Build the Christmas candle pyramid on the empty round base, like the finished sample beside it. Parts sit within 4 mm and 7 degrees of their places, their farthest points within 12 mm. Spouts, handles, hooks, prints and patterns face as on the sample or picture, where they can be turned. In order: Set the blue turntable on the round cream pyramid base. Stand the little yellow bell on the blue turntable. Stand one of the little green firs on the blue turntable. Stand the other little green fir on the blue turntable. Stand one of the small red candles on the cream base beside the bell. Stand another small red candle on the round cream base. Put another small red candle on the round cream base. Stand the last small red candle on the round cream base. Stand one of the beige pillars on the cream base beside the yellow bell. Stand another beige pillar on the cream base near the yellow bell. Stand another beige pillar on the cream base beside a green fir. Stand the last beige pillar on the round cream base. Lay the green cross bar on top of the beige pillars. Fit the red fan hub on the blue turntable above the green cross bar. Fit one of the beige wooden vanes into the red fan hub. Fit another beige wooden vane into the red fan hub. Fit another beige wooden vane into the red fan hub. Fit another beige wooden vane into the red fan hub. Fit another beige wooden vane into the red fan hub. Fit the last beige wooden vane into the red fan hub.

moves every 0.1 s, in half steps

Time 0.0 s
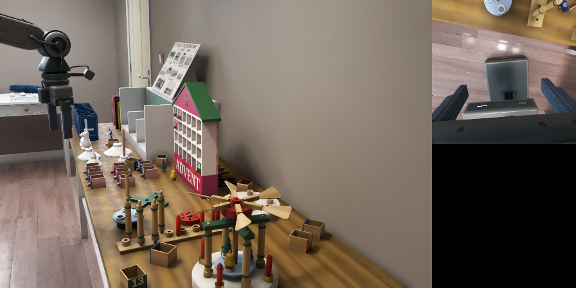C515 R398565522500600501560500420110e331491466

hold
R500496500
R500486500e500486500
R500472500e500470500
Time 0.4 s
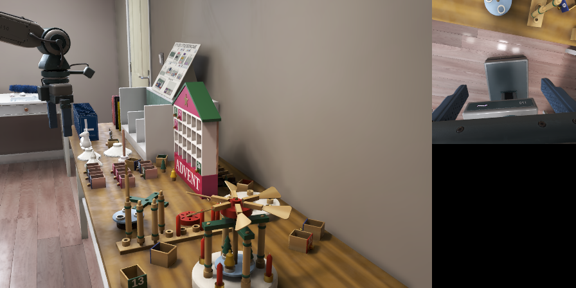C515 R398563522500600500560500420110e331491466

R500460500e500460500
R500450500e500458498
R500450500e500458498
R500454500e500458500
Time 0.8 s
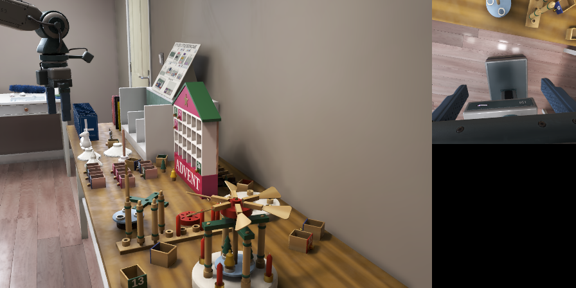C515 R398553522500600501560500420110e331482466

R500458500e500458500
R500458500e500458500
R500460500e500458502
R500458500e500458502
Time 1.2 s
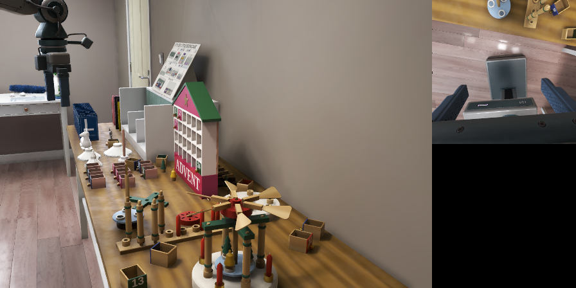C515 R398545522500600501560500420110e331473466

R500458500e500458500
R500458500e500458500
R500460498e500458500
R500464500e500458500
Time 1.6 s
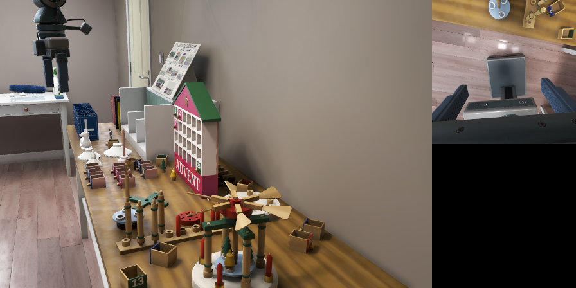C515 R398536521500600500560500420110e331463466

R500472500e502458502
R500486500
hold
hold
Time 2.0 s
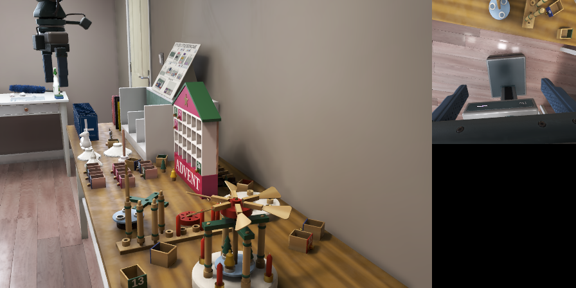C515 R397532522500600500560500420110e331458466

hold
hold
R508508506
R518520514500498500500
R532542525
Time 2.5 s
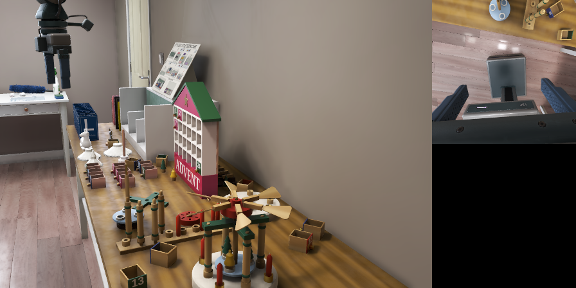C515 R399534523500600501561500421110e332458469

R543564535500500500460
R551576541500500500460
R553580541500500500460
R553580541500500498460
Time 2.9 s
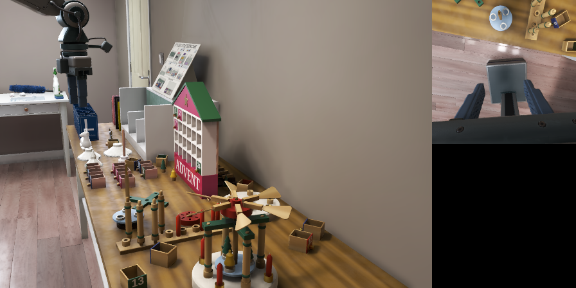C515 R409549531499600500561500421058e342461485

R553580541500500498470
R555580543
R555582541
R553582541
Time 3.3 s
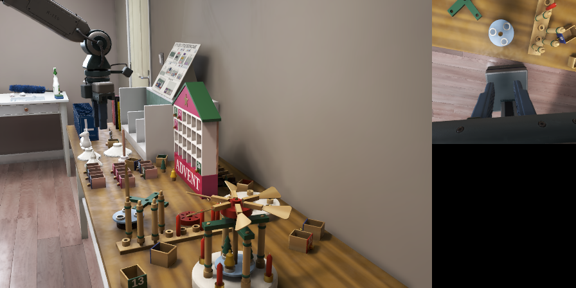C515 R421567540500600500561500421028e354469501

R553580541
R551578539
R545572535
R534556525
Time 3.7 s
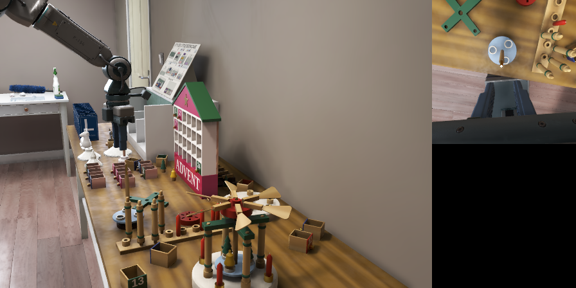C515 R431582548500600500561500421028e366480513

R522538516
R510518506
R502506500
R500500500
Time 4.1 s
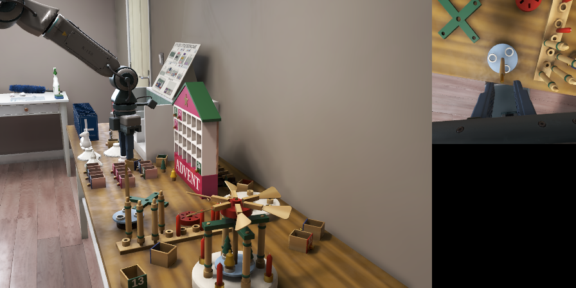C515 R435589551500600500561500421028e369484516

hold
R500502500
R496516502
R494534504
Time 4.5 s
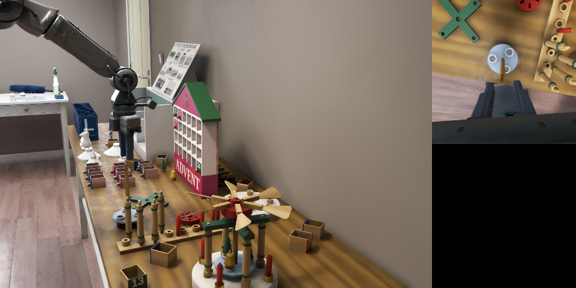C515 R435591551500600500561500421028e370484516

R496552502500502502500
R498564500
R500566500e518530522
R500560500
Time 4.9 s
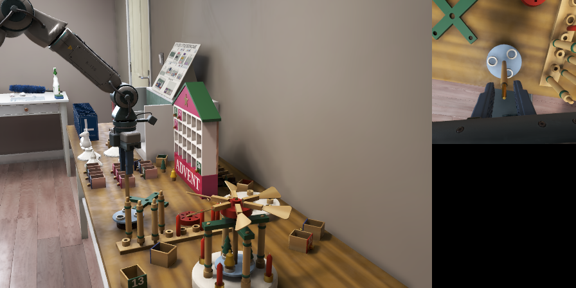C515 R434603551499600500560500420028e374490520

R498546500
R500530500
R500514500
hold
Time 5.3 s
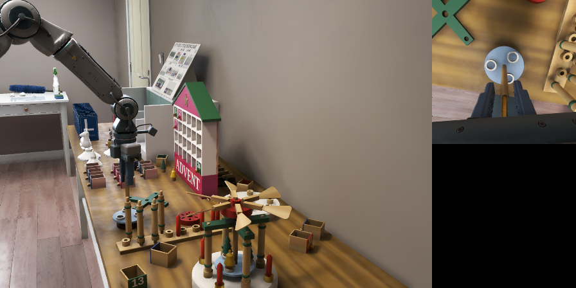C515 R434611551500600500560500420028e376494523

hold
R500498498500500500472
hold
hold
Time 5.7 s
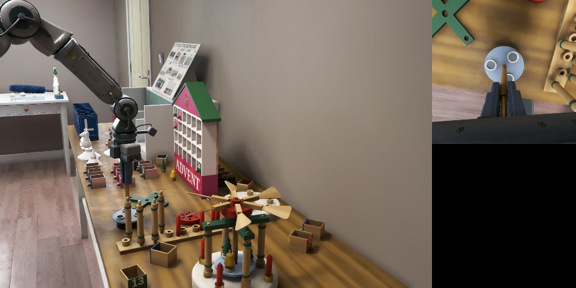C515 R434611551500600500560500420011e376494522

R500500500
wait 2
R500484500
R500466500
R494452494500504500500
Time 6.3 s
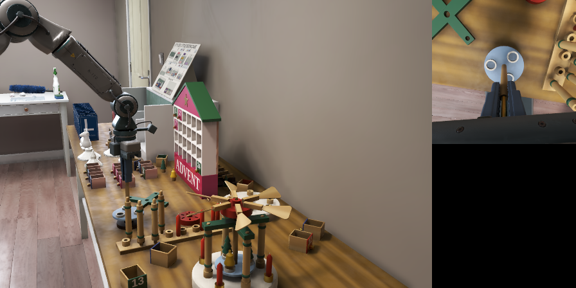C515 R434607551500600500560500420011e375492521

R484446488500508500500
R470434475500516500500
R459422467500524500500
R453414461500528500500
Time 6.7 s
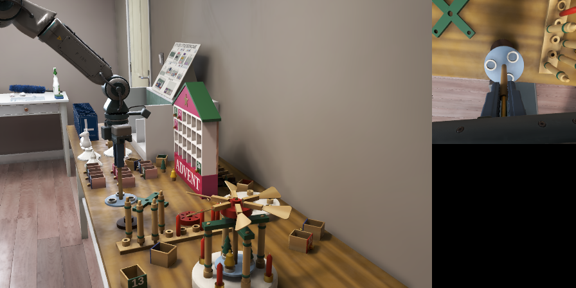C515 R428593546500600500550500414011e366481515

R451416459498528500500
R453420461498528500500
R455426465498526502500
R464442471500520502500
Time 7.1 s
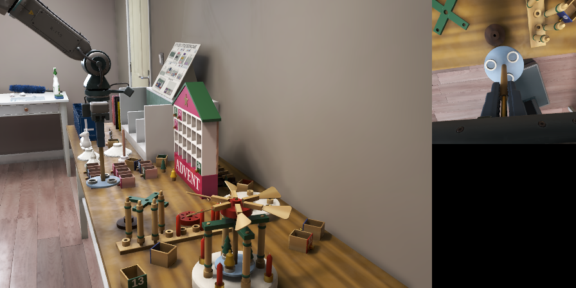C515 R418576538500600500532500405011e353470504

R476462480500514500500
R488480490
hold
hold
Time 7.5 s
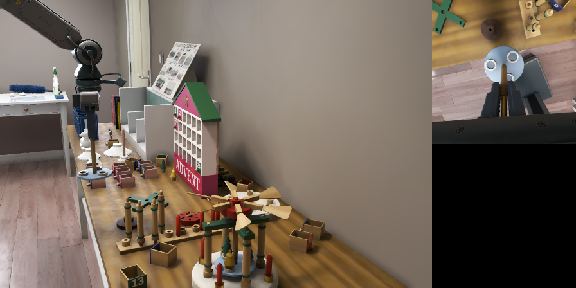C515 R415571535500600500526500403011e349467500

hold
B501500499
B508500491
B521500475
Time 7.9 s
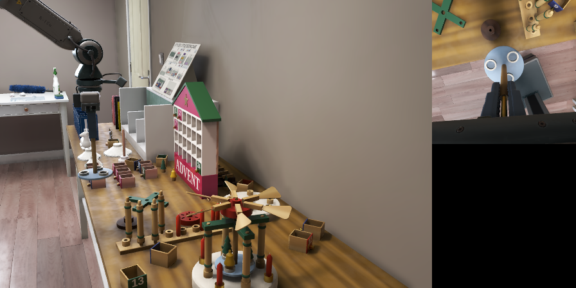C515 R416571535500600500525500403011e350467500

R506502502 B535499456
R508504500 B547497441
B554497434
R502500498 B556496433
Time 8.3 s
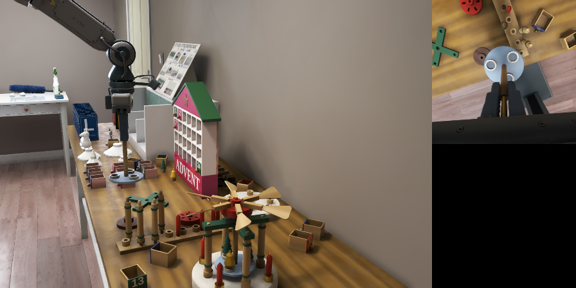C515 R443571528500600500510500400011e372467504

B553497437
B547497444
B537498458
B523499473
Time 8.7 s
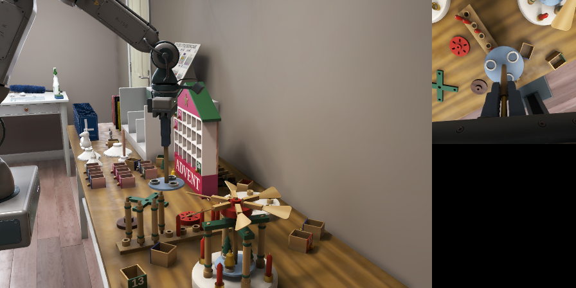C515 R469571518500600500494500400011e397467505

B509499492
R494496502 B504499509
B507500524
R502502504 B513500538
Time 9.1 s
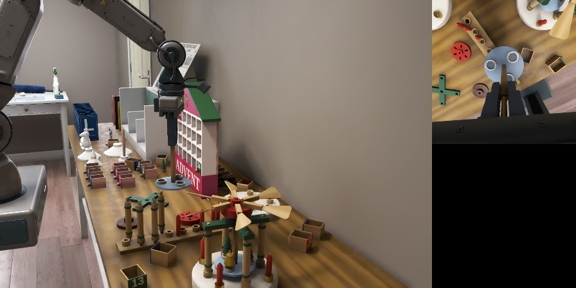C515 R473571517500600500492500400011e400467507

R502502504 B519500551
B523501561
B526501571
B528502576
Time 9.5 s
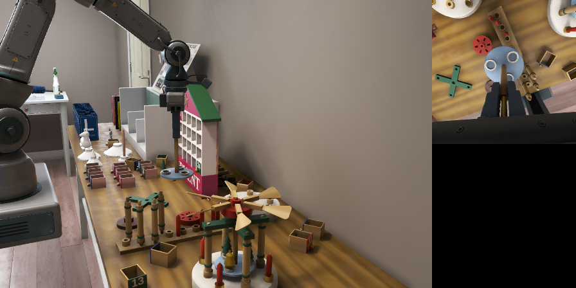C515 R474571539500600500508500400011e403467518

R500500502 B529502577
B528502576
B526502570
B522501563
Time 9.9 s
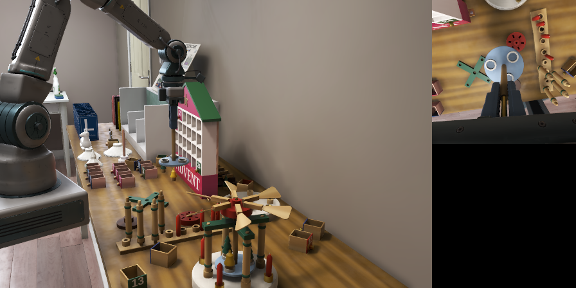C515 R468571569500600500529500404011e404467532

B518501552
R500500496 B514501538
B509500523
R502498498 B504500508
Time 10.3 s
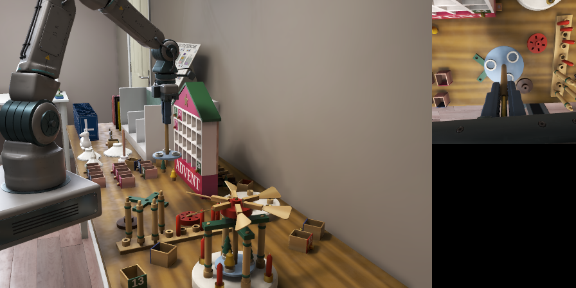C515 R461571588500600500543500410011e403467540

R502498496
hold
R500500500
hold
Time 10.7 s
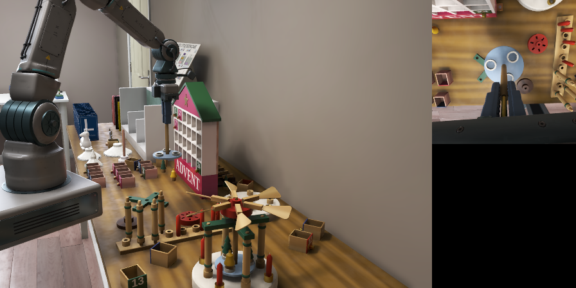C515 R461571587500600500543500410011e403467540

hold
R502500500
R518498496
R538498493
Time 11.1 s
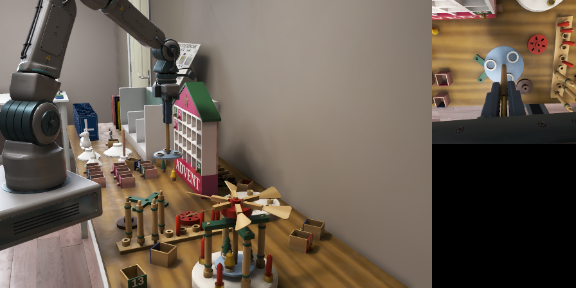C515 R462571587500600500543500410011e403467541

R566506489500502500500
R588516486
R600526482
R604532480
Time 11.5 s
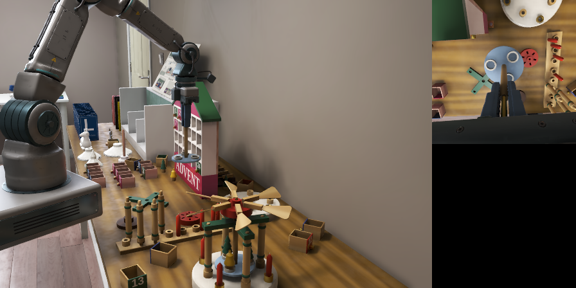C515 R480574584500600500542500409011e413472547

R604538482
R602542488
R600546490
R600550490
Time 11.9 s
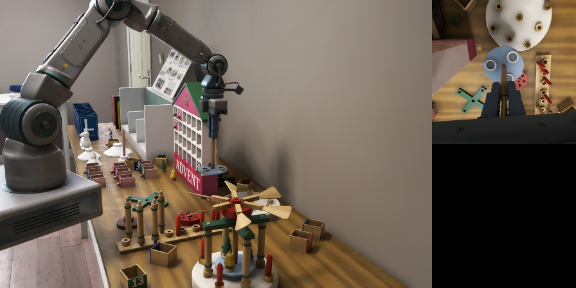C515 R502583581500600500542500409011e430484553

R600552492
R598552496
R590550498
R580546499
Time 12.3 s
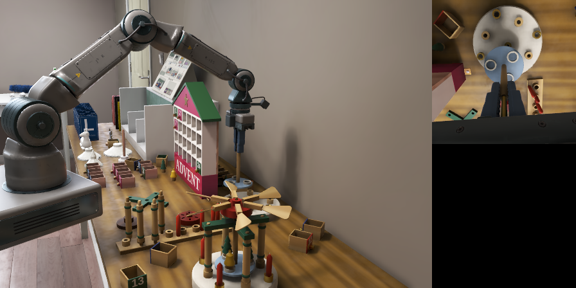C515 R523594580500600500542500409011e447500555

R554538503
R530530505
R510514502
hold
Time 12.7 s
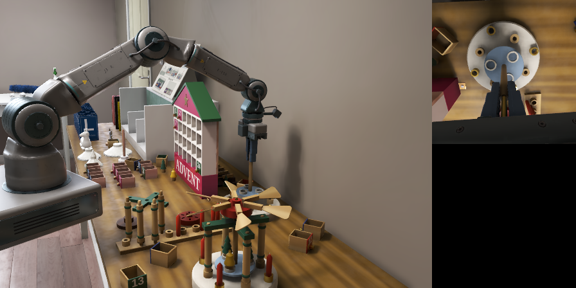C515 R531600580500600500542500409011e454509555

R500500500
hold
hold
R500504500
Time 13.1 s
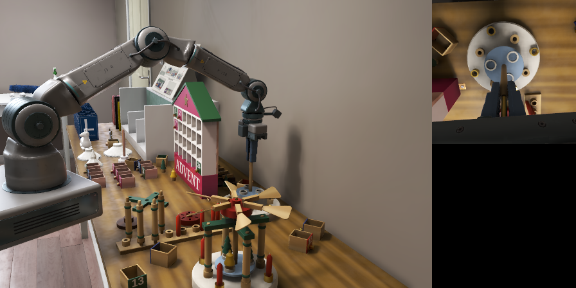C515 R531600580500600500542500409011e454509555

R500512502500500502500
R502516502
R502516500
R500516500
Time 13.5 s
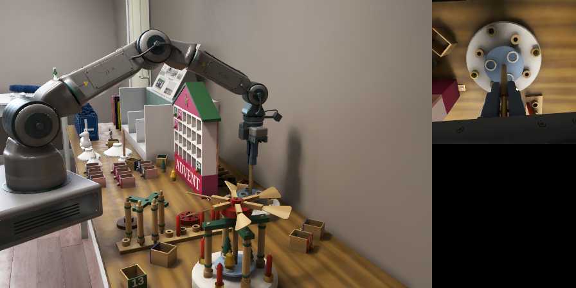C515 R532603581499600500542500409011e455511556

R498516500
R500510500
R500504500
hold
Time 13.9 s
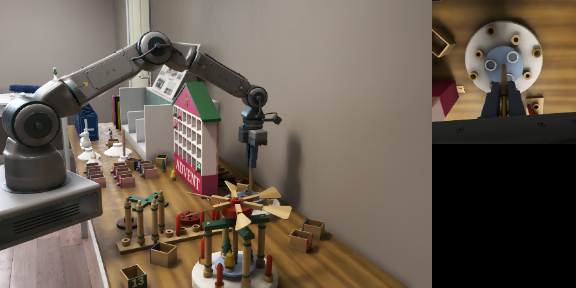C515 R532605581499600500542500409011e455512556

hold
R500502500500500500511
hold
hold
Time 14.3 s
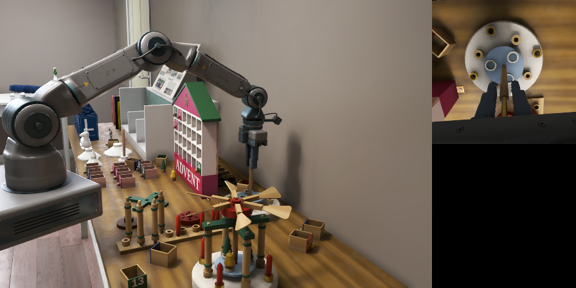C515 R532606581499600500542500409022e455512556

hold
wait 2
R500480500
R500458500
R500436500e484474498
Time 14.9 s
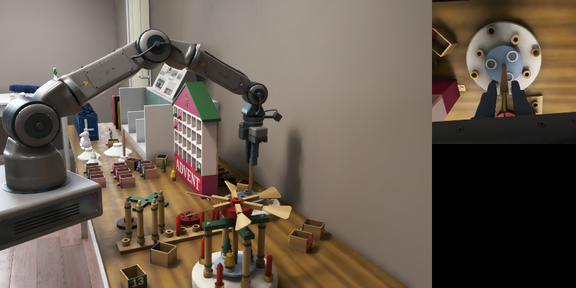C515 R532601581500600500542500409022e455510555

R498428500
R494442496500502500500
R484466492
R456492489500504498500
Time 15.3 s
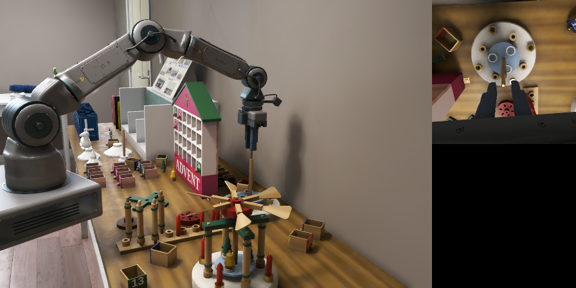C515 R530590580500600500541500409022e451504554

R428506491502506496500
R404510494502506494500
R396510500502504492521
R392510508502502492500
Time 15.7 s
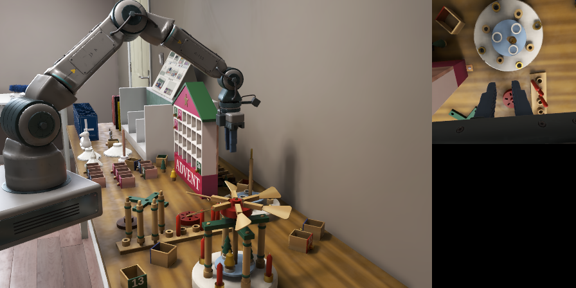C515 R511592579504600502538500407037e437489554

R390510512504500492500
R392510516504500492500
R394512524502500492500
R399518538502500492500
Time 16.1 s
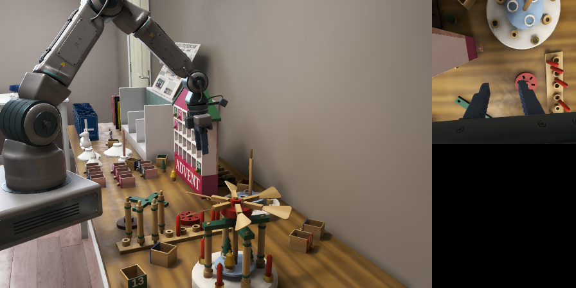C515 R488594583511599505537500407043e420479553

R405524550504498492500
R417530563504498492500e443504535
R429534575502498492500e447518547
R441540587502498492500e457530555
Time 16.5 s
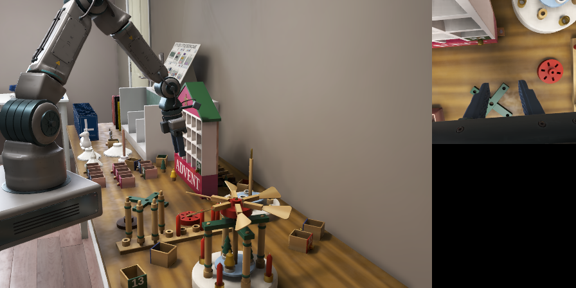C515 R469600596517598507539500408043e408479560

R452542591504498492500
R464544595504498492500
R472544600502498492500
R478546602502498492500
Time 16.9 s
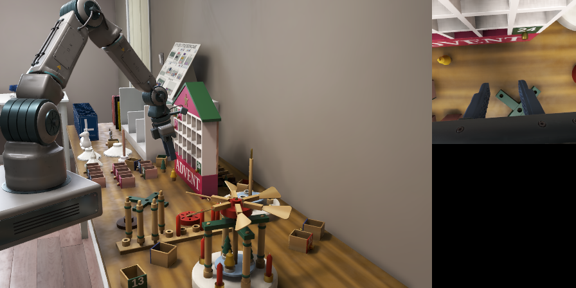C515 R462608614522597509540500408043e400489573

R482546600504498492500
R484546600504500492500
R486546600504500494500
R486546596504500494500
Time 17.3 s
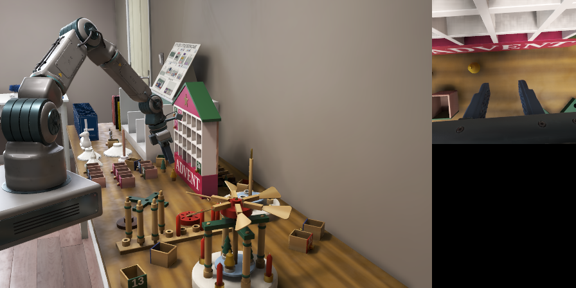C515 R457620638528595511540499408043e394505586

R489542586504502494500
R493534564504504496500
R495526540504504498500
R500514518
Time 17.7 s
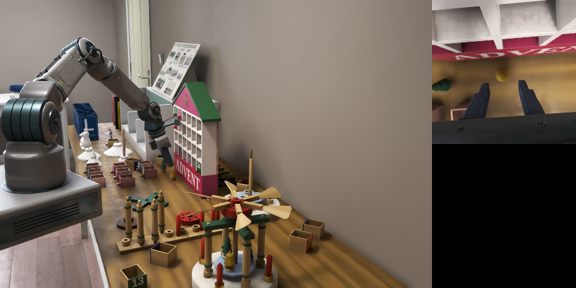C515 R455627653531594513538500407043e392519592

hold
hold
hold
hold
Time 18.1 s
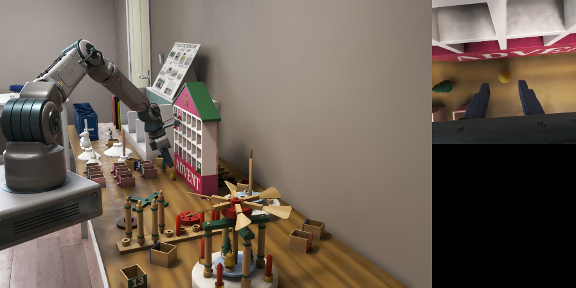C515 R455628653531594513538500407043e392520593

R508516500
R514536502
R520552504
R518556506500500498500
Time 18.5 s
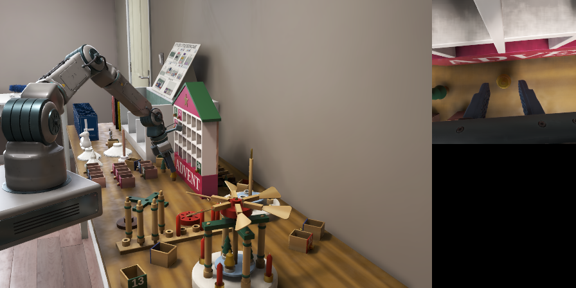C515 R458635654531594513538500407043e394525594

R516544504
R510528504
R504512502
hold
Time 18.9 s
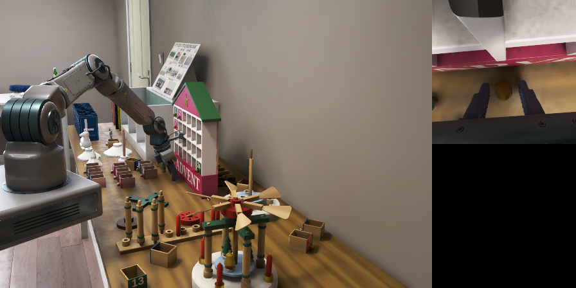C515 R460642655532594513537500407043e397531596

R500500500
R500500500500500500460
R500500500500500500460
R500498500500500500475
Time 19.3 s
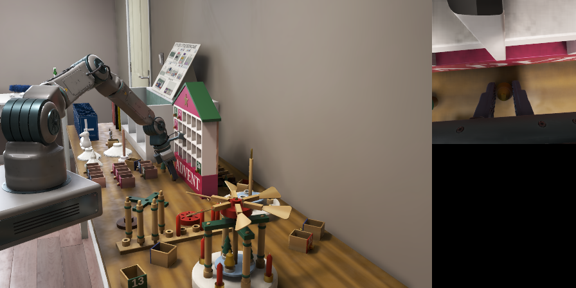C515 R460642655532594513538500407023e397531596

hold
hold
hold
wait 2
R500482496498498500500
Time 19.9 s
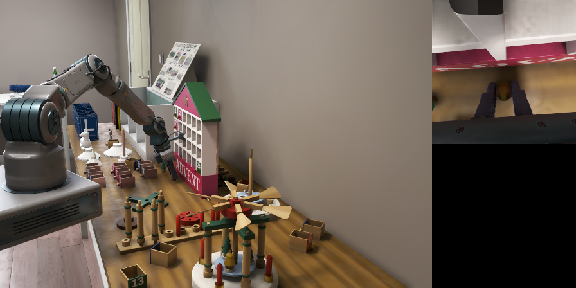C515 R460641655532594513538500407022e397531596

R500460490498494500500
R498434476496488500500
R499416462496484500500
R501410446496484500500
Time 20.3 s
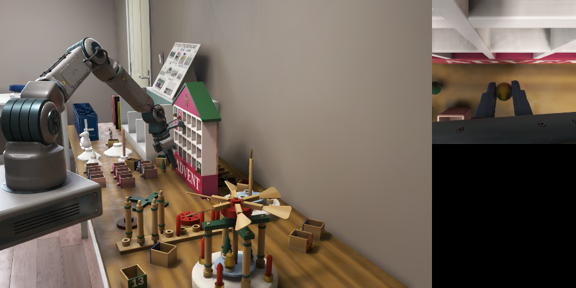C515 R460629650531594514545498411022e396518592

R505416430496486500500
R507426418498486500500
R510436410500488502500
R512446404500490502500
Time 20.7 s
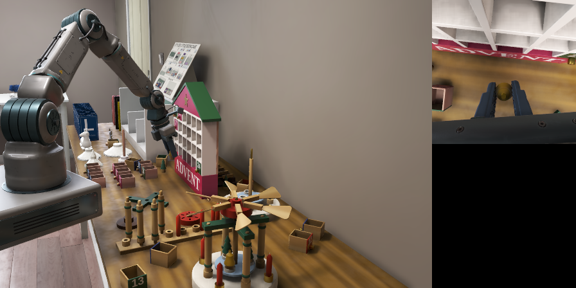C515 R462611631529594516555497416022e399496579

R514454400500492502500
R516462398500490502500
R524466398500490502500
R534468401502490504500
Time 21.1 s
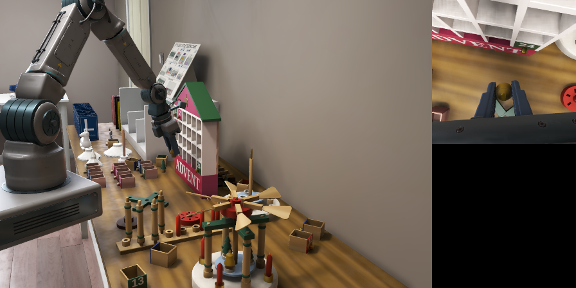C515 R466603609527594519561499421022e406481563

R544472405502488504500
R560476411500486502500
R571482419500484502500
R581490431502482500500
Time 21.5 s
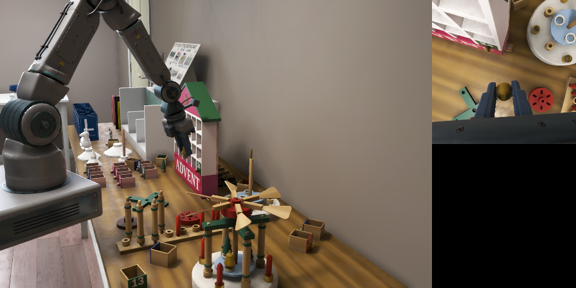C515 R479598590523595523570500428022e420474545

R593494440502480500500
R601500452500480500500e575520451
R605508462500480498500e575530461
R603520468500480498500e579540467
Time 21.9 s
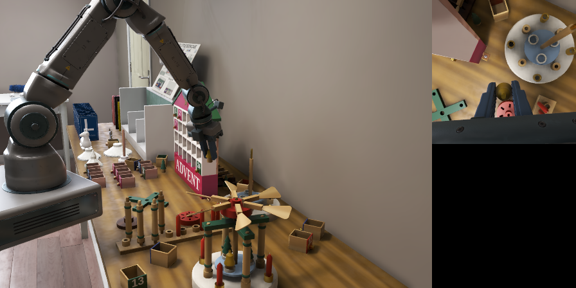C515 R501599580520594526580499440022e437478534

R603530470502480498500e583550469
R594548478502484498500e582562475
R584564485502486498500e578572483
R568578493500490498500e570576493
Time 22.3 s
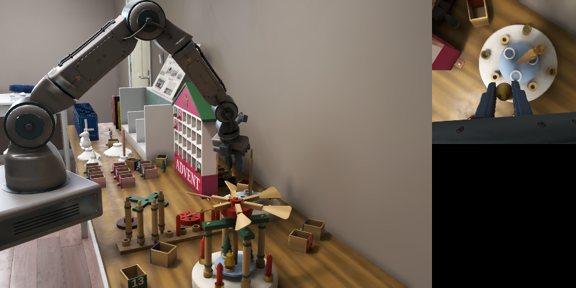C515 R520610576518594529587499450022e454491529

R552582499500494498500e560574501
R530570503
R514550502
R504526502
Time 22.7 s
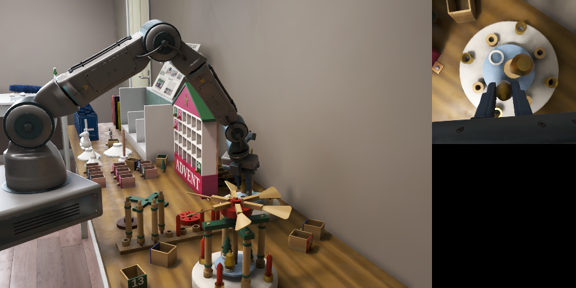C515 R526624576518594530587499451022e464504529

hold
hold
hold
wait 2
R498506500
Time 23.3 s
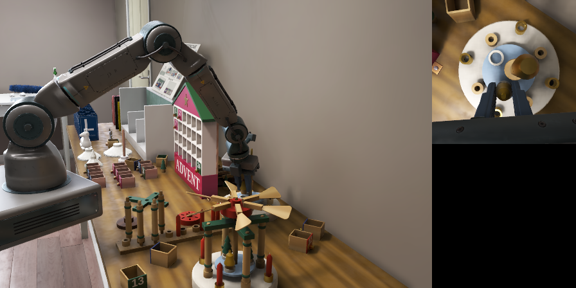C515 R526624577518594530587499451022e465505530

R498512500502500500500
R498514500
R500512498
R498512500
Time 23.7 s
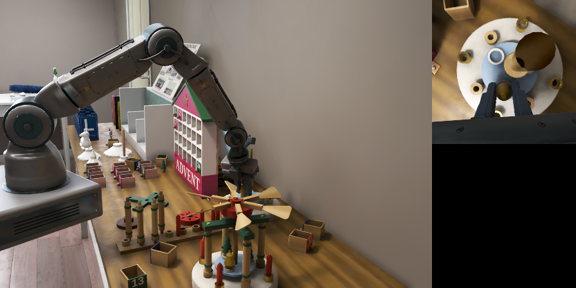C515 R526627576518594530587499451022e466506529

R500512500
hold
hold
hold
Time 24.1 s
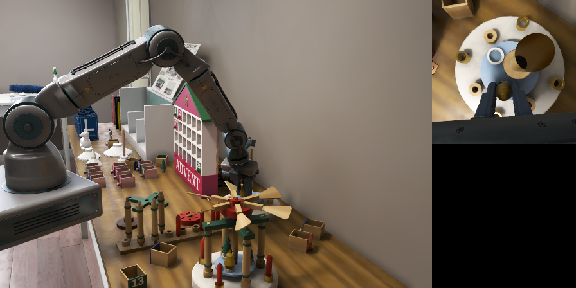C515 R526628577518594530587499451022e467507529

R500500500500500500513
hold
hold
hold
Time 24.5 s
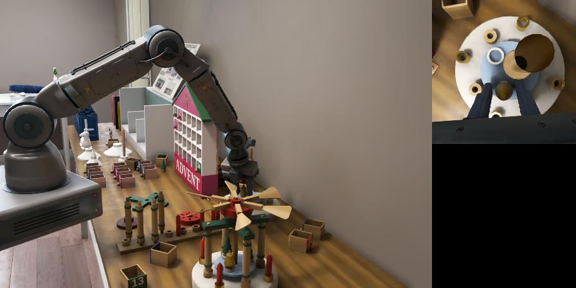C515 R526628577518594530587499451035e467507529

hold
hold
R496482494
R492462488
R490446482
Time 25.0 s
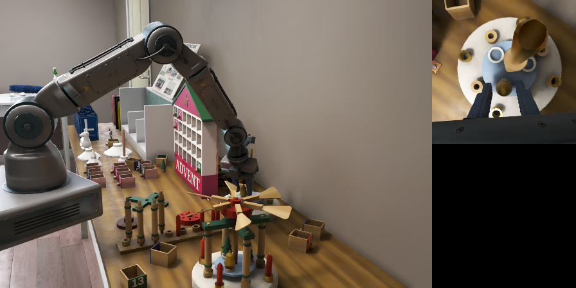C515 R525624575518594530587499451035e465504528

R486442484
R476448496502506504500
R464456507502514506507
R444450521504520506500
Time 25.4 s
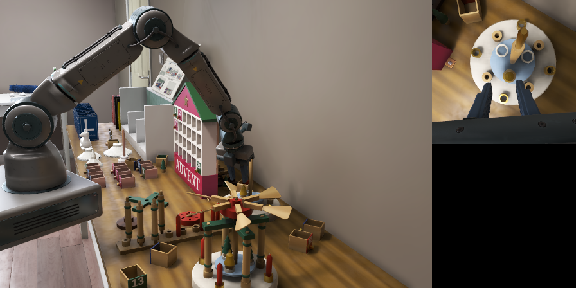C515 R520613574517594530585502447041e459495526

R425440531504524506500
R415436537504524508500
R413440539502522506500
R411448542500520504500
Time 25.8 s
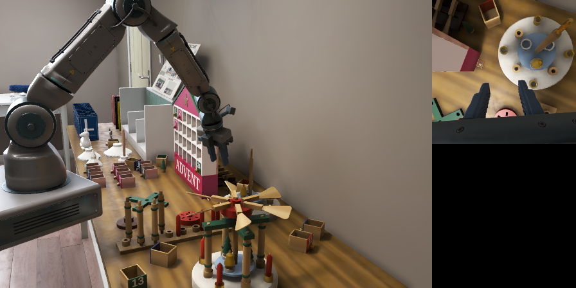C515 R503600581518594530574507433042e443481531

R407454548500516502500
R407464554498510500500
R411472558496506500500
R415486569496504498500
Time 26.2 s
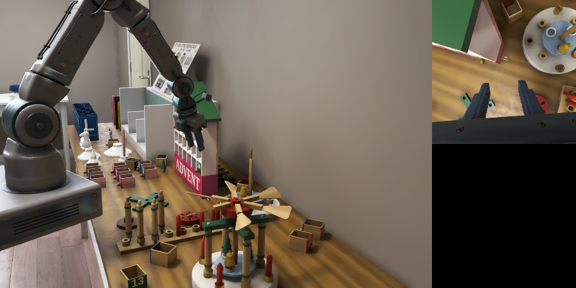C515 R486593591521594528568507427042e424473539

R419500577496504498500
R427512583496502498500
R432520589496502496500
R438530591
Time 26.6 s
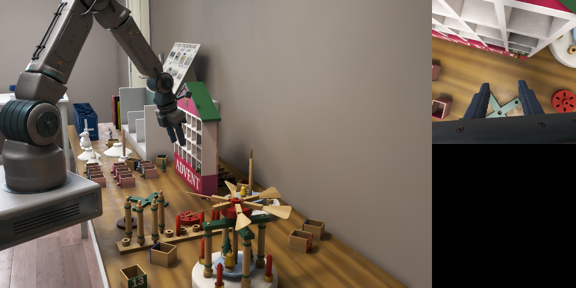C515 R467594610523594524566503425042e411475553

R442536593498500498500
R450540593498500498500
R454542593498500496500
R456546593
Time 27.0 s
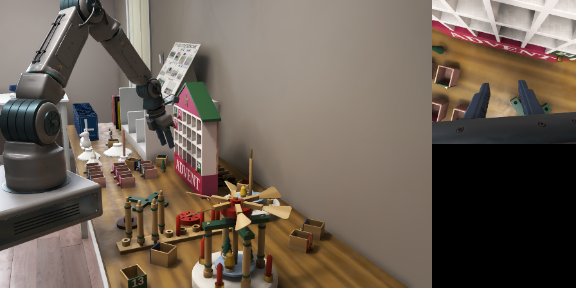C515 R457601628525594523566501425042e402485569

R458548595498500498500
R462548593498502498500
R462548595500504498500
R464548595500504498500e465586559
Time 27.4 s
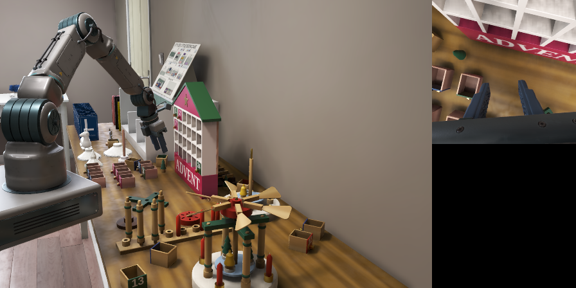C515 R448611648526594521565498424042e394501583

R468548595500504498500e469592555
R474546596502508500500
R480540590504510502500
R491532570504510502500
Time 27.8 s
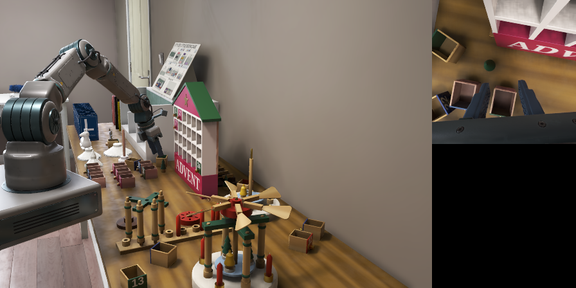C515 R442622669528594519561498421042e390522594

R499522548504510500500
R502510524
hold
R502498500
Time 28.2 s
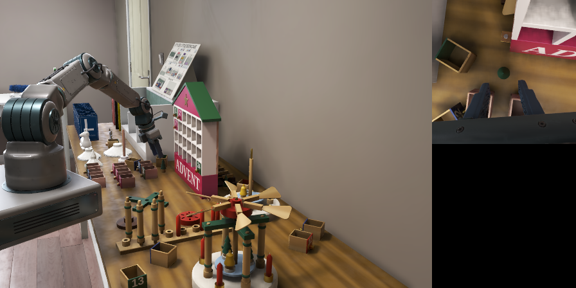C515 R441626678528594519556500417042e391530596

hold
R502502500
R506512504500500502500
R512524508
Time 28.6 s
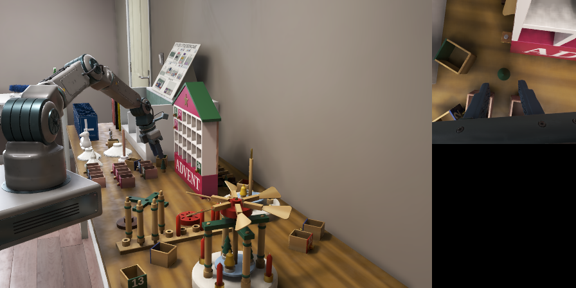C515 R442627679528594519556500417042e392531596

R518540510
R516548512
R516550510
R514546508
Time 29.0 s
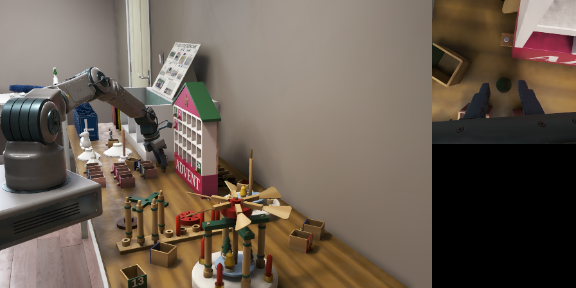C515 R445636681528594519556500417042e396542598

R510536506
R506522504
R502510502
hold
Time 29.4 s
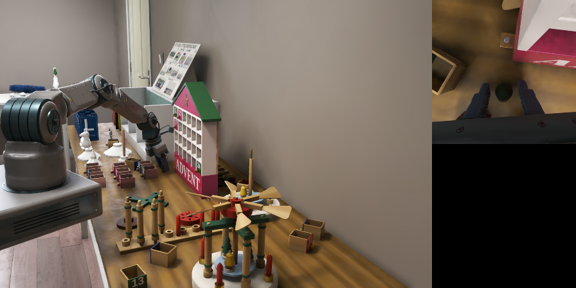C515 R446642682528594519556500417042e399548598

hold
R500500500500500500460
R500500500500500500460
R500500498500500500473
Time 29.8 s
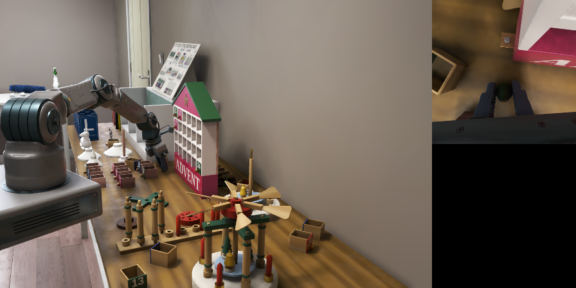C515 R446642682528594519556501417024e399548598

hold
R500500500
hold
hold
hold
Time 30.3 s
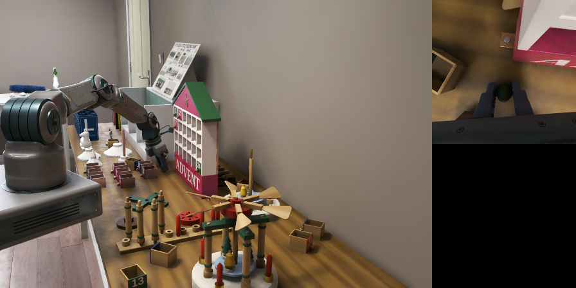C515 R446642682528594519556501417024e399548598

R500484494500498500500
R498464488
R492434476498496498500
R491416464496492498500
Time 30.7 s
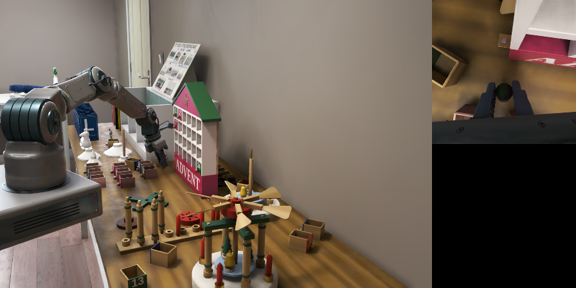C515 R446634679528594520558500419024e396538597

R491402458496490498500
R489396456496490498500
R489394454496492498500
R489394454496492498500
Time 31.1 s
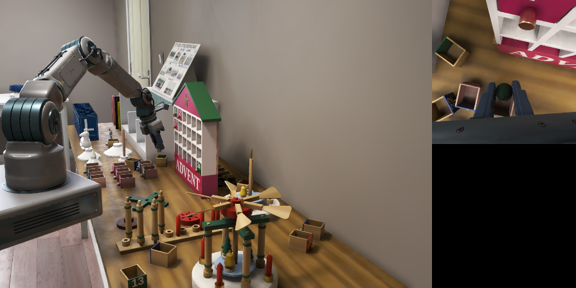C515 R443613670528594520564497423024e391514591

R491396454496490498500
R493396454496490498500e481418450
R493396454496490498500
R495396454496490500500
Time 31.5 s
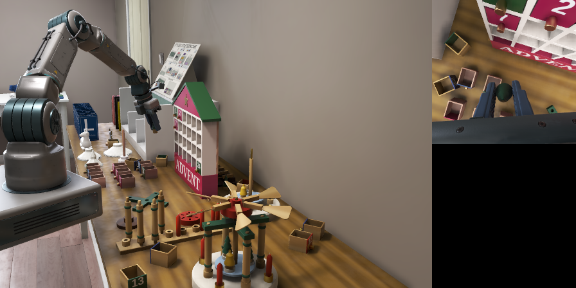C515 R441593661528594520569495428024e387495579

R503396450496488500500
R513400448494486500500
R523404444494482500500
R531408443494482502500
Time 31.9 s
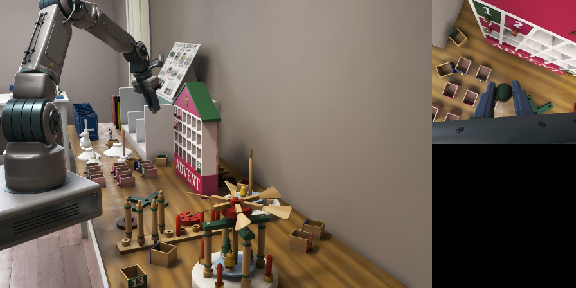C515 R443569648526595520577492437024e389481565

R545416441496480504500
R557426441496476504500
R569440441494474506500
R579450443496474506500
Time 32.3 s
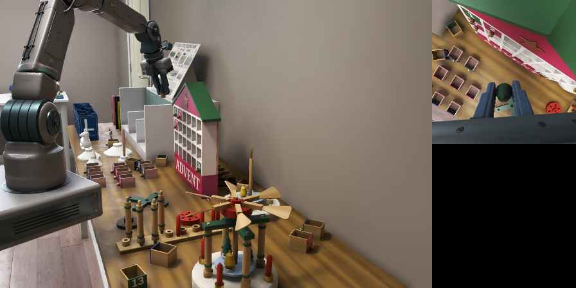C515 R455552635520596521587493451024e397472553

R589464446496474508500
R593474446496472508500e552502487
R595484446498470506500e554508491
R595492444500470506500e560512491
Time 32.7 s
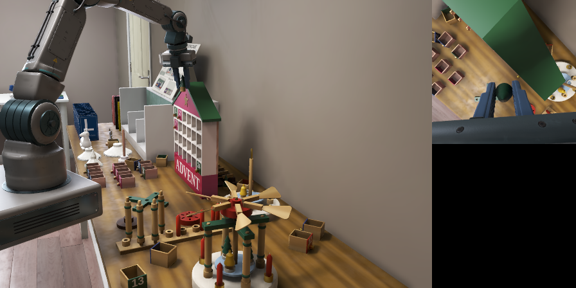C515 R475546624510597521596496471024e409472549

R595498442500468506500
R595504442500468506500
R593512440500466506500
R589518438502466504500
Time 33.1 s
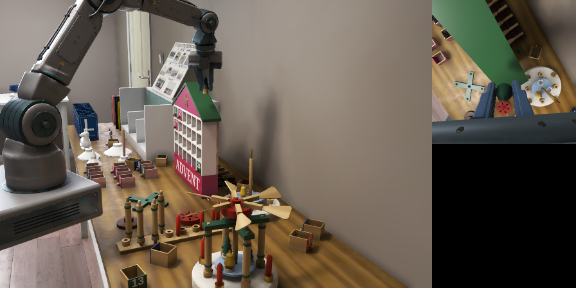C515 R495547611500597522600501495024e424477547

R587526437502466504500
R587530437502464504500
R585538437504464504500
R581544437506464504500
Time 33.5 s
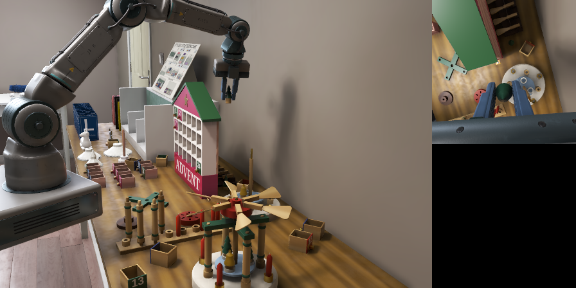C515 R512552599492597523598504518024e442486544

R577552439506466502500
R573560445506466502500
R565574451506468502500
R557586455506470500500
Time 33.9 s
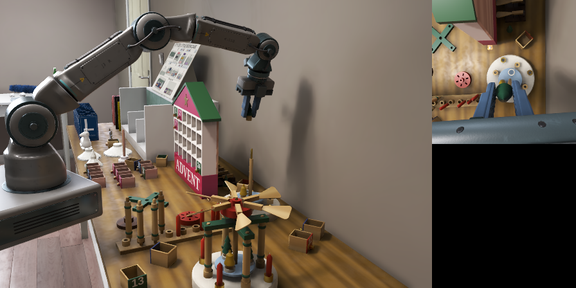C515 R528564587484596524590505543024e459501539

R547594465506474500500
R536600475506478500500e546578495
R526608482504482500500e536574501
R518610486504484498500
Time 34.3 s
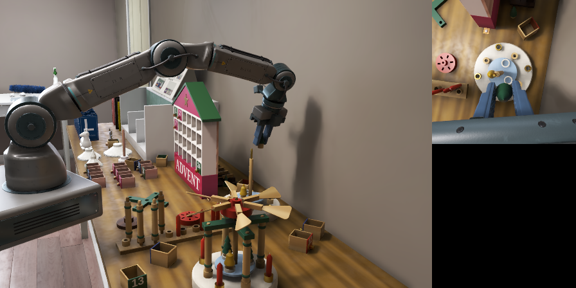C515 R538588579478594524580503560024e469518537

R510610494504486498500
R504612500504490500500
R498610504502492498500
R496602506502494498500
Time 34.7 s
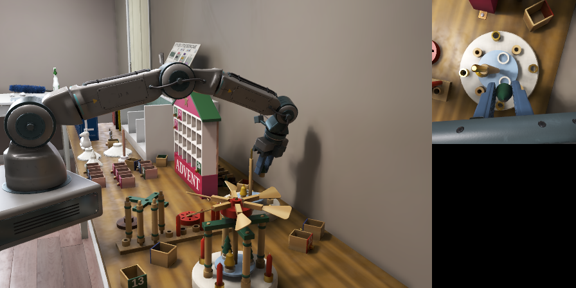C515 R539612579476594525574501567024e474532537

R494578506
R498554502
R498526500500498498500
hold
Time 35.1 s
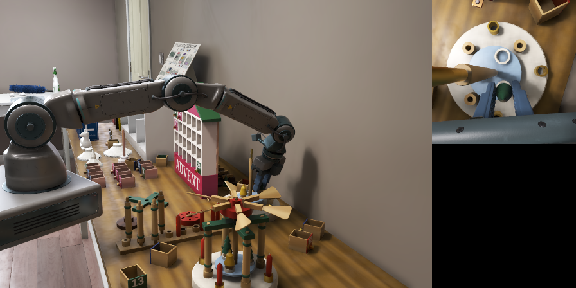C515 R539625579477594525573500569024e475539538

R500498500500500500500
R500498500
hold
hold
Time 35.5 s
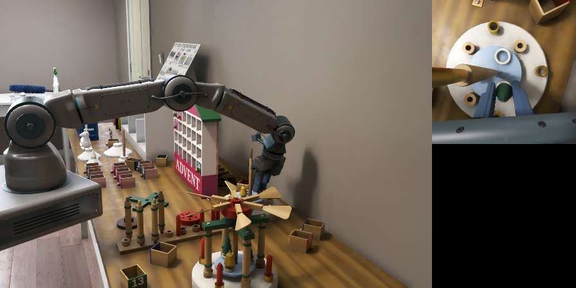C515 R539625579476594525573500569024e475539538

R500504500
R498510500
R498512500
R498510500
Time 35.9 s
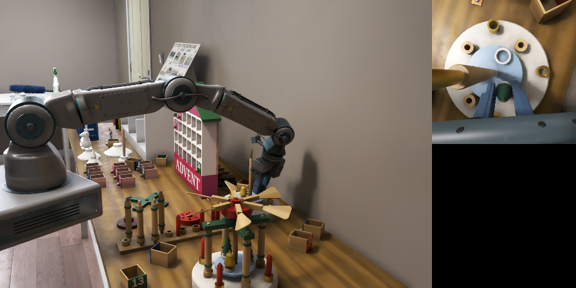C515 R538627579477594525573500569024e475540538

R500510500
R500510498
hold
hold
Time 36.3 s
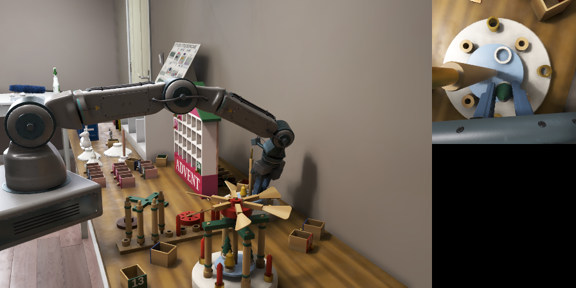C515 R538628579477594525573500569024e475541538

hold
R500500500500500498511
hold
R500500502500500500500
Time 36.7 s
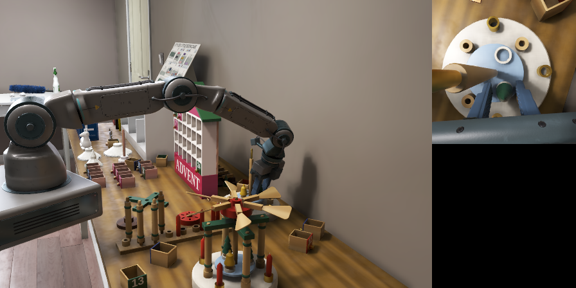C515 R538628579477594525573499569035e475540538

R500500502
hold
hold
R504480494
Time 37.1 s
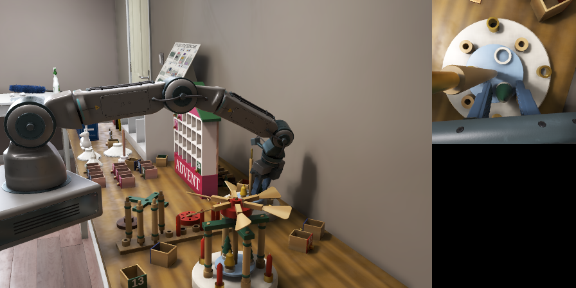C515 R538628579477594525573500569035e475540538

R510460488
R514442484
R516436482
R514450482500504502500
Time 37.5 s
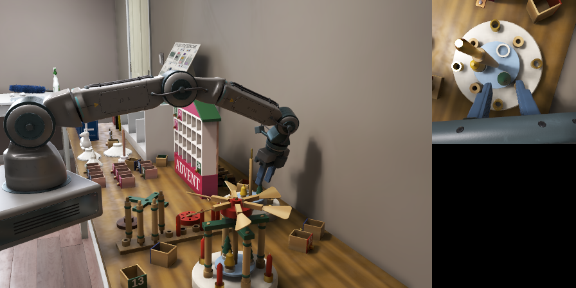C515 R542616576477594525573500568035e475536536

R508466482498510504500
R496470476494520506500
R485462470490528506500e482434502
R469450463488534506500
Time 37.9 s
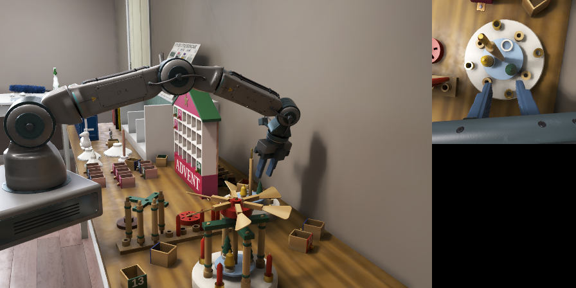C515 R540608570478594524583506555035e474528534

R457444461486536506500
R449440459484534506500
R443438461484534506500
R437436461486534506500
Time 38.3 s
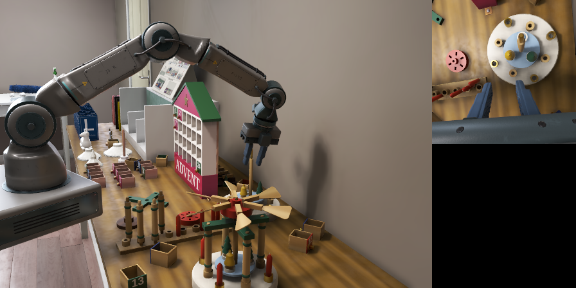C515 R528596562480596519594514530035e464506534

R435434461486536506500
R431432461486536506500
R429432463484534506500
R427432461484534504500
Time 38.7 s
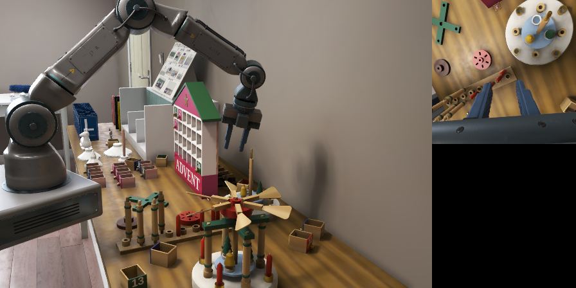C515 R513581553481597515598519502035e449487533

R427432461484534504500
R427430461486536504500
R429430461486536502500
R427430461484534502500
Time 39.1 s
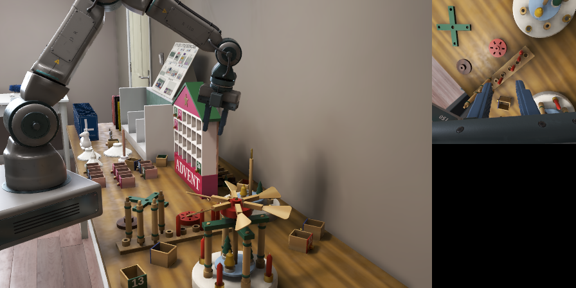C515 R499568545483598511595519477035e431472529

R427430461484534502500
R429430461486536502500
R429430461486536500500
R427430461486536500500
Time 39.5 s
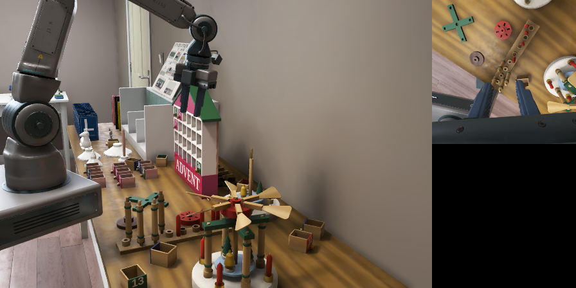C515 R483554537485599505586516451035e412463520

R427430461486536500500
R431432463486534500500
R435436465486532500500
R448448473490526500500
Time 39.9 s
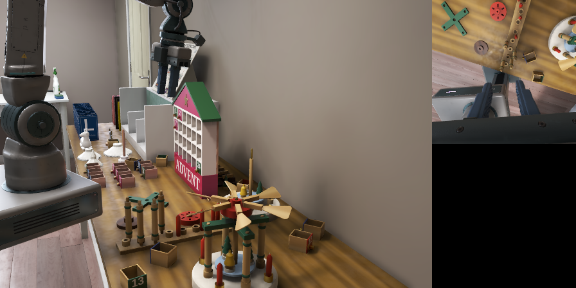C515 R468540529486599499570509429035e395458505

R466464481494518500500
R484482492496508500500
R496494498
hold
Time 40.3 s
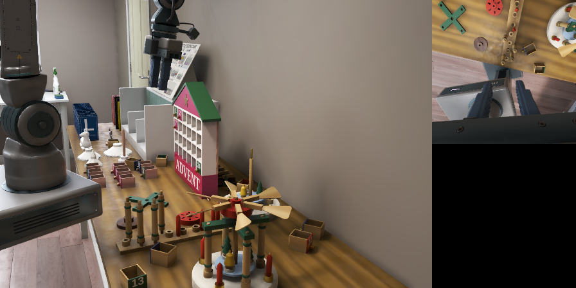C515 R463535526486599498564507423035e390458500

hold
B499500501
B493500507
B481500518
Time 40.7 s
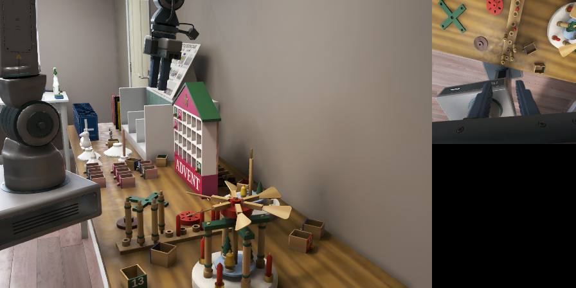C515 R462535526486599497565507424035e389458500

B467499531
B456498542
B447498550
R500500500 B441497555
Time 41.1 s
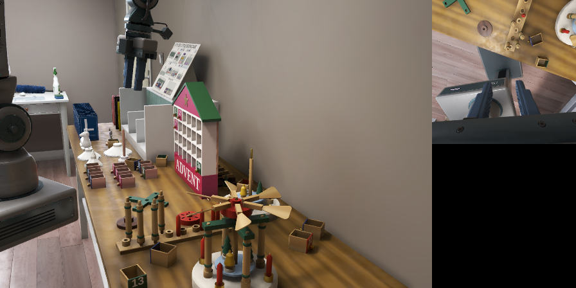C515 R444535521487599495574507433035e377458488

B437497558
B438497558
R500500500 B441497554
B448497549
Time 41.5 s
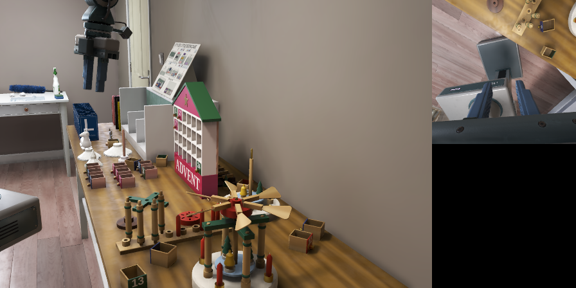C515 R424535512488599494584507445035e362458466

B457498539
B469499527
B482499515
R504502502 B495499507
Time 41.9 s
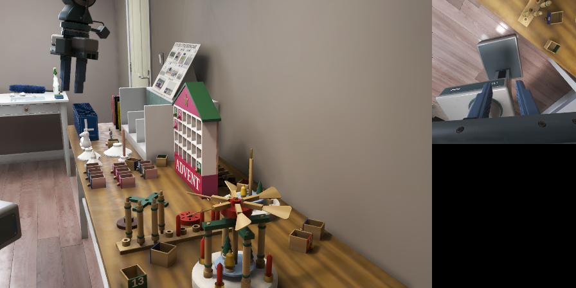C515 R413535505488599493588507454035e355458454

B503499507
B506500517
B508500530
R498498500 B511500541
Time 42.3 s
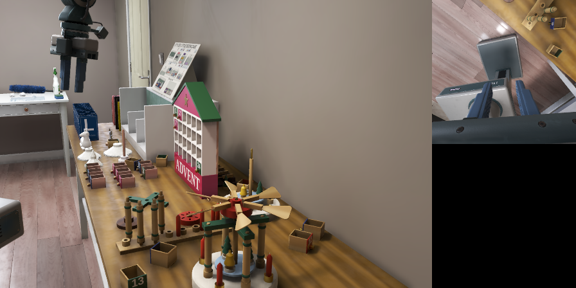C515 R410535511489599492591507459035e356458456

B514500550
B516500558
B518501565
R498500500 B519501572
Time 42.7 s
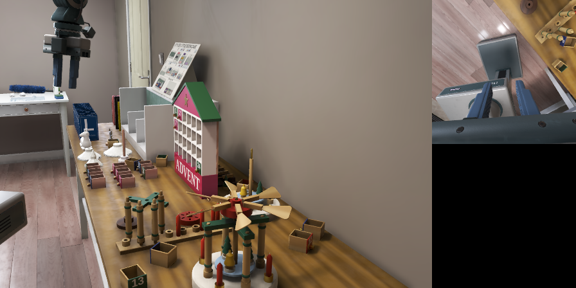C515 R399535528490599490596507475035e355458464

B521501577
B522502580
B523502583
B524502585
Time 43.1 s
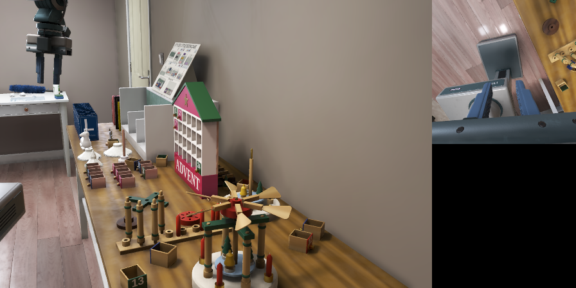C515 R380535548493599488600507498035e352458474

B524502583
B523502582
B522502578
B521502573
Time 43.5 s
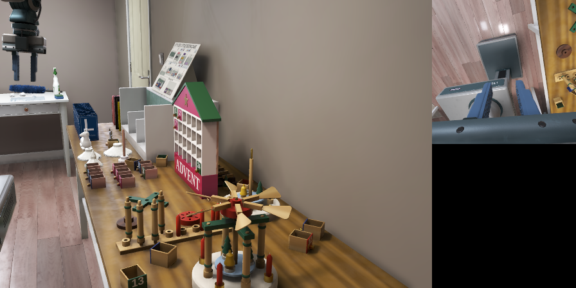C515 R356535562496599487597507521035e346458484

B519502567
B517501560
B515501551
B512501542
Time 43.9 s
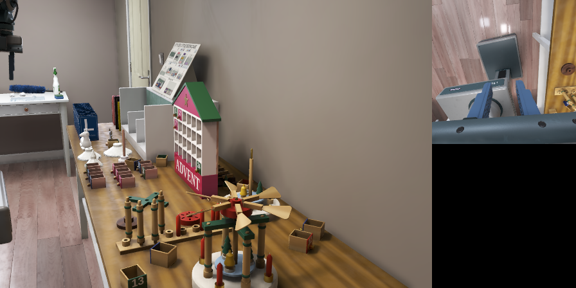C515 R337535569498599486592507538035e340458491

B510501533
B507501522
R502500500 B504501512
B502501502
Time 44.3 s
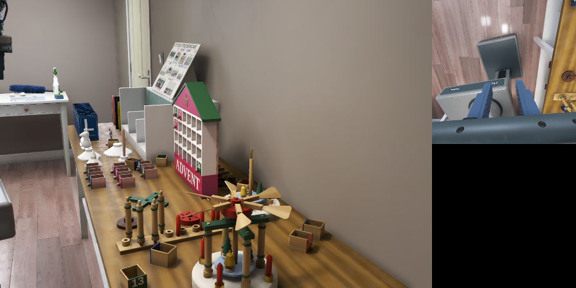C515 R330535571499599486590507543035e337458494

B504501494
B509501487
B515500479
R500500502 B520500472
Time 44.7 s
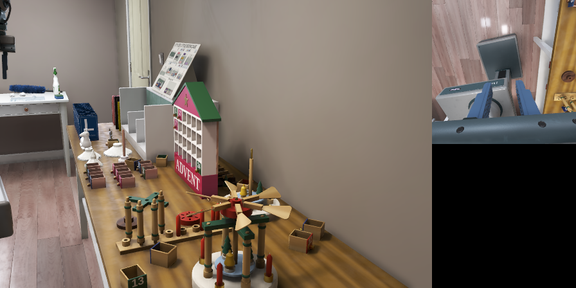C515 R332535575499599486592507540035e336458497

B525500466
B530499460
B534499453
R500500502500502500500 B539498447
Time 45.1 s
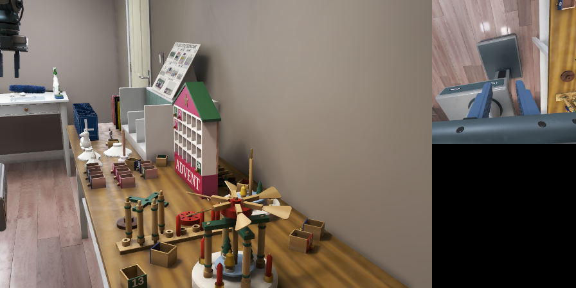C515 R336535587497599486596507529035e332458508

B543498443
B547497437
R502502502 B550497433
B554496429
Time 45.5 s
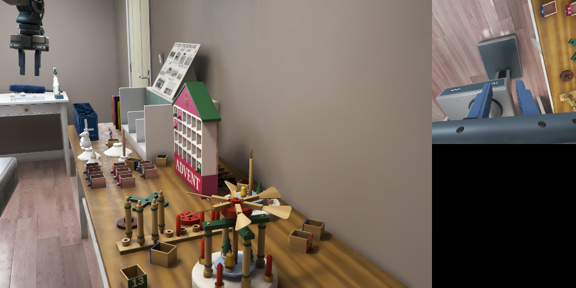C515 R346535604494599487599507510035e327458526

B557496426
B560495422
B562495420
B564494418
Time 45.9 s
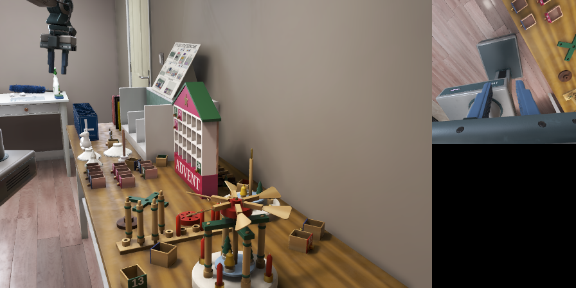C515 R363535623492599489599507486035e327458551

B566494418
B567494417
B567494418
B567494416
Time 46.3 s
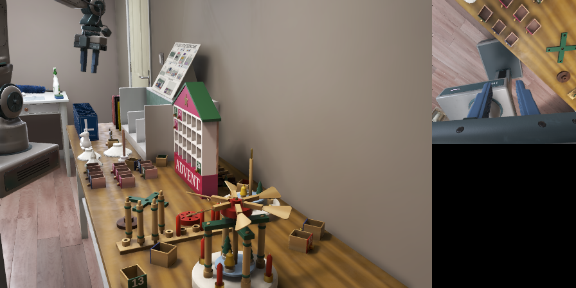C515 R386535639489599492592507462035e332458579

B567494417
B567494418
B566494419
B565494420
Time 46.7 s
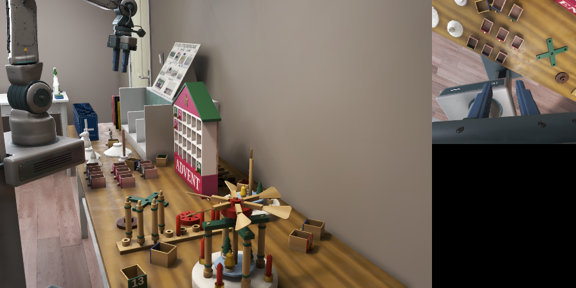C515 R413535648487599495579507439035e345458604

B563494423
B561495427
B558495430
B555495433
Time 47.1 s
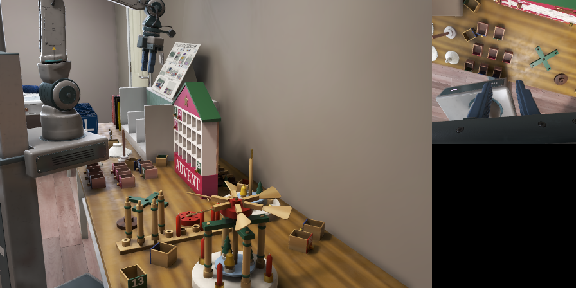C515 R438535651486599498563507423035e362458624

B552495436
B549496442
R500500500 B545497448
B541497454
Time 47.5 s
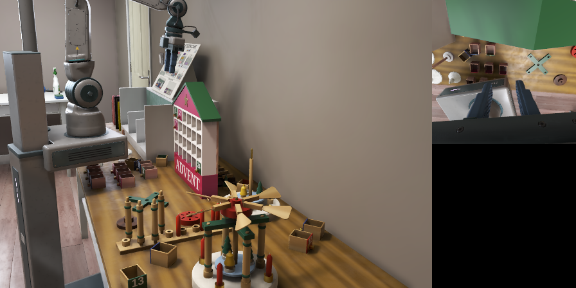C515 R458535649486599500548507412035e379458636

B536497459
B531498465
B527498473
R498498500 B522499480
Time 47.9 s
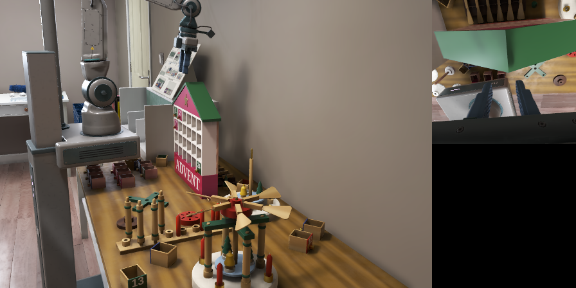C515 R469535645486599502538507408035e392458642

B517499486
R498500502 B512499491
B507499494
hold
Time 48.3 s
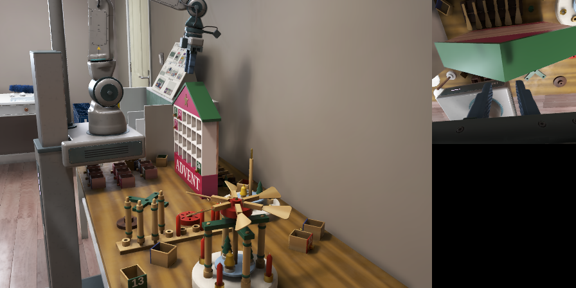C515 R475535645486599502534507406035e397458645

hold
hold
hold
hold
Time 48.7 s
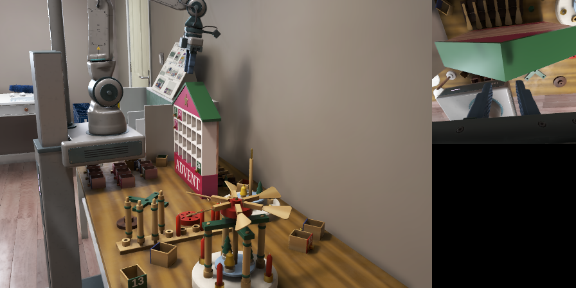C515 R474535645486599502535507406035e397458645

hold
hold
hold
hold
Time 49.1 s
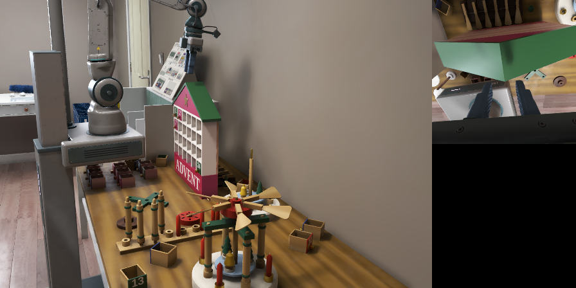C515 R474535645486599502534507406035e397458645

R506494506498506500505 B500500500
R512490512498512500500
R522490516496522500500
R528492516492528500500
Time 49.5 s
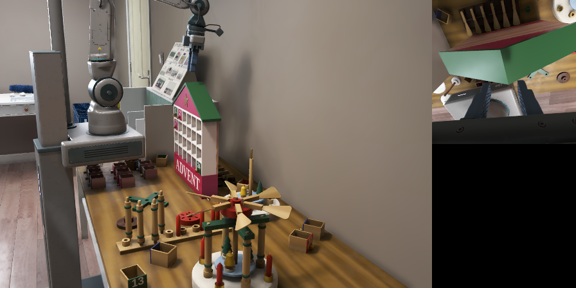C515 R478533647487599501523504403040e399458646

R534496511488532500500
R534502505488534500500
R536506499486534498500
R536510493486534498500
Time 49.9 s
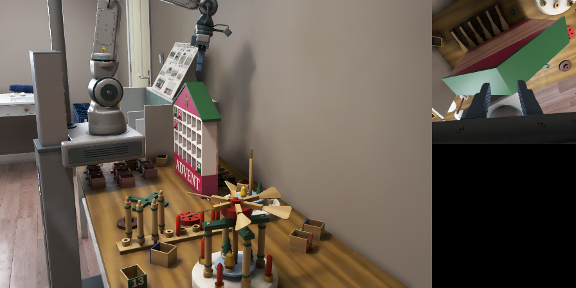C515 R485534648487599495498495400040e406458650

R534512489484534498500
R536514485484534496500
R536516483484532494500
R534516481484532494500
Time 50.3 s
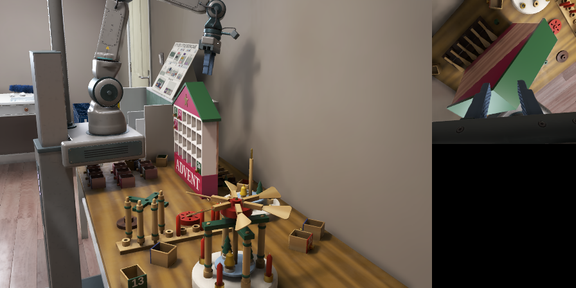C515 R493537645487598487473484405040e414460654

R534518479482532494500
R536520477482532494500
R534522477482530492500
R532524477484530492500
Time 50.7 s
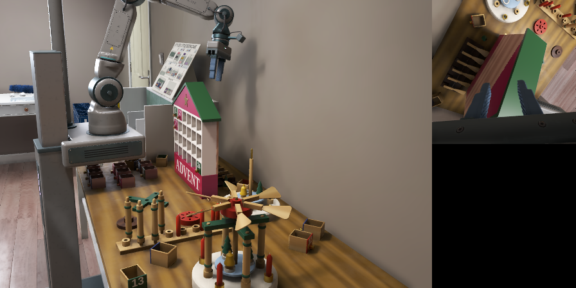C515 R500541640488597478453475416040e422462658

R530530479484532490500
R530536479484532490500
R528540482484530490500
R526544484486532488500
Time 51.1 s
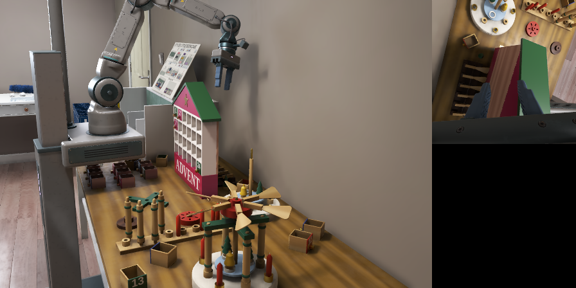C515 R507549636488594469430470435040e430465662

R522550486486532488500
R520556488488532488500
R518564490488532486500
R516570492488532486500
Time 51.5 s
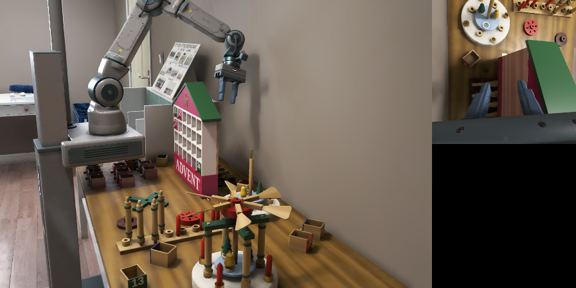C515 R511562633489592463414472457040e438470667

R514574496490532486500
R512582498492532486500
R508590500492532484500
R506596502492532484500
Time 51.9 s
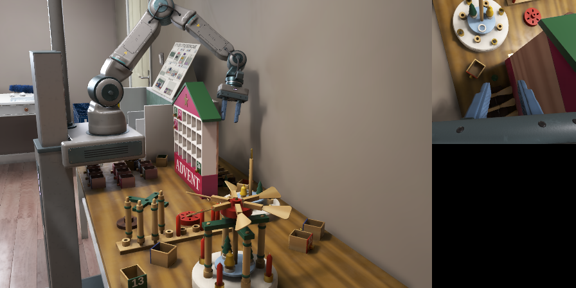C515 R514581633489591460404480482040e448478674

R502600504494532486500
R500606508496532486500
R498608510496530484500
R496608510496530484500
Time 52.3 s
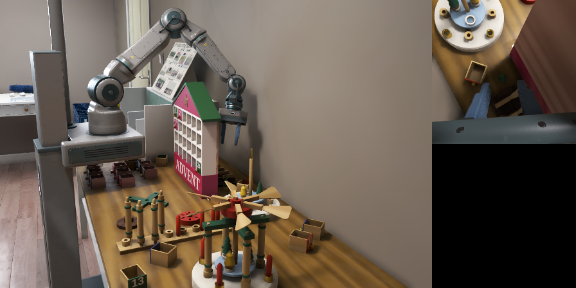C515 R513604634489591459401491506040e458490682

R498604508496530486500
R498598508498526488500
R498576506498520490500
R498550502498514492500
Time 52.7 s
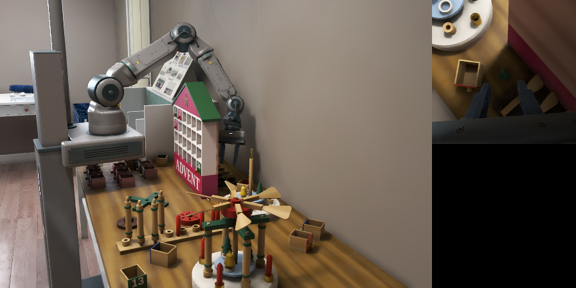C515 R513622636489591459403499524040e467504687

R498524500
hold
hold
hold
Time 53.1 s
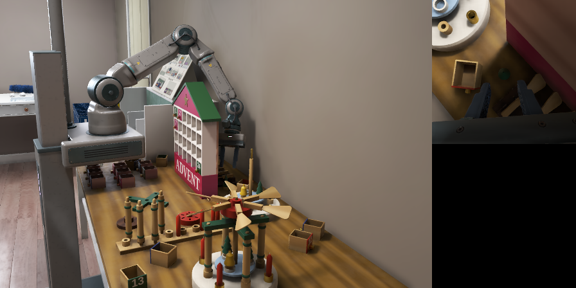C515 R513624636490591459403500526040e468506688

R500514496
R498530488
R494544482
R492552478
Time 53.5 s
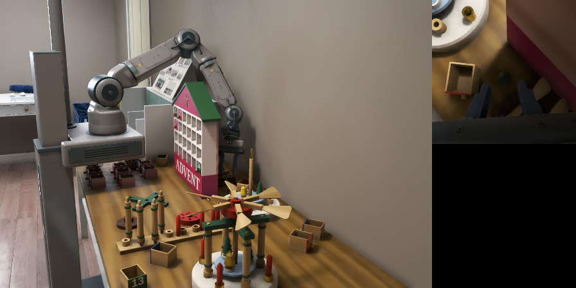C515 R512630634489591459403500526040e471510687

R492554476
R494550478
R496538484
R498524490502500500500
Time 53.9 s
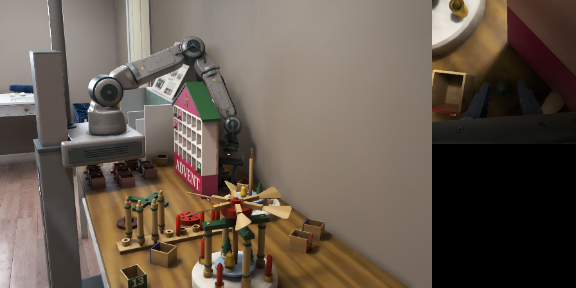C515 R511641629489591459403500526040e475517685

R498510494
hold
hold
R500500502500500500460
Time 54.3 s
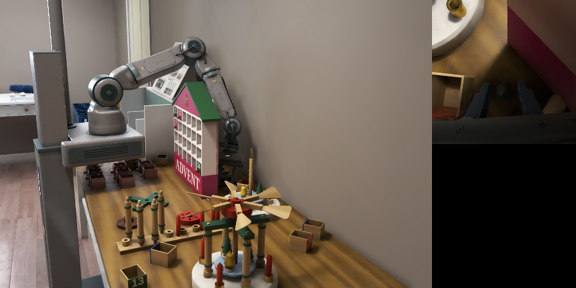C515 R511642628489591460403500526040e476518684

hold
hold
hold
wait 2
R502480500
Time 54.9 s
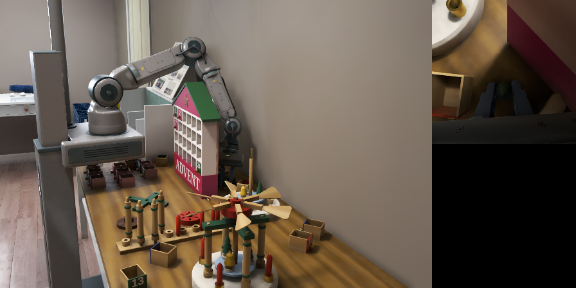C515 R511642628489591460403500526023e476518684

R506456500
R512428494
R518410486
R529406466500498502500
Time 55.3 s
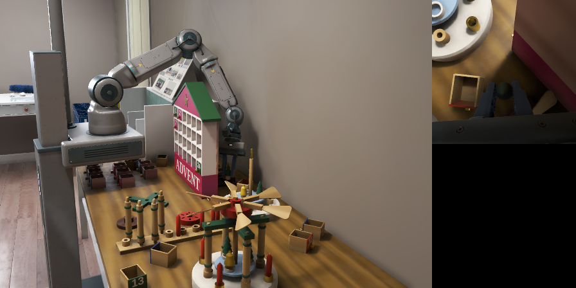C515 R514628627490591460403500526023e472508683

R537416447500496502500
R543444423500496500500
R546472405500494500500
R544498397500494500500
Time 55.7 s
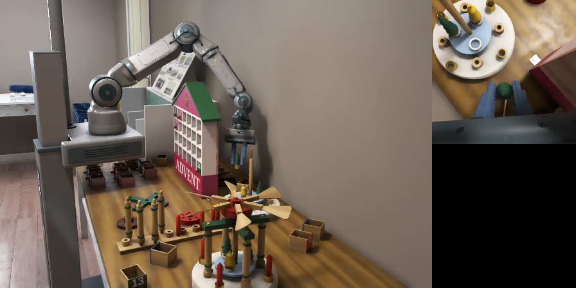C515 R522615612490591460403499522023e473504672

R540514397500494500500e535530423
R528530404e533536427
R517540416e527538436
R507540444500498500500
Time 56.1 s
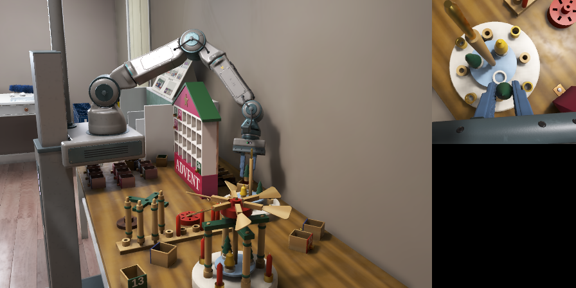C515 R528619593491591460402499520023e480511656

R502532472
R500518492
R498506498
hold
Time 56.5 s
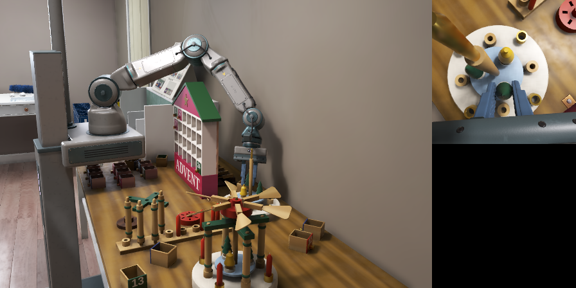C515 R529625587491591460402499519023e482515653

hold
R500504500500500498500
R502510500498500496500
R502512500
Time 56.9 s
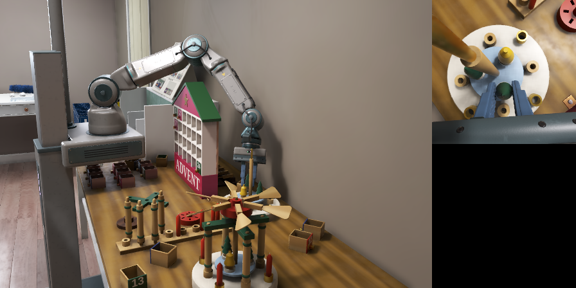C515 R529626587492591459402500519023e482515653

R500510500
R500510500
R500510500
hold
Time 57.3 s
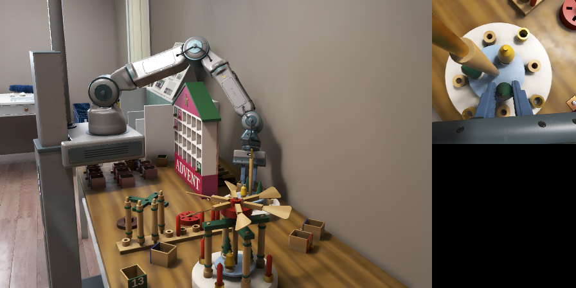C515 R529628587493591459402501519023e483517654

hold
hold
R500500500500500500512
hold
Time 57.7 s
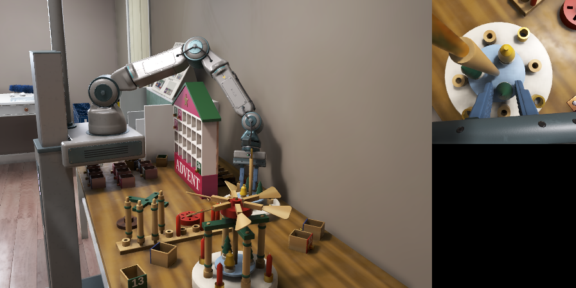C515 R529629587493591459402501519035e483517653

hold
hold
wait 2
R500484508
R502466516
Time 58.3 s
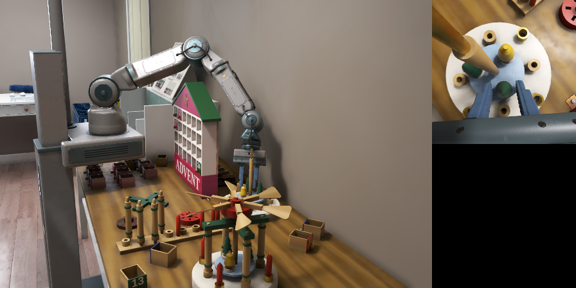C515 R529626588493591459402501519035e483516654

R504446524
R506438528
R504442522
R502450514
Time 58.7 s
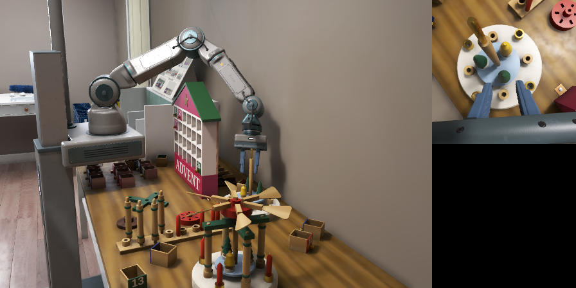C515 R530614593493591459402501519035e479508658

R500444504500502500500
R496430500502504498494
R488414494502506496500
R478408486504508496500
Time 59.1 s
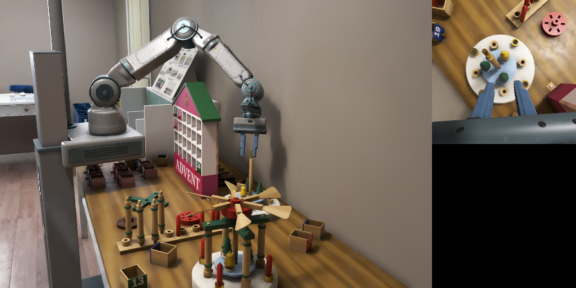C515 R528598593493591460403503522029e473499659

R462426475508512494500
R449450465512514492500
R435486453516516492500
R429516445518516492500
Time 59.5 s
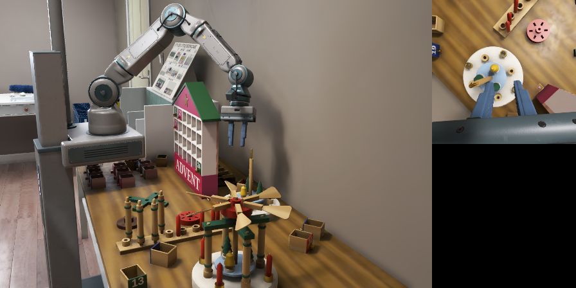C515 R516590584495595470406505533029e464487652

R433536439520516492500
R441542433522514492500
R453546425522512492500
R465550419520510494500
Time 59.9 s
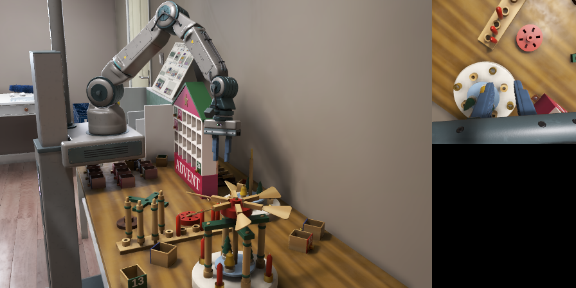C515 R506598571498599484409505542029e462487633

R477554420520510496500
R485558422518508496500
R493566430514506496500
R501570444510504496500
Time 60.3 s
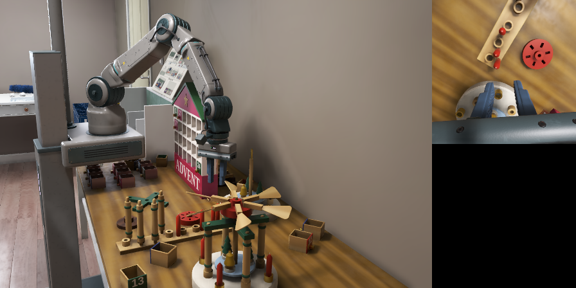C515 R502613553500600498412501548029e464498613

R507558466506502498500
R506542482
R502520494
R500506498
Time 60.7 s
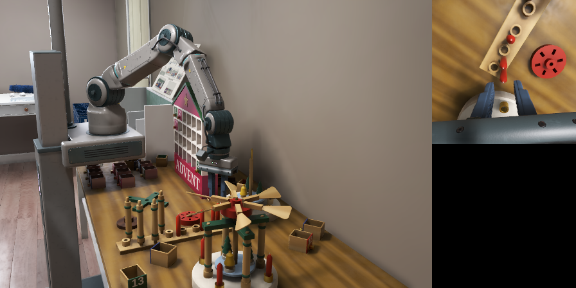C515 R503620549500600500412500548029e466506606

hold
hold
R500516498
R502534498
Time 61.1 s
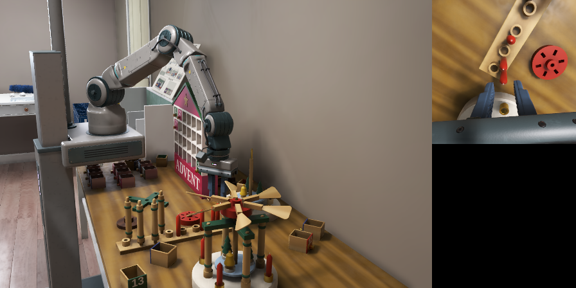C515 R503623549500600500413500548029e467507606

R502548498502500500500
R500552500
R500542500
R500528502
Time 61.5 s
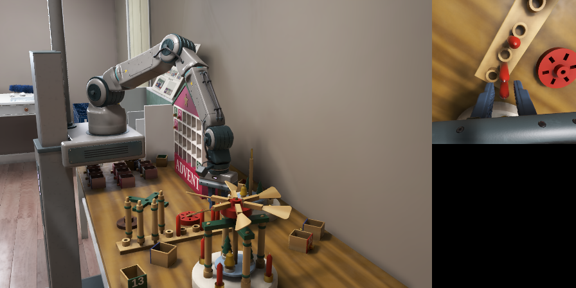C515 R504632549500600501412500548029e469514603

R500512500
hold
R500500500
R500500500500500500471
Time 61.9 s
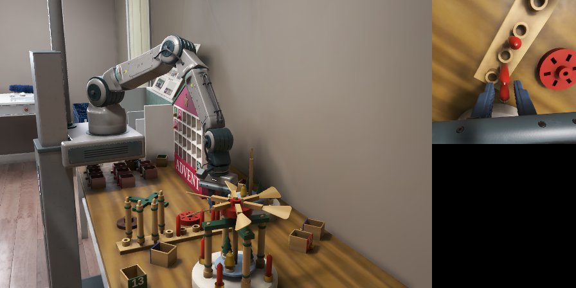C515 R504634549500600501413500548029e469515603

hold
hold
hold
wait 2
R500482502
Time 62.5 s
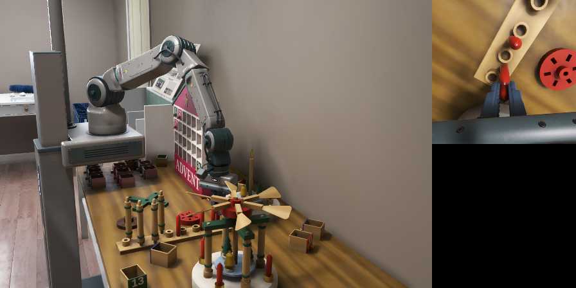C515 R504634549500600501412500548012e469515603

R500460502
R504438506500498500500
R510428514500494500500
R525442534500486500500
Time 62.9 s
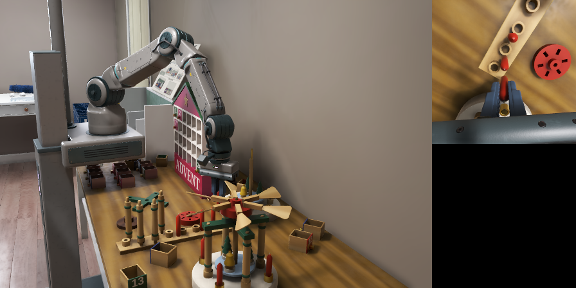C515 R505622550501600500412500547012e467507606

R539468555500478502500
R547496567500476502500
R543514565500478502500
R527524546500486500500
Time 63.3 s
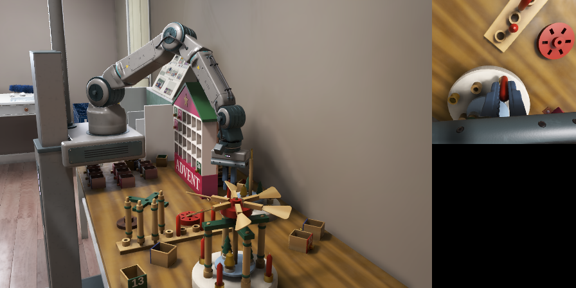C515 R513619563499600500405499532012e470505614

R512526526
R502518510500498500500
hold
hold
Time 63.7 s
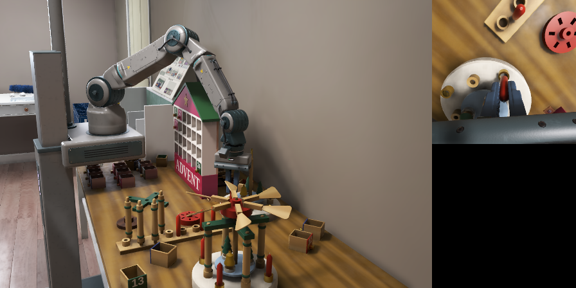C515 R515623567499600500404499529012e471506616

hold
R500506500500500498500
R500514500
R498518500500500498500
R500518500
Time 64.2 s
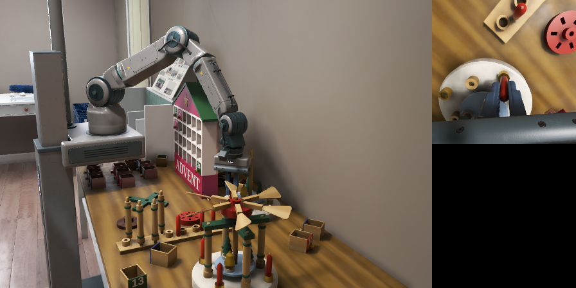C515 R515625567501600500404500529012e472507615

R500520502
R500524500
R500530500
R500532500
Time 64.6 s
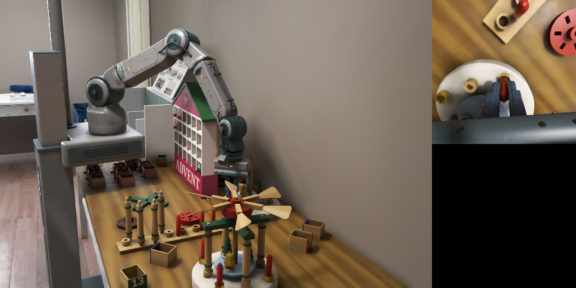C515 R515629567501600500404501529012e472510614

R500524500
hold
hold
R500512500
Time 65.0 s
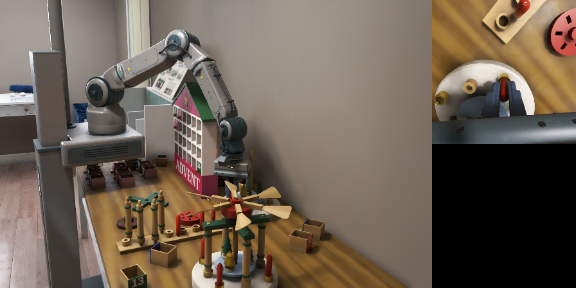C515 R515629567501600500404501529012e473510614

R500504500500500500511
R500502500e494496494
hold
R498496500
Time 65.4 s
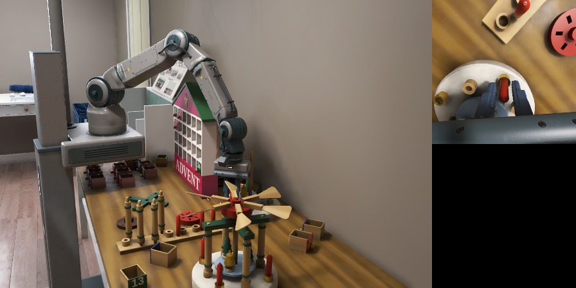C515 R515629567501600500404501529023e472510613

hold
hold
hold
R500484500
R500466500
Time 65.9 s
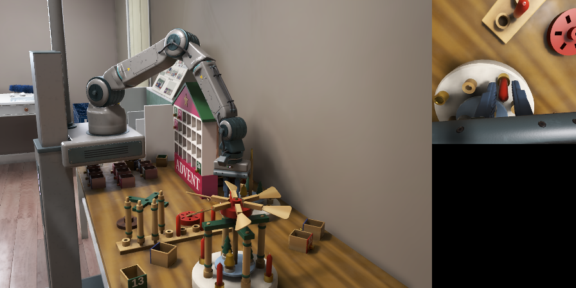C515 R515628567501600500404501529023e472509613

R500452500
R498448498
R492464486
R483484470
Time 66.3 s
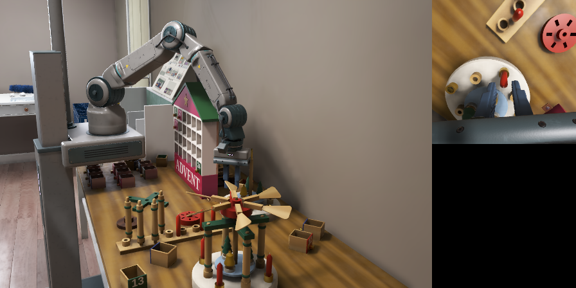C515 R514618566501600500404501529023e469503615

R469500449
R457506433500500500507
R449508427
R451508429
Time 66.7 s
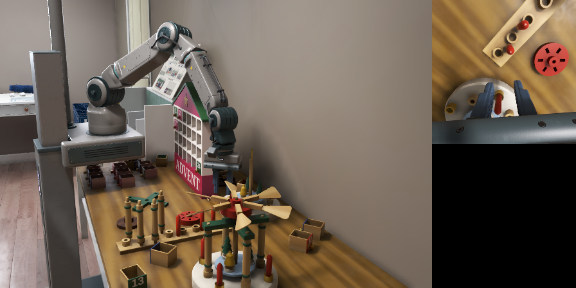C515 R507619555501600500404501529030e465504606

R463508445
R477506466
R488504484
hold
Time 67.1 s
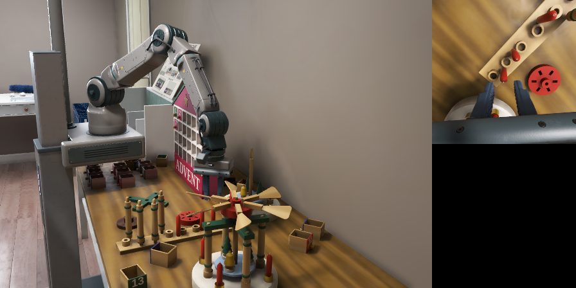C515 R500620544501600500404501529030e463506601

hold
hold
R502516500
R502534500500502502500
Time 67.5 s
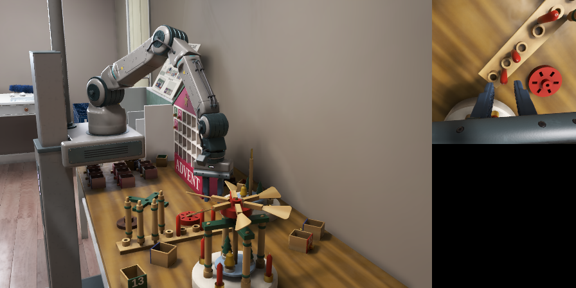C515 R500623544501600500404501529030e463507600

R502550500
R500554500
R498542500
R500526500
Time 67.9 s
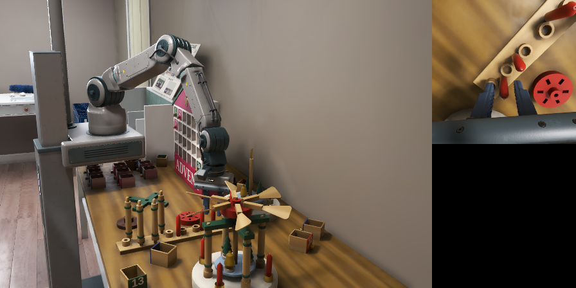C515 R500632544500600500404500529030e466514598

R500512502
R500504502
R500500500
R500500500500500500470
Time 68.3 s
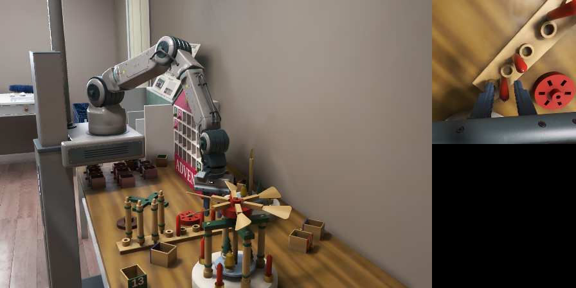C515 R500634544500600500404500529028e466515598

hold
hold
hold
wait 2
R500480500
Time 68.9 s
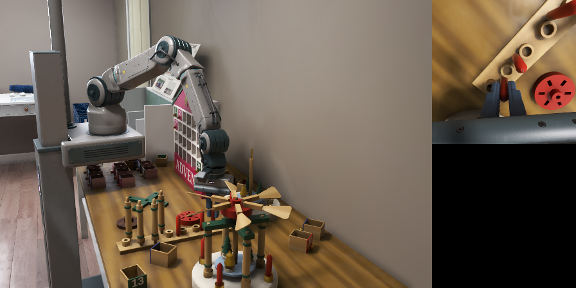C515 R500633544500600500404500529012e466515598

R502460500
R516440502
R534432507
R562442519
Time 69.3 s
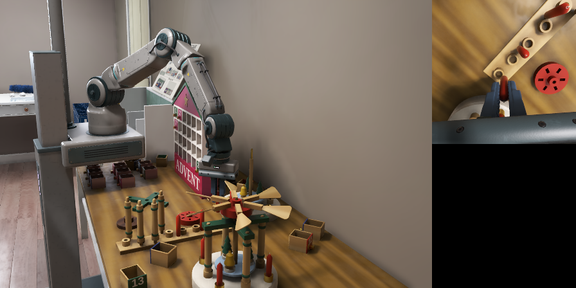C515 R504622545500600500404500529011e465509601

R583458531
R597478538
R601490540498500502500
R599502542
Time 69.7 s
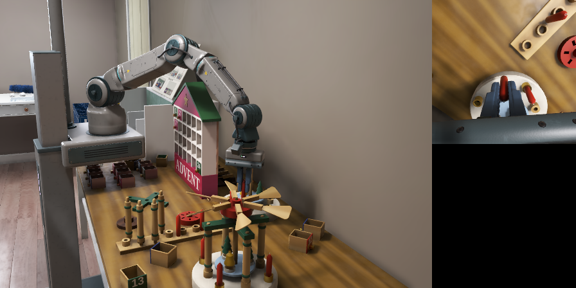C515 R526616553499600500404499530011e472514608

R597508546
R587518547
R573526545
R545528533
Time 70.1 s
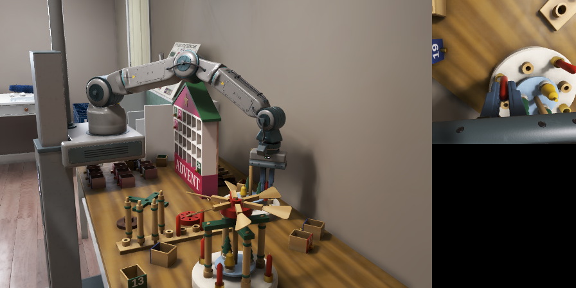C515 R544620563499600499404499529011e479527612

R522526518
R506516508
hold
hold
hold
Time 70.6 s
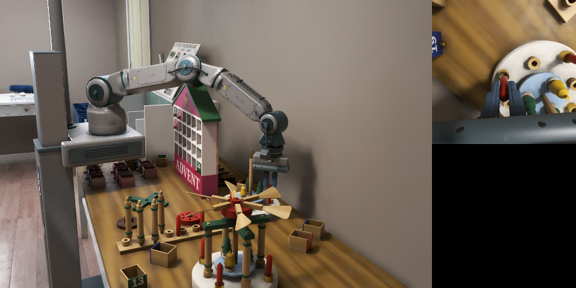C515 R545623565499600499404499530011e481531613

R500506500500500498500
R500514500502500498500
R500518500502500498500
R500518500
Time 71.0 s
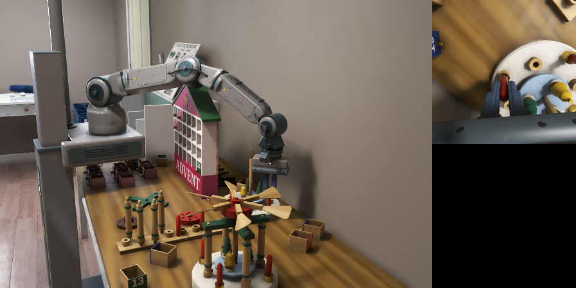C515 R545626565500600500404500529011e481532613

R500518500
R500524500
R500530500
R500532500
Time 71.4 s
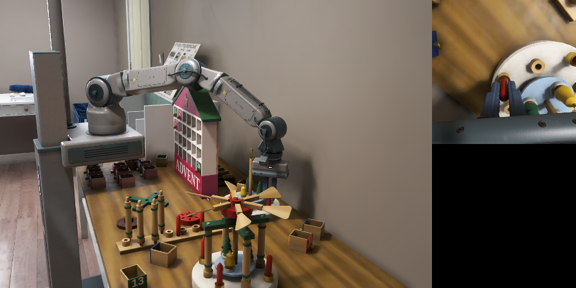C515 R545628564501600500404500529011e481534612

R500526500
hold
hold
R500512500
R500504500500500500511
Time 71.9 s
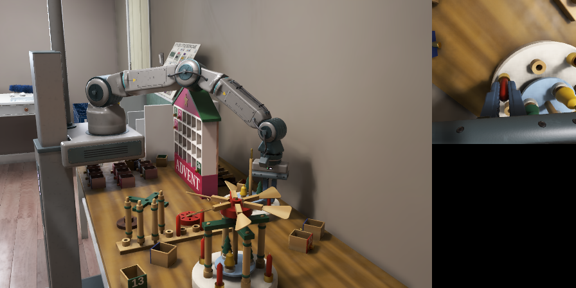C515 R545629564501600500404501529011e481534612

R500502502
hold
hold
hold
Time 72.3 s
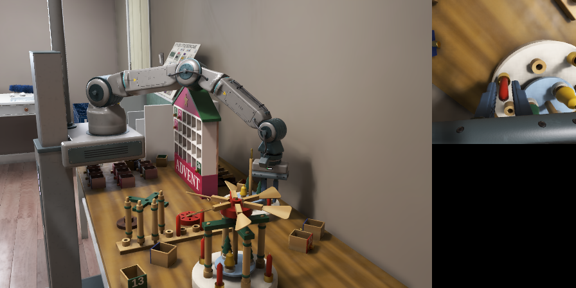C515 R545629565501600500404501529022e481534612

hold
R500482500
R500464500
R500450500
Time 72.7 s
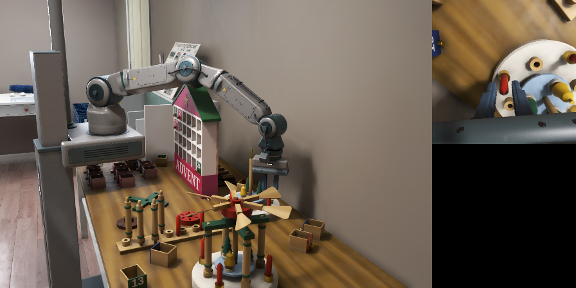C515 R545626565501600500404500529022e481531613

R498446498
R488456490500496500500
R474472480500490500500
R453484467500482500500
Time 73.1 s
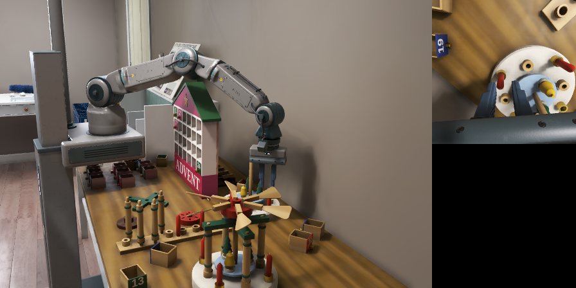C515 R541616562501600500403501524022e478524613

R429488461500476502507
R415490459500470500500
R409494456500468500500
R405498454500468500500
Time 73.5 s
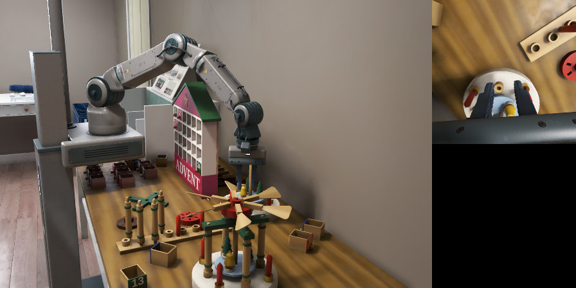C515 R523615552501600500400501502029e471513608

R405500456500468500500
R407502456500468502500
R409506456500468502500
R415514457500470500500
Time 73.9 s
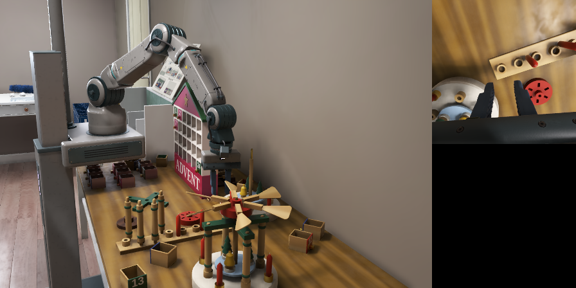C515 R505615544500600500402500481029e462505600

R421520459500474500500
R445522469500482500500
R468522479500490500500
R486514490
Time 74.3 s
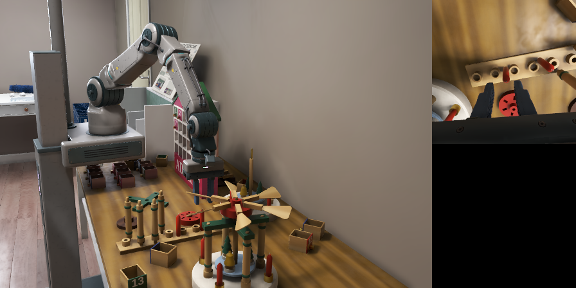C515 R492620537501600500406501467029e456505593

hold
hold
hold
hold
hold
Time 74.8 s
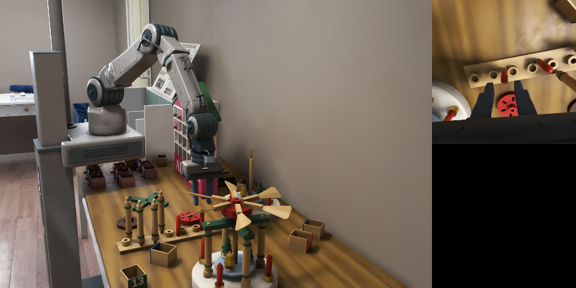C515 R492620536501600500406501467029e455505593

R500518502500500502500
R500536502502500502500
R500550500
R498552500
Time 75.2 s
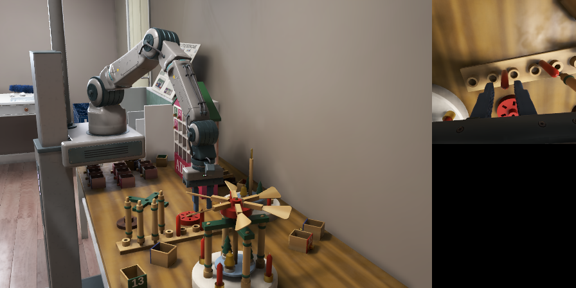C515 R492627537500600501406500467029e457509591

R498544502
R500528500
R500512500
hold
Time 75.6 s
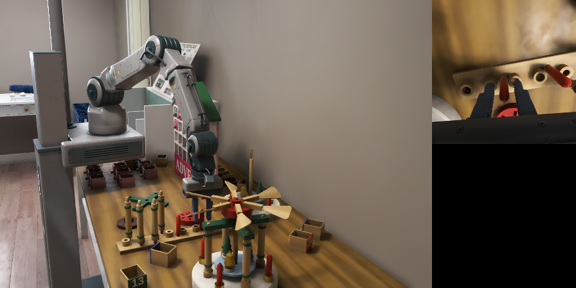C515 R492634537500600501406500467029e458514589

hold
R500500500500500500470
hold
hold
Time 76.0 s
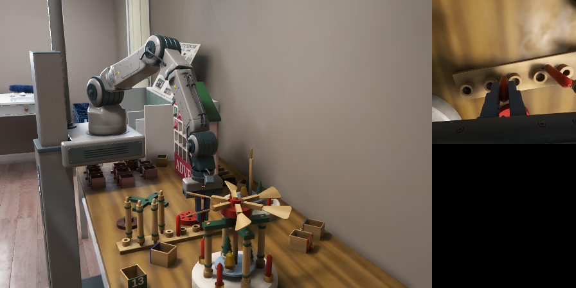C515 R492634537500600501406500467012e458514589

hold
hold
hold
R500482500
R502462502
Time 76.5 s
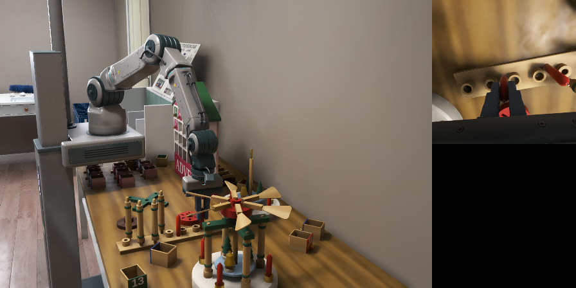C515 R492631537500600500406500467012e458513589

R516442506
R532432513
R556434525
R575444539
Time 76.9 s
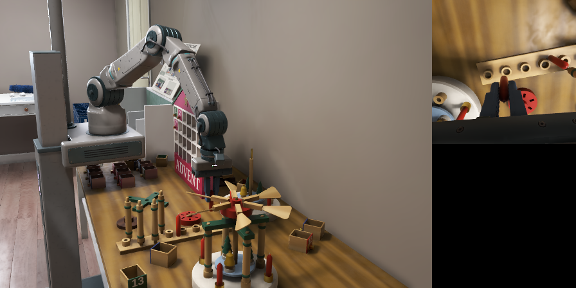C515 R499619539500600500406500467013e459506595

R585456547
R589466550e527504534
R589472552
R587474555
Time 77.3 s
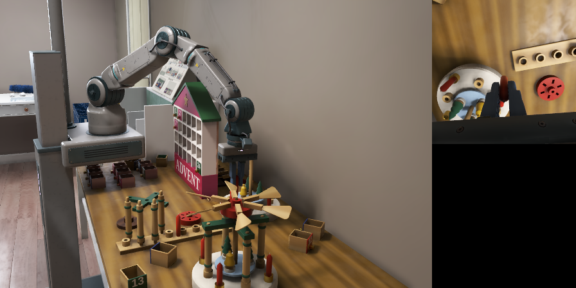C515 R518611550500600501406500467012e465507603

R587476561
R583476563498498500500
R577478569
R571478577
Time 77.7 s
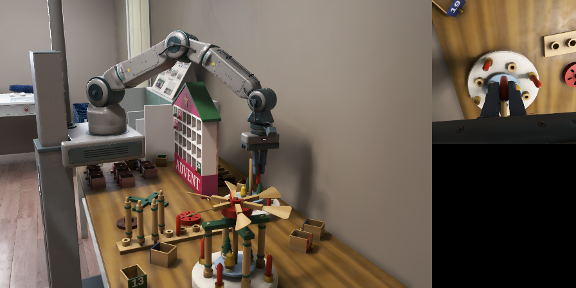C515 R537605566499600500406499466011e472510612

R559482587
R544492593
R530518591
R521544582
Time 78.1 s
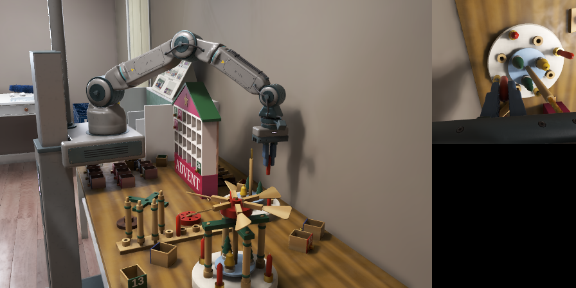C515 R546606586499600500406499466011e476510623

R511568566
R503578546
R498568526
R498548514
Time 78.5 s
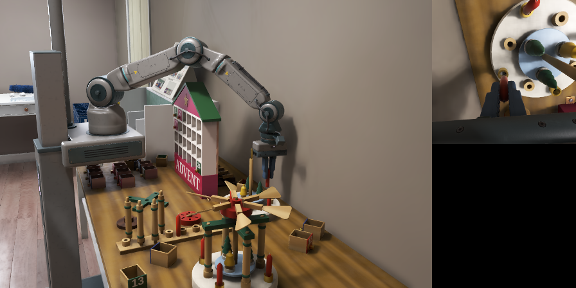C515 R547621595499600500406499466011e480516627

R498524506
hold
hold
hold
R502506498500500498500
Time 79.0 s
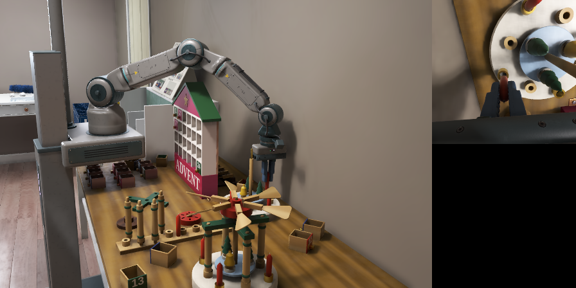C515 R547623595499600500406499466011e481517627

R502514498
R502518500
R502516500
R500518500
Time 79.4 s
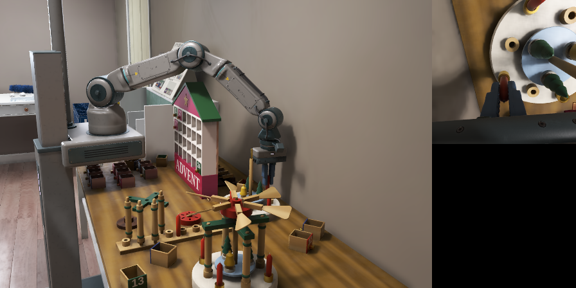C515 R547626595500600500406500466011e481519627

R500522500
R500528500
R500532500
R500528500
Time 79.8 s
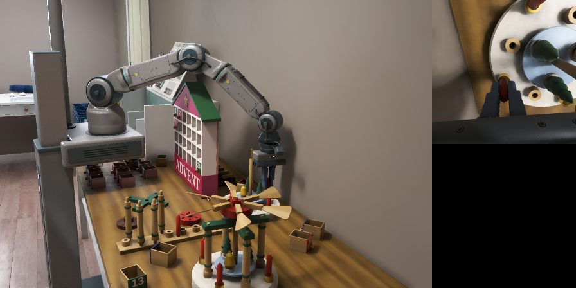C515 R547629595500600500406500466012e482521627

hold
hold
R498512500
R498504500500500500511
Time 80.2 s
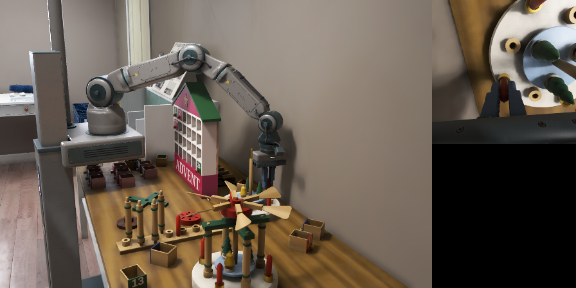C515 R547629595501600500406501466011e482521626

R498502500
hold
hold
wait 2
R502480502
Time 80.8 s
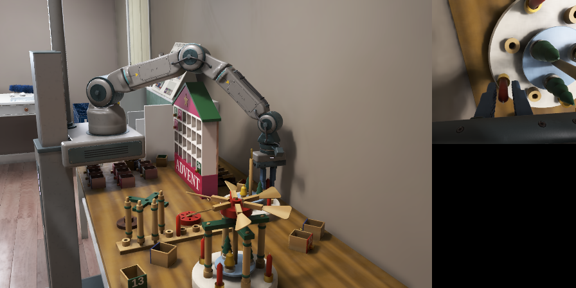C515 R547629595500600500406500466022e482521627

R502460500
R498440500
R496428498
R494416494
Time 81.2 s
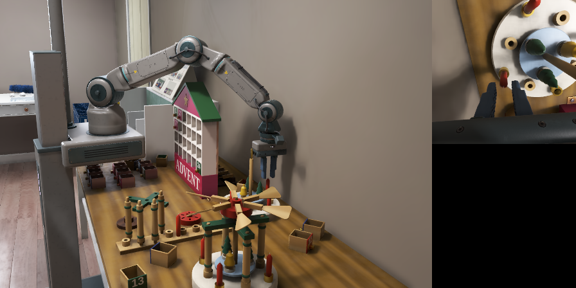C515 R547620595501600500406501466022e479513628

R490408490500500500507
R484400484
R480398478502498502500
R473404466504496502500
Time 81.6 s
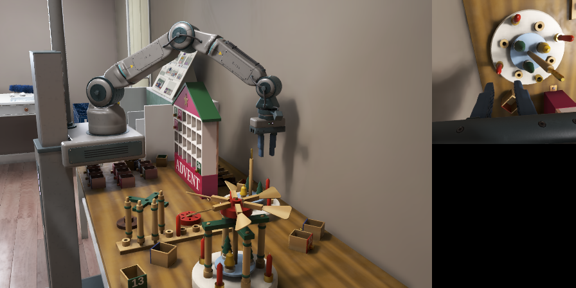C515 R545599592501600500406501466029e473502628

R465416451504496504500
R455446435506494504500
R449480425508490504500
R445512419508490504500
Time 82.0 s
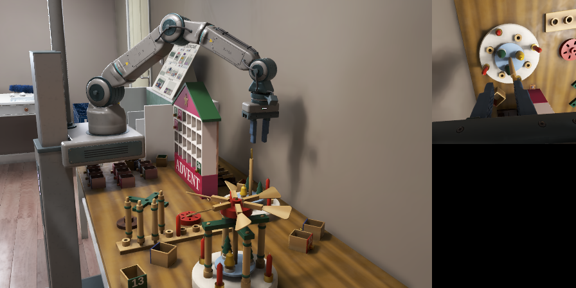C515 R536584580499600504407500462029e466497620

R441532419508490506500
R435542423508492504500
R431544427508494504500
R427542433508494504500
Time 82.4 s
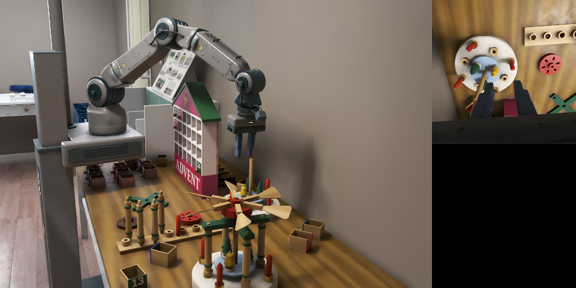C515 R523591563495599509410500456029e463500608

R427542437508494504500
R423544439506494504500
R421544441506496502500
R419544445506496502500
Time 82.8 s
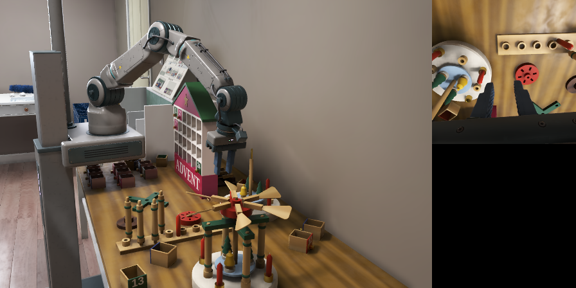C515 R505601548491598515412500452029e459504598

R417546447506496504500
R417546447506498504500
R419544447506498502500
R421544449504498502500e469526451
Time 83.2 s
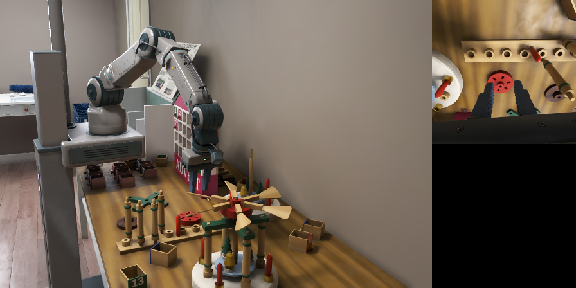C515 R487611536489597520414500450029e453509588

R429542455504498502500e471528455
R447536465504498502500e479528466
R468528477
R486514488
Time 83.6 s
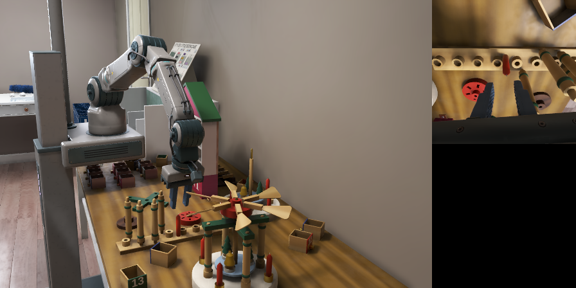C515 R475619528487597522414501449029e449514580

hold
hold
R500500502
R500504502
R500518502500498502500
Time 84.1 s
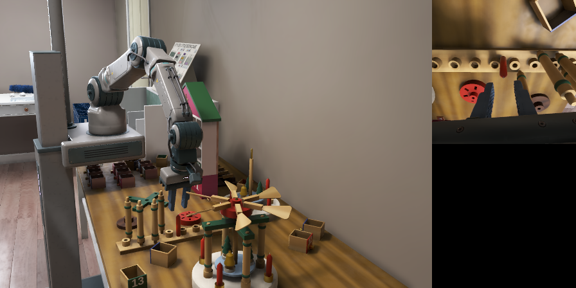C515 R475620528487597522414500449029e448515580

R500534502
R500548500
R500554500
R500546500
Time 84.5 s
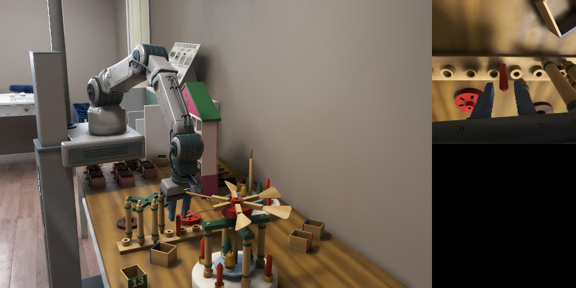C515 R475630528486597522415500448029e450521578

R500530502
R500514500
hold
hold
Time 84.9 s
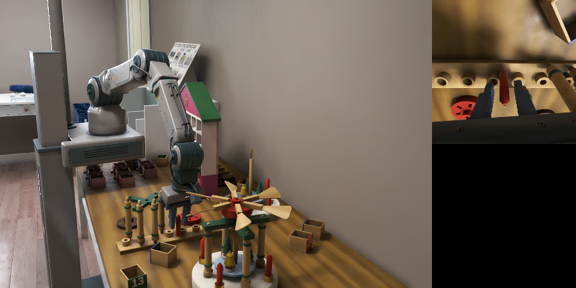C515 R475634528486597522415500448029e451524577

R500498500500500500470
hold
hold
hold
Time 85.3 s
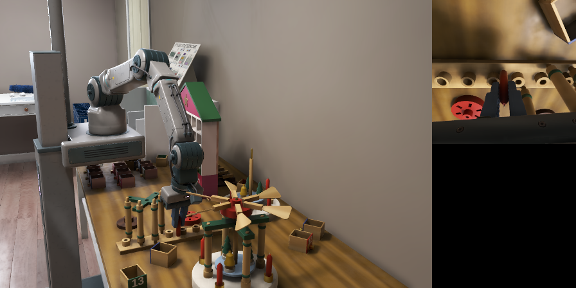C515 R475634528486597522415500448012e451524577

hold
hold
R500482500
R502460504
R514438514500502500500
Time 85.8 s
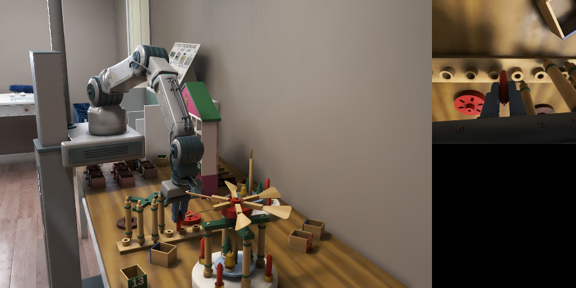C515 R475628528486597522415500448012e450521578

R531428531500506500500
R553432547500510500500
R567442561500512500500
R575452567500512500500
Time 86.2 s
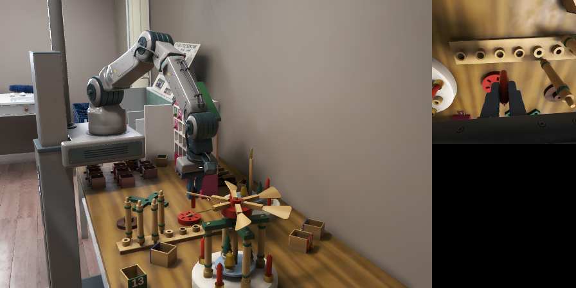C515 R485615537488597522411500454012e453510586

R575458571500514500500
R573462575500514500500
R569464579500514500500
R563466585500514500500
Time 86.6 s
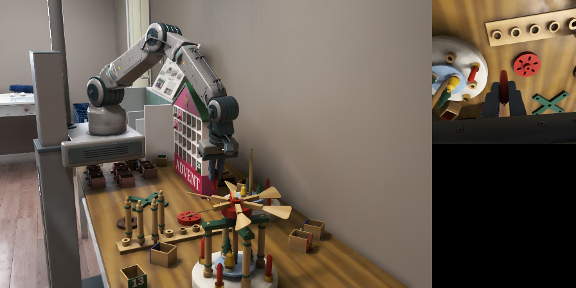C515 R502606556491597523407500464012e459504597

R556466591502516500500
R550466595502516498500
R544470597500514500500
R536482601500514500500
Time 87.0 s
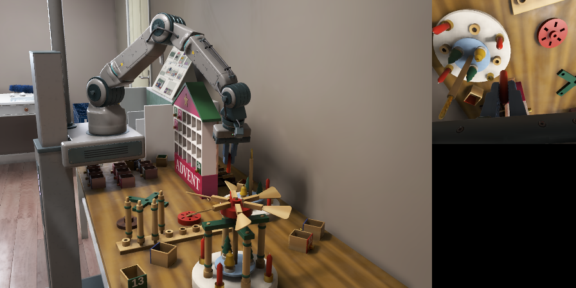C515 R512600574493597524404500474012e461496609

R532500603502514500500
R522532590502514500500
R515564576500512500500
R505586552500510500500
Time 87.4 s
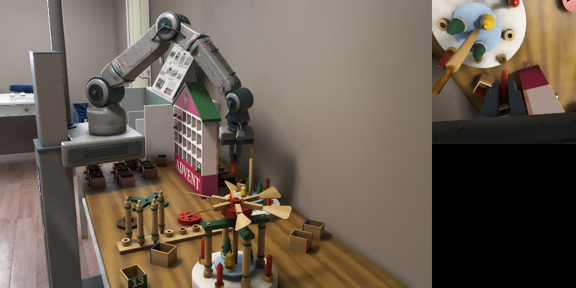C515 R517609595496597525401500484012e464495618

R499590532500506500500
R496574516500504500500
R498550506
R498524502
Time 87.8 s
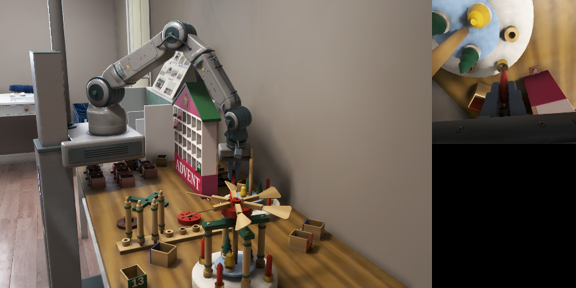C515 R517623598496597526401499487012e469502618

R500508500
R500500500
hold
R500500500
R500506500
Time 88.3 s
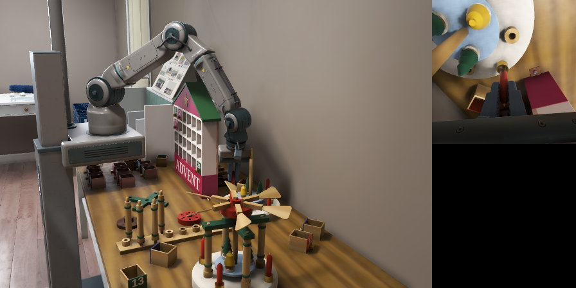C515 R517623598496597525401500487012e470503617

R502514498502500498500
R502518498
R500518500
R500518500
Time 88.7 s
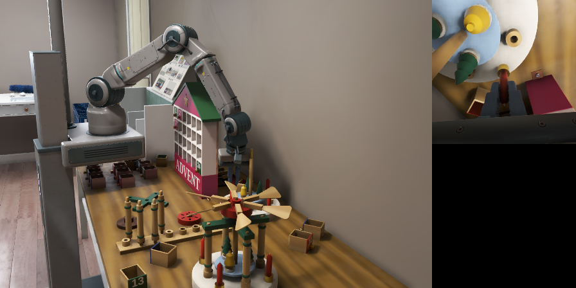C515 R517626598497596526401501487012e470505616

R500524500
R500530500
R500534500
R500530500
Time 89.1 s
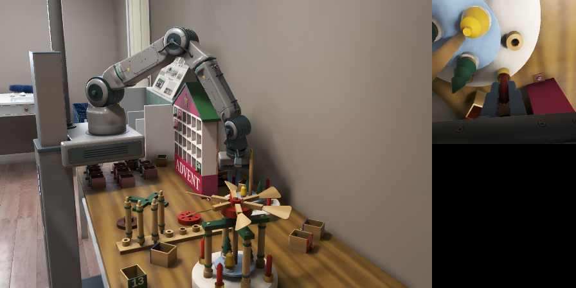C515 R517629598497596527401501487012e472507615

hold
hold
R500512502
R500504502498500500510
R500502502
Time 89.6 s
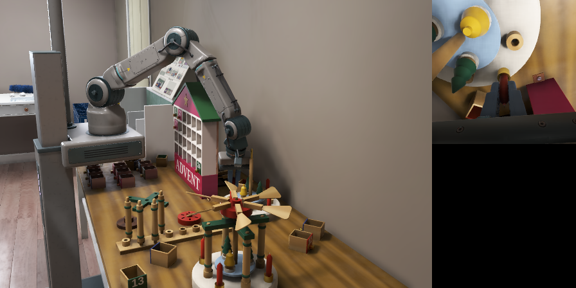C515 R517629598497596526401501487012e471507616

hold
hold
hold
hold
R500480498
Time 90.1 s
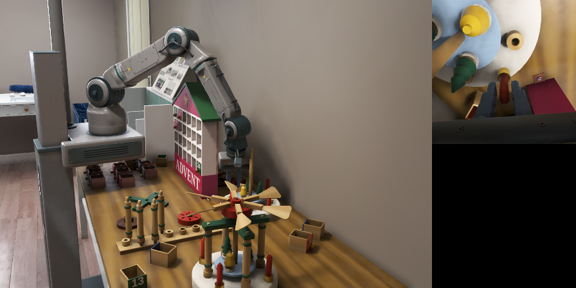C515 R517629598497597526401501487022e471507616

R500460498
R500440500
R500426498
R498414488e468452507
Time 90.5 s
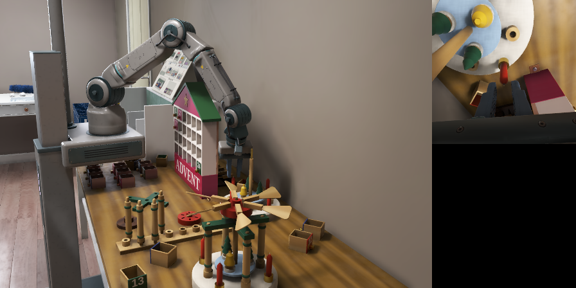C515 R517620598497597526401501487022e467499618

R492412472498498500514e464454501
R481424444496496500500
R467442421494496498500
R458464407492496498500
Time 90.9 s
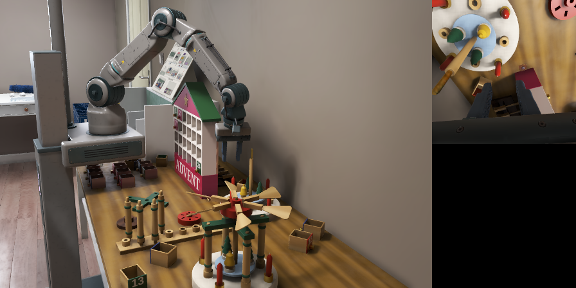C515 R513601587498597523401501485036e460491617

R452482403490494498500
R448494403490494498500
R442500403490494498500
R434502407490492498500
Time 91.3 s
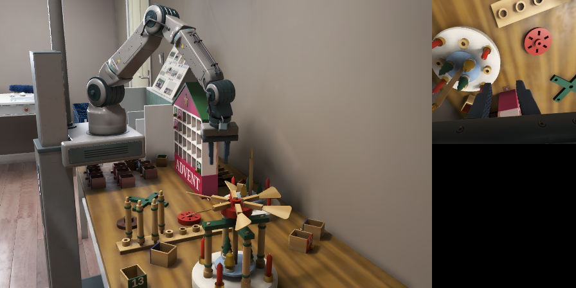C515 R502599566499599516402502481036e455490609

R429504413490492498500
R425506419490492500500
R421508423490492500500
R417510427490492498500
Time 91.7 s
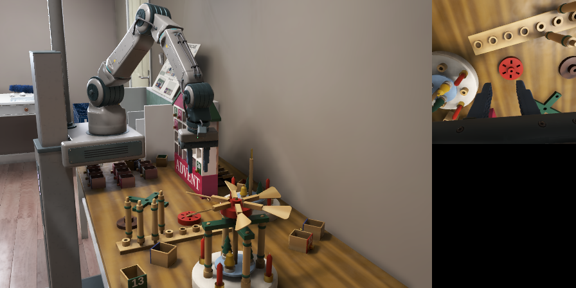C515 R486600548499600508403501475036e449489602

R413512431492492498500
R415514437492492500500
R423514443492492500500
R441514459494494500500
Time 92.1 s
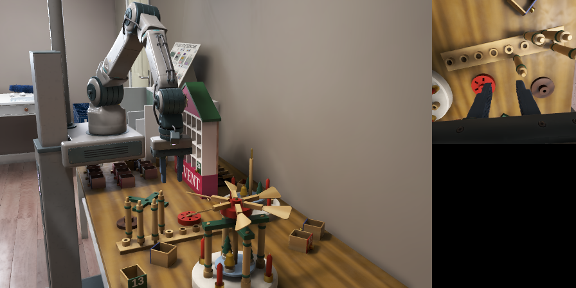C515 R468603533500600502405501468036e441489595

R460514477496496500500
R482508490496498500500
R496502498498500500500
hold
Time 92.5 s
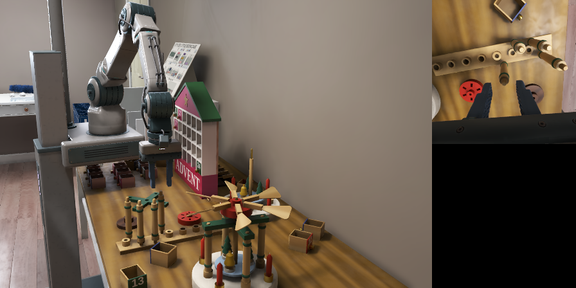C515 R463605530500600500406500467036e439489593

hold
R498518502
R498536502
R500550502
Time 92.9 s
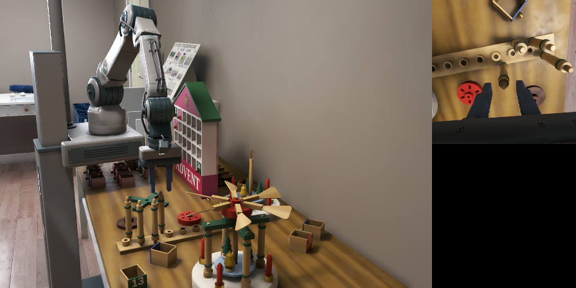C515 R462610530500600500406500467036e440491592

R500554502
R500546502
R500530500
R500512500
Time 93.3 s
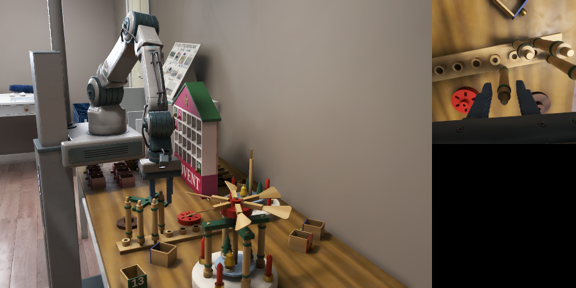C515 R462618531500600500406500467036e442496588

hold
hold
R500500500500500500464
hold
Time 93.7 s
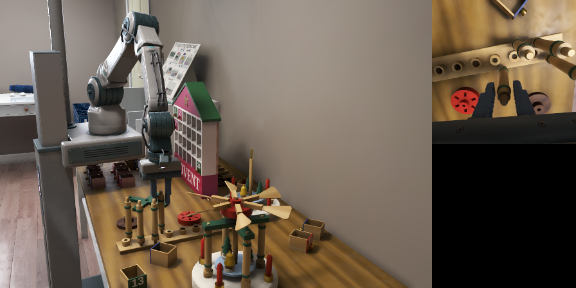C515 R462618531500600500406500467027e442497588

hold
hold
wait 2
R500480500
R504460502
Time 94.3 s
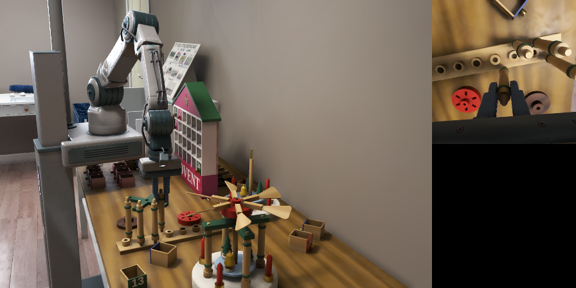C515 R462616530500600500406500467018e442496588

R516438510
R534428519
R561438531
R583456541
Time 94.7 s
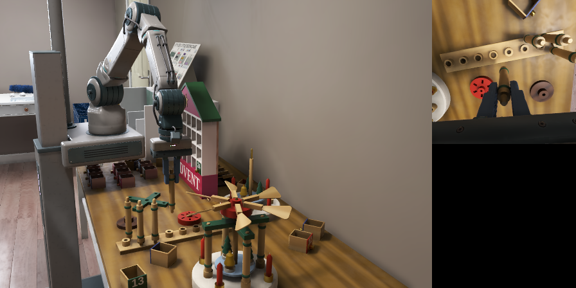C515 R472602536500600500406500467018e442489596

R595476548
R599488548
R599498548
R599502548e540518523
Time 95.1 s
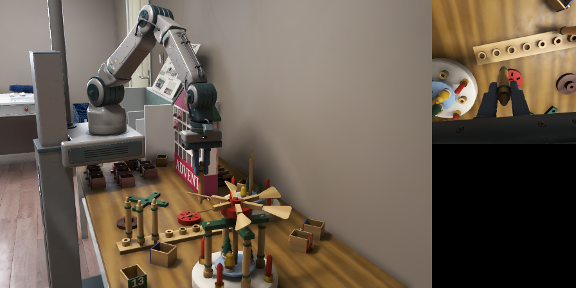C515 R493600546500600500406500467018e451490604

R599506548e540522521
R597508548
R599510548
R597514548
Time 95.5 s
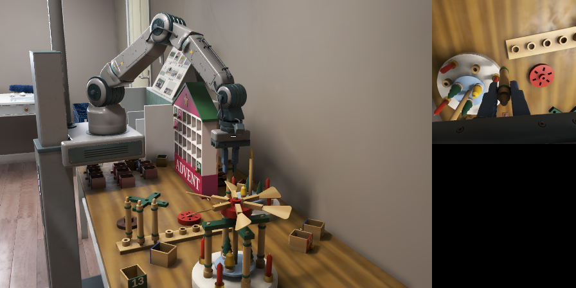C515 R512602555500600500406500467018e461497609

R589518544
R579520539
R554522527
R528524514
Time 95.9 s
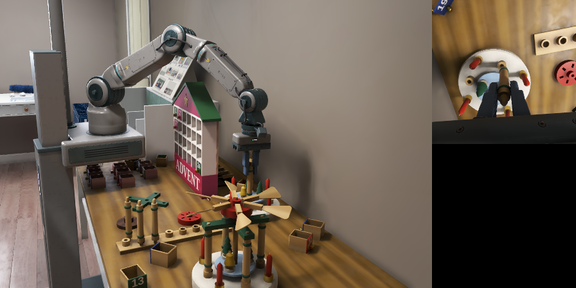C515 R529607564500600500406500467018e469505612

R508516504
hold
hold
hold
R500506498
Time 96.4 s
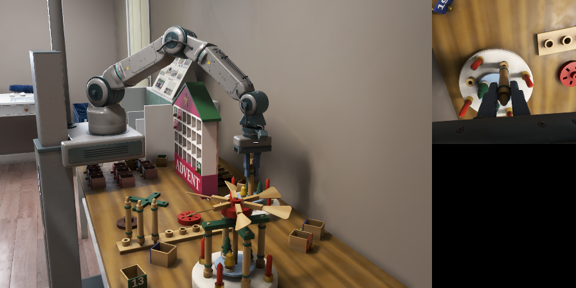C515 R530608564500600500406500467018e470507612

R500512500
R500516500
R498516500
R498518500
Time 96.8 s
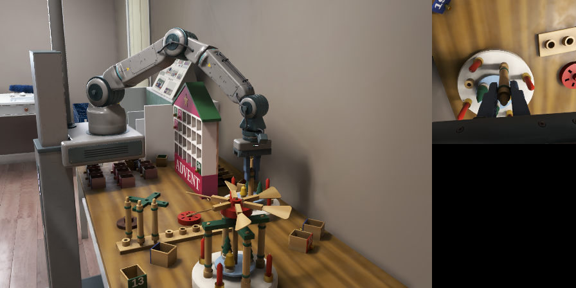C515 R530611564500600500406500467018e471508612

R500520500
R500530500
R500538500500500500500
R498536502
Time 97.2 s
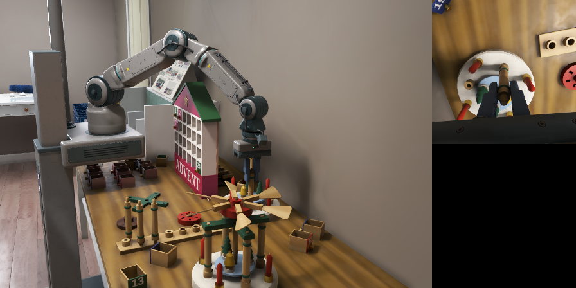C515 R530612564500600500406500467018e471509611

hold
hold
R498536504
R498540504
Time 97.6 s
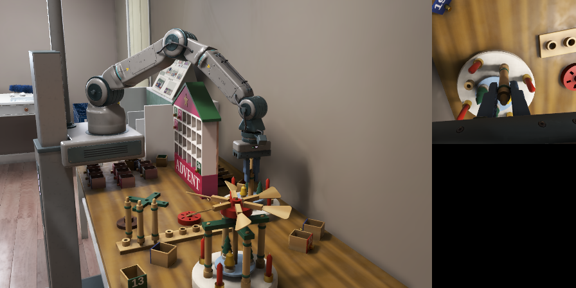C515 R530612564501600499406501467018e471509612

R498540504504502504500
hold
R498538504502500502500
hold
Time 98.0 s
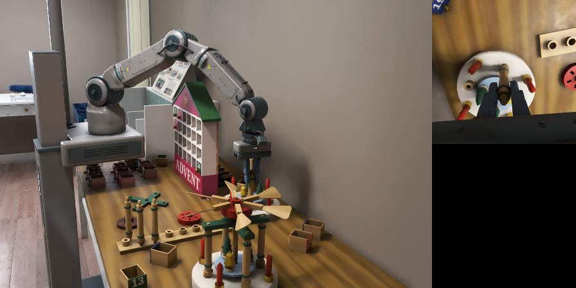C515 R530612564501600499405501467018e472510611

hold
R498538504
R498542504
R498544504
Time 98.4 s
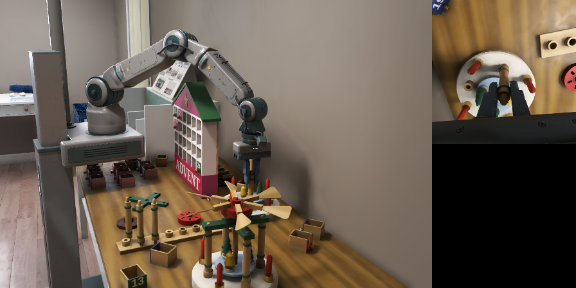C515 R530613564501600499406501467018e472510612

R498544502
hold
hold
R498522502
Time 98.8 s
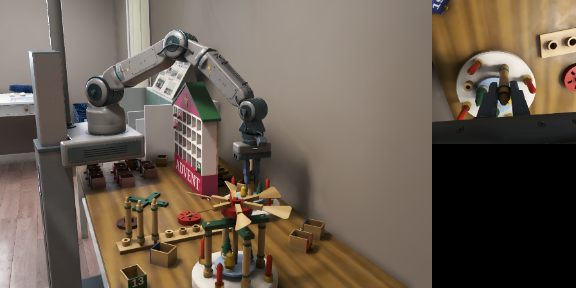C515 R530613564501600499406501467018e472510611

R498506504504500502511
R498502504
hold
R500498500
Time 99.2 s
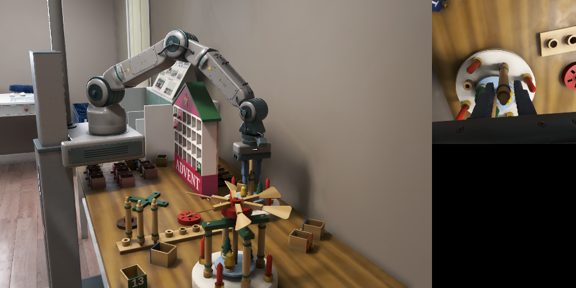C515 R530613564500600501406500467029e471510611

hold
hold
hold
R500480500
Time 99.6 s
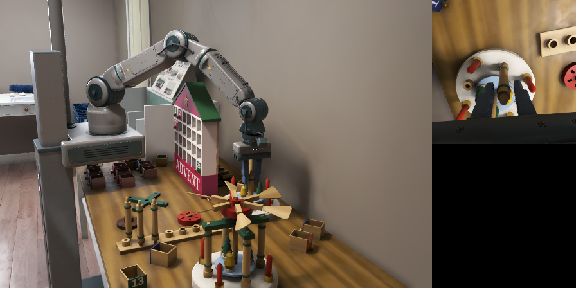C515 R530613564500600501405500467029e471510611

R500460500
R498442500
R494438496500498500500
R474448482500490500500
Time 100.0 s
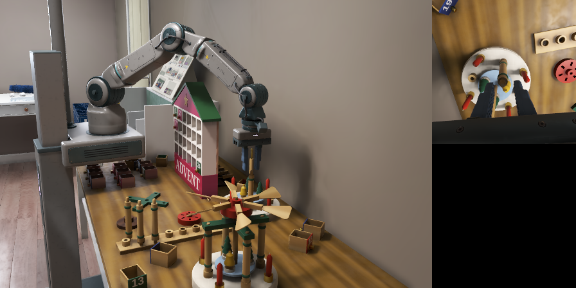C515 R529601563500600501406501466029e469504613

R451464465500480500507
R427482449500472500500
R413494439500470500500
R407502434500468500500
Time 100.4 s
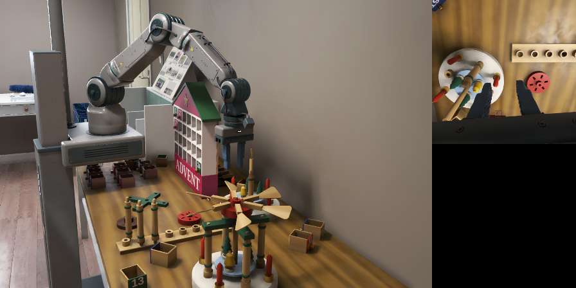C515 R512597552500600501415501447036e460497607

R405506434500468500500
R407510436500468500500
R407510436500470500500
R407512436500470500500
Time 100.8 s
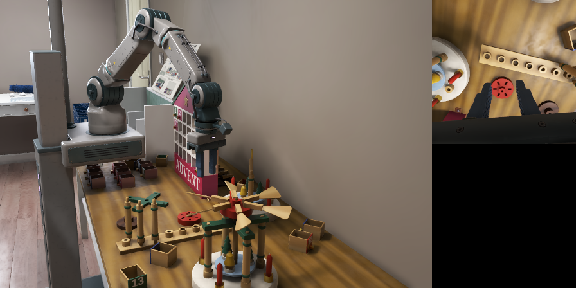C515 R492599538500600501430501429036e450493598

R405514436500470500500
R407514436498468500500
R407514436498468500500
R411512438500470500500
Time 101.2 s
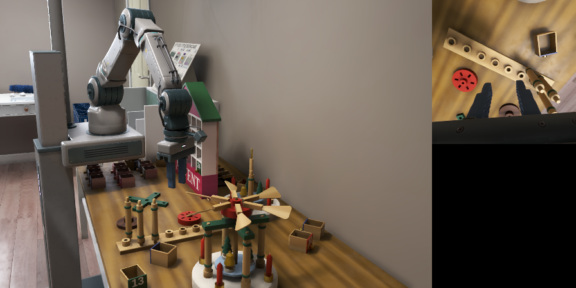C515 R472602524501600500448500414036e439493589

R417512443500472500500
R437512455500480500500
R458510471500486500500
R480506488
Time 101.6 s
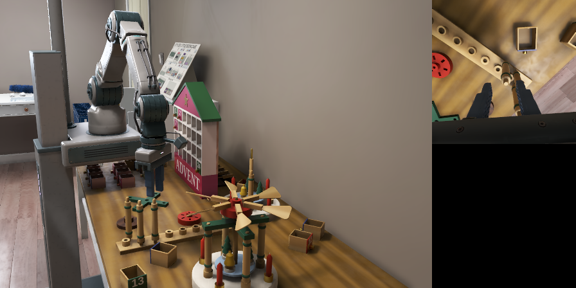C515 R460605516501600500461501408036e431496581

hold
R500500500
hold
R500502500
R500516500
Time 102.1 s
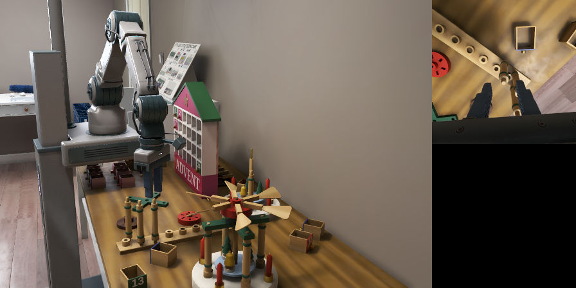C515 R460605515501600500461500408036e431496581

R502534502
R502550500500498500500
R500554500
R498544500
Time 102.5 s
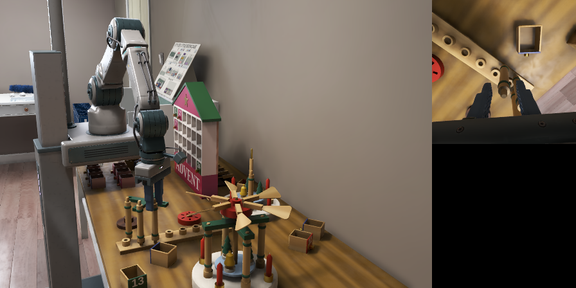C515 R460616515500600500462500408036e433501578

R500528500
R500512500
R500504500
hold
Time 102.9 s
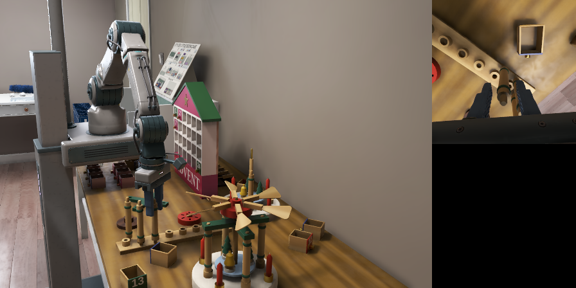C515 R460618515500600500462500408036e433503577

R500500502498500500464
hold
hold
hold
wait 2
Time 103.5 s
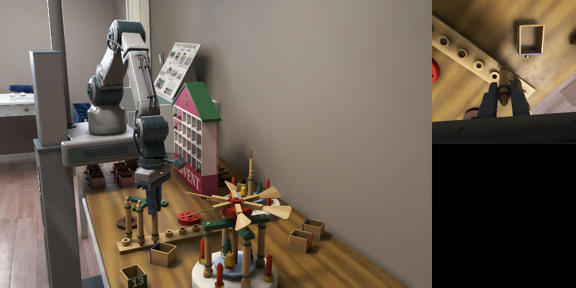C515 R460618515500600499462499408018e433503577

R500480500
R502460502
R514440514
R527434530502498500500
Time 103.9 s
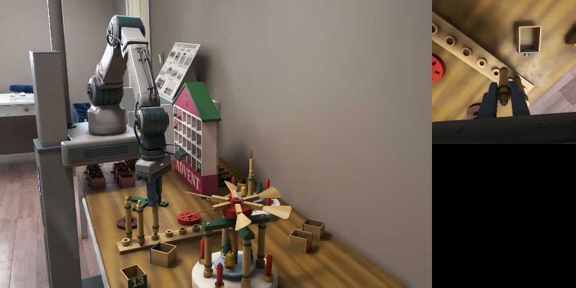C515 R460613516501600499461499408018e433498580

R545440553502496500500
R559456569500494500500e515460548
R569472579500492502500e521468548
R571484583500492502500
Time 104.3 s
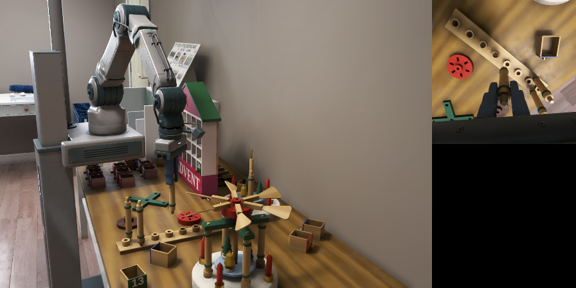C515 R471601528501600499465500406018e436490590

R571492583500492500500
R571496583500492498500
R571500583500492500500
R571504583500492500500
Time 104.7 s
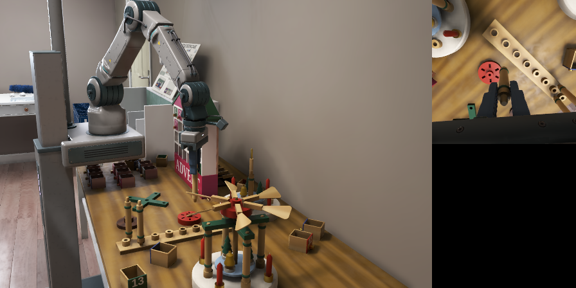C515 R486600546501600499471499404018e443486600

R571504583500492500500
R569506583502492500500
R569510583500492500500
R567514583500492498500
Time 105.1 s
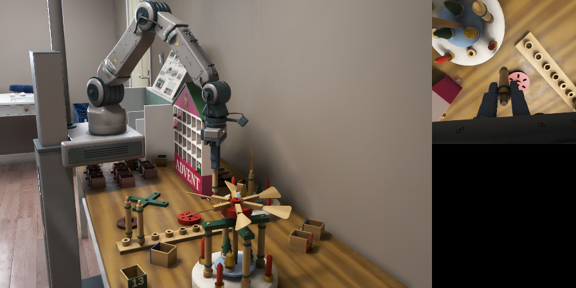C515 R501601564500600500476500403018e450486608

R561518579500492498500
R549522569500494500500
R531526547
R514526524
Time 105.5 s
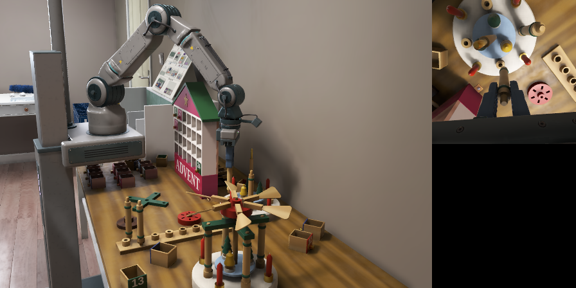C515 R513605580500600499481499402018e457489615

R504516508
R500506502
hold
hold
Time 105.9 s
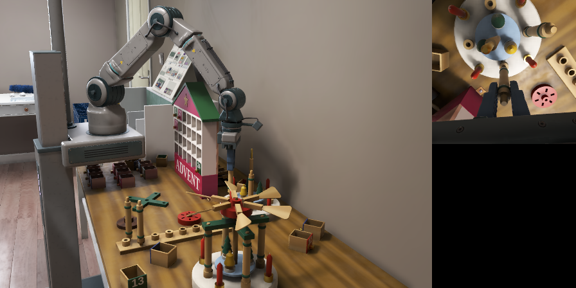C515 R514608582501600499481499402018e458490615

R500506498
R500512500
R500516500
R498516500
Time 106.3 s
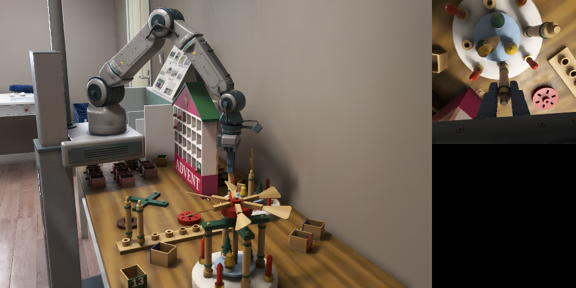C515 R514611582501600499481499402018e459491614

R498516500
R498522500
R500532500
R500538500
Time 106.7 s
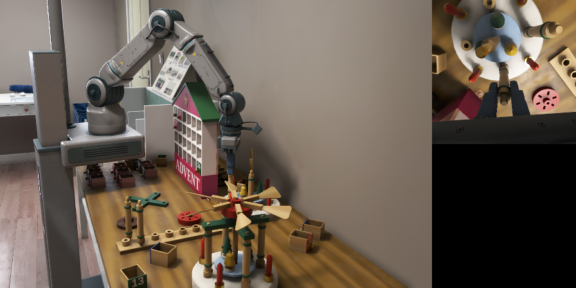C515 R514612582501600499481499402018e460492614

R498544500
R498550500
R498546500
hold
hold
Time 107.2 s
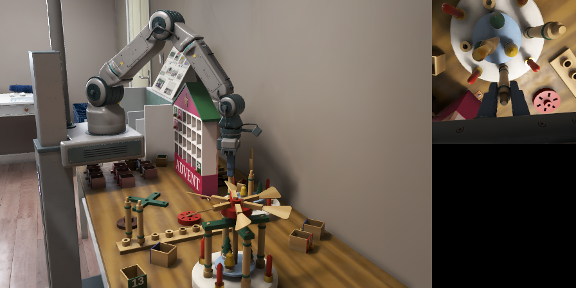C515 R514613582502600499481499402018e460493613

R498522500
R498506500502500502511
R496502500
hold
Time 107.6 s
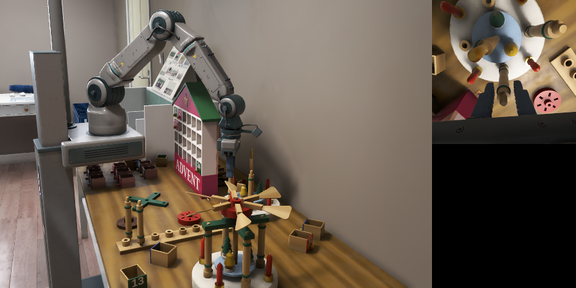C515 R514614582501600500481500402029e460493613

hold
hold
hold
R500480500
R500460500
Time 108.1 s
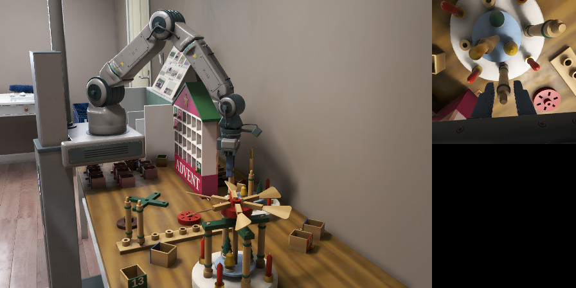C515 R514613582501600500481500402029e459492613

R500446502
R498446498
R482458486
R461474467500500500507
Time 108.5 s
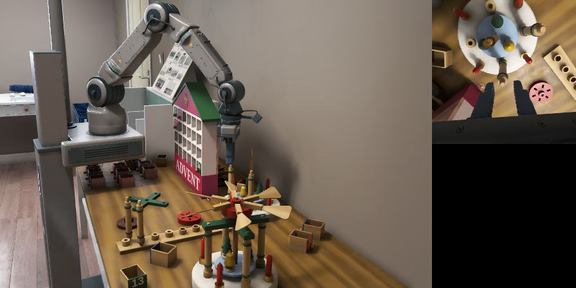C515 R514602581501600500481500402029e454486615

R439484447
R427486433
R421490425
R421496419
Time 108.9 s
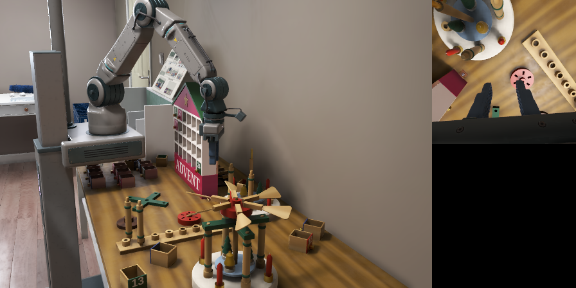C515 R498598567501600500481500402036e446483609

R423502417
R425504415
R427506415
R427510415
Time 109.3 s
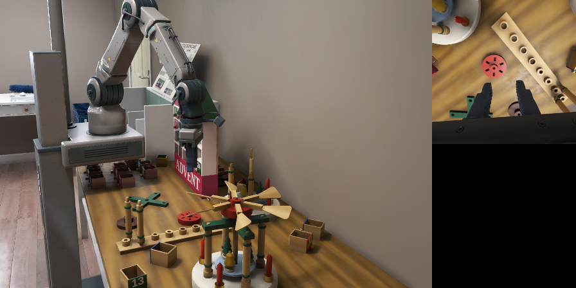C515 R482599549501600500481500402036e438483600

R427512415
R429512413e463522447
R429514413
R427512413
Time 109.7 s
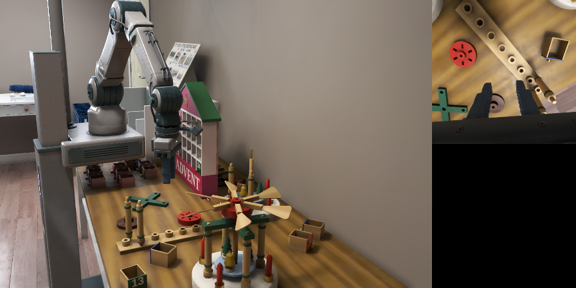C515 R468601532501600500481500402036e431488589

R429512417
R435512425
R449512443
R467510463
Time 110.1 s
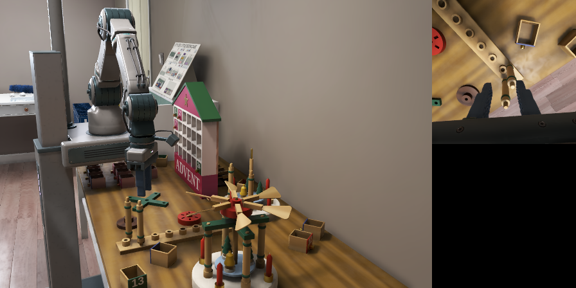C515 R452604514501600500481500402036e425494580

R484506484
hold
hold
R498516502500500502500
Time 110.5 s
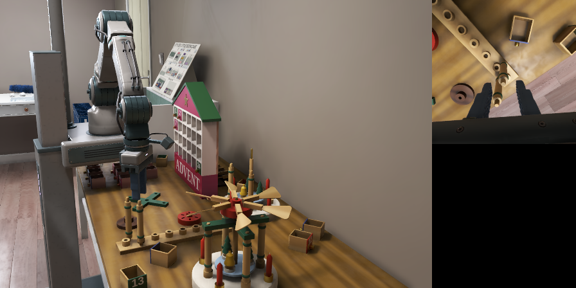C515 R451605512501600500481500402036e424495578

R496534502
R498550502
R500554500
R500544500
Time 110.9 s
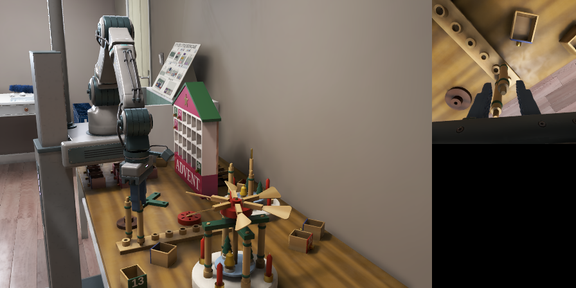C515 R450614512500600500481500402036e425500575

R500528500
R500512502
hold
hold
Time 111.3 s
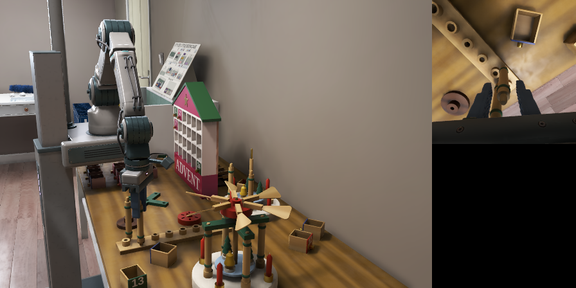C515 R450618512500600500481500402036e426502574

R500500500502498500464
hold
R500500500500500500500
R500500500
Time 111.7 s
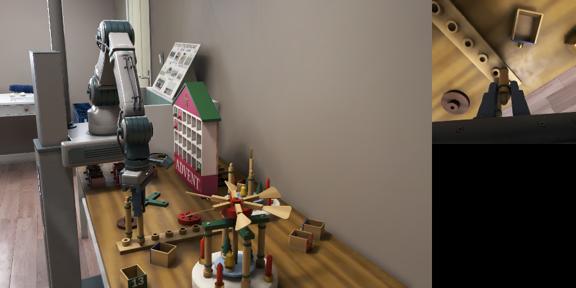C515 R450618512500600500482500402018e426503574

hold
hold
R500484500
R502466500
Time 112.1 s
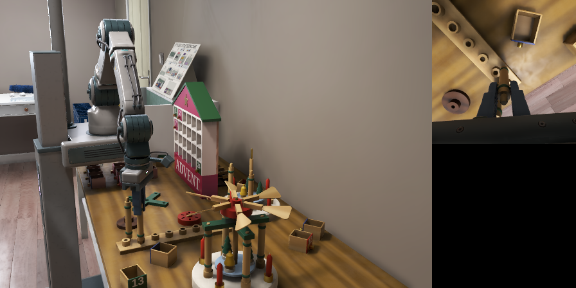C515 R450617512500600500482500402018e426502574

R510454506
R520450514
R542438523
R559430533
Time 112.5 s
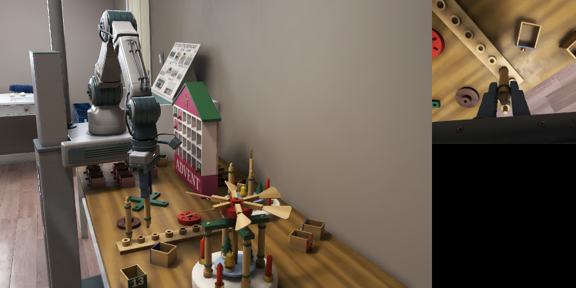C515 R457604516500600500482500402018e427495580

R575432539
R585440541
R593450544
R595458546
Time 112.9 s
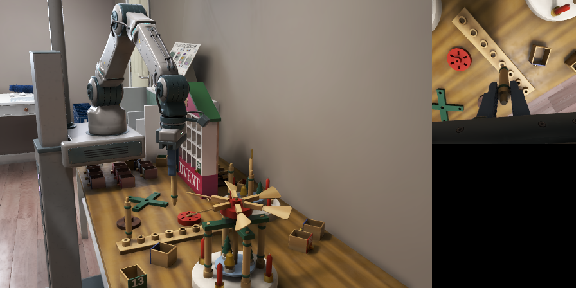C515 R475591525500600500482500402018e433490588

R599466548
R601472548
R601478548
R601482546
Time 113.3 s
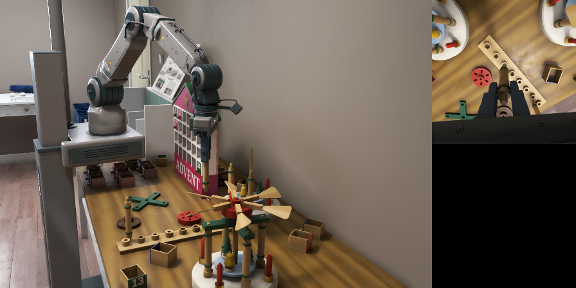C515 R497586535500600500482500402018e443491594

R601484548
R603486548
R603488548500500500500
R601492550
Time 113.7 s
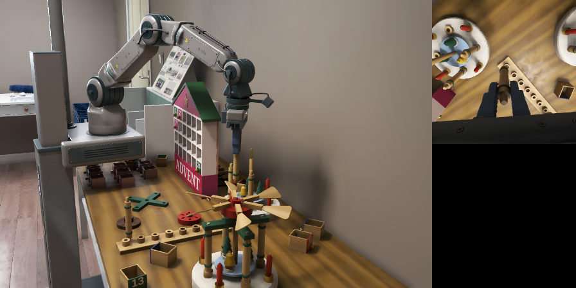C515 R519583546499600501482500402018e454497599

R599500556
R595508562
R589520566
R581532569
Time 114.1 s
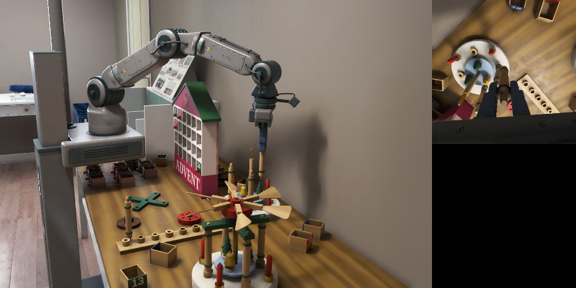C515 R539585559499600501482501402018e466507604

R565550575
R547564577
R525574572
R509576562502500500500
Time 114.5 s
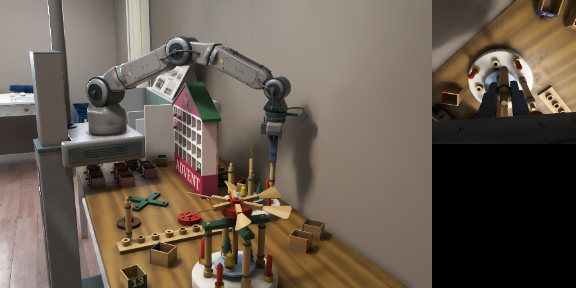C515 R548600575499600501482501402018e473514611

R499564544
R496546526
R496522510
R498506504
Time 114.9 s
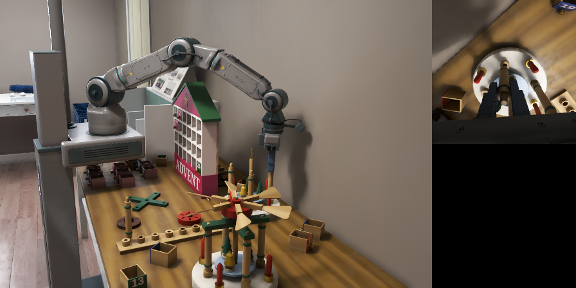C515 R548608580499600501482501402018e475515613

hold
hold
R500506498498500500500
R500514496498500498500
R500520498498500498500
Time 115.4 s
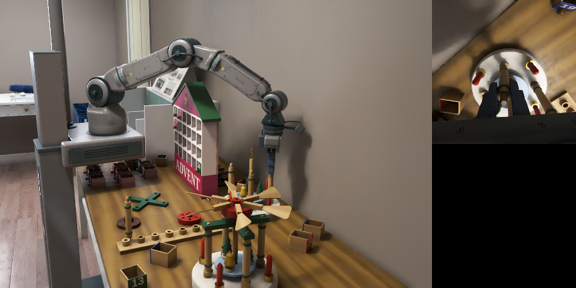C515 R548610580500600501482501402018e475515613

R500522500
R500524502
R500536500
R500546500
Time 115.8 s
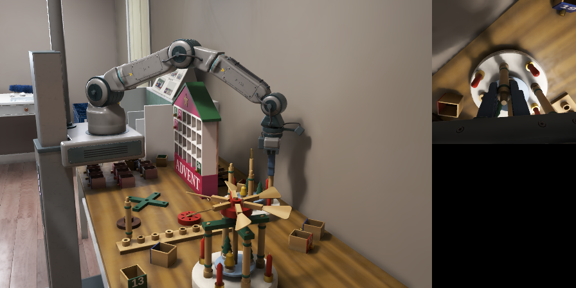C515 R548611580501600500482500402018e476516613

R500552500
R498552502
hold
hold
R498522502
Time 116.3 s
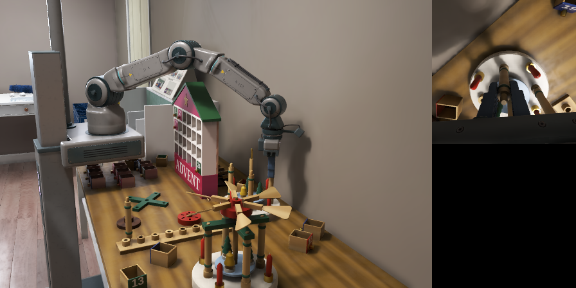C515 R548613579502600500482500402018e476517613

R498506502502500504511
R498502502
R498502502500500502500
hold
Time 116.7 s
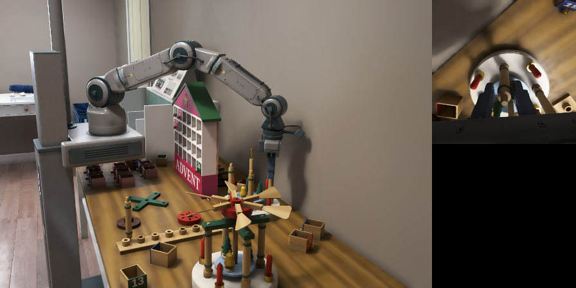C515 R548613580500600500481500402029e476517613

hold
hold
R500482500
R500462500
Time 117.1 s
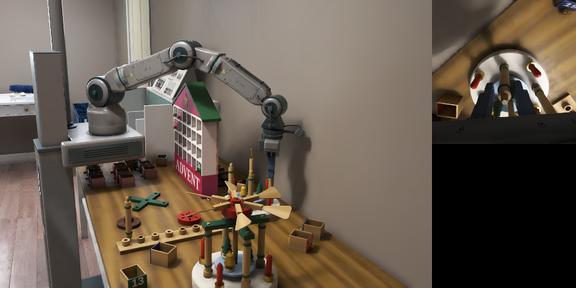C515 R548613580500600500481500402029e476516613

R500448500
R498444496
R490456482
R481468462500500500507e480484476
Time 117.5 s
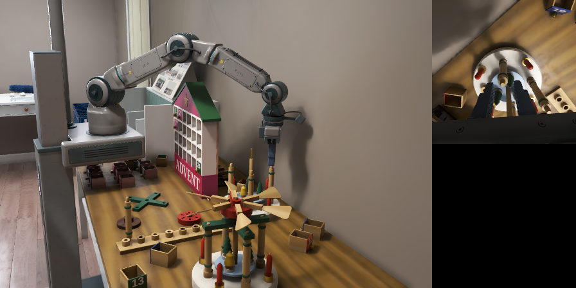C515 R547601578500600500482500402029e473511614

R461476441
R441476427
R427482425
R419488429
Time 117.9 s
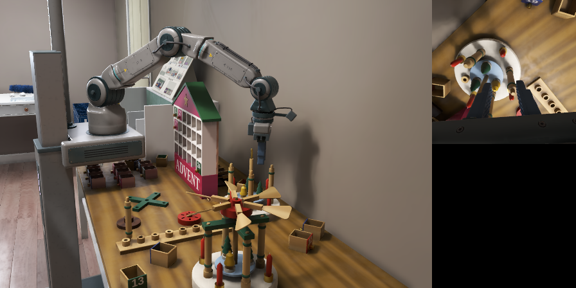C515 R538597566500600500482500402036e466505606

R415496433
R411498436
R409502440
R405504444
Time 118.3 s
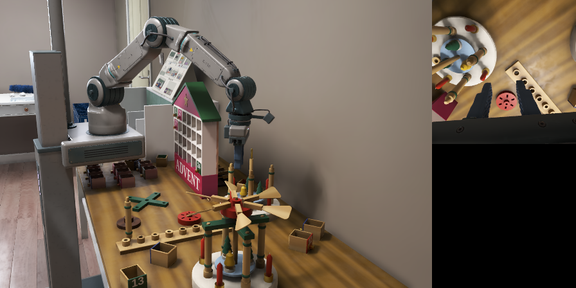C515 R517596550500600500482500402036e456498599

R403506448
R403506452
R401508454
R401508456
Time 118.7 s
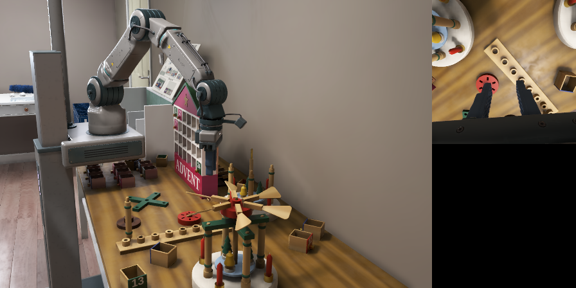C515 R495597539500600500482500402036e445493594

R399508458
R399510460
R399512462
R399510462
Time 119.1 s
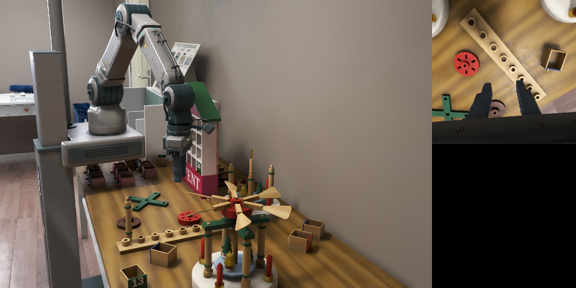C515 R476599531500600500482500402036e435489590

R397510462
R399512462
R403514462
R411514464
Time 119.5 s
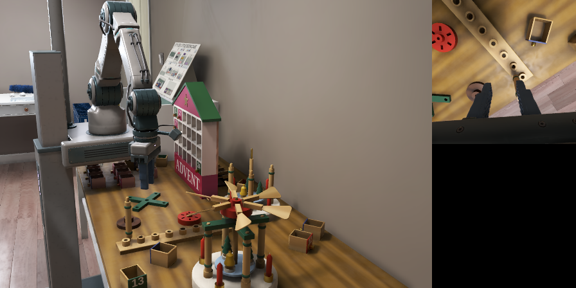C515 R452602522500600500482500402036e424489585

R432514473500500500500
R456512481
R480506490
hold
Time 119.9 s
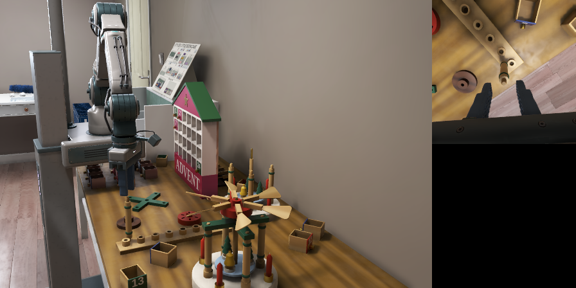C515 R441605518500600500482500402036e419490581

R500500500
hold
R500502500
R500516502
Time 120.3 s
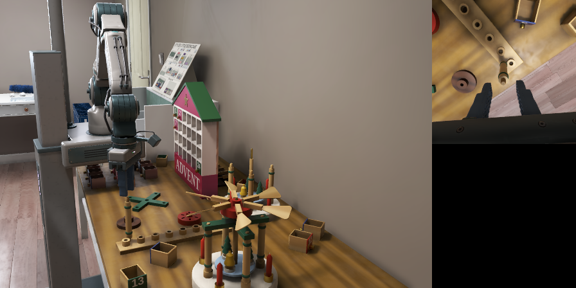C515 R441605517500600500482500402036e419490581

R500534502
R502550502
R502556502
R500544502
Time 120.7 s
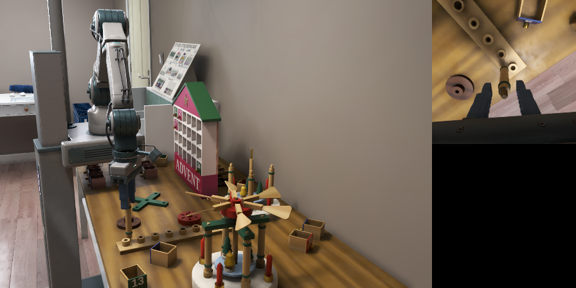C515 R441616518500600500482500402036e421495578

R498528500
R498514500
R500504500
hold
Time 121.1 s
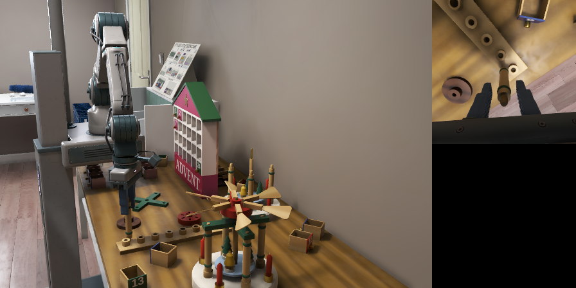C515 R441618518500600500482500402036e422497576

R500498500500502500464
hold
hold
hold
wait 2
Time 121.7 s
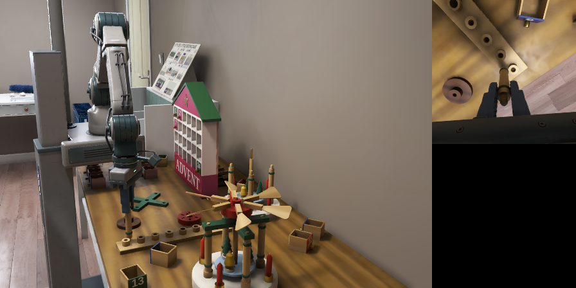C515 R441618518500600500481500402018e422497576

R500484500
R502468502
R506458510
R512454520
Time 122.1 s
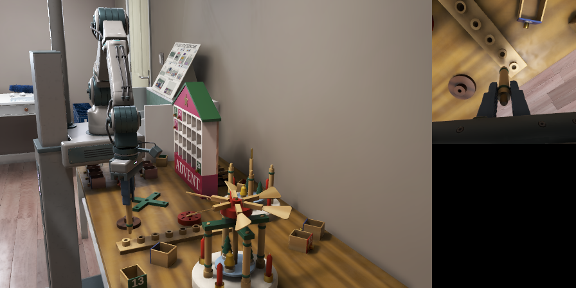C515 R442611519500600500481500402018e421494579

R521442534500502500500
R533430549500504500500
R547430561502506500500
R555434567502508500500e509454560
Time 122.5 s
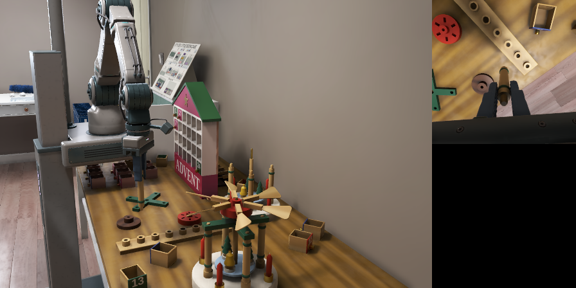C515 R450597530500600500477500403018e423483590

R561444569500512500500e511460560
R567450571500514500500
R571458573502514500500
R573464573502514500500
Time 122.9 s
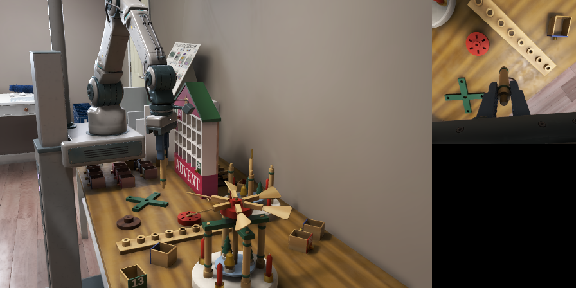C515 R464587546500600500467500405018e426476603

R575470573500516500500
R577476575500516500500
R579480575500516500500
R579482573500518500500
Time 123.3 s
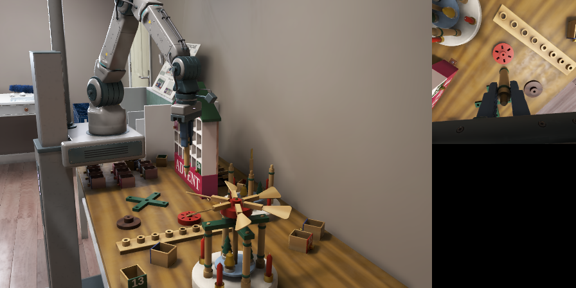C515 R479582560500600500457500409018e431473613

R579482573500518500500
R579484575502518500500
R581488573502518498500
R581494573500518498500
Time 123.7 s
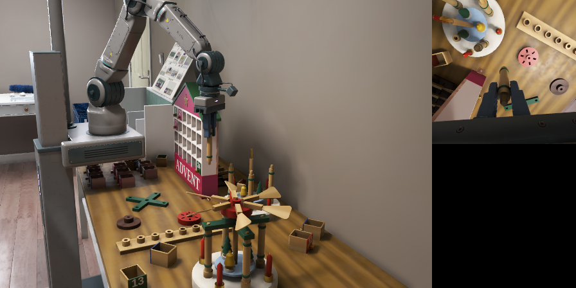C515 R498579578501600500444501417018e438473620

R583502571500518500500
R585510567500518500500e546520517
R583526561500518500500
R581540555500516498500
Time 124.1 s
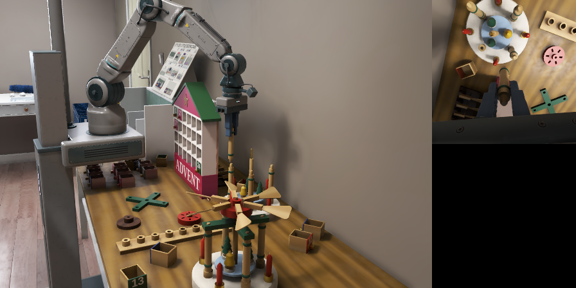C515 R514581591500600500434500425018e448477625

R575560545500514498500
R567576531500512500500
R554586515500508500500
R542586503500506498500
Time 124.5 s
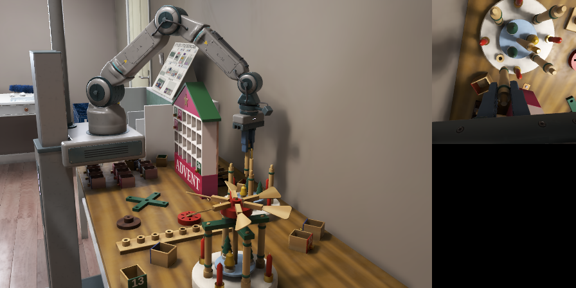C515 R530599598500600500428500431018e462489626

R524568498
R512548496
R504524498
hold
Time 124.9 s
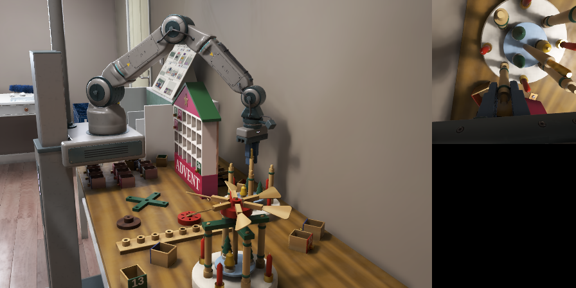C515 R533608598501600500427501432018e468496624

hold
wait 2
R498506500
R498512500
R498516500
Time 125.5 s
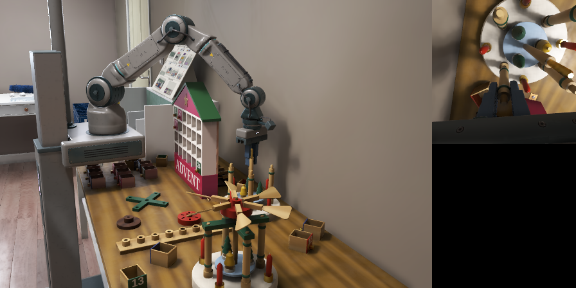C515 R532609598501600500427501432018e468497624

R500516500
R500516500
R500520500
R500530500
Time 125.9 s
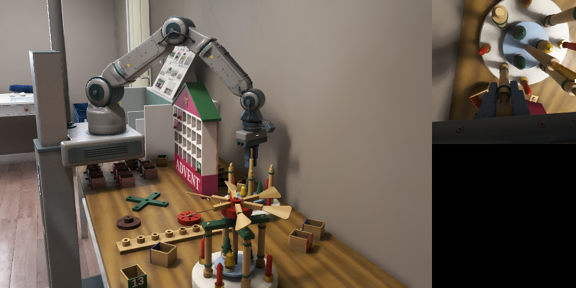C515 R532611598501600500427501432018e469498624

R500538500500500502500
R500544500
R498550502
R498546502
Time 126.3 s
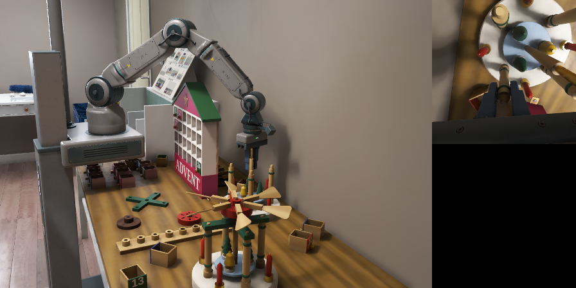C515 R533613597501600500427501432018e470500624

hold
hold
R498522500
R498508500500500502511
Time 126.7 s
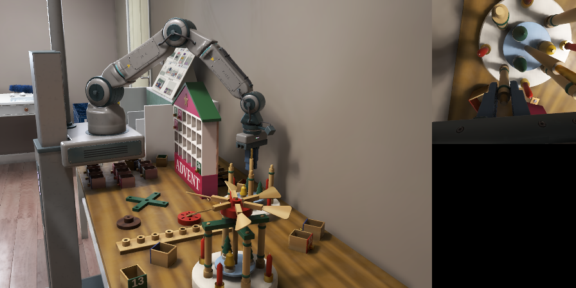C515 R533613597501600500427501432018e470499624

R498504500
hold
hold
hold
hold
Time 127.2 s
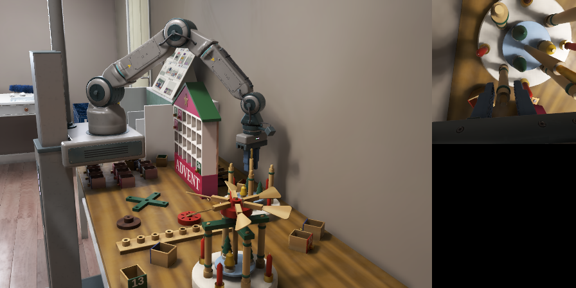C515 R532614597500600500427500432029e470499624

R500480500
R500460502
R500446502
R498444498
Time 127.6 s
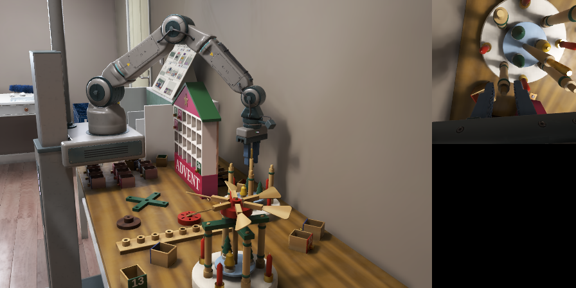C515 R532606598500600500427500432029e468496625

R490450484
R477460470502496502512
R449468457502488504500
R425474451502480504500
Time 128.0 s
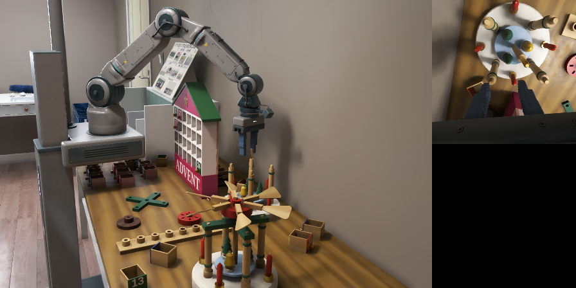C515 R529598593500600500429500430041e462490623

R407490454504474506500e449466465
R397508462506470508500
R394522470506468510500
R394528478506468510500
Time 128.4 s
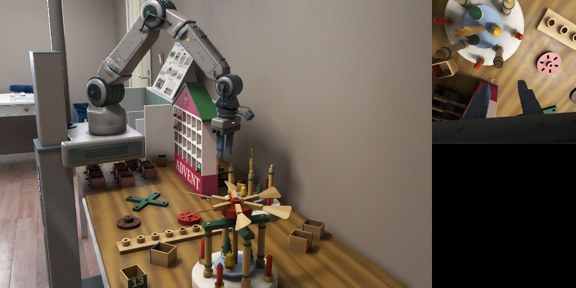C515 R508597584495600503444499417041e451483616

R394534488506474508500
R396540494506478508500
R398544504504484510500
R400548512504488510500
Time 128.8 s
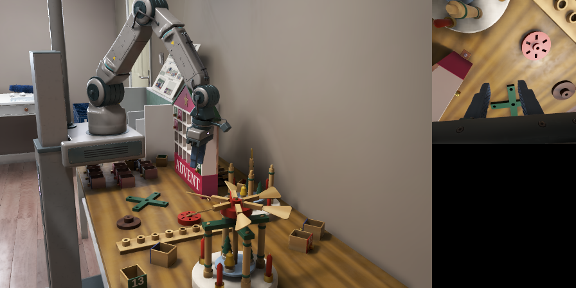C515 R483606582487599505462500407041e446481612

R402550518504492510500
R406554522504496508500
R409558528504500508500
R413562531504500508500
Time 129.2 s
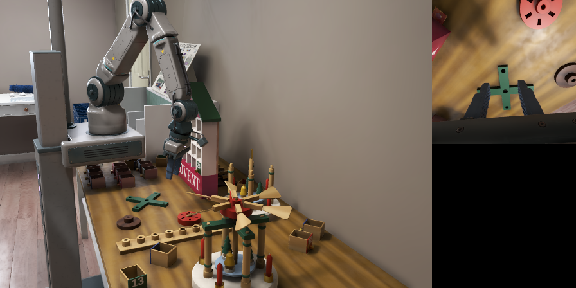C515 R464617586481598507466500406041e445482609

R421566529502500508500
R434568525502500506500
R456558519
R476544512500500502500
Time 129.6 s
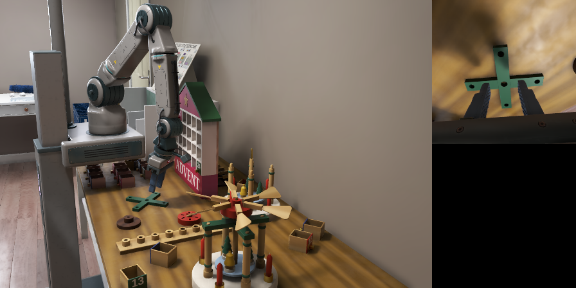C515 R448632592476597509466500406041e450490603

R490522506
R498506502
R500500500
hold
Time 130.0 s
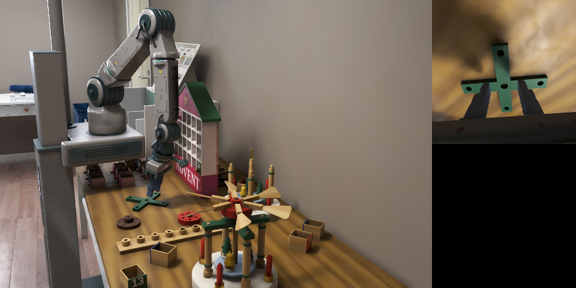C515 R447635593476597509466500406041e452493602

R502502500
R502510500
R502522502
R502532502
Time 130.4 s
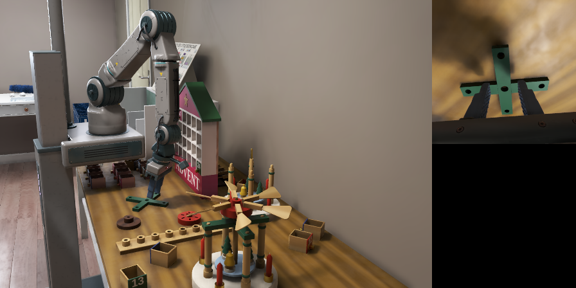C515 R447638593476597509466500406041e454495601

R500536500
R500530500
R500518500
R500508500
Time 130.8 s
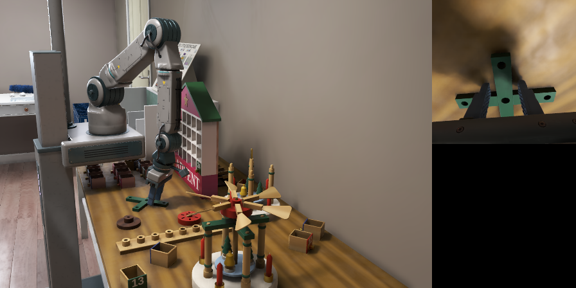C515 R447644593476597509466500406041e457500599

hold
hold
R500500500500500500460
hold
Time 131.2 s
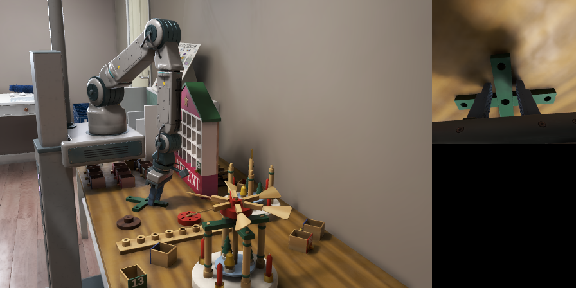C515 R447644593476597509466500406024e457501599

hold
hold
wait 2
R502480500500504500500
R508458496498510500500
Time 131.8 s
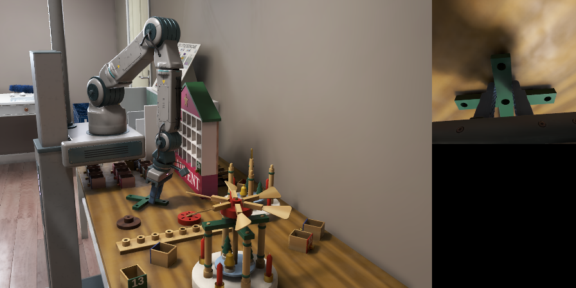C515 R447643593476597509465500406023e457499599

R516432490496516500500
R524414486496520502500
R530402483496526502500
R536398477494528502500e449436539
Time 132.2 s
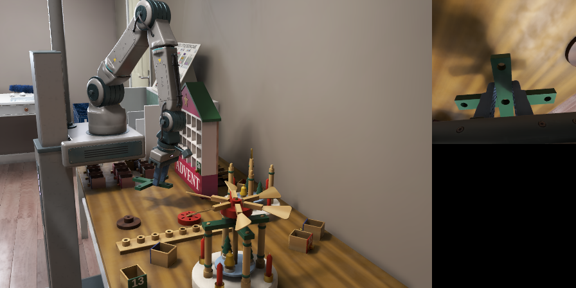C515 R452625590477597509451497413023e448486607

R543402469496530500500e453448535
R547406463496532500500e463462529
R555414459496534498500
R563422453498536498500
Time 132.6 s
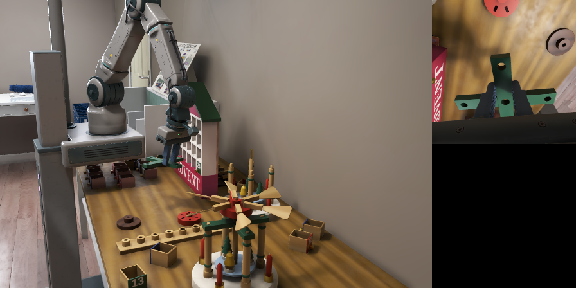C515 R462605583480597511432494427023e440476614

R569434447500536496500
R575442445500536496500
R579450455500536496500
R585458467500536496500
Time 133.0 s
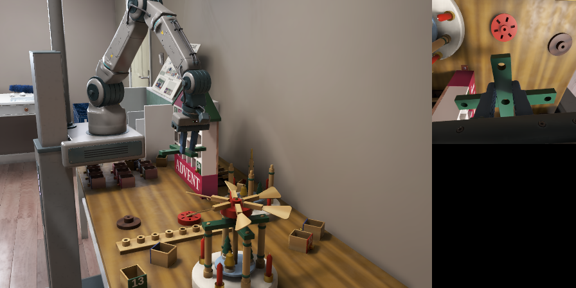C515 R478591572486598516414496449023e441478612

R590466480502536496500
R594470492502538496500
R598476504502538496500
R604482516504536498500
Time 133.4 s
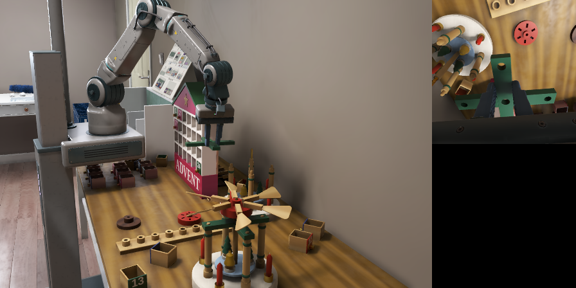C515 R501584570495598521402499478023e449484611

R608490524506536498500
R610496524506536498500
R602502518504530498500
R590508510504524498500
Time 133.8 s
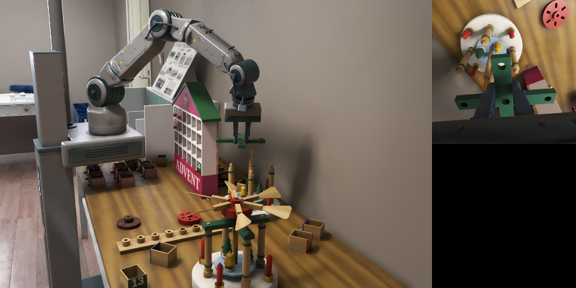C515 R524583574501597526400500502023e459493611

R562516501502516498500
R534520497
R512512496500502500500
R502504498
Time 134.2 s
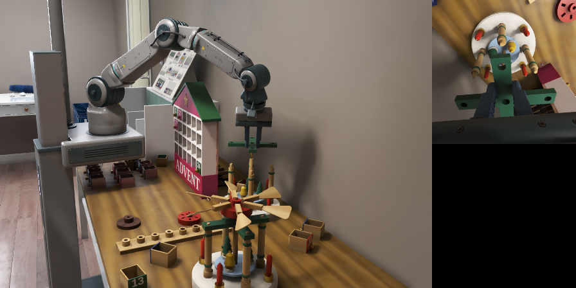C515 R531586574502596526400500507023e465501610

hold
R498500500
R498502500
R498512500
R498526500
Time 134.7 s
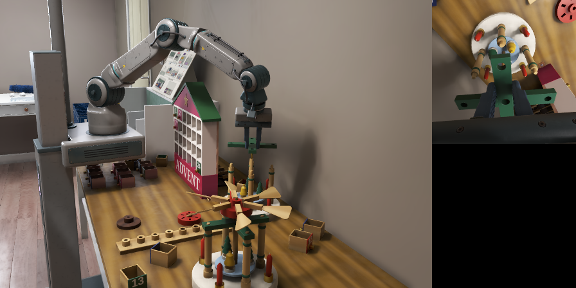C515 R531588574502596526400500507023e465501610

R498540500
R500546502
R500540502
R500530500
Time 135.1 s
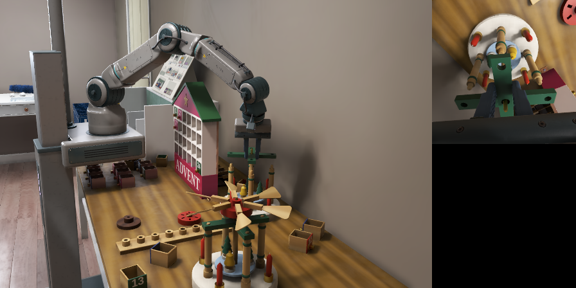C515 R531596574502596526400500507023e467504609

R500524500
R500520500
R500512500
hold
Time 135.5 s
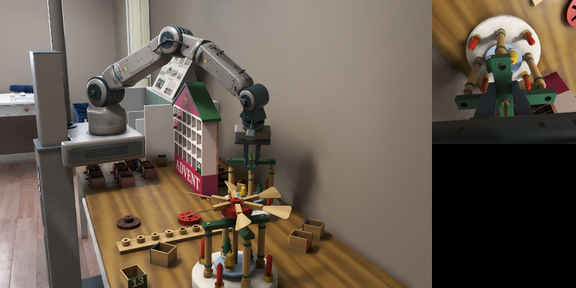C515 R531601574502596526400500507023e468506608

hold
hold
R500506500
R500514500
R502520502
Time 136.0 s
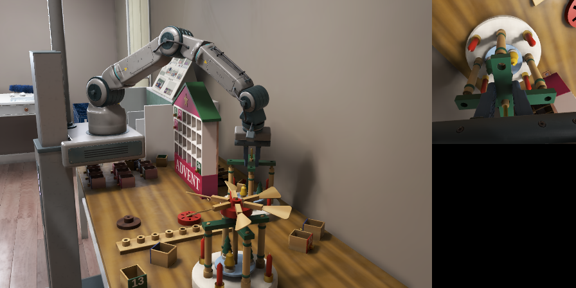C515 R531602574502596526400500507023e468507608

R500520500
R500528500498500500500
R500532500494500502500
R500524500
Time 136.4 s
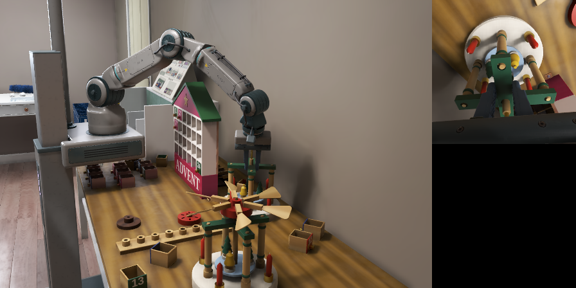C515 R531605574502597526400500507023e469509607

hold
hold
R498512498
R498506498494500502510
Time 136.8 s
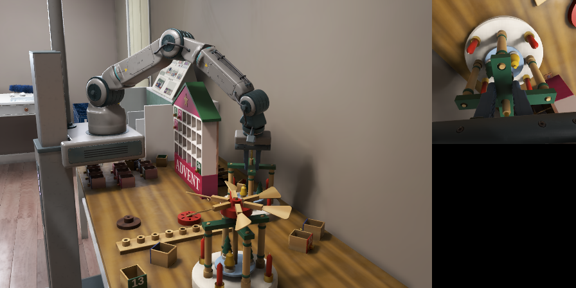C515 R531605574502597526400500507023e469509607

R498504500
R500502500496500500500
hold
hold
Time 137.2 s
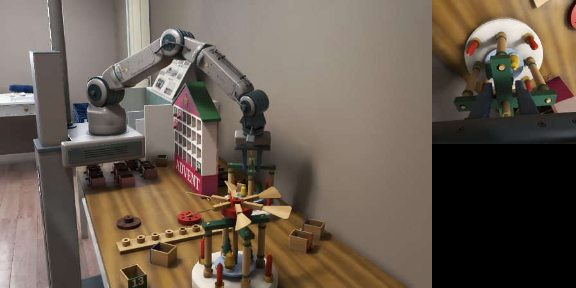C515 R531606574502597524400500507033e469508608

hold
hold
R500484500
R496470498
R480468490
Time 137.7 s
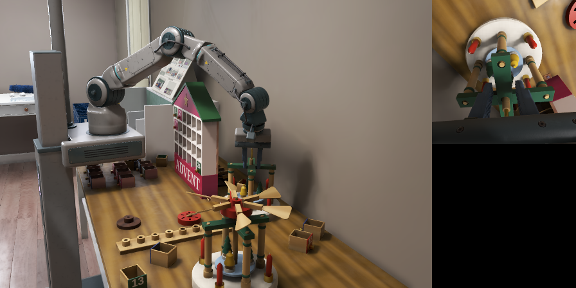C515 R531602574502597524400500507033e468506609

R460472479498500500504
R435478469496500500500
R415484463494500502500
R405506462492500502500
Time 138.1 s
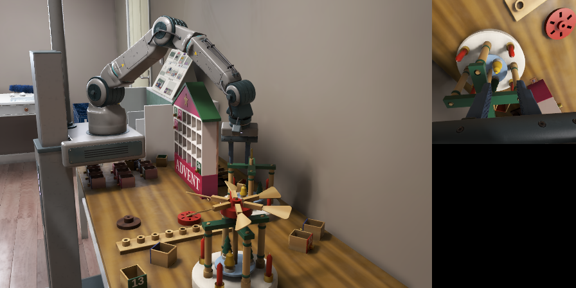C515 R517598568502598521400500507037e461498608

R405532466490500500500e462466489
R410554474486502502500e472478490
R418566481484502502500e486490494
R426576487484500502500
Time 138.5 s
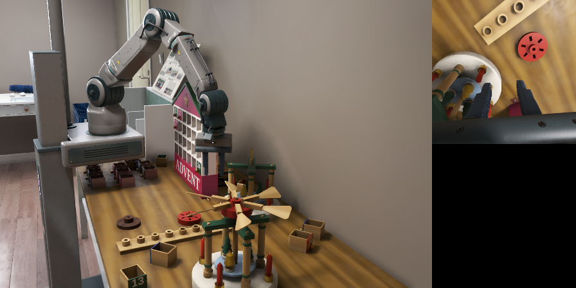C515 R498608562502599512400501508037e455493606

R428580487486500502500
R434582489488500502500
R442578493488500500500
R460562499492500500500
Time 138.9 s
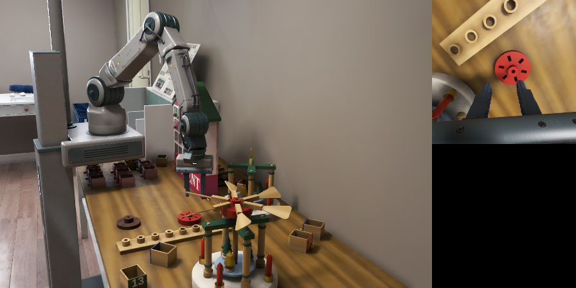C515 R484626559501600502400501508037e456496602

R476542502
R490522502
hold
hold
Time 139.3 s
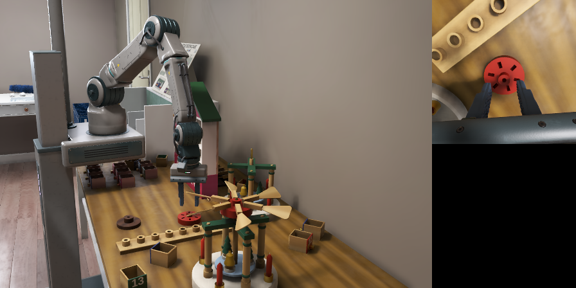C515 R481631560501600501400501508037e456499600

hold
R500512498498502502500
R500524498
R500534500
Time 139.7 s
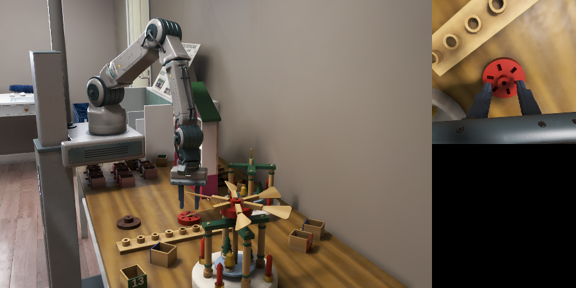C515 R481635559500600500400500509037e458501599

R500536500
R500530500
R500520502
hold
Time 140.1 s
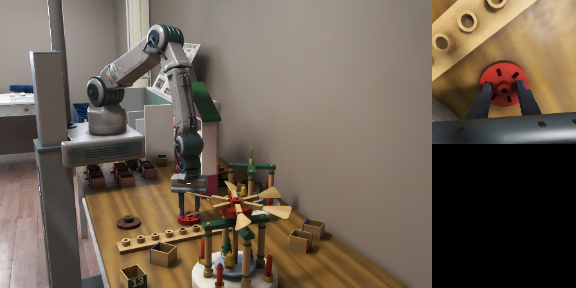C515 R481640559500600500400500509037e460505597

hold
R500500500500500500463
hold
hold
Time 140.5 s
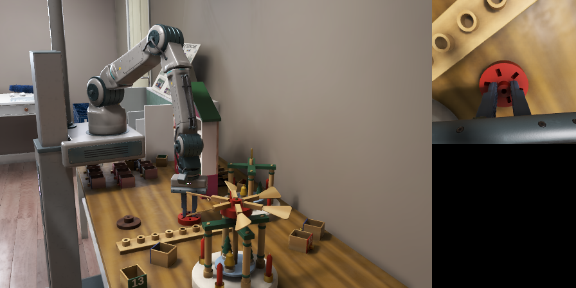C515 R481641560500600500400500509019e460506597

hold
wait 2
R500480500500496500500
R504458500500492500500
R514430504500486500500
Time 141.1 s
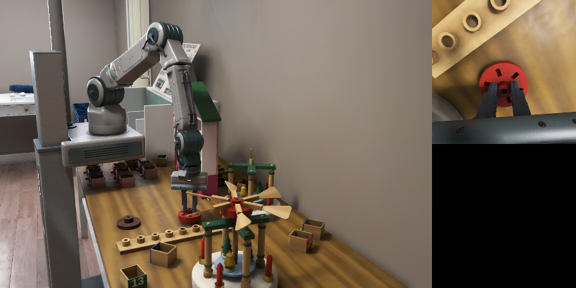C515 R481638559500600500400500507019e459502599

R524412508500480500500
R538402513500476500500
R548402517500478500500
R556404521500480500500
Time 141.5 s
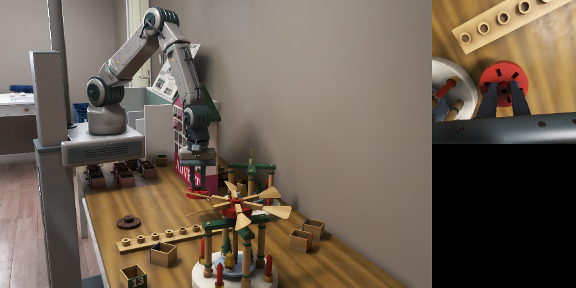C515 R489616562500600500400500490019e455491608

R562408521500480500500
R566412523500482502500
R568414525500484502500
R570418525500482500500
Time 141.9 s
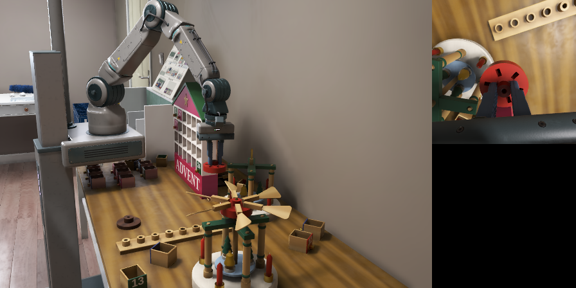C515 R501599566500600500402500478019e454485617

R574422527500482500500
R579430531500482500500
R583440537500480500500
R581464541500480500500
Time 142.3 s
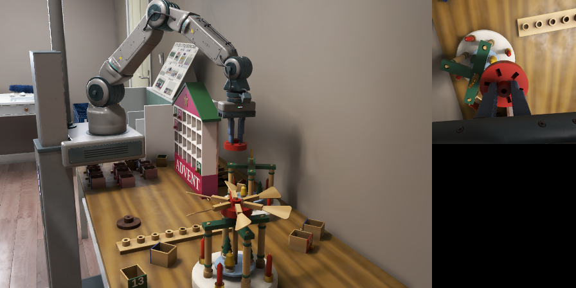C515 R519581574500600499407499463019e456485622

R575490541500482500500
R554512529500488500500
R528524516500494498500
R508516506
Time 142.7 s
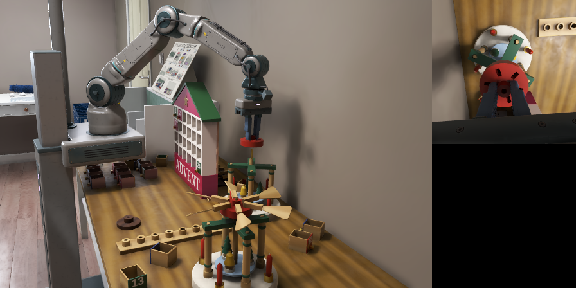C515 R531582580499600499411499455019e462490624

hold
R500500502
hold
hold
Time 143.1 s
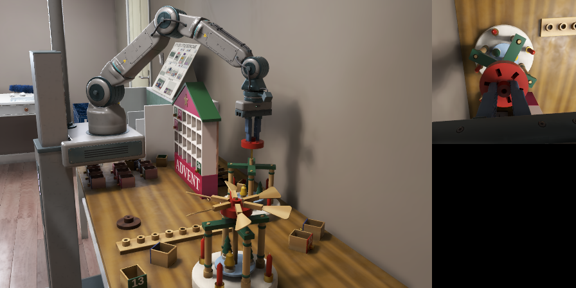C515 R531583581500600499411500454019e462490624

R498504500e498502490
R498510500502500500500e500504490
R498514498e502506494
R500514500e504506498
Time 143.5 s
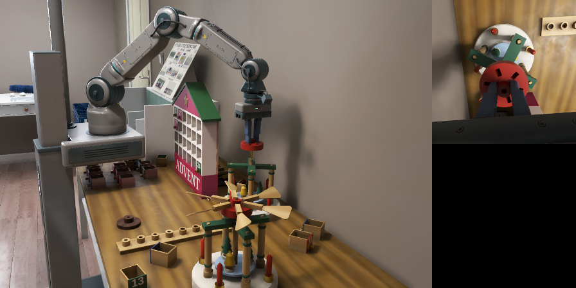C515 R531585581500600500411500454019e462491622

R500516500e504506498
R500516500e506504498
R498520500e506506498
R498522502e506508498
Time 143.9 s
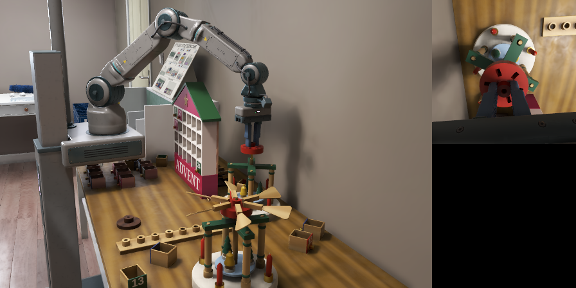C515 R531588581500600500411500454019e463492622

R500516502e504506498
hold
hold
hold
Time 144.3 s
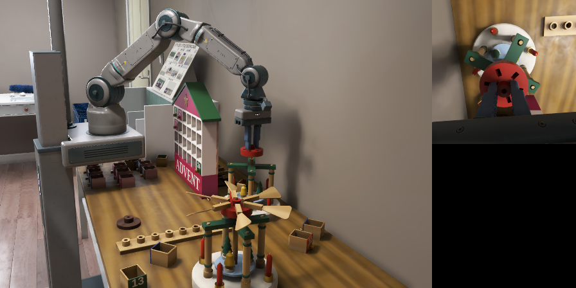C515 R531590581500600500411500454019e464493622

R500514500
R500524500
R500530500
R500530500
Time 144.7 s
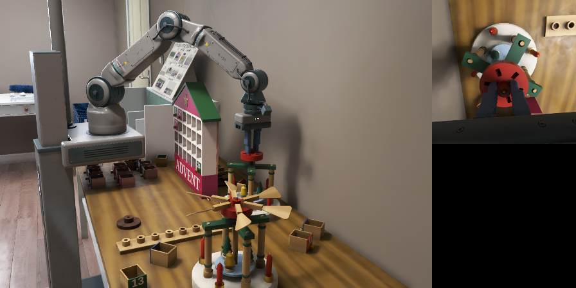C515 R531593581500600500411500454019e465494621

R500520502
hold
R500516500
hold
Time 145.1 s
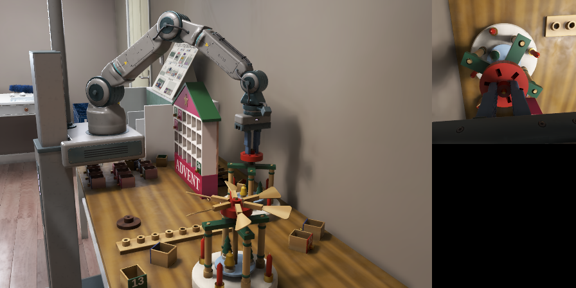C515 R531594581500600500411500454019e465494621

hold
R500510502
R500506502500500502511
R500504500
hold
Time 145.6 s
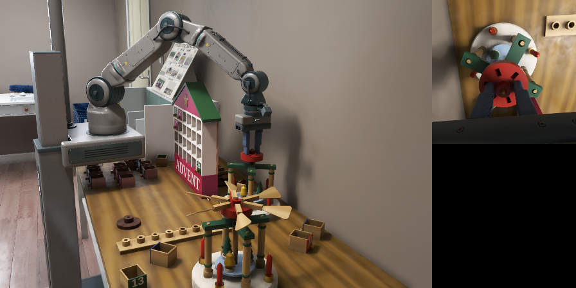C515 R531594581499600500411499454030e465495621

R500502500
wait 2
R500486500
R498472500
R490468504500492500500
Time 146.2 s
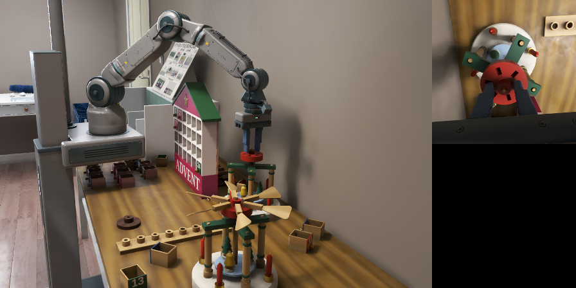C515 R531591581500600500411500454030e464493622

R478476508500484500500
R468474517500476500500
R461468529500468502497
R463458543500464504500
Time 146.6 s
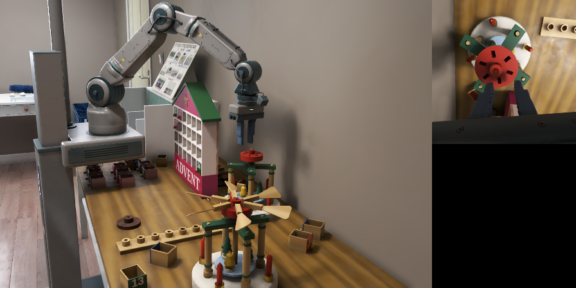C515 R525585584499600500420499439028e458486624

R469454555500464506500
R475450566500464506500
R479446572500464506500
R485444578500462508500
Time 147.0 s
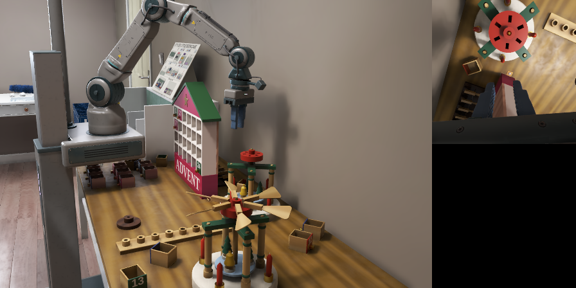C515 R519575598496600498440496420027e450477631

R489442582500462508500
R493442586500464508500
R492440590500464508500
R494448590502464510500
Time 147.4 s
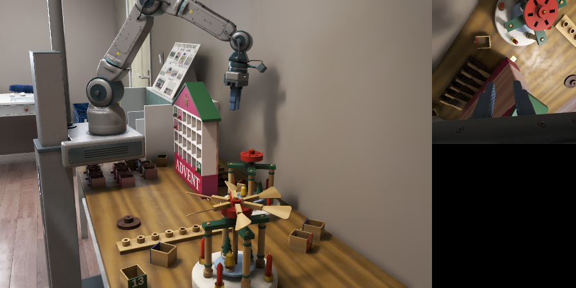C515 R517562617491600496465493407027e443471639

R496460588502464510500
R497480582502464508500
R495498578504464508500
R495526572504464508500
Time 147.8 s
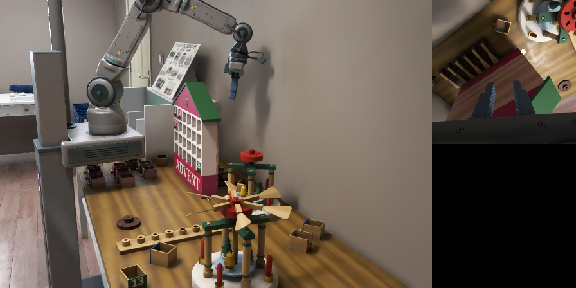C515 R516557633487599494489493401027e441470644

R497554564504464508500
R497582550504468506500
R497600534504474504500e540526499
R498608520504480504500
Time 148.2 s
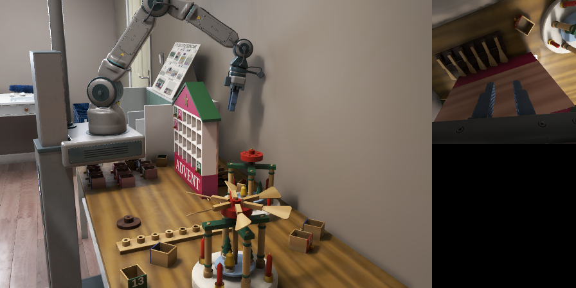C515 R515573646483598493516496401027e448474646

R500610510504484502500
R500612504502486500500
R498610502502488500500
R498610500504488500500
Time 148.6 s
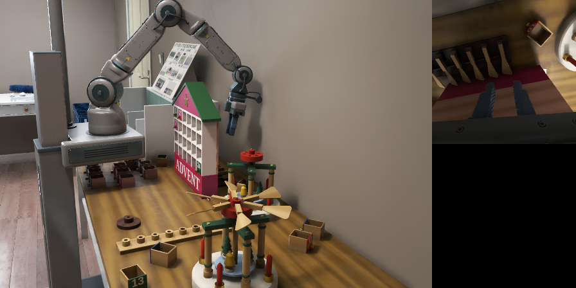C515 R515594647482598493526498403027e459483646

R500610500504488500500
R500608500502488500500
R500600500502488500500
R498576500502490500500
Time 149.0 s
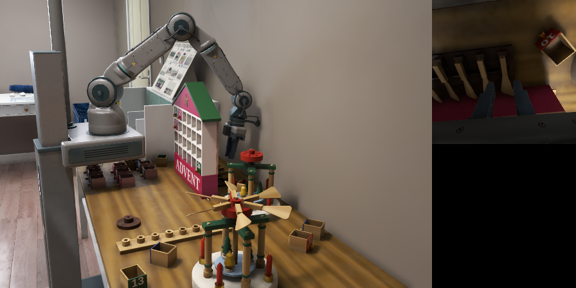C515 R515618647482598493535500406027e470495645

R498552500
R500526500
hold
hold
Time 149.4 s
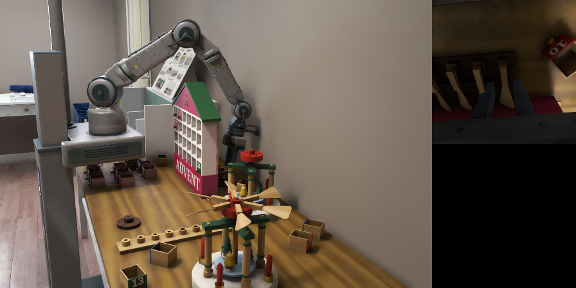C515 R515627647482598493538501407027e474499645

hold
hold
R500512500
R500524500498498500500
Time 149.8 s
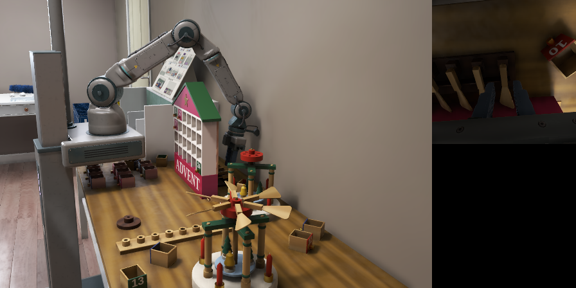C515 R515627647482598493538501407027e474500645

R500536500
R500538502500500498500
R500530500
R500520500
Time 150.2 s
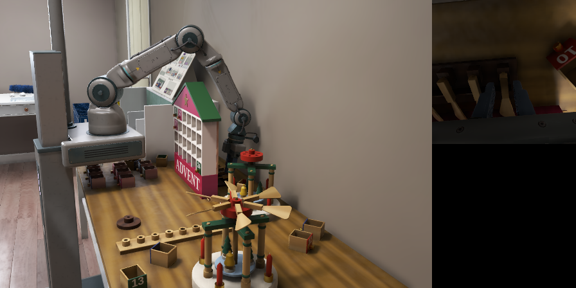C515 R515635647483598493538500408027e477505646

R500510500
hold
hold
R500500500500500500473
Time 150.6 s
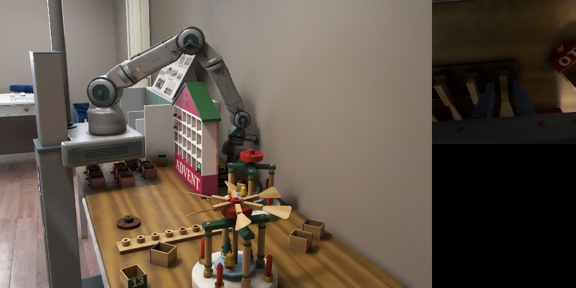C515 R515637647483598493538500408027e478506646

hold
hold
hold
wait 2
R500480500
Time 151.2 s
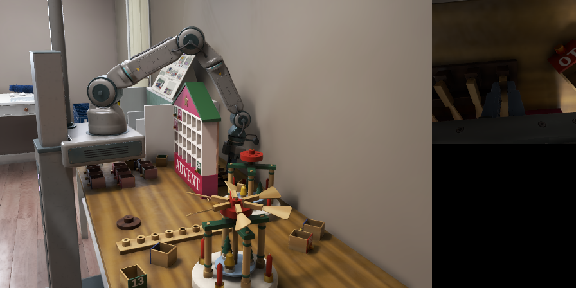C515 R515637647483598493538500408010e478506646

R500462500
R504456496500500498500
R510458490500500496500
R524450478502502492500
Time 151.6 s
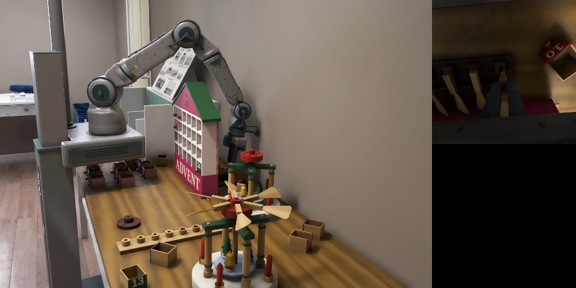C515 R516627646485599493538499408010e474500645

R535438467504504490500
R541426453504506490500e469464457
R543420443504508490500
R539418437504508492500
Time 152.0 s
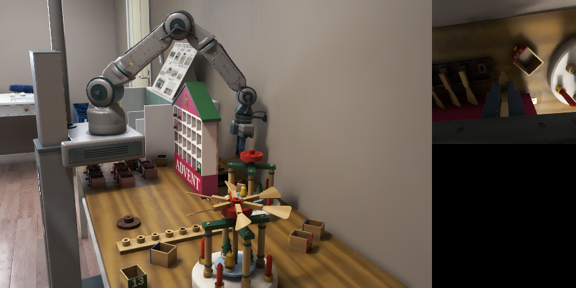C515 R524613637492600496534499406010e468492637

R535418435504508494500
R531422431502510498500
R527424426502510500500
R519430418500510502500
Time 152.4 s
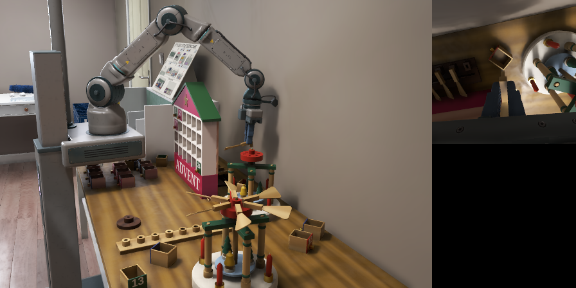C515 R531594620494600499527501404010e462488630

R510436410498510502500
R496448404494508506500
R482462398490506510500
R472478396490504514500
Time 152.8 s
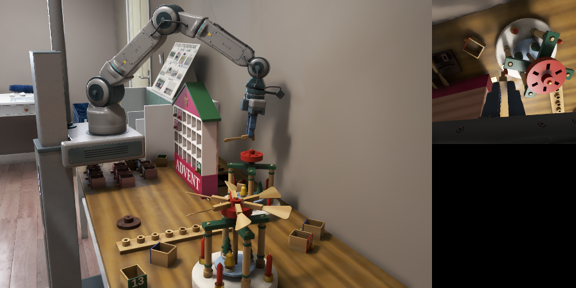C515 R530584599488599494521497402010e460488624

R466490395492504516500
R468504409498504518500
R471514427504504516500
R483522456504502510500
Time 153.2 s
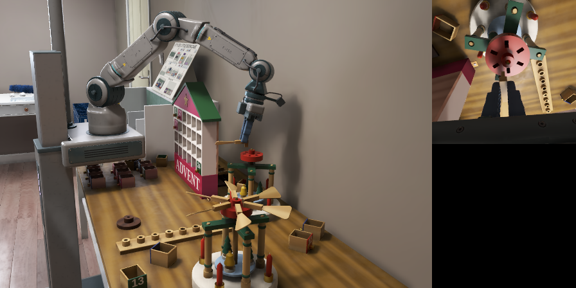C515 R523585580477597495519499402010e462494616

R490524482
R496516496500500502500
hold
hold
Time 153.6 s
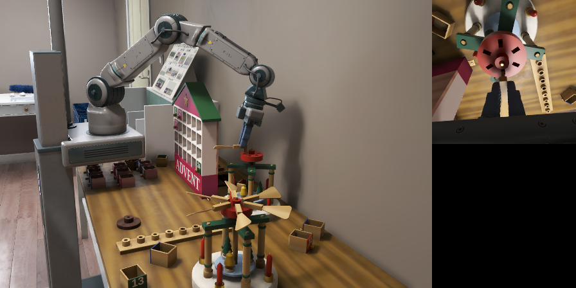C515 R522588579475597495519500402010e464496615

hold
R500504500502500496500
R498508500504502494500
R498512500
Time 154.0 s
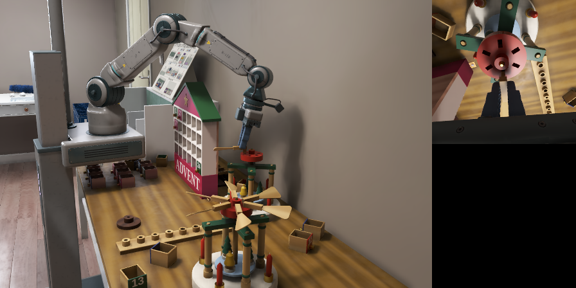C515 R522589579478597497518501402010e463496614

R500512500502500498500
R500516500
R498516500
R500520502
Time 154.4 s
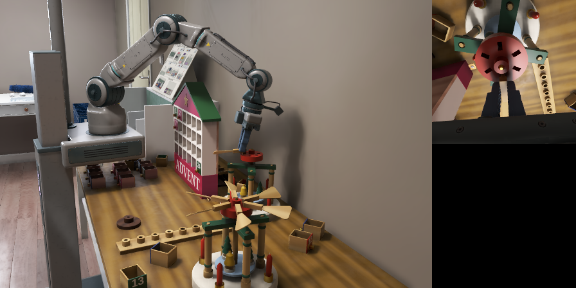C515 R522591579478598497518502402010e463496613

R500522502
R500518500500500500500
hold
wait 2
R500506500
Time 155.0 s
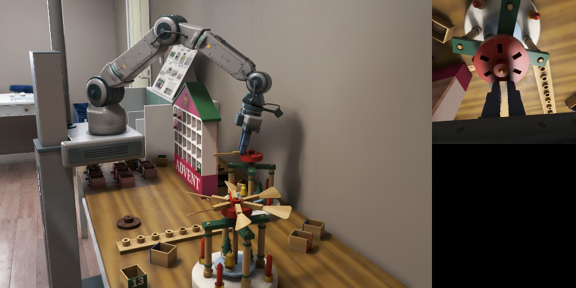C515 R522593579479598497518501402010e463497613

R500504500500500500510
R500502500500500500509
hold
hold
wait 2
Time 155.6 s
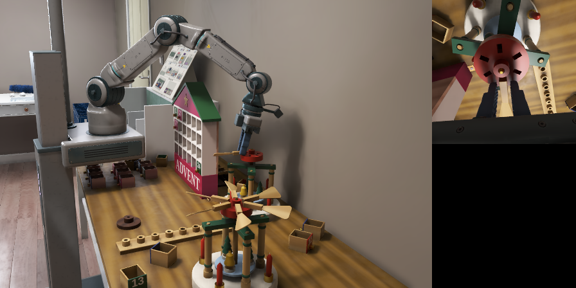C515 R522593579479598497518501402019e463497613

R500484500
R500470504
R506476524498498500500
R511492548498496498500
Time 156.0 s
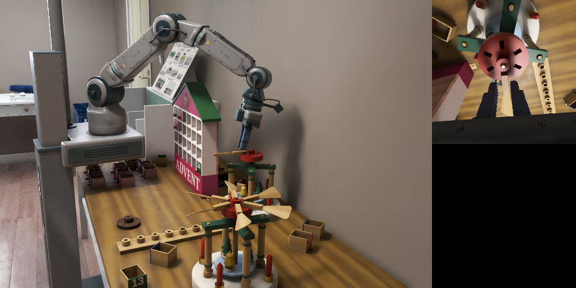C515 R522589580479598497518501402019e463495615

R519506576498494494500
R520514596500490492509
R524520606504486490500e501486534
R524524608506484490500e501490530
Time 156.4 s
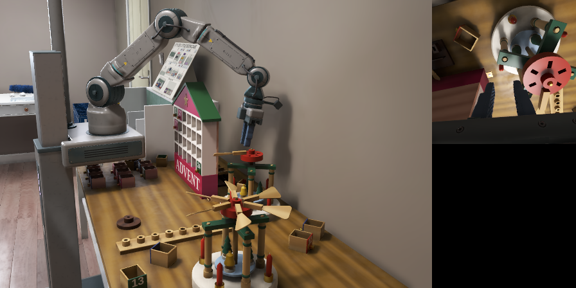C515 R527592600485599496526500403028e463491623

R516530608506484490500e503492532
R510536608504486490500e505492536
R500542606502490492500e507494538
R488550600500494494500
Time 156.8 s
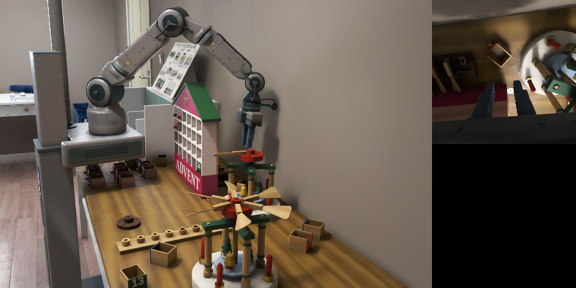C515 R529598620491600497535501406028e464490630

R474556594500498494500
R464560587
R459564581498500502500
R453566577496500506500
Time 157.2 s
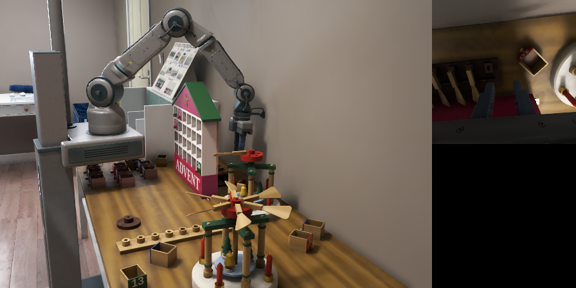C515 R523611640494600497537499407028e467490640

R451564573496500510500
R449558567496498512500
R457546549496496512500
R471534532498498510500
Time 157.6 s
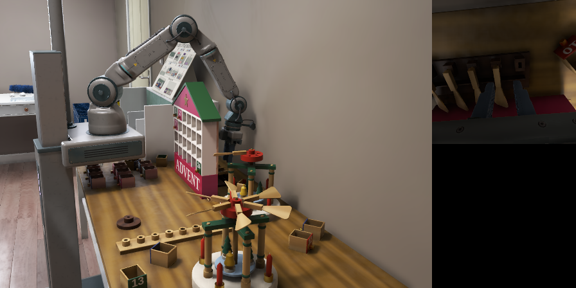C515 R512625657485599493538499408028e471496651

R486518514500500506500
hold
hold
hold
hold
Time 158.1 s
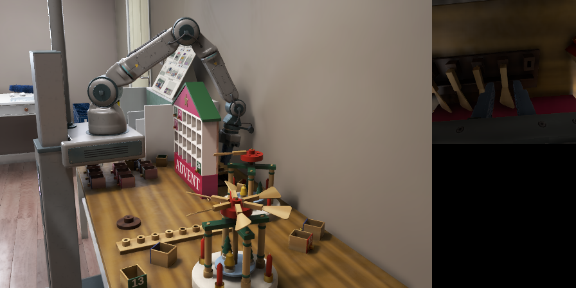C515 R510627658483598493538500408028e472497652

R500512500
R502524500
R502536500500500502500
R500540500
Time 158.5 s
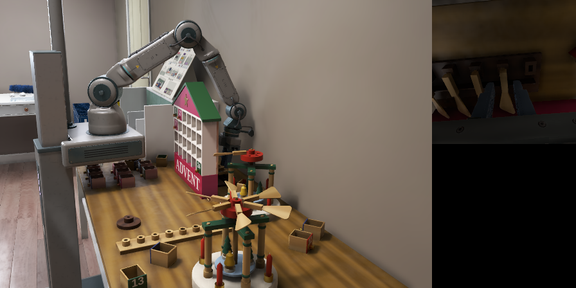C515 R510632658482598493538500407028e475501652

R498532500
R500518500
R500508500
hold
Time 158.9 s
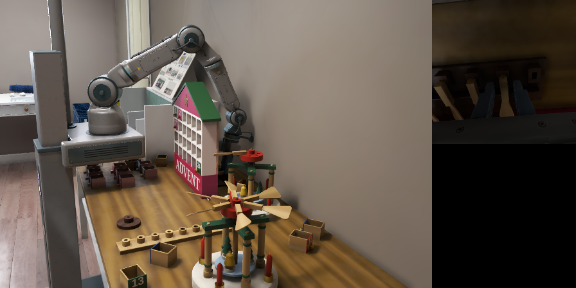C515 R510637658482598493538500407028e477504652

hold
R500500500500500500472
hold
hold
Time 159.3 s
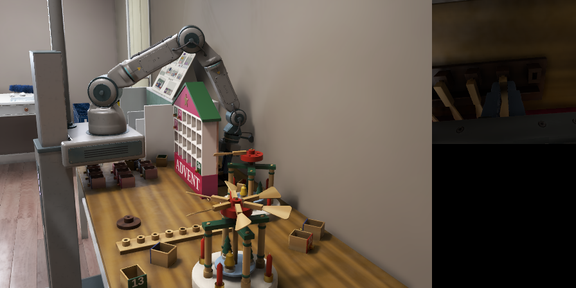C515 R510637658482598493538500407010e477504652

hold
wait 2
R500482500
R502464500
R504458498502498498500
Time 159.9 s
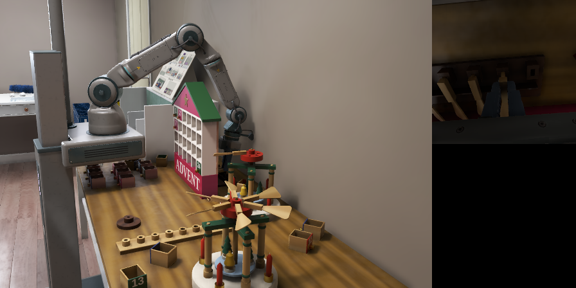C515 R510634658482598493538500408010e475502652

R508458494502494496500
R520450484504488494500
R532438475506480492500
R539426461508474492500
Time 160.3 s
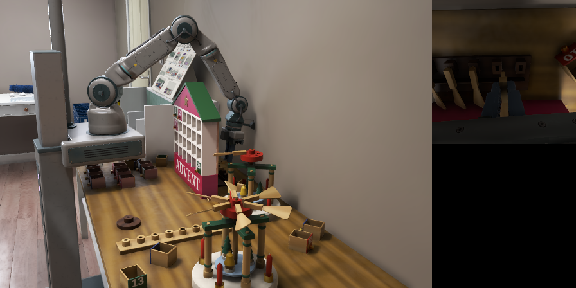C515 R515622655487599495546501411010e470495648

R539420449506468492500
R535416443504466494500
R531418439502466496500
R527420432500464498500
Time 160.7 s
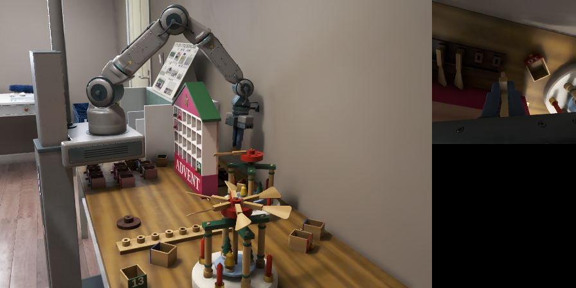C515 R522604643493600495567501426010e463487638

R525422428498464498500
R521428422498468500500
R517436418498470502500e477490458
R514444410498472504500
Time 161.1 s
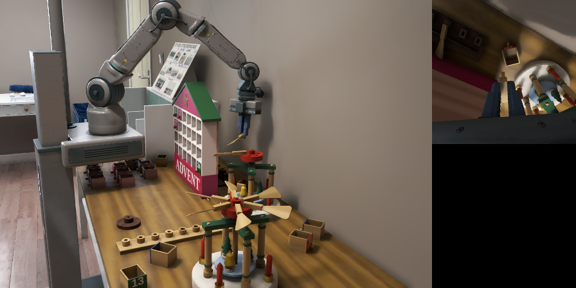C515 R527589627495600493583501445010e457483629

R508452402498476504500
R502462400498480504500
R498472398496484506500
R494482394494486506500
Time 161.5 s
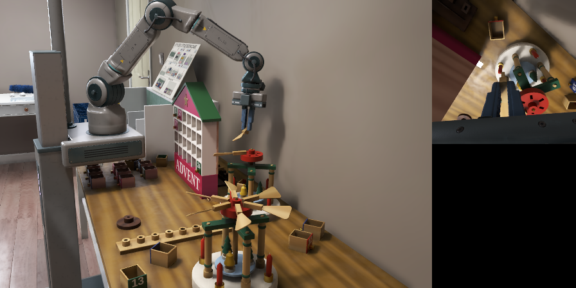C515 R528580608493599490590502457010e454484621

R494492392494490506500
R494504392492492504500
R500514394490492502500
R506524412488492496500
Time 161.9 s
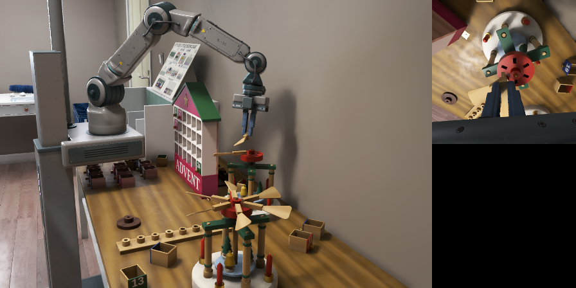C515 R527580585490598485593504464010e455488613

R509534434486494494500
R507536462488498494500
R504530484
R500518498
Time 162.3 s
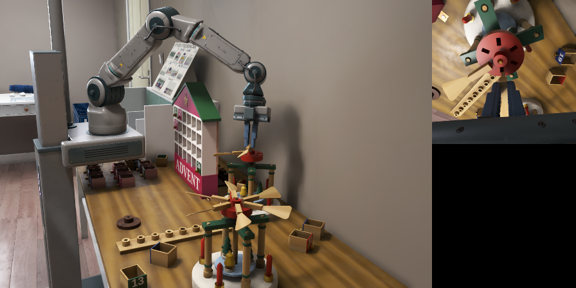C515 R528587572494597477594498467010e457492611

hold
hold
hold
hold
R500506500500500504500
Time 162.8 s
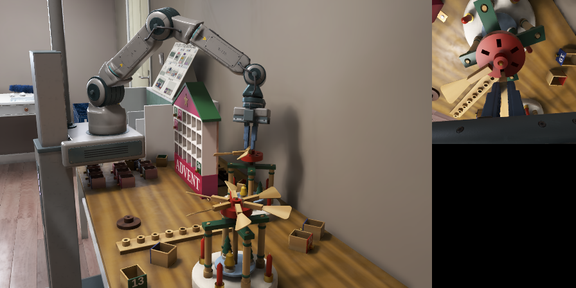C515 R528588572494597477594498467010e458492611

R500512502500500506500
R500518502500500506500
R500518500
R500522500
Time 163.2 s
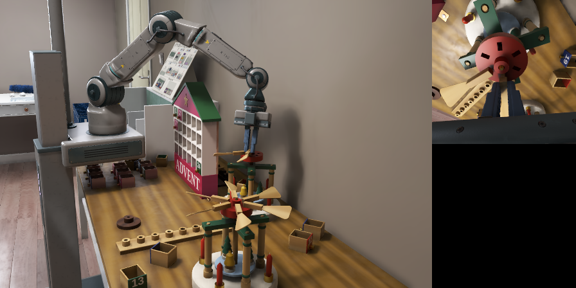C515 R528591572491597476594501467010e460494610

R500524500
R500520502
hold
hold
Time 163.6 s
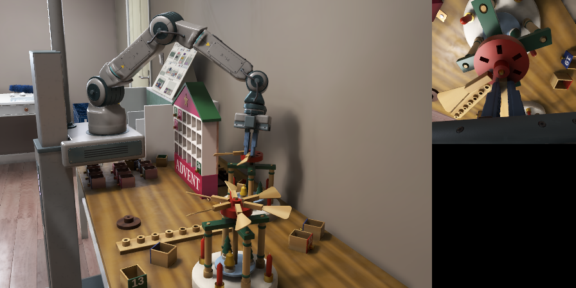C515 R528593572491597476594501467010e461495610

hold
R500506500
R500504500500500500510
R500502500500500500509
hold
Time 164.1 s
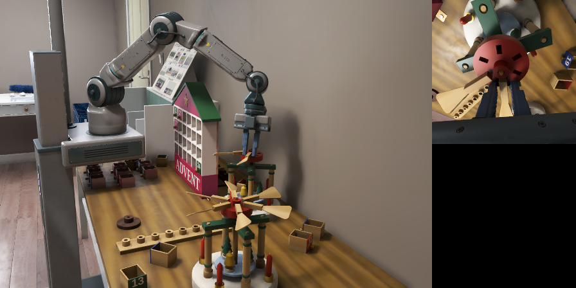C515 R528594572491597476594501467020e460495610

hold
hold
hold
R500484500
R502470504
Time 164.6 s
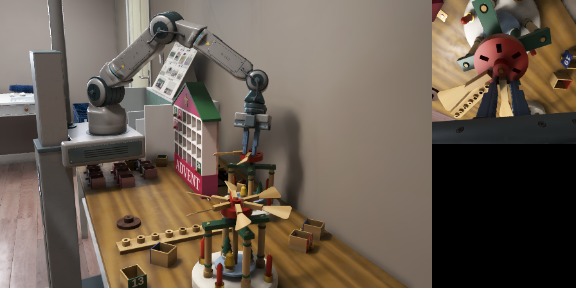C515 R528591572491597476594501467019e460495610

R504472520500502494500
R505484540500504490500
R507492566500506488500e486472524
R510494590502508486509
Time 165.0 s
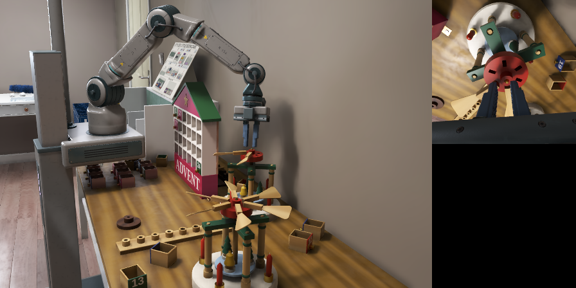C515 R530588583497597477593494464019e457490614

R508498606506512488500
R504504610508514494500
R500510610512514498500
R496514610514516502500
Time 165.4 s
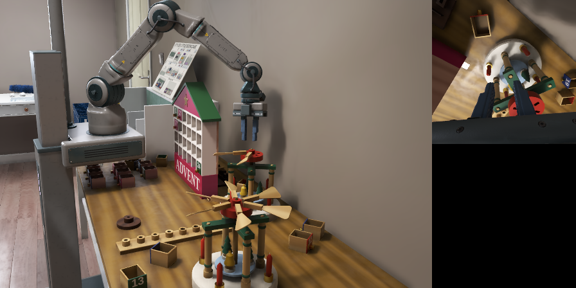C515 R530589607499599484588493454028e457485623

R490520608512520504500
R486528606510522502500
R478536604508526500500
R472540598504528500500
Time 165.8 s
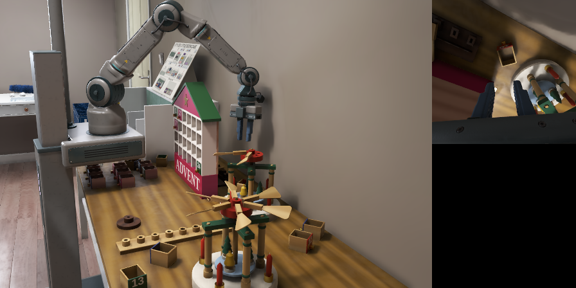C515 R527596629496599491579497438028e459485631

R470546594502530500500
R468550591502532500500
R464554587502534500500
R463556585500534500500
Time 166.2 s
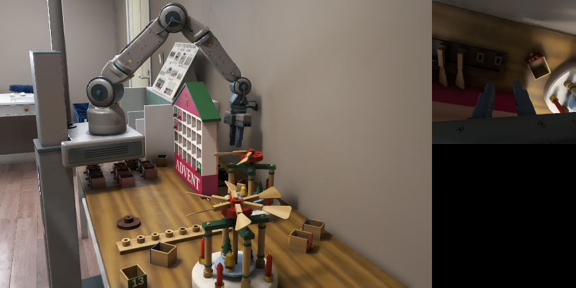C515 R520606647494600493564498423028e462486641

R461558583500532502500
R459560579498530504500
R457564567498528506500
R457562557498522510500e527534536
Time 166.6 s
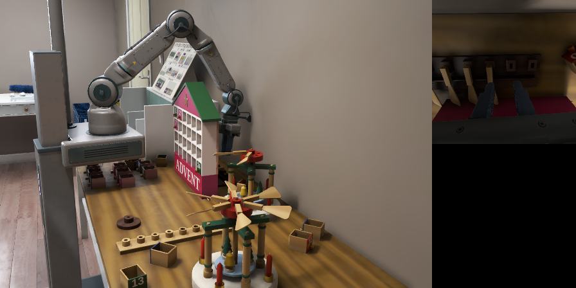C515 R510621665489599493543499410028e467491653

R463552537498514512500e526534522
R474538520498506510500
R486520506
hold
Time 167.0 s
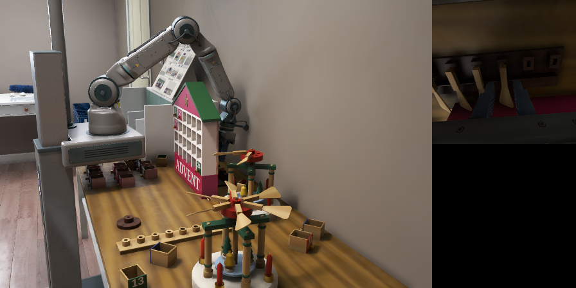C515 R506627669483598493539500408028e471496657

R498500500
hold
R500502500
R502512500
R502524500500502502500
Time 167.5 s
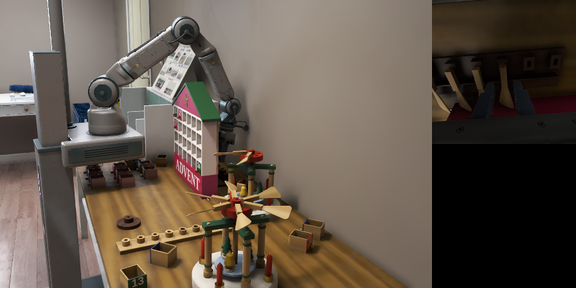C515 R505628669483598493539500408028e472497657

R500534500
R500536500
R500530500
R500520500
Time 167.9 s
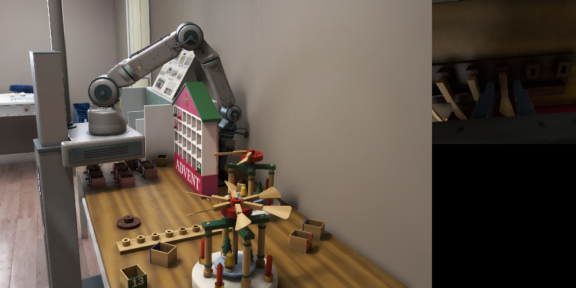C515 R506636669482598493538500408028e475502658

hold
hold
R500500500500500500472
hold
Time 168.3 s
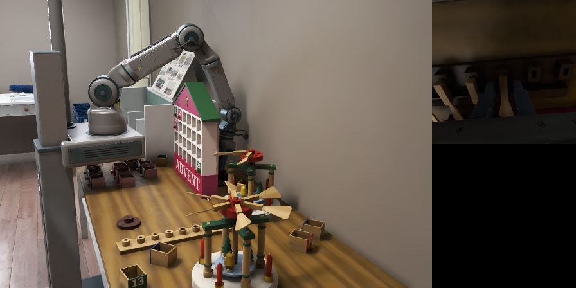C515 R506637669482598493538500408025e476503658

hold
hold
hold
hold
R500482500
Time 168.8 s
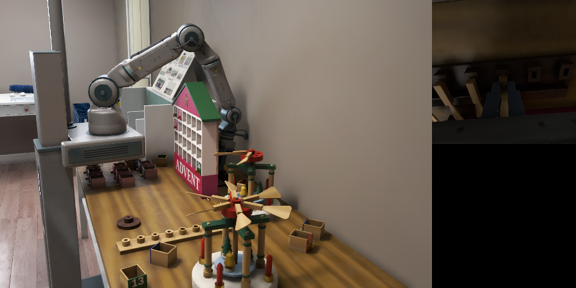C515 R506636669482598493538500408010e476503658

R500462500
R504454500500502498500
R510454496498506496500
R522444486496514492500
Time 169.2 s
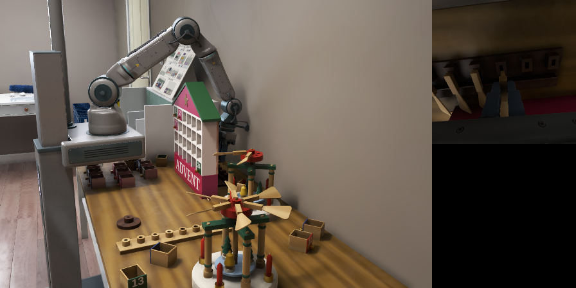C515 R507627668484598493535499406010e471497657

R530432475496524488500
R535426457498530488500
R537428443500534490500
R537432433500536492500
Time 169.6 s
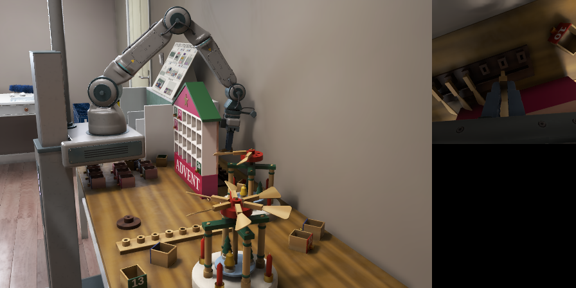C515 R515611658491599494512496401010e464488653

R535436425502536494500
R529442420504536496500
R529448414504536496500
R528452410504536498500
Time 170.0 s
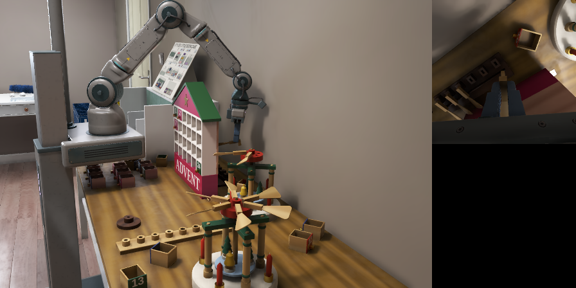C515 R522599640493600499485498401010e460483645

R528454408506536500500
R526456408506536500500
R526458406506536502500
R524460408506536502500
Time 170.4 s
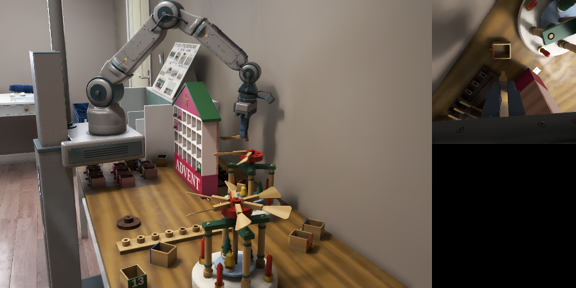C515 R526590623493600505462502408010e459484635

R524462408508536504500
R520468410508534504500e509524448
R513478414508532504500
R499494420508528508500
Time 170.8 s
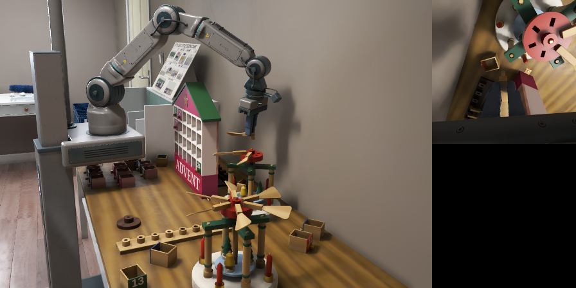C515 R531583604492599513439506421010e461489625

R487508426510524512500
R477512436510522514500
R471510443508518514500
R479514466506510510500
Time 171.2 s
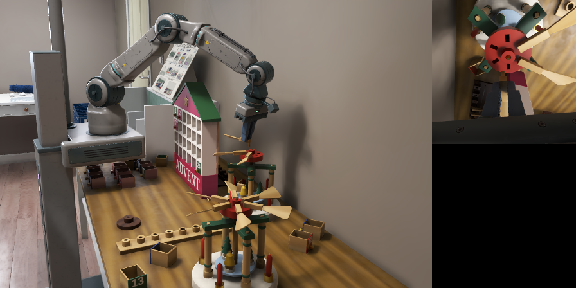C515 R526585588485596522426504433010e464496616

R490520486502504504500
R498516498500502502500
hold
hold
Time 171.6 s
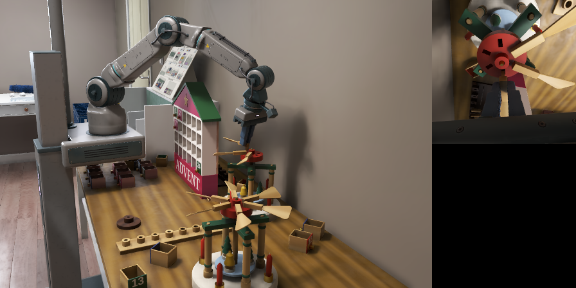C515 R525588587484596523425503434010e465498614

R500504500496500500500
R498510502494500500500
R498512504494500500500
R500512502
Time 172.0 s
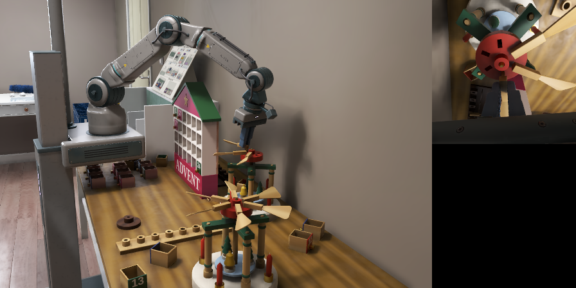C515 R525590588484597519425501434010e465497615

R500514500
R500516500
R500518500
R500520500
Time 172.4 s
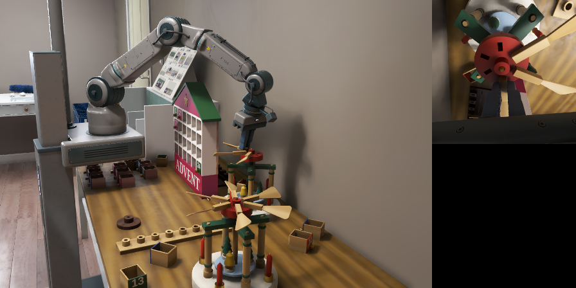C515 R525592588484597519425501434010e466498615

R500516500
R500510500
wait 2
R500506500
R500504500500500500510
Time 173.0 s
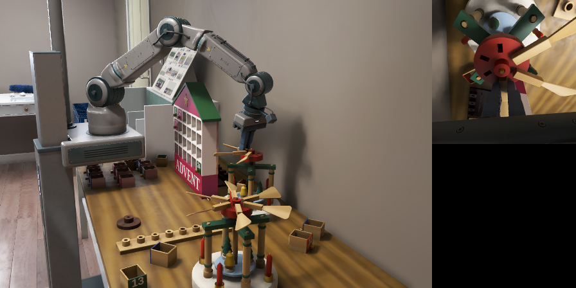C515 R525593588484597519425501434013e466499615

R500504500500500500509
hold
hold
hold
hold
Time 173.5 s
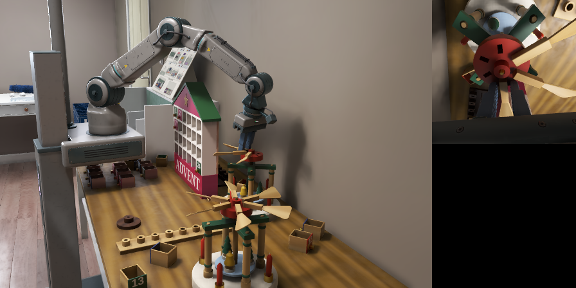C515 R525594588484597519425501434019e466499615

R500480500
R500464502
R500464512498496498500
R502476526496492496500
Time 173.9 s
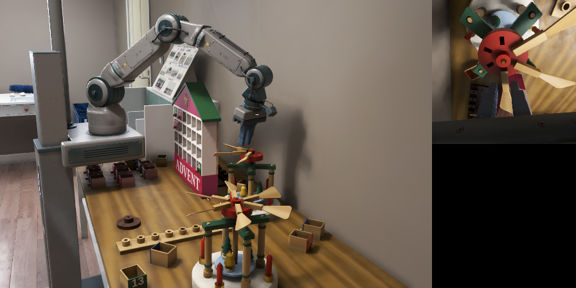C515 R525588589485597518426501433019e464496617

R509484552492484492500
R515488574488478488509
R514496590486472488500
R510504598486468488500
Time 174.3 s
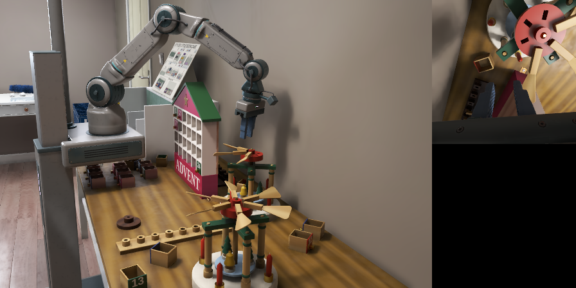C515 R528586606490599507439500421028e461488627

R500516600488466490500
R490526600492464494500
R482534598494464496500
R478538596496464498500
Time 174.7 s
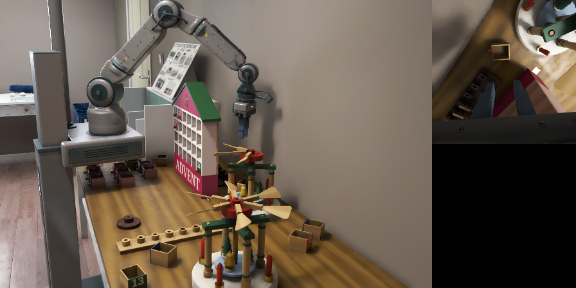C515 R525592627495600499462497407028e459483638

R472542596496462500500
R470544594498462500500
R468546593498464502500
R466548591498464504500
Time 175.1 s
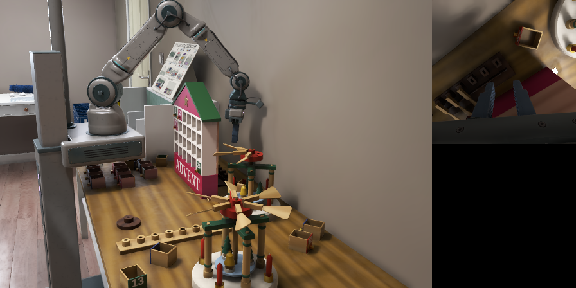C515 R519602648494600496490495401028e459482647

R464552591500462504500e513512532
R462554589500462504500e517516532
R460556587500464506500
R459558585502464510500
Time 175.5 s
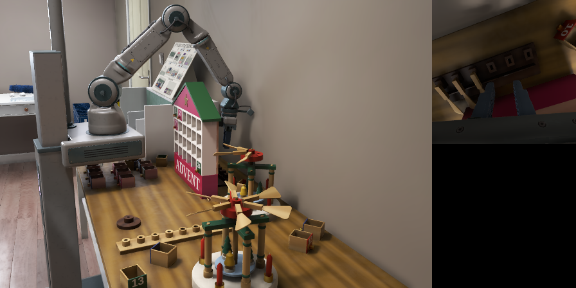C515 R510614667492599493518495402028e462486656

R457562577502466512500
R455560563502470512500
R463550543504478512500
R474536526504488510500
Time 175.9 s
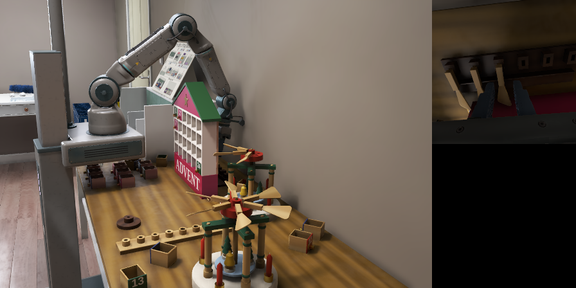C515 R502626679484598493537499407028e468493663

R488520510502494506500
hold
hold
hold
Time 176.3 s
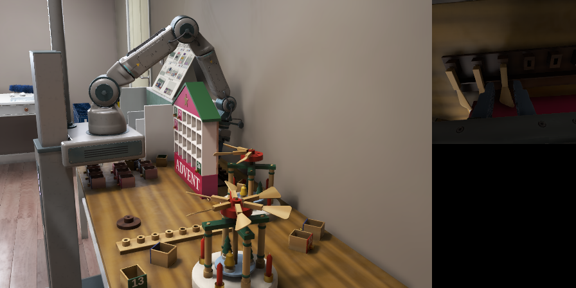C515 R501627680483598493539500408028e470496663

R502512498500502500500
R504526500
R502536500500502500500
R502538500
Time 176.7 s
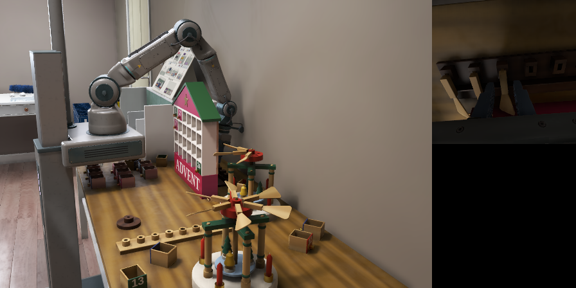C515 R501632680483598493538500407028e472499664

R500532500
R500522500
R500510500
R500502500
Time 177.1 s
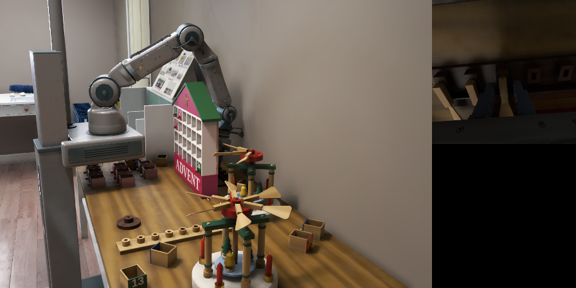C515 R502637680483598493538500407028e474503665

hold
R500500500500500500472
hold
hold
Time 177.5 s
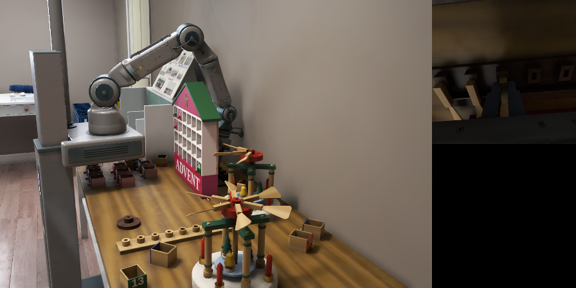C515 R502637680483598493538500407010e474503665

hold
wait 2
R500482500
R500464500
R502458498500498498500
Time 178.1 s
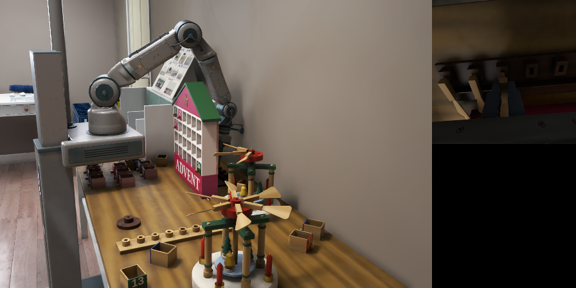C515 R502632680483598493538500407010e473500664

R504460496502494498500
R514458490504484498500
R522452480506476496500
R529444468508470494500
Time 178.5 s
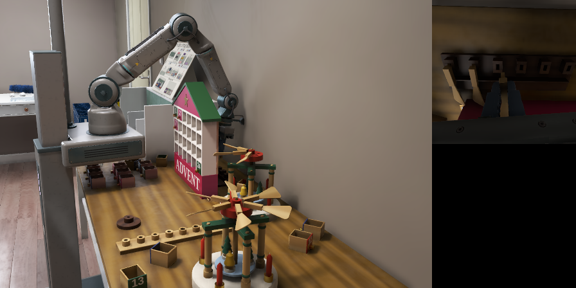C515 R504624678486599494548502412010e469493660

R531438457508466494500
R533438449506464494500
R535438445504464494500
R537438439502464496500
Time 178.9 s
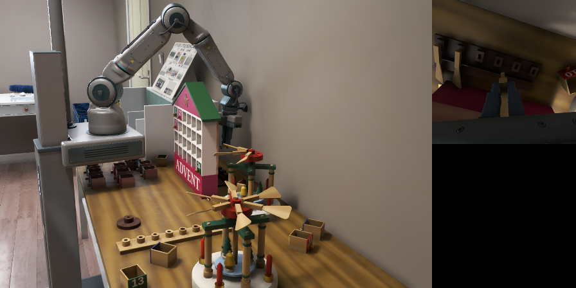C515 R512609666492600496572503430010e463486649

R537440433502464496500
R537440429502464498500
R535440427500464498500
R535444425498464498500
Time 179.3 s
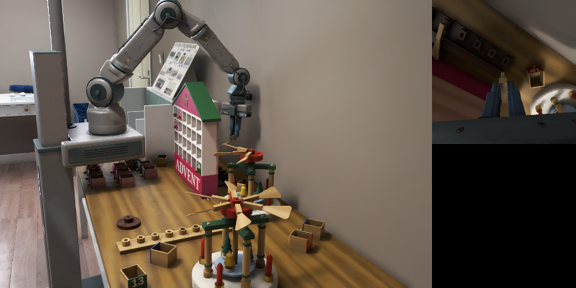C515 R520596650495600495588501452010e458482638

R535448423498464498500
R533450419498464498500
R531454417498462496500e483498454
R529458414498462496500
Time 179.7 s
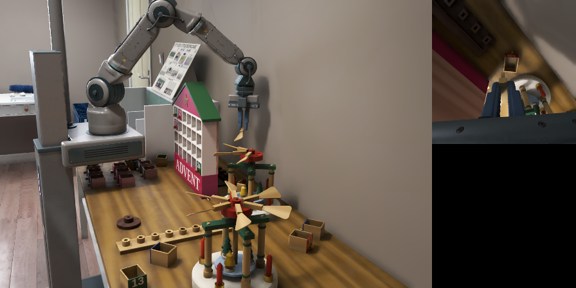C515 R527586635499600493597499475010e454481629

R528464412496464498500
R526470410494464498500
R522474406494464496500
R520480402494464496500
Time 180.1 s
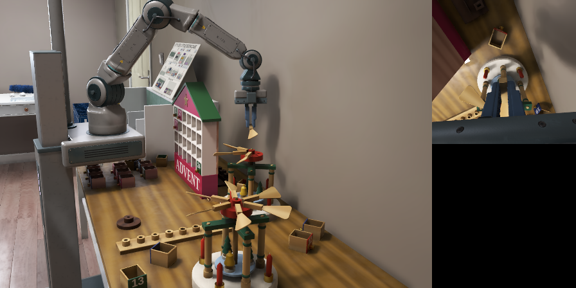C515 R532579615503599489600497502010e452482620

R518484400494464496500
R516492404492464496500
R514496408492464496500
R509504414490464496500
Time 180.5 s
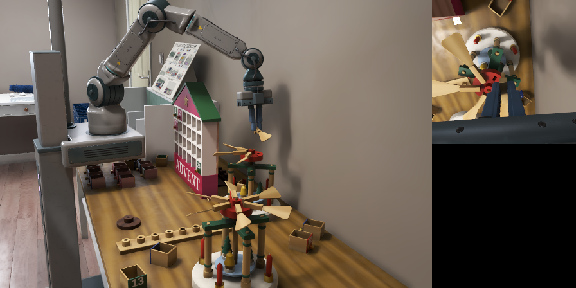C515 R536577592510598485595495532010e450485611

R507510420490464496500
R505516432490466496500
R503520442490466498500
R499524454488468498500
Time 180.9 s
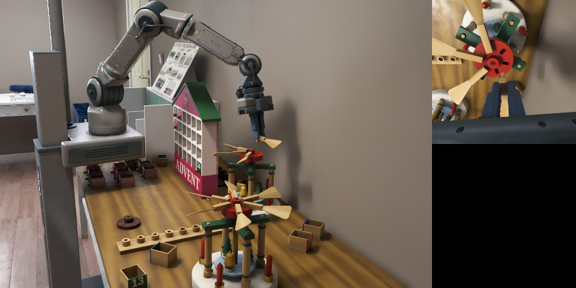C515 R537580579516597482584496553010e449488604

R497528466490474498500
R496530482494482500500
R498530492498492500500
R500518498
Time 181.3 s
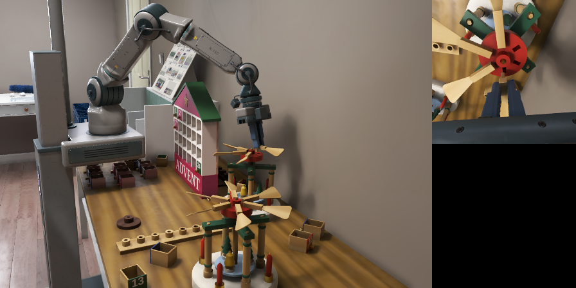C515 R536587574519596480576499565010e449490601

hold
hold
hold
R502506502502498502500
R502510502504498504500e504516484
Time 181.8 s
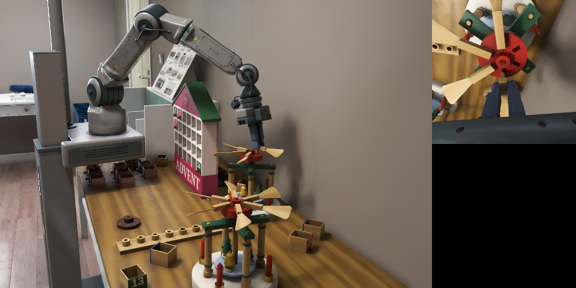C515 R536587574519596480576499565010e449491601

R502512502506498504500
R500514500504500504500
R500516500
R502516502
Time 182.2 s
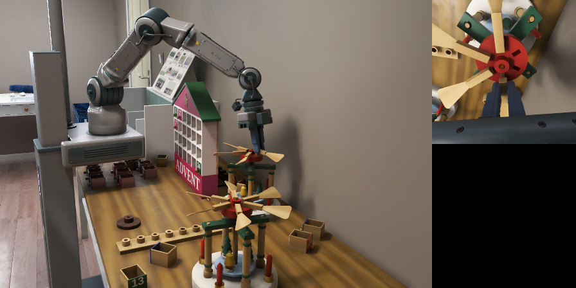C515 R537590574516597483576499566010e451494598

R500520500
R498522500
R498518502
hold
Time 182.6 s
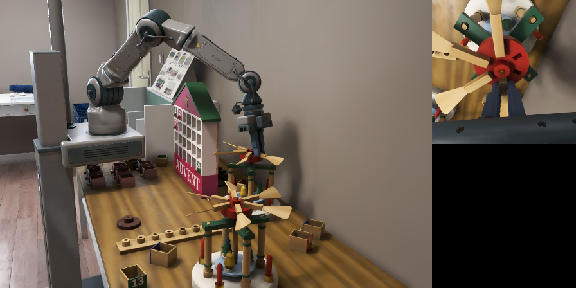C515 R537593574516597483576499566010e451495598

R500508500
hold
hold
R498506500
R498504500500500500510
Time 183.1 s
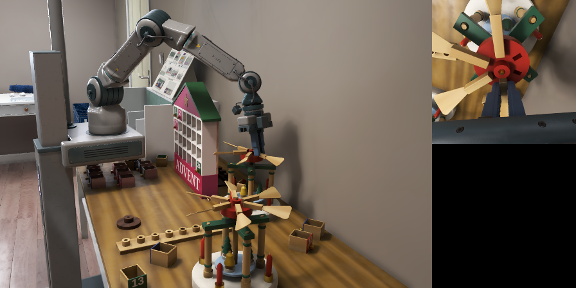C515 R537593574516597483575499566010e452495598

R500504500500500500509
R500502500
hold
hold
hold
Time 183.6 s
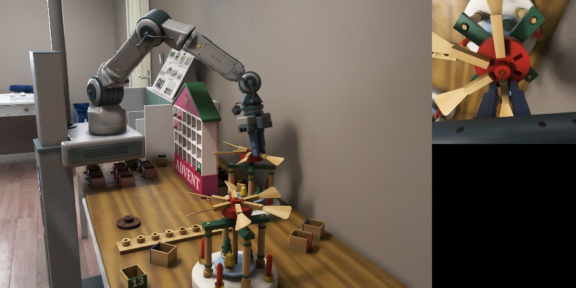C515 R537594574516597483575499566019e451495598

R500484500
R500466502
R500464506500504500500
R500474514502510500500
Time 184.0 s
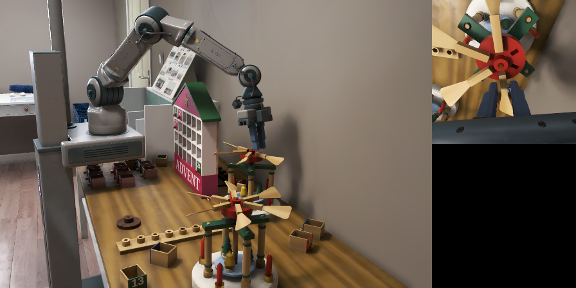C515 R537588575516597483577499564019e450493599

R499486532504518498500
R497494550504528496509
R495498568506534496500
R493504578508536498500
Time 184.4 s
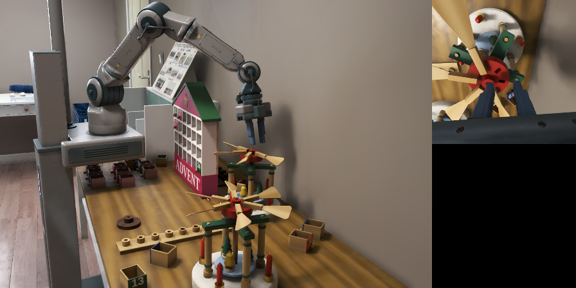C515 R536587585515597483587495549028e451489605

R491510584508536498500
R486514590508536498500
R482516594508536500500
R480522596508538500500
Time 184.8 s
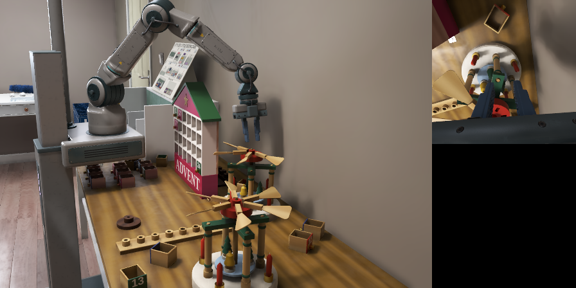C515 R533590606511598486598492520028e453485615

R478526596508538500500
R474530598506538500500
R470532598506538500500
R470534598506536502500
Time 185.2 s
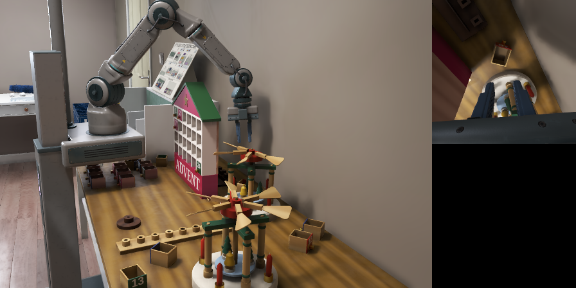C515 R527597627508599488599491491028e455483626

R468536595506536502500
R466538595504538502500
R466538597504538500500e517506552
R466538597504538502500
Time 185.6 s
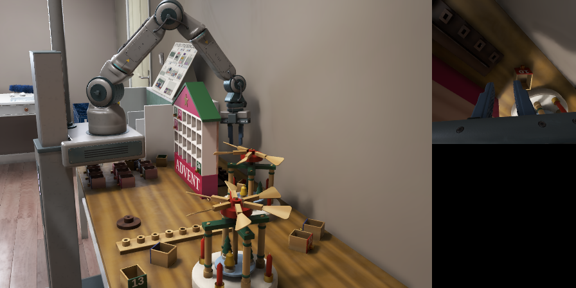C515 R521604646504599489594492467028e459483638

R464540593502538502500
R464540591502538502500
R464538587502538504500
R465536581502538504500
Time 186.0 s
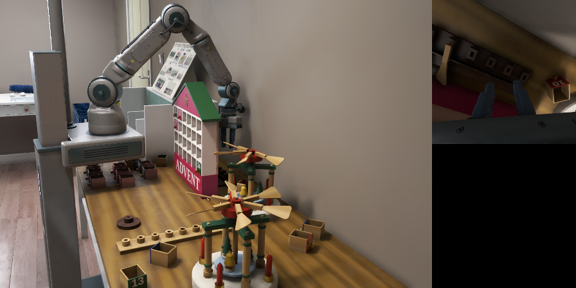C515 R512614668499600491579495439028e463486651

R463536575500538504500
R461536571500538506500
R461536565500536508500
R461534557498536508500
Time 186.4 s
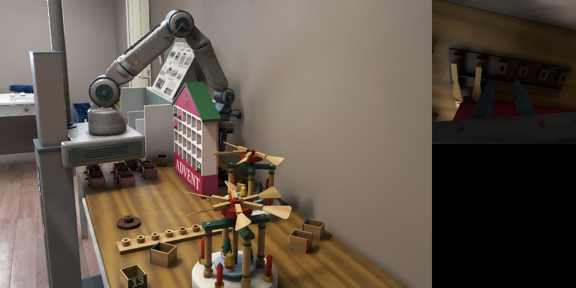C515 R505620681492599492562498421028e465490663

R461532549498534508500
R463528539498532510500
R474522524498524508500
R482516514498516506500
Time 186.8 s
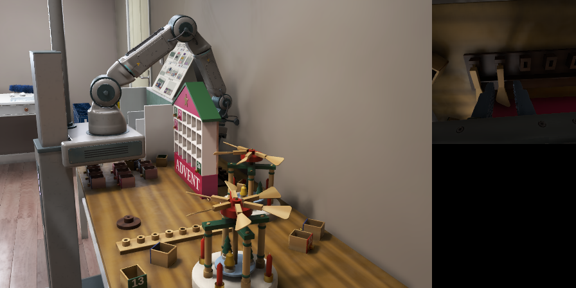C515 R497627690484598492541499409028e467495670

R490510508
hold
R500500500500502500500
hold
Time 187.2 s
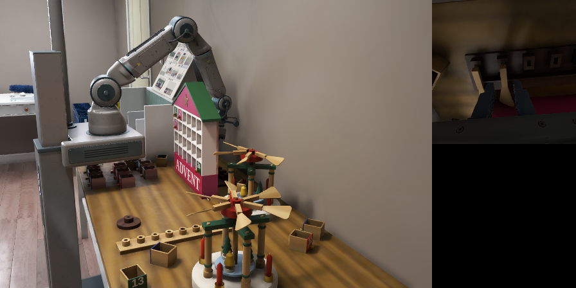C515 R496628691483598492538499408028e468496671

hold
R502510500502500500500
R504522500
R502534498
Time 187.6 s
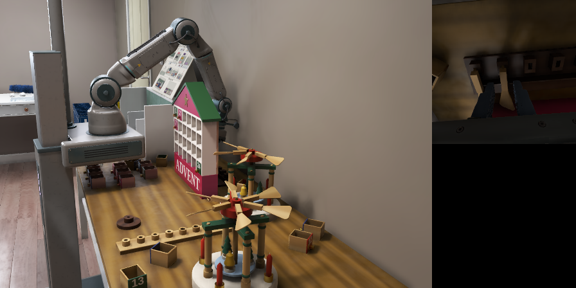C515 R497631690483598493538500407028e469497671

R500536500
R500528500
R502518500
R500510500
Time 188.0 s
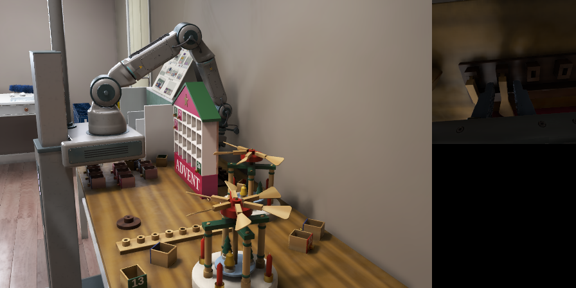C515 R497636690483598493538500407028e472502673

hold
hold
R500498500500500500472
hold
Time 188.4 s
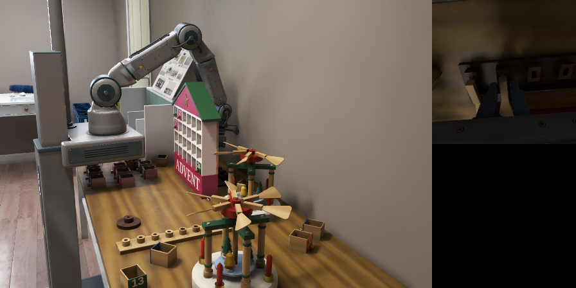C515 R497637691483598493538500408010e472502673

hold
hold
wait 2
R500480500
R502462500500502500500
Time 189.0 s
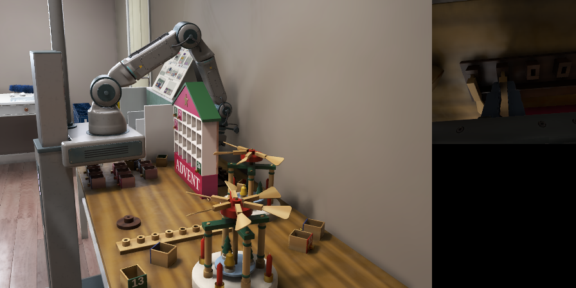C515 R497635691483598493538500408010e471501673

R502456498500504500500
R504460494498510498500
R510458490498518496500
R514452484496526496500
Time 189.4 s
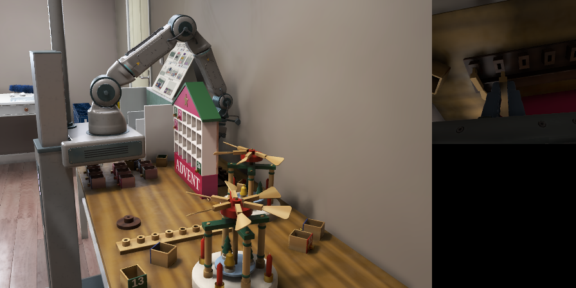C515 R498624689484599494528499404010e467494671

R518446478496532496500
R522442474496536494500
R523442470496538494500
R521444466498538494500e472466476
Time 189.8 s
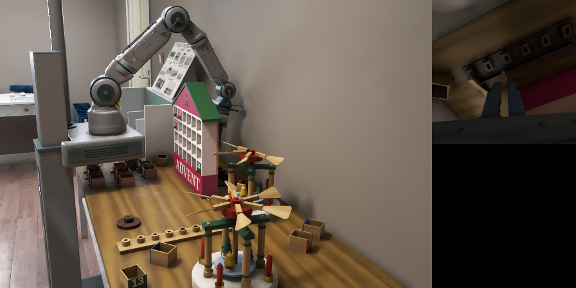C515 R502614684486599495505495400010e460486668

R523446460498538494500e474468472
R523448454500538494500
R523452452500538494500
R523454446502538496500
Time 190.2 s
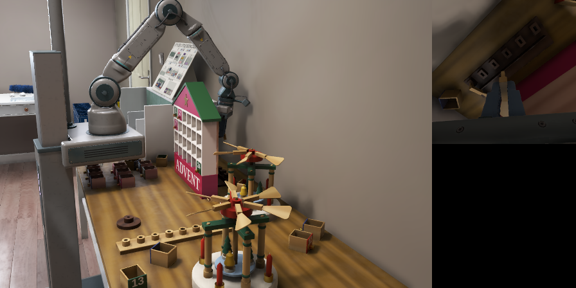C515 R507602675490599498476496403010e455480662

R525458438502536496500
R525462432504538496500
R525466428504538498500
R525468424504538498500
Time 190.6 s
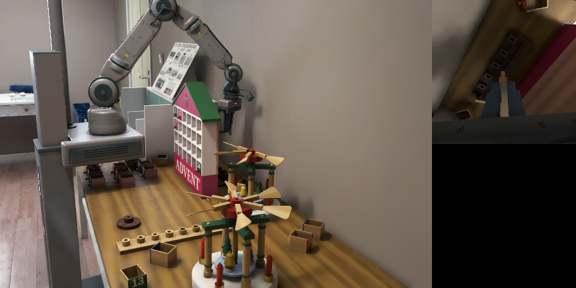C515 R513593659493600504446500416010e452477655

R525470420504538498500
R525472416504538498500
R527474414504536498500
R528476412506538500500
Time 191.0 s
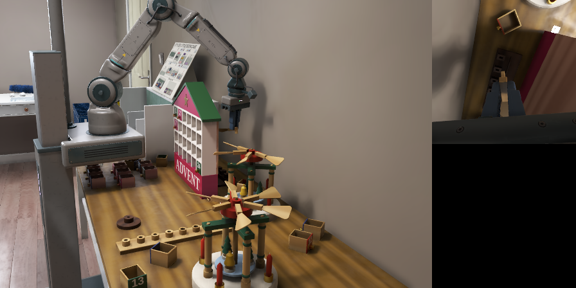C515 R518588643496600509427503431010e452476647

R528478410506538500500
R528480408506538500500
R528482408506538500500
R528482410506536502500
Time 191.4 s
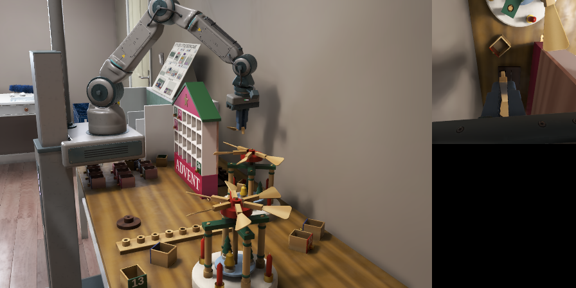C515 R525583621499599515409505459010e455479639

R525486414506536502500
R523490420506538502500
R521494426506538502500
R521496432506538502500
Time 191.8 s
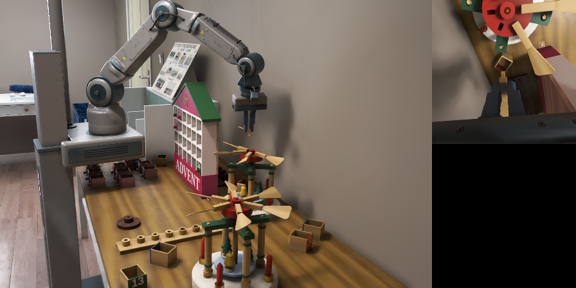C515 R530580604502598520401504486010e459485631

R519500440506538502500
R515504448508536504500
R513510456508536504500
R513514462508538504500
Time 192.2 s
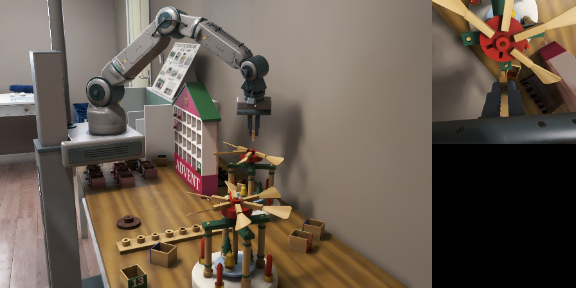C515 R533582593505597525401501514010e463491624

R509516470508534502500
R506520480506530502500
R504524490504520502500
R500526496502510500500
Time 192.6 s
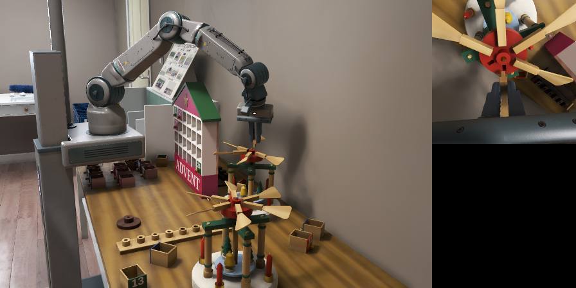C515 R535586589508596528405499532010e465495621

R500516498502504500500
hold
hold
R500500502
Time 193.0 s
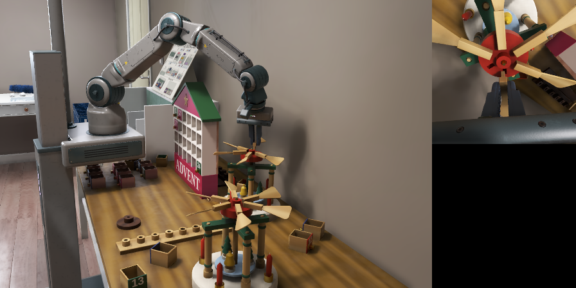C515 R535588589508596528406498533010e466496620

hold
hold
R498504502498500498500
R494510504498500496500
R494512504
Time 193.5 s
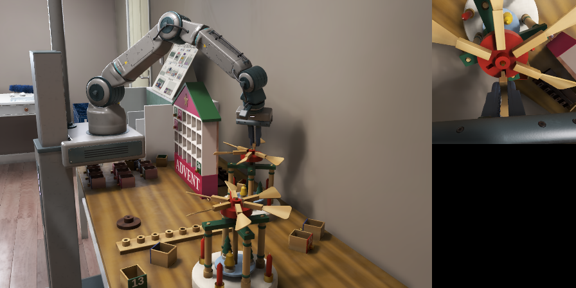C515 R534589589509596527406500533010e465495621

R498512500500500498500
R500514500
R500516500
R500520500
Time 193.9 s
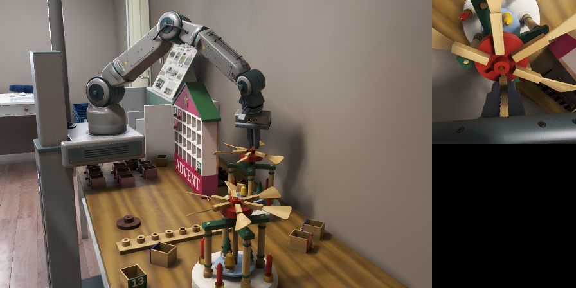C515 R534591590511596527406501533010e466495620

R500522500
R500520500
hold
hold
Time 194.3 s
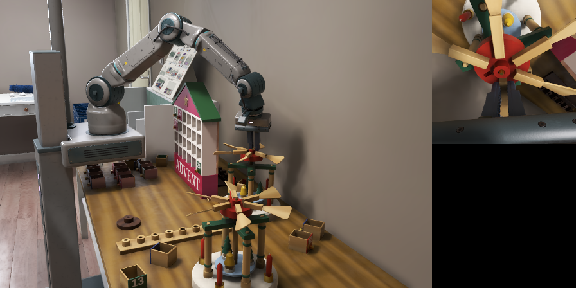C515 R534593589511596527406501533010e466496620

R500506502
R498504502500500500510
R498504500500500500509
R500502500
hold
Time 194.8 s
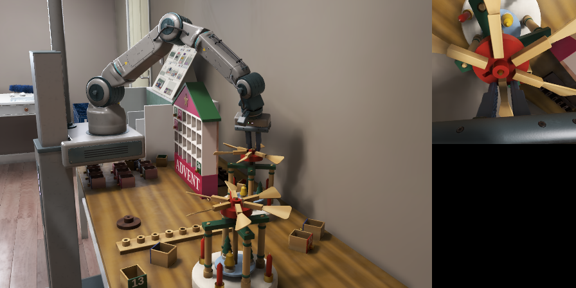C515 R534593589511596527406501533019e466496620

hold
hold
R500482500
R500466500
R500464504500496500500
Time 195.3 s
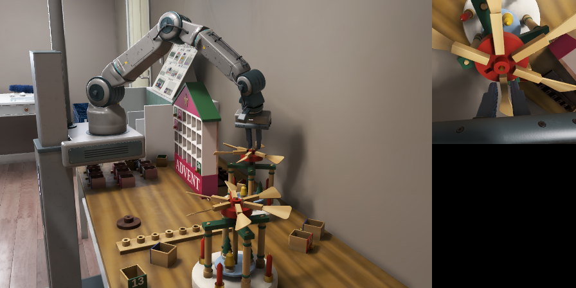C515 R534591589511596527406501533019e465495621

R500474510498490498500
R500482518494482496500
R498486528490474496509
R493486538490468496500
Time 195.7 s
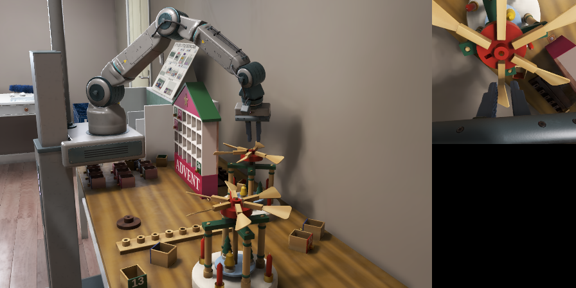C515 R534585593510596525402504521028e463491624

R491490544490466496500
R489494548490464496500
R487496554490464498500
R485498558490464498500
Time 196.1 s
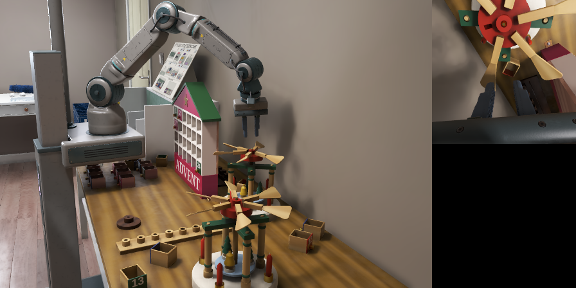C515 R531584603507598519400508494028e460486630

R481500562490464498500
R479504566492462500500
R477506570492462500500
R475510574494464500500
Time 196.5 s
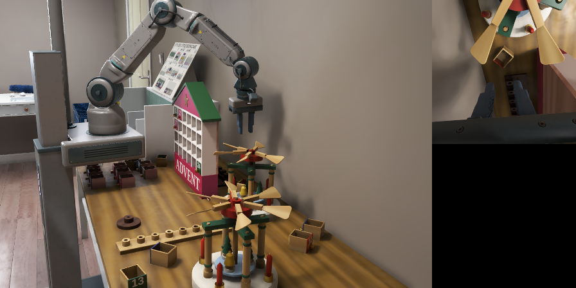C515 R527585618503599514406508466028e456481638

R473512576494464500500
R473516576494464502500e488488526
R475520576494464502500
R473524574496462502500
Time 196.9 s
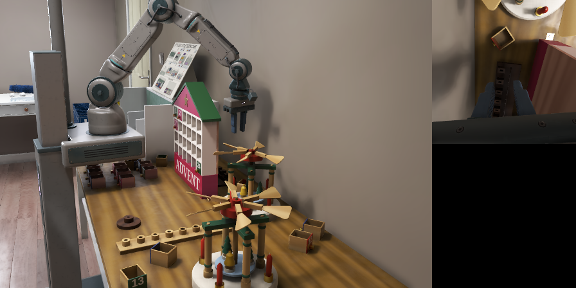C515 R521588634499600510419505442028e453478644

R473526576496462502500
R473530576496462502500
R473534574496464502500
R471536572496464504500
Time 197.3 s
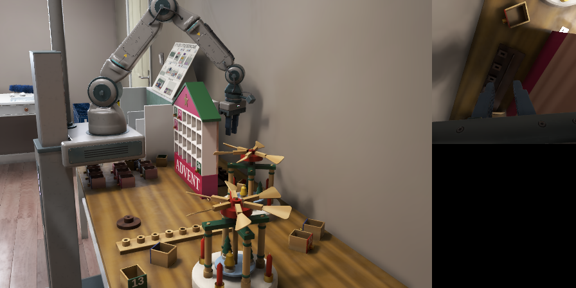C515 R515595650496600506439502421028e453477651

R471538572498462504500
R473540572498462504500
R471544572498464504500
R471546572498464504500
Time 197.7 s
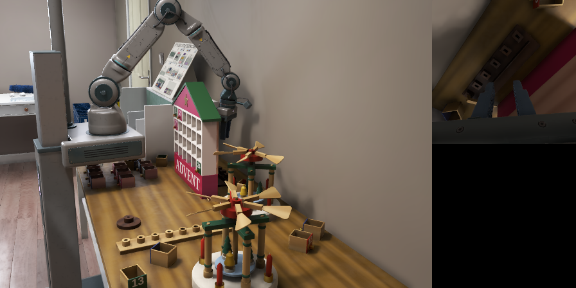C515 R509604666492600502463498407028e456480658

R471546572500462504500
R471546570500462504500
R473544568500464504500
R473542566500464504500
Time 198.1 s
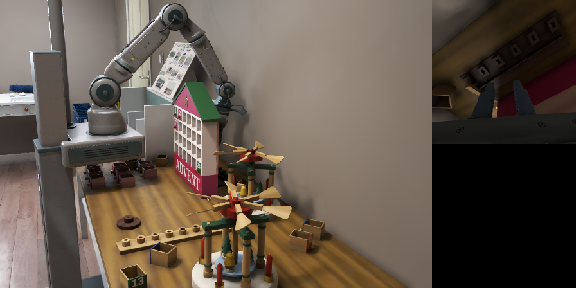C515 R503613679489599499487497401028e460485666

R471542564500462506500
R471540562502462506500
R471538558502464506500
R473532550502466506500
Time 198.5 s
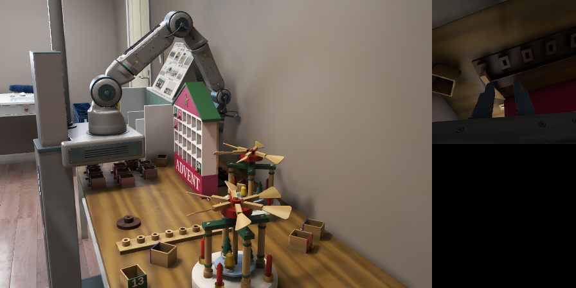C515 R496623694485599495519498402028e463491674

R475528544502468506500
R481522530502474504500
R486516518502484504500
R494506508500492502500
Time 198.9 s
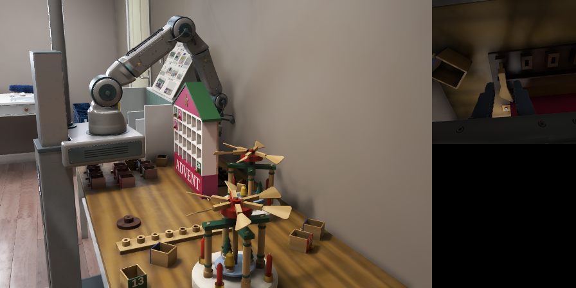C515 R492627701483598493537500407028e465495678

hold
R500500500
hold
R500502498
R498510498502502500500
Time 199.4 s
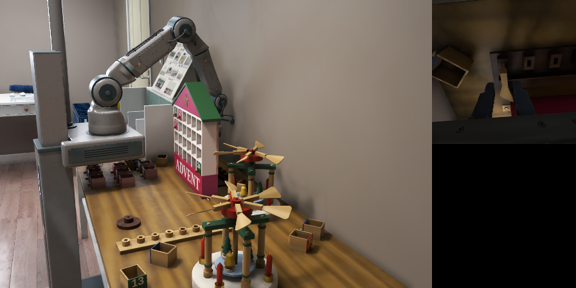C515 R492628701483598492538499408028e465496679

R498522498502504500500
R498532498
R500534500
R500528500
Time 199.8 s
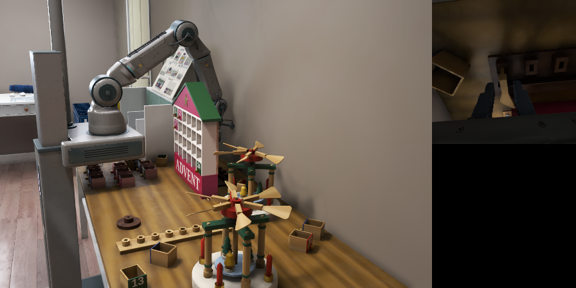C515 R492634701482598493537500407028e468500679

R500518500
R500508500
hold
hold
R500500500500500500472
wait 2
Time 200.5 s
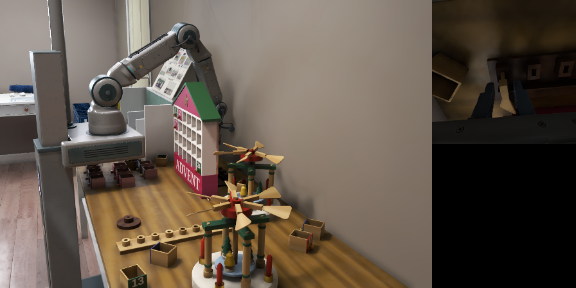C515 R492636701482598493537500407028e469502680

hold
hold
hold
hold
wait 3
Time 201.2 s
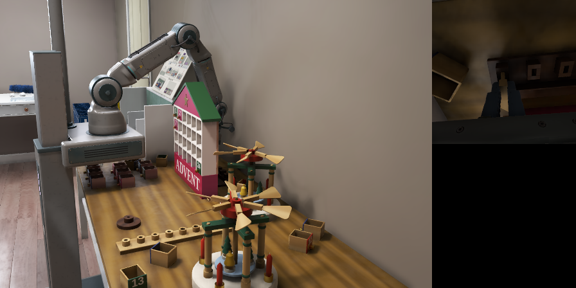C515 R492636701482598493537500407010e469502680

R500480498
R502464498
R506460498500502498500
R512466496500506498500
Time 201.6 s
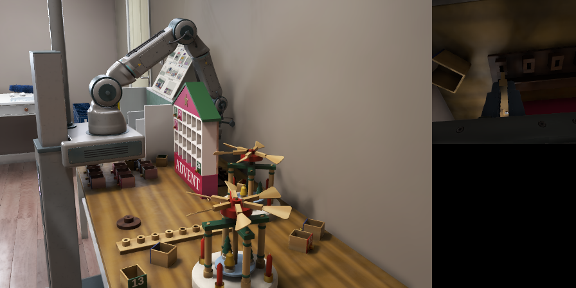C515 R492630701483598494536500407010e466497679

R522470490500516494500
R532470481500524492500
R534470473498530490500e490478480
R533468469498534490500
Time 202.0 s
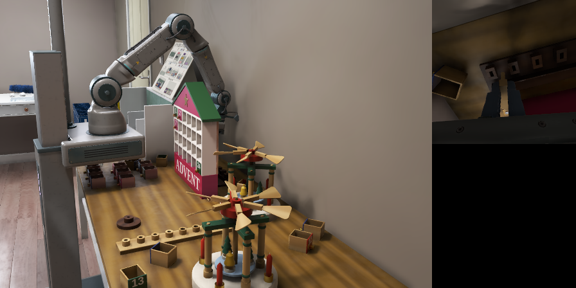C515 R498624697488599496521498402010e464493675

R529468464498536492500
R525468464498536492500
R523468462498538492500
R521468460498538494500
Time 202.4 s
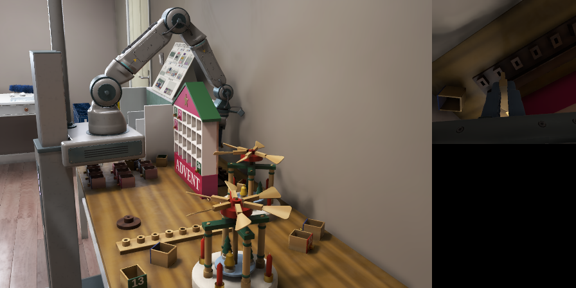C515 R504617689493600497493497400010e461488672

R519468460498536494500
R519470460498536494500
R517470460498536494500
R515472458500536494500
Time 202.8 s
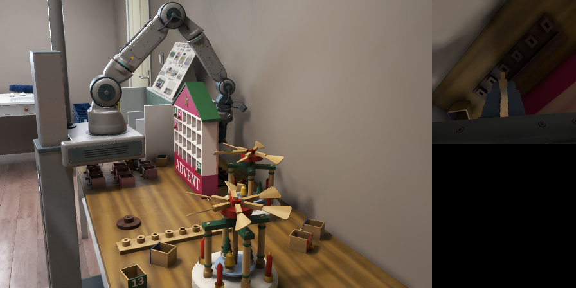C515 R508609680497600498462497407010e457483669

R515470458500536494500
R515470458500538496500
R515470458500538496500
R513472456500536494500
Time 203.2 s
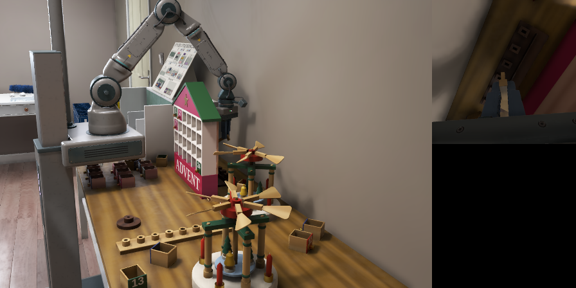C515 R511603671500600499438499422010e454480666

R513474456500536494500
R515474454500536496500
R517476454502536496500
R517476452502538494500
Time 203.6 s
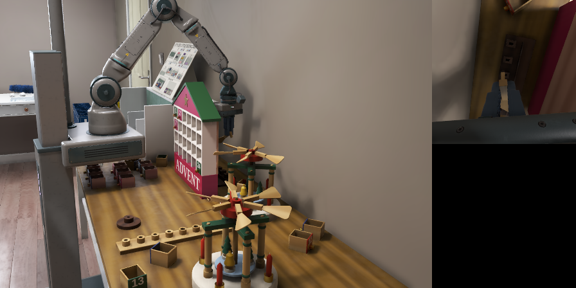C515 R515598661504600499419502441010e451477663

R515476452502538494500
R515476452502536496500
R517478450502536496500
R515480452504534496500
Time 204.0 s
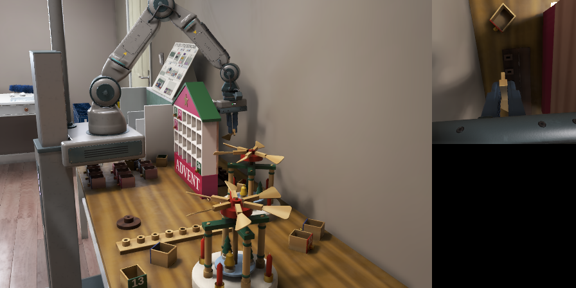C515 R518593650507600500406506466010e450476660

R508488472502520498500
R504496490
hold
R500500500500500500500
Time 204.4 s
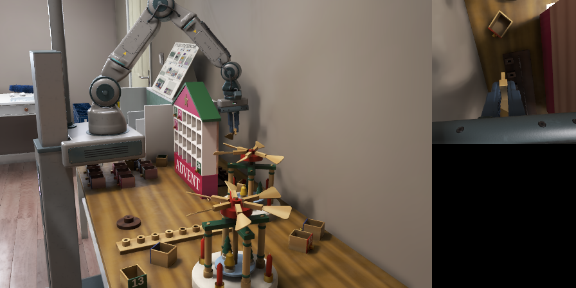C515 R519592648507600500404507472010e450475659

R500498496500504498500
R506492478502516498500
R513486460504528496500
R517484448504536496500
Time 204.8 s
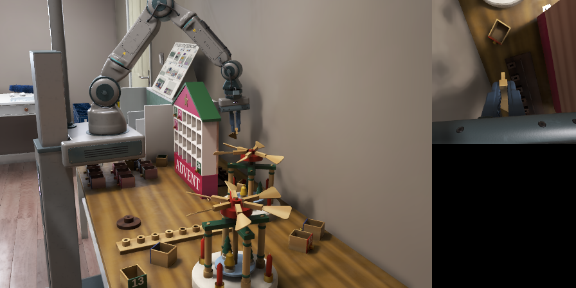C515 R521590642510600501401509486010e450475657

R517482444504538496500
R517484446504536496500
R519484444504536496500
R519486444506536496500
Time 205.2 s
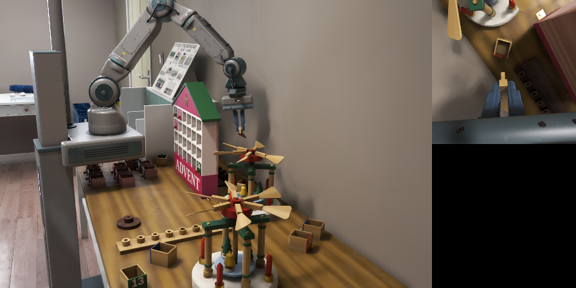C515 R525586630512599501402512514010e451476654

R519486442506536496500
R519486442506536494500
R519488442506538496500
R517488442506538496500
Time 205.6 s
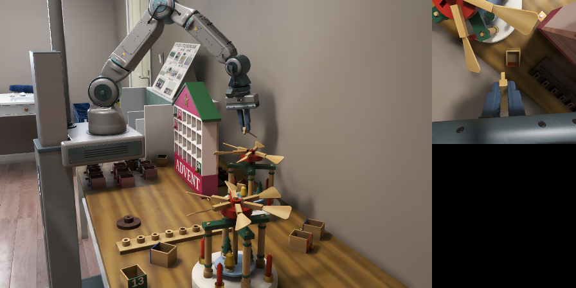C515 R529583617515599502410513542010e454478650

R519490442506536496500
R517492444508536496500
R517494444508536496500
R517494446506536496500
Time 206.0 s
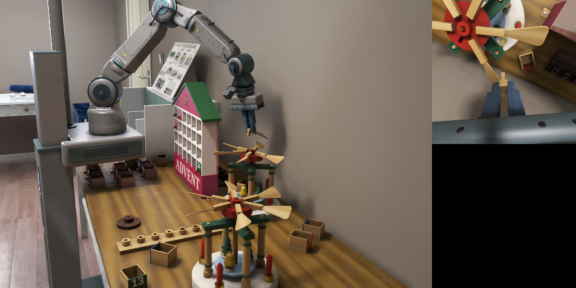C515 R532582605519598503425512565010e457480645

R517496448506536496500
R517496448508536496500
R515500450508536496500
R515502452508536494500
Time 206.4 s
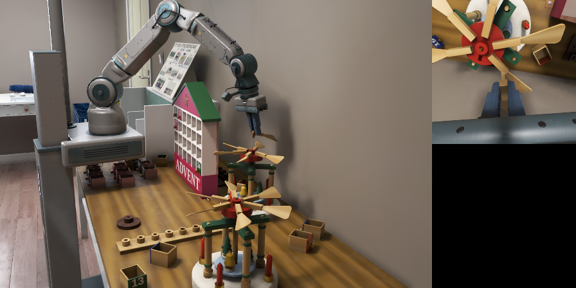C515 R536581594522597503446510584010e461484641

R515506456508536494500
R513508456510536496500
R511512460510534496500
R509514466508532496500
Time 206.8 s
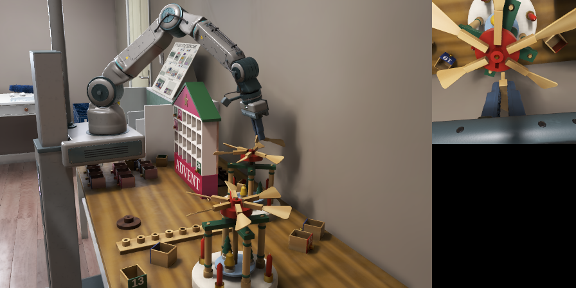C515 R539583585526596504470504595010e464488637

R506518474506528496500
R504522484504518496500
R502526492502508498500
R500516498
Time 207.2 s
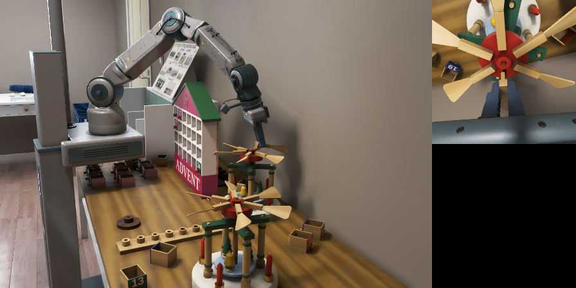C515 R540588582528596503481502598010e467492634

hold
R500500502500500500500
hold
hold
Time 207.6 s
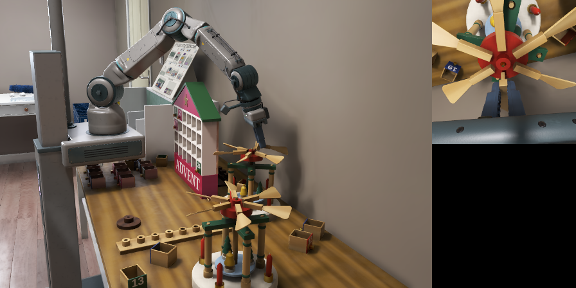C515 R540588582528596503481502598010e467492634

hold
R500506502502500500500
R502512502504498498500
R502518502
R500520500
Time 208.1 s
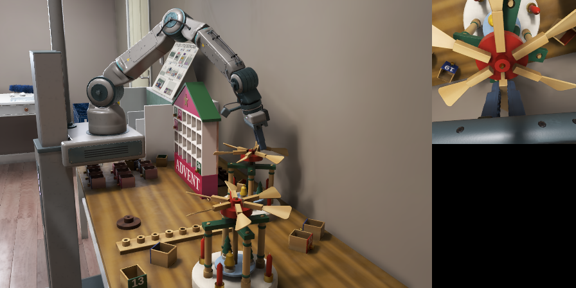C515 R540591582529595505481501598010e467493633

R498522500
R498524500
R498526500
hold
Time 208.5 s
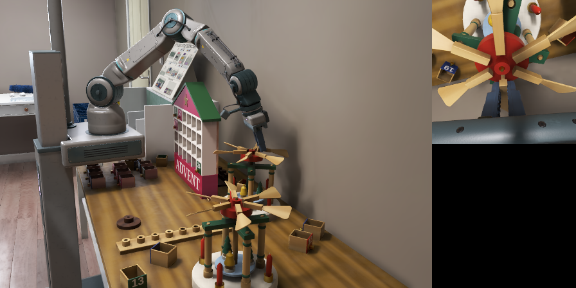C515 R540591582530595505481501598010e468493633

hold
R498512500
R498500500
R500492500502500496500
R500488500502502488500
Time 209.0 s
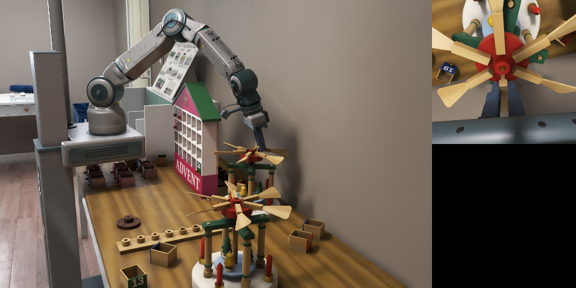C515 R540591582530595506481500598010e467493632

R500486498504502480500
R500488500504502476500
R500494500504502478500
R500496500502500484500
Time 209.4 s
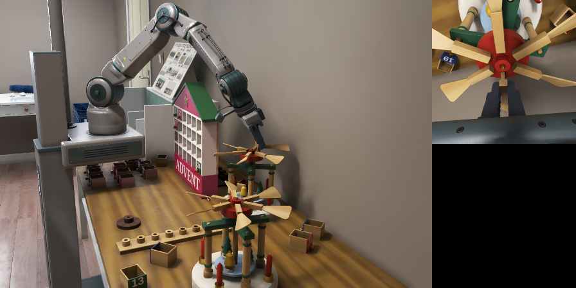C515 R540589582545589508482500598010e461488628

R500498500
hold
hold
R500506500
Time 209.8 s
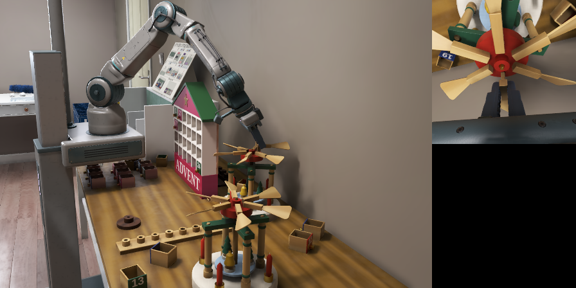C515 R540589582548588508482501598010e460487627

R502514502
R502518502500500498500
R500518500
R498518500
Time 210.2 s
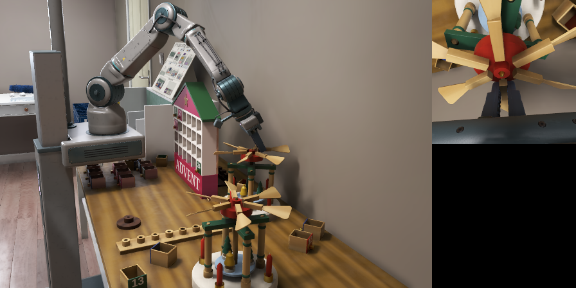C515 R540592582549587508482501598010e461488626

R500522502
hold
hold
hold
R500506500
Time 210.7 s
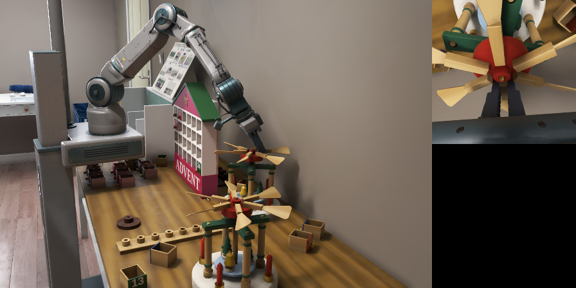C515 R540593583549587508482501598010e461488625

R500502500500500502510
R500500500500500502509
hold
hold
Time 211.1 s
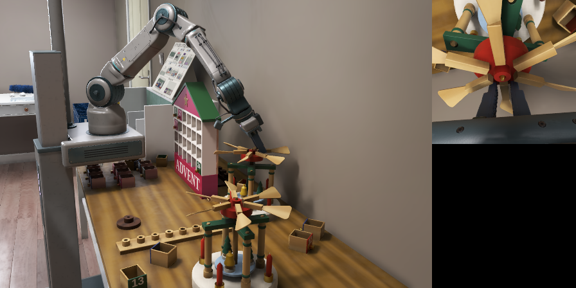C515 R540593582548587508482501598019e461489625

R500500500500498502500
R500498500500500514500
R500496502498500526500
R500496502495500532500
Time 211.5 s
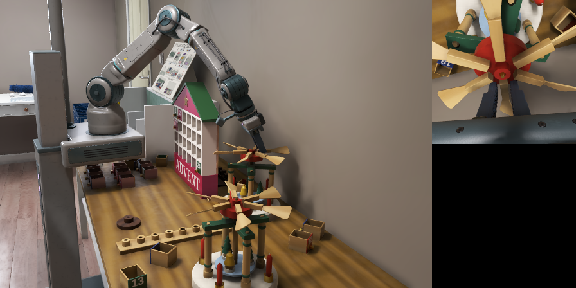C515 R540593582539592508482500598019e464491629

R498496500493502530500
R496498498496502518500
hold
hold
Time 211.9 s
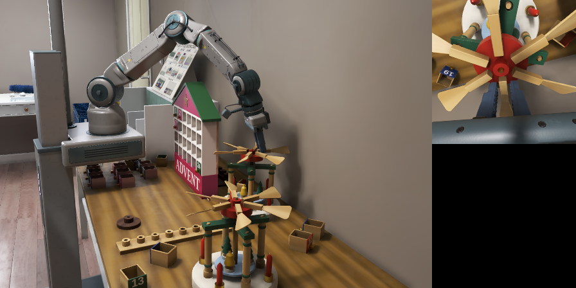C515 R540592582526596505482500598019e469494633

R500500500500500500481
hold
hold
hold
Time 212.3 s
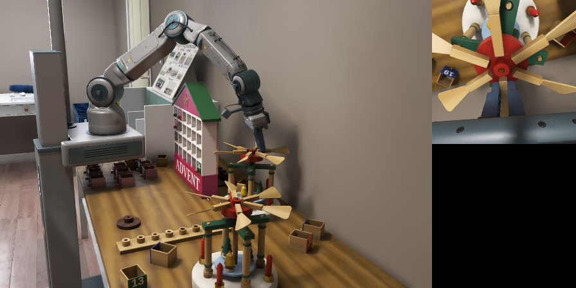C515 R540592582526596505482500598010e469494633

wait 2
R500504500
R500510500
R500516502502498502500
R500520502
hold
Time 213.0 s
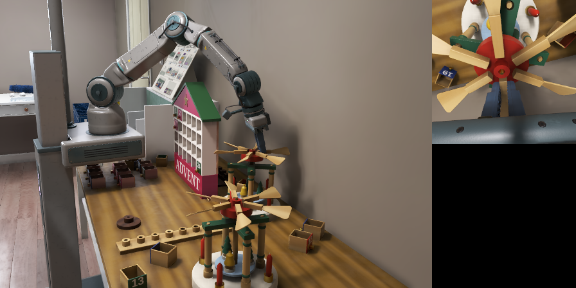C515 R540593583526596505482499598010e469495633

R498514500
hold
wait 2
R498518502500500504500
R498522502500500506500
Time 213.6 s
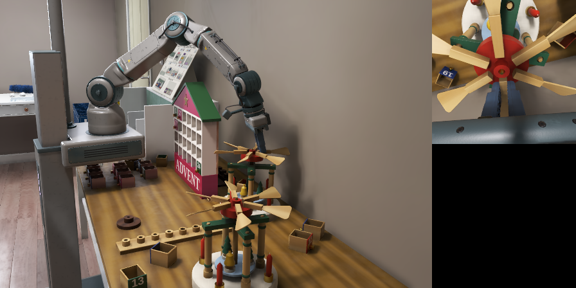C515 R540593582525597505482500598010e470496633

hold
hold
R498510500502502496500
R496500500502502490500
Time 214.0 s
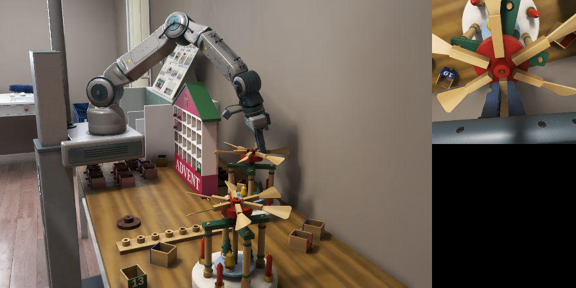C515 R540593582526596505482500598010e470495633

R496498500502502492500
R498500500502502496510
R500500500500500500509
R500500500500500500500
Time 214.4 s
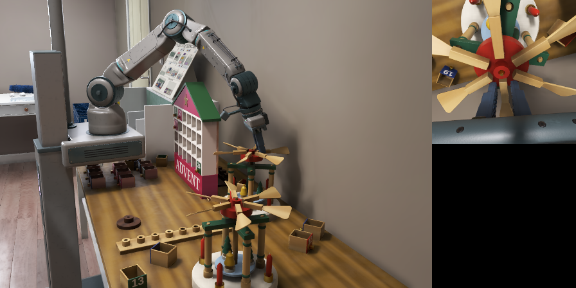C515 R539593582528596506483499598019e468494632

hold
hold
hold
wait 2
R502482500
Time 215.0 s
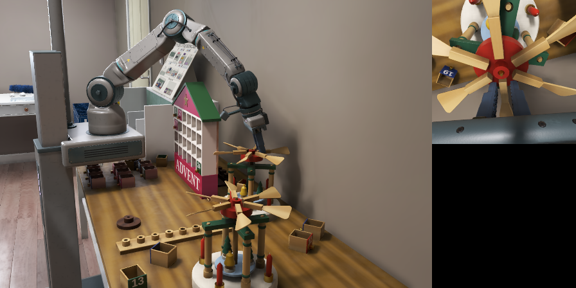C515 R539593582529596506483499599019e468494632

R500460500
R494432504
R486416508500500500540
R466410517500500500540
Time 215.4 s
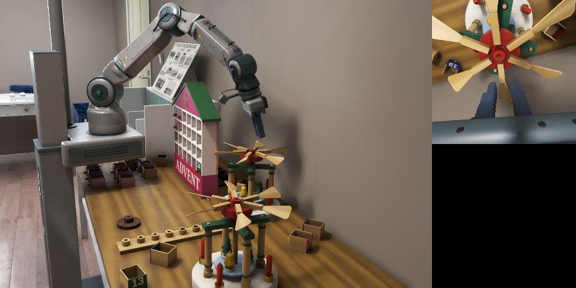C515 R537577584529596506483499599037e463488635

R448416525500500500540
R437422529500500500540
R439430529500500502540
R454448525500500502519
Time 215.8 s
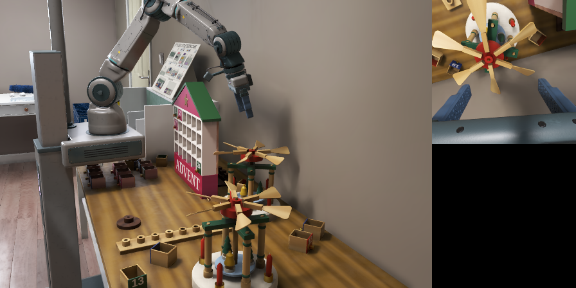C515 R525561590529596505483500599110e449475641

R468466517
R484482508
hold
hold
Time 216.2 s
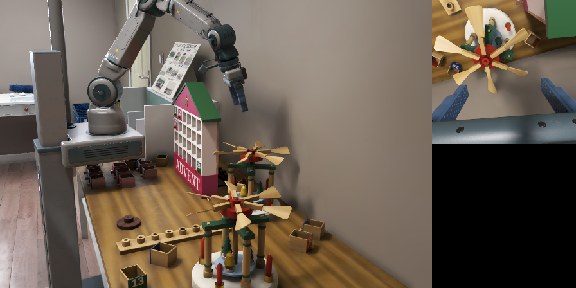C515 R521558591529596505483499599110e444471643

hold
hold
hold
hold
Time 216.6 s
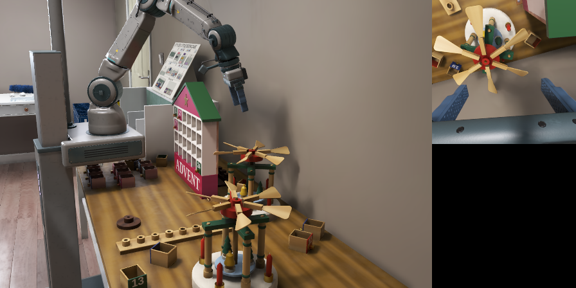C515 R522558591528596506483499599110e444471643

hold
hold
hold
hold
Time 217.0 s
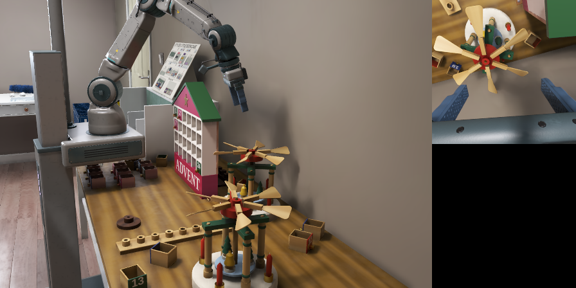C515 R522558591528596506483499599110e444471643

done
